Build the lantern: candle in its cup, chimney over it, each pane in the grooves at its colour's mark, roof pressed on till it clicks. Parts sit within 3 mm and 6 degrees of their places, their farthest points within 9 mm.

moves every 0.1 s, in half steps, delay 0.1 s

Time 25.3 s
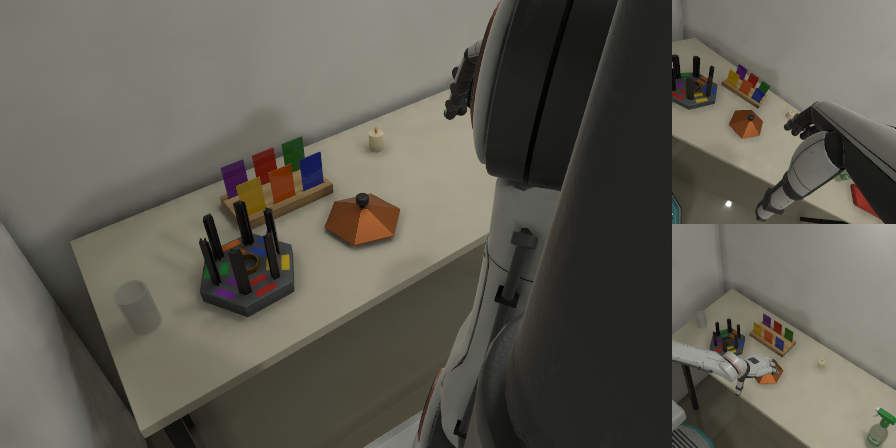C542 R555607417500600500450500586136t521485675i530648677m506649678r482650673l460647646e530530300

hold
B499496500
B498486500
R502500500 B496472500
B494458500
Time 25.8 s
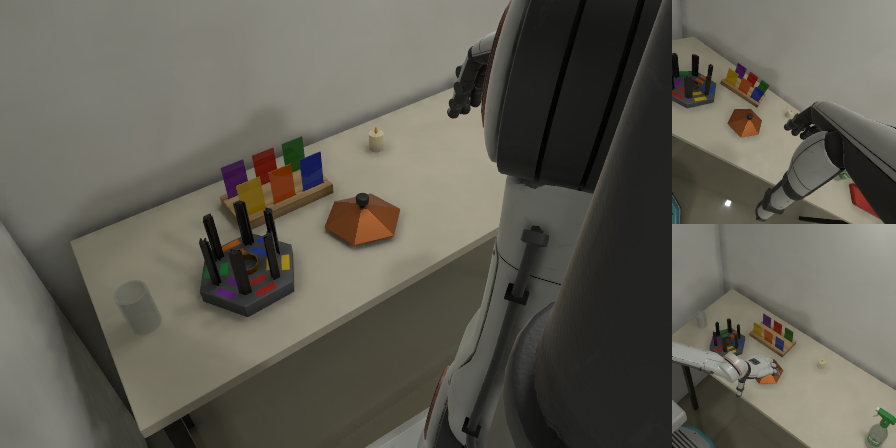C542 R559606419501600500450500586136t521485675i530648677m506649678r482650673l460647646e535530302

B493448500
B492443499
B492441499
B492441500
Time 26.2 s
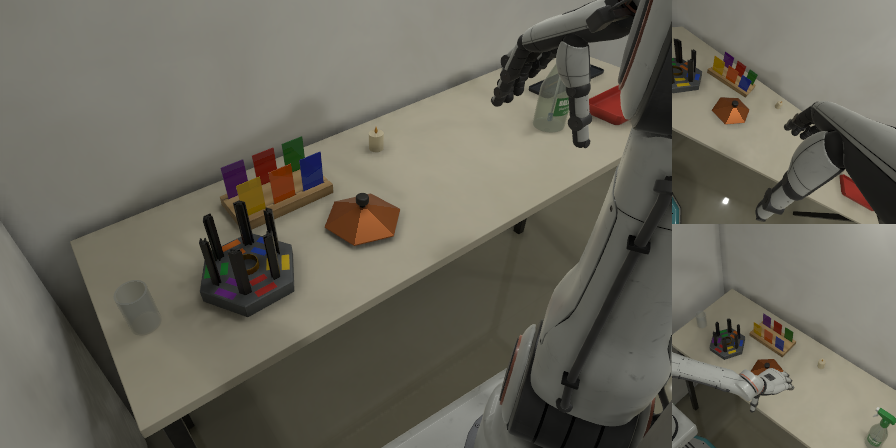C542 R583607428501600500450500586136t521485675i530648677m506649678r482650673l460647646e558530311

B492447500
B493454500
B495466500
B497478500
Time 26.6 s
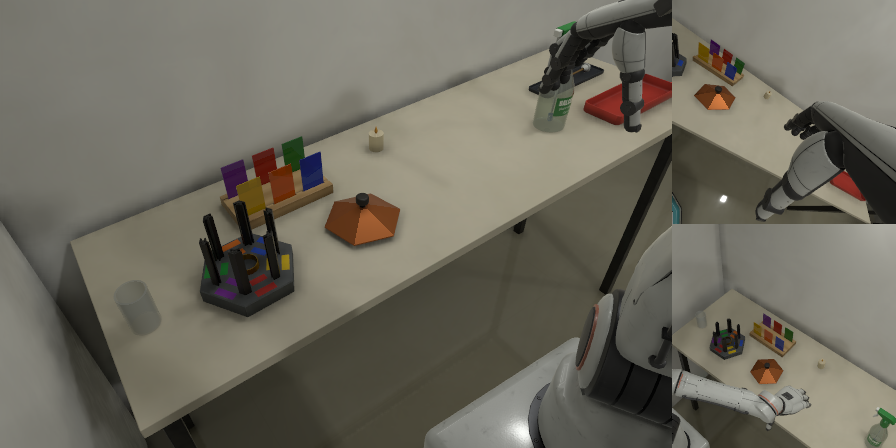C542 R602607436500600500450500586136t521484675i530648677m506649678r482650673l460647646e577530319

hold
hold
hold
hold
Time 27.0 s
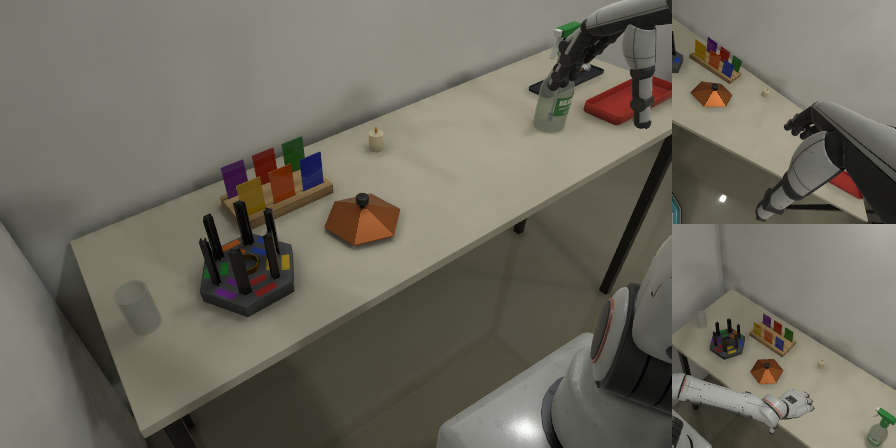C542 R603607437500600500450500586136t521484675i530648677m506649678r482650673l460647646e578530320

hold
hold
hold
hold
Ri499500500m500497500
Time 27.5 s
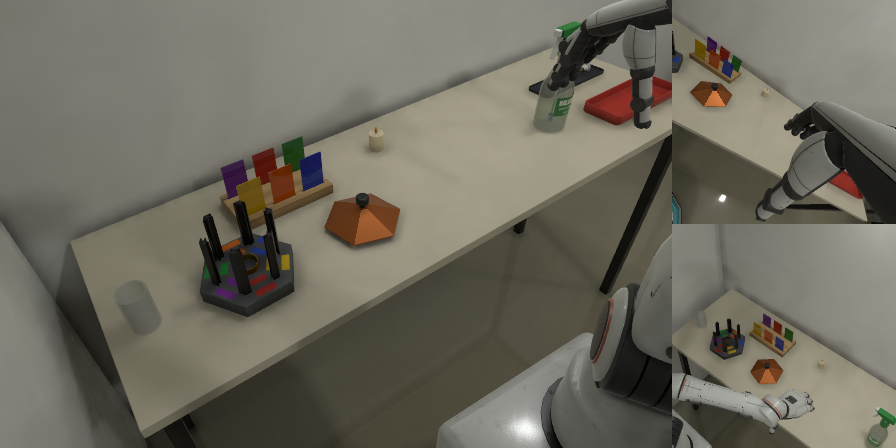C542 R604607437500600500450500586136t521484675i530648677m506649678r482650673l460647646e578530320

Ri497500500m500473498r500485502l500497502
Ri494500500m501438479r501441491l502469509
Ri493500499m502423446r502416458l509424494
Rm503444439r503429424l511413454
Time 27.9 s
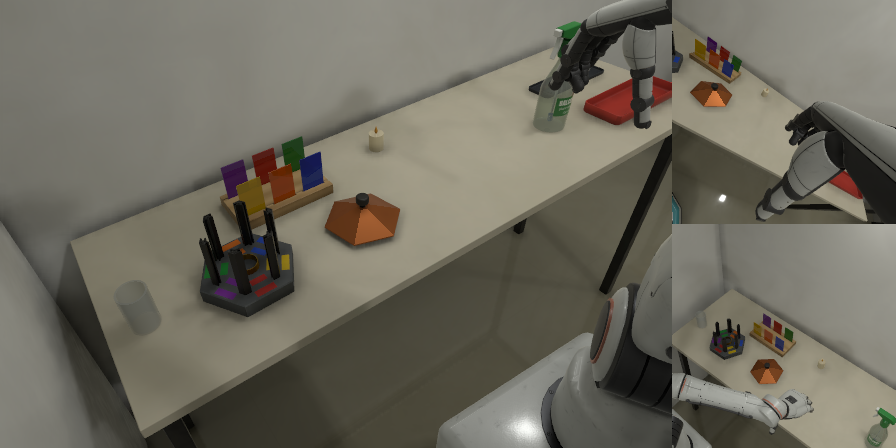C542 R604607437500600500450500586111t521484675i524647677m507586655r483590662l464610655e578530320

Rm502476456r501467433l506445432
Rm501495483r501493470l502484451
Rm500498491l499502479
Ri500501500m500500493r501501496l501501494
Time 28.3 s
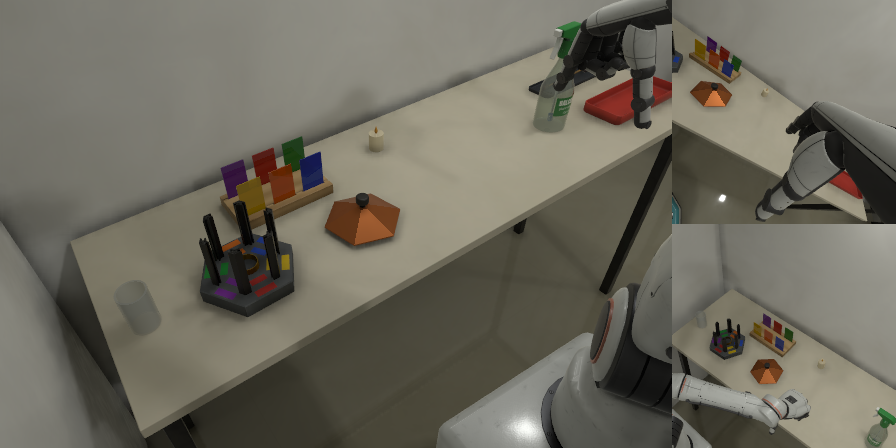C542 R604607437500600500450500586097t521484675i522643678m509562611r485556600l469554589e578530320

R492502505t500506501i500496500m500500495l501501495
R483508516t500511501i500490500
R467518531t500513501i500488500r500500499
R448530547502500498500t500513500i500489499
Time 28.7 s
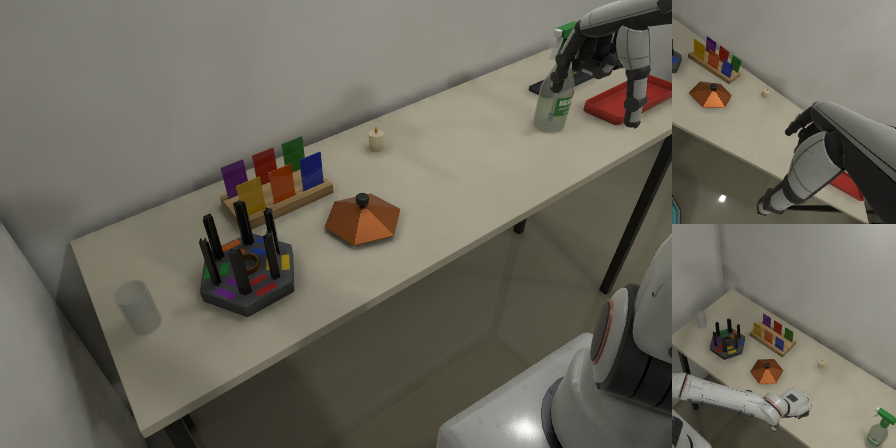C542 R600609440500600500450500586081t522495676i522633678m509562606r486557594l470555584e579530322

R435536559t499513500i499488500
R430538563t499513500i499488500
R428538567504502498500t500513500i500487500
R428540567t500512500i500488500
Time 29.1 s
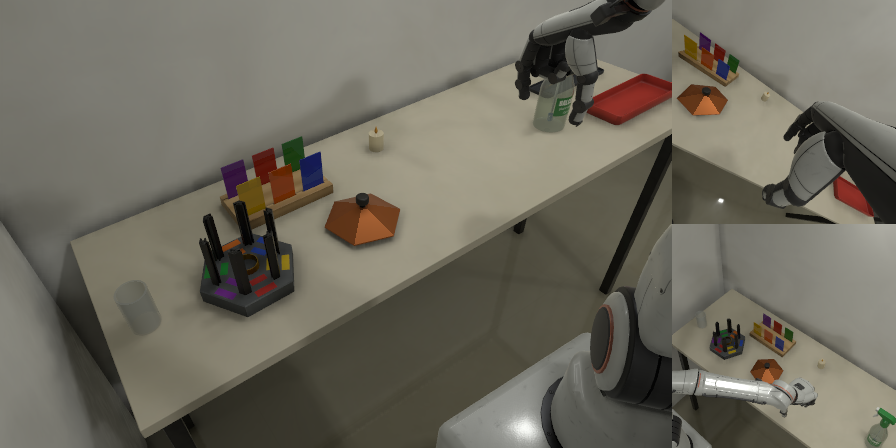C542 R586617454502600500450501587058t521511677i521618678m509562606r486557594l470555584e582530331

R428538565t500511500i500495500
R430538563506500499500t500510500i500495500
R428538565t500502500i500495500m500500499r500500499
R428538565504500500500t501512499i501483498m500500496r500500497l500501498
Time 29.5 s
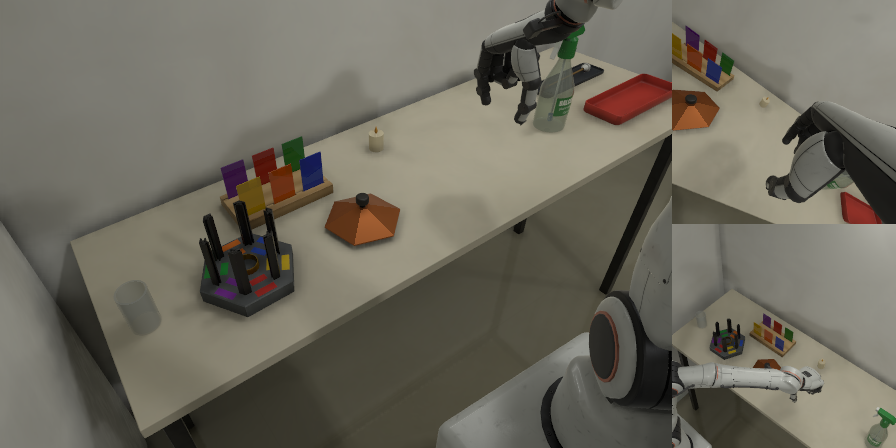C542 R572624467503600501450501587043t521522677i521611678m509562606r486557594l470555584e582532340

R428538565504500500500t500502500i500498500m501500500r500500499l500500501
R428538565506502499500t501510499i501493499m500500499r500500499l501500500
R430538565506502499500t500497501i499507501m500500502r500500502l501499501
R428538565r500500501
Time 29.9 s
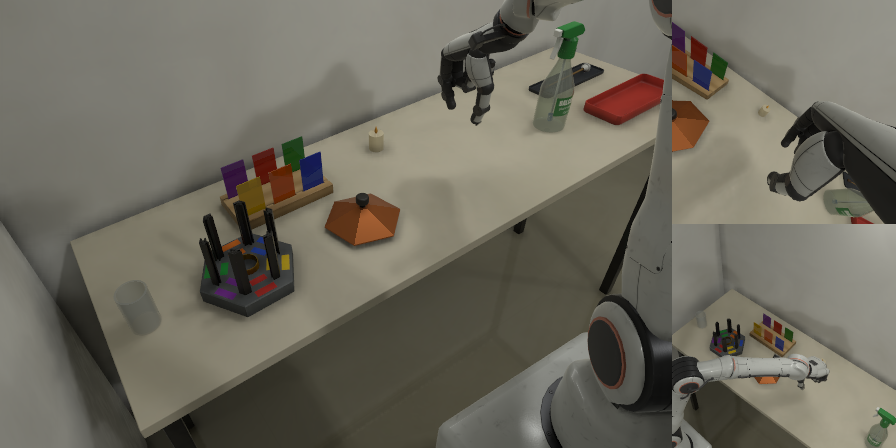C542 R555634484505600502451501587031t522530676i522602677m509562604r486557593l470556584e578537358

R430538565506500499500
R430538565506500497500t500498500i500502500m500500501
R428538565
R430536565
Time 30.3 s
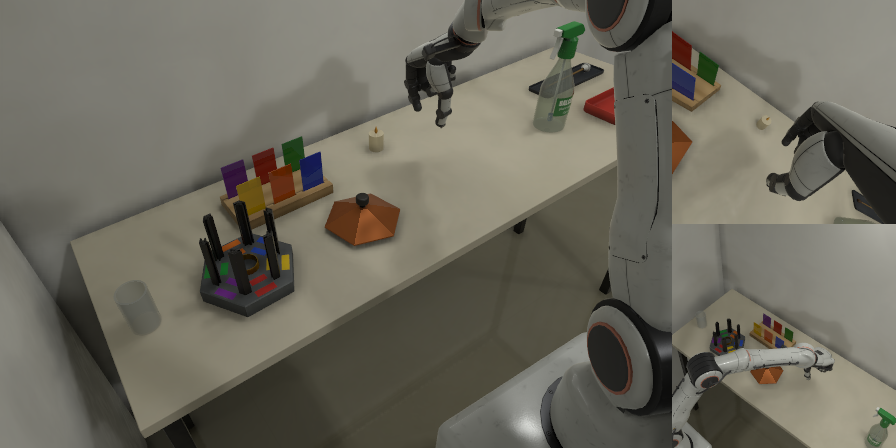C542 R540643498506600502451501587038t522525677i521608678m509562605r486557594l470555584e572546373

R430538565504502500500
R430538565506502499500
R430536563506500499500
R434534561
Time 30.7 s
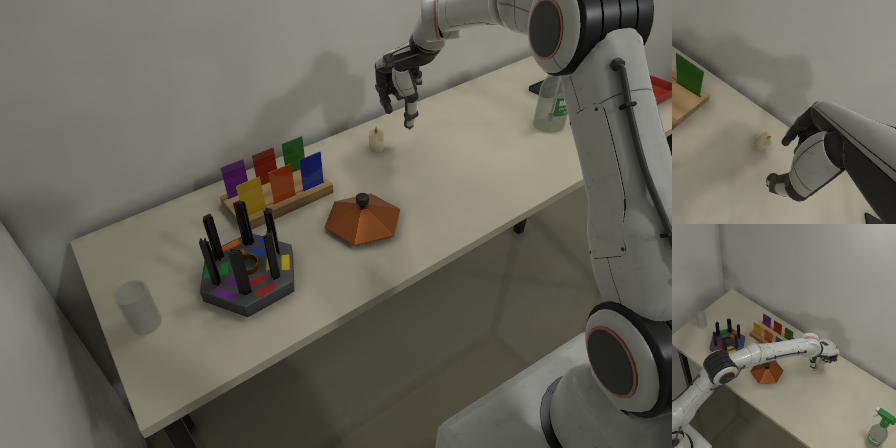C542 R525651513507600503452501588038t522525677i521608678m509562605r486557594l470555584e564559387

R447530551504500500500
R463520536
R482506518
R493500507
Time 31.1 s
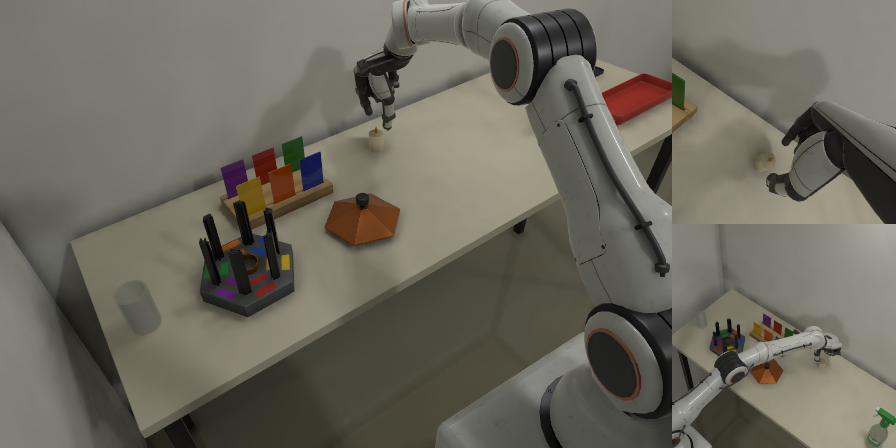C542 R516656521508600504452501588038t522525677i521608678m509562606r486557594l470555584e560570394

hold
hold
R502498498502500500500
hold
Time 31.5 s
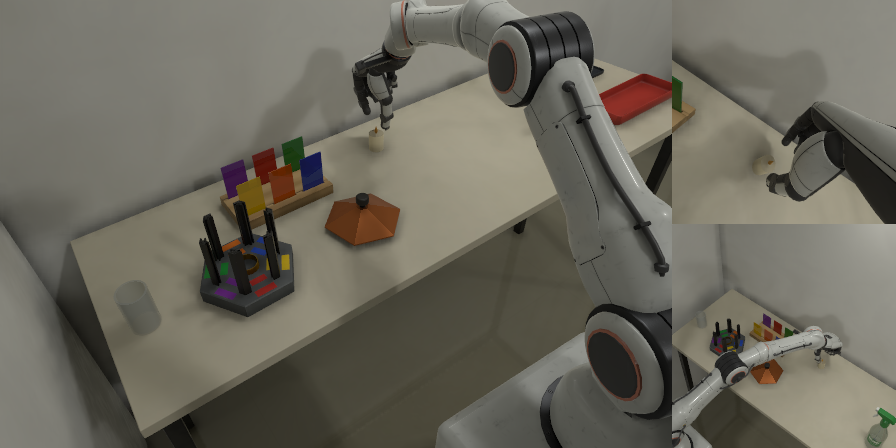C542 R516656522508600505452499588038t522525677i521608678m509562606r486557594l470555584e559570394

R500500498t500505500i500497500
R498510500t500506500i500495500
R498520500t500506500
R498532498t500505500i500495500
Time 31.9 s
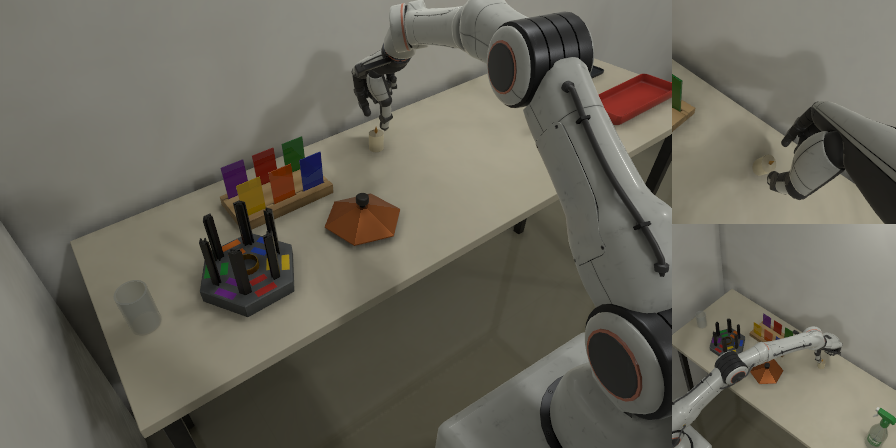C542 R516658522508600505452499588032t522529677i522605678m509562605r486557594l470555584e559571395

R500536498t500505500i500496500
R500538498t500505500i500495500
R502528498t500505500i500495500
R502522498t500505500
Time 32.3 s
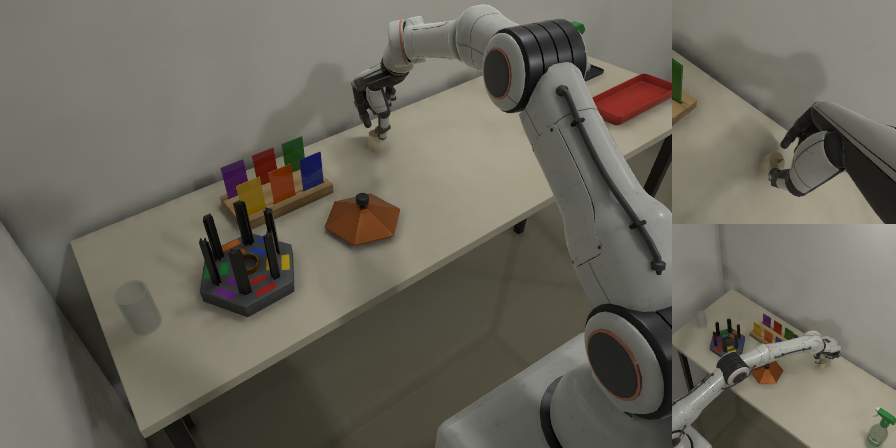C542 R515666522508600505452499588023t521536677i522599678m509562605r486557594l470555584e559574396

R502514500t500499500i500495500
R500506498i499495500
R500500498i499495500
Ri500495500
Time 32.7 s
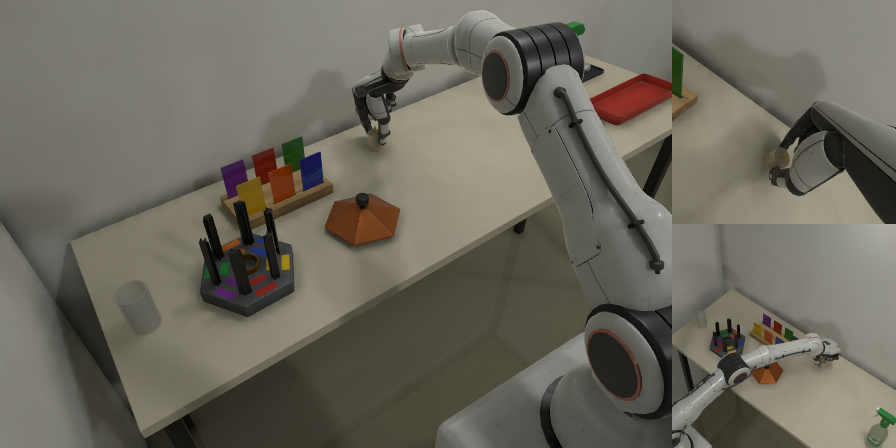C542 R515669522508600505452499588021t521536677i522594678m509562605r486557594l470555584e559575397

Ri500494500
Ri500494500
Rt500505499i500497499
Rt501512498i501493498m500500497r500501497l500501498
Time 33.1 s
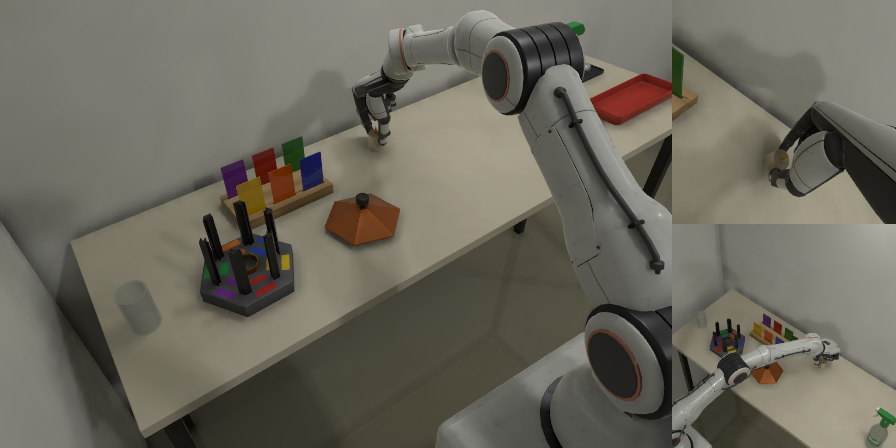C542 R515669522508600505452499588020t521534677i521590679m509562605r486557594l470555584e558574397

Rt501518496i502488496m500499495r500500496l501500496
R502496498t501517496i502486495m500499495r500500496l501501496
Rt501517496i502484495m500500495r500500496l501501496
R502496498m500500495r500500496l501501496
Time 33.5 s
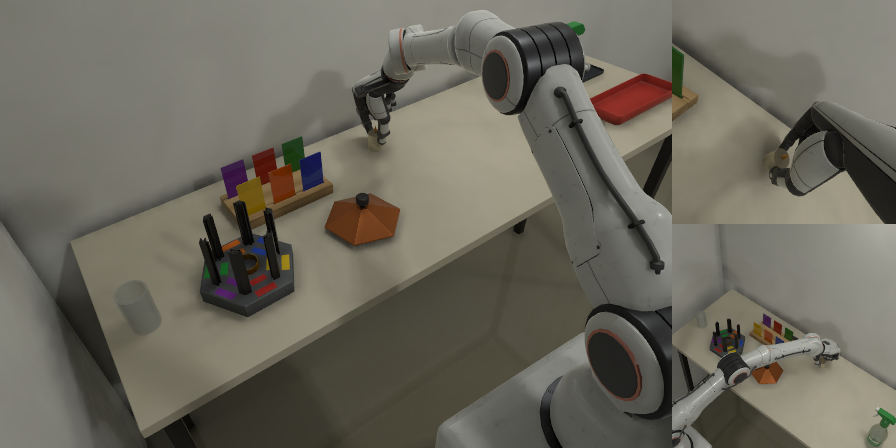C542 R515669522508600505452499588017t522537676i522590678m509561601r486557589l470556581e559574397

Rr500501496
Rm500500496r500501496l500501497
Rm500500496r500501496l500501497
R500486498
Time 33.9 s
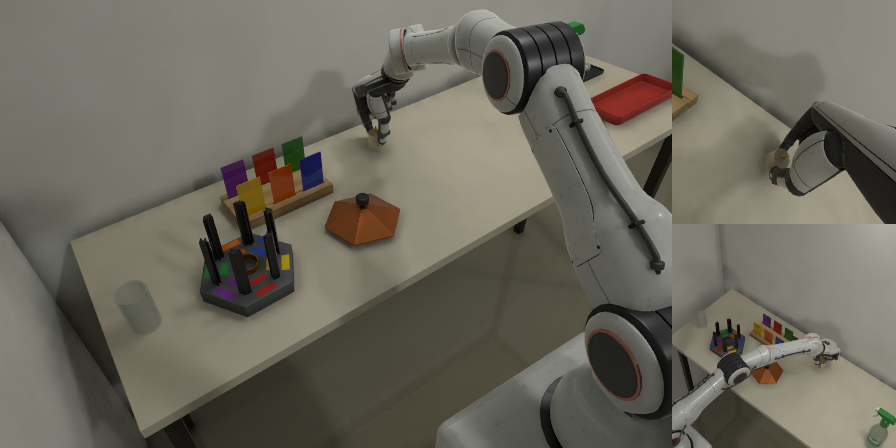C542 R516668522508600505452499588017t522537677i522590678m509562595r486558584l470557576e559574397

R500470498m500500496r499501497l500501497
R497442494
R495418488500498500500m500501497r499502498
R486404475
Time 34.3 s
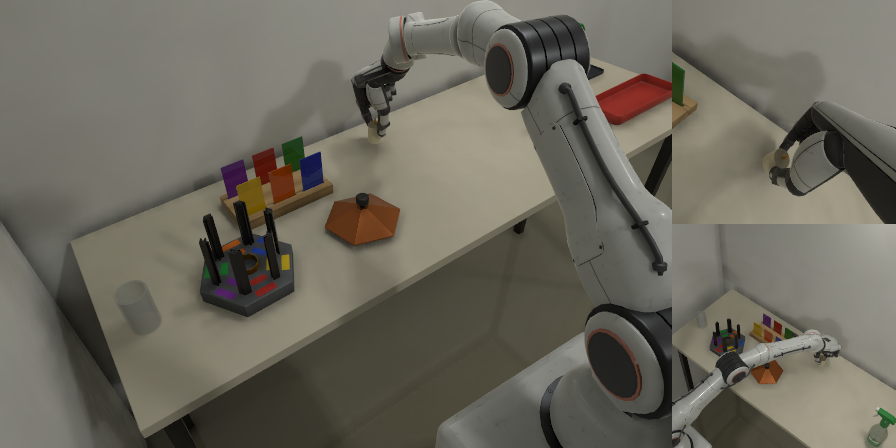C542 R515657521508600506451499587017t521537676i522590678m509562591r486559581l469559573e559570394

R475410454500498500500m500502498r500502499l500501499
R462428435
R452446418498498498500
R447468411498498498500
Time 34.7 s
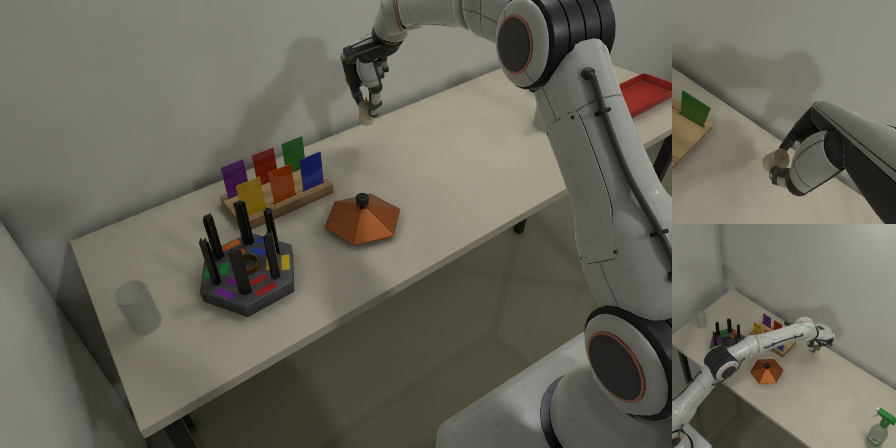C542 R508642510507600507450498587018t521537676i522590678m509564589r486560580l469560572e559560386

R445478407498498500500
R442482403498498500500
R443484405
R443484405498498498500
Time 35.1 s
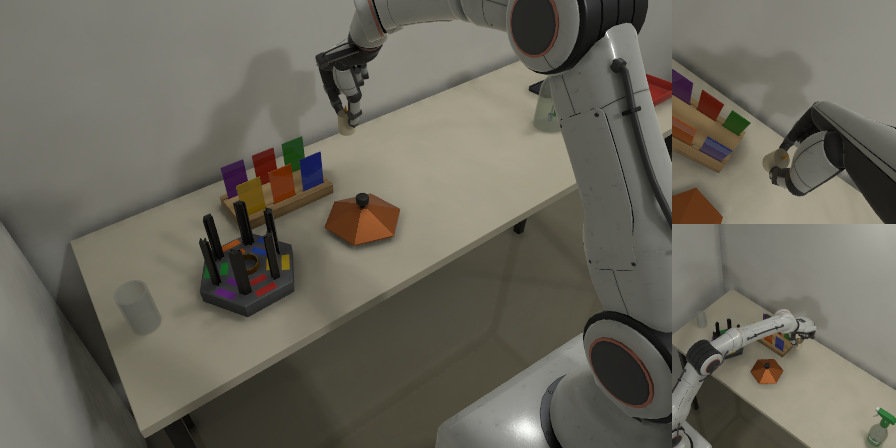C542 R494638488507599507449498586018t521537676i522590678m509564589r486560580l469560572e556547369

R445482407
R445482405496498500500
R445484407496498500500
R443484405498498500500
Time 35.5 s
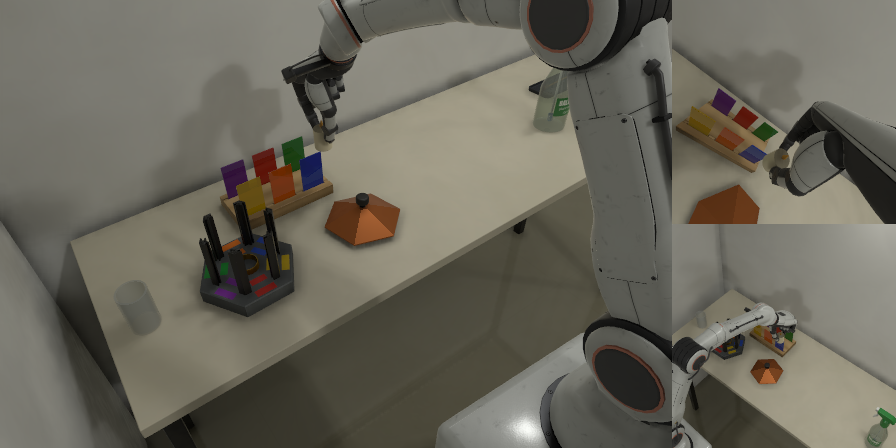C542 R482634468507600506448498586018t521537676i522590678m509564589r486560580l469560572e556541357

R443484405498498500500
R445482407
R445482407498498500500
R445482405498496500500
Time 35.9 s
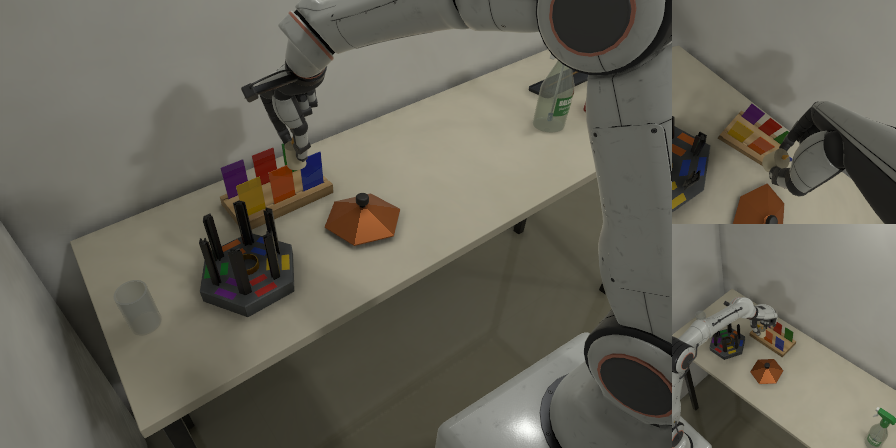C542 R469631448507600507447498585018t521537676i522590678m509564589r486560580l469560572e556537347

R447484407
R445484409
R445486407
R445492407498498500500
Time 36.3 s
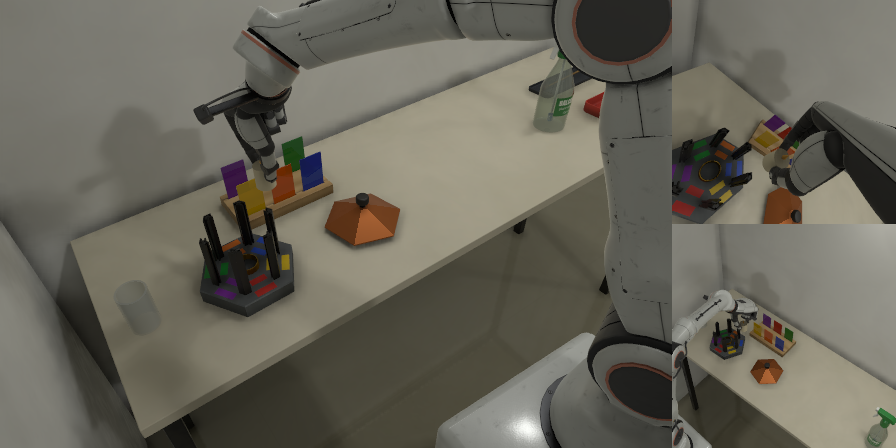C542 R458628430507600507446498584018t521537676i522590678m509564589r486560580l469560572e555536342

R449504412
R461518431498498498500
R480526462498498500500
R495522486
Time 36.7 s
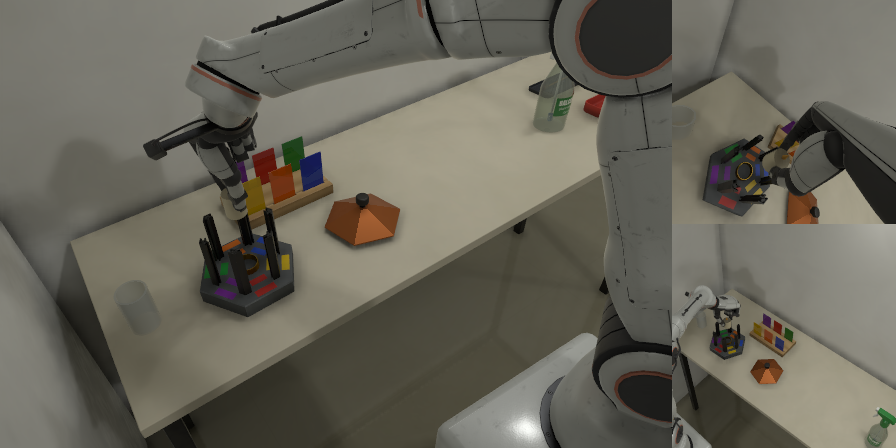C542 R448631413508599507445499584018t521537676i522590678m509564589r486560580l469560572e552536338

R502508498
hold
hold
hold
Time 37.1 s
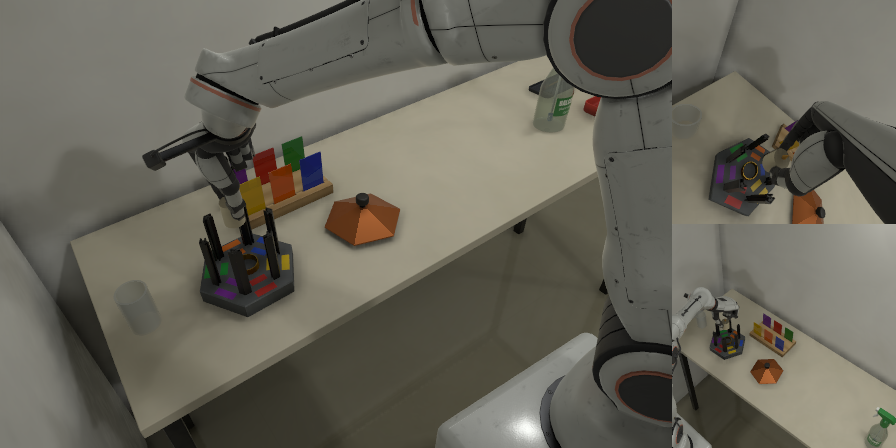C542 R447632413507600506445499584018t521537676i522590678m509564589r486560580l469560572e552536338

hold
hold
R504498502
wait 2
R504500500
R504512500
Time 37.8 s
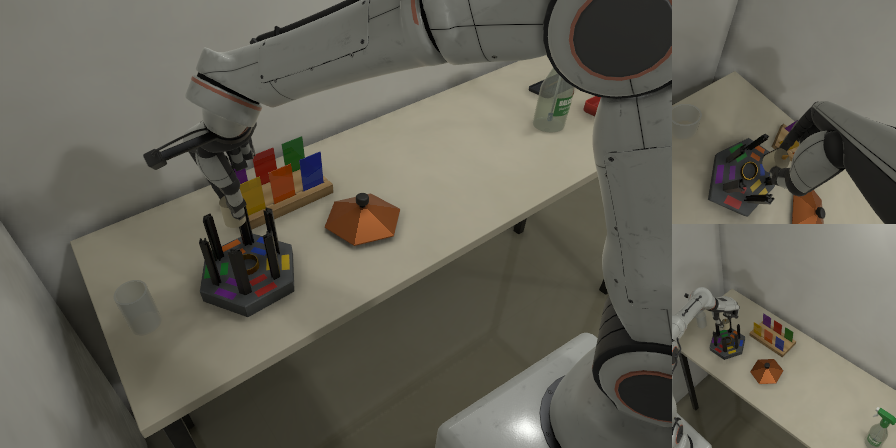C542 R447632413507600506445499584018t521537676i522590678m509564589r486560580l469560572e552536338

R502530500
R502556500
R502574500500500502500
R502578500
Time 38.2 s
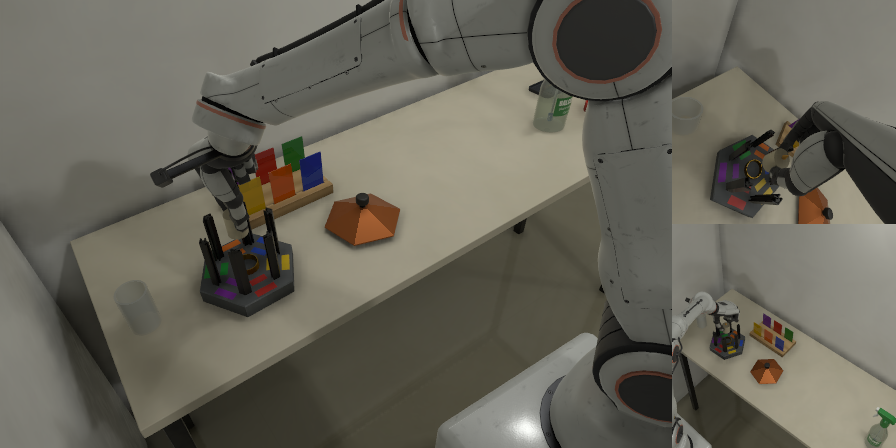C542 R447644413507600505445499584018t521537676i522590678m509564589r486560580l469560572e548538340

R502570500
R504550500
R504530500t500516497r499501499
R504514500
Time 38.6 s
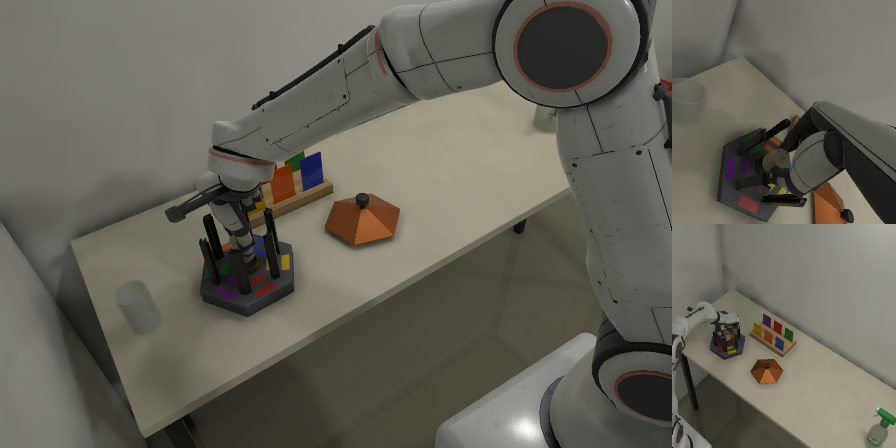C542 R447655413507600505445499584018t521537676i522590678m509564589r486560580l469560572e544540342

hold
hold
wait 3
R502498498
R502500496500500498500
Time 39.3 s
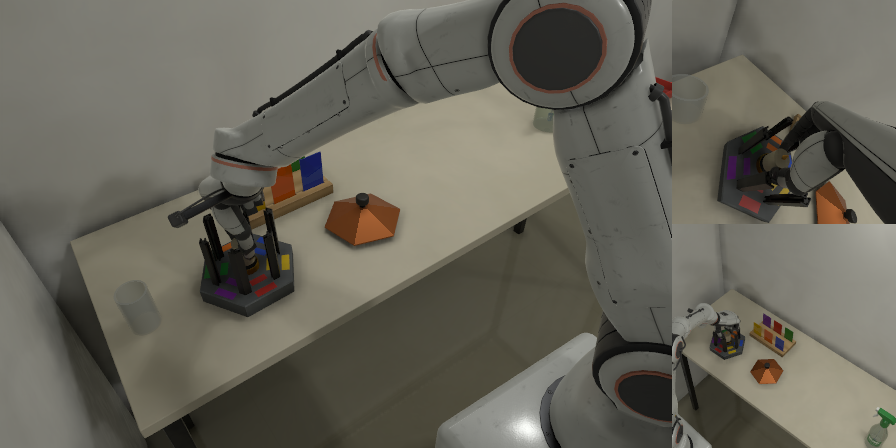C542 R447657413506600506445499584018t521537677i522590678m509564589r485561579l469560572e544540343

R504504498
R504508500
R504510500
R502508500
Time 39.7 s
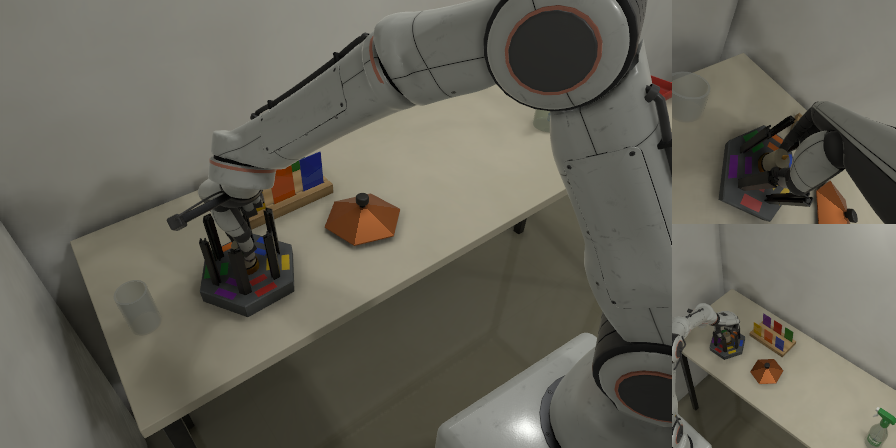C542 R447659413507600505445500584018t521537677i522590678m509564589r485561579l469560572e543541343

R502508500
R502508500
R504506498
hold
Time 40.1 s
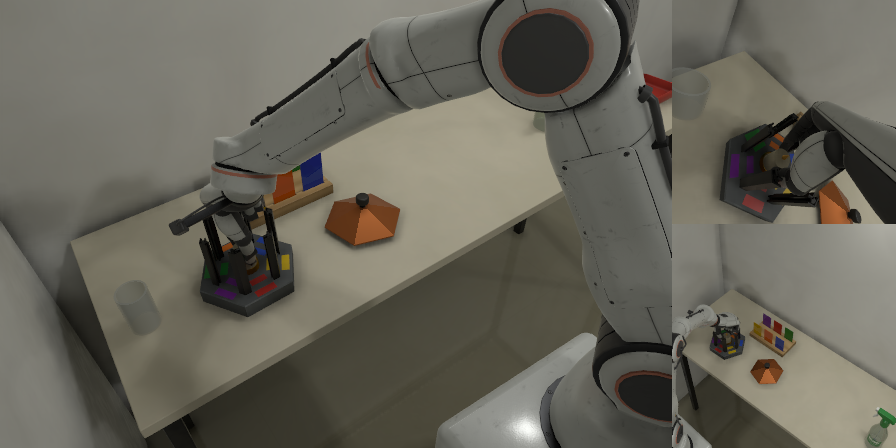C542 R447661413507600506445499584018t520538677i522590678m509564589r485561579l469560572e542541343

hold
hold
R502498500t501511497i502489497
R502500500t500503499i500497499
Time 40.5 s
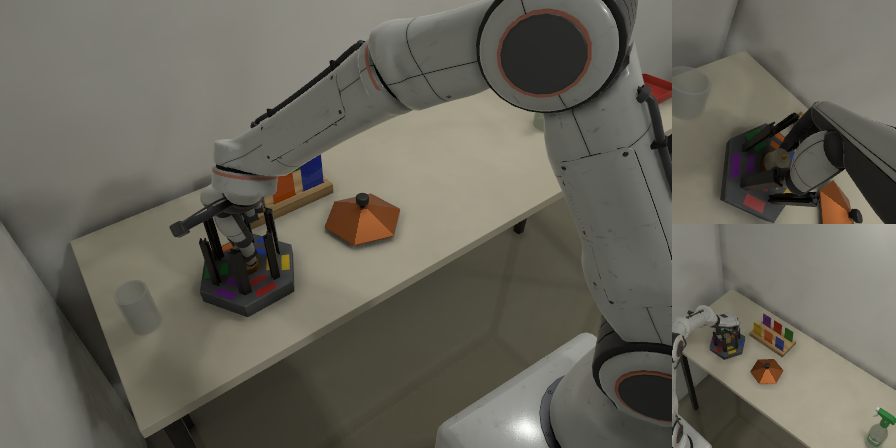C542 R447661413507600506445499584018t521538677i521590678m509564589r485561579l469560572e542541343

Rt500499500i500501500
Rt500499500i500501500
Rt500498500i500502500
Rt500498500i500502500
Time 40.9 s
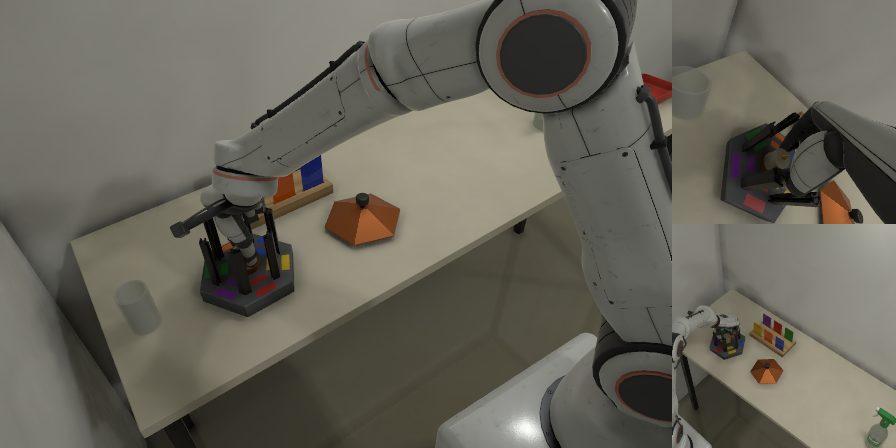C542 R447661413507600506445499584021t520536677i521592678m509564589r485561579l469560572e542541343

Rt500494500i500507500m500500503r500499502l500499502
Rt501491500i500514500m500499507r500498506l501498505
Rt501499500i500508500m500499508r500498505l500498504
Rt501497500i501510500m499500508r500498509l501498507
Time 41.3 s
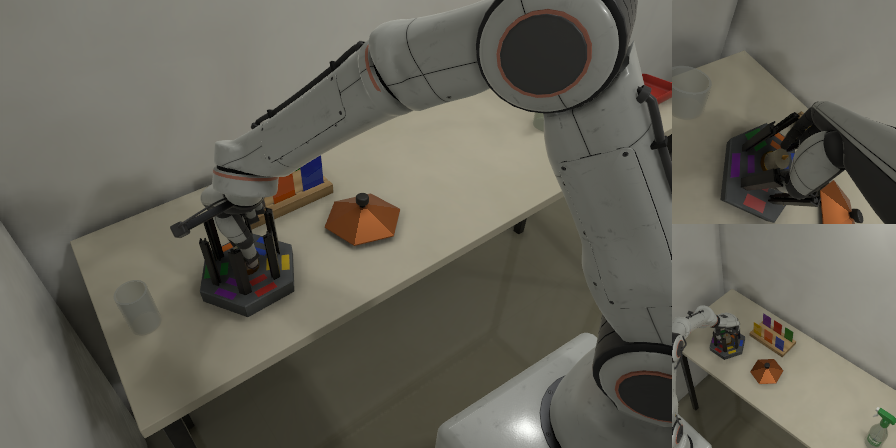C542 R447661413507600506445499584032t521529677i521602678m509563594r485559583l469558575e542541343

Rt501493500i501512499m499500508l500500504
Rt500487500i501519499m500499507r500499507l500501504
Ri501516499m500499505r500500503l501500502
Ri500511500r500500503l501500502
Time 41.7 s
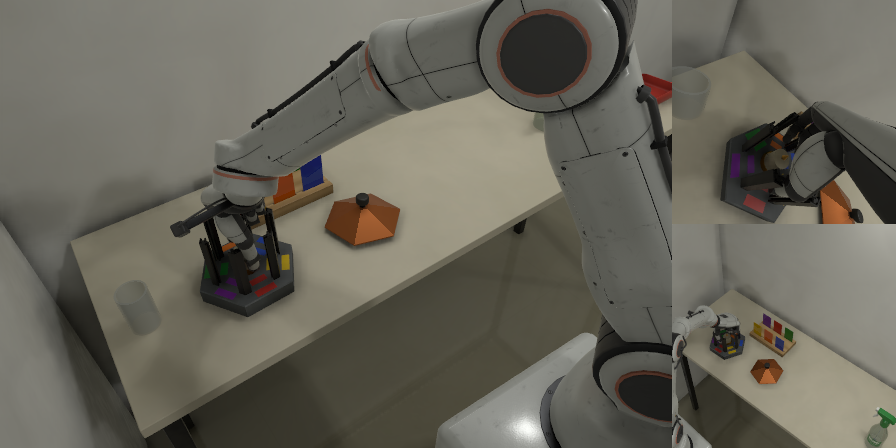C542 R447661413507600505445499584051t521519677i522620677m509562604r486557592l469558581e542541343

Ri500504500m500500502
Ri500501500m500500502l501499502
R502492500i500497501l501498502
R502478500t500501500i500493501
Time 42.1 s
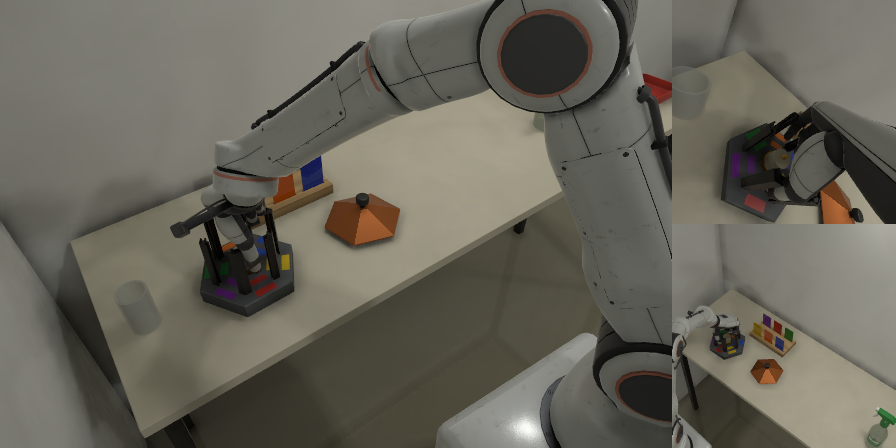C542 R447661413507600506445499584054t521517677i521624677m509561605r486557594l469557583e542541343

R502454500
R502422500i500495500m500501500
R500402498498498500500t500503500m500500499
R489398493498492502500t501509499i501492499m500500496r500500497l500500498
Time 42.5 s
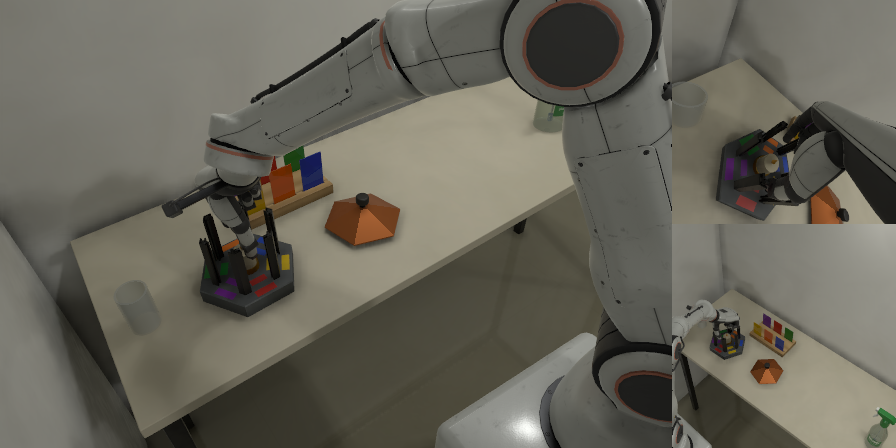C542 R447649413507600506445499584050t521518677i521617678m509562606r486557594l470556584e546539341

R472410483496486502500t501500500i500499500m500499500r500499500l500500501
R444454465496482502500t500497500m500500501
R421496451496482504500r500500501
R412528446496484504500l501500500
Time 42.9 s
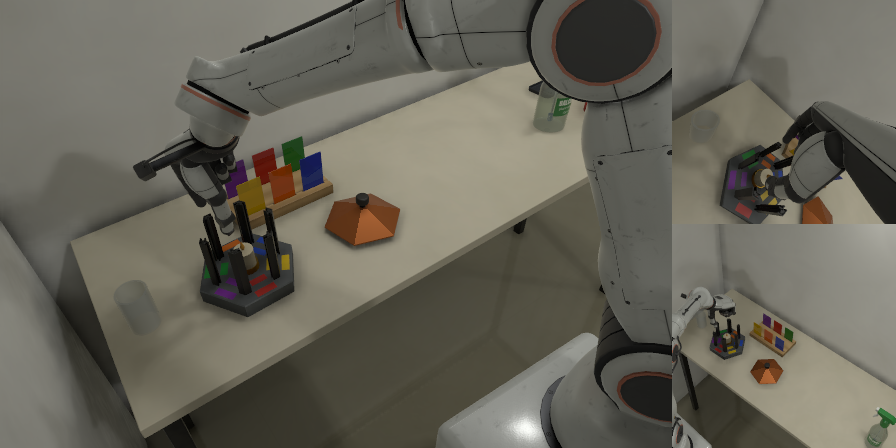C542 R435635406504600504435499576048t521519677i521615678m509562605r486557594l469555585e546538339

R413540448496486504500
R415546450496486504500
R417544450497486506500
R419542450497488506500
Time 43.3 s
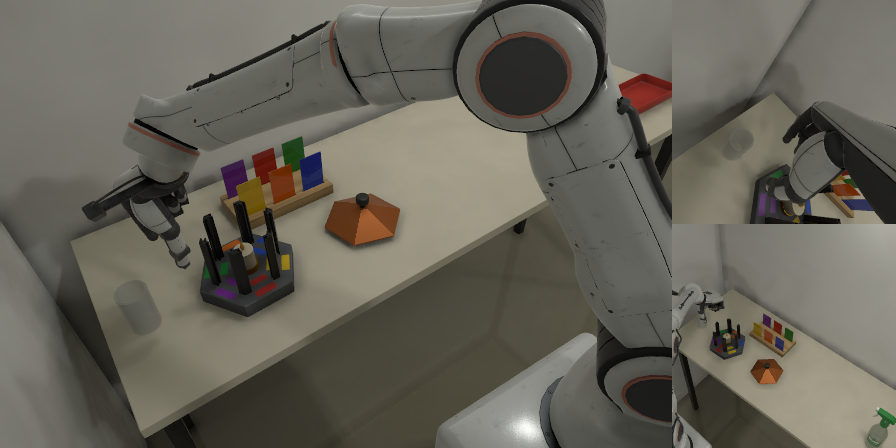C542 R418643397503600502428500570049t521518677i521615678m509562605r486557594l470555585e536543340

R425540455497488506500
R445530467498490504500
R470518481498494504500
R489506489
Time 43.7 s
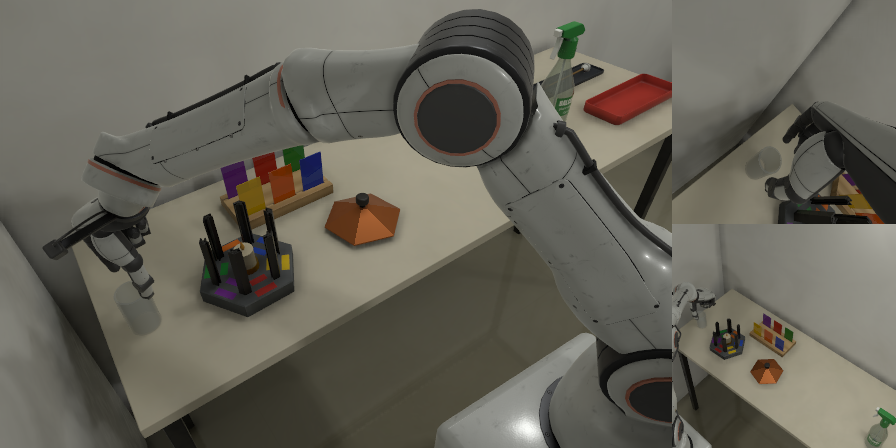C542 R403651388501600501423500564049t521518677i521615678m509562605r486557594l470555585e525552341

hold
R502498500
hold
R502502500t500505500i500496500
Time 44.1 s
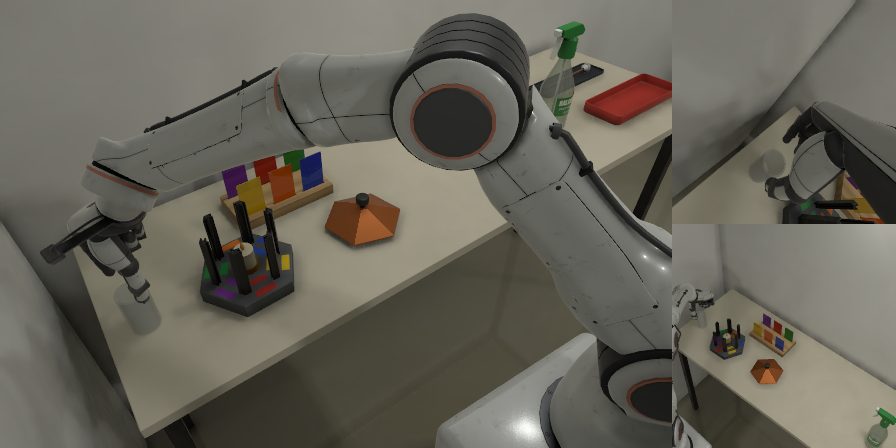C542 R403652388499600500423499563049t521518677i521615678m509562605r486557594l470555585e524552341

R502510500t500506500i500495500
R504520498i500495500
R504526498t500504500i500495500
R502528500t500504500i500495500
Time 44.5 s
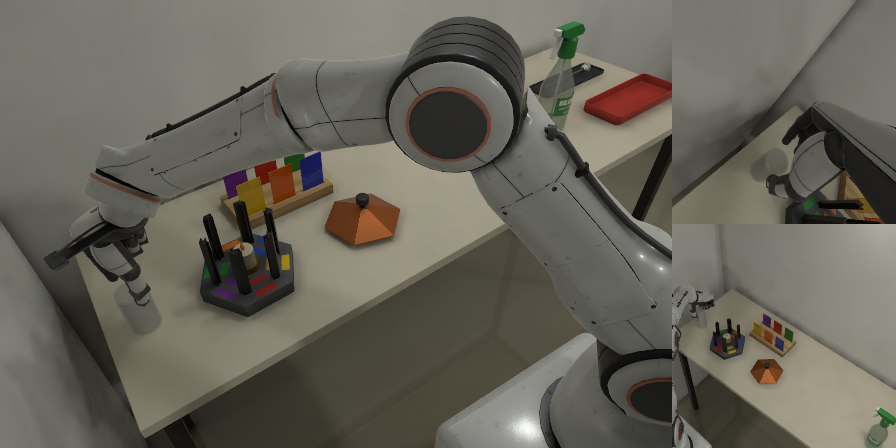C542 R403656387499600500423500563040t521524677i521610678m509562605r486557594l470555585e523553341

R502522500t500504500i500495500
R502514500t500504500i500495500
R502504500t500505500i500495500
Rt500505500i500495500
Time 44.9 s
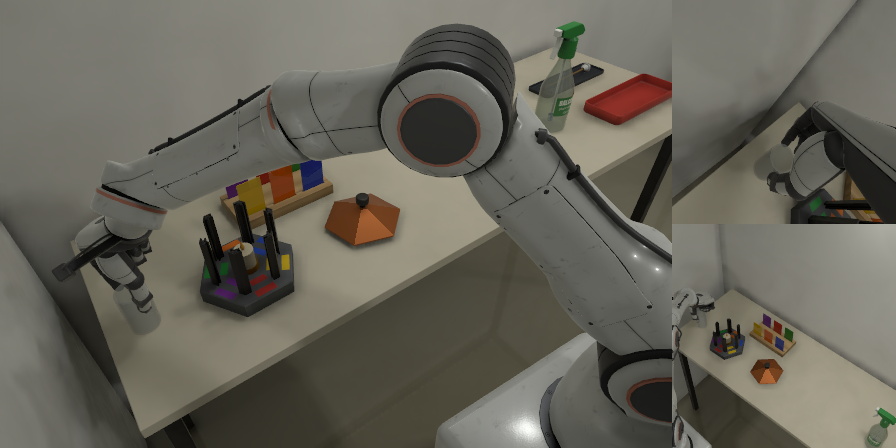C542 R402660387499600500423499563034t521528677i522604678m509562605r486557594l470555585e522554341

R504498500t500501500i500495500
Rt500503499i500497499
Rt501507499i501492499m500500497r500501497l500500497
Rt501513498i501489498m500499495r500500496l501500496
R502494500t501513498i501488498r500500496l501501496
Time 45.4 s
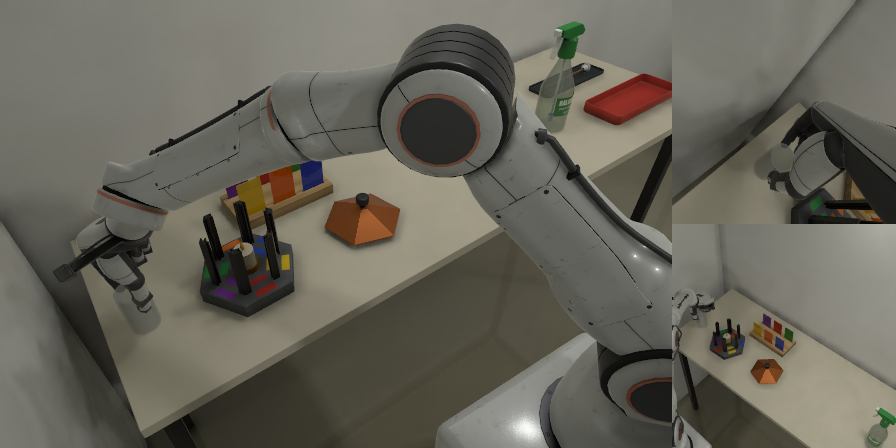C542 R403660388499600500423499563031t521530677i522602678m509562604r486557592l470556583e522554341

R502482500t501514498i501487498m500500495r500500496l501501496
R502462500500502502500m500500495r500500496l501501496
R502432498500504502500r500501496
R504410498500508500500m500500496r500501496l500501497
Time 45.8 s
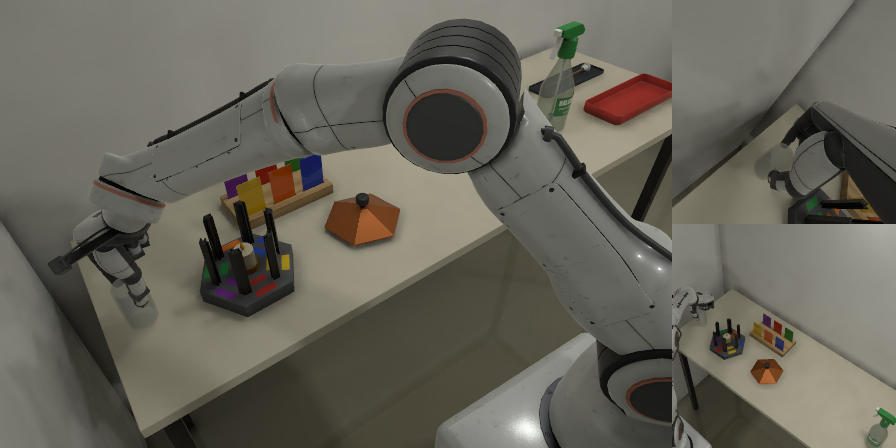C542 R403655388499600500423499564029t521531677i522602678m509561597r486557587l470557578e523553341

R506400501502508500500i501487497m500500496r500501496l500501497
R513400507500510498500
R530404515500510498500m500501496r500501497l500501497
R547416528500512500500
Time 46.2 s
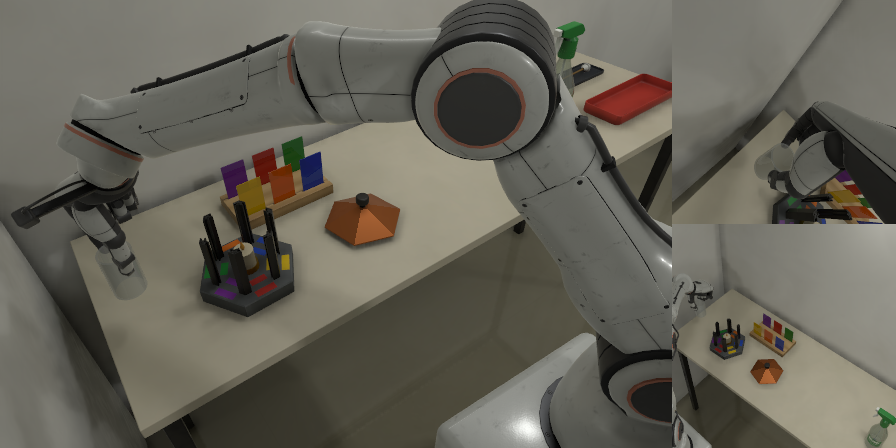C542 R406632389499600501429499570029t521531677i521601678m509561592r486558582l470558574e530547339

R566436538500512500500r499502498l500501498
R579456545500510498500m500502498r499502498l500501499
R585474548500510498500
R589486550500510498500
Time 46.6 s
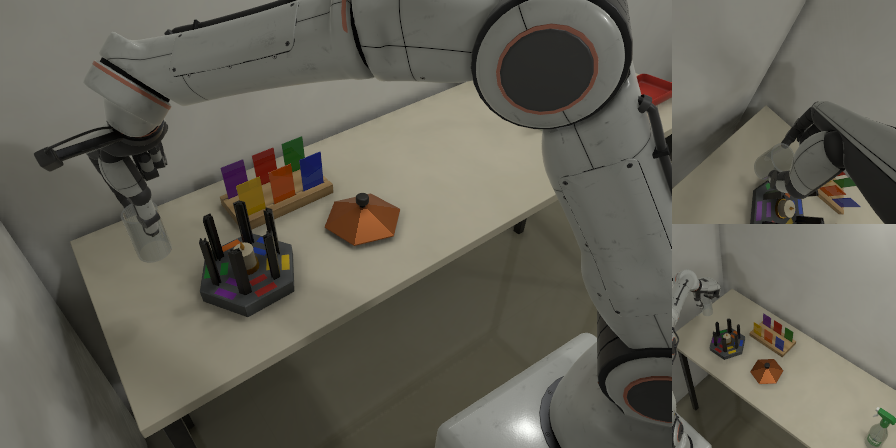C542 R419622397498600501434498575030t521531677i521601678m509563589r486560580l469559572e539541338

R591492551500508498500
R591492551500508498500
R585496548500508500500
R575504543500508498500
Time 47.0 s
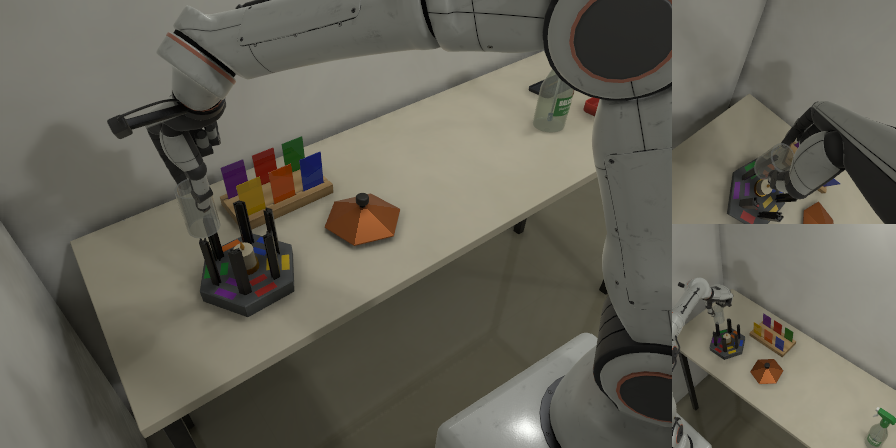C542 R440621409498600500440498580031t521531677i521601678m509564589r486560580l469560572e554535337

R551510529500508498500
R530512515502506498500
R513508505
hold
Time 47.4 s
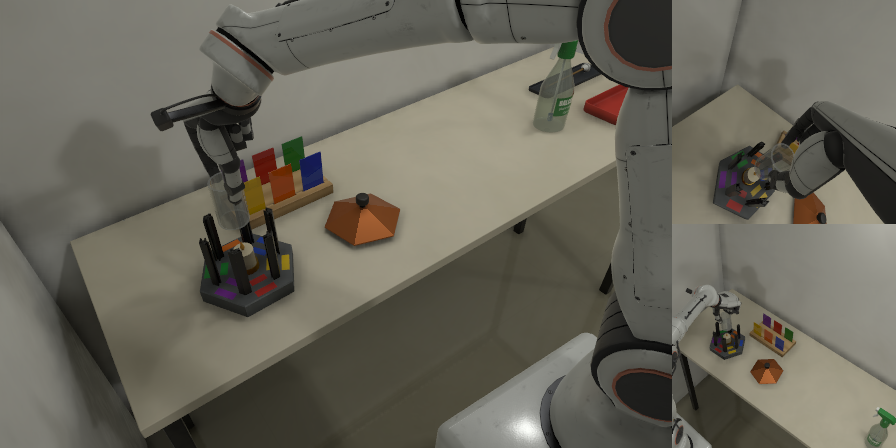C542 R447623413499600501443499582031t521531677i521601678m509564589r486560580l469560572e557534337

hold
R504514498
R504532498
R504560498498500500500
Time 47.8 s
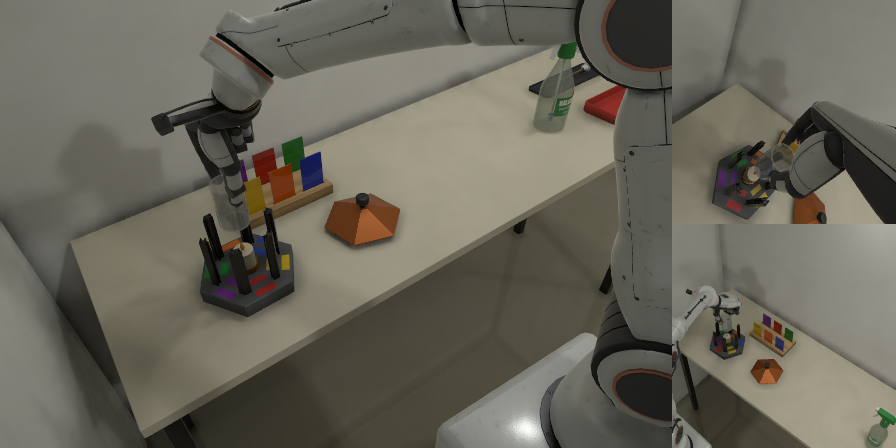C542 R447625413499600501443499582031t521531677i521601678m509564589r486560580l469560572e557534337

R504574498t500513498r500501499
R504580498
R504572500
R504554500
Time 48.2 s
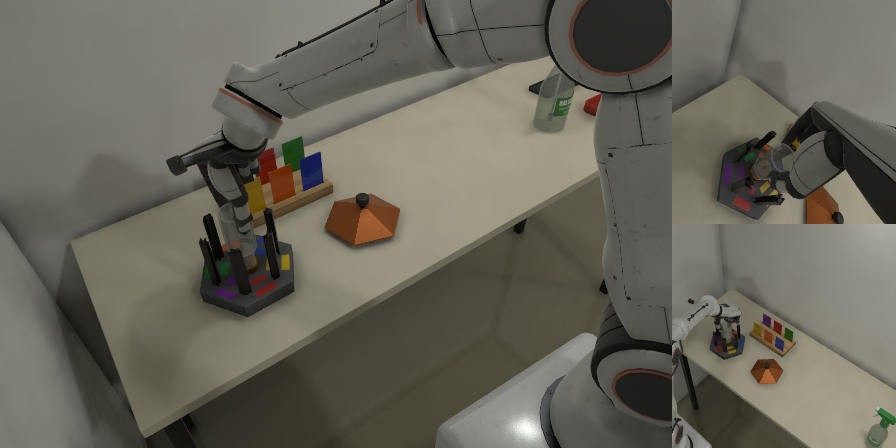C542 R447643413499600500443500582031t521530677i521601678m509564589r486561579l469560572e551536340

R504534500
R502512500
hold
hold
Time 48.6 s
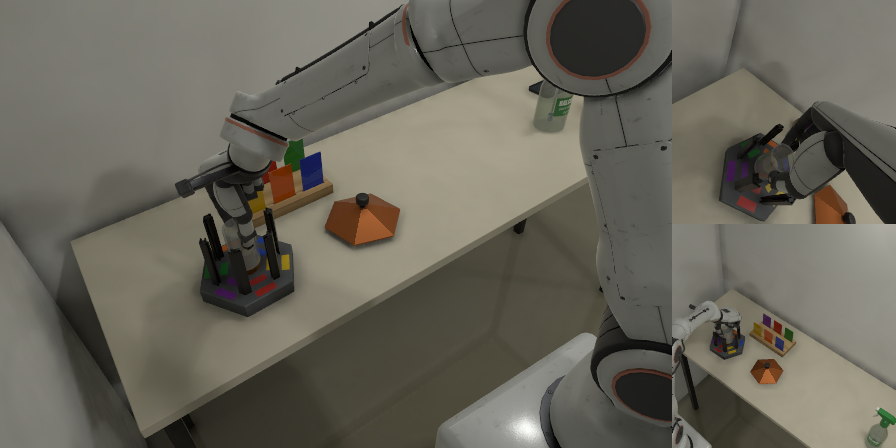C542 R447648413499600500443500582031t521530677i521601678m509564589r486561579l469560572e550537341

hold
R502500500500500498500
R502502500
R502504500498500498500
R502506500
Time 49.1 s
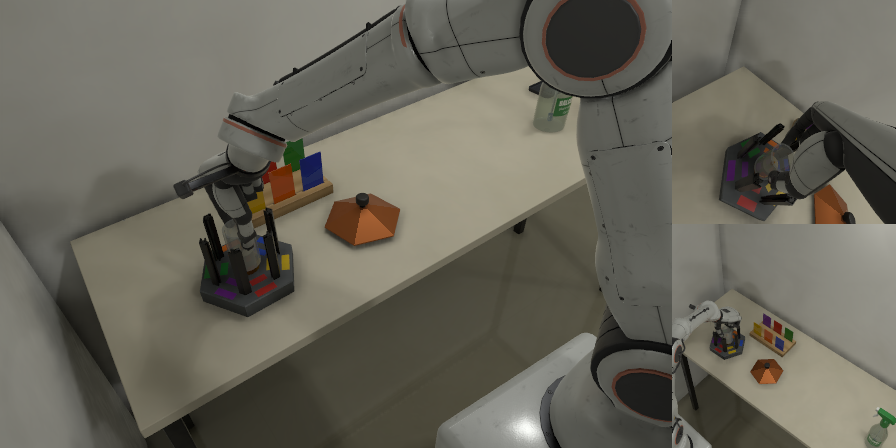C542 R447649413501600499443501582031t521530677i521601678m509564589r486561579l469560572e549538342

R502508500
R504510498
R504508498
R502508500
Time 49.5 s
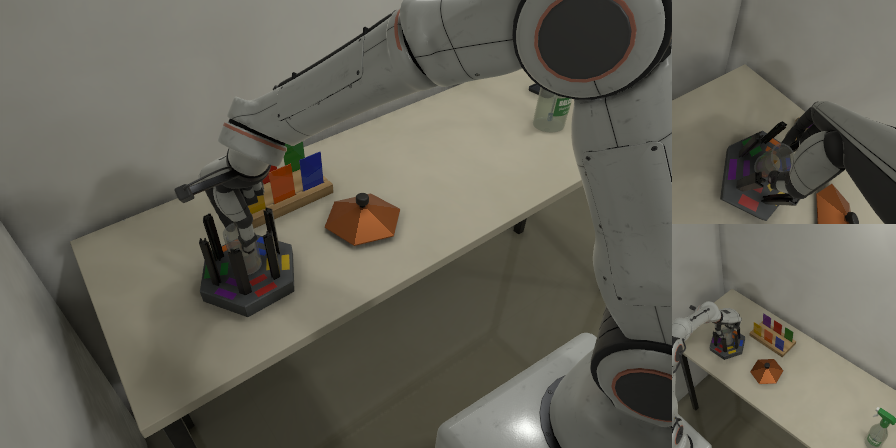C542 R447652413501600499443501582031t521530677i521601678m509564589r486561579l469560572e548538342

hold
hold
hold
Ri502488498
R504500500t500506499i501494499
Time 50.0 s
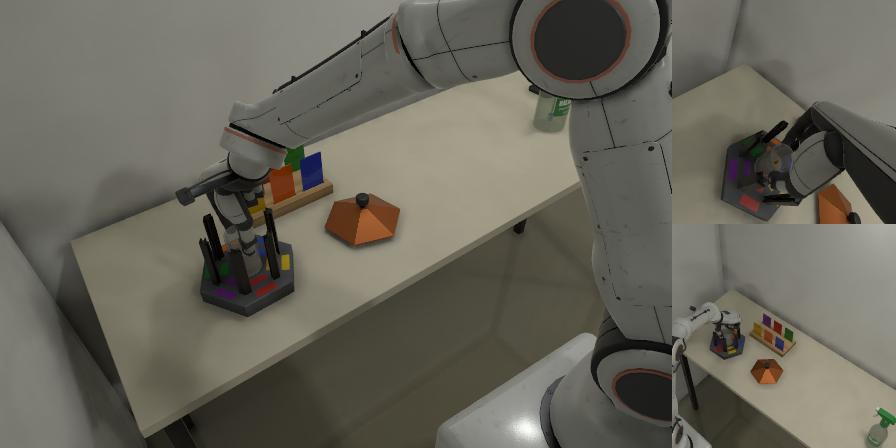C542 R447652413501600499443501582031t521530677i521601678m509564589r486561579l469560572e548538342

Rt500499500i499500500
Ri500501500
Rt500499500i500502500
Rt500498500i500502500
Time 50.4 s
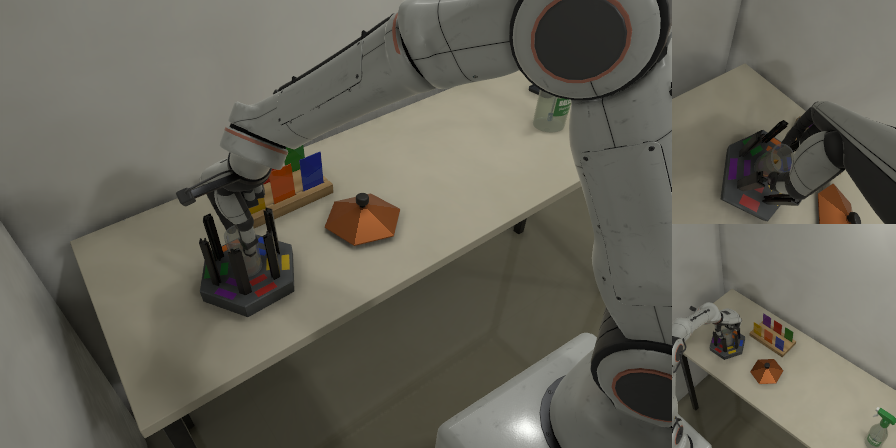C542 R447653413501600499443501582034t521528677i521603678m509564589r486561579l469560572e548538342

Rt500497500i500503500
Rt500492500i500509500m500498507r500499502l500499502
Rt500491500i500510500m500499508r500497509l501497508
R502492500t501493500m500499508r500498507l501498505
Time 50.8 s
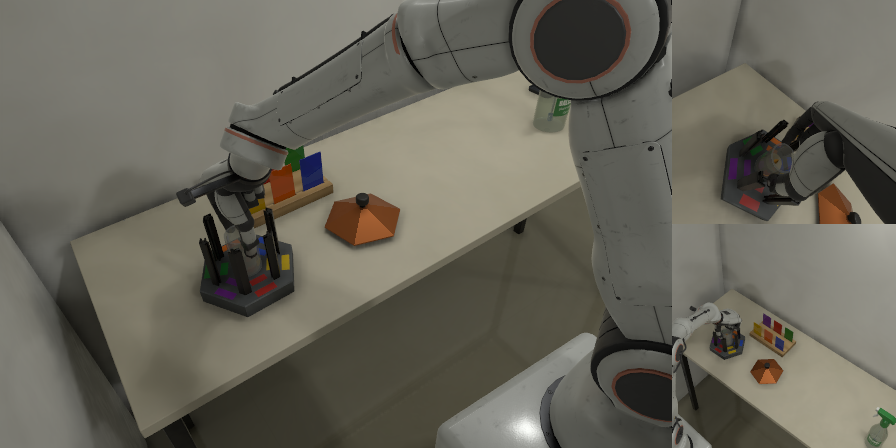C542 R447653413501600499443501582041t520523677i521609678m509563592r486560580l469559573e548538342

R502482500t501497500m500500509l501498508
R502464500m500499508r500498505l501499506
R502444498
R502436498m500500503r500498504
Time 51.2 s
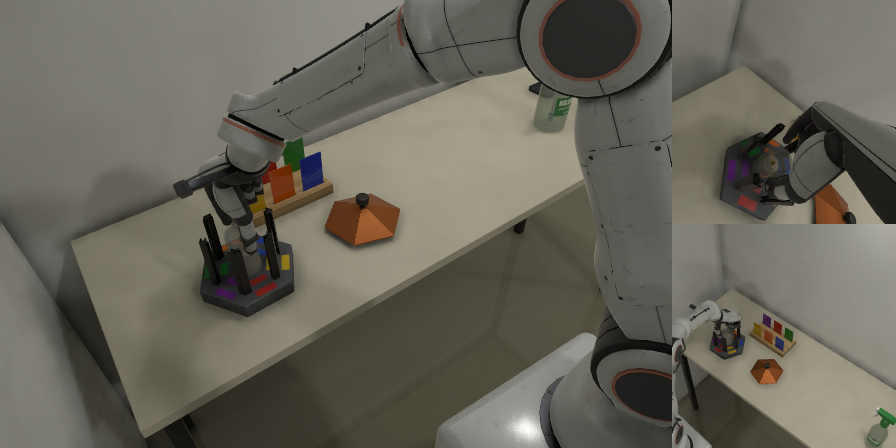C542 R447646413500600499443501582048t521518677i521614678m509562604r486556590l470556583e550537341

R504448500r500500503
R504468500l500500501
R502486500r500501502
hold
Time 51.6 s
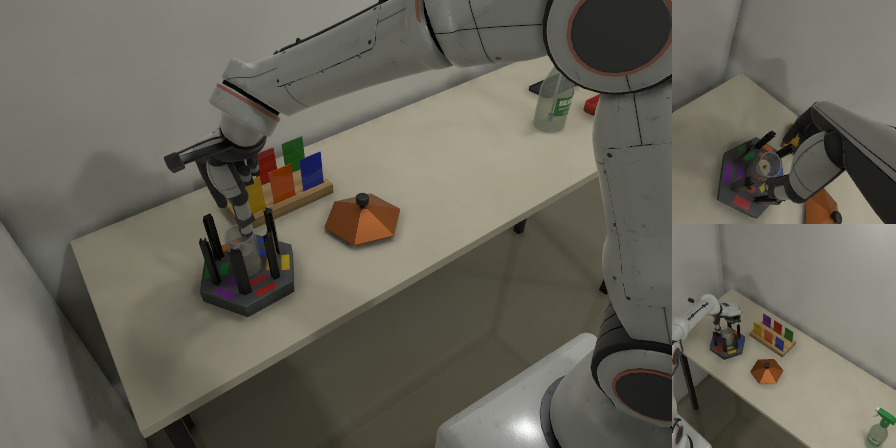C542 R447638413500600499443501582048t521518677i521614678m509562605r486556593l470556584e552536340

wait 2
R504498500i501501501
Rt500494501i502508502m499500512
Rt500483501i506515502m498512540
Rt500476500i507527499m498551565
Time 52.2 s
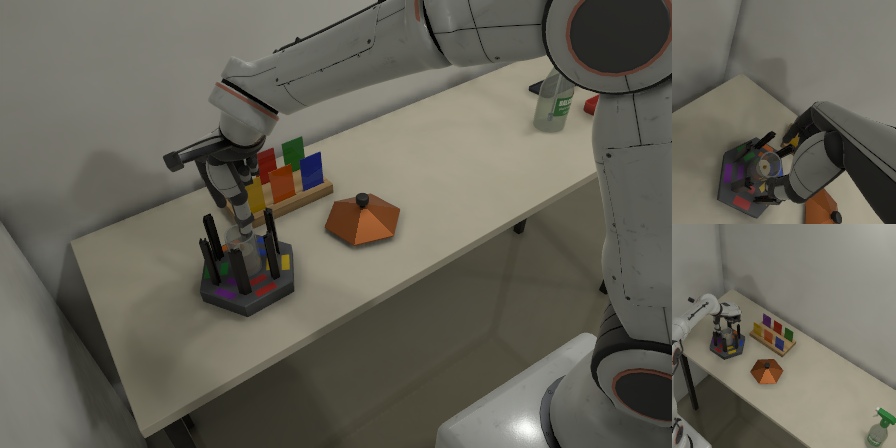C542 R447638413501600499443501582051t521517677i522617679m509561608r486557594l469556585e552536340

Rt500476499i509525498m501583557
Rt500482497i507516497m502563531
Rt500490498i505507499m502535505
Rm501515499
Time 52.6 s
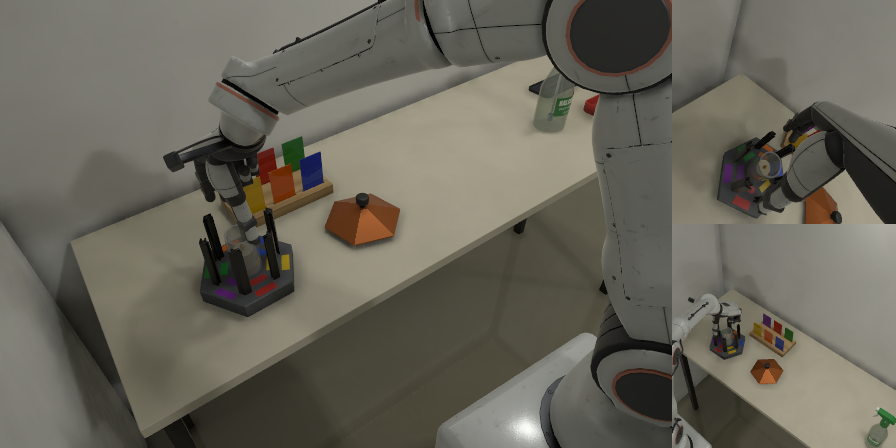C542 R447638413501600499443501582133t521487676i532646677m509637679r486557594l469556585e552536340

hold
Rm500506500
R502498504t500504501i500492501m500493500
R502496516502502502500t500510501i500486501m500488500
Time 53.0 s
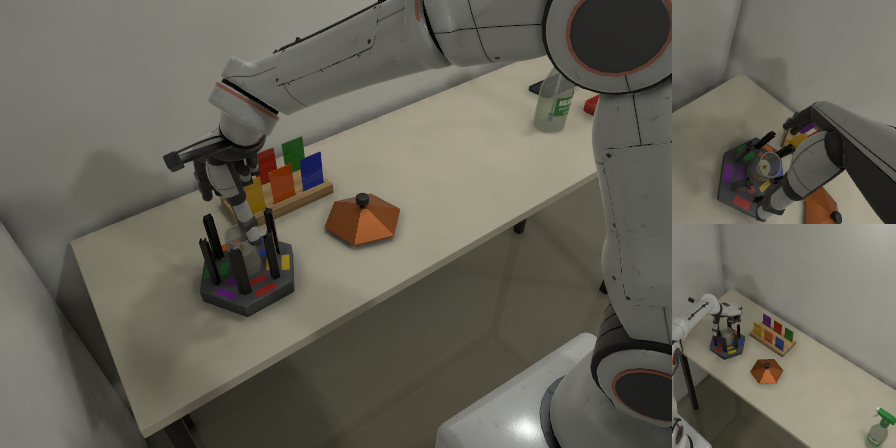C542 R447638413501600499443501582136t521484675i534648677m509649678r486557594l469556585e552536340

R502492538t500513501i500486501m500488500
R500490564502502502500t500513500i500488500m500488500
R498488585502504502500t500512500i500488500m500488500
R497488593504504504500t500513500i500489500m500488500
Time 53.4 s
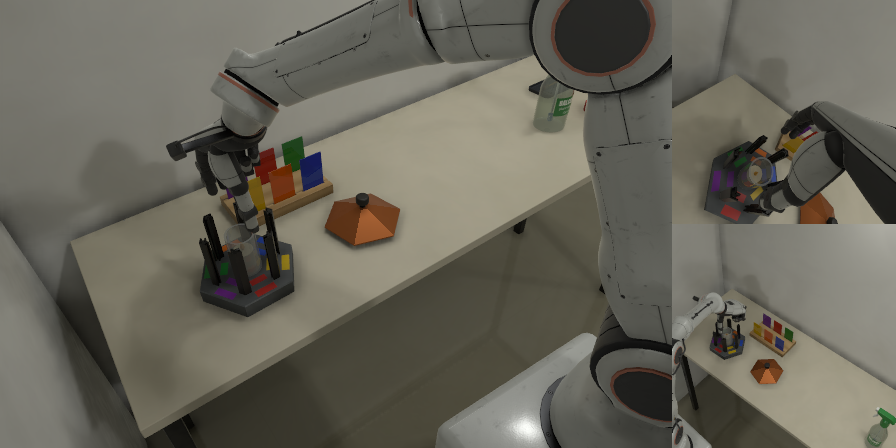C542 R447637421500600500444500583114t522498677i534632678m509635678r486557594l469556585e550537343

R498488599506504503500t500513500i500489500m500488500
R498496599506506503500t500512500i500488500m500488500
R497510593507506505500t500511500i500489500m500488500
R500532578507506505500t500510500i500488500m500488500
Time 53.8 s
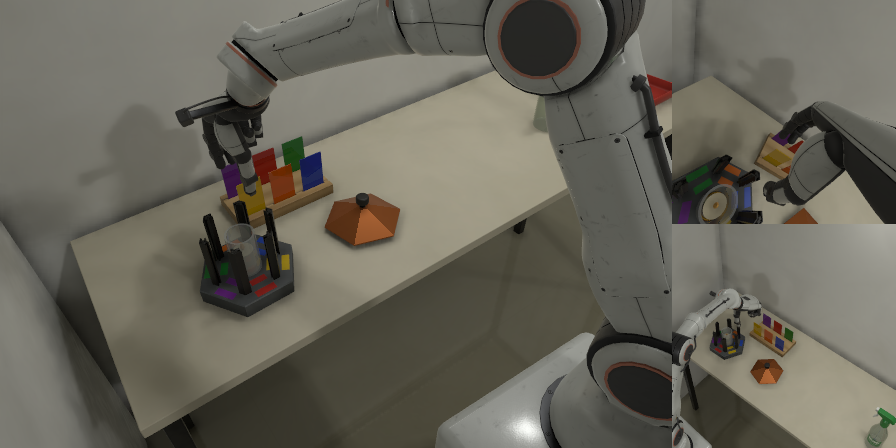C542 R446636442499600503447497584083t522514677i534617678m509619678r486557594l469556585e545543352

R501544556507506505500t500510500i500488500m500488500
R501542530506504503500t500509500i500488500m500488500
R503528510t500509500i500487500m500488500
Rt500509500i500487500m500488500
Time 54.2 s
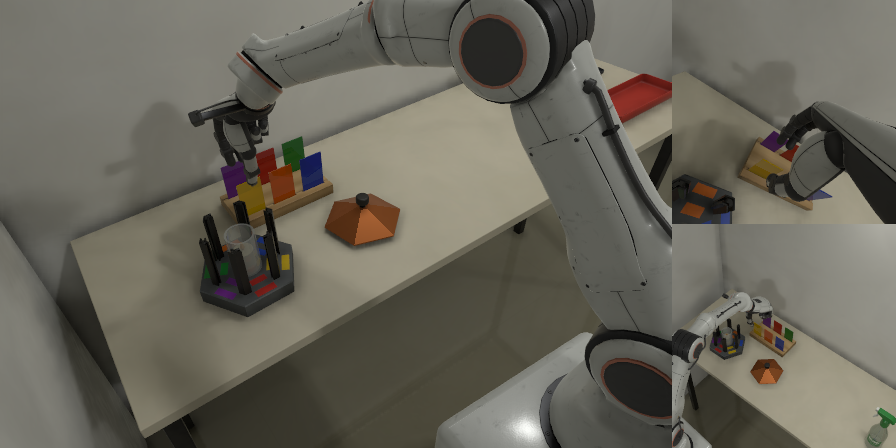C542 R445644455496600505450494586055t522526677i534602678m509604678r486557594l469556585e540548360

R502500498t500510500i500494500m500489500
R502498498t500510500i500496500m500495500
Rt500502500i500498500m500499500
Rt500502499i500496499m500498499r500500499l501500499
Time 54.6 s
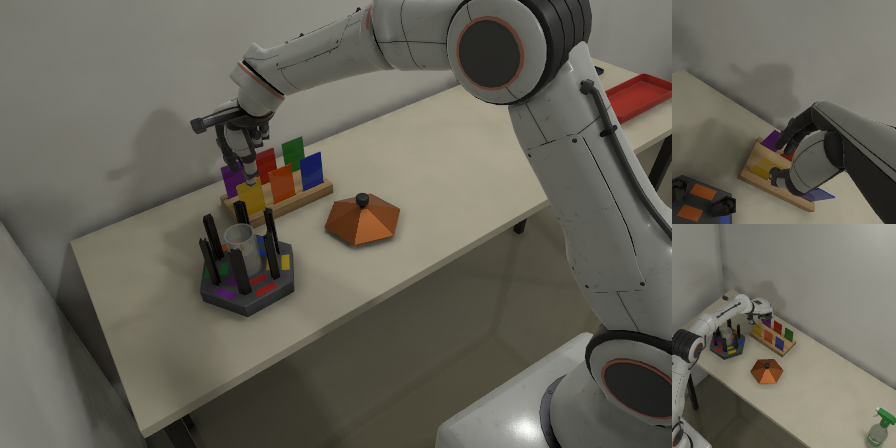C542 R445646456496600507450492586030t522539677i534590678m509590678r486557594l469556585e540549360

Rt500502500i500498500m500497500r499500500l501500500
R504504498502500502500t500504500i500495500m500495500
R508514497t500504500m500496500r500500501
R506524495502500502500t500505500i500494500m500495500
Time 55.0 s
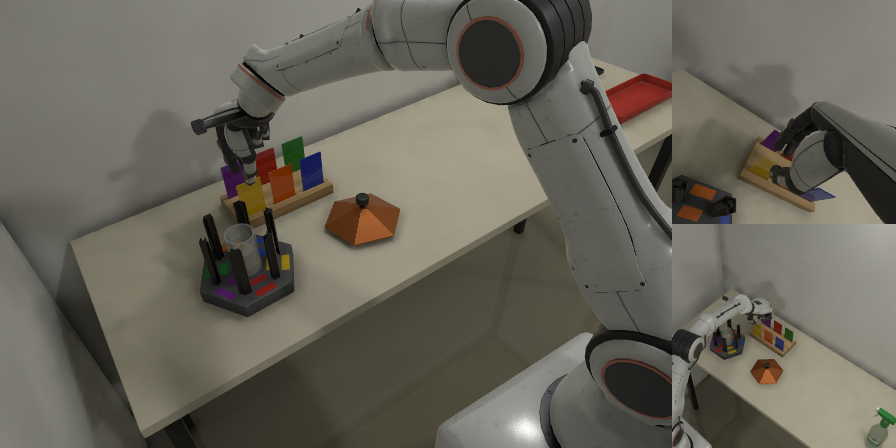C542 R445647455496600507450491586024t522541676i534586678m509587678r485557594l470556585e540548360

R504528498i500494500m500495500
R502526498t500504500i500494500m500495500
R502518500t499504500i500494500m500495500
R502508500t499504500i500494500m500495500
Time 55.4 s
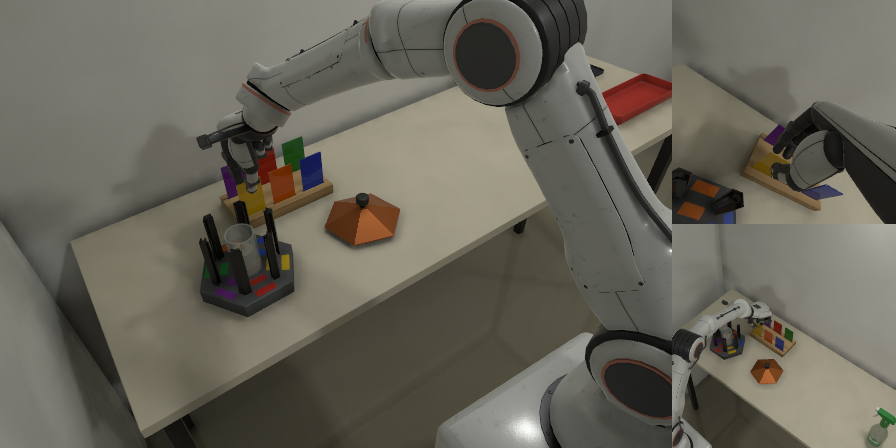C542 R446652455495600508450491586014t522545676i534580678m509582678r486557594l470556585e539549360

R504500500t500504500m500495500
Rt500505500m500495500
Rt500505500m500496500
Rt500505500
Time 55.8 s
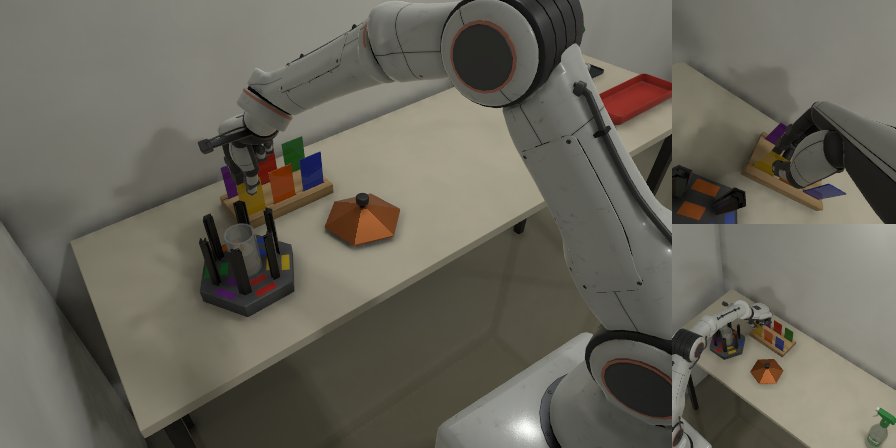C542 R446654455495600508450490586003t521550676i534574678m509575678r486557594l470556585e539550361

Rt500502499i499497499m500499499
Rt501507497i499495498m500496497r500501497l500500498
Rt501512496i498492497m499493496r500500496l501500496
Rt501514495r500500496
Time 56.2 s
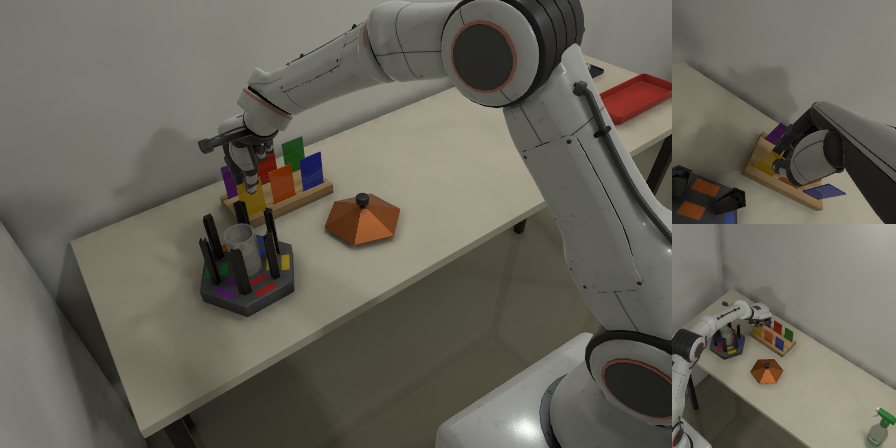C542 R446654455495600508450490586000t521552676i534573678m509574678r486557594l470556584e539550361

R502486500r500500496l501501496
R502470500r500500496l501501496
R502452500500494500500r500500496
R502442500500488500500r500501496l500501497
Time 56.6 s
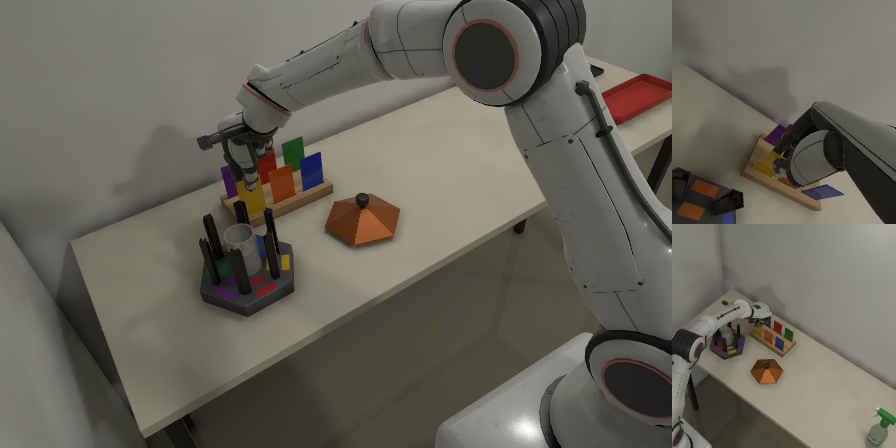C542 R446651455495600508450490586000t521553676i534572678m508573677r486557588l470557579e540549360

R502430500500480500500r500501496l500501497
R502422500498474500500
R504418498498468500500r499501496l500501497
R505416493498464500500
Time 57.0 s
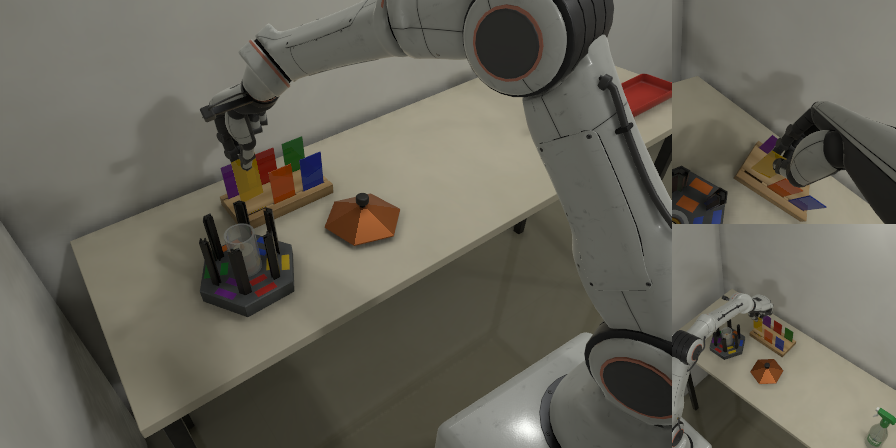C542 R446637455495600508439491578000t521553676i534572678m508573677r487558583l470558575e544546358

R509422485498464500500
R514432475498462502500r500502499l500501498
R516450462498462502500
R522460454498462500500
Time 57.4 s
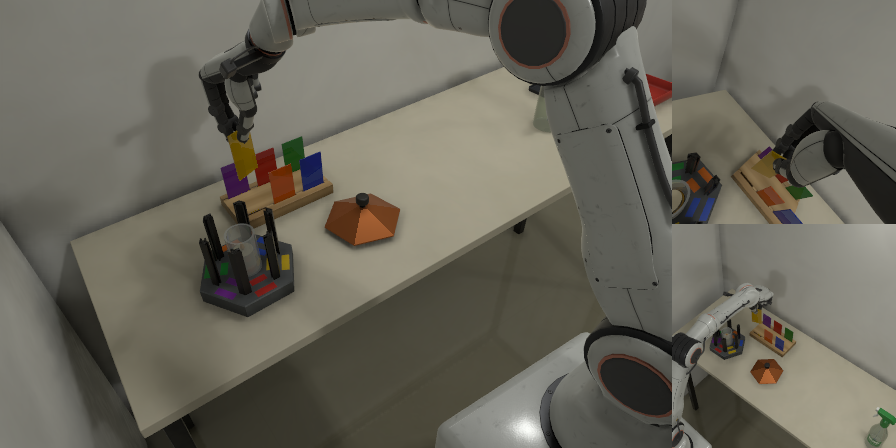C542 R447620451493600506418491556000t521553676i534572678m508573677r486559580l469559573e551542356

R526476441498462500500i498493497r499502499
R531490431498464500500
R536500420498464498500
R538506416496464498500
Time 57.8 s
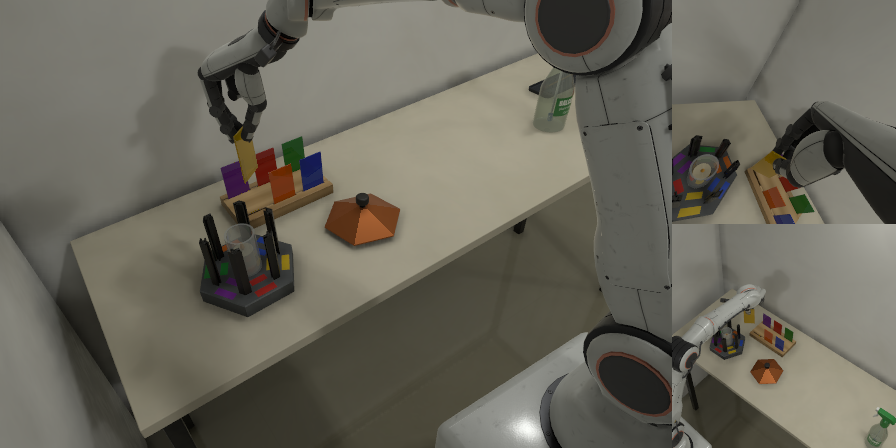C542 R452616440492600505407491534000t521553676i533572678m508573677r486561579l469560572e555539352

R538510416496464498500
R538512418496464498500
R531510427496468498500
R523508448498478498500
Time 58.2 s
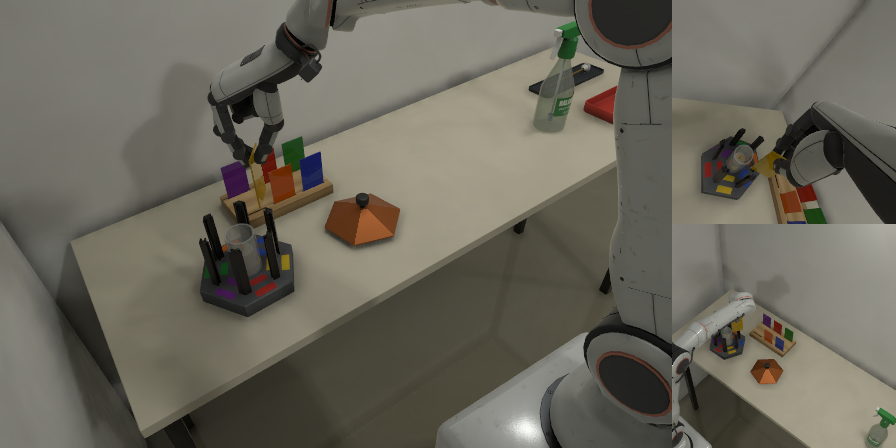C542 R459618422492600503401492508000t521553676i533572678m508573677r485561579l469560572e562535345

R515504470498488498500
R509502485496494498500
hold
hold
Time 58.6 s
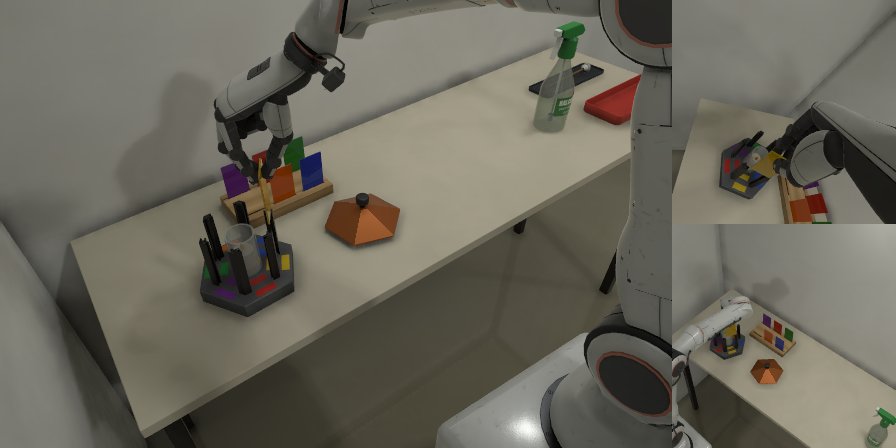C542 R462619414492600501400492497000t521553676i533572678m508573677r485561579l469560572e564534342

hold
hold
R504500498500498502500
R503504494
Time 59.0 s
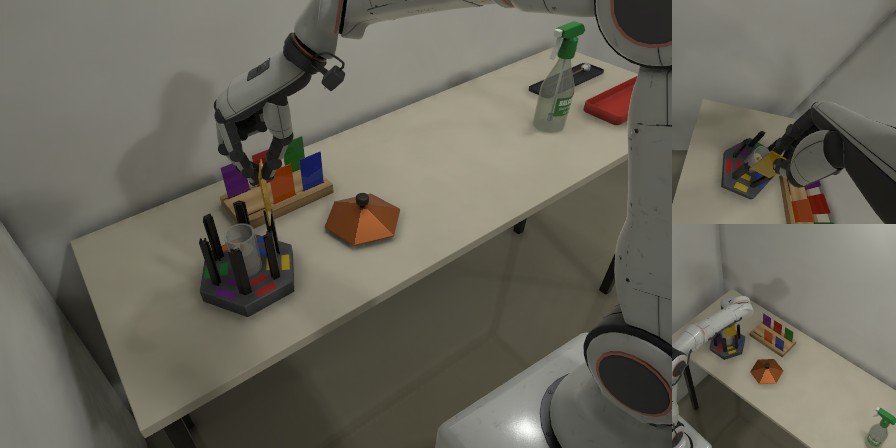C542 R462619414492600500400492497000t521553676i533572678m508573677r485561579l469560572e564534343

R504510496500498502500
R502514498
R504516500
R504514498
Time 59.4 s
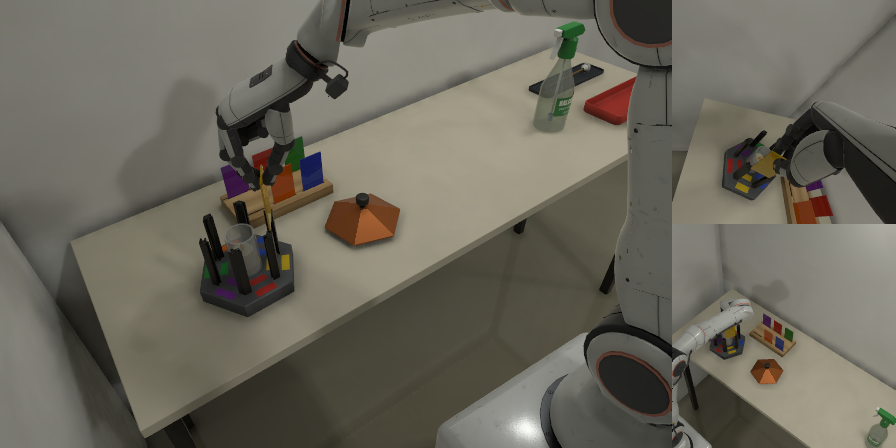C542 R462622414491600500400491496000t521553676i533572678m508573677r485561579l469560572e563534343

R502508498
hold
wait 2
R504500500
R504494500
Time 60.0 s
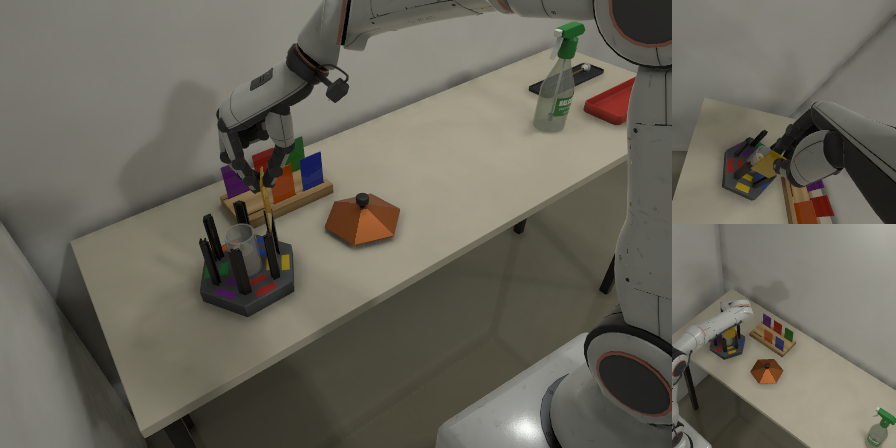C542 R462622414491600501400491496000t521553676i533572678m508573677r485561579l469560572e563534343

R502488498
R502482498
hold
R502494500
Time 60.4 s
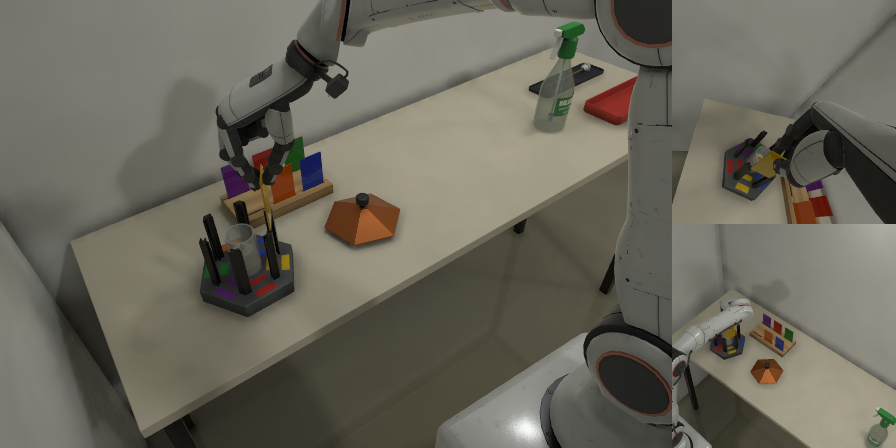C542 R462621414491600500400491496000t521553676i533572678m508573677r485561579l469560572e564534343

R502498500
hold
hold
R502500500500502502500
R502502500
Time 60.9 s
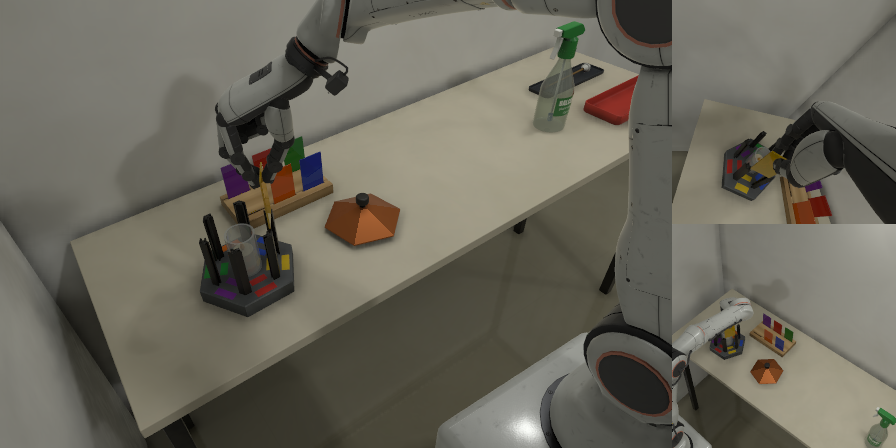C542 R462620414491600500400491496000t521553676i533572678m508573677r485561579l469560572e564534342

R504504498
R502506498
R502510500
R502514500
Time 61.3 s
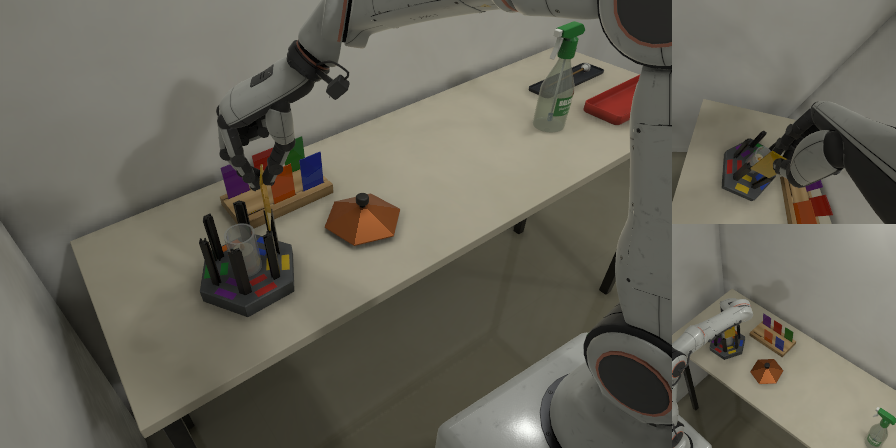C542 R462621414490600501401490496000t521553676i533572678m508573677r485561579l469560572e564534343

R504510500
hold
hold
hold
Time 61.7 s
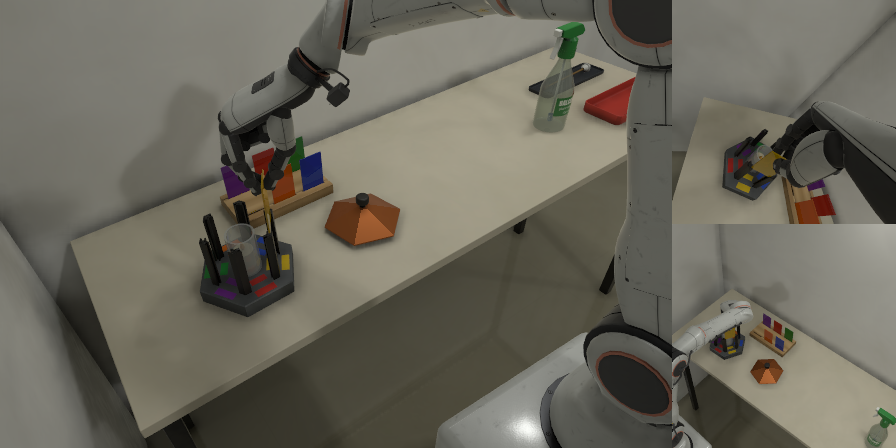C542 R462624414490600501401491496000t521553676i533572678m508573677r485561579l469560572e564534343

R502510498
R502524498
R502546498
R502562500500500498500
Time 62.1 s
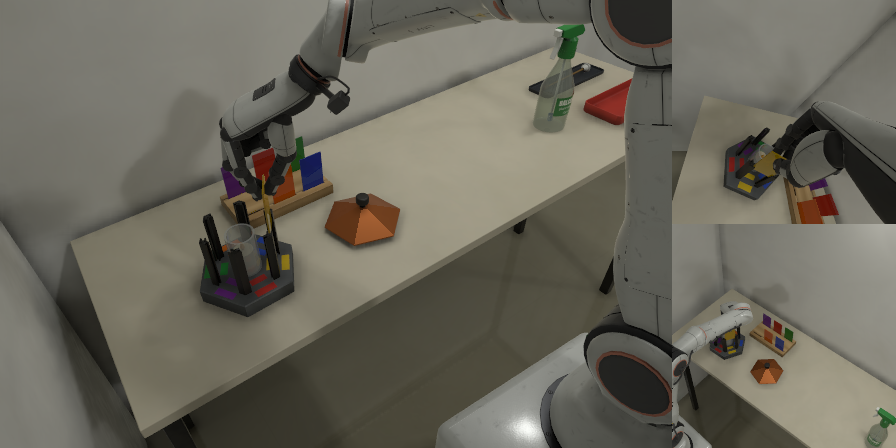C542 R462629414491600501401491496000t521553676i533572678m508573677r485561579l469560572e563534344

R502572500
R500568500
R502556498502500500500
R504540498
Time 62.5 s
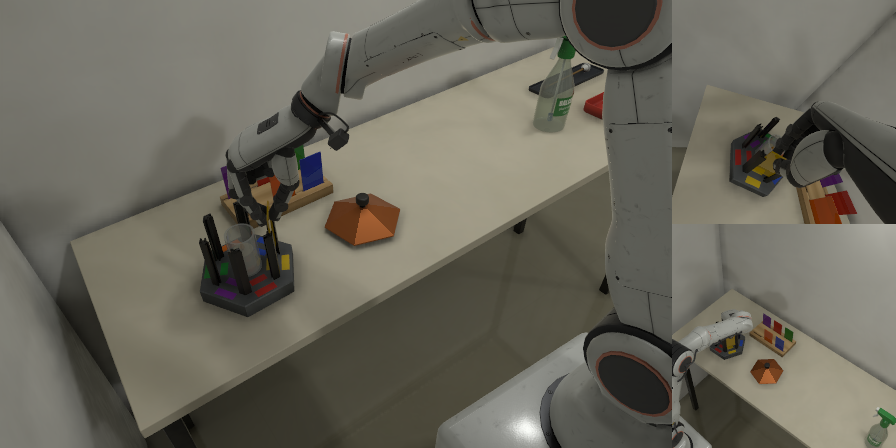C542 R462643414492600500400492496000t521553676i533572678m508573677r485561579l469560572e559536348

R504524498
R504516498500500500500
hold
hold
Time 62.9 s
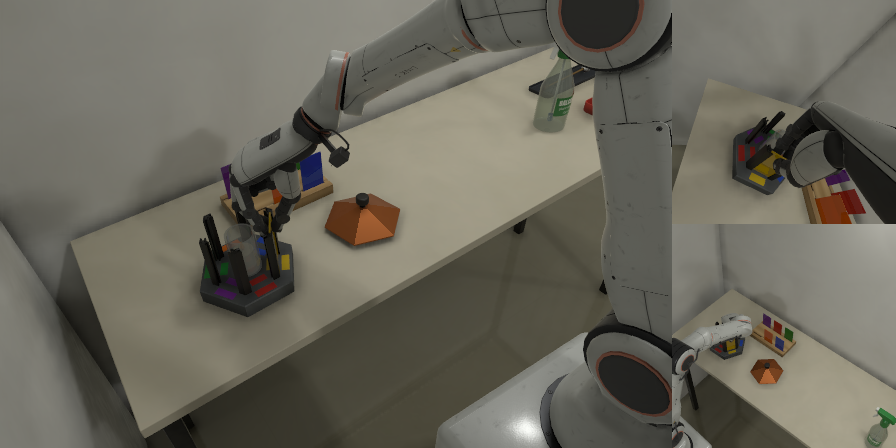C542 R462648414492600501400492496000t521553676i533572678m508574677r485561579l469560572e558537350

hold
R504500498t501507498i499497499m500497498
Rt501500500i500499500m500499500
Rt500499500i500501500m500501500
Rt500498500i500501500m500501500
Rt500498500i500502500m500502500
Rt500497500i500503500m500503500
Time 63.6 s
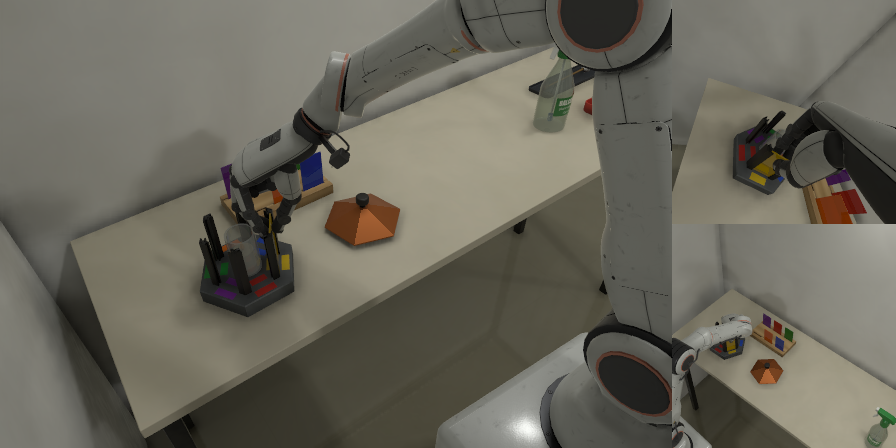C542 R462648414492600501400492496002t521552676i534574678m508576678r485561579l469560572e558537350

R502498500t500492500i501516501m500512500r500498505l501498505
Ri500514500
R502496500t501500501i500505500m500504500r500497510l501497508
R502484500t501497501i500503499m500504500r500499506l500499505
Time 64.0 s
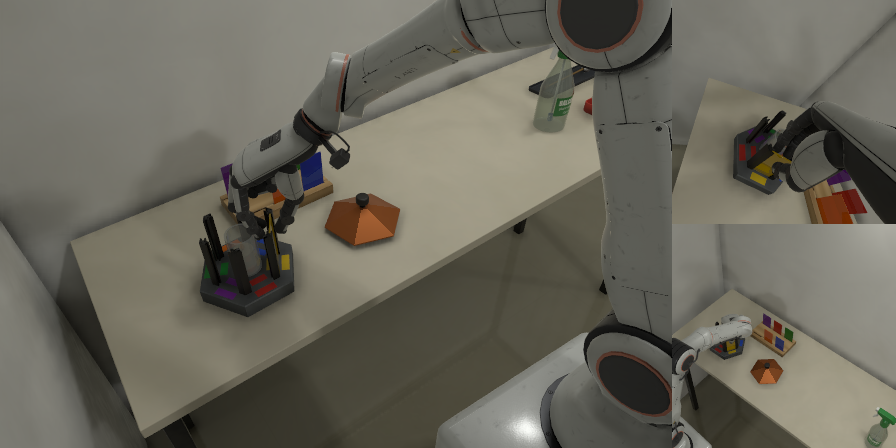C542 R462648414492600501400492496019t521545676i534586679m508585678r486559583l469558576e557537350

R502468500t501499501r500500505l500500504
R500454502500510500500t500498500i500503500r500500503l501500502
R499450506500520500500r500499504l501500502
R492458521500528500500r500500502l501500502
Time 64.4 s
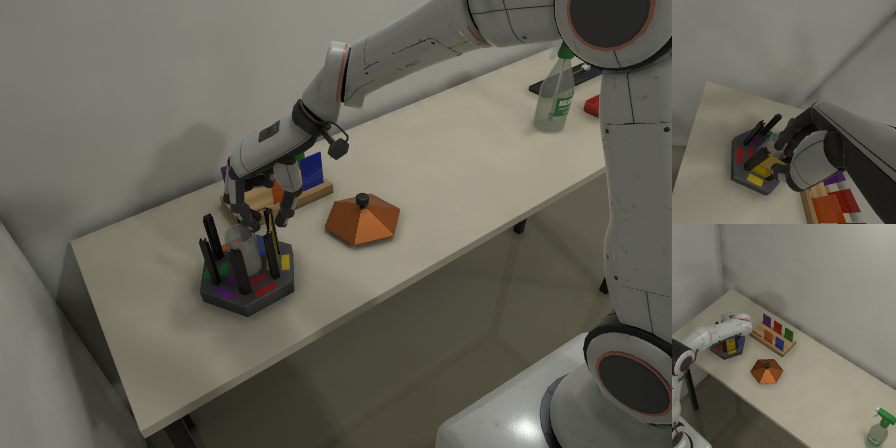C542 R462641414492600501400492501024t521544677i534589678m508589678r486558591l469556582e560535346

R483474536500534500500r500499502l500500502
R475490557500536500500
R469500571500536500500l501499501
R464508580502536500500l501499501
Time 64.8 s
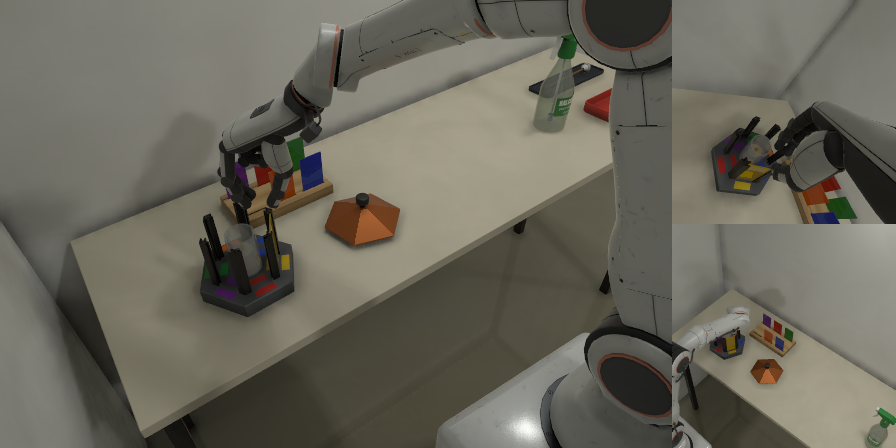C542 R458637424493600502404492526024t521544677i534589678m508589678r486557594l469556584e557537349

R461512578502534500500
R461514576502536502500
R463514576504536502500
R467512574504536502500
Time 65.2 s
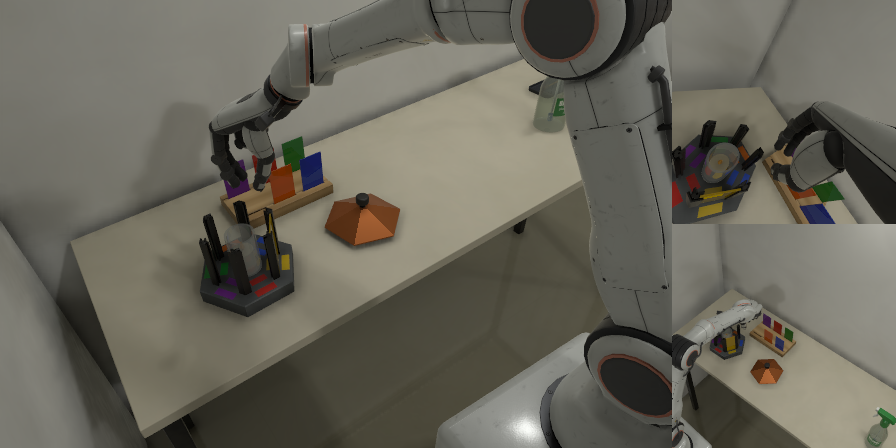C542 R450639439494600502413493548024t521544677i534589678m508589678r486557594l470555584e551541355

R467512574504536502500
R465514572504536502500
R465514572504536500500
R467514574504536500500
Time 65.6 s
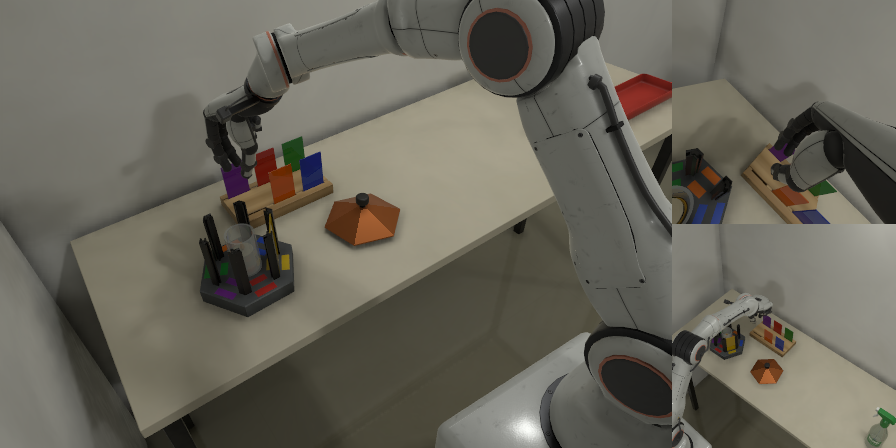C542 R441643457494600504431493572024t521544677i534589678m508589678r486557594l470555584e539552365

R469514569504534500500
R477510552504526500500
R485506534504516500500
R496502517504508502500
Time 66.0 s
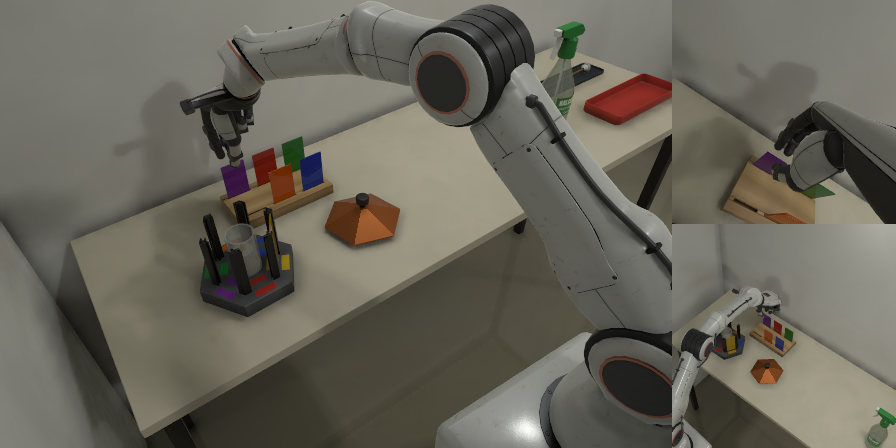C542 R435646471496600505448493585024t521544677i534589678m508589678r486557594l470555584e531562371

hold
hold
hold
R502506500t500505500i500495500m500496500
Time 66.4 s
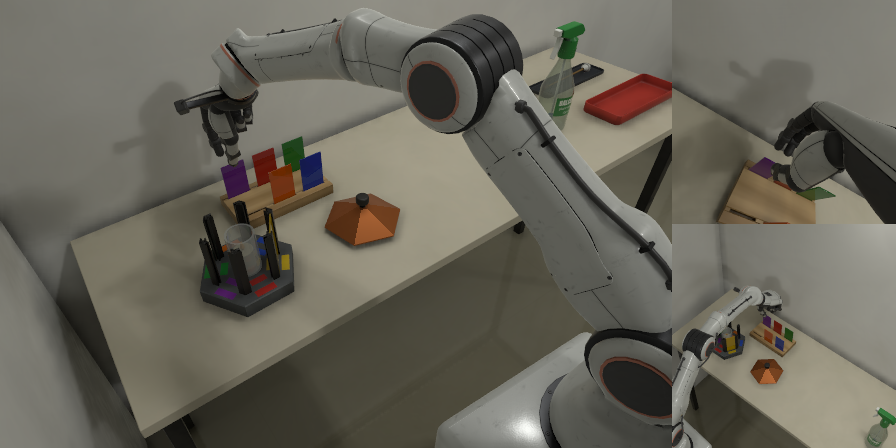C542 R434646472495600507450492586024t521544677i534589678m508589678r486557594l470555584e531562371

R504516500500502500500
R504526498i500494500m500496500
R502528498t500504500i500494500m500496500
R502524500t500504500i500494500m501496500
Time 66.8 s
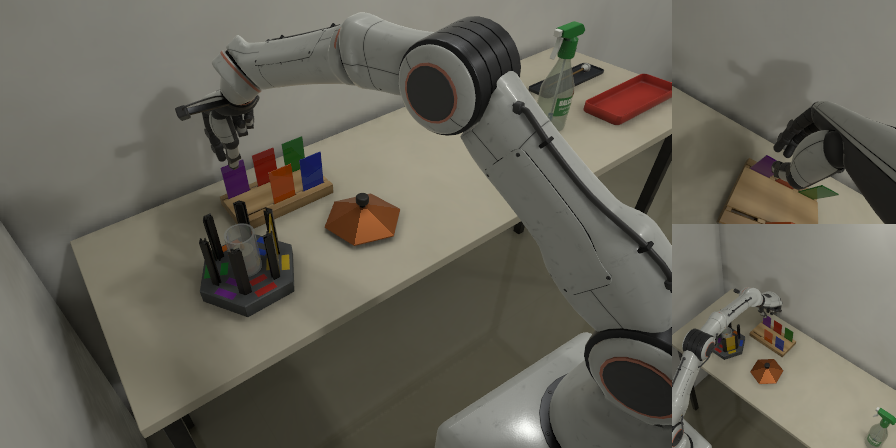C542 R435649472495600507451492587015t521548677i534584678m508585678r486557594l470555584e530563371

R504516500t500504500i500494500m501496500
R504506500t500504500i500494500m500495500
Rt500504500i500495500m500495500
Rt500504500m500495500
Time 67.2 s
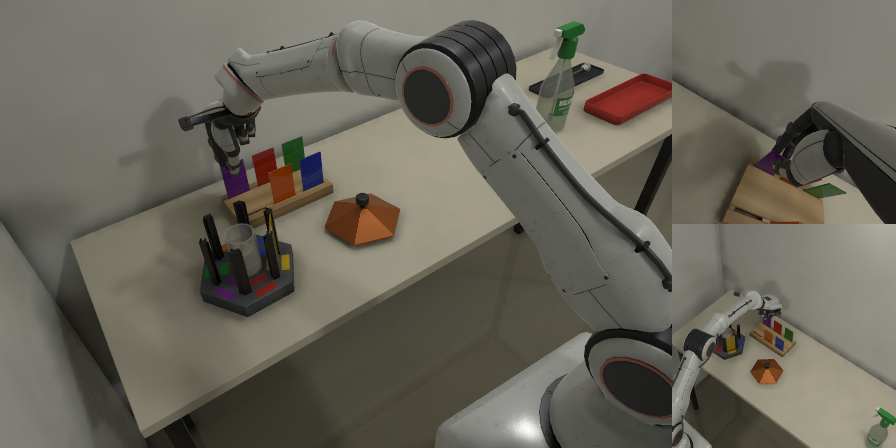C542 R435654472495600507451492587003t522553677i534576679m509579678r486557594l470555584e530564372

Rt500499500m500495500
Rt500504499i499496499m500499500
Rt501510497i498494498m499498498r500501497l500501497
R502496500t501516495i498493497m499496497r500500496l501500496
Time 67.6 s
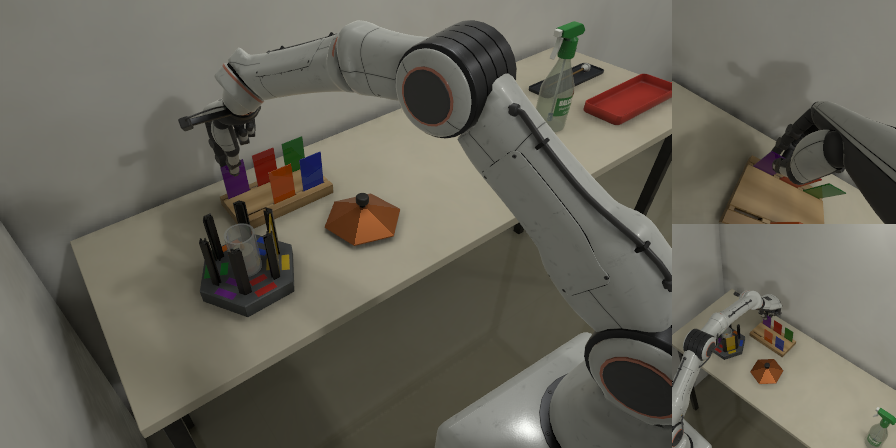C542 R435653472495600507451492587001t521553677i534574679m509576678r486557594l470555584e530564372

R502484500t501516495i498493497m499494497r500500496l501501496
R502468500t502516495i498491497r500500496l501501496
R502452498500504500500r500500496
R504440496500510500500m500493497r500501496l501501497
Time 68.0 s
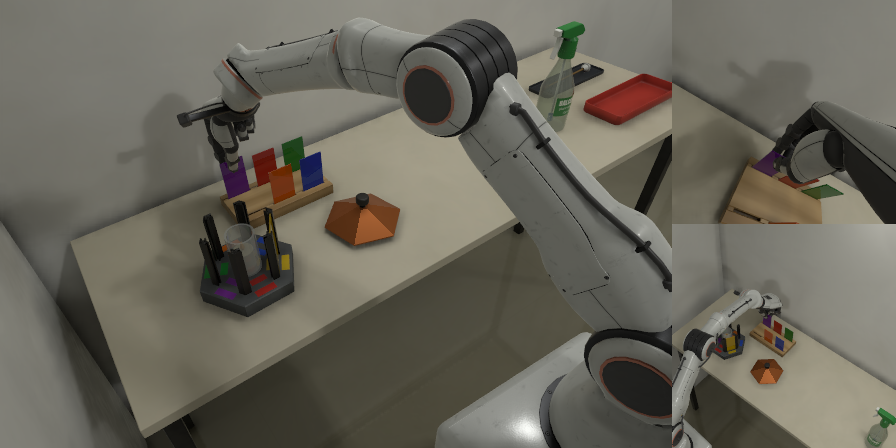C542 R434649472495600507451492587000t521556677i534574679m508577678r486557588l470557579e530563371

R503420490500518500500r500501496l500501497
R504406480500526500500
R504408457500532498500r500501496l500501497
R506420439500536498500
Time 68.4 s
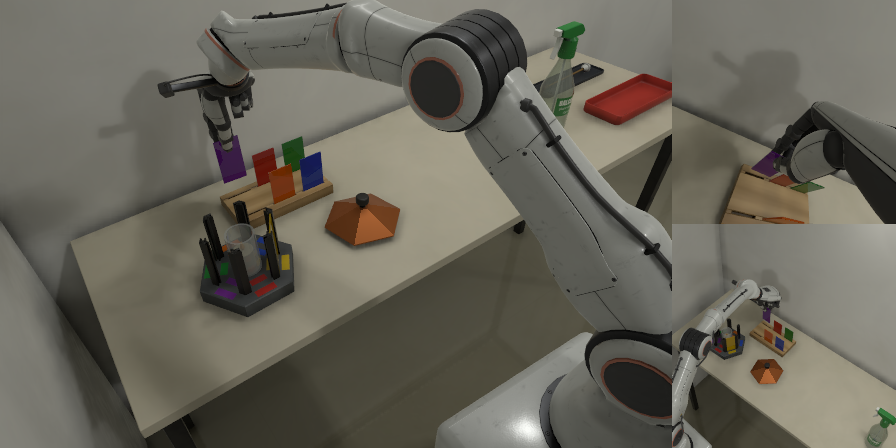C542 R435632469496600508466491594000t521555677i534573679m509576678r486558584l470558576e531558365

R508442419500536498500m499494497r500501497l500501497
R511458406500534498500
R512472400500530496500r499502498
R514476396498530496500
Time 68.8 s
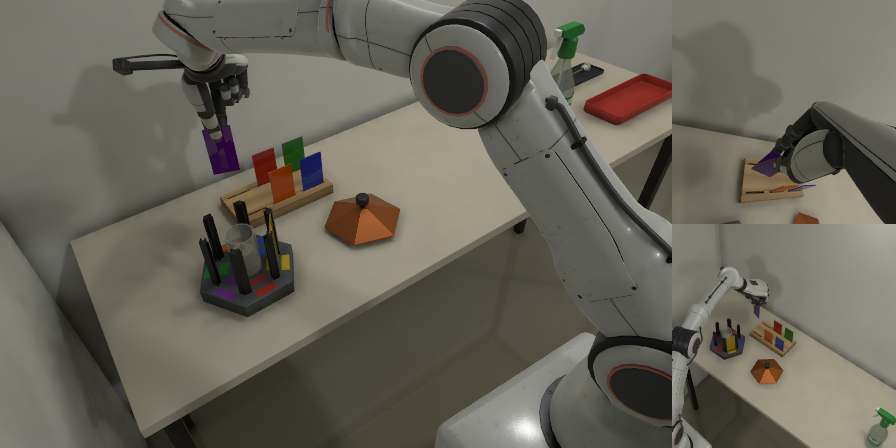C542 R436621451497600509491491599000t521555677i534573679m509576678r486559581l469559573e532551354

R512480396498528496500
R512482394498528498500
R512482394498530496500
R514482394498530496500
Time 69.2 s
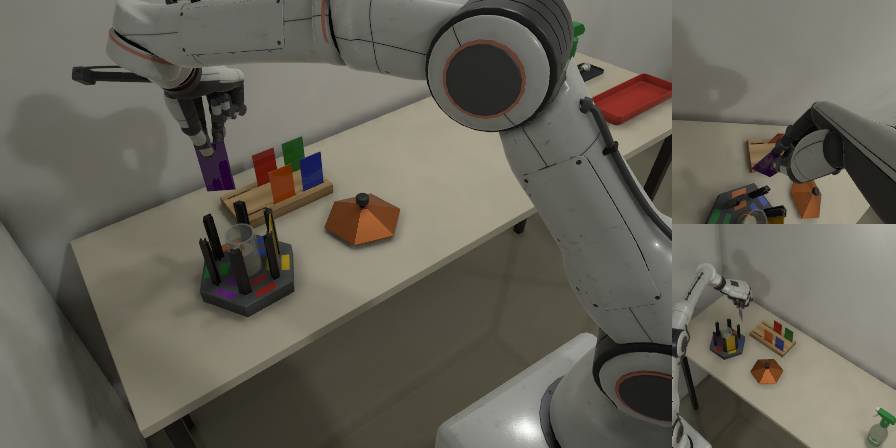C542 R439616429498600509513491599000t521555677i534573679m509576678r486560580l469559572e533546344

R512486394498526496500
R514490394498526498500
R513506408498528498500
R509518429496530496500
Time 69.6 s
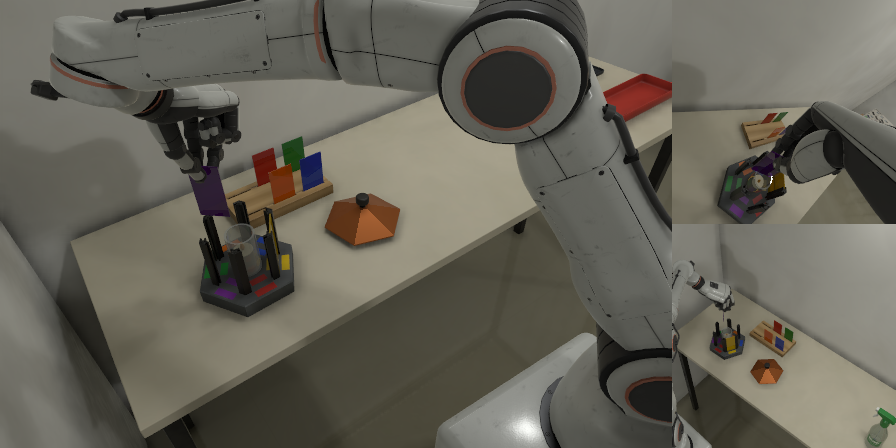C542 R440614409500600509530491595000t521555677i534573679m509576678r486560580l469559572e533545338

R506524457496524496500
R504522482498516498500
R504514496
R502504498498502498500
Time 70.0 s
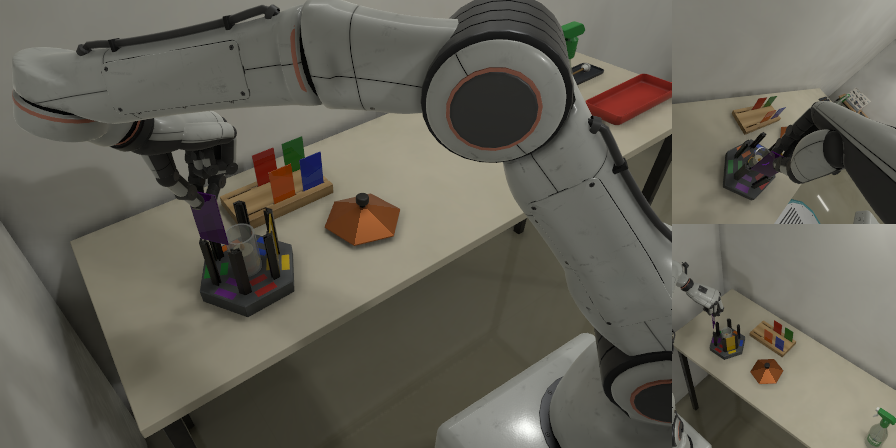C542 R441618399502600509547492588000t521555677i534573679m509576678r486560580l469559572e529547336

hold
R504498500
hold
hold
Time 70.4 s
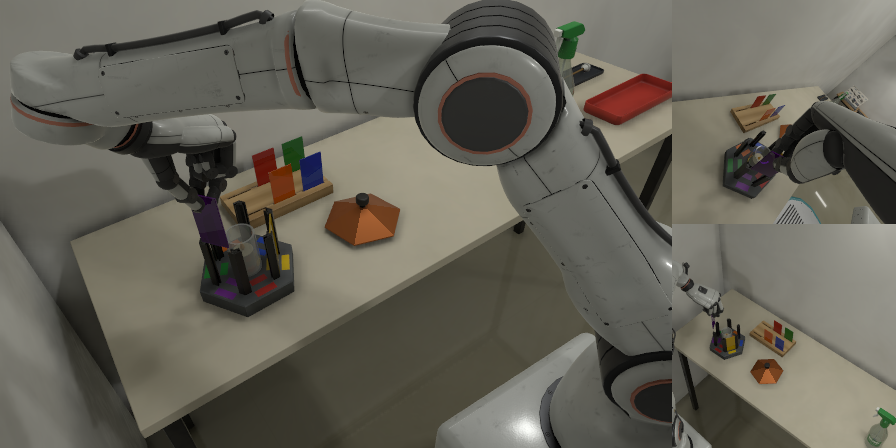C542 R441619399503600508547492588000t521555677i534573679m509576678r486560580l469559572e528548336

R502500500502500500500
R502504502
R504510502502500500500
R504512502
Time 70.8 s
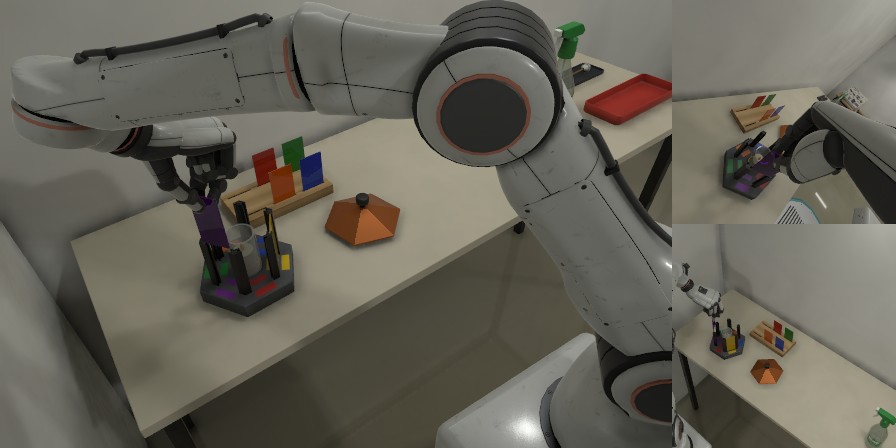C542 R441620400503600509547491588000t521555677i534573679m509576678r486560580l469559572e528548336

R502514500
R502514498
R504512498
hold
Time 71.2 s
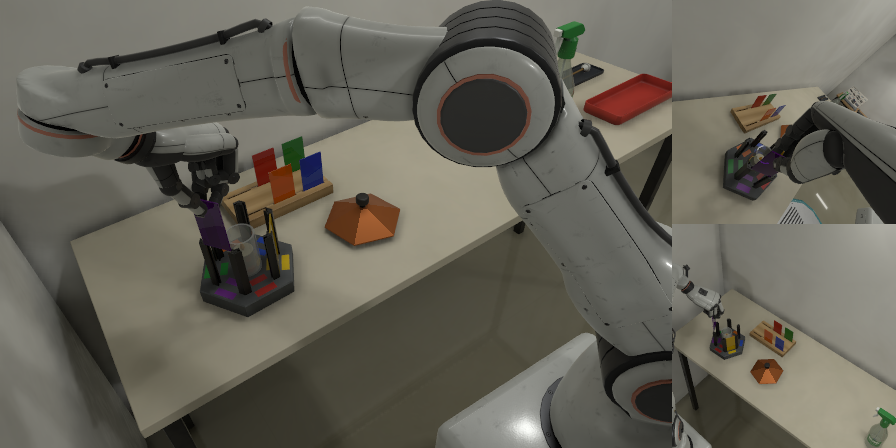C542 R442622400502600509547491588000t521556677i534573679m509576677r486560580l469559572e528548336

hold
R502504500
R502496500
R502490500
R504486500
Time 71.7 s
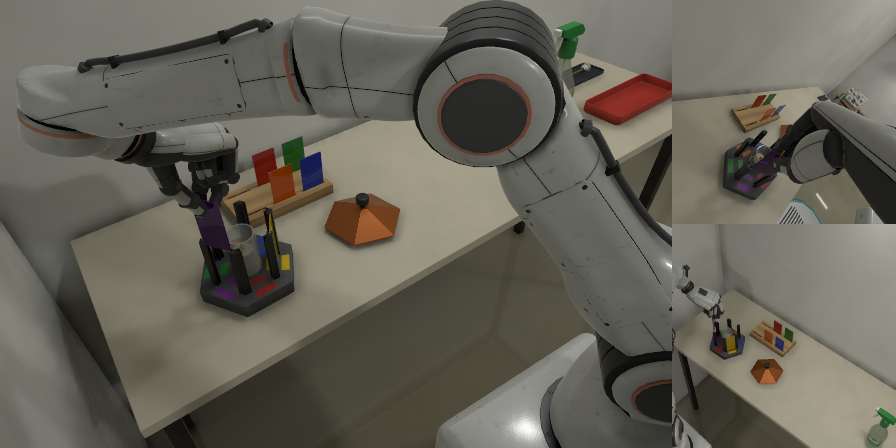C542 R441621400503600509547491588000t521555677i534573679m509576678r486560580l469559572e528548336

R504488500
hold
hold
hold
R502500500500502500500
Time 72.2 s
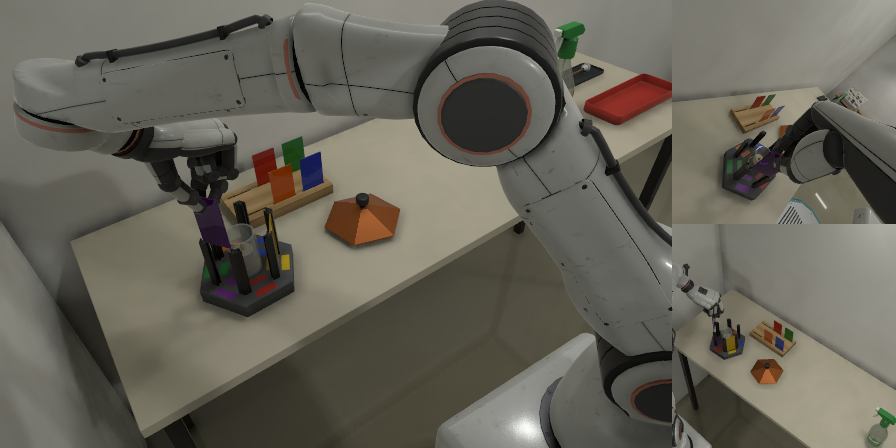C542 R442620400503600509547491588000t521555677i534573679m509576678r486560580l469559572e528548336

R504502500
R504504500502502500500
R504506500
R502510498
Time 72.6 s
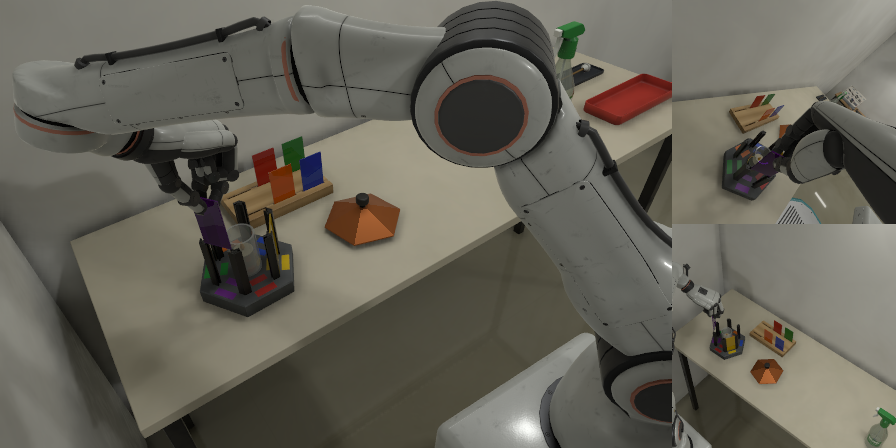C542 R442621400503599510549490587000t521555677i534573679m509576678r486560580l469559572e527548336

R502514500
hold
R504502500
hold
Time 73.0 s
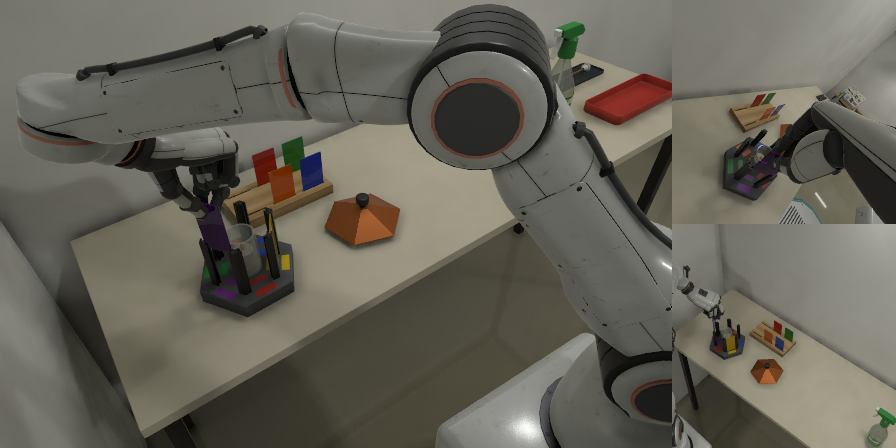C542 R442623400503599510549490587000t521555677i534573679m509576678r486560580l469559572e527549337

hold
R502510500
R502524500
R504546500
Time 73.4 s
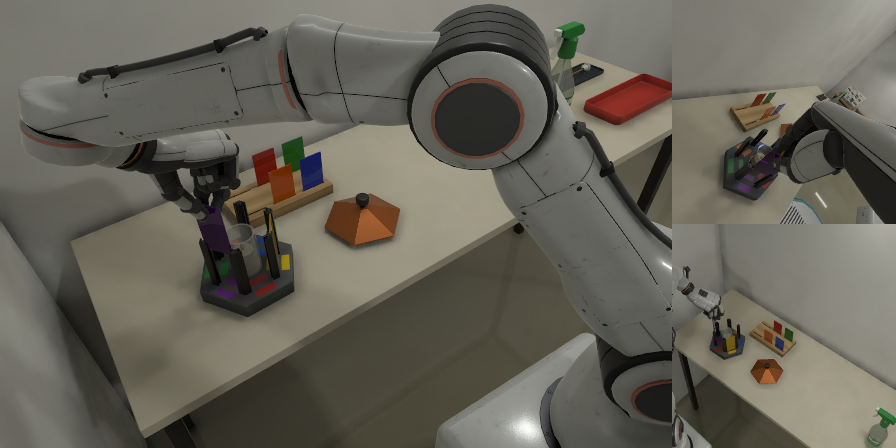C542 R442626400503599510549490587000t521555677i534573679m509576678r486560580l469559572e526549337

R502562500
R502572500500498502500
R502568500
R502554500
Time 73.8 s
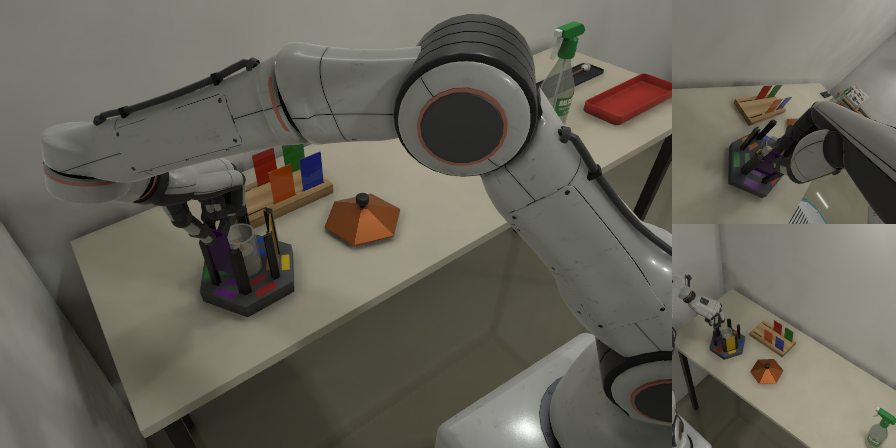C542 R441641400503599510548490587000t521555677i534573679m509576677r486560580l469559572e524551337

R502536500
R502522500
R502516500
R502508500
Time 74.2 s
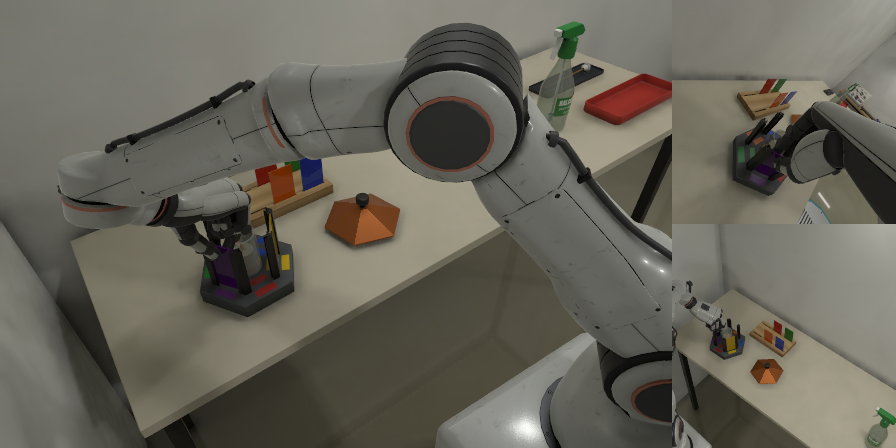C542 R441648400503599510548490587000t521556677i534573679m508576678r486560580l469559572e522553338

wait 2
Rt501508498i499495498m500497499
R502500500t500499500i500499500m500499500
Ri500501500m500501500
Rt500499500i500502500m500502500
Rt500498500i500503500m500503500
Rt500497500i500503500m500503500
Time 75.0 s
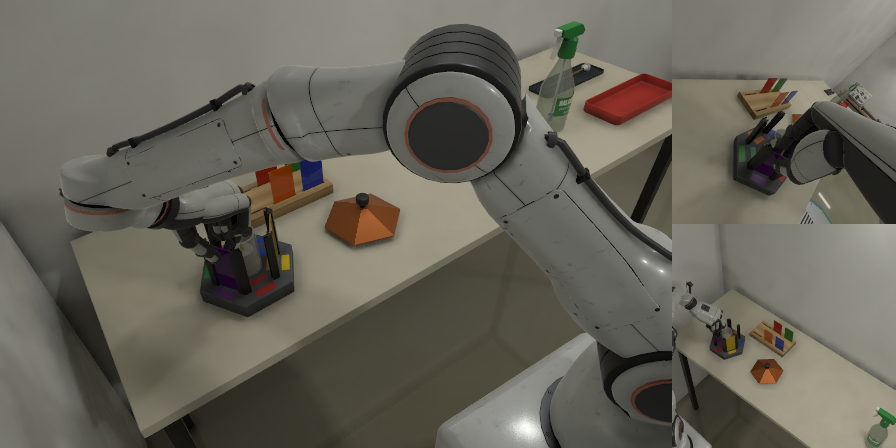C542 R441648400503599510548490587002t521553677i534575679m509578678r486560580l469559572e522553338

Rt501492500i499512500m500508500r500500504l501498504
Rt501492500i499512499m500508500r500498505l500498504
Rt500499500i500505499m500502500r501496506l501497508
Rt500497500i500504500m500504500r500498508l500499505
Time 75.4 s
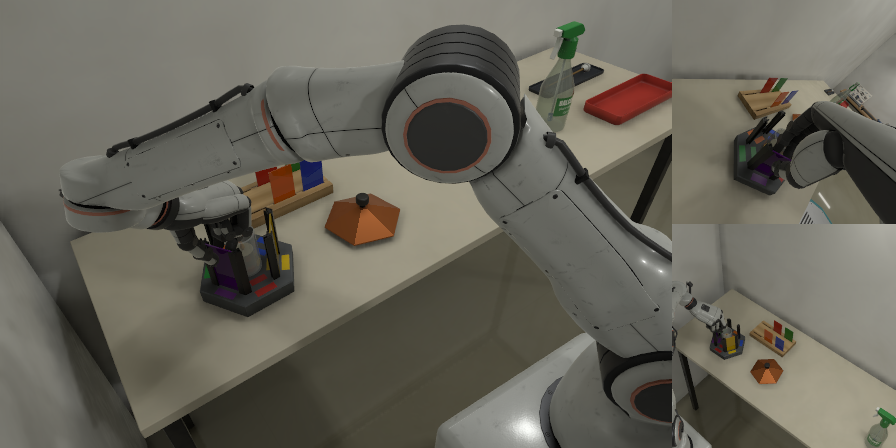C542 R441648400503599510548490587017t521547677i534585679m509585678r486559583l469558575e522553338

Rl501500505
Ri500503500r500501505l501500502
Rr500500503l501500502
Rr500500503l500500502
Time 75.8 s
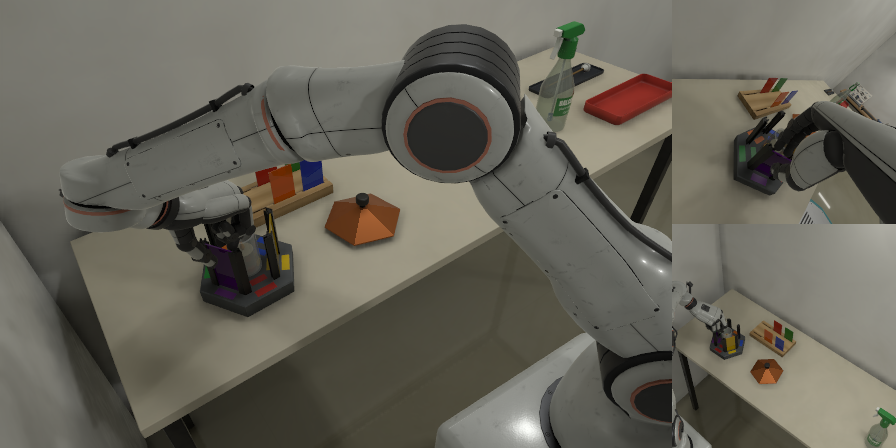C542 R441648400503599510548490587023t521544677i534589678m509589678r486557592l470556582e522553338

R502492500l500500502
R502476500l500499502
R502454502500494500500
R503436508498484500500
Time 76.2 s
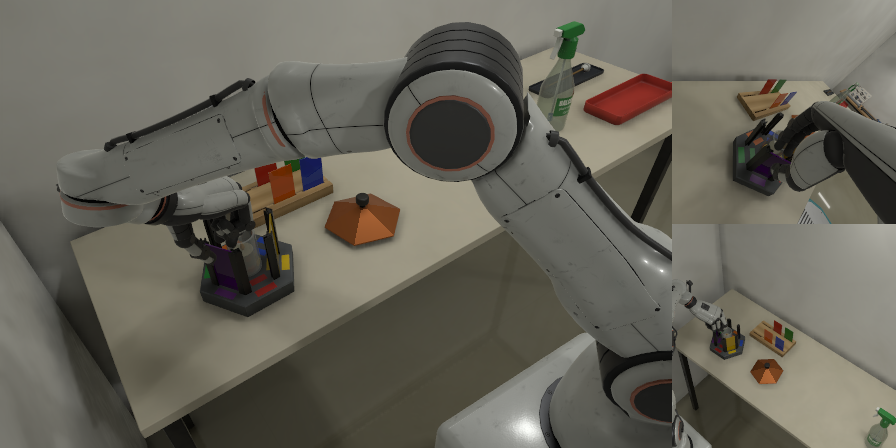C542 R441643400502599510546490588023t521544677i534589678m509589678r486557594l469555584e524551337

R506434524498474500500l501500500
R509448547500468500500
R511470573500466500500
R513492593498466500500
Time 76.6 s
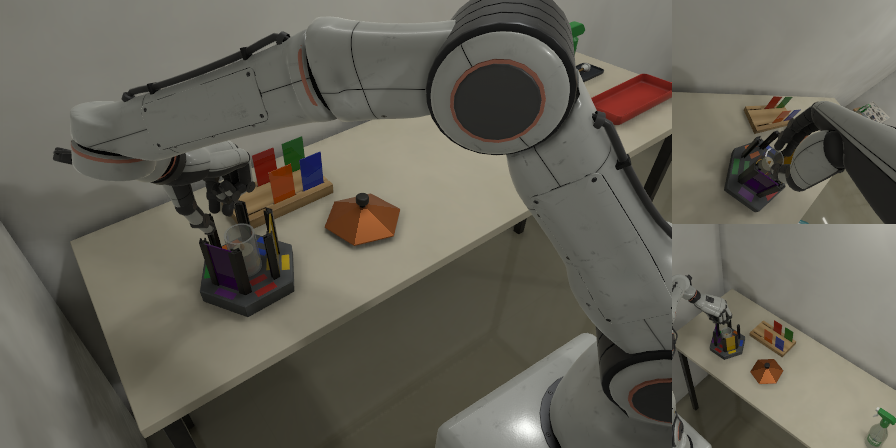C542 R442633408501600509529491595023t521544677i534589678m509589678r486557594l470555584e531546338

R516508605500468500500
R516518607500468502500
R514520603500468502500
R514520605500468502500
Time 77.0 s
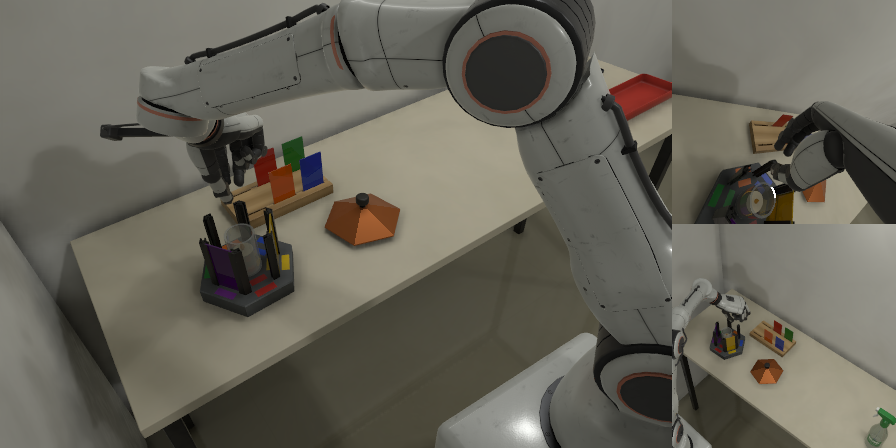C542 R445636433500600508501492600023t521544677i534589678m509589678r486557594l470556584e536545347

R514520605502468504500
R516520605502468504500
R516520607502468504500
R514522607500468504500
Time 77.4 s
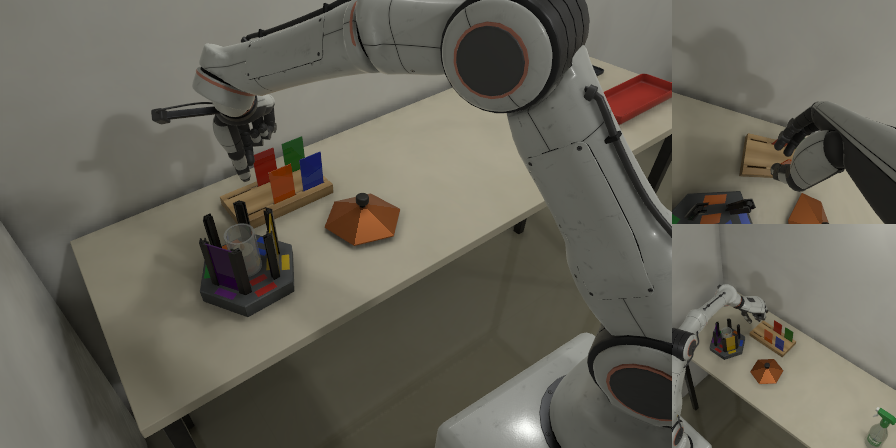C542 R447640453499600507479493598023t521544677i534589678m509589678r486557594l470556584e538547354

R514520607500468504500
R514520607502468502500
R513516591502472504500
R510512563502482504500
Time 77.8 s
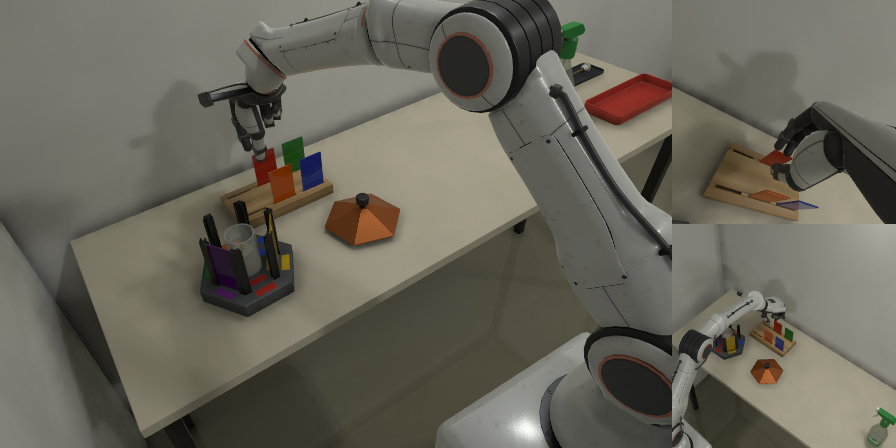C542 R450645475498600506456494590023t521544677i534589678m509589678r486557594l470556584e538555368

R506504538502490504500
hold
R502500504
hold
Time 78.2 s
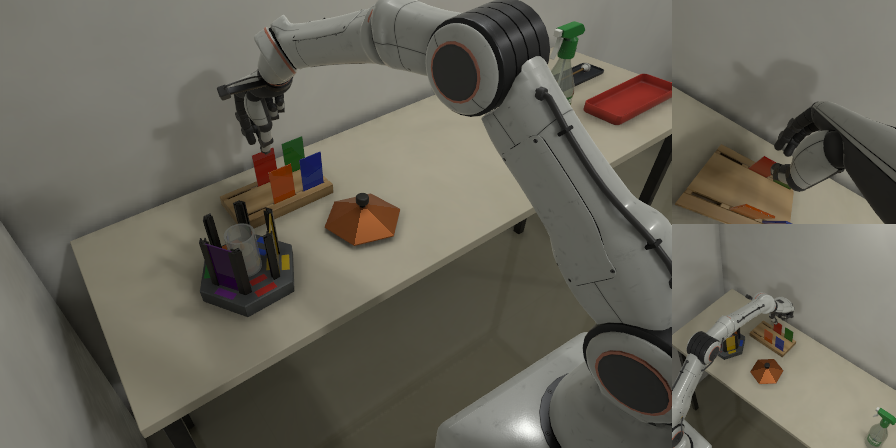C542 R451646482496600506450493586023t521544677i534589678m509589678r486557594l470556584e538560374

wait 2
R502498498
hold
R500498498
hold
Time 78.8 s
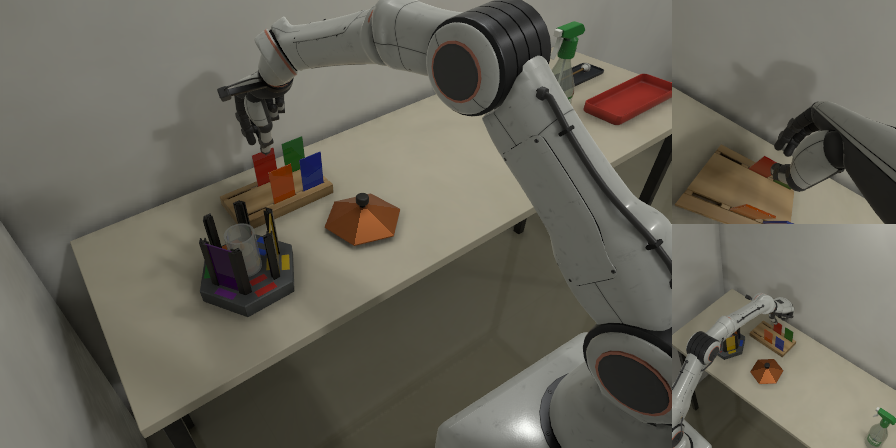C542 R451646482496600507450492586023t521544677i534589678m509589678r486557594l470556584e538560374

R502498498
hold
Rt500503500i500498500m500498500
R502506500t500506500i500495500m500495500
R502516500i500495500
R502526498t500506500i500495500m500495500
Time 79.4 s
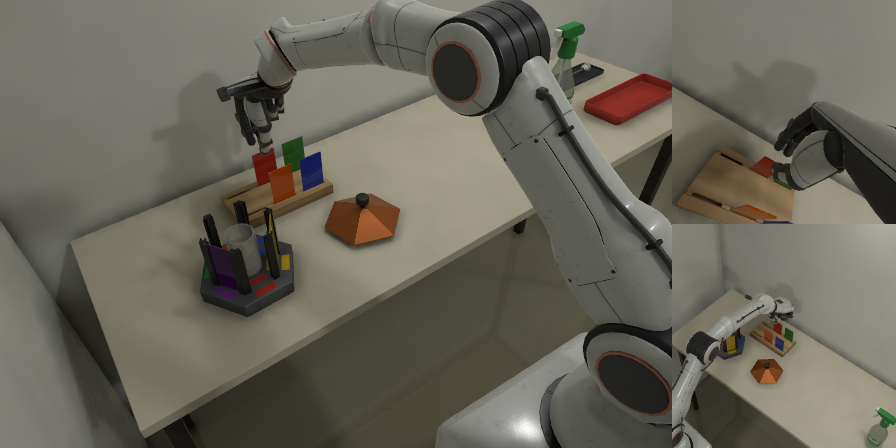C542 R450647482496600507450492586019t521547677i534587678m509587678r486557594l470555584e538560374

R502528498t500505500i500495500m500495500
R502524498t500505500i500495500m500495500
R504516500t500505500i500494500m500495500
R504506500t500505500i500494500m500495500
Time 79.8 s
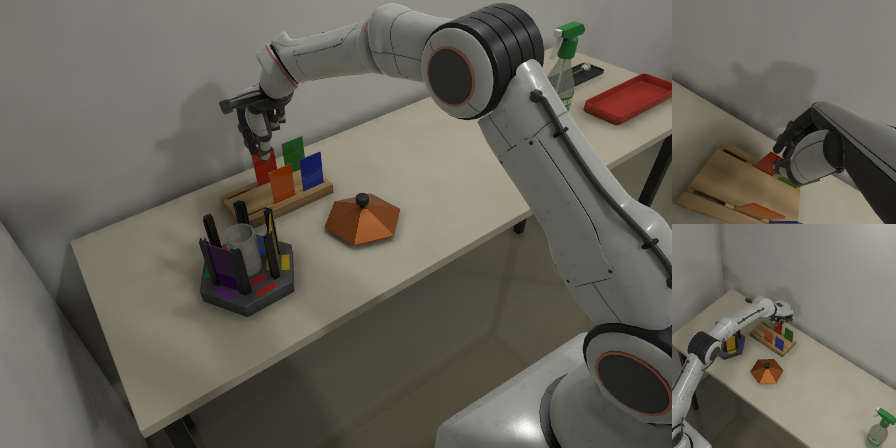C542 R450653482496600507450492586006t522553677i534580678m509580678r486557594l470556584e537561375

R502500500t500505500i500494500m500495500
Rt500504498i499498499m500499499r500500499
Rt501510496i498497498m500497498r500500497l500500498
Rt501515494i498495497m500495496r500500496l501500496
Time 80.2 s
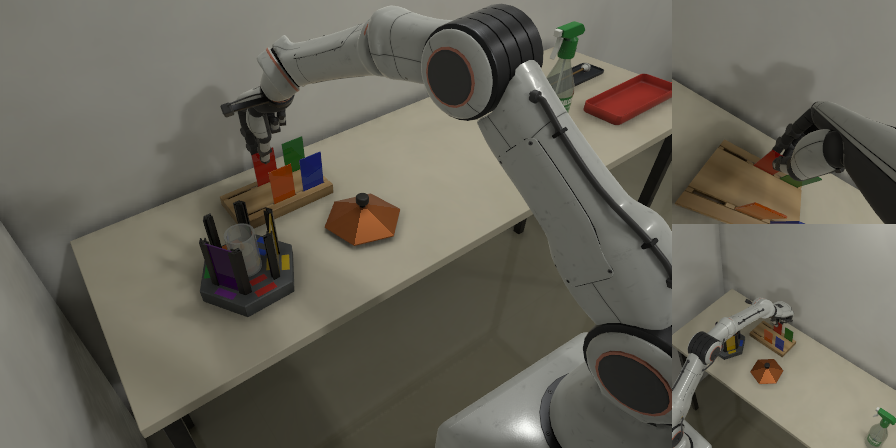C542 R450654482496600507450492586000t521556677i534576679m509577678r486557594l470555584e537562375

Rt501515494i498494497r500500496
R502494498t501514495i499493497m499493497r500500496l501501496
R502484500r500500496l501501496
R502468500r500500496
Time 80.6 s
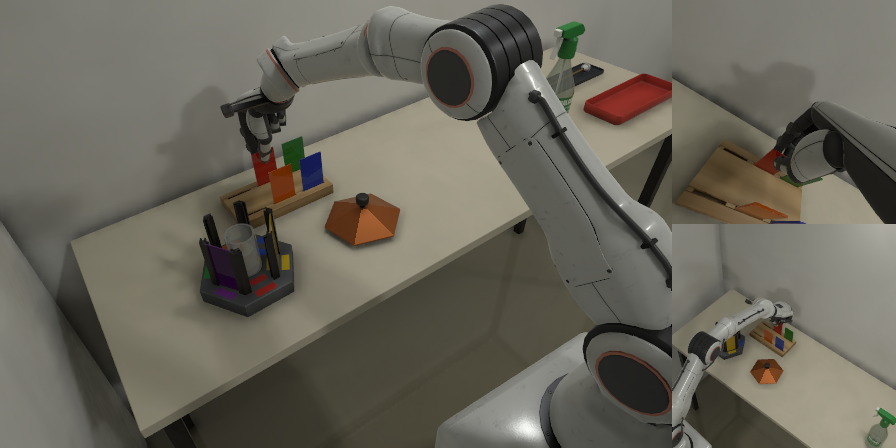C542 R450654482496600507450492586000t521557676i534576678m509577677r486557589l470556579e537561375

R502450500r500501496l500501497
R502436498r500501496l500501497
R503422488500498500500
R504406476r499501496l500501497
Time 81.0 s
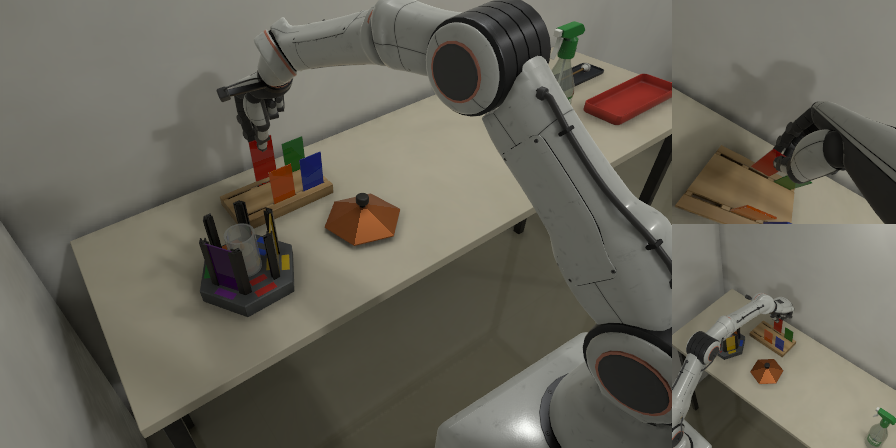C542 R450643482496600507450492586000t521557676i534576678m508577678r487558584l470558575e539558372

R506406455
R508420433
R508444415500498498500r500502499l500501499
R508462401
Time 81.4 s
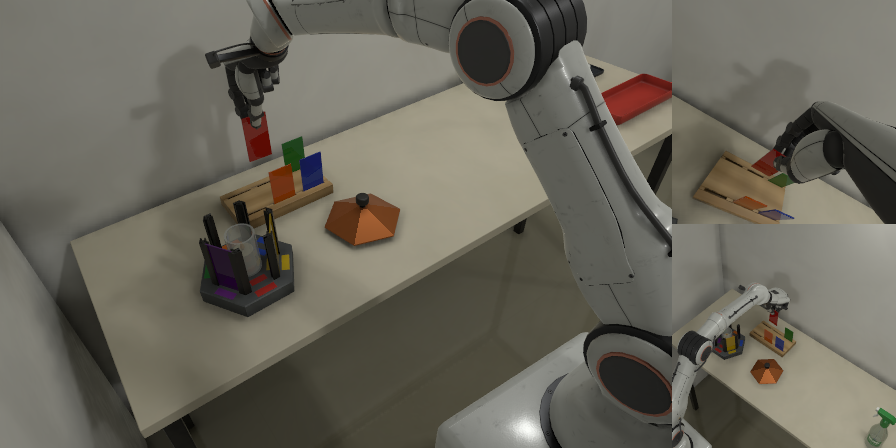C542 R451626473495600507450491586000t521557676i534576678m508577678r486558581l469558573e543550365

R510474395
R510478395r499502499
R510482395
R511484390496498498500
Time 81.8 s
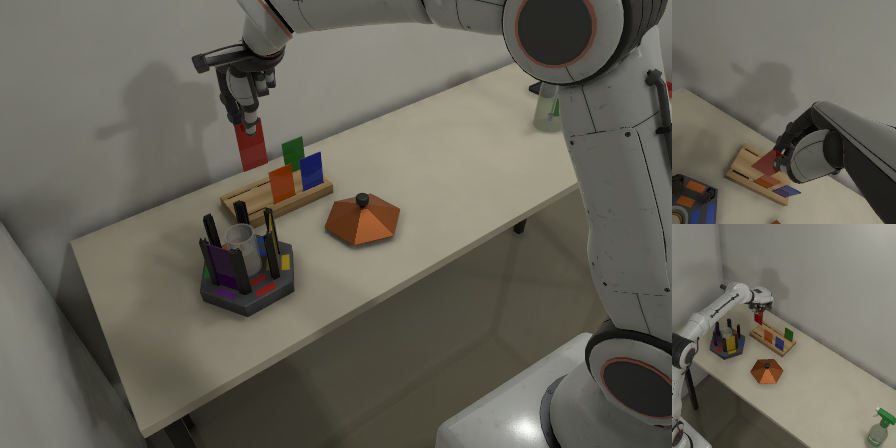C542 R452619448495600508449490586000t521557676i534576678m508577678r486560580l469559572e553538347

R512482392
R510482395
R510484393
R511486390498498498500
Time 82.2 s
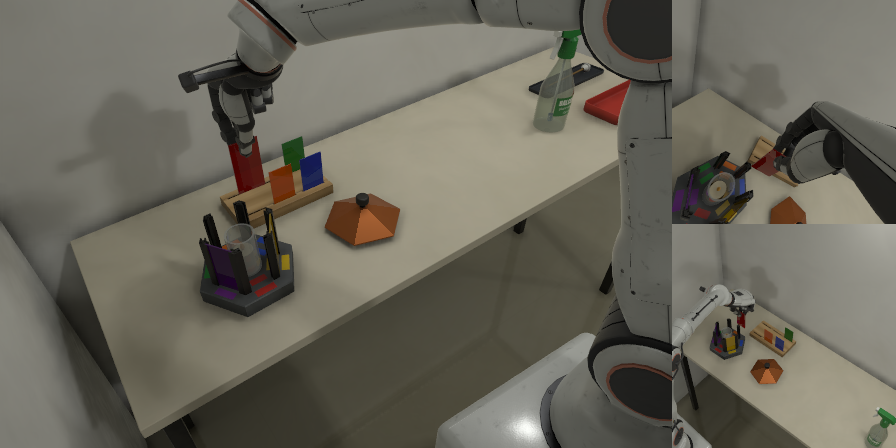C542 R454615425495600508448491585000t521557676i534576678m508577678r485561580l469559572e562533335

R512496392
R510508401
R508522433
R505528465
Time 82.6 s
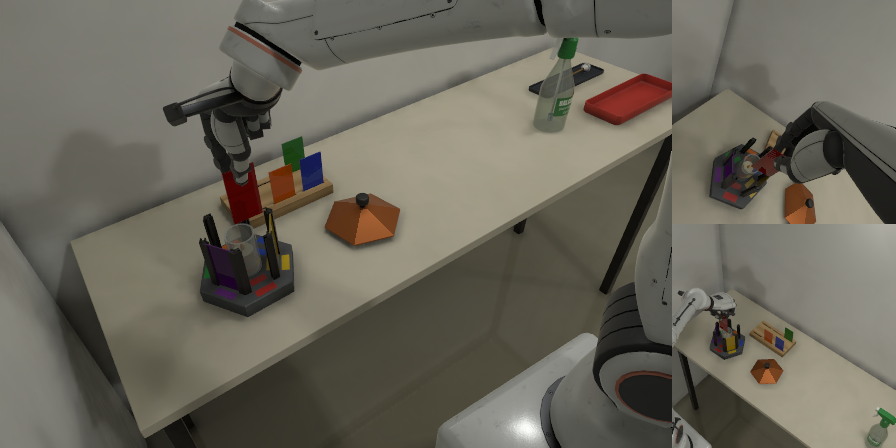C542 R456615404495600508448490585000t521557676i534576678m508577678r485561580l469559572e571531327

R503522490
hold
hold
R502500500
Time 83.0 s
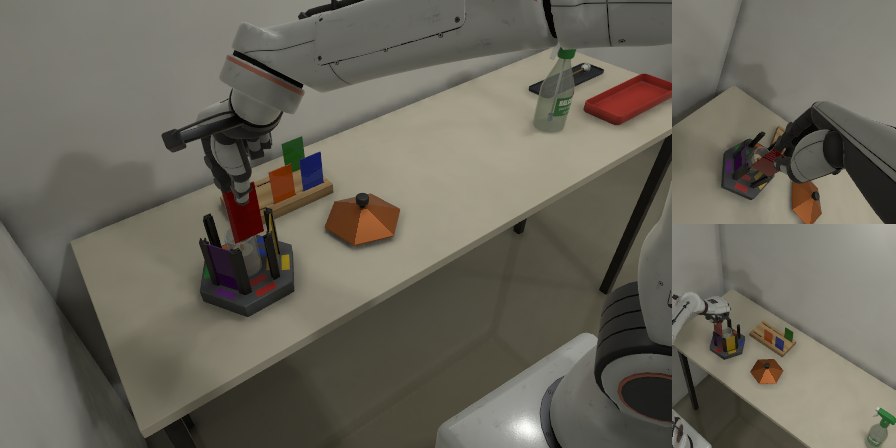C542 R456618401496600507448492585000t521557676i534576678m508577678r485561580l469559572e570531328

R502500498500498500500
R504504496502496500500
R505508493504494502500
R506514495
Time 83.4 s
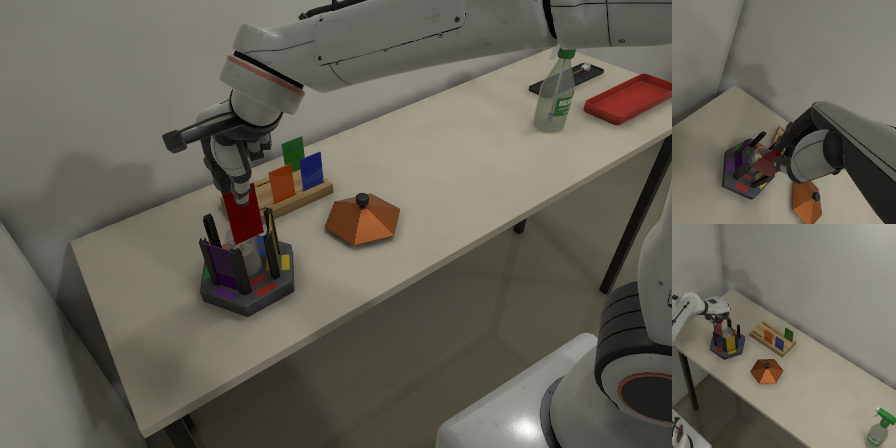C542 R456619401496600507446492584000t521557676i534576678m508577678r485561580l469559572e570531327

R504514500
R502516500
R502516500
R502510500
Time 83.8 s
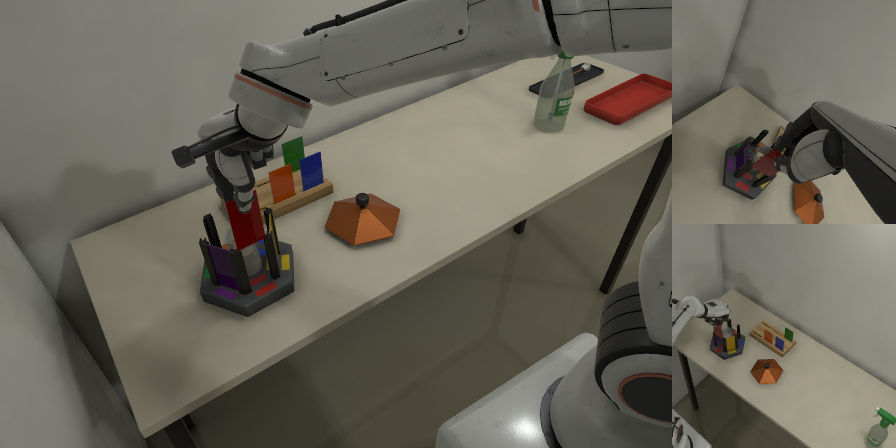C542 R456623400495600509445490583000t521557676i534576678m508577678r485561580l469559572e570531328

hold
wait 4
R504498502m500493496
hold
hold
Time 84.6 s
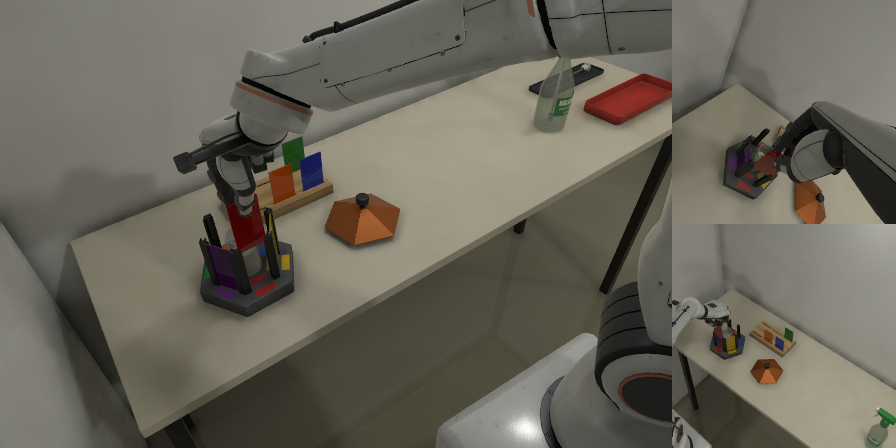C542 R456624401495600509445490583000t521557676i534576678m509577677r485561580l469559572e570531328

hold
R502510500
R502526500
R502548500
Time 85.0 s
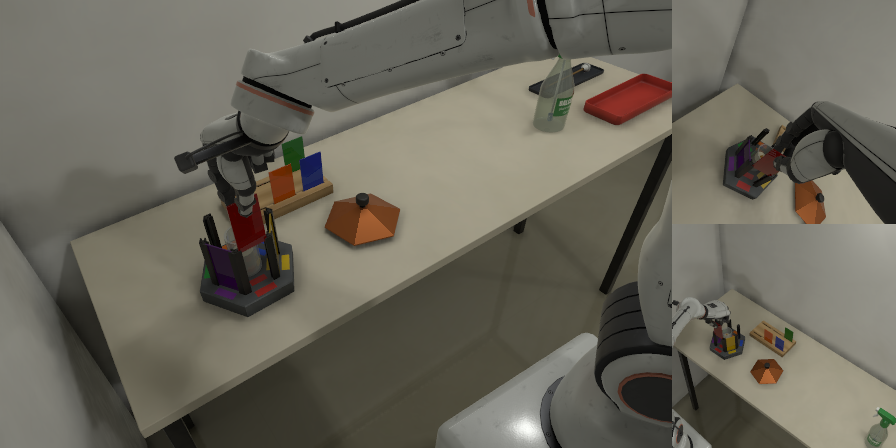C542 R456625401495599509445490583000t521557676i534576678m509577677r485561580l469559572e570531328

R502562502
R504572500
R504568500
R502554500
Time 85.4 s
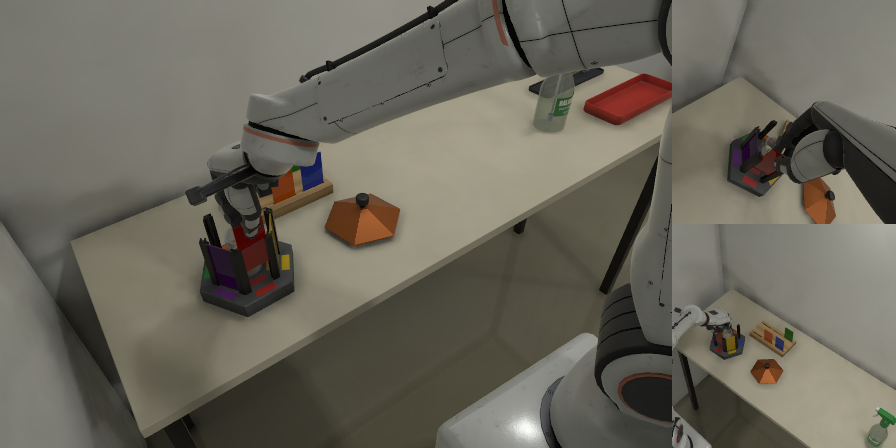C542 R456640401495600508445490583000t521557676i534576678m509577677r485561580l469559572e563532331

R502538500
R504524500498500500500
R502514500
R502506500
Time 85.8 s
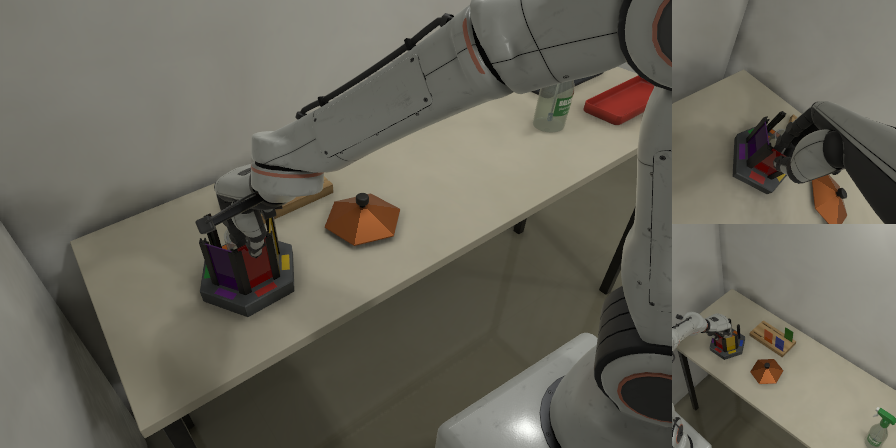C542 R456647401495600508445491583000t521557676i534576678m509577677r485561580l469559572e561533332

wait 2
R504500500t501510497i499495499m499494498
Rt500503499i500498499m500498499
Rt500499500i500501500m500501500
R502502500t500499500
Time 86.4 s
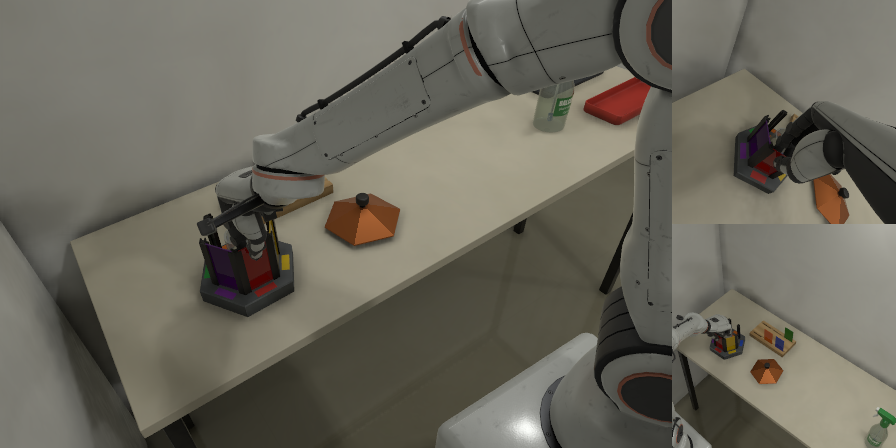C542 R456648401495600508445491583000t521557676i534577678m509577677r485561580l469559572e560533332

Rt500498500i500502500m500502500
Rt500498500i500502500m500502500
Rt500494500i500506500m500506500r500499502l500499502
Rt500491500i500508500m500508500r500500505
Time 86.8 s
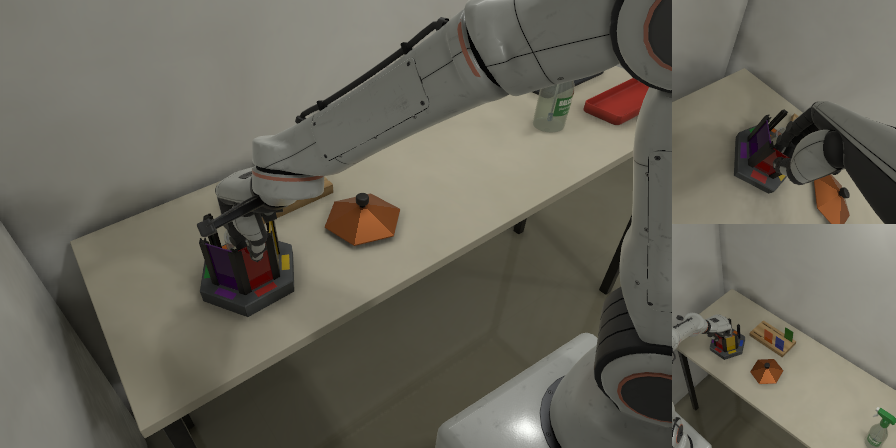C542 R456649401495600507445491583003t521555676i534579678m509580677r485561580l469559572e560533333

R502490502t500495500i500504500m500504500r500498505l501497507
R502474500t500494500i500506500m500505500r500498509l501499504
R503450506r500498508l501498507
R504426518r500499506l501499506
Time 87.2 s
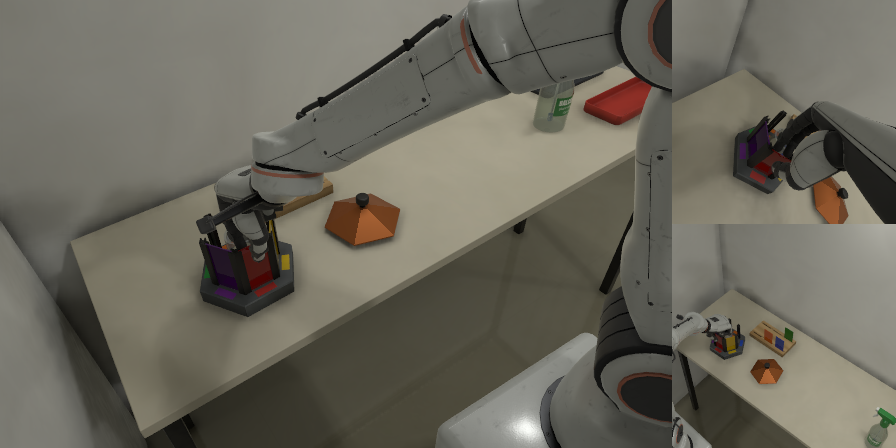C542 R456647401495600508445491583017t521547676i534586678m509586677r486559586l469557578e561533332

R506426542500502500500r500500503
R507452576r500499502
R510488600498504500500l501500501
R509512610
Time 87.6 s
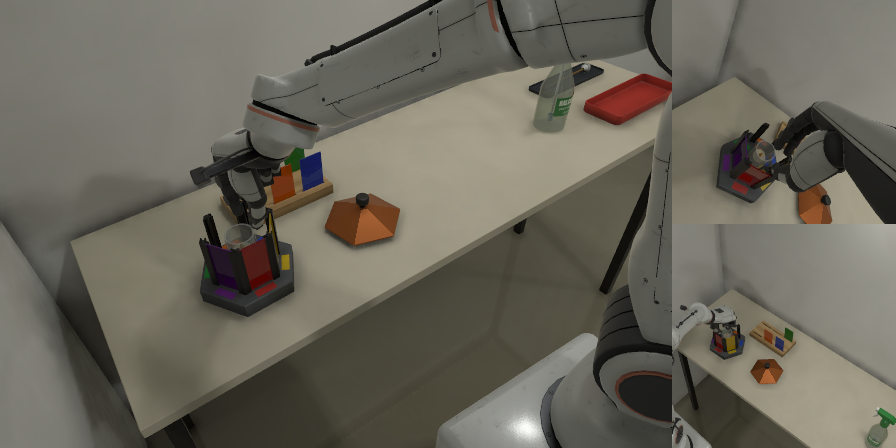C542 R457633413495600508446491584023t521544676i534589678m509589677r486557593l470556584e562533334

R510522607r500500501
R510526607502504500500
R510526607i499500500
R510528607502504502500
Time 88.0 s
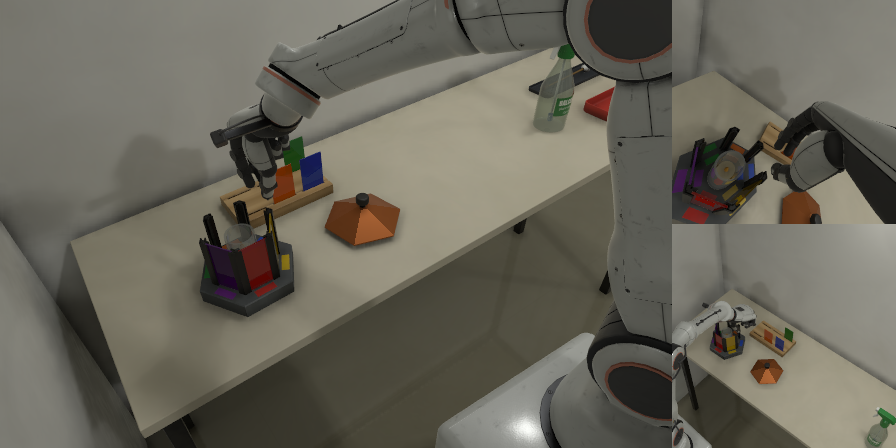C542 R459637433496600506447493585023t521544676i534589678m509589677r486557594l470556584e556536343

R512526605
R510526602
R509522590502504502500
R508516565
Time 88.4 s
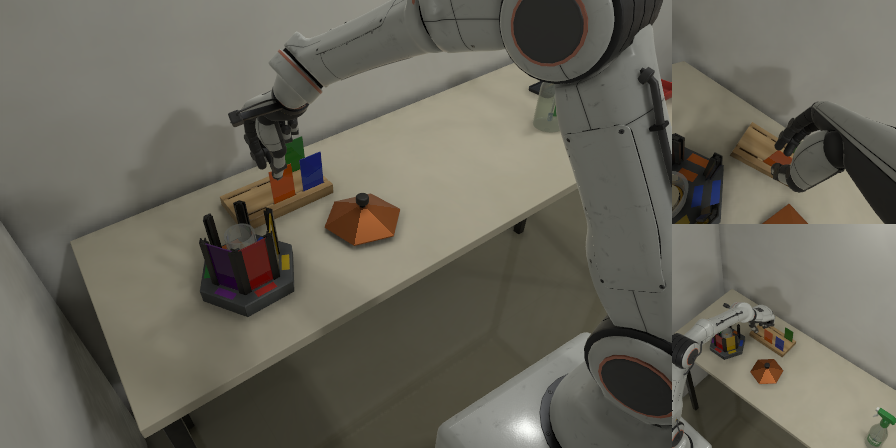C542 R460643456496600506448493585023t521544676i533589678m509589677r486557594l470556584e549542356

R505508536
R503502512
hold
hold
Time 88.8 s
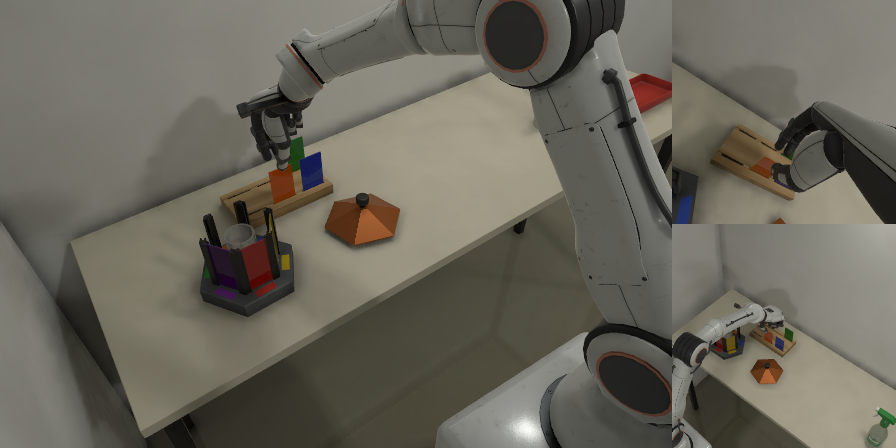C542 R461646465496600506450493586023t521544676i533589678m509589677r486557594l470556584e547546362

R502498500502500500500
hold
hold
R502508500t500504500i500496500m500496500
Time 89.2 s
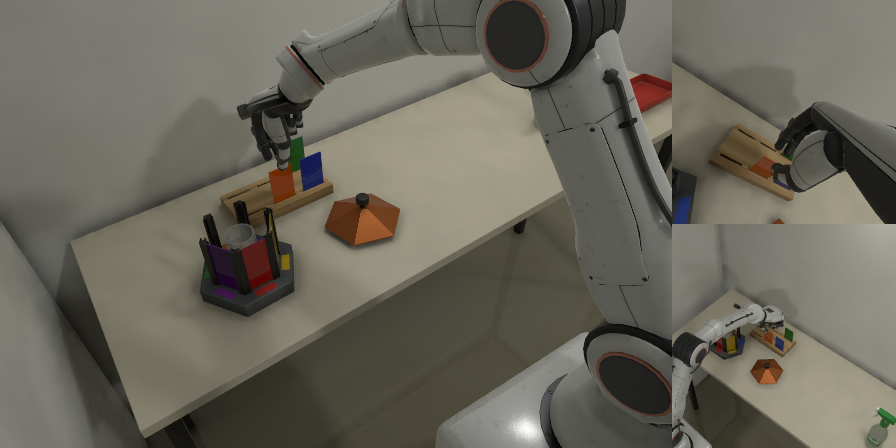C542 R461646466496600507450492586023t521544676i533589678m509589677r486557594l470556584e547546362

R502518500
R502526500i500496500
R502528500t500503500i500496500m500496500
R502524498t500503500i500496500
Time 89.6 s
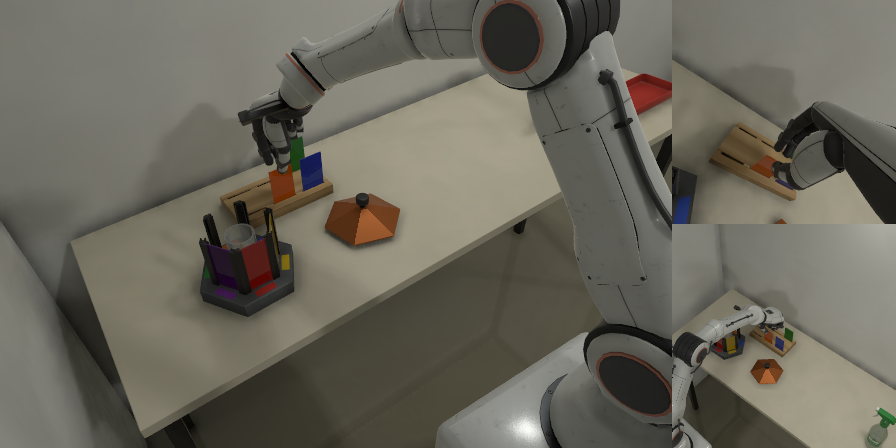C542 R461649466496600507450492586016t521548676i533585678m509585677r486557594l470556584e546547363

R502516498t500503500i500496500m500496500
R502506500500500500500t500503500i500495500m500496500
Rt500503500i500495500m500496500
Rt500503500i500495500m500496500
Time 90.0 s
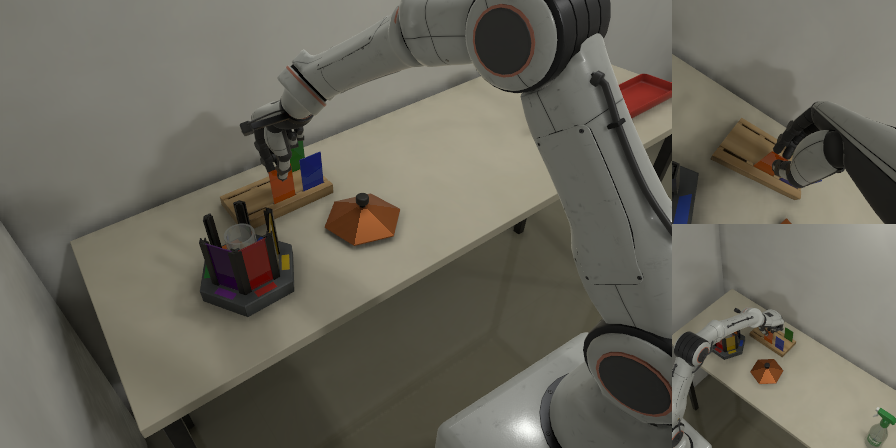C542 R461654466496600507450492586008t522551676i533580678m509581677r486557594l470556584e545548364

Rt500503500i500495500m500496500
Rt500503500i500496500m500496500
Rt500499500i500499500m500501500
Rt500505498i499498499m500499499r500500498l500500499
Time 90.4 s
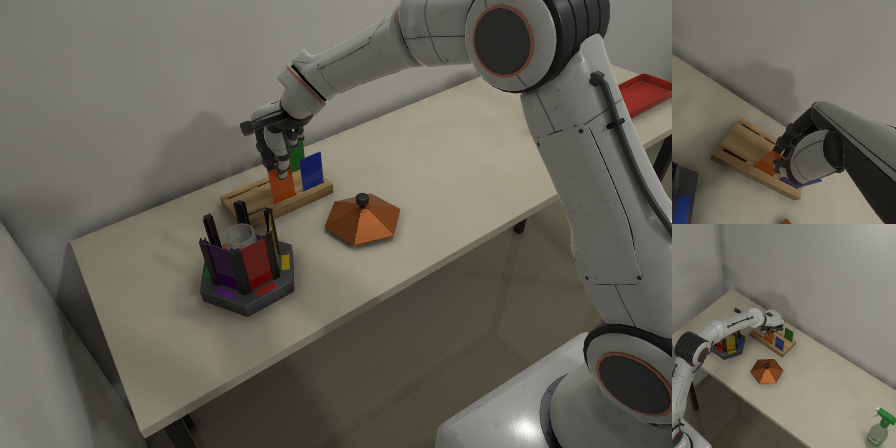C542 R461654466496600507450492586001t522554677i534575678m509576678r486557594l470556584e545548364

Rt501511496i499496498m499496498r500500496l500500496
Rt501515495i499494497m499494497r500500496l501500496
Rr500500496l501501496
Rm500494497r500500496l501501496
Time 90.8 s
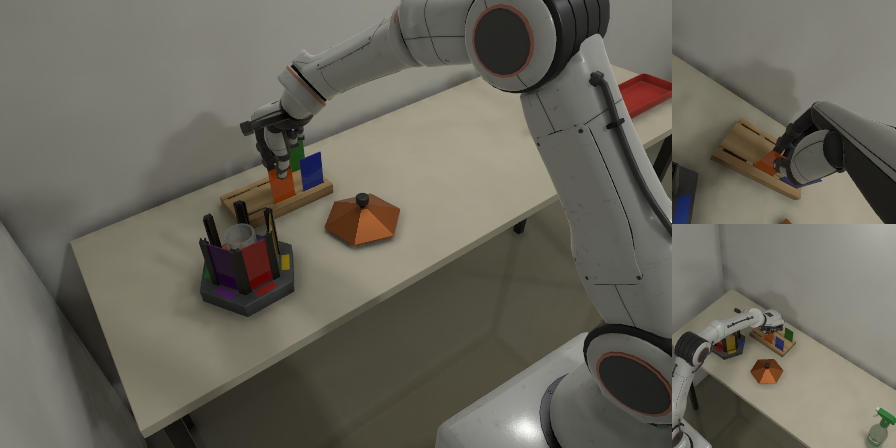C542 R461654466496600507450492586000t521555676i533574678m509576677r486557590l470556581e545548364

Ri498494498r500501496
Rr500501496l501501497
Rr500501496l500501497
hold
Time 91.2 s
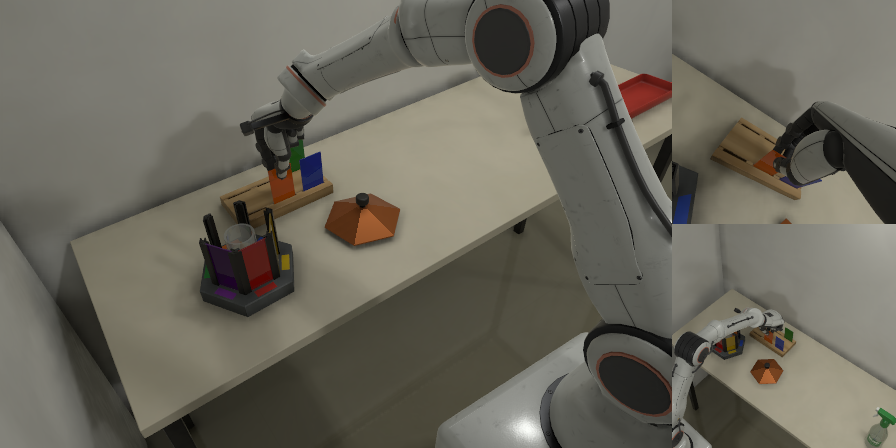C542 R461654466496600507450492586000t521556676i533575678m509576677r486558585l470557576e545548364

R502496498r500501496l500501497
R502484498
R502470498
R502454498r499502498l500501499
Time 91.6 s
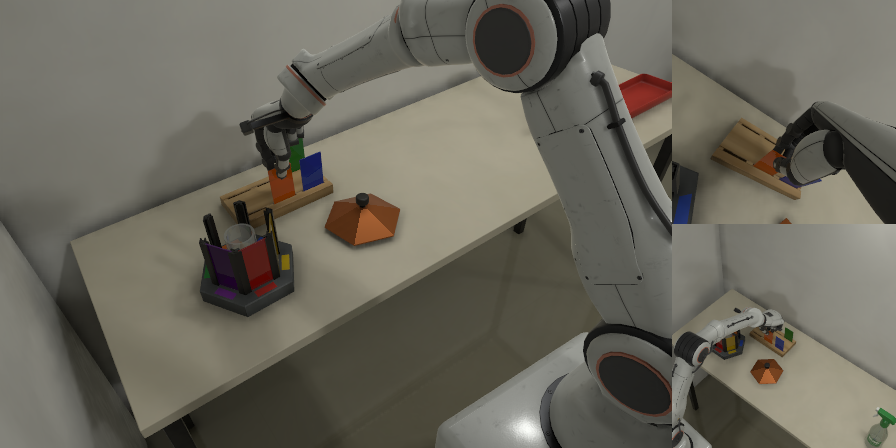C542 R461653466496600507450492586000t521556676i533575678m509576677r486558581l469558573e545548364

R499444492
R487434473500498500500
R477428454
R470430437
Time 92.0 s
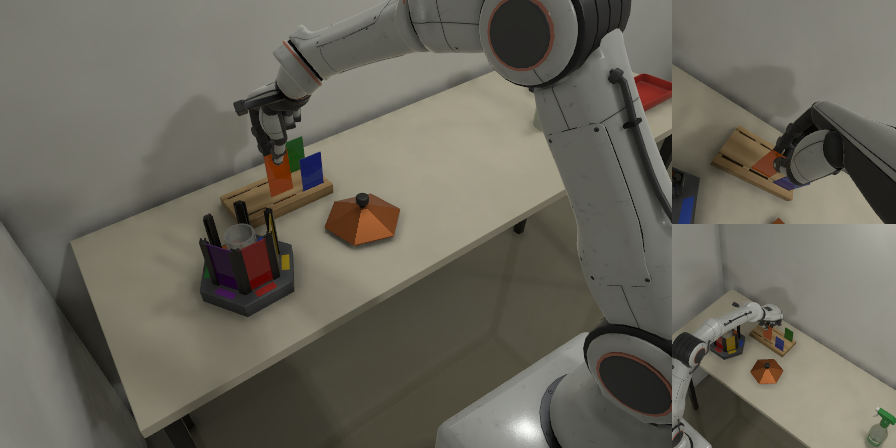C542 R460642463496600507450492586000t521556676i533575678m509576677r486560580l469559572e548545360

R465436429
R463442425
R463446425498498500500
R460446423
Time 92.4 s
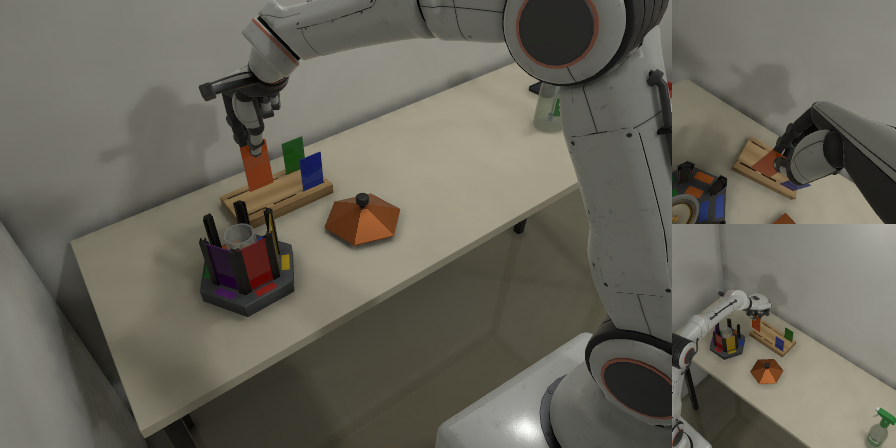C542 R452628449496600508449491586000t521556676i533575678m509576677r486560580l469559572e550540350

R460448421
R460458419500498500500
R465474427
R477496450
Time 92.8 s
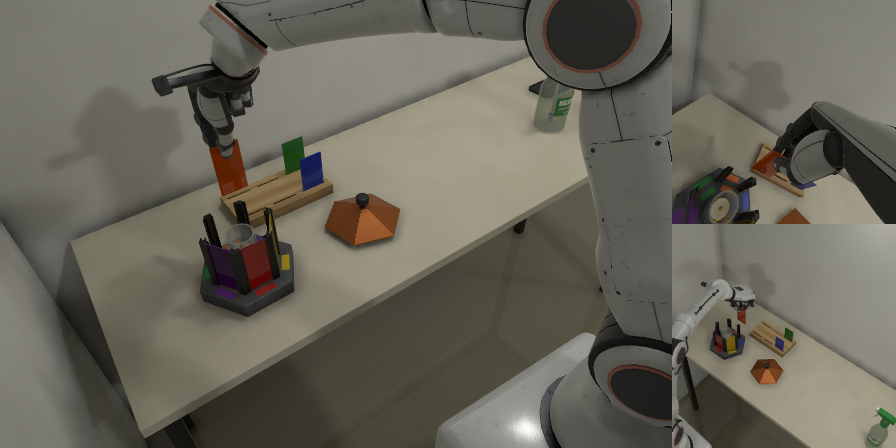C542 R442617430495600508448491585000t521556676i533575678m509576677r486560580l469559572e551537342

R490514477498498500500
R499516492
hold
hold
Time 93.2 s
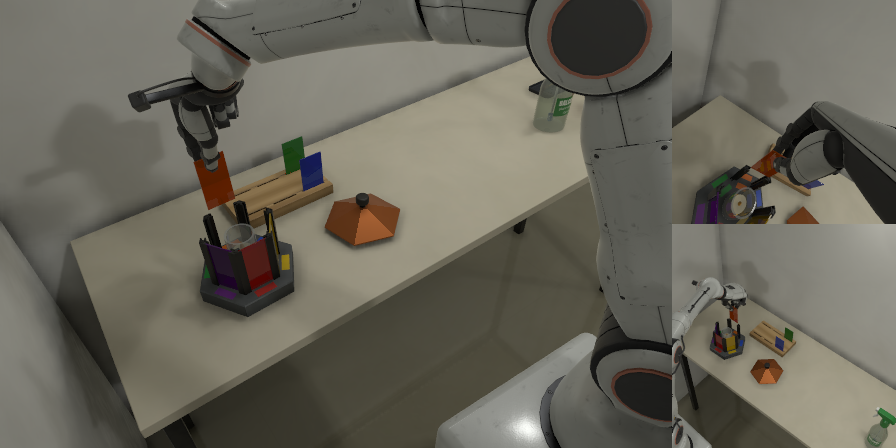C542 R439619425495600507448491585000t521556676i533575678m509576677r486560580l469559572e550537341

hold
R504500500502498502500
R504504498504496502500
R504510498
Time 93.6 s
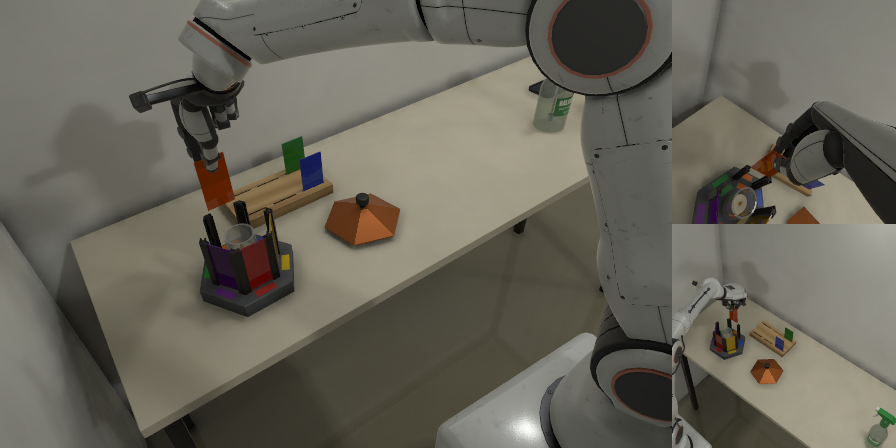C542 R439619425495600508447490584000t521556676i533575678m509576677r486560580l469559572e551537341

R502514498
R504516500
R504514500
R504508500
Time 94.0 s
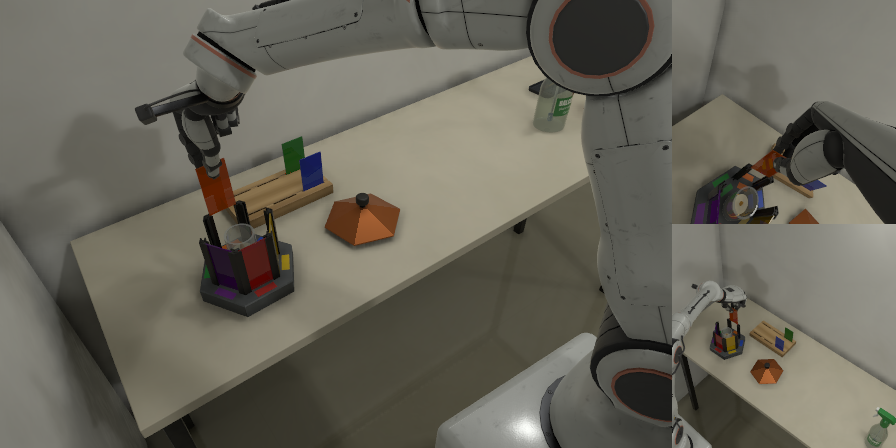C542 R439622425495599509446490584000t521556676i533575678m509576677r486560580l469559572e550537341

hold
hold
hold
R502510500
R502524500
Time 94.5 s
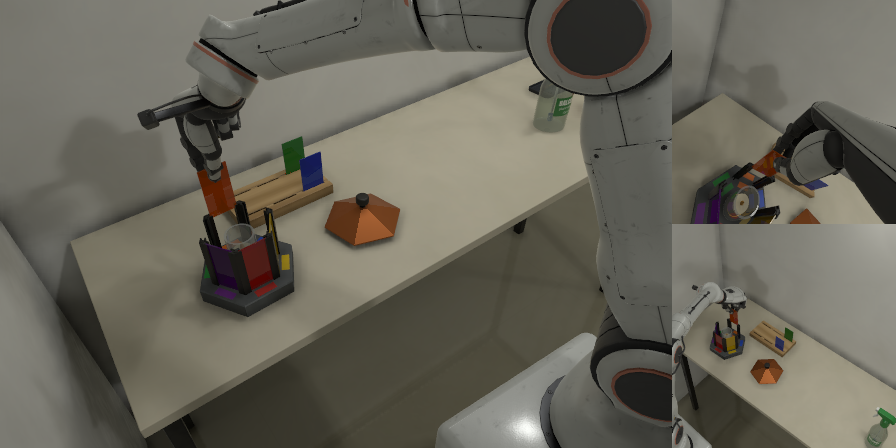C542 R439623425495599509446490584000t521556676i533575678m509576677r486560580l469559572e550537342

R504546500
R504562500502500502500
R504570500
R504570498
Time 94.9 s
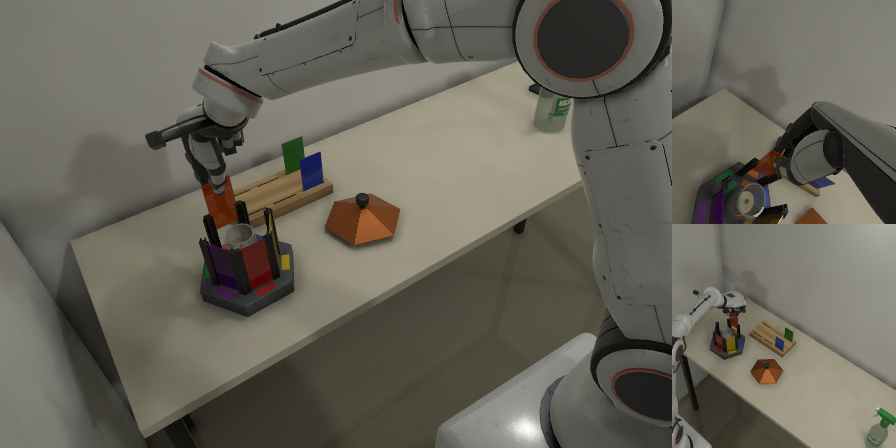C542 R439635425494599509446489584000t521556676i533575678m509576677r486560580l469559572e547539343

R502554500
R502536500500502502500
R504522500
R504514498
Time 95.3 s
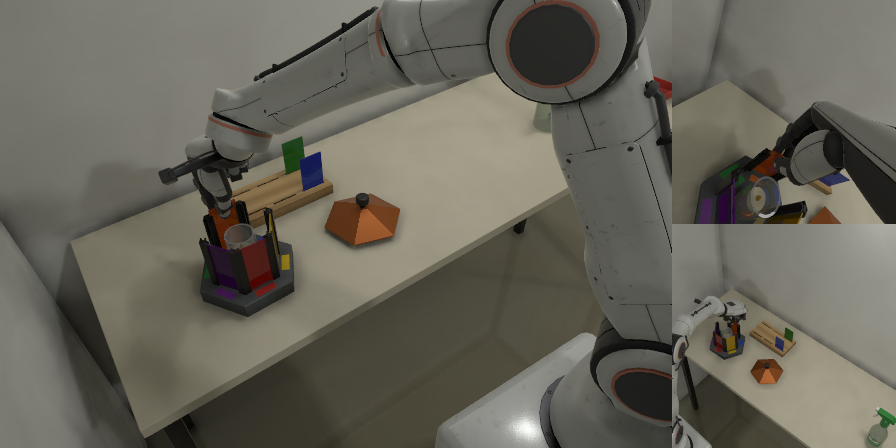C542 R439646425494599509447489584000t521556676i533575678m509576677r486560580l469559572e544541345

R504506500
hold
hold
hold
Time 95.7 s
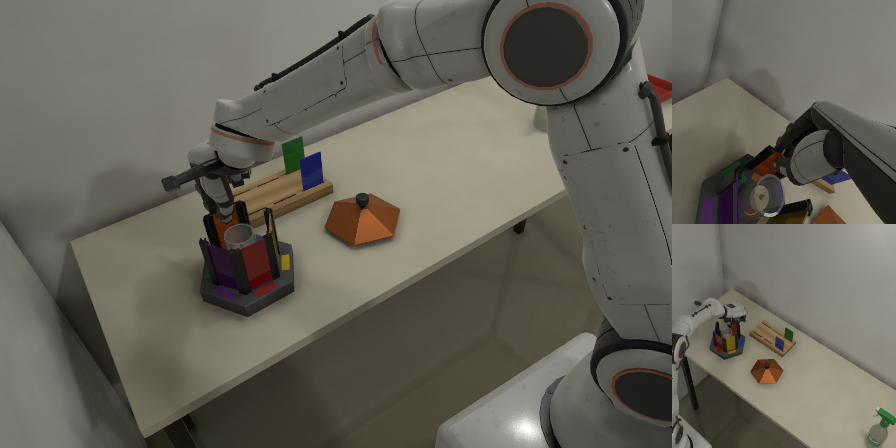C542 R439648425494599509447489584000t522556676i533575678m509576677r486560580l469559572e543541345

Rt501506498i499496499m500497499
R502500500t500499500i500499500m500499500
Ri500501500m500501500
Rt500499500i500502500m500502500
Rt500499500i500503500m500503500
Rt500498500i500503500m500503500
Rt500491500i500510500m500509500r500500504l501497503
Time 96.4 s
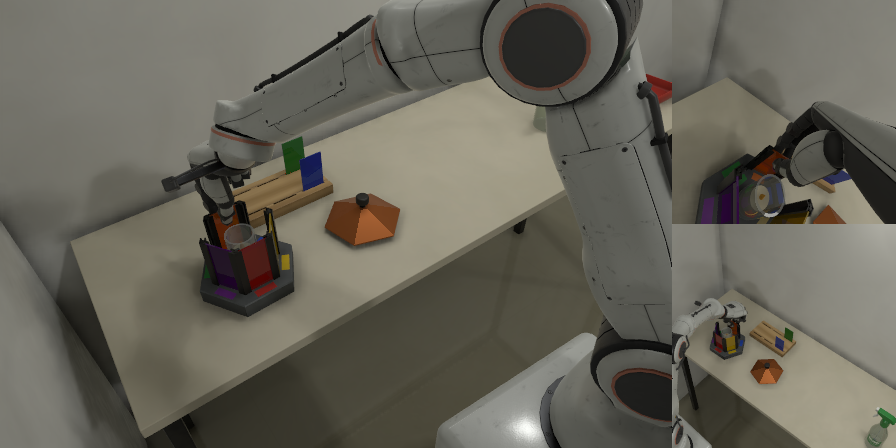C542 R439648425494599509447489584003t521553676i533577678m509578677r486560580l469559572e543541346

Ri500510500r500498505l501497505
R504490498t500496501i500505500m500504501r500496507l501497508
R504476498t500497501i500504500m500504501r500498508
R509458505l501499504
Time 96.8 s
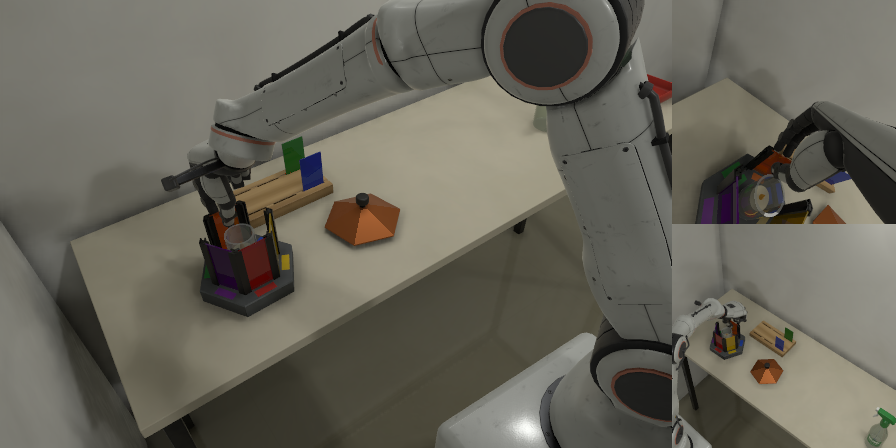C542 R439646425494599509447489584019t521546677i533586678m509586678r486557588l469556580e544541345

R518440522r500501505l500500502
R532444543498502498500r500500503l500500503
R548470564r500500503
R560498579l501500502
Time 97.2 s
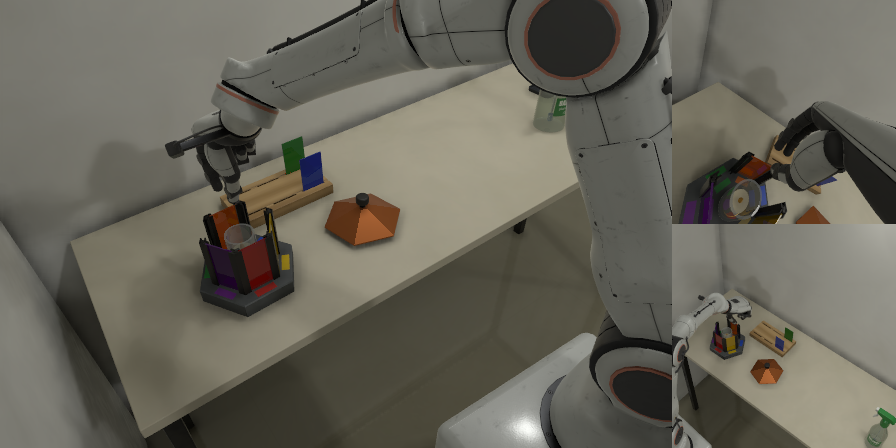C542 R444637431495599509448490585023t521544677i533588678m509589678r486557593l469555583e548539345

R562512580498502500500l501500501
R562516580
R562516580500502500500
R564516582
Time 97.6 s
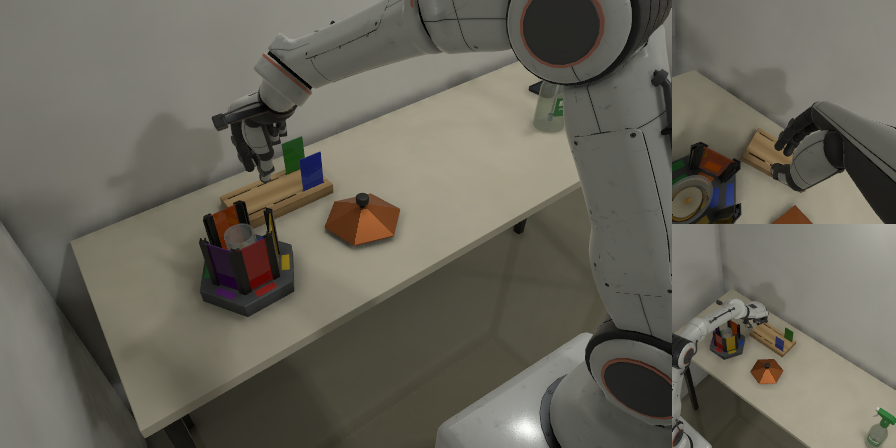C542 R459640451495600507448491585023t521544677i533589678m509589678r486557594l470555584e551541353

R564516582502502500500
R564518580500502500500
R560516577500504500500
R553512567
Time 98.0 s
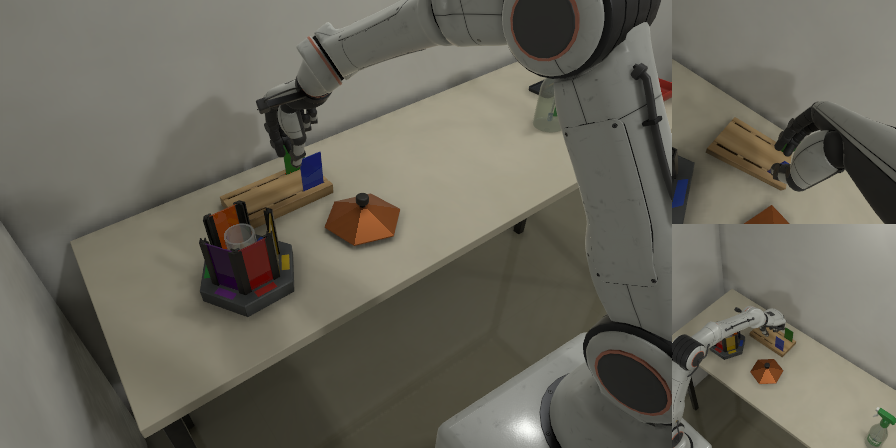C542 R470644466495600506449492586023t521544677i533589678m509589678r486557594l470555584e552543359

R537508549
R523504526
hold
hold
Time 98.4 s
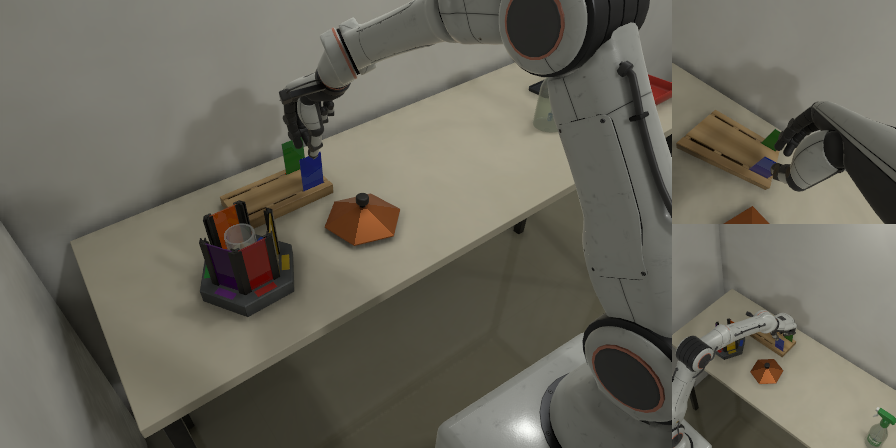C542 R477646476496600507450492586023t521544677i533589678m509589678r486557594l470555584e553545365

hold
hold
hold
hold
hold
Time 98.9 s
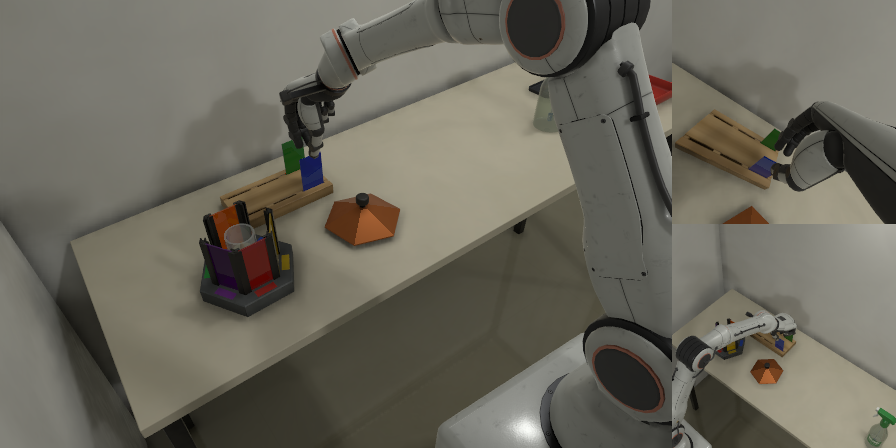C542 R477646476496600507450492586023t521544677i533589678m509589678r486557594l470555584e553545365

hold
R500508498t500506500i500495500m500494500
R500518500
R502526500t500506500i500495500m500494500
R502528500500500500500t500505500i500495500m500494500
R502522498t500505500i500495500m500494500
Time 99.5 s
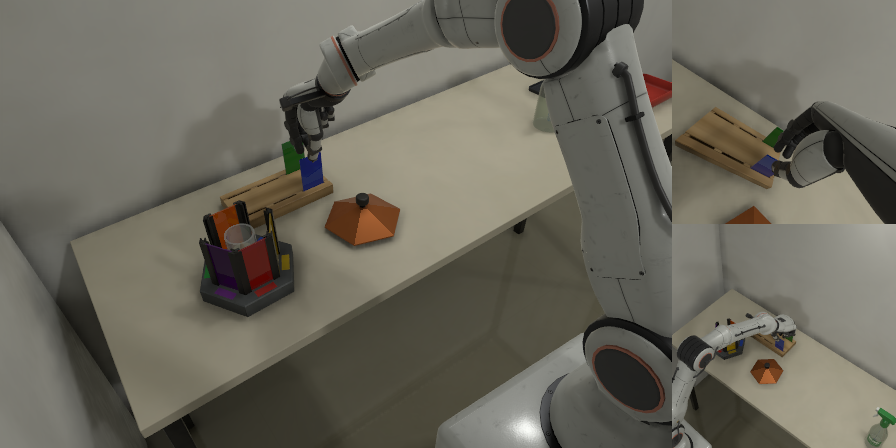C542 R477650476496600507450492586011t521550677i533583678m509583678r486557594l470555584e552547366

R502516498t500505500i500495500m500494500
R502506500500500500500t500505500i500495500m500494500
Rt500506500i500495500
Rt500503499i500499500m500498499
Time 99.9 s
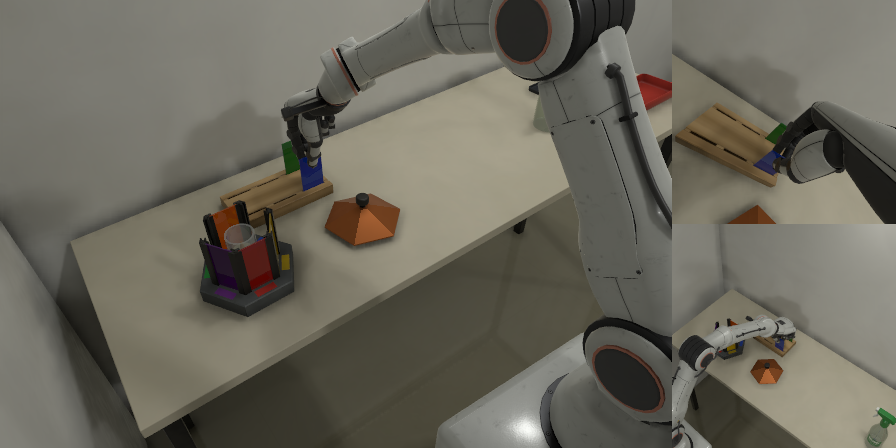C542 R477653476496600507450492586001t522555677i533578678m509577679r486557594l470555584e551547367

R502500498t501509497i499498499m499496497r500500497l500500498
Rt501514494i499496497m499493495r500500496l501500496
Rt501515494i499494497m499492495r500500496l501501496
R502496500t501515495i499493498m499491496r500500496l501501496
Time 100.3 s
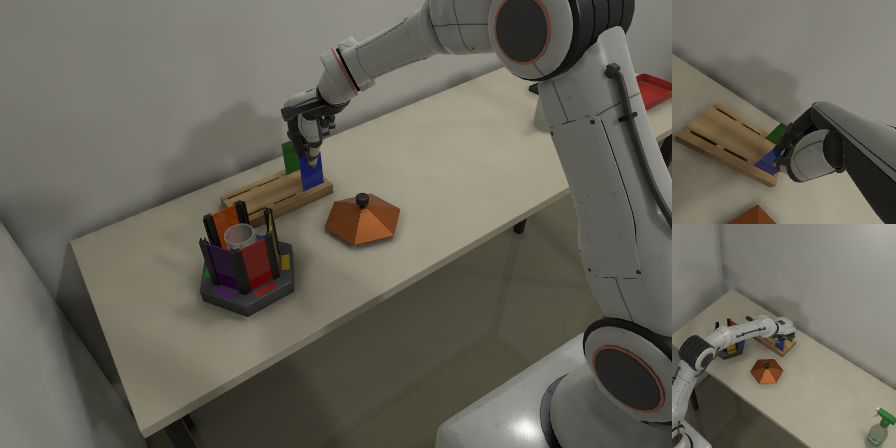C542 R477654476496600507450492586000t521557676i533576677m509576678r486557591l470556581e551547367

R502482500i499494498r500500496l501501496
R502468500r500500496
R502460498500506500500r500501496l500501497
R500458496500512500500r500501496l500501497
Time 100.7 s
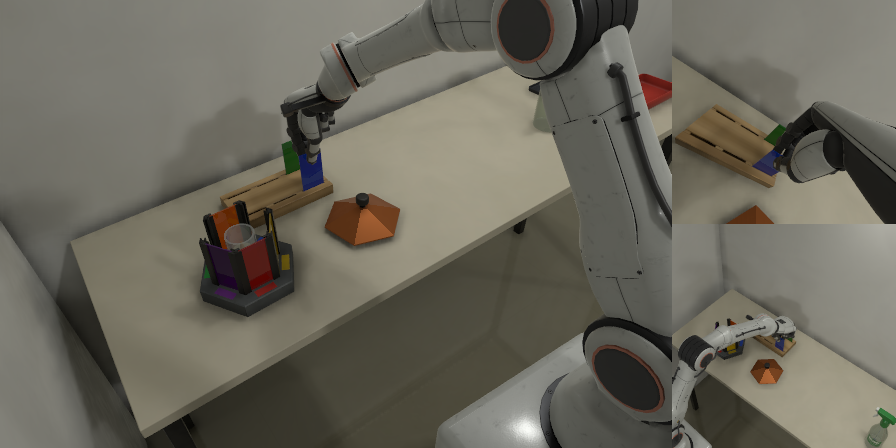C542 R477651476496600507450492586000t521556677i533576678m509576678r486557587l470557577e552547366

R495456486500520500500
R490458475500530500500r499501496l500501497
R482456460500536498500
R477454446500536498500
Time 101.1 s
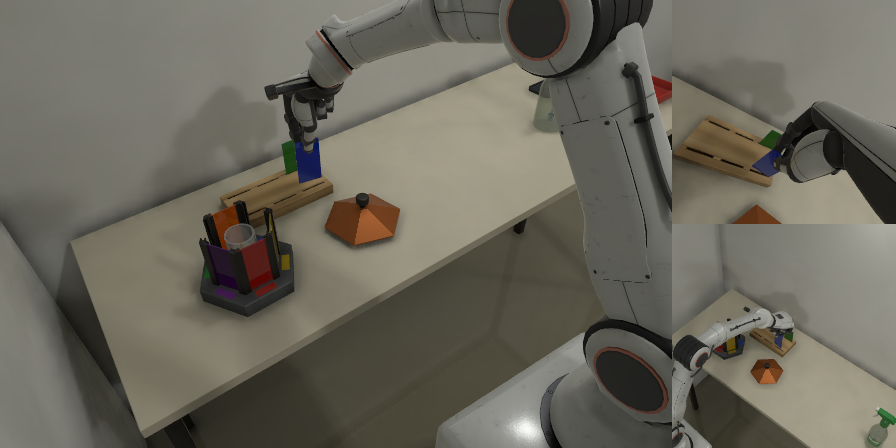C542 R476642473496600507464492593000t521557677i534576678m509576678r486558582l470558574e552544361

R469456433500534498500r500502499l500501499
R464460423500534498500
R464464421500536498500
R467468425500536498500r499502499
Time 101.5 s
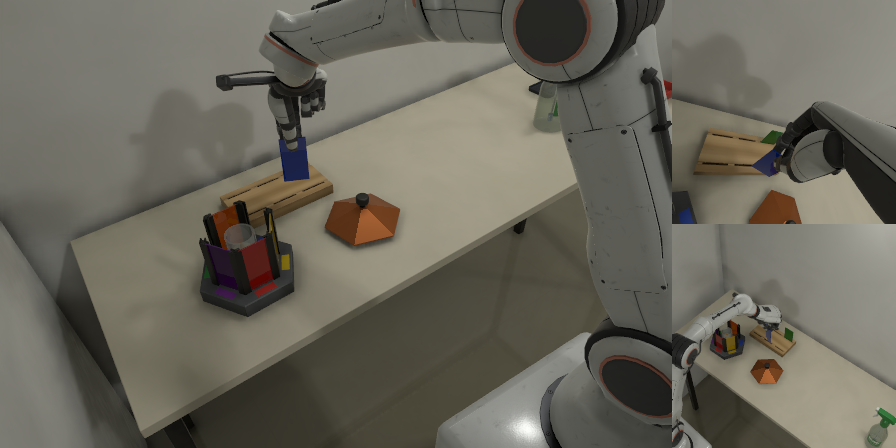C542 R468632458498600508493492599000t521557677i534576678m509576678r486560580l469559572e549541351

R469470429500534498500
R469472431498534498500
R469472431498534498500
R469472429498536498500
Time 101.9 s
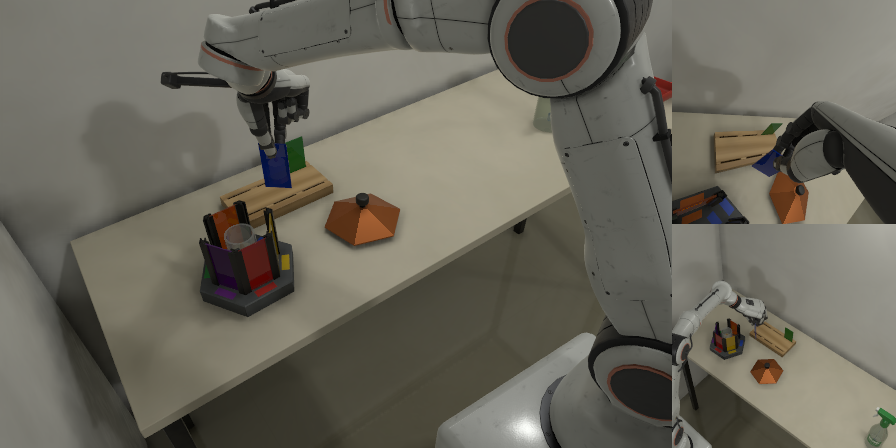C542 R461625443500600509520491598000t521557677i534576678m509576678r485561579l469560572e543542347

R471472430498534498500
R472476434496532498500
R479482450496524498500
R489488467498516498500
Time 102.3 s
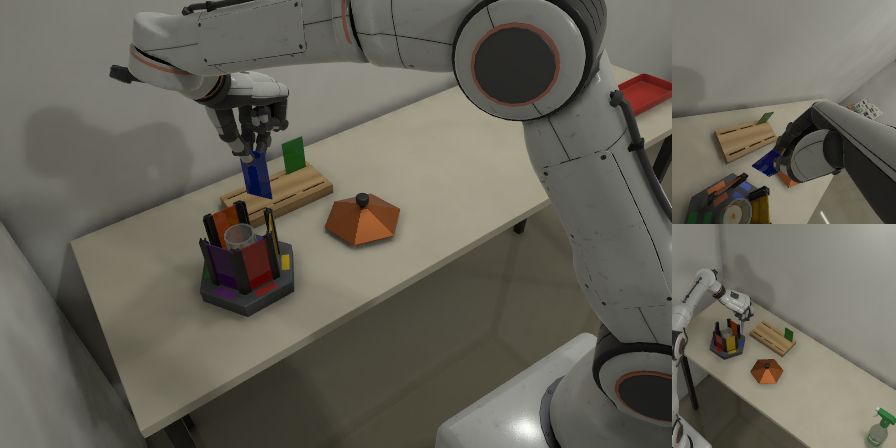C542 R456620430501600509541491591000t521557677i534576678m509576678r485561579l469560572e537545345

R496494484
hold
hold
hold
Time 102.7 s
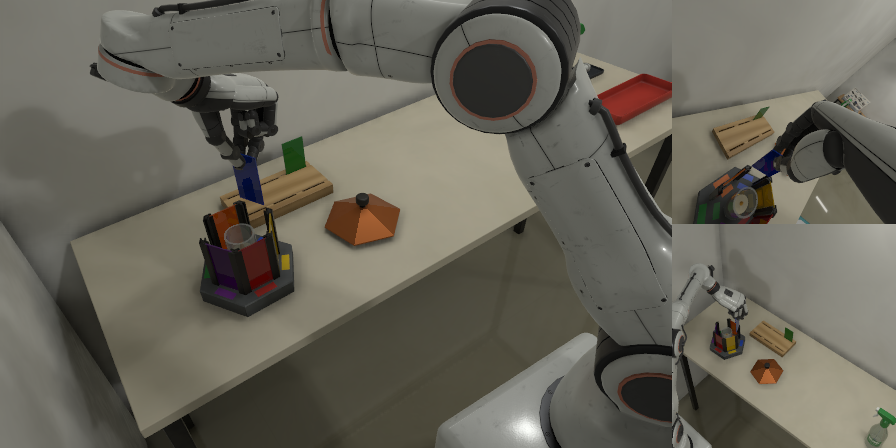C542 R454619426502600508548492588000t521557677i534576678m509576678r485561579l469560572e533546345

R504498498498500500500
hold
R502500500500496500500
R502504500500490498500
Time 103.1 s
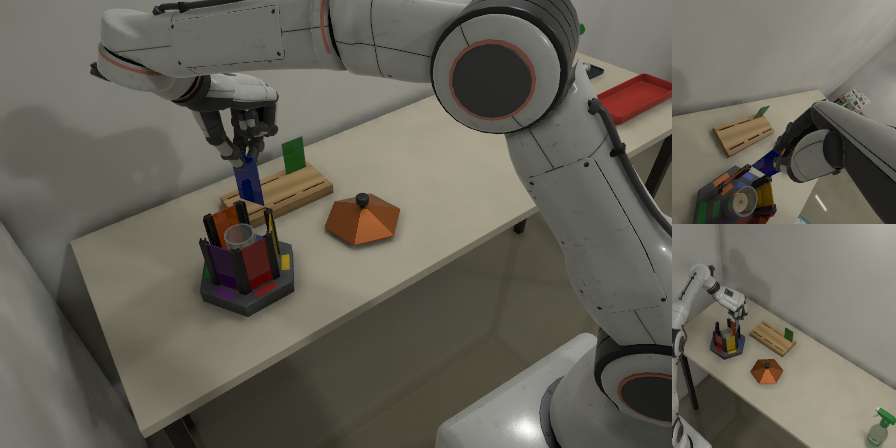C542 R454619426503600507548492588000t521557677i534576678m509576678r485561579l469560572e533546345

R502508500500490498500
R502512502
R504514500
R504516500
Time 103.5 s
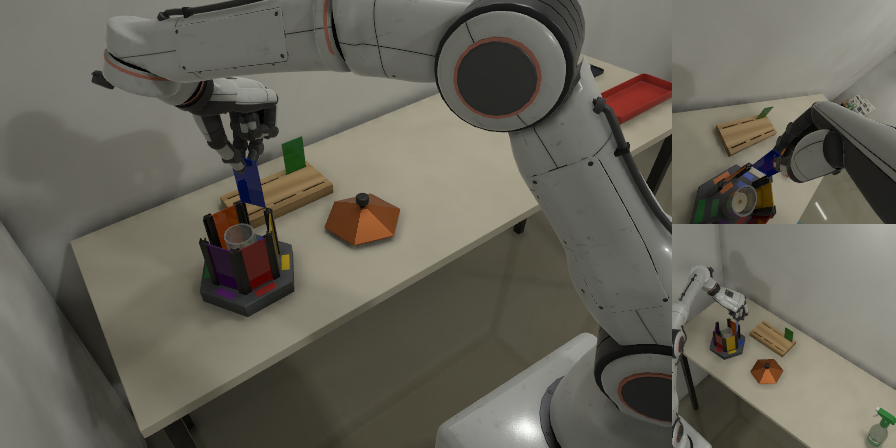C542 R453621426504600507542492590000t521557677i534576678m509576678r485561579l469560572e534546345

R504512500
hold
hold
hold
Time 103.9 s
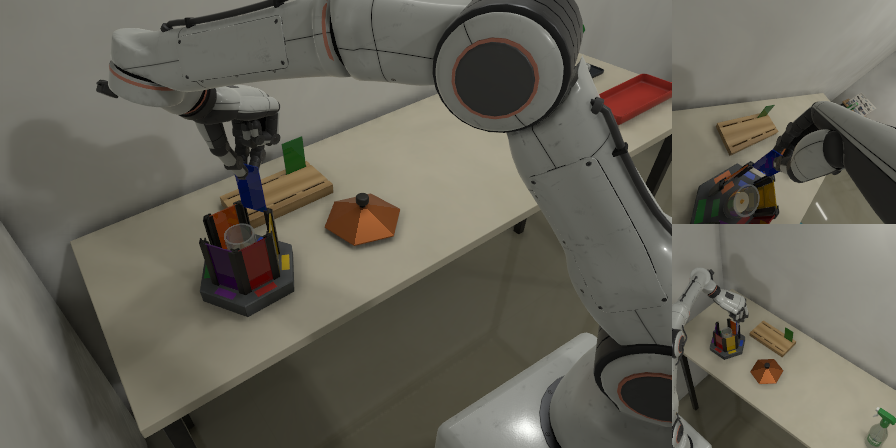C542 R454624426503600507542492590000t521557677i534576678m509576678r485561579l469560572e534546345

hold
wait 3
R504510500
R504524500
R502546500
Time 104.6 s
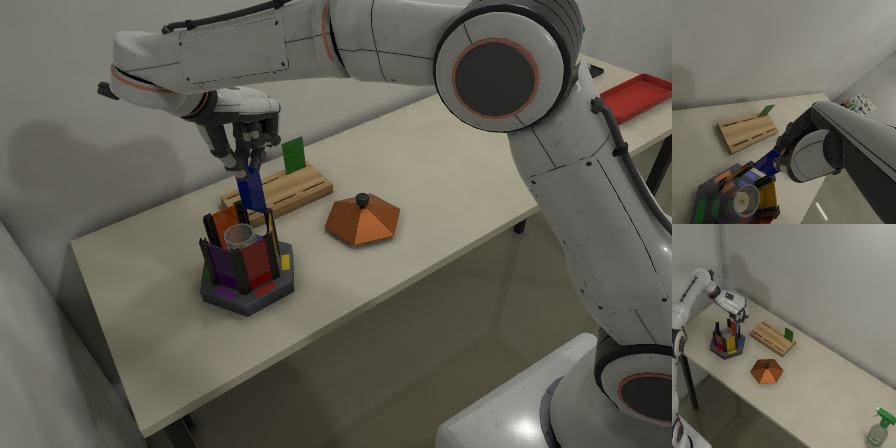C542 R454626426503600507542492590000t521557677i534576678m509576678r485561579l469560572e534546345

R502562500
R504572500
R504568500
R504554500
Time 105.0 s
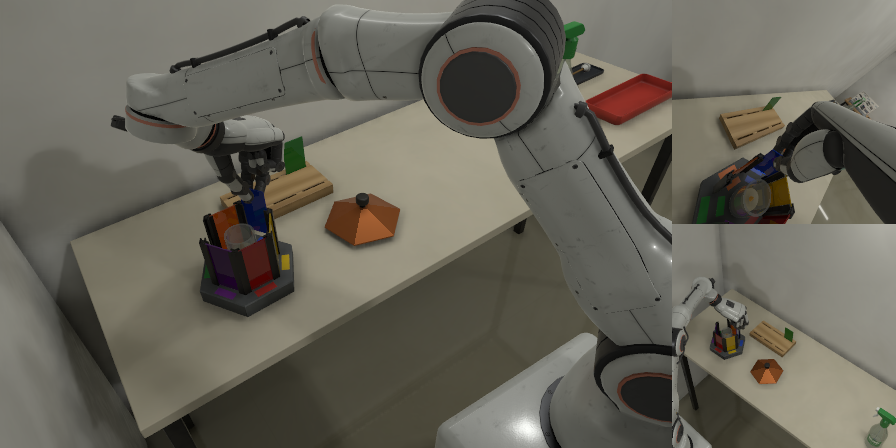C542 R454639427504600507542492590000t521557677i534576678m509576678r485561579l469560572e531548346

R504536500
R502522500
R502514500500500500500
R502508500
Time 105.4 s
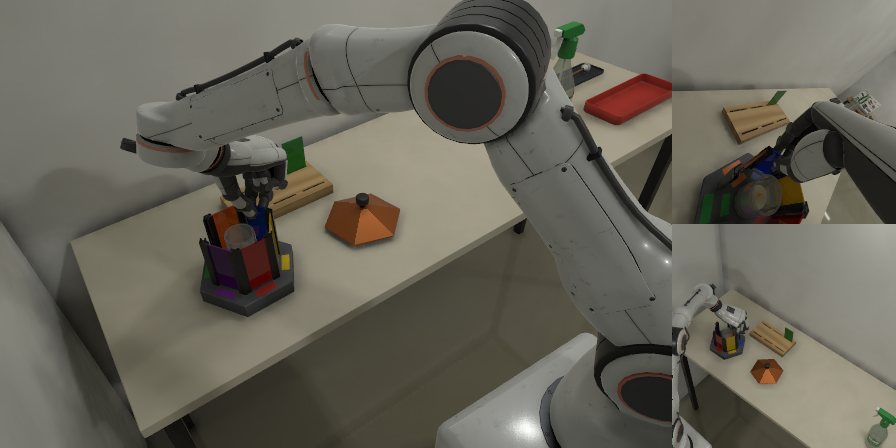C542 R453647427503600508542492590000t521557677i534576677m509576678r485561579l469560572e529550347

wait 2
R504500500t500508498i499497499m500496498
Rt499500500i500499500m500499500
R504502500t500499500i500501500m500501500
Rt500499500i500502500m500502500
Rt500498500i500503500m500503500
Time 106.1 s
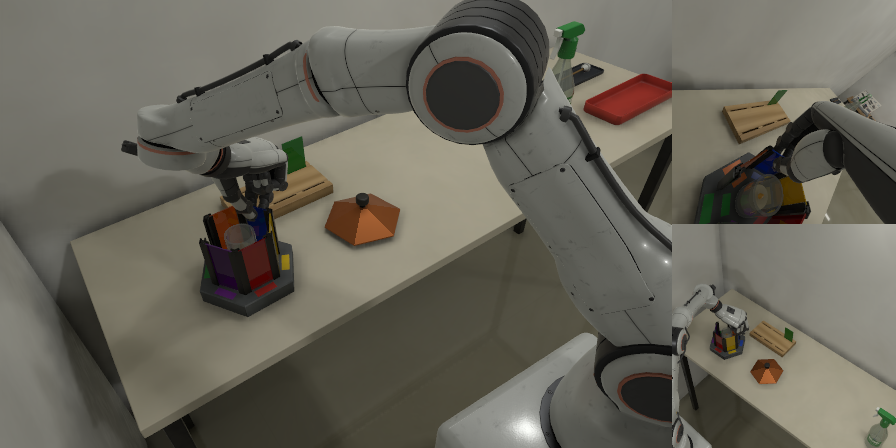C542 R454648427503600508542492590001t521554677i534577678m509577678r485561579l469560572e529550348

Rt500498500i500503500m500503500
Rt500492499i500509500m500509500r500497504l501498504
Rt500492499m500509499r501496505l500498504
R502488498t500497500i500503501m500503500r500499507l501497508
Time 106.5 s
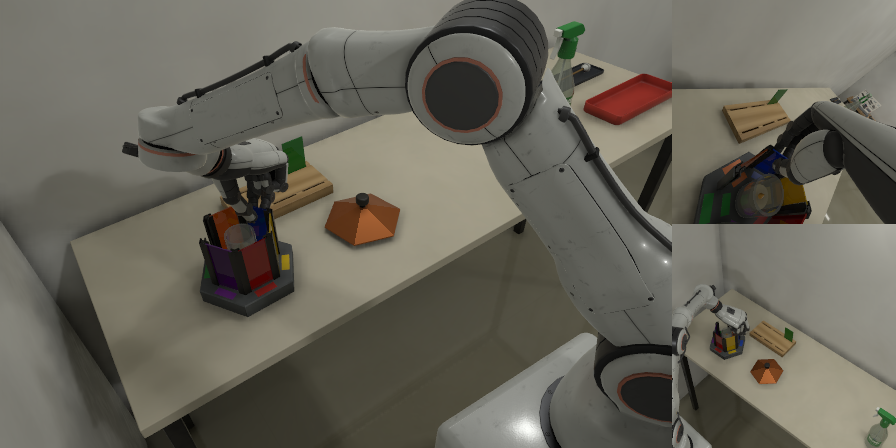C542 R454648427504600507542492590008t521552677i534581678m509581678r485560580l469559573e529550348

R502472498t500496500i500504500m500504500r500499504l500499505
R502456504500494500500i500503500l501499503
R505448510500484500500r500500503l501500502
R508454525500474500500r500500503l501500502
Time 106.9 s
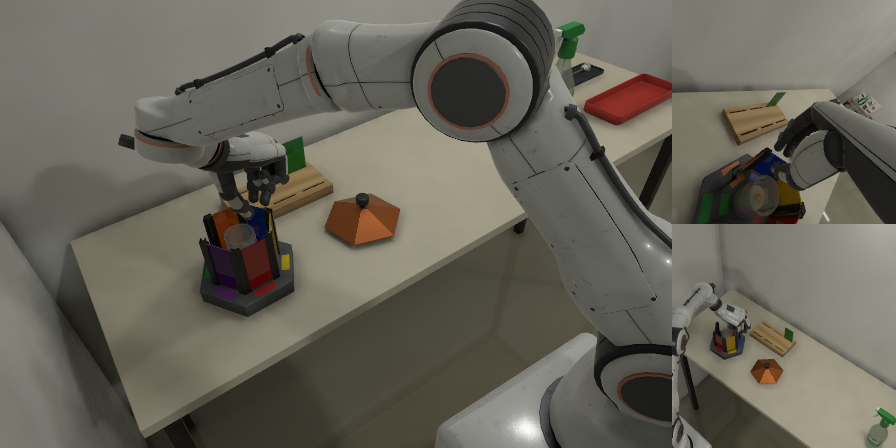C542 R454642427504600508539492592022t521545676i533588678m509589678r486558587l469556580e532548346

R513468547500466500500l501500502
R517484573500464502500r500500503l500500502
R521500592500466502500r500500503l500500502
R524510600500466502500r500500503l500500502
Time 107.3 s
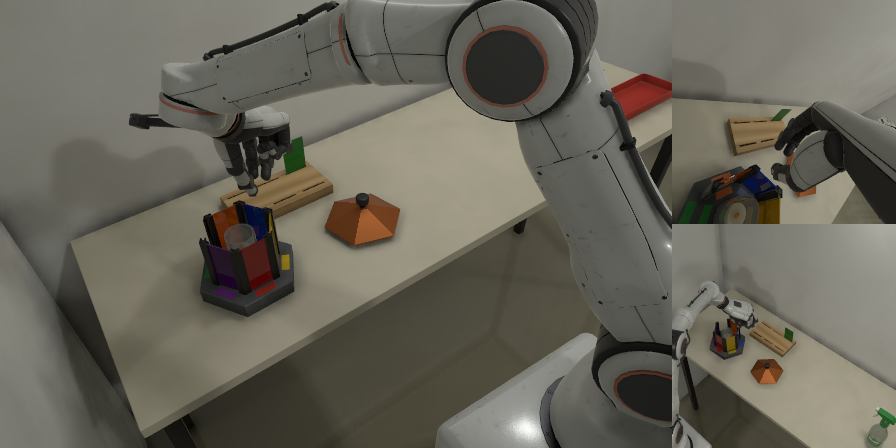C542 R456637439502600508515492598023t521544676i534589678m509589678r486558591l469556583e539545350

R522514598500466502500r500499502
R524514600500464504500l501499501
R522514598502464504500
R524514598502464504500
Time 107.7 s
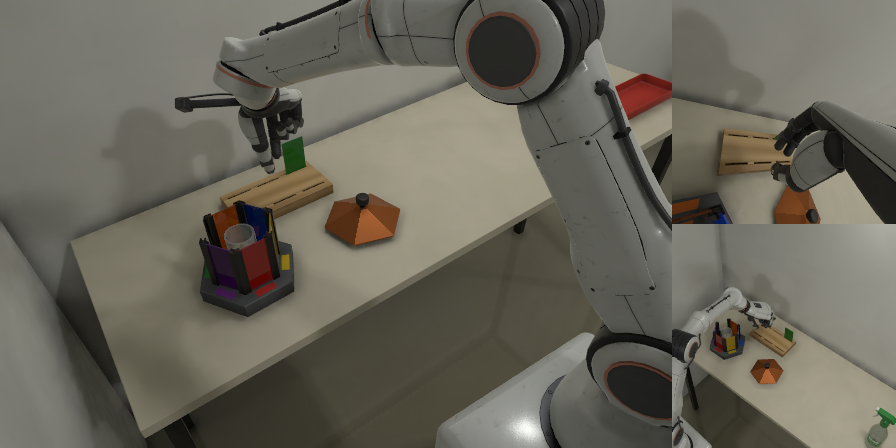C542 R460640458501600507492493599023t521544676i534589678m509589678r486557594l469556584e541546357

R522516598502464504500
R521516596502464504500
R521514590502468504500
R520512580502472504500
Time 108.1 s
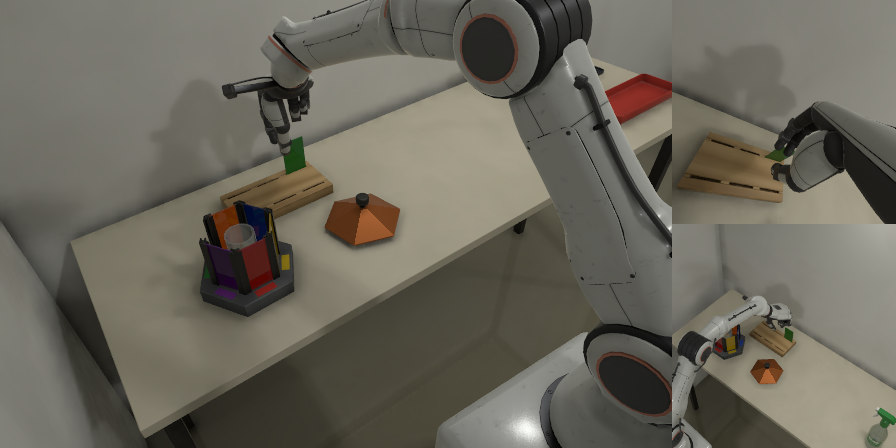C542 R464644481499600507462493592023t521544676i534589678m509589678r486557594l470555585e543554372

R514508557502478504500
R509504535502486504500
R506500516
hold
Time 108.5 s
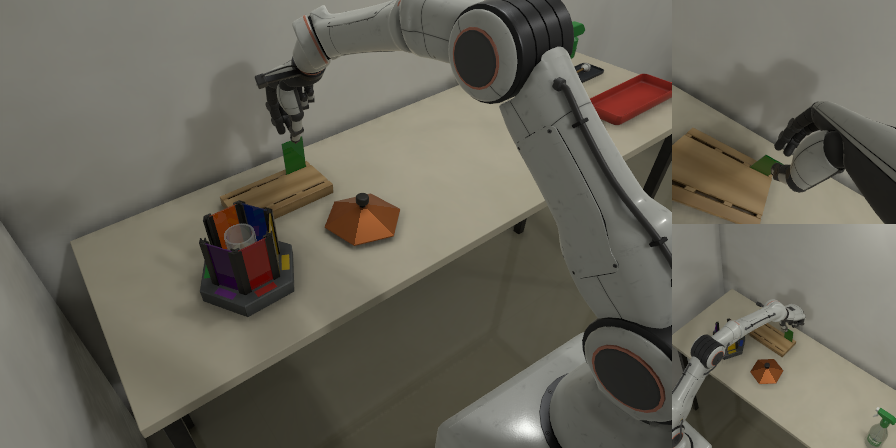C542 R467646492497600507450493586023t521544676i534589678m509589678r486557594l470555585e544559377

hold
R500506500t500501500i500499500m500498500
R498516500500502502500t500504500i500496500m500495500
R500526500m500495500
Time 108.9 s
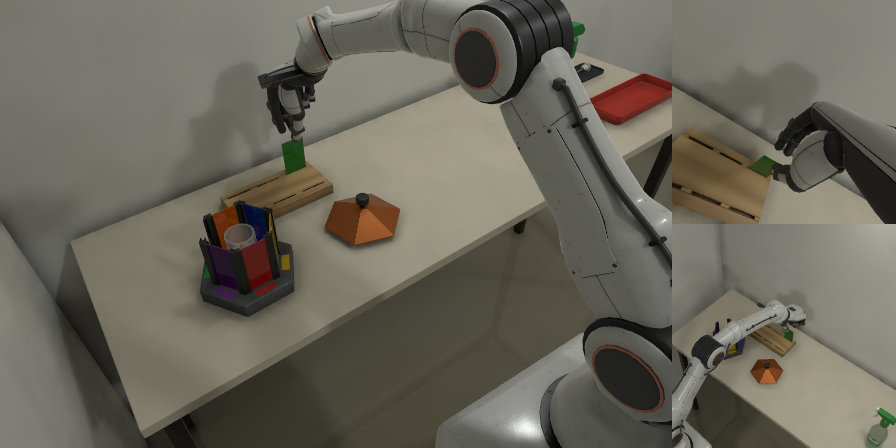C542 R467646492496600507450492586023t521544676i534589678m509589678r486557594l470555585e544559378

R502528498t500504500i500495500m500495500
R502524498t500504500i500495500m500495500
R502518498i500495500m500495500
Rt500504500i500495500m500495500
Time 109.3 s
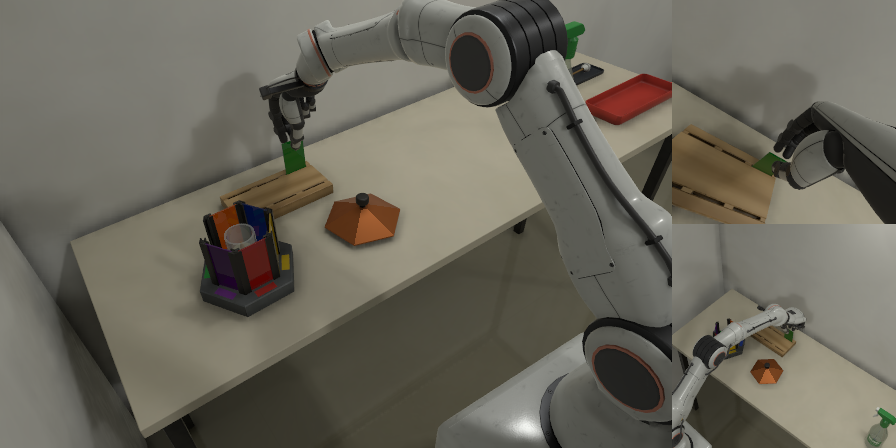C542 R466652493496600507451492587012t521549676i534583678m509582678r486557594l470555585e544560379

Rt500504500i500495500m500495500
Rt500504500i500495500m500495500
Rt500504500i500495500m500496500
Rt500501499i500499499m500498499
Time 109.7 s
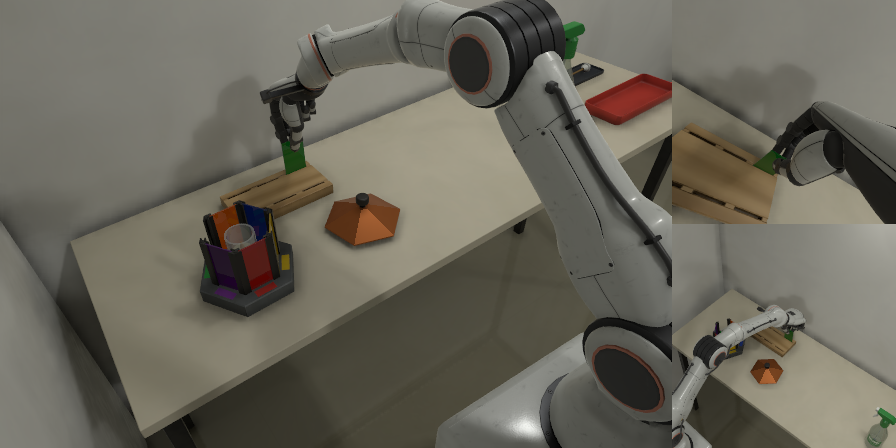C542 R466653493496600507451492587002t521553677i534577678m509576678r486557594l470555585e543561379

Rt501507498i499498499m500497498r500501498l500501498
R502496500t501513496i499496498m499494497r500500496l501500496
R502484500t501514495i499495498m499493496r500500496l501501496
R502470498t501514495i499494497m499492496r500500496l501501496
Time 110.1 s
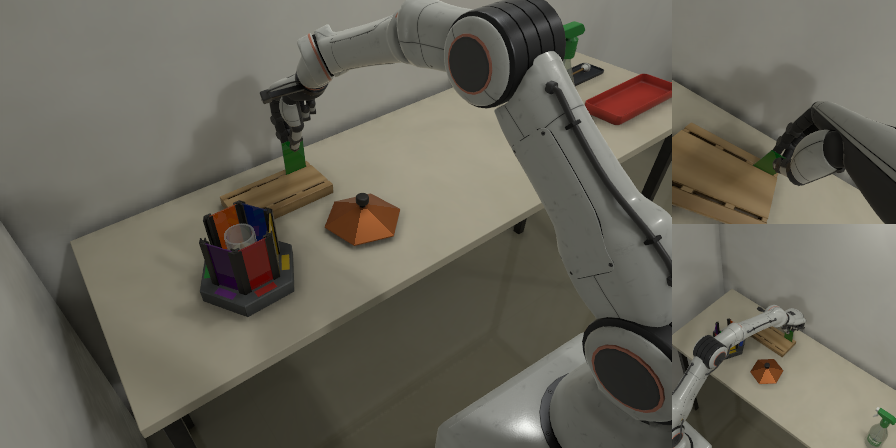C542 R466653493496600507451492587000t521555676i533575678m509576678r486557591l470556582e544560379

R502456498500496500500i498494498r500500496l501501496
R499450492500490498500r500501496
R491442473500480500500r500501496l500501497
R481438448500472500500r500501496l500501497
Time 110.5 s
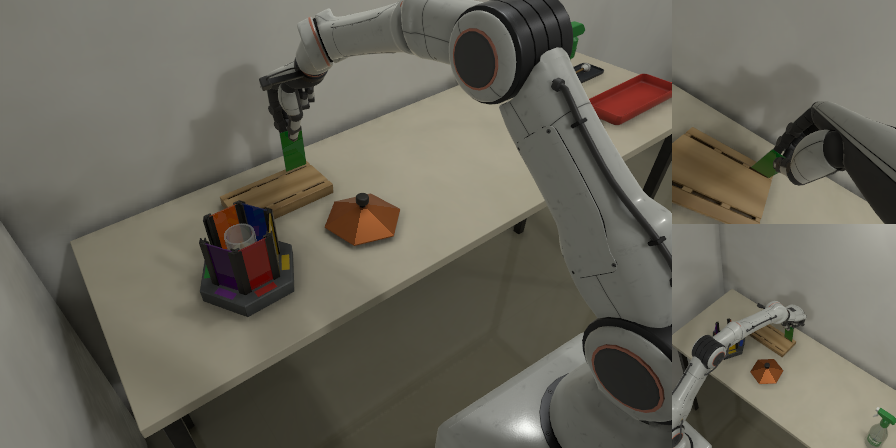C542 R466644491496600507446492584000t521556676i533575678m509575678r486557586l470557577e545557376

R473442428498470500500
R468450417498474500500r500501496l500501497
R465456409498474500500
R465458405498472500500
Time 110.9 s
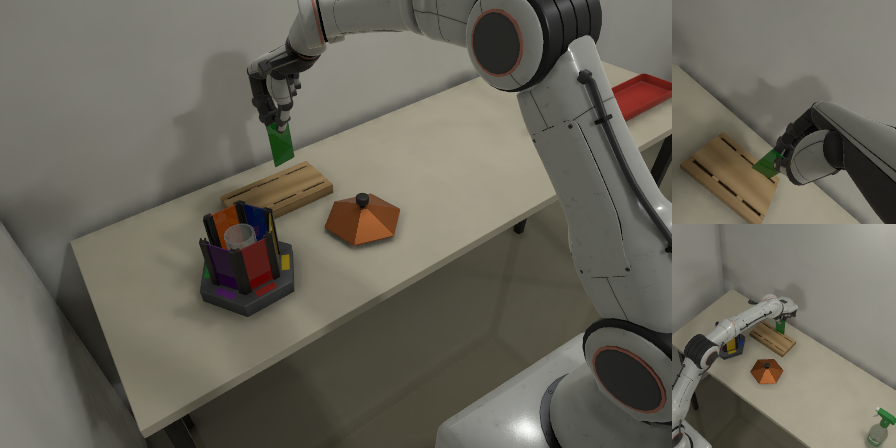C542 R459632476495600507430492571000t521556676i533575678m509575678r486558582l470558574e548549368

R465462407498472500500t501513496r499502499l500501499
R465462409498472500500
R465462407496470500500
R465462407496470500500r500502499
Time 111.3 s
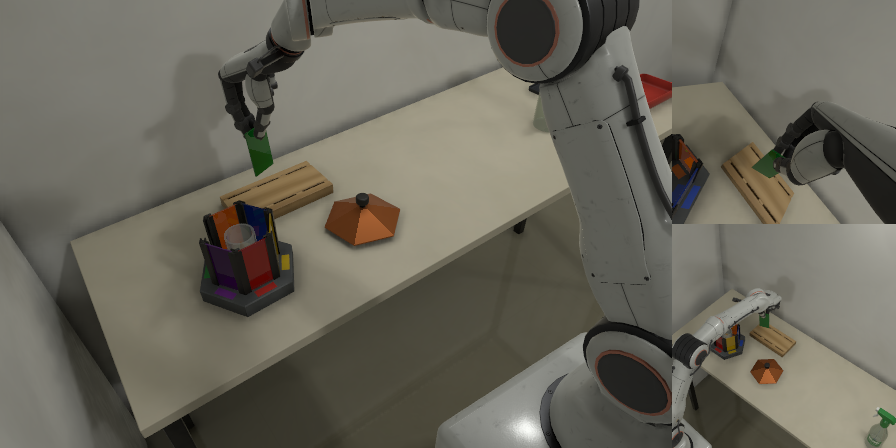C542 R451624456494600506417492555000t521555676i533575678m509575678r486560580l469560573e550543359

R465462409498470500500
R467462409498472500500
R467462409496472500500
R465464409496472500500
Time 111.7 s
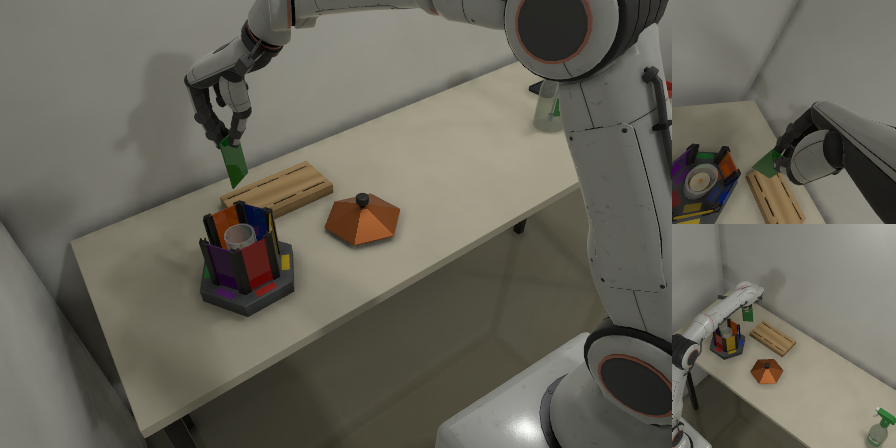C542 R443616436493600505407492535000t521555676i533575678m509575678r486561579l469560572e551540352

R465470409498470500500
R467482409498468500500
R475508428496468500500
R481530450496468500500
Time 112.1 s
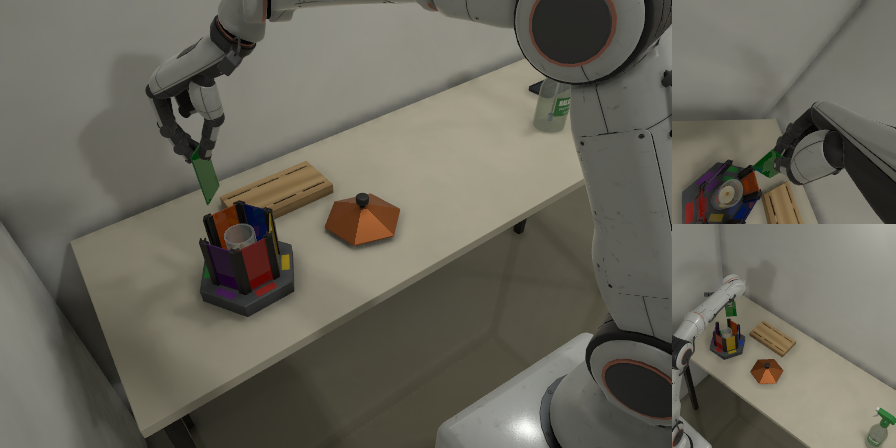C542 R435612417493600503401493513000t521555676i533575678m509575678r486561579l469560572e550539349

R491536473498476500500
R499530488498484500500
R504516498
hold
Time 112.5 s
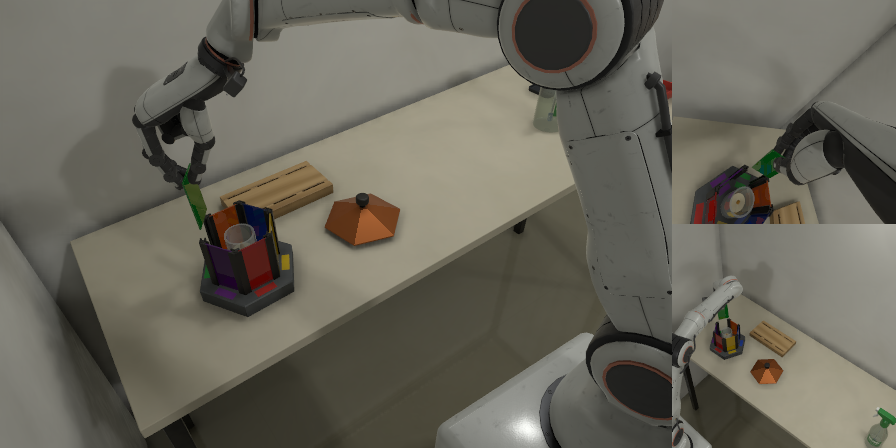C542 R433618412493600501400493498000t521555676i533575678m509575678r486561579l469560572e548541350

hold
hold
R504502498496494502500
R504504496494488505500
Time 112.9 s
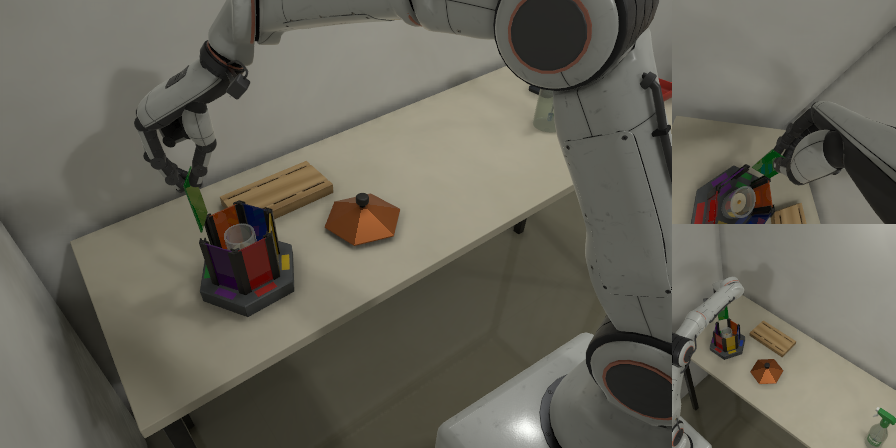C542 R433619412493600500400493497000t521555676i533575678m509575678r486561579l469560572e547541351

R504510498496490504500
R504512498
R504516498
R504516500
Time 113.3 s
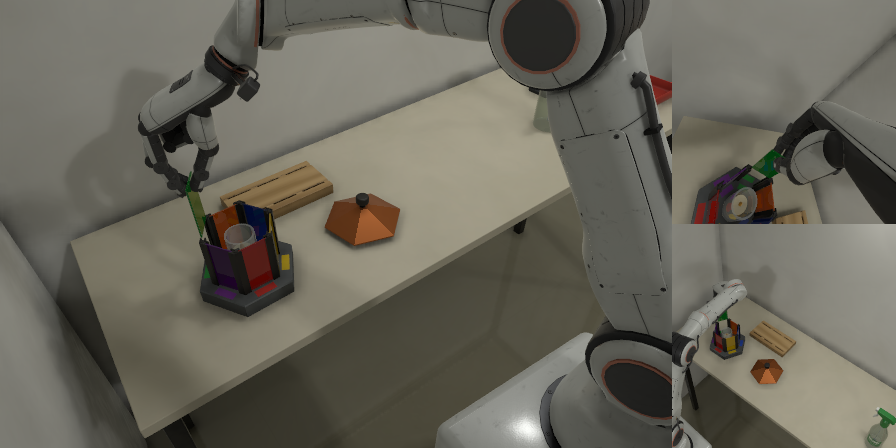C542 R433622411491600498401491491000t521555676i533575678m509575678r486561579l469560572e547542353

hold
hold
hold
R502510500
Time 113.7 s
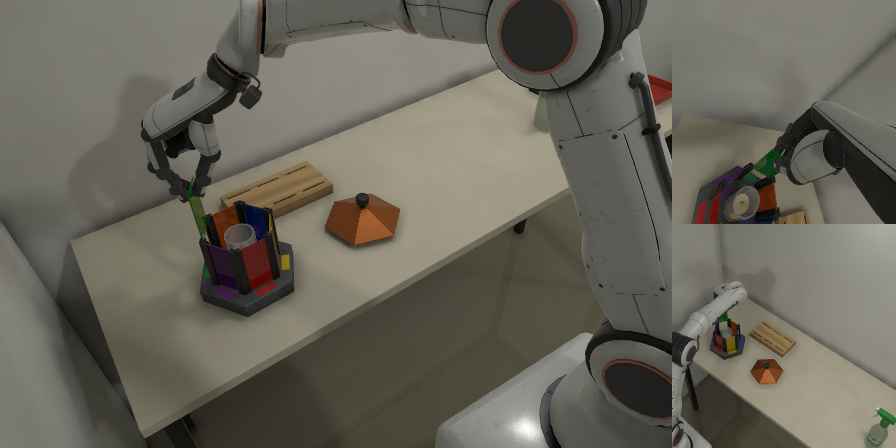C542 R434624411491600498401491491000t521555676i533575678m509575678r486561579l469560572e547542353

R502526500
R502548498
R502560498
R504570500
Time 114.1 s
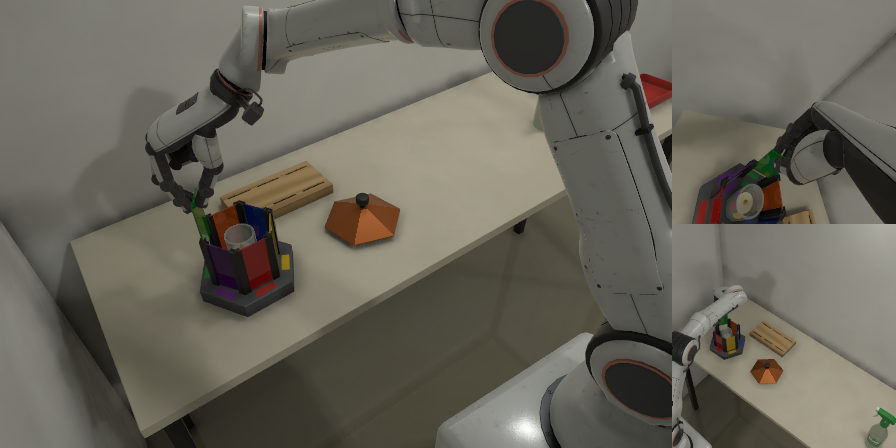C542 R433633411491600497401491491000t521555676i533575678m509575678r486561579l469560572e545544355

R504568500
R504556500
R504536500
R504524500
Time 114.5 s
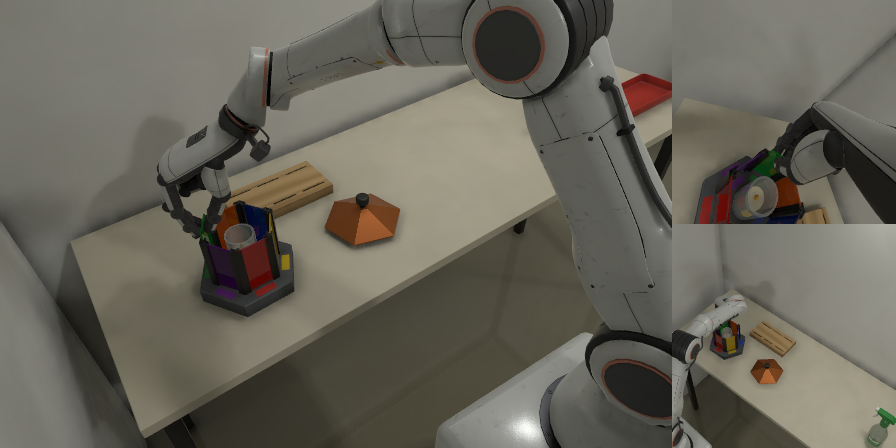C542 R433645412491600497401491491000t521555676i533575678m509575678r486561579l469560572e543546357

R502516500t500513496i499494498m500493497
hold
hold
hold
R504502498t500510497i499496499m499495498
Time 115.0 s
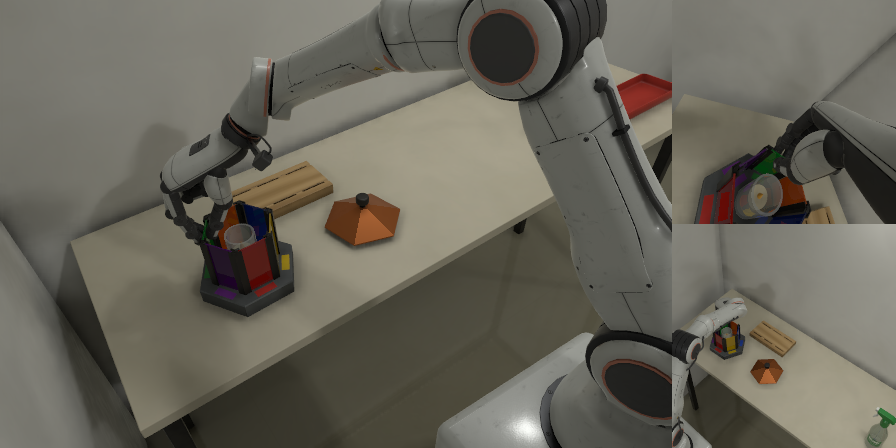C542 R433648412491600498401490491000t521555676i533575678m509575678r486561579l469560572e542546358

Rt500503499i500499499m500498499
Rt500499500i500501500m500501500
Rt500499500i500501500m500501500
Rt500498500i500502500m500502500
Rt500498500i500503500m500503500
Rt500494500i500507500m500508500r500499502l500499502
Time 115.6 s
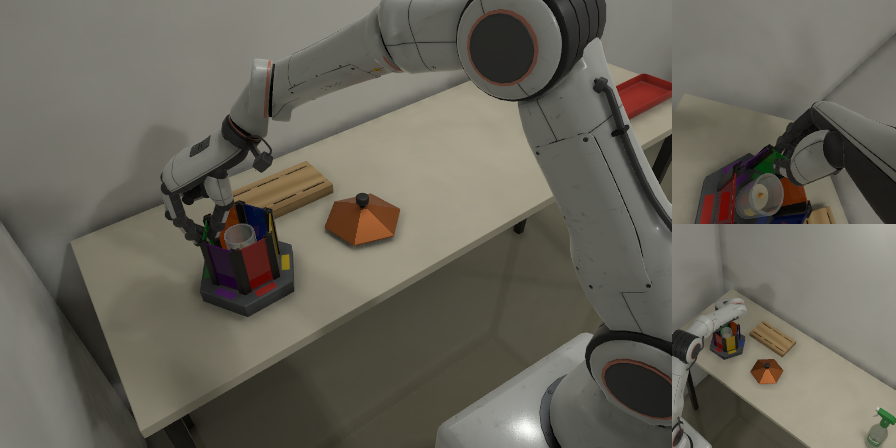C542 R433649412491600498401491491002t521553676i533577678m509577678r486561579l469560572e542547358

R502498500t500492500i500510500m500511500r500500505l500500504
R502494500t500498500i500504500m500504500r500499506l500498505
R502480500t500495500i500506500m500506500r500495506l501497508
R508460501500502500500t500491500i500509500m500509500r500496506
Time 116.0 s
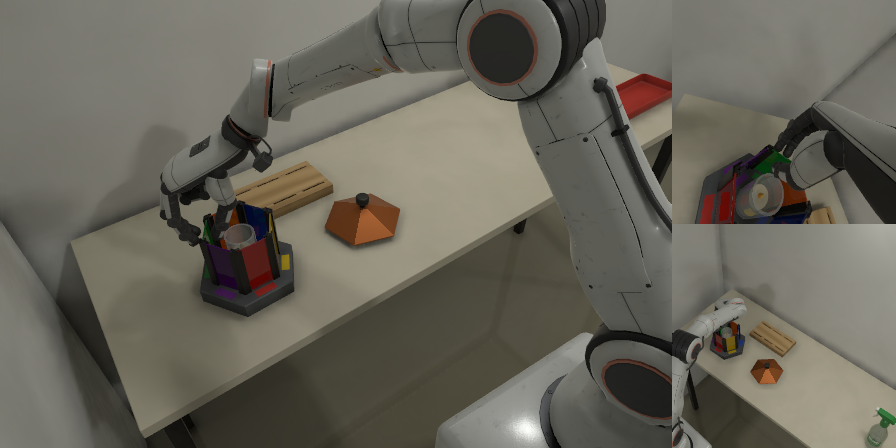C542 R433648412491600498401491491016t521547676i533585678m509585678r486560585l469558577e542547358

R523440510502506498500t500486500i500514500m500514500r499500505l500500504
R542436522502510496500r500501505l501500503
R568456536500510496500r500500503
R587484546500510498500r500500502
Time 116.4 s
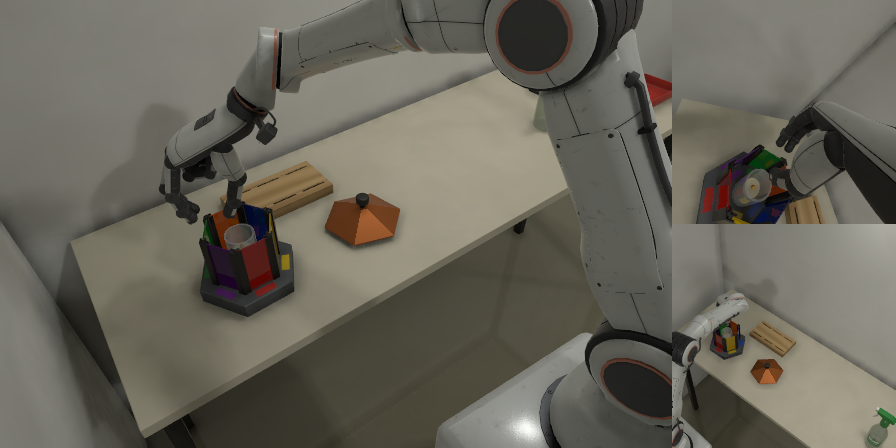C542 R442636416492600499400492497044t521534676i533599678m509599678r486558592l470556584e549542354

R595502551500510498500r500500502
R595508549500510496500r500500501l500499501
R595512549500508496500
R593512549502508496500
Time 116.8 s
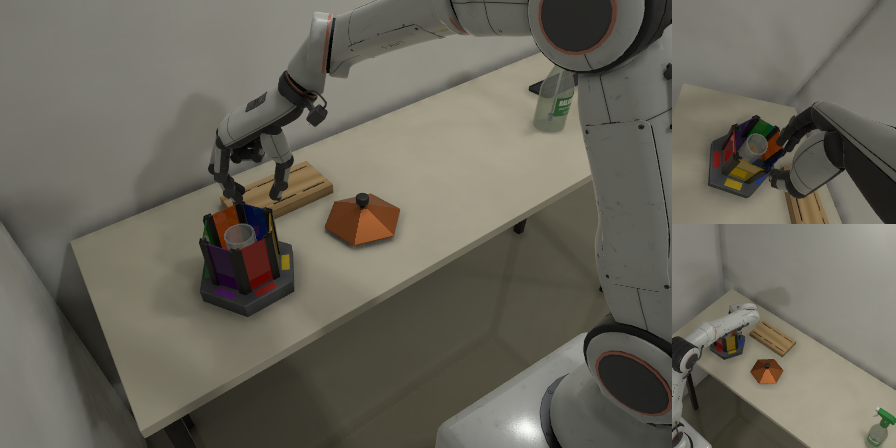C542 R462638427493600499400493505045t521533676i533599678m509599678r486557594l470555585e557539354

R595510551501510494500
R593510549499510494500
R595512549500510496500
R595512549502510496500
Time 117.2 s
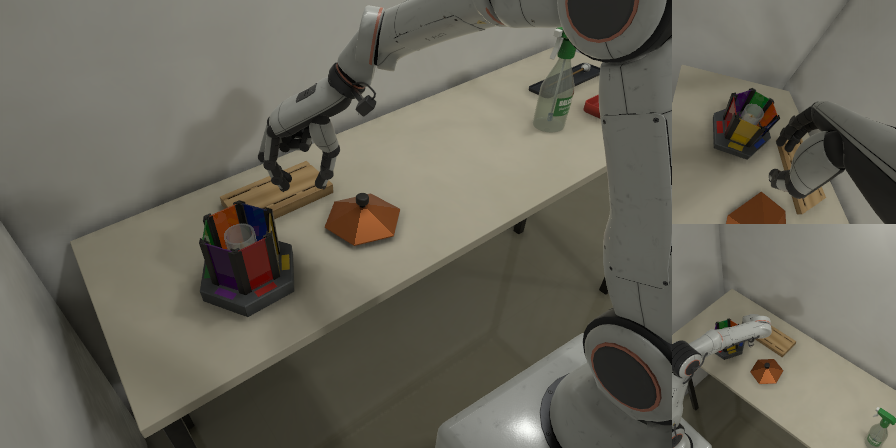C542 R482640438495600500401496512045t521533676i533599678m509599678r486557594l469555585e563538355

R591518549501510494500
R585530546499510494500
R574550539500510496500
R557558529500510496500
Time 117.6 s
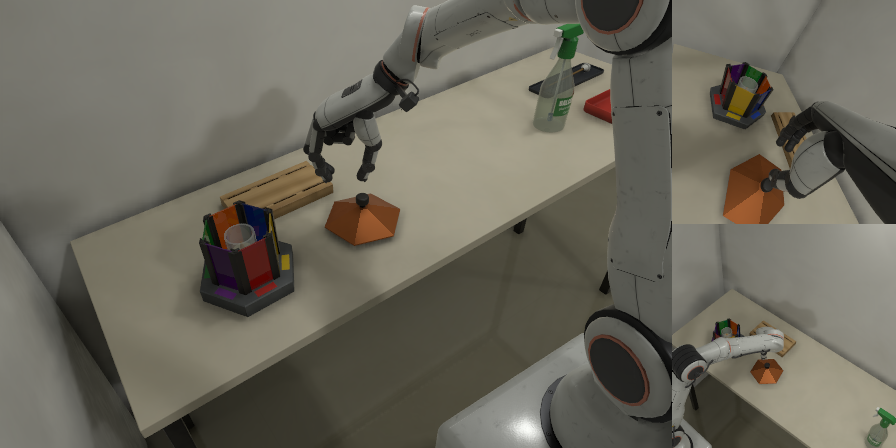C542 R499645447498600500402498519045t521533676i533599678m509599678r486557594l469555585e566538358

R532552515502508496500
R512536503502506496500
R504518498
hold
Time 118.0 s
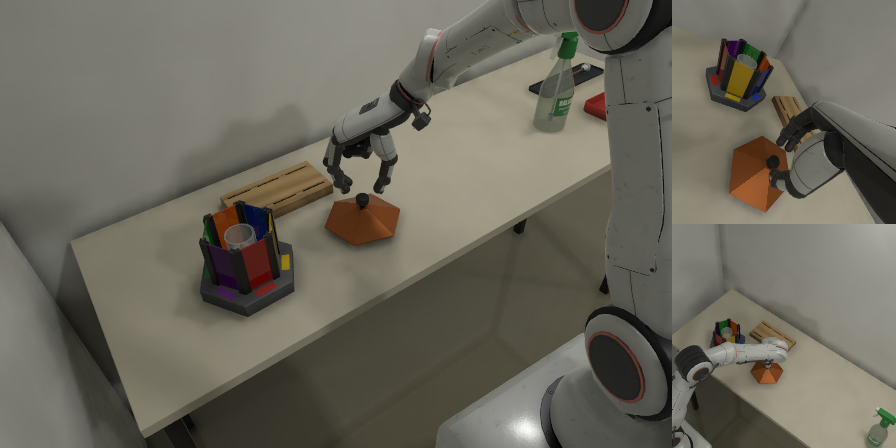C542 R505656450500600500403500524045t521533676i533599678m509599678r486557594l469555585e567540362

hold
hold
hold
R500498498
R498498498
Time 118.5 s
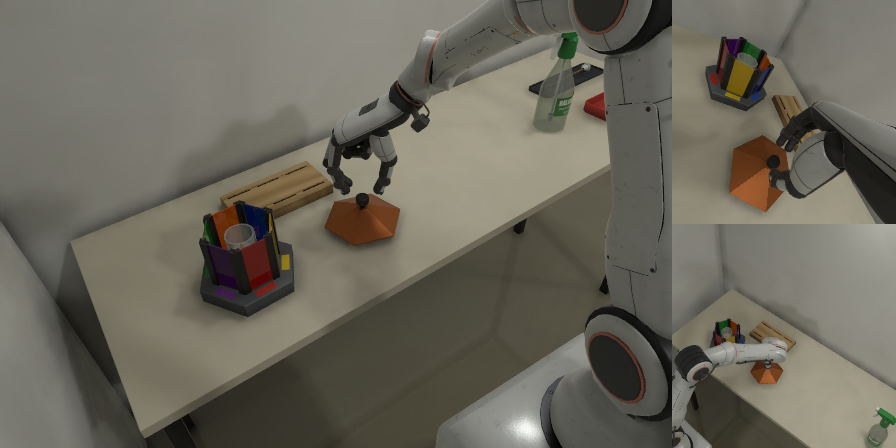C542 R505656450500600500403500524045t521533676i533599678m509599678r486557594l469555585e567540362

hold
hold
R504510498m500499500
R504522498500502500500t501505500i500496500m500495500
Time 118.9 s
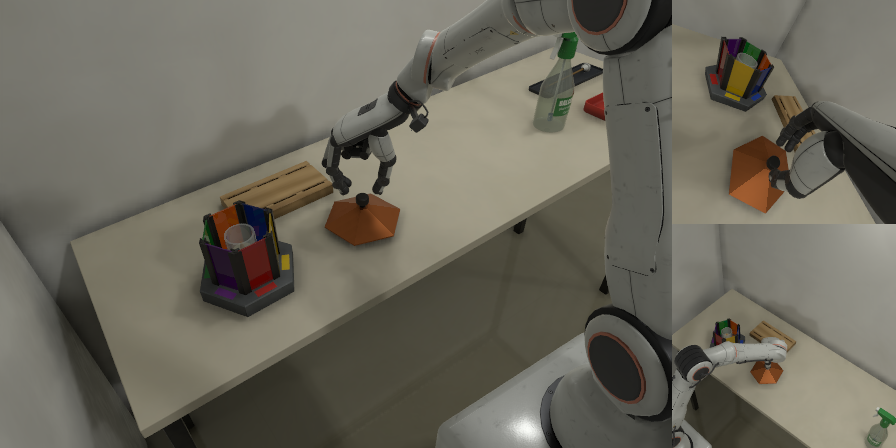C542 R504656450500600500403500524045t521533676i533599678m509599678r486557594l469555585e567540362

R504532498
R502534496i500496500m500495500
R502530496t500503500i500496500m500495500
R502520498t500503500i500496500m500495500
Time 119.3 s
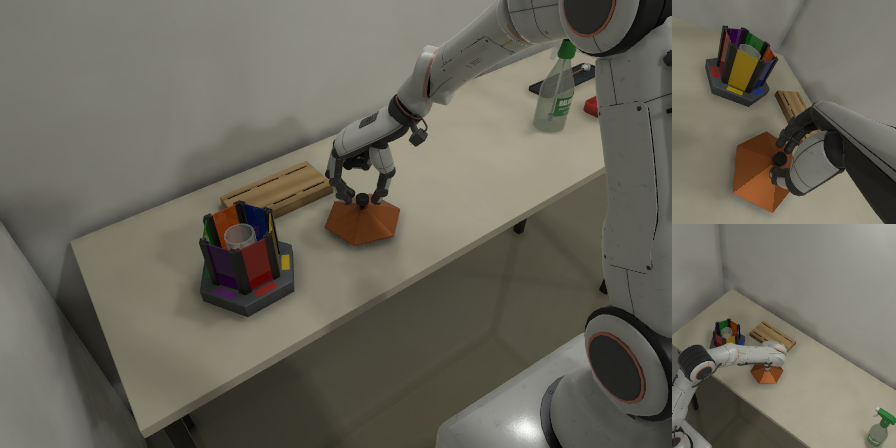C542 R505664450500600500403500525034t522538676i533594678m509593678r486557594l469555585e566542365

R502508500t500503500i500496500m500495500
Rt500503500i500496500m500495500
Rt500504500i500496500m500495500
Ri500495500m500495500
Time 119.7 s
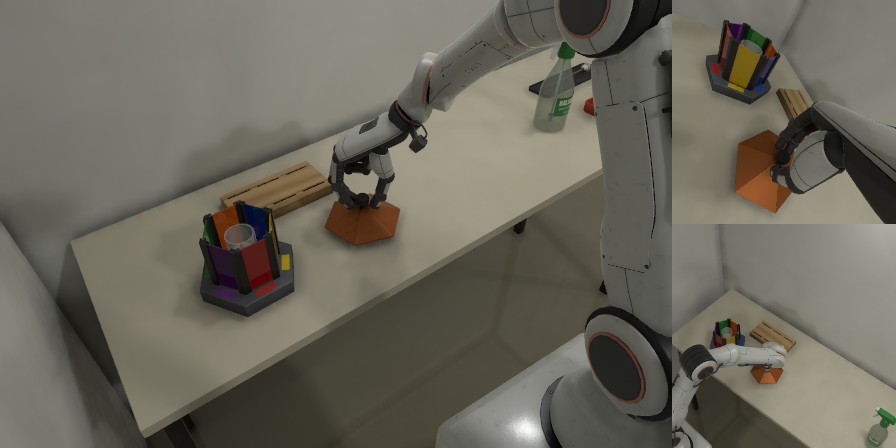C542 R505665450500600500403500525025t522542676i533589678m509587678r486557594l469555585e565543366

Rt500504500i500495500m499500500
Rt500499500i500495500
Ri500495500m500501499
Rt500506498i500498499m500496498
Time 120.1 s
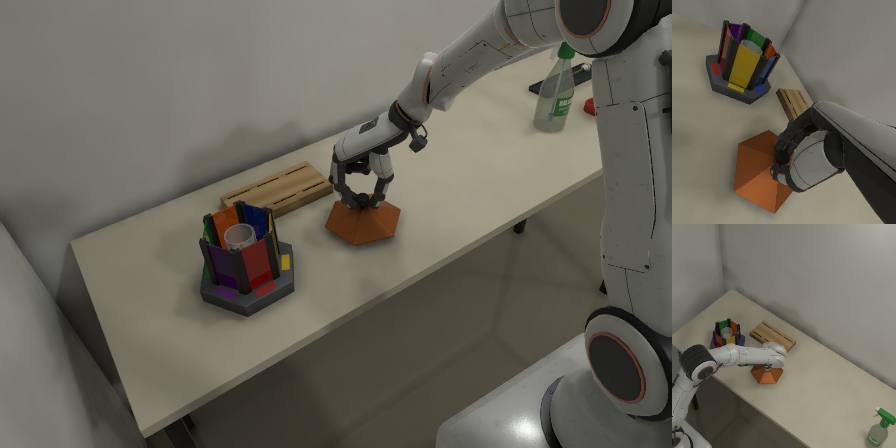C542 R505665450500600500403500525022t522542677i533585678m509587678r486557594l469555585e565543366

Rt501520495i499493497m500490496r500500497l501501497
Rt502522494i498492497m499489496r500500496l501501496
R500496498t502525492i498489496m499488495r500500496
R500482498i498488496m499487495r500500496l501501496
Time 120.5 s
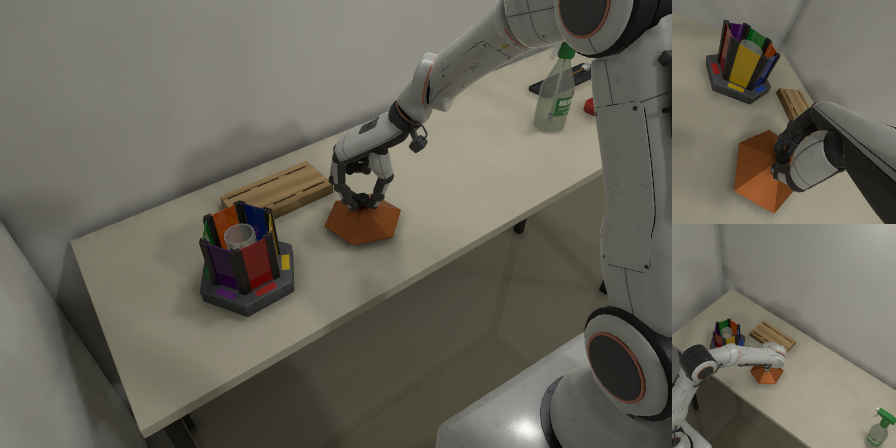C542 R505665450500600500403500525018t522545676i533583678m509586678r486557590l470556582e565543366

R502462500500498500500t502525492r500500496
R502432500502494500500t502526491i498487495m500485494r500501496l501501497
R500408500500492500500t502528490i497487495r500501496l500501497
R495392494500492500500t502532488i497485494m500483492r500501496l500501497
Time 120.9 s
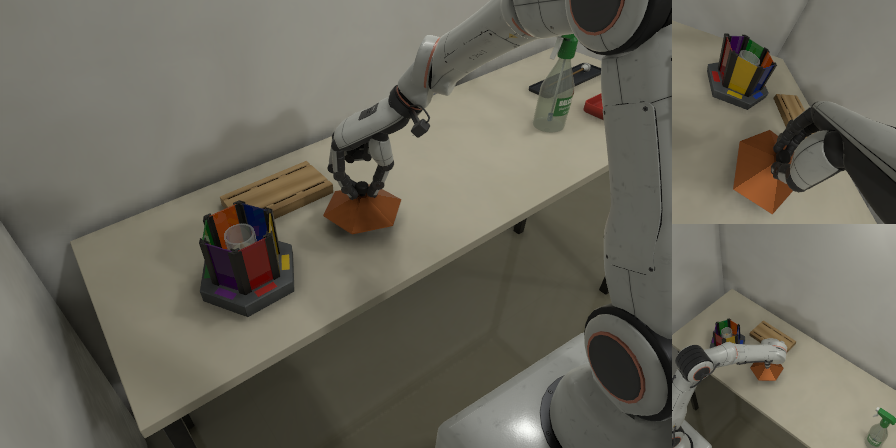C542 R505652450500600501402500522017t522546676i534582677m509585678r486558585l470557577e567540361

R487394491500490500500t503533488m499482492r499501496l500501497
R468400477500488500500r499501496l500501497
R450414465498488500500l500501497
R433438452498488500500r500502498l500501498
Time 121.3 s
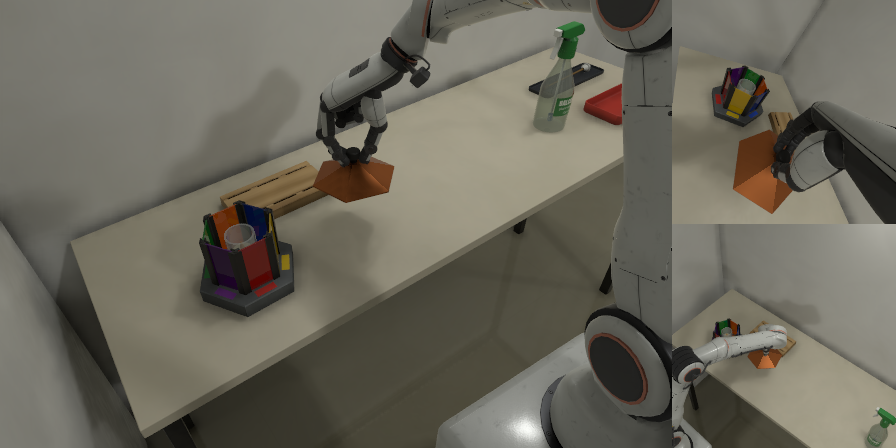C542 R500633446500600501401500515016t522546676i534582677m509585678r486559581l469559574e568537355

R420458445498488500500
R414476440498490500500
R412482440500490500500
R412484438500490502500
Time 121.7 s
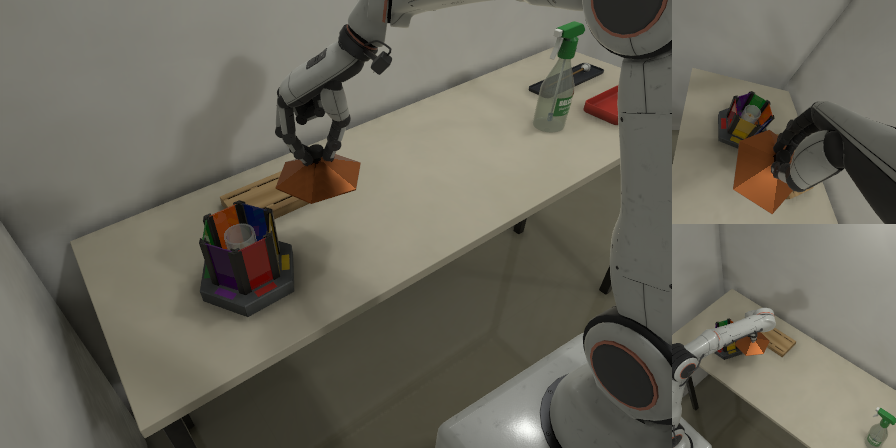C542 R482625435501600500400501507016t522546676i534582677m509585678r486560580l469559572e565536351

R416486440500490502500
R414486440500492502500
R414490440500492502500
R416500442500490502500
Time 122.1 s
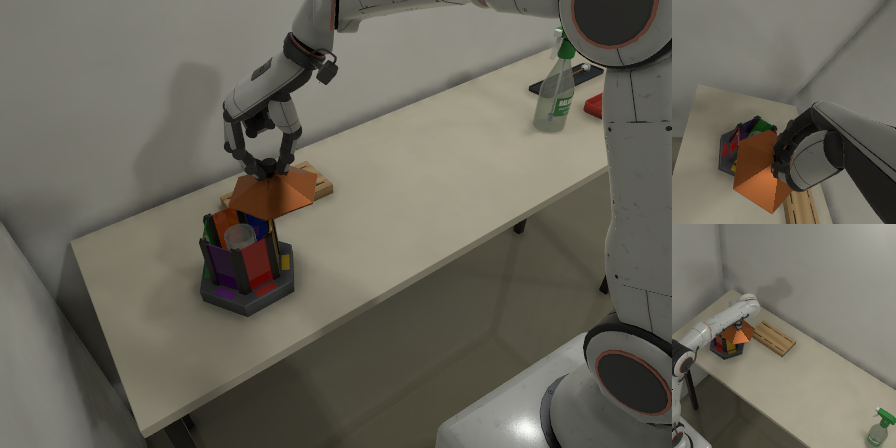C542 R463623422501600501400501500016t522546676i534582677m509585678r486560580l469560572e560536349

R425512447498490502500
R450522463498492504500
R478526482500494504500
R495516494
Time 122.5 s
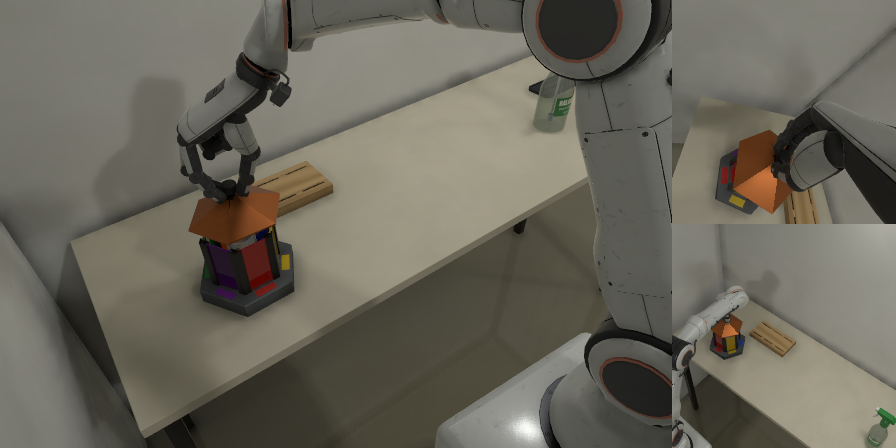C542 R448627412501600501400501492016t522546676i534582677m509586678r486560580l469560572e552539350

hold
hold
hold
hold
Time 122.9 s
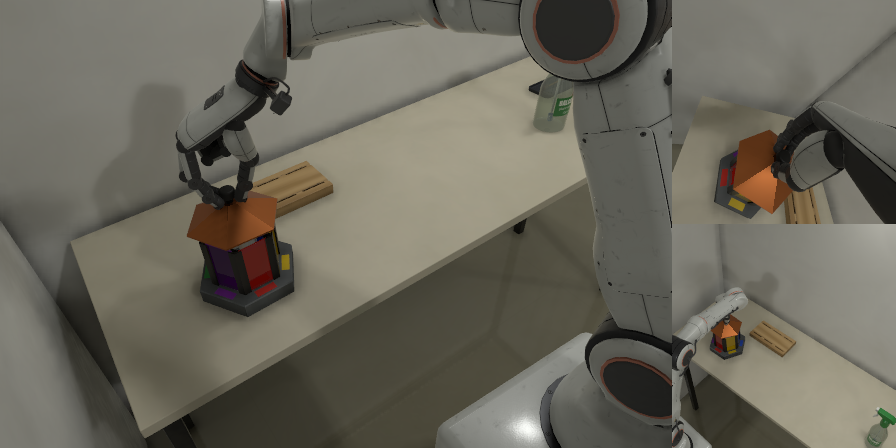C542 R448628412500600501400500492016t522546676i534582677m509585678r486560580l469560572e552539350

hold
R504496502t502532488m499481491r499501499
hold
hold
R504498500
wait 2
R506502499502492502500
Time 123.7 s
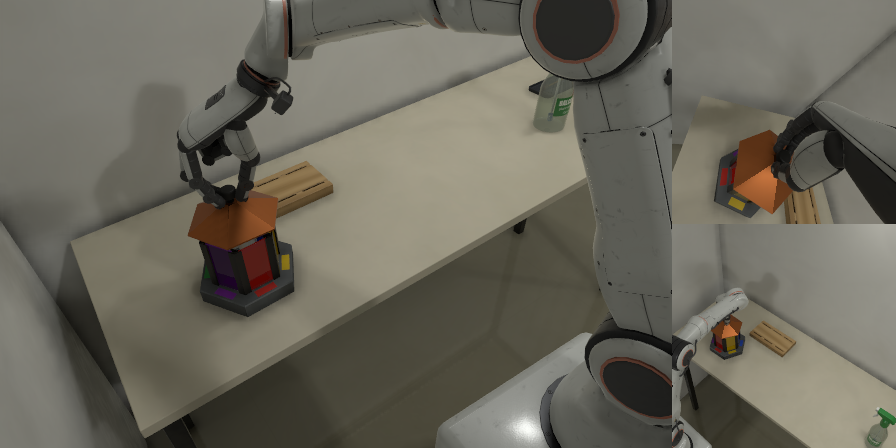C542 R448628413500600501400500492016t522546676i534582677m508585678r485561579l469560572e552539350

R508510497502486504500
R506516497
R504514500
R502512500
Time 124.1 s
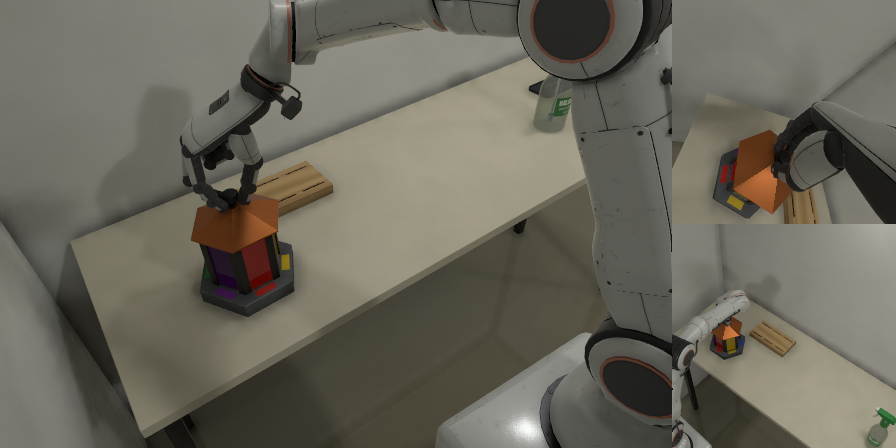C542 R449631413498600502401499486016t522546676i534582677m508585678r485561579l469560572e552539351

R502512500
R504512498
R504514500
R504518500
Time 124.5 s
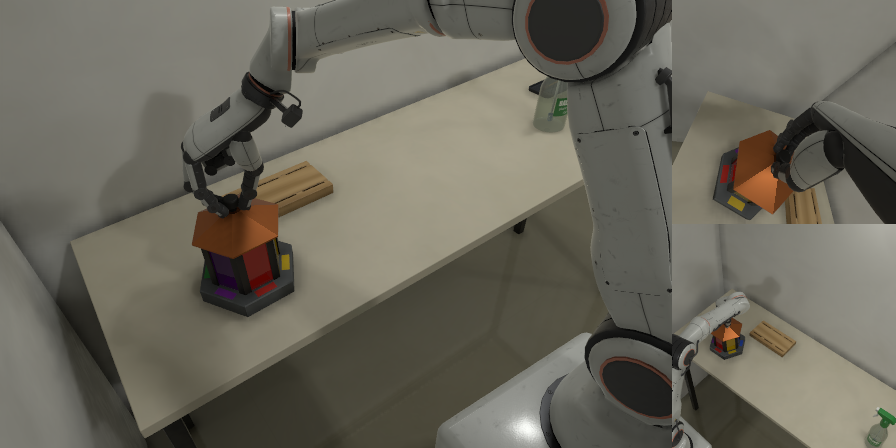C542 R448633413498600502401498486016t522546676i534582677m508585677r485561579l469560572e552540351

R506522499
R506522499
Rt503534487m500483493
hold
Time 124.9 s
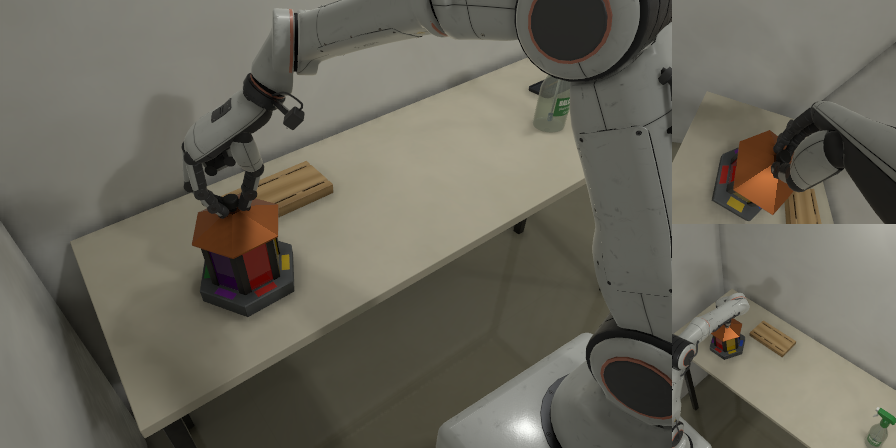C542 R448633412497600502401497486016t522546676i534581677m508585677r485561579l469560572e552539351

hold
R506526499
R506530499
R506534499
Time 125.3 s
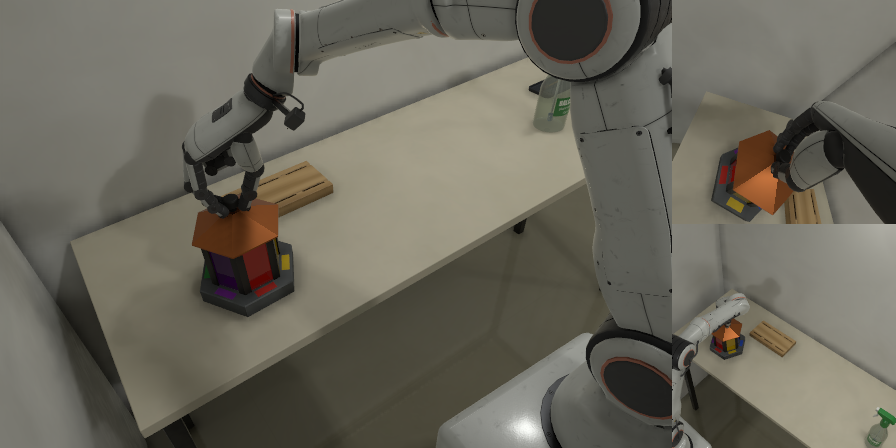C542 R448634413496600502401496486015t523546676i534581677m509585677r485561579l469560572e552540351

R506538499
hold
hold
R506532499
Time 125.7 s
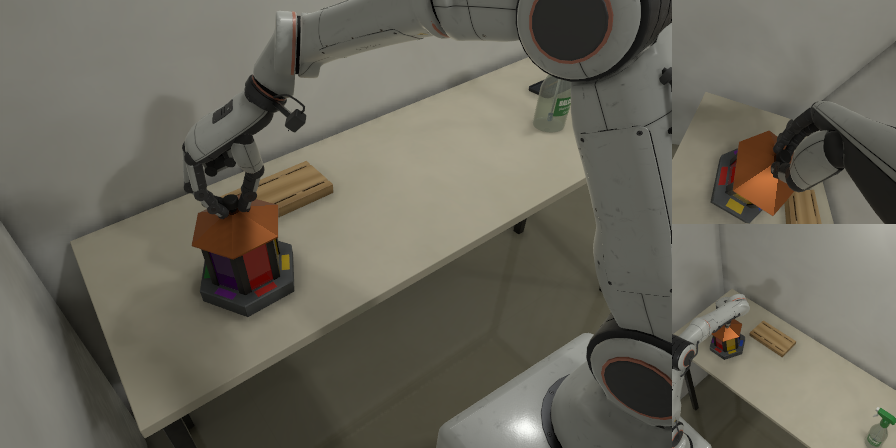C542 R448634412495600502401496486015t523546676i534581676m509584676r485561579l469560572e552540352

R506526499
R506520499
R506514499
R508508499
R508502499
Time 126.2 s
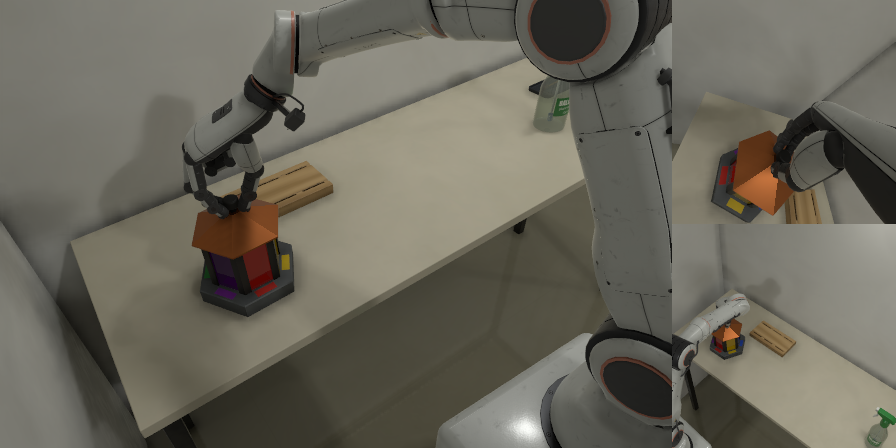C542 R448634413496600502401496486015t523546676i534581677m509585677r485561579l469560572e552540351

hold
R506502499
hold
hold
R506500499
R506496499
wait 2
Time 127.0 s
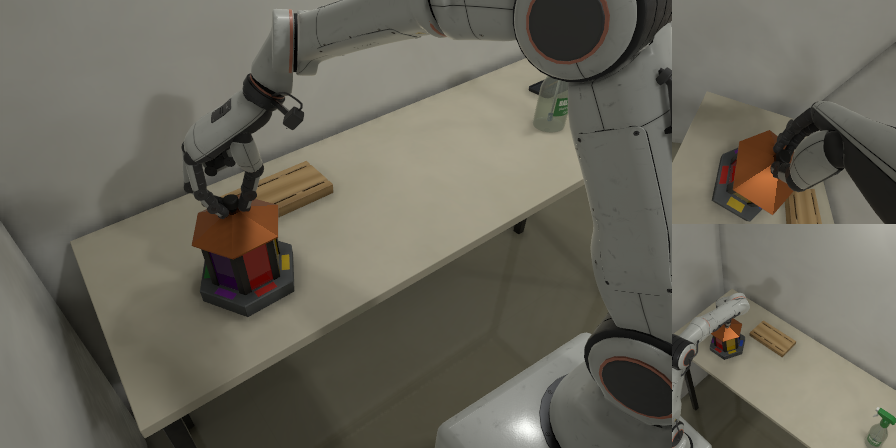C542 R448634413497600502401497486016t523546676i534582677m509585677r485561579l469560572e552540351

R506494499
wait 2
R506498499t501517495i498493498m499491497
R506500499t500500499i500499500m500499500
Rt500499500i500501500m500501500
R506500499t500498500i500501500m500502500
Rt500498500i500502499
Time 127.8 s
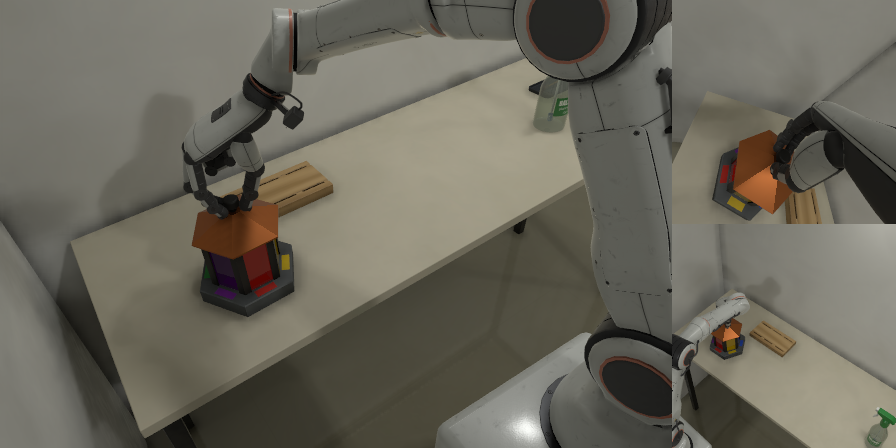C542 R448634413498600502401498486020t523544676i535584678m509587677r485561579l469560572e552540351

Rt500498500i500502500m500502500
Rt499493500i500510500m500508500r500498505l501497503
Rt499491500i500516500m500513500l500498504
Ri499513500r501496506l501497508
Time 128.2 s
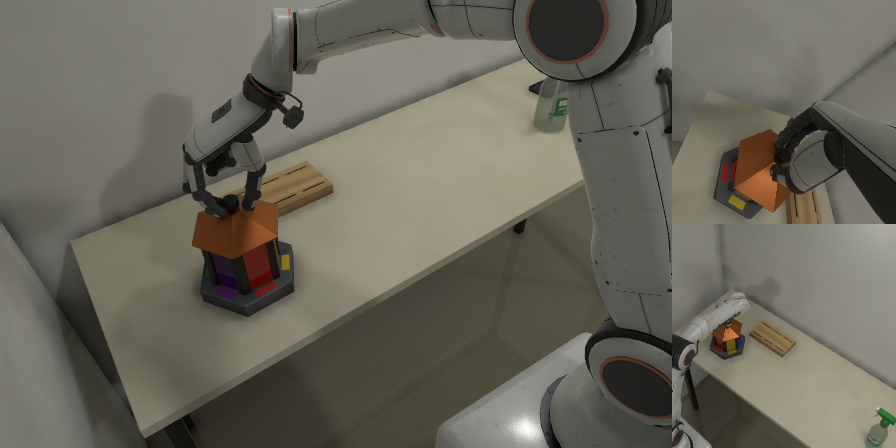C542 R449634413498600502401499486035t522538676i535594677m509596677r486559583l469557575e552540351

Ri499506500m500504500r500499507l500500505
Ri499500501l501499503
Rr500500506l501500502
R502492498r500500503l501500502
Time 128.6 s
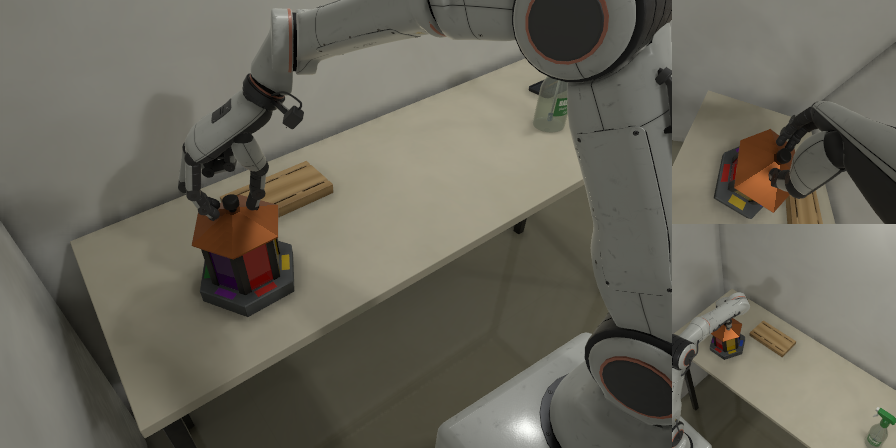C542 R449634413498600502401499486044t522534676i534600678m509600677r486558590l469556580e552540351

R502476498r500500503l501500502
R506454497r500500502l500500503
R513428493
R530418479
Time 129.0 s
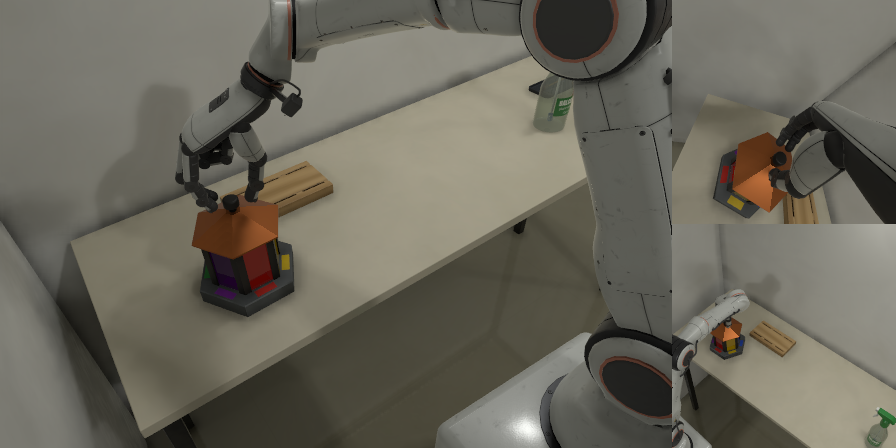C542 R449627412498600502401499486044t522534676i534599678m509600677r486557593l469556583e553539350

R554436461l501499501
R568462453
R555482463
R534490477
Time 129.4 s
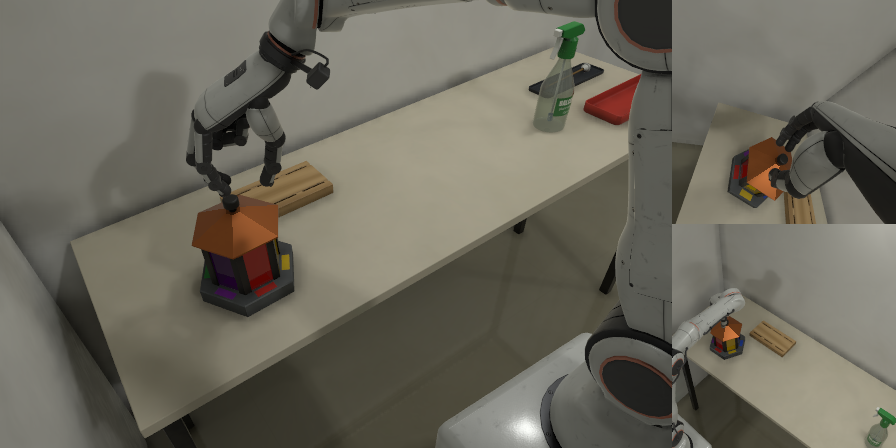C542 R461615403497600503401498486044t522534676i534599678m509600677r486557594l470555585e565533339

R515496490
R506500497500498498500
hold
hold
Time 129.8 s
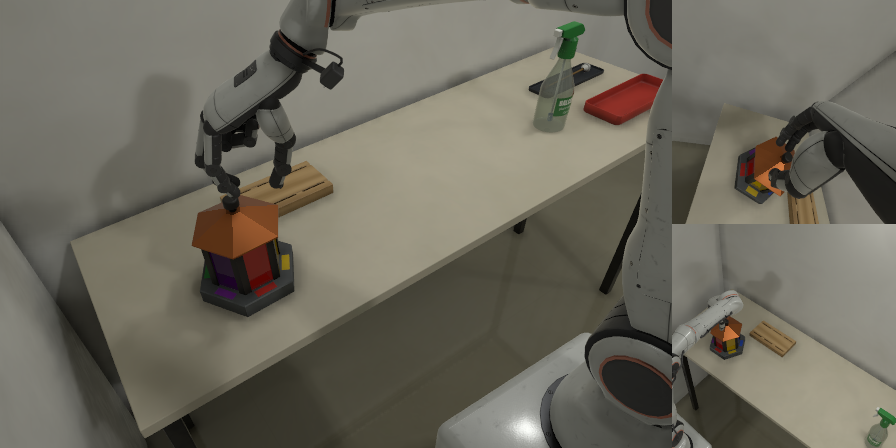C542 R463615402498600503401499486044t522534676i534599678m509600677r486557594l470555585e566532337

hold
hold
hold
hold
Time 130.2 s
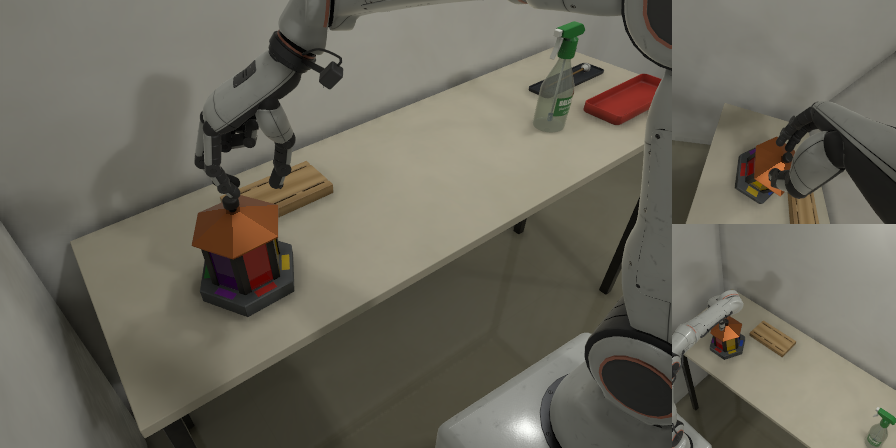C542 R463615402498600502401499485044t522534676i534599678m509600677r486557594l470555585e566532338

hold
hold
hold
hold
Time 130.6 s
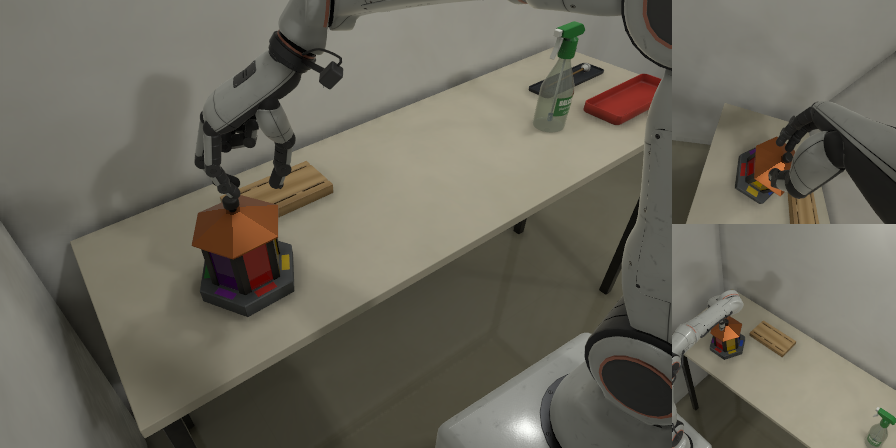C542 R463615402498600502401499485044t522534676i534599678m509600677r486557594l470555585e566532338

done
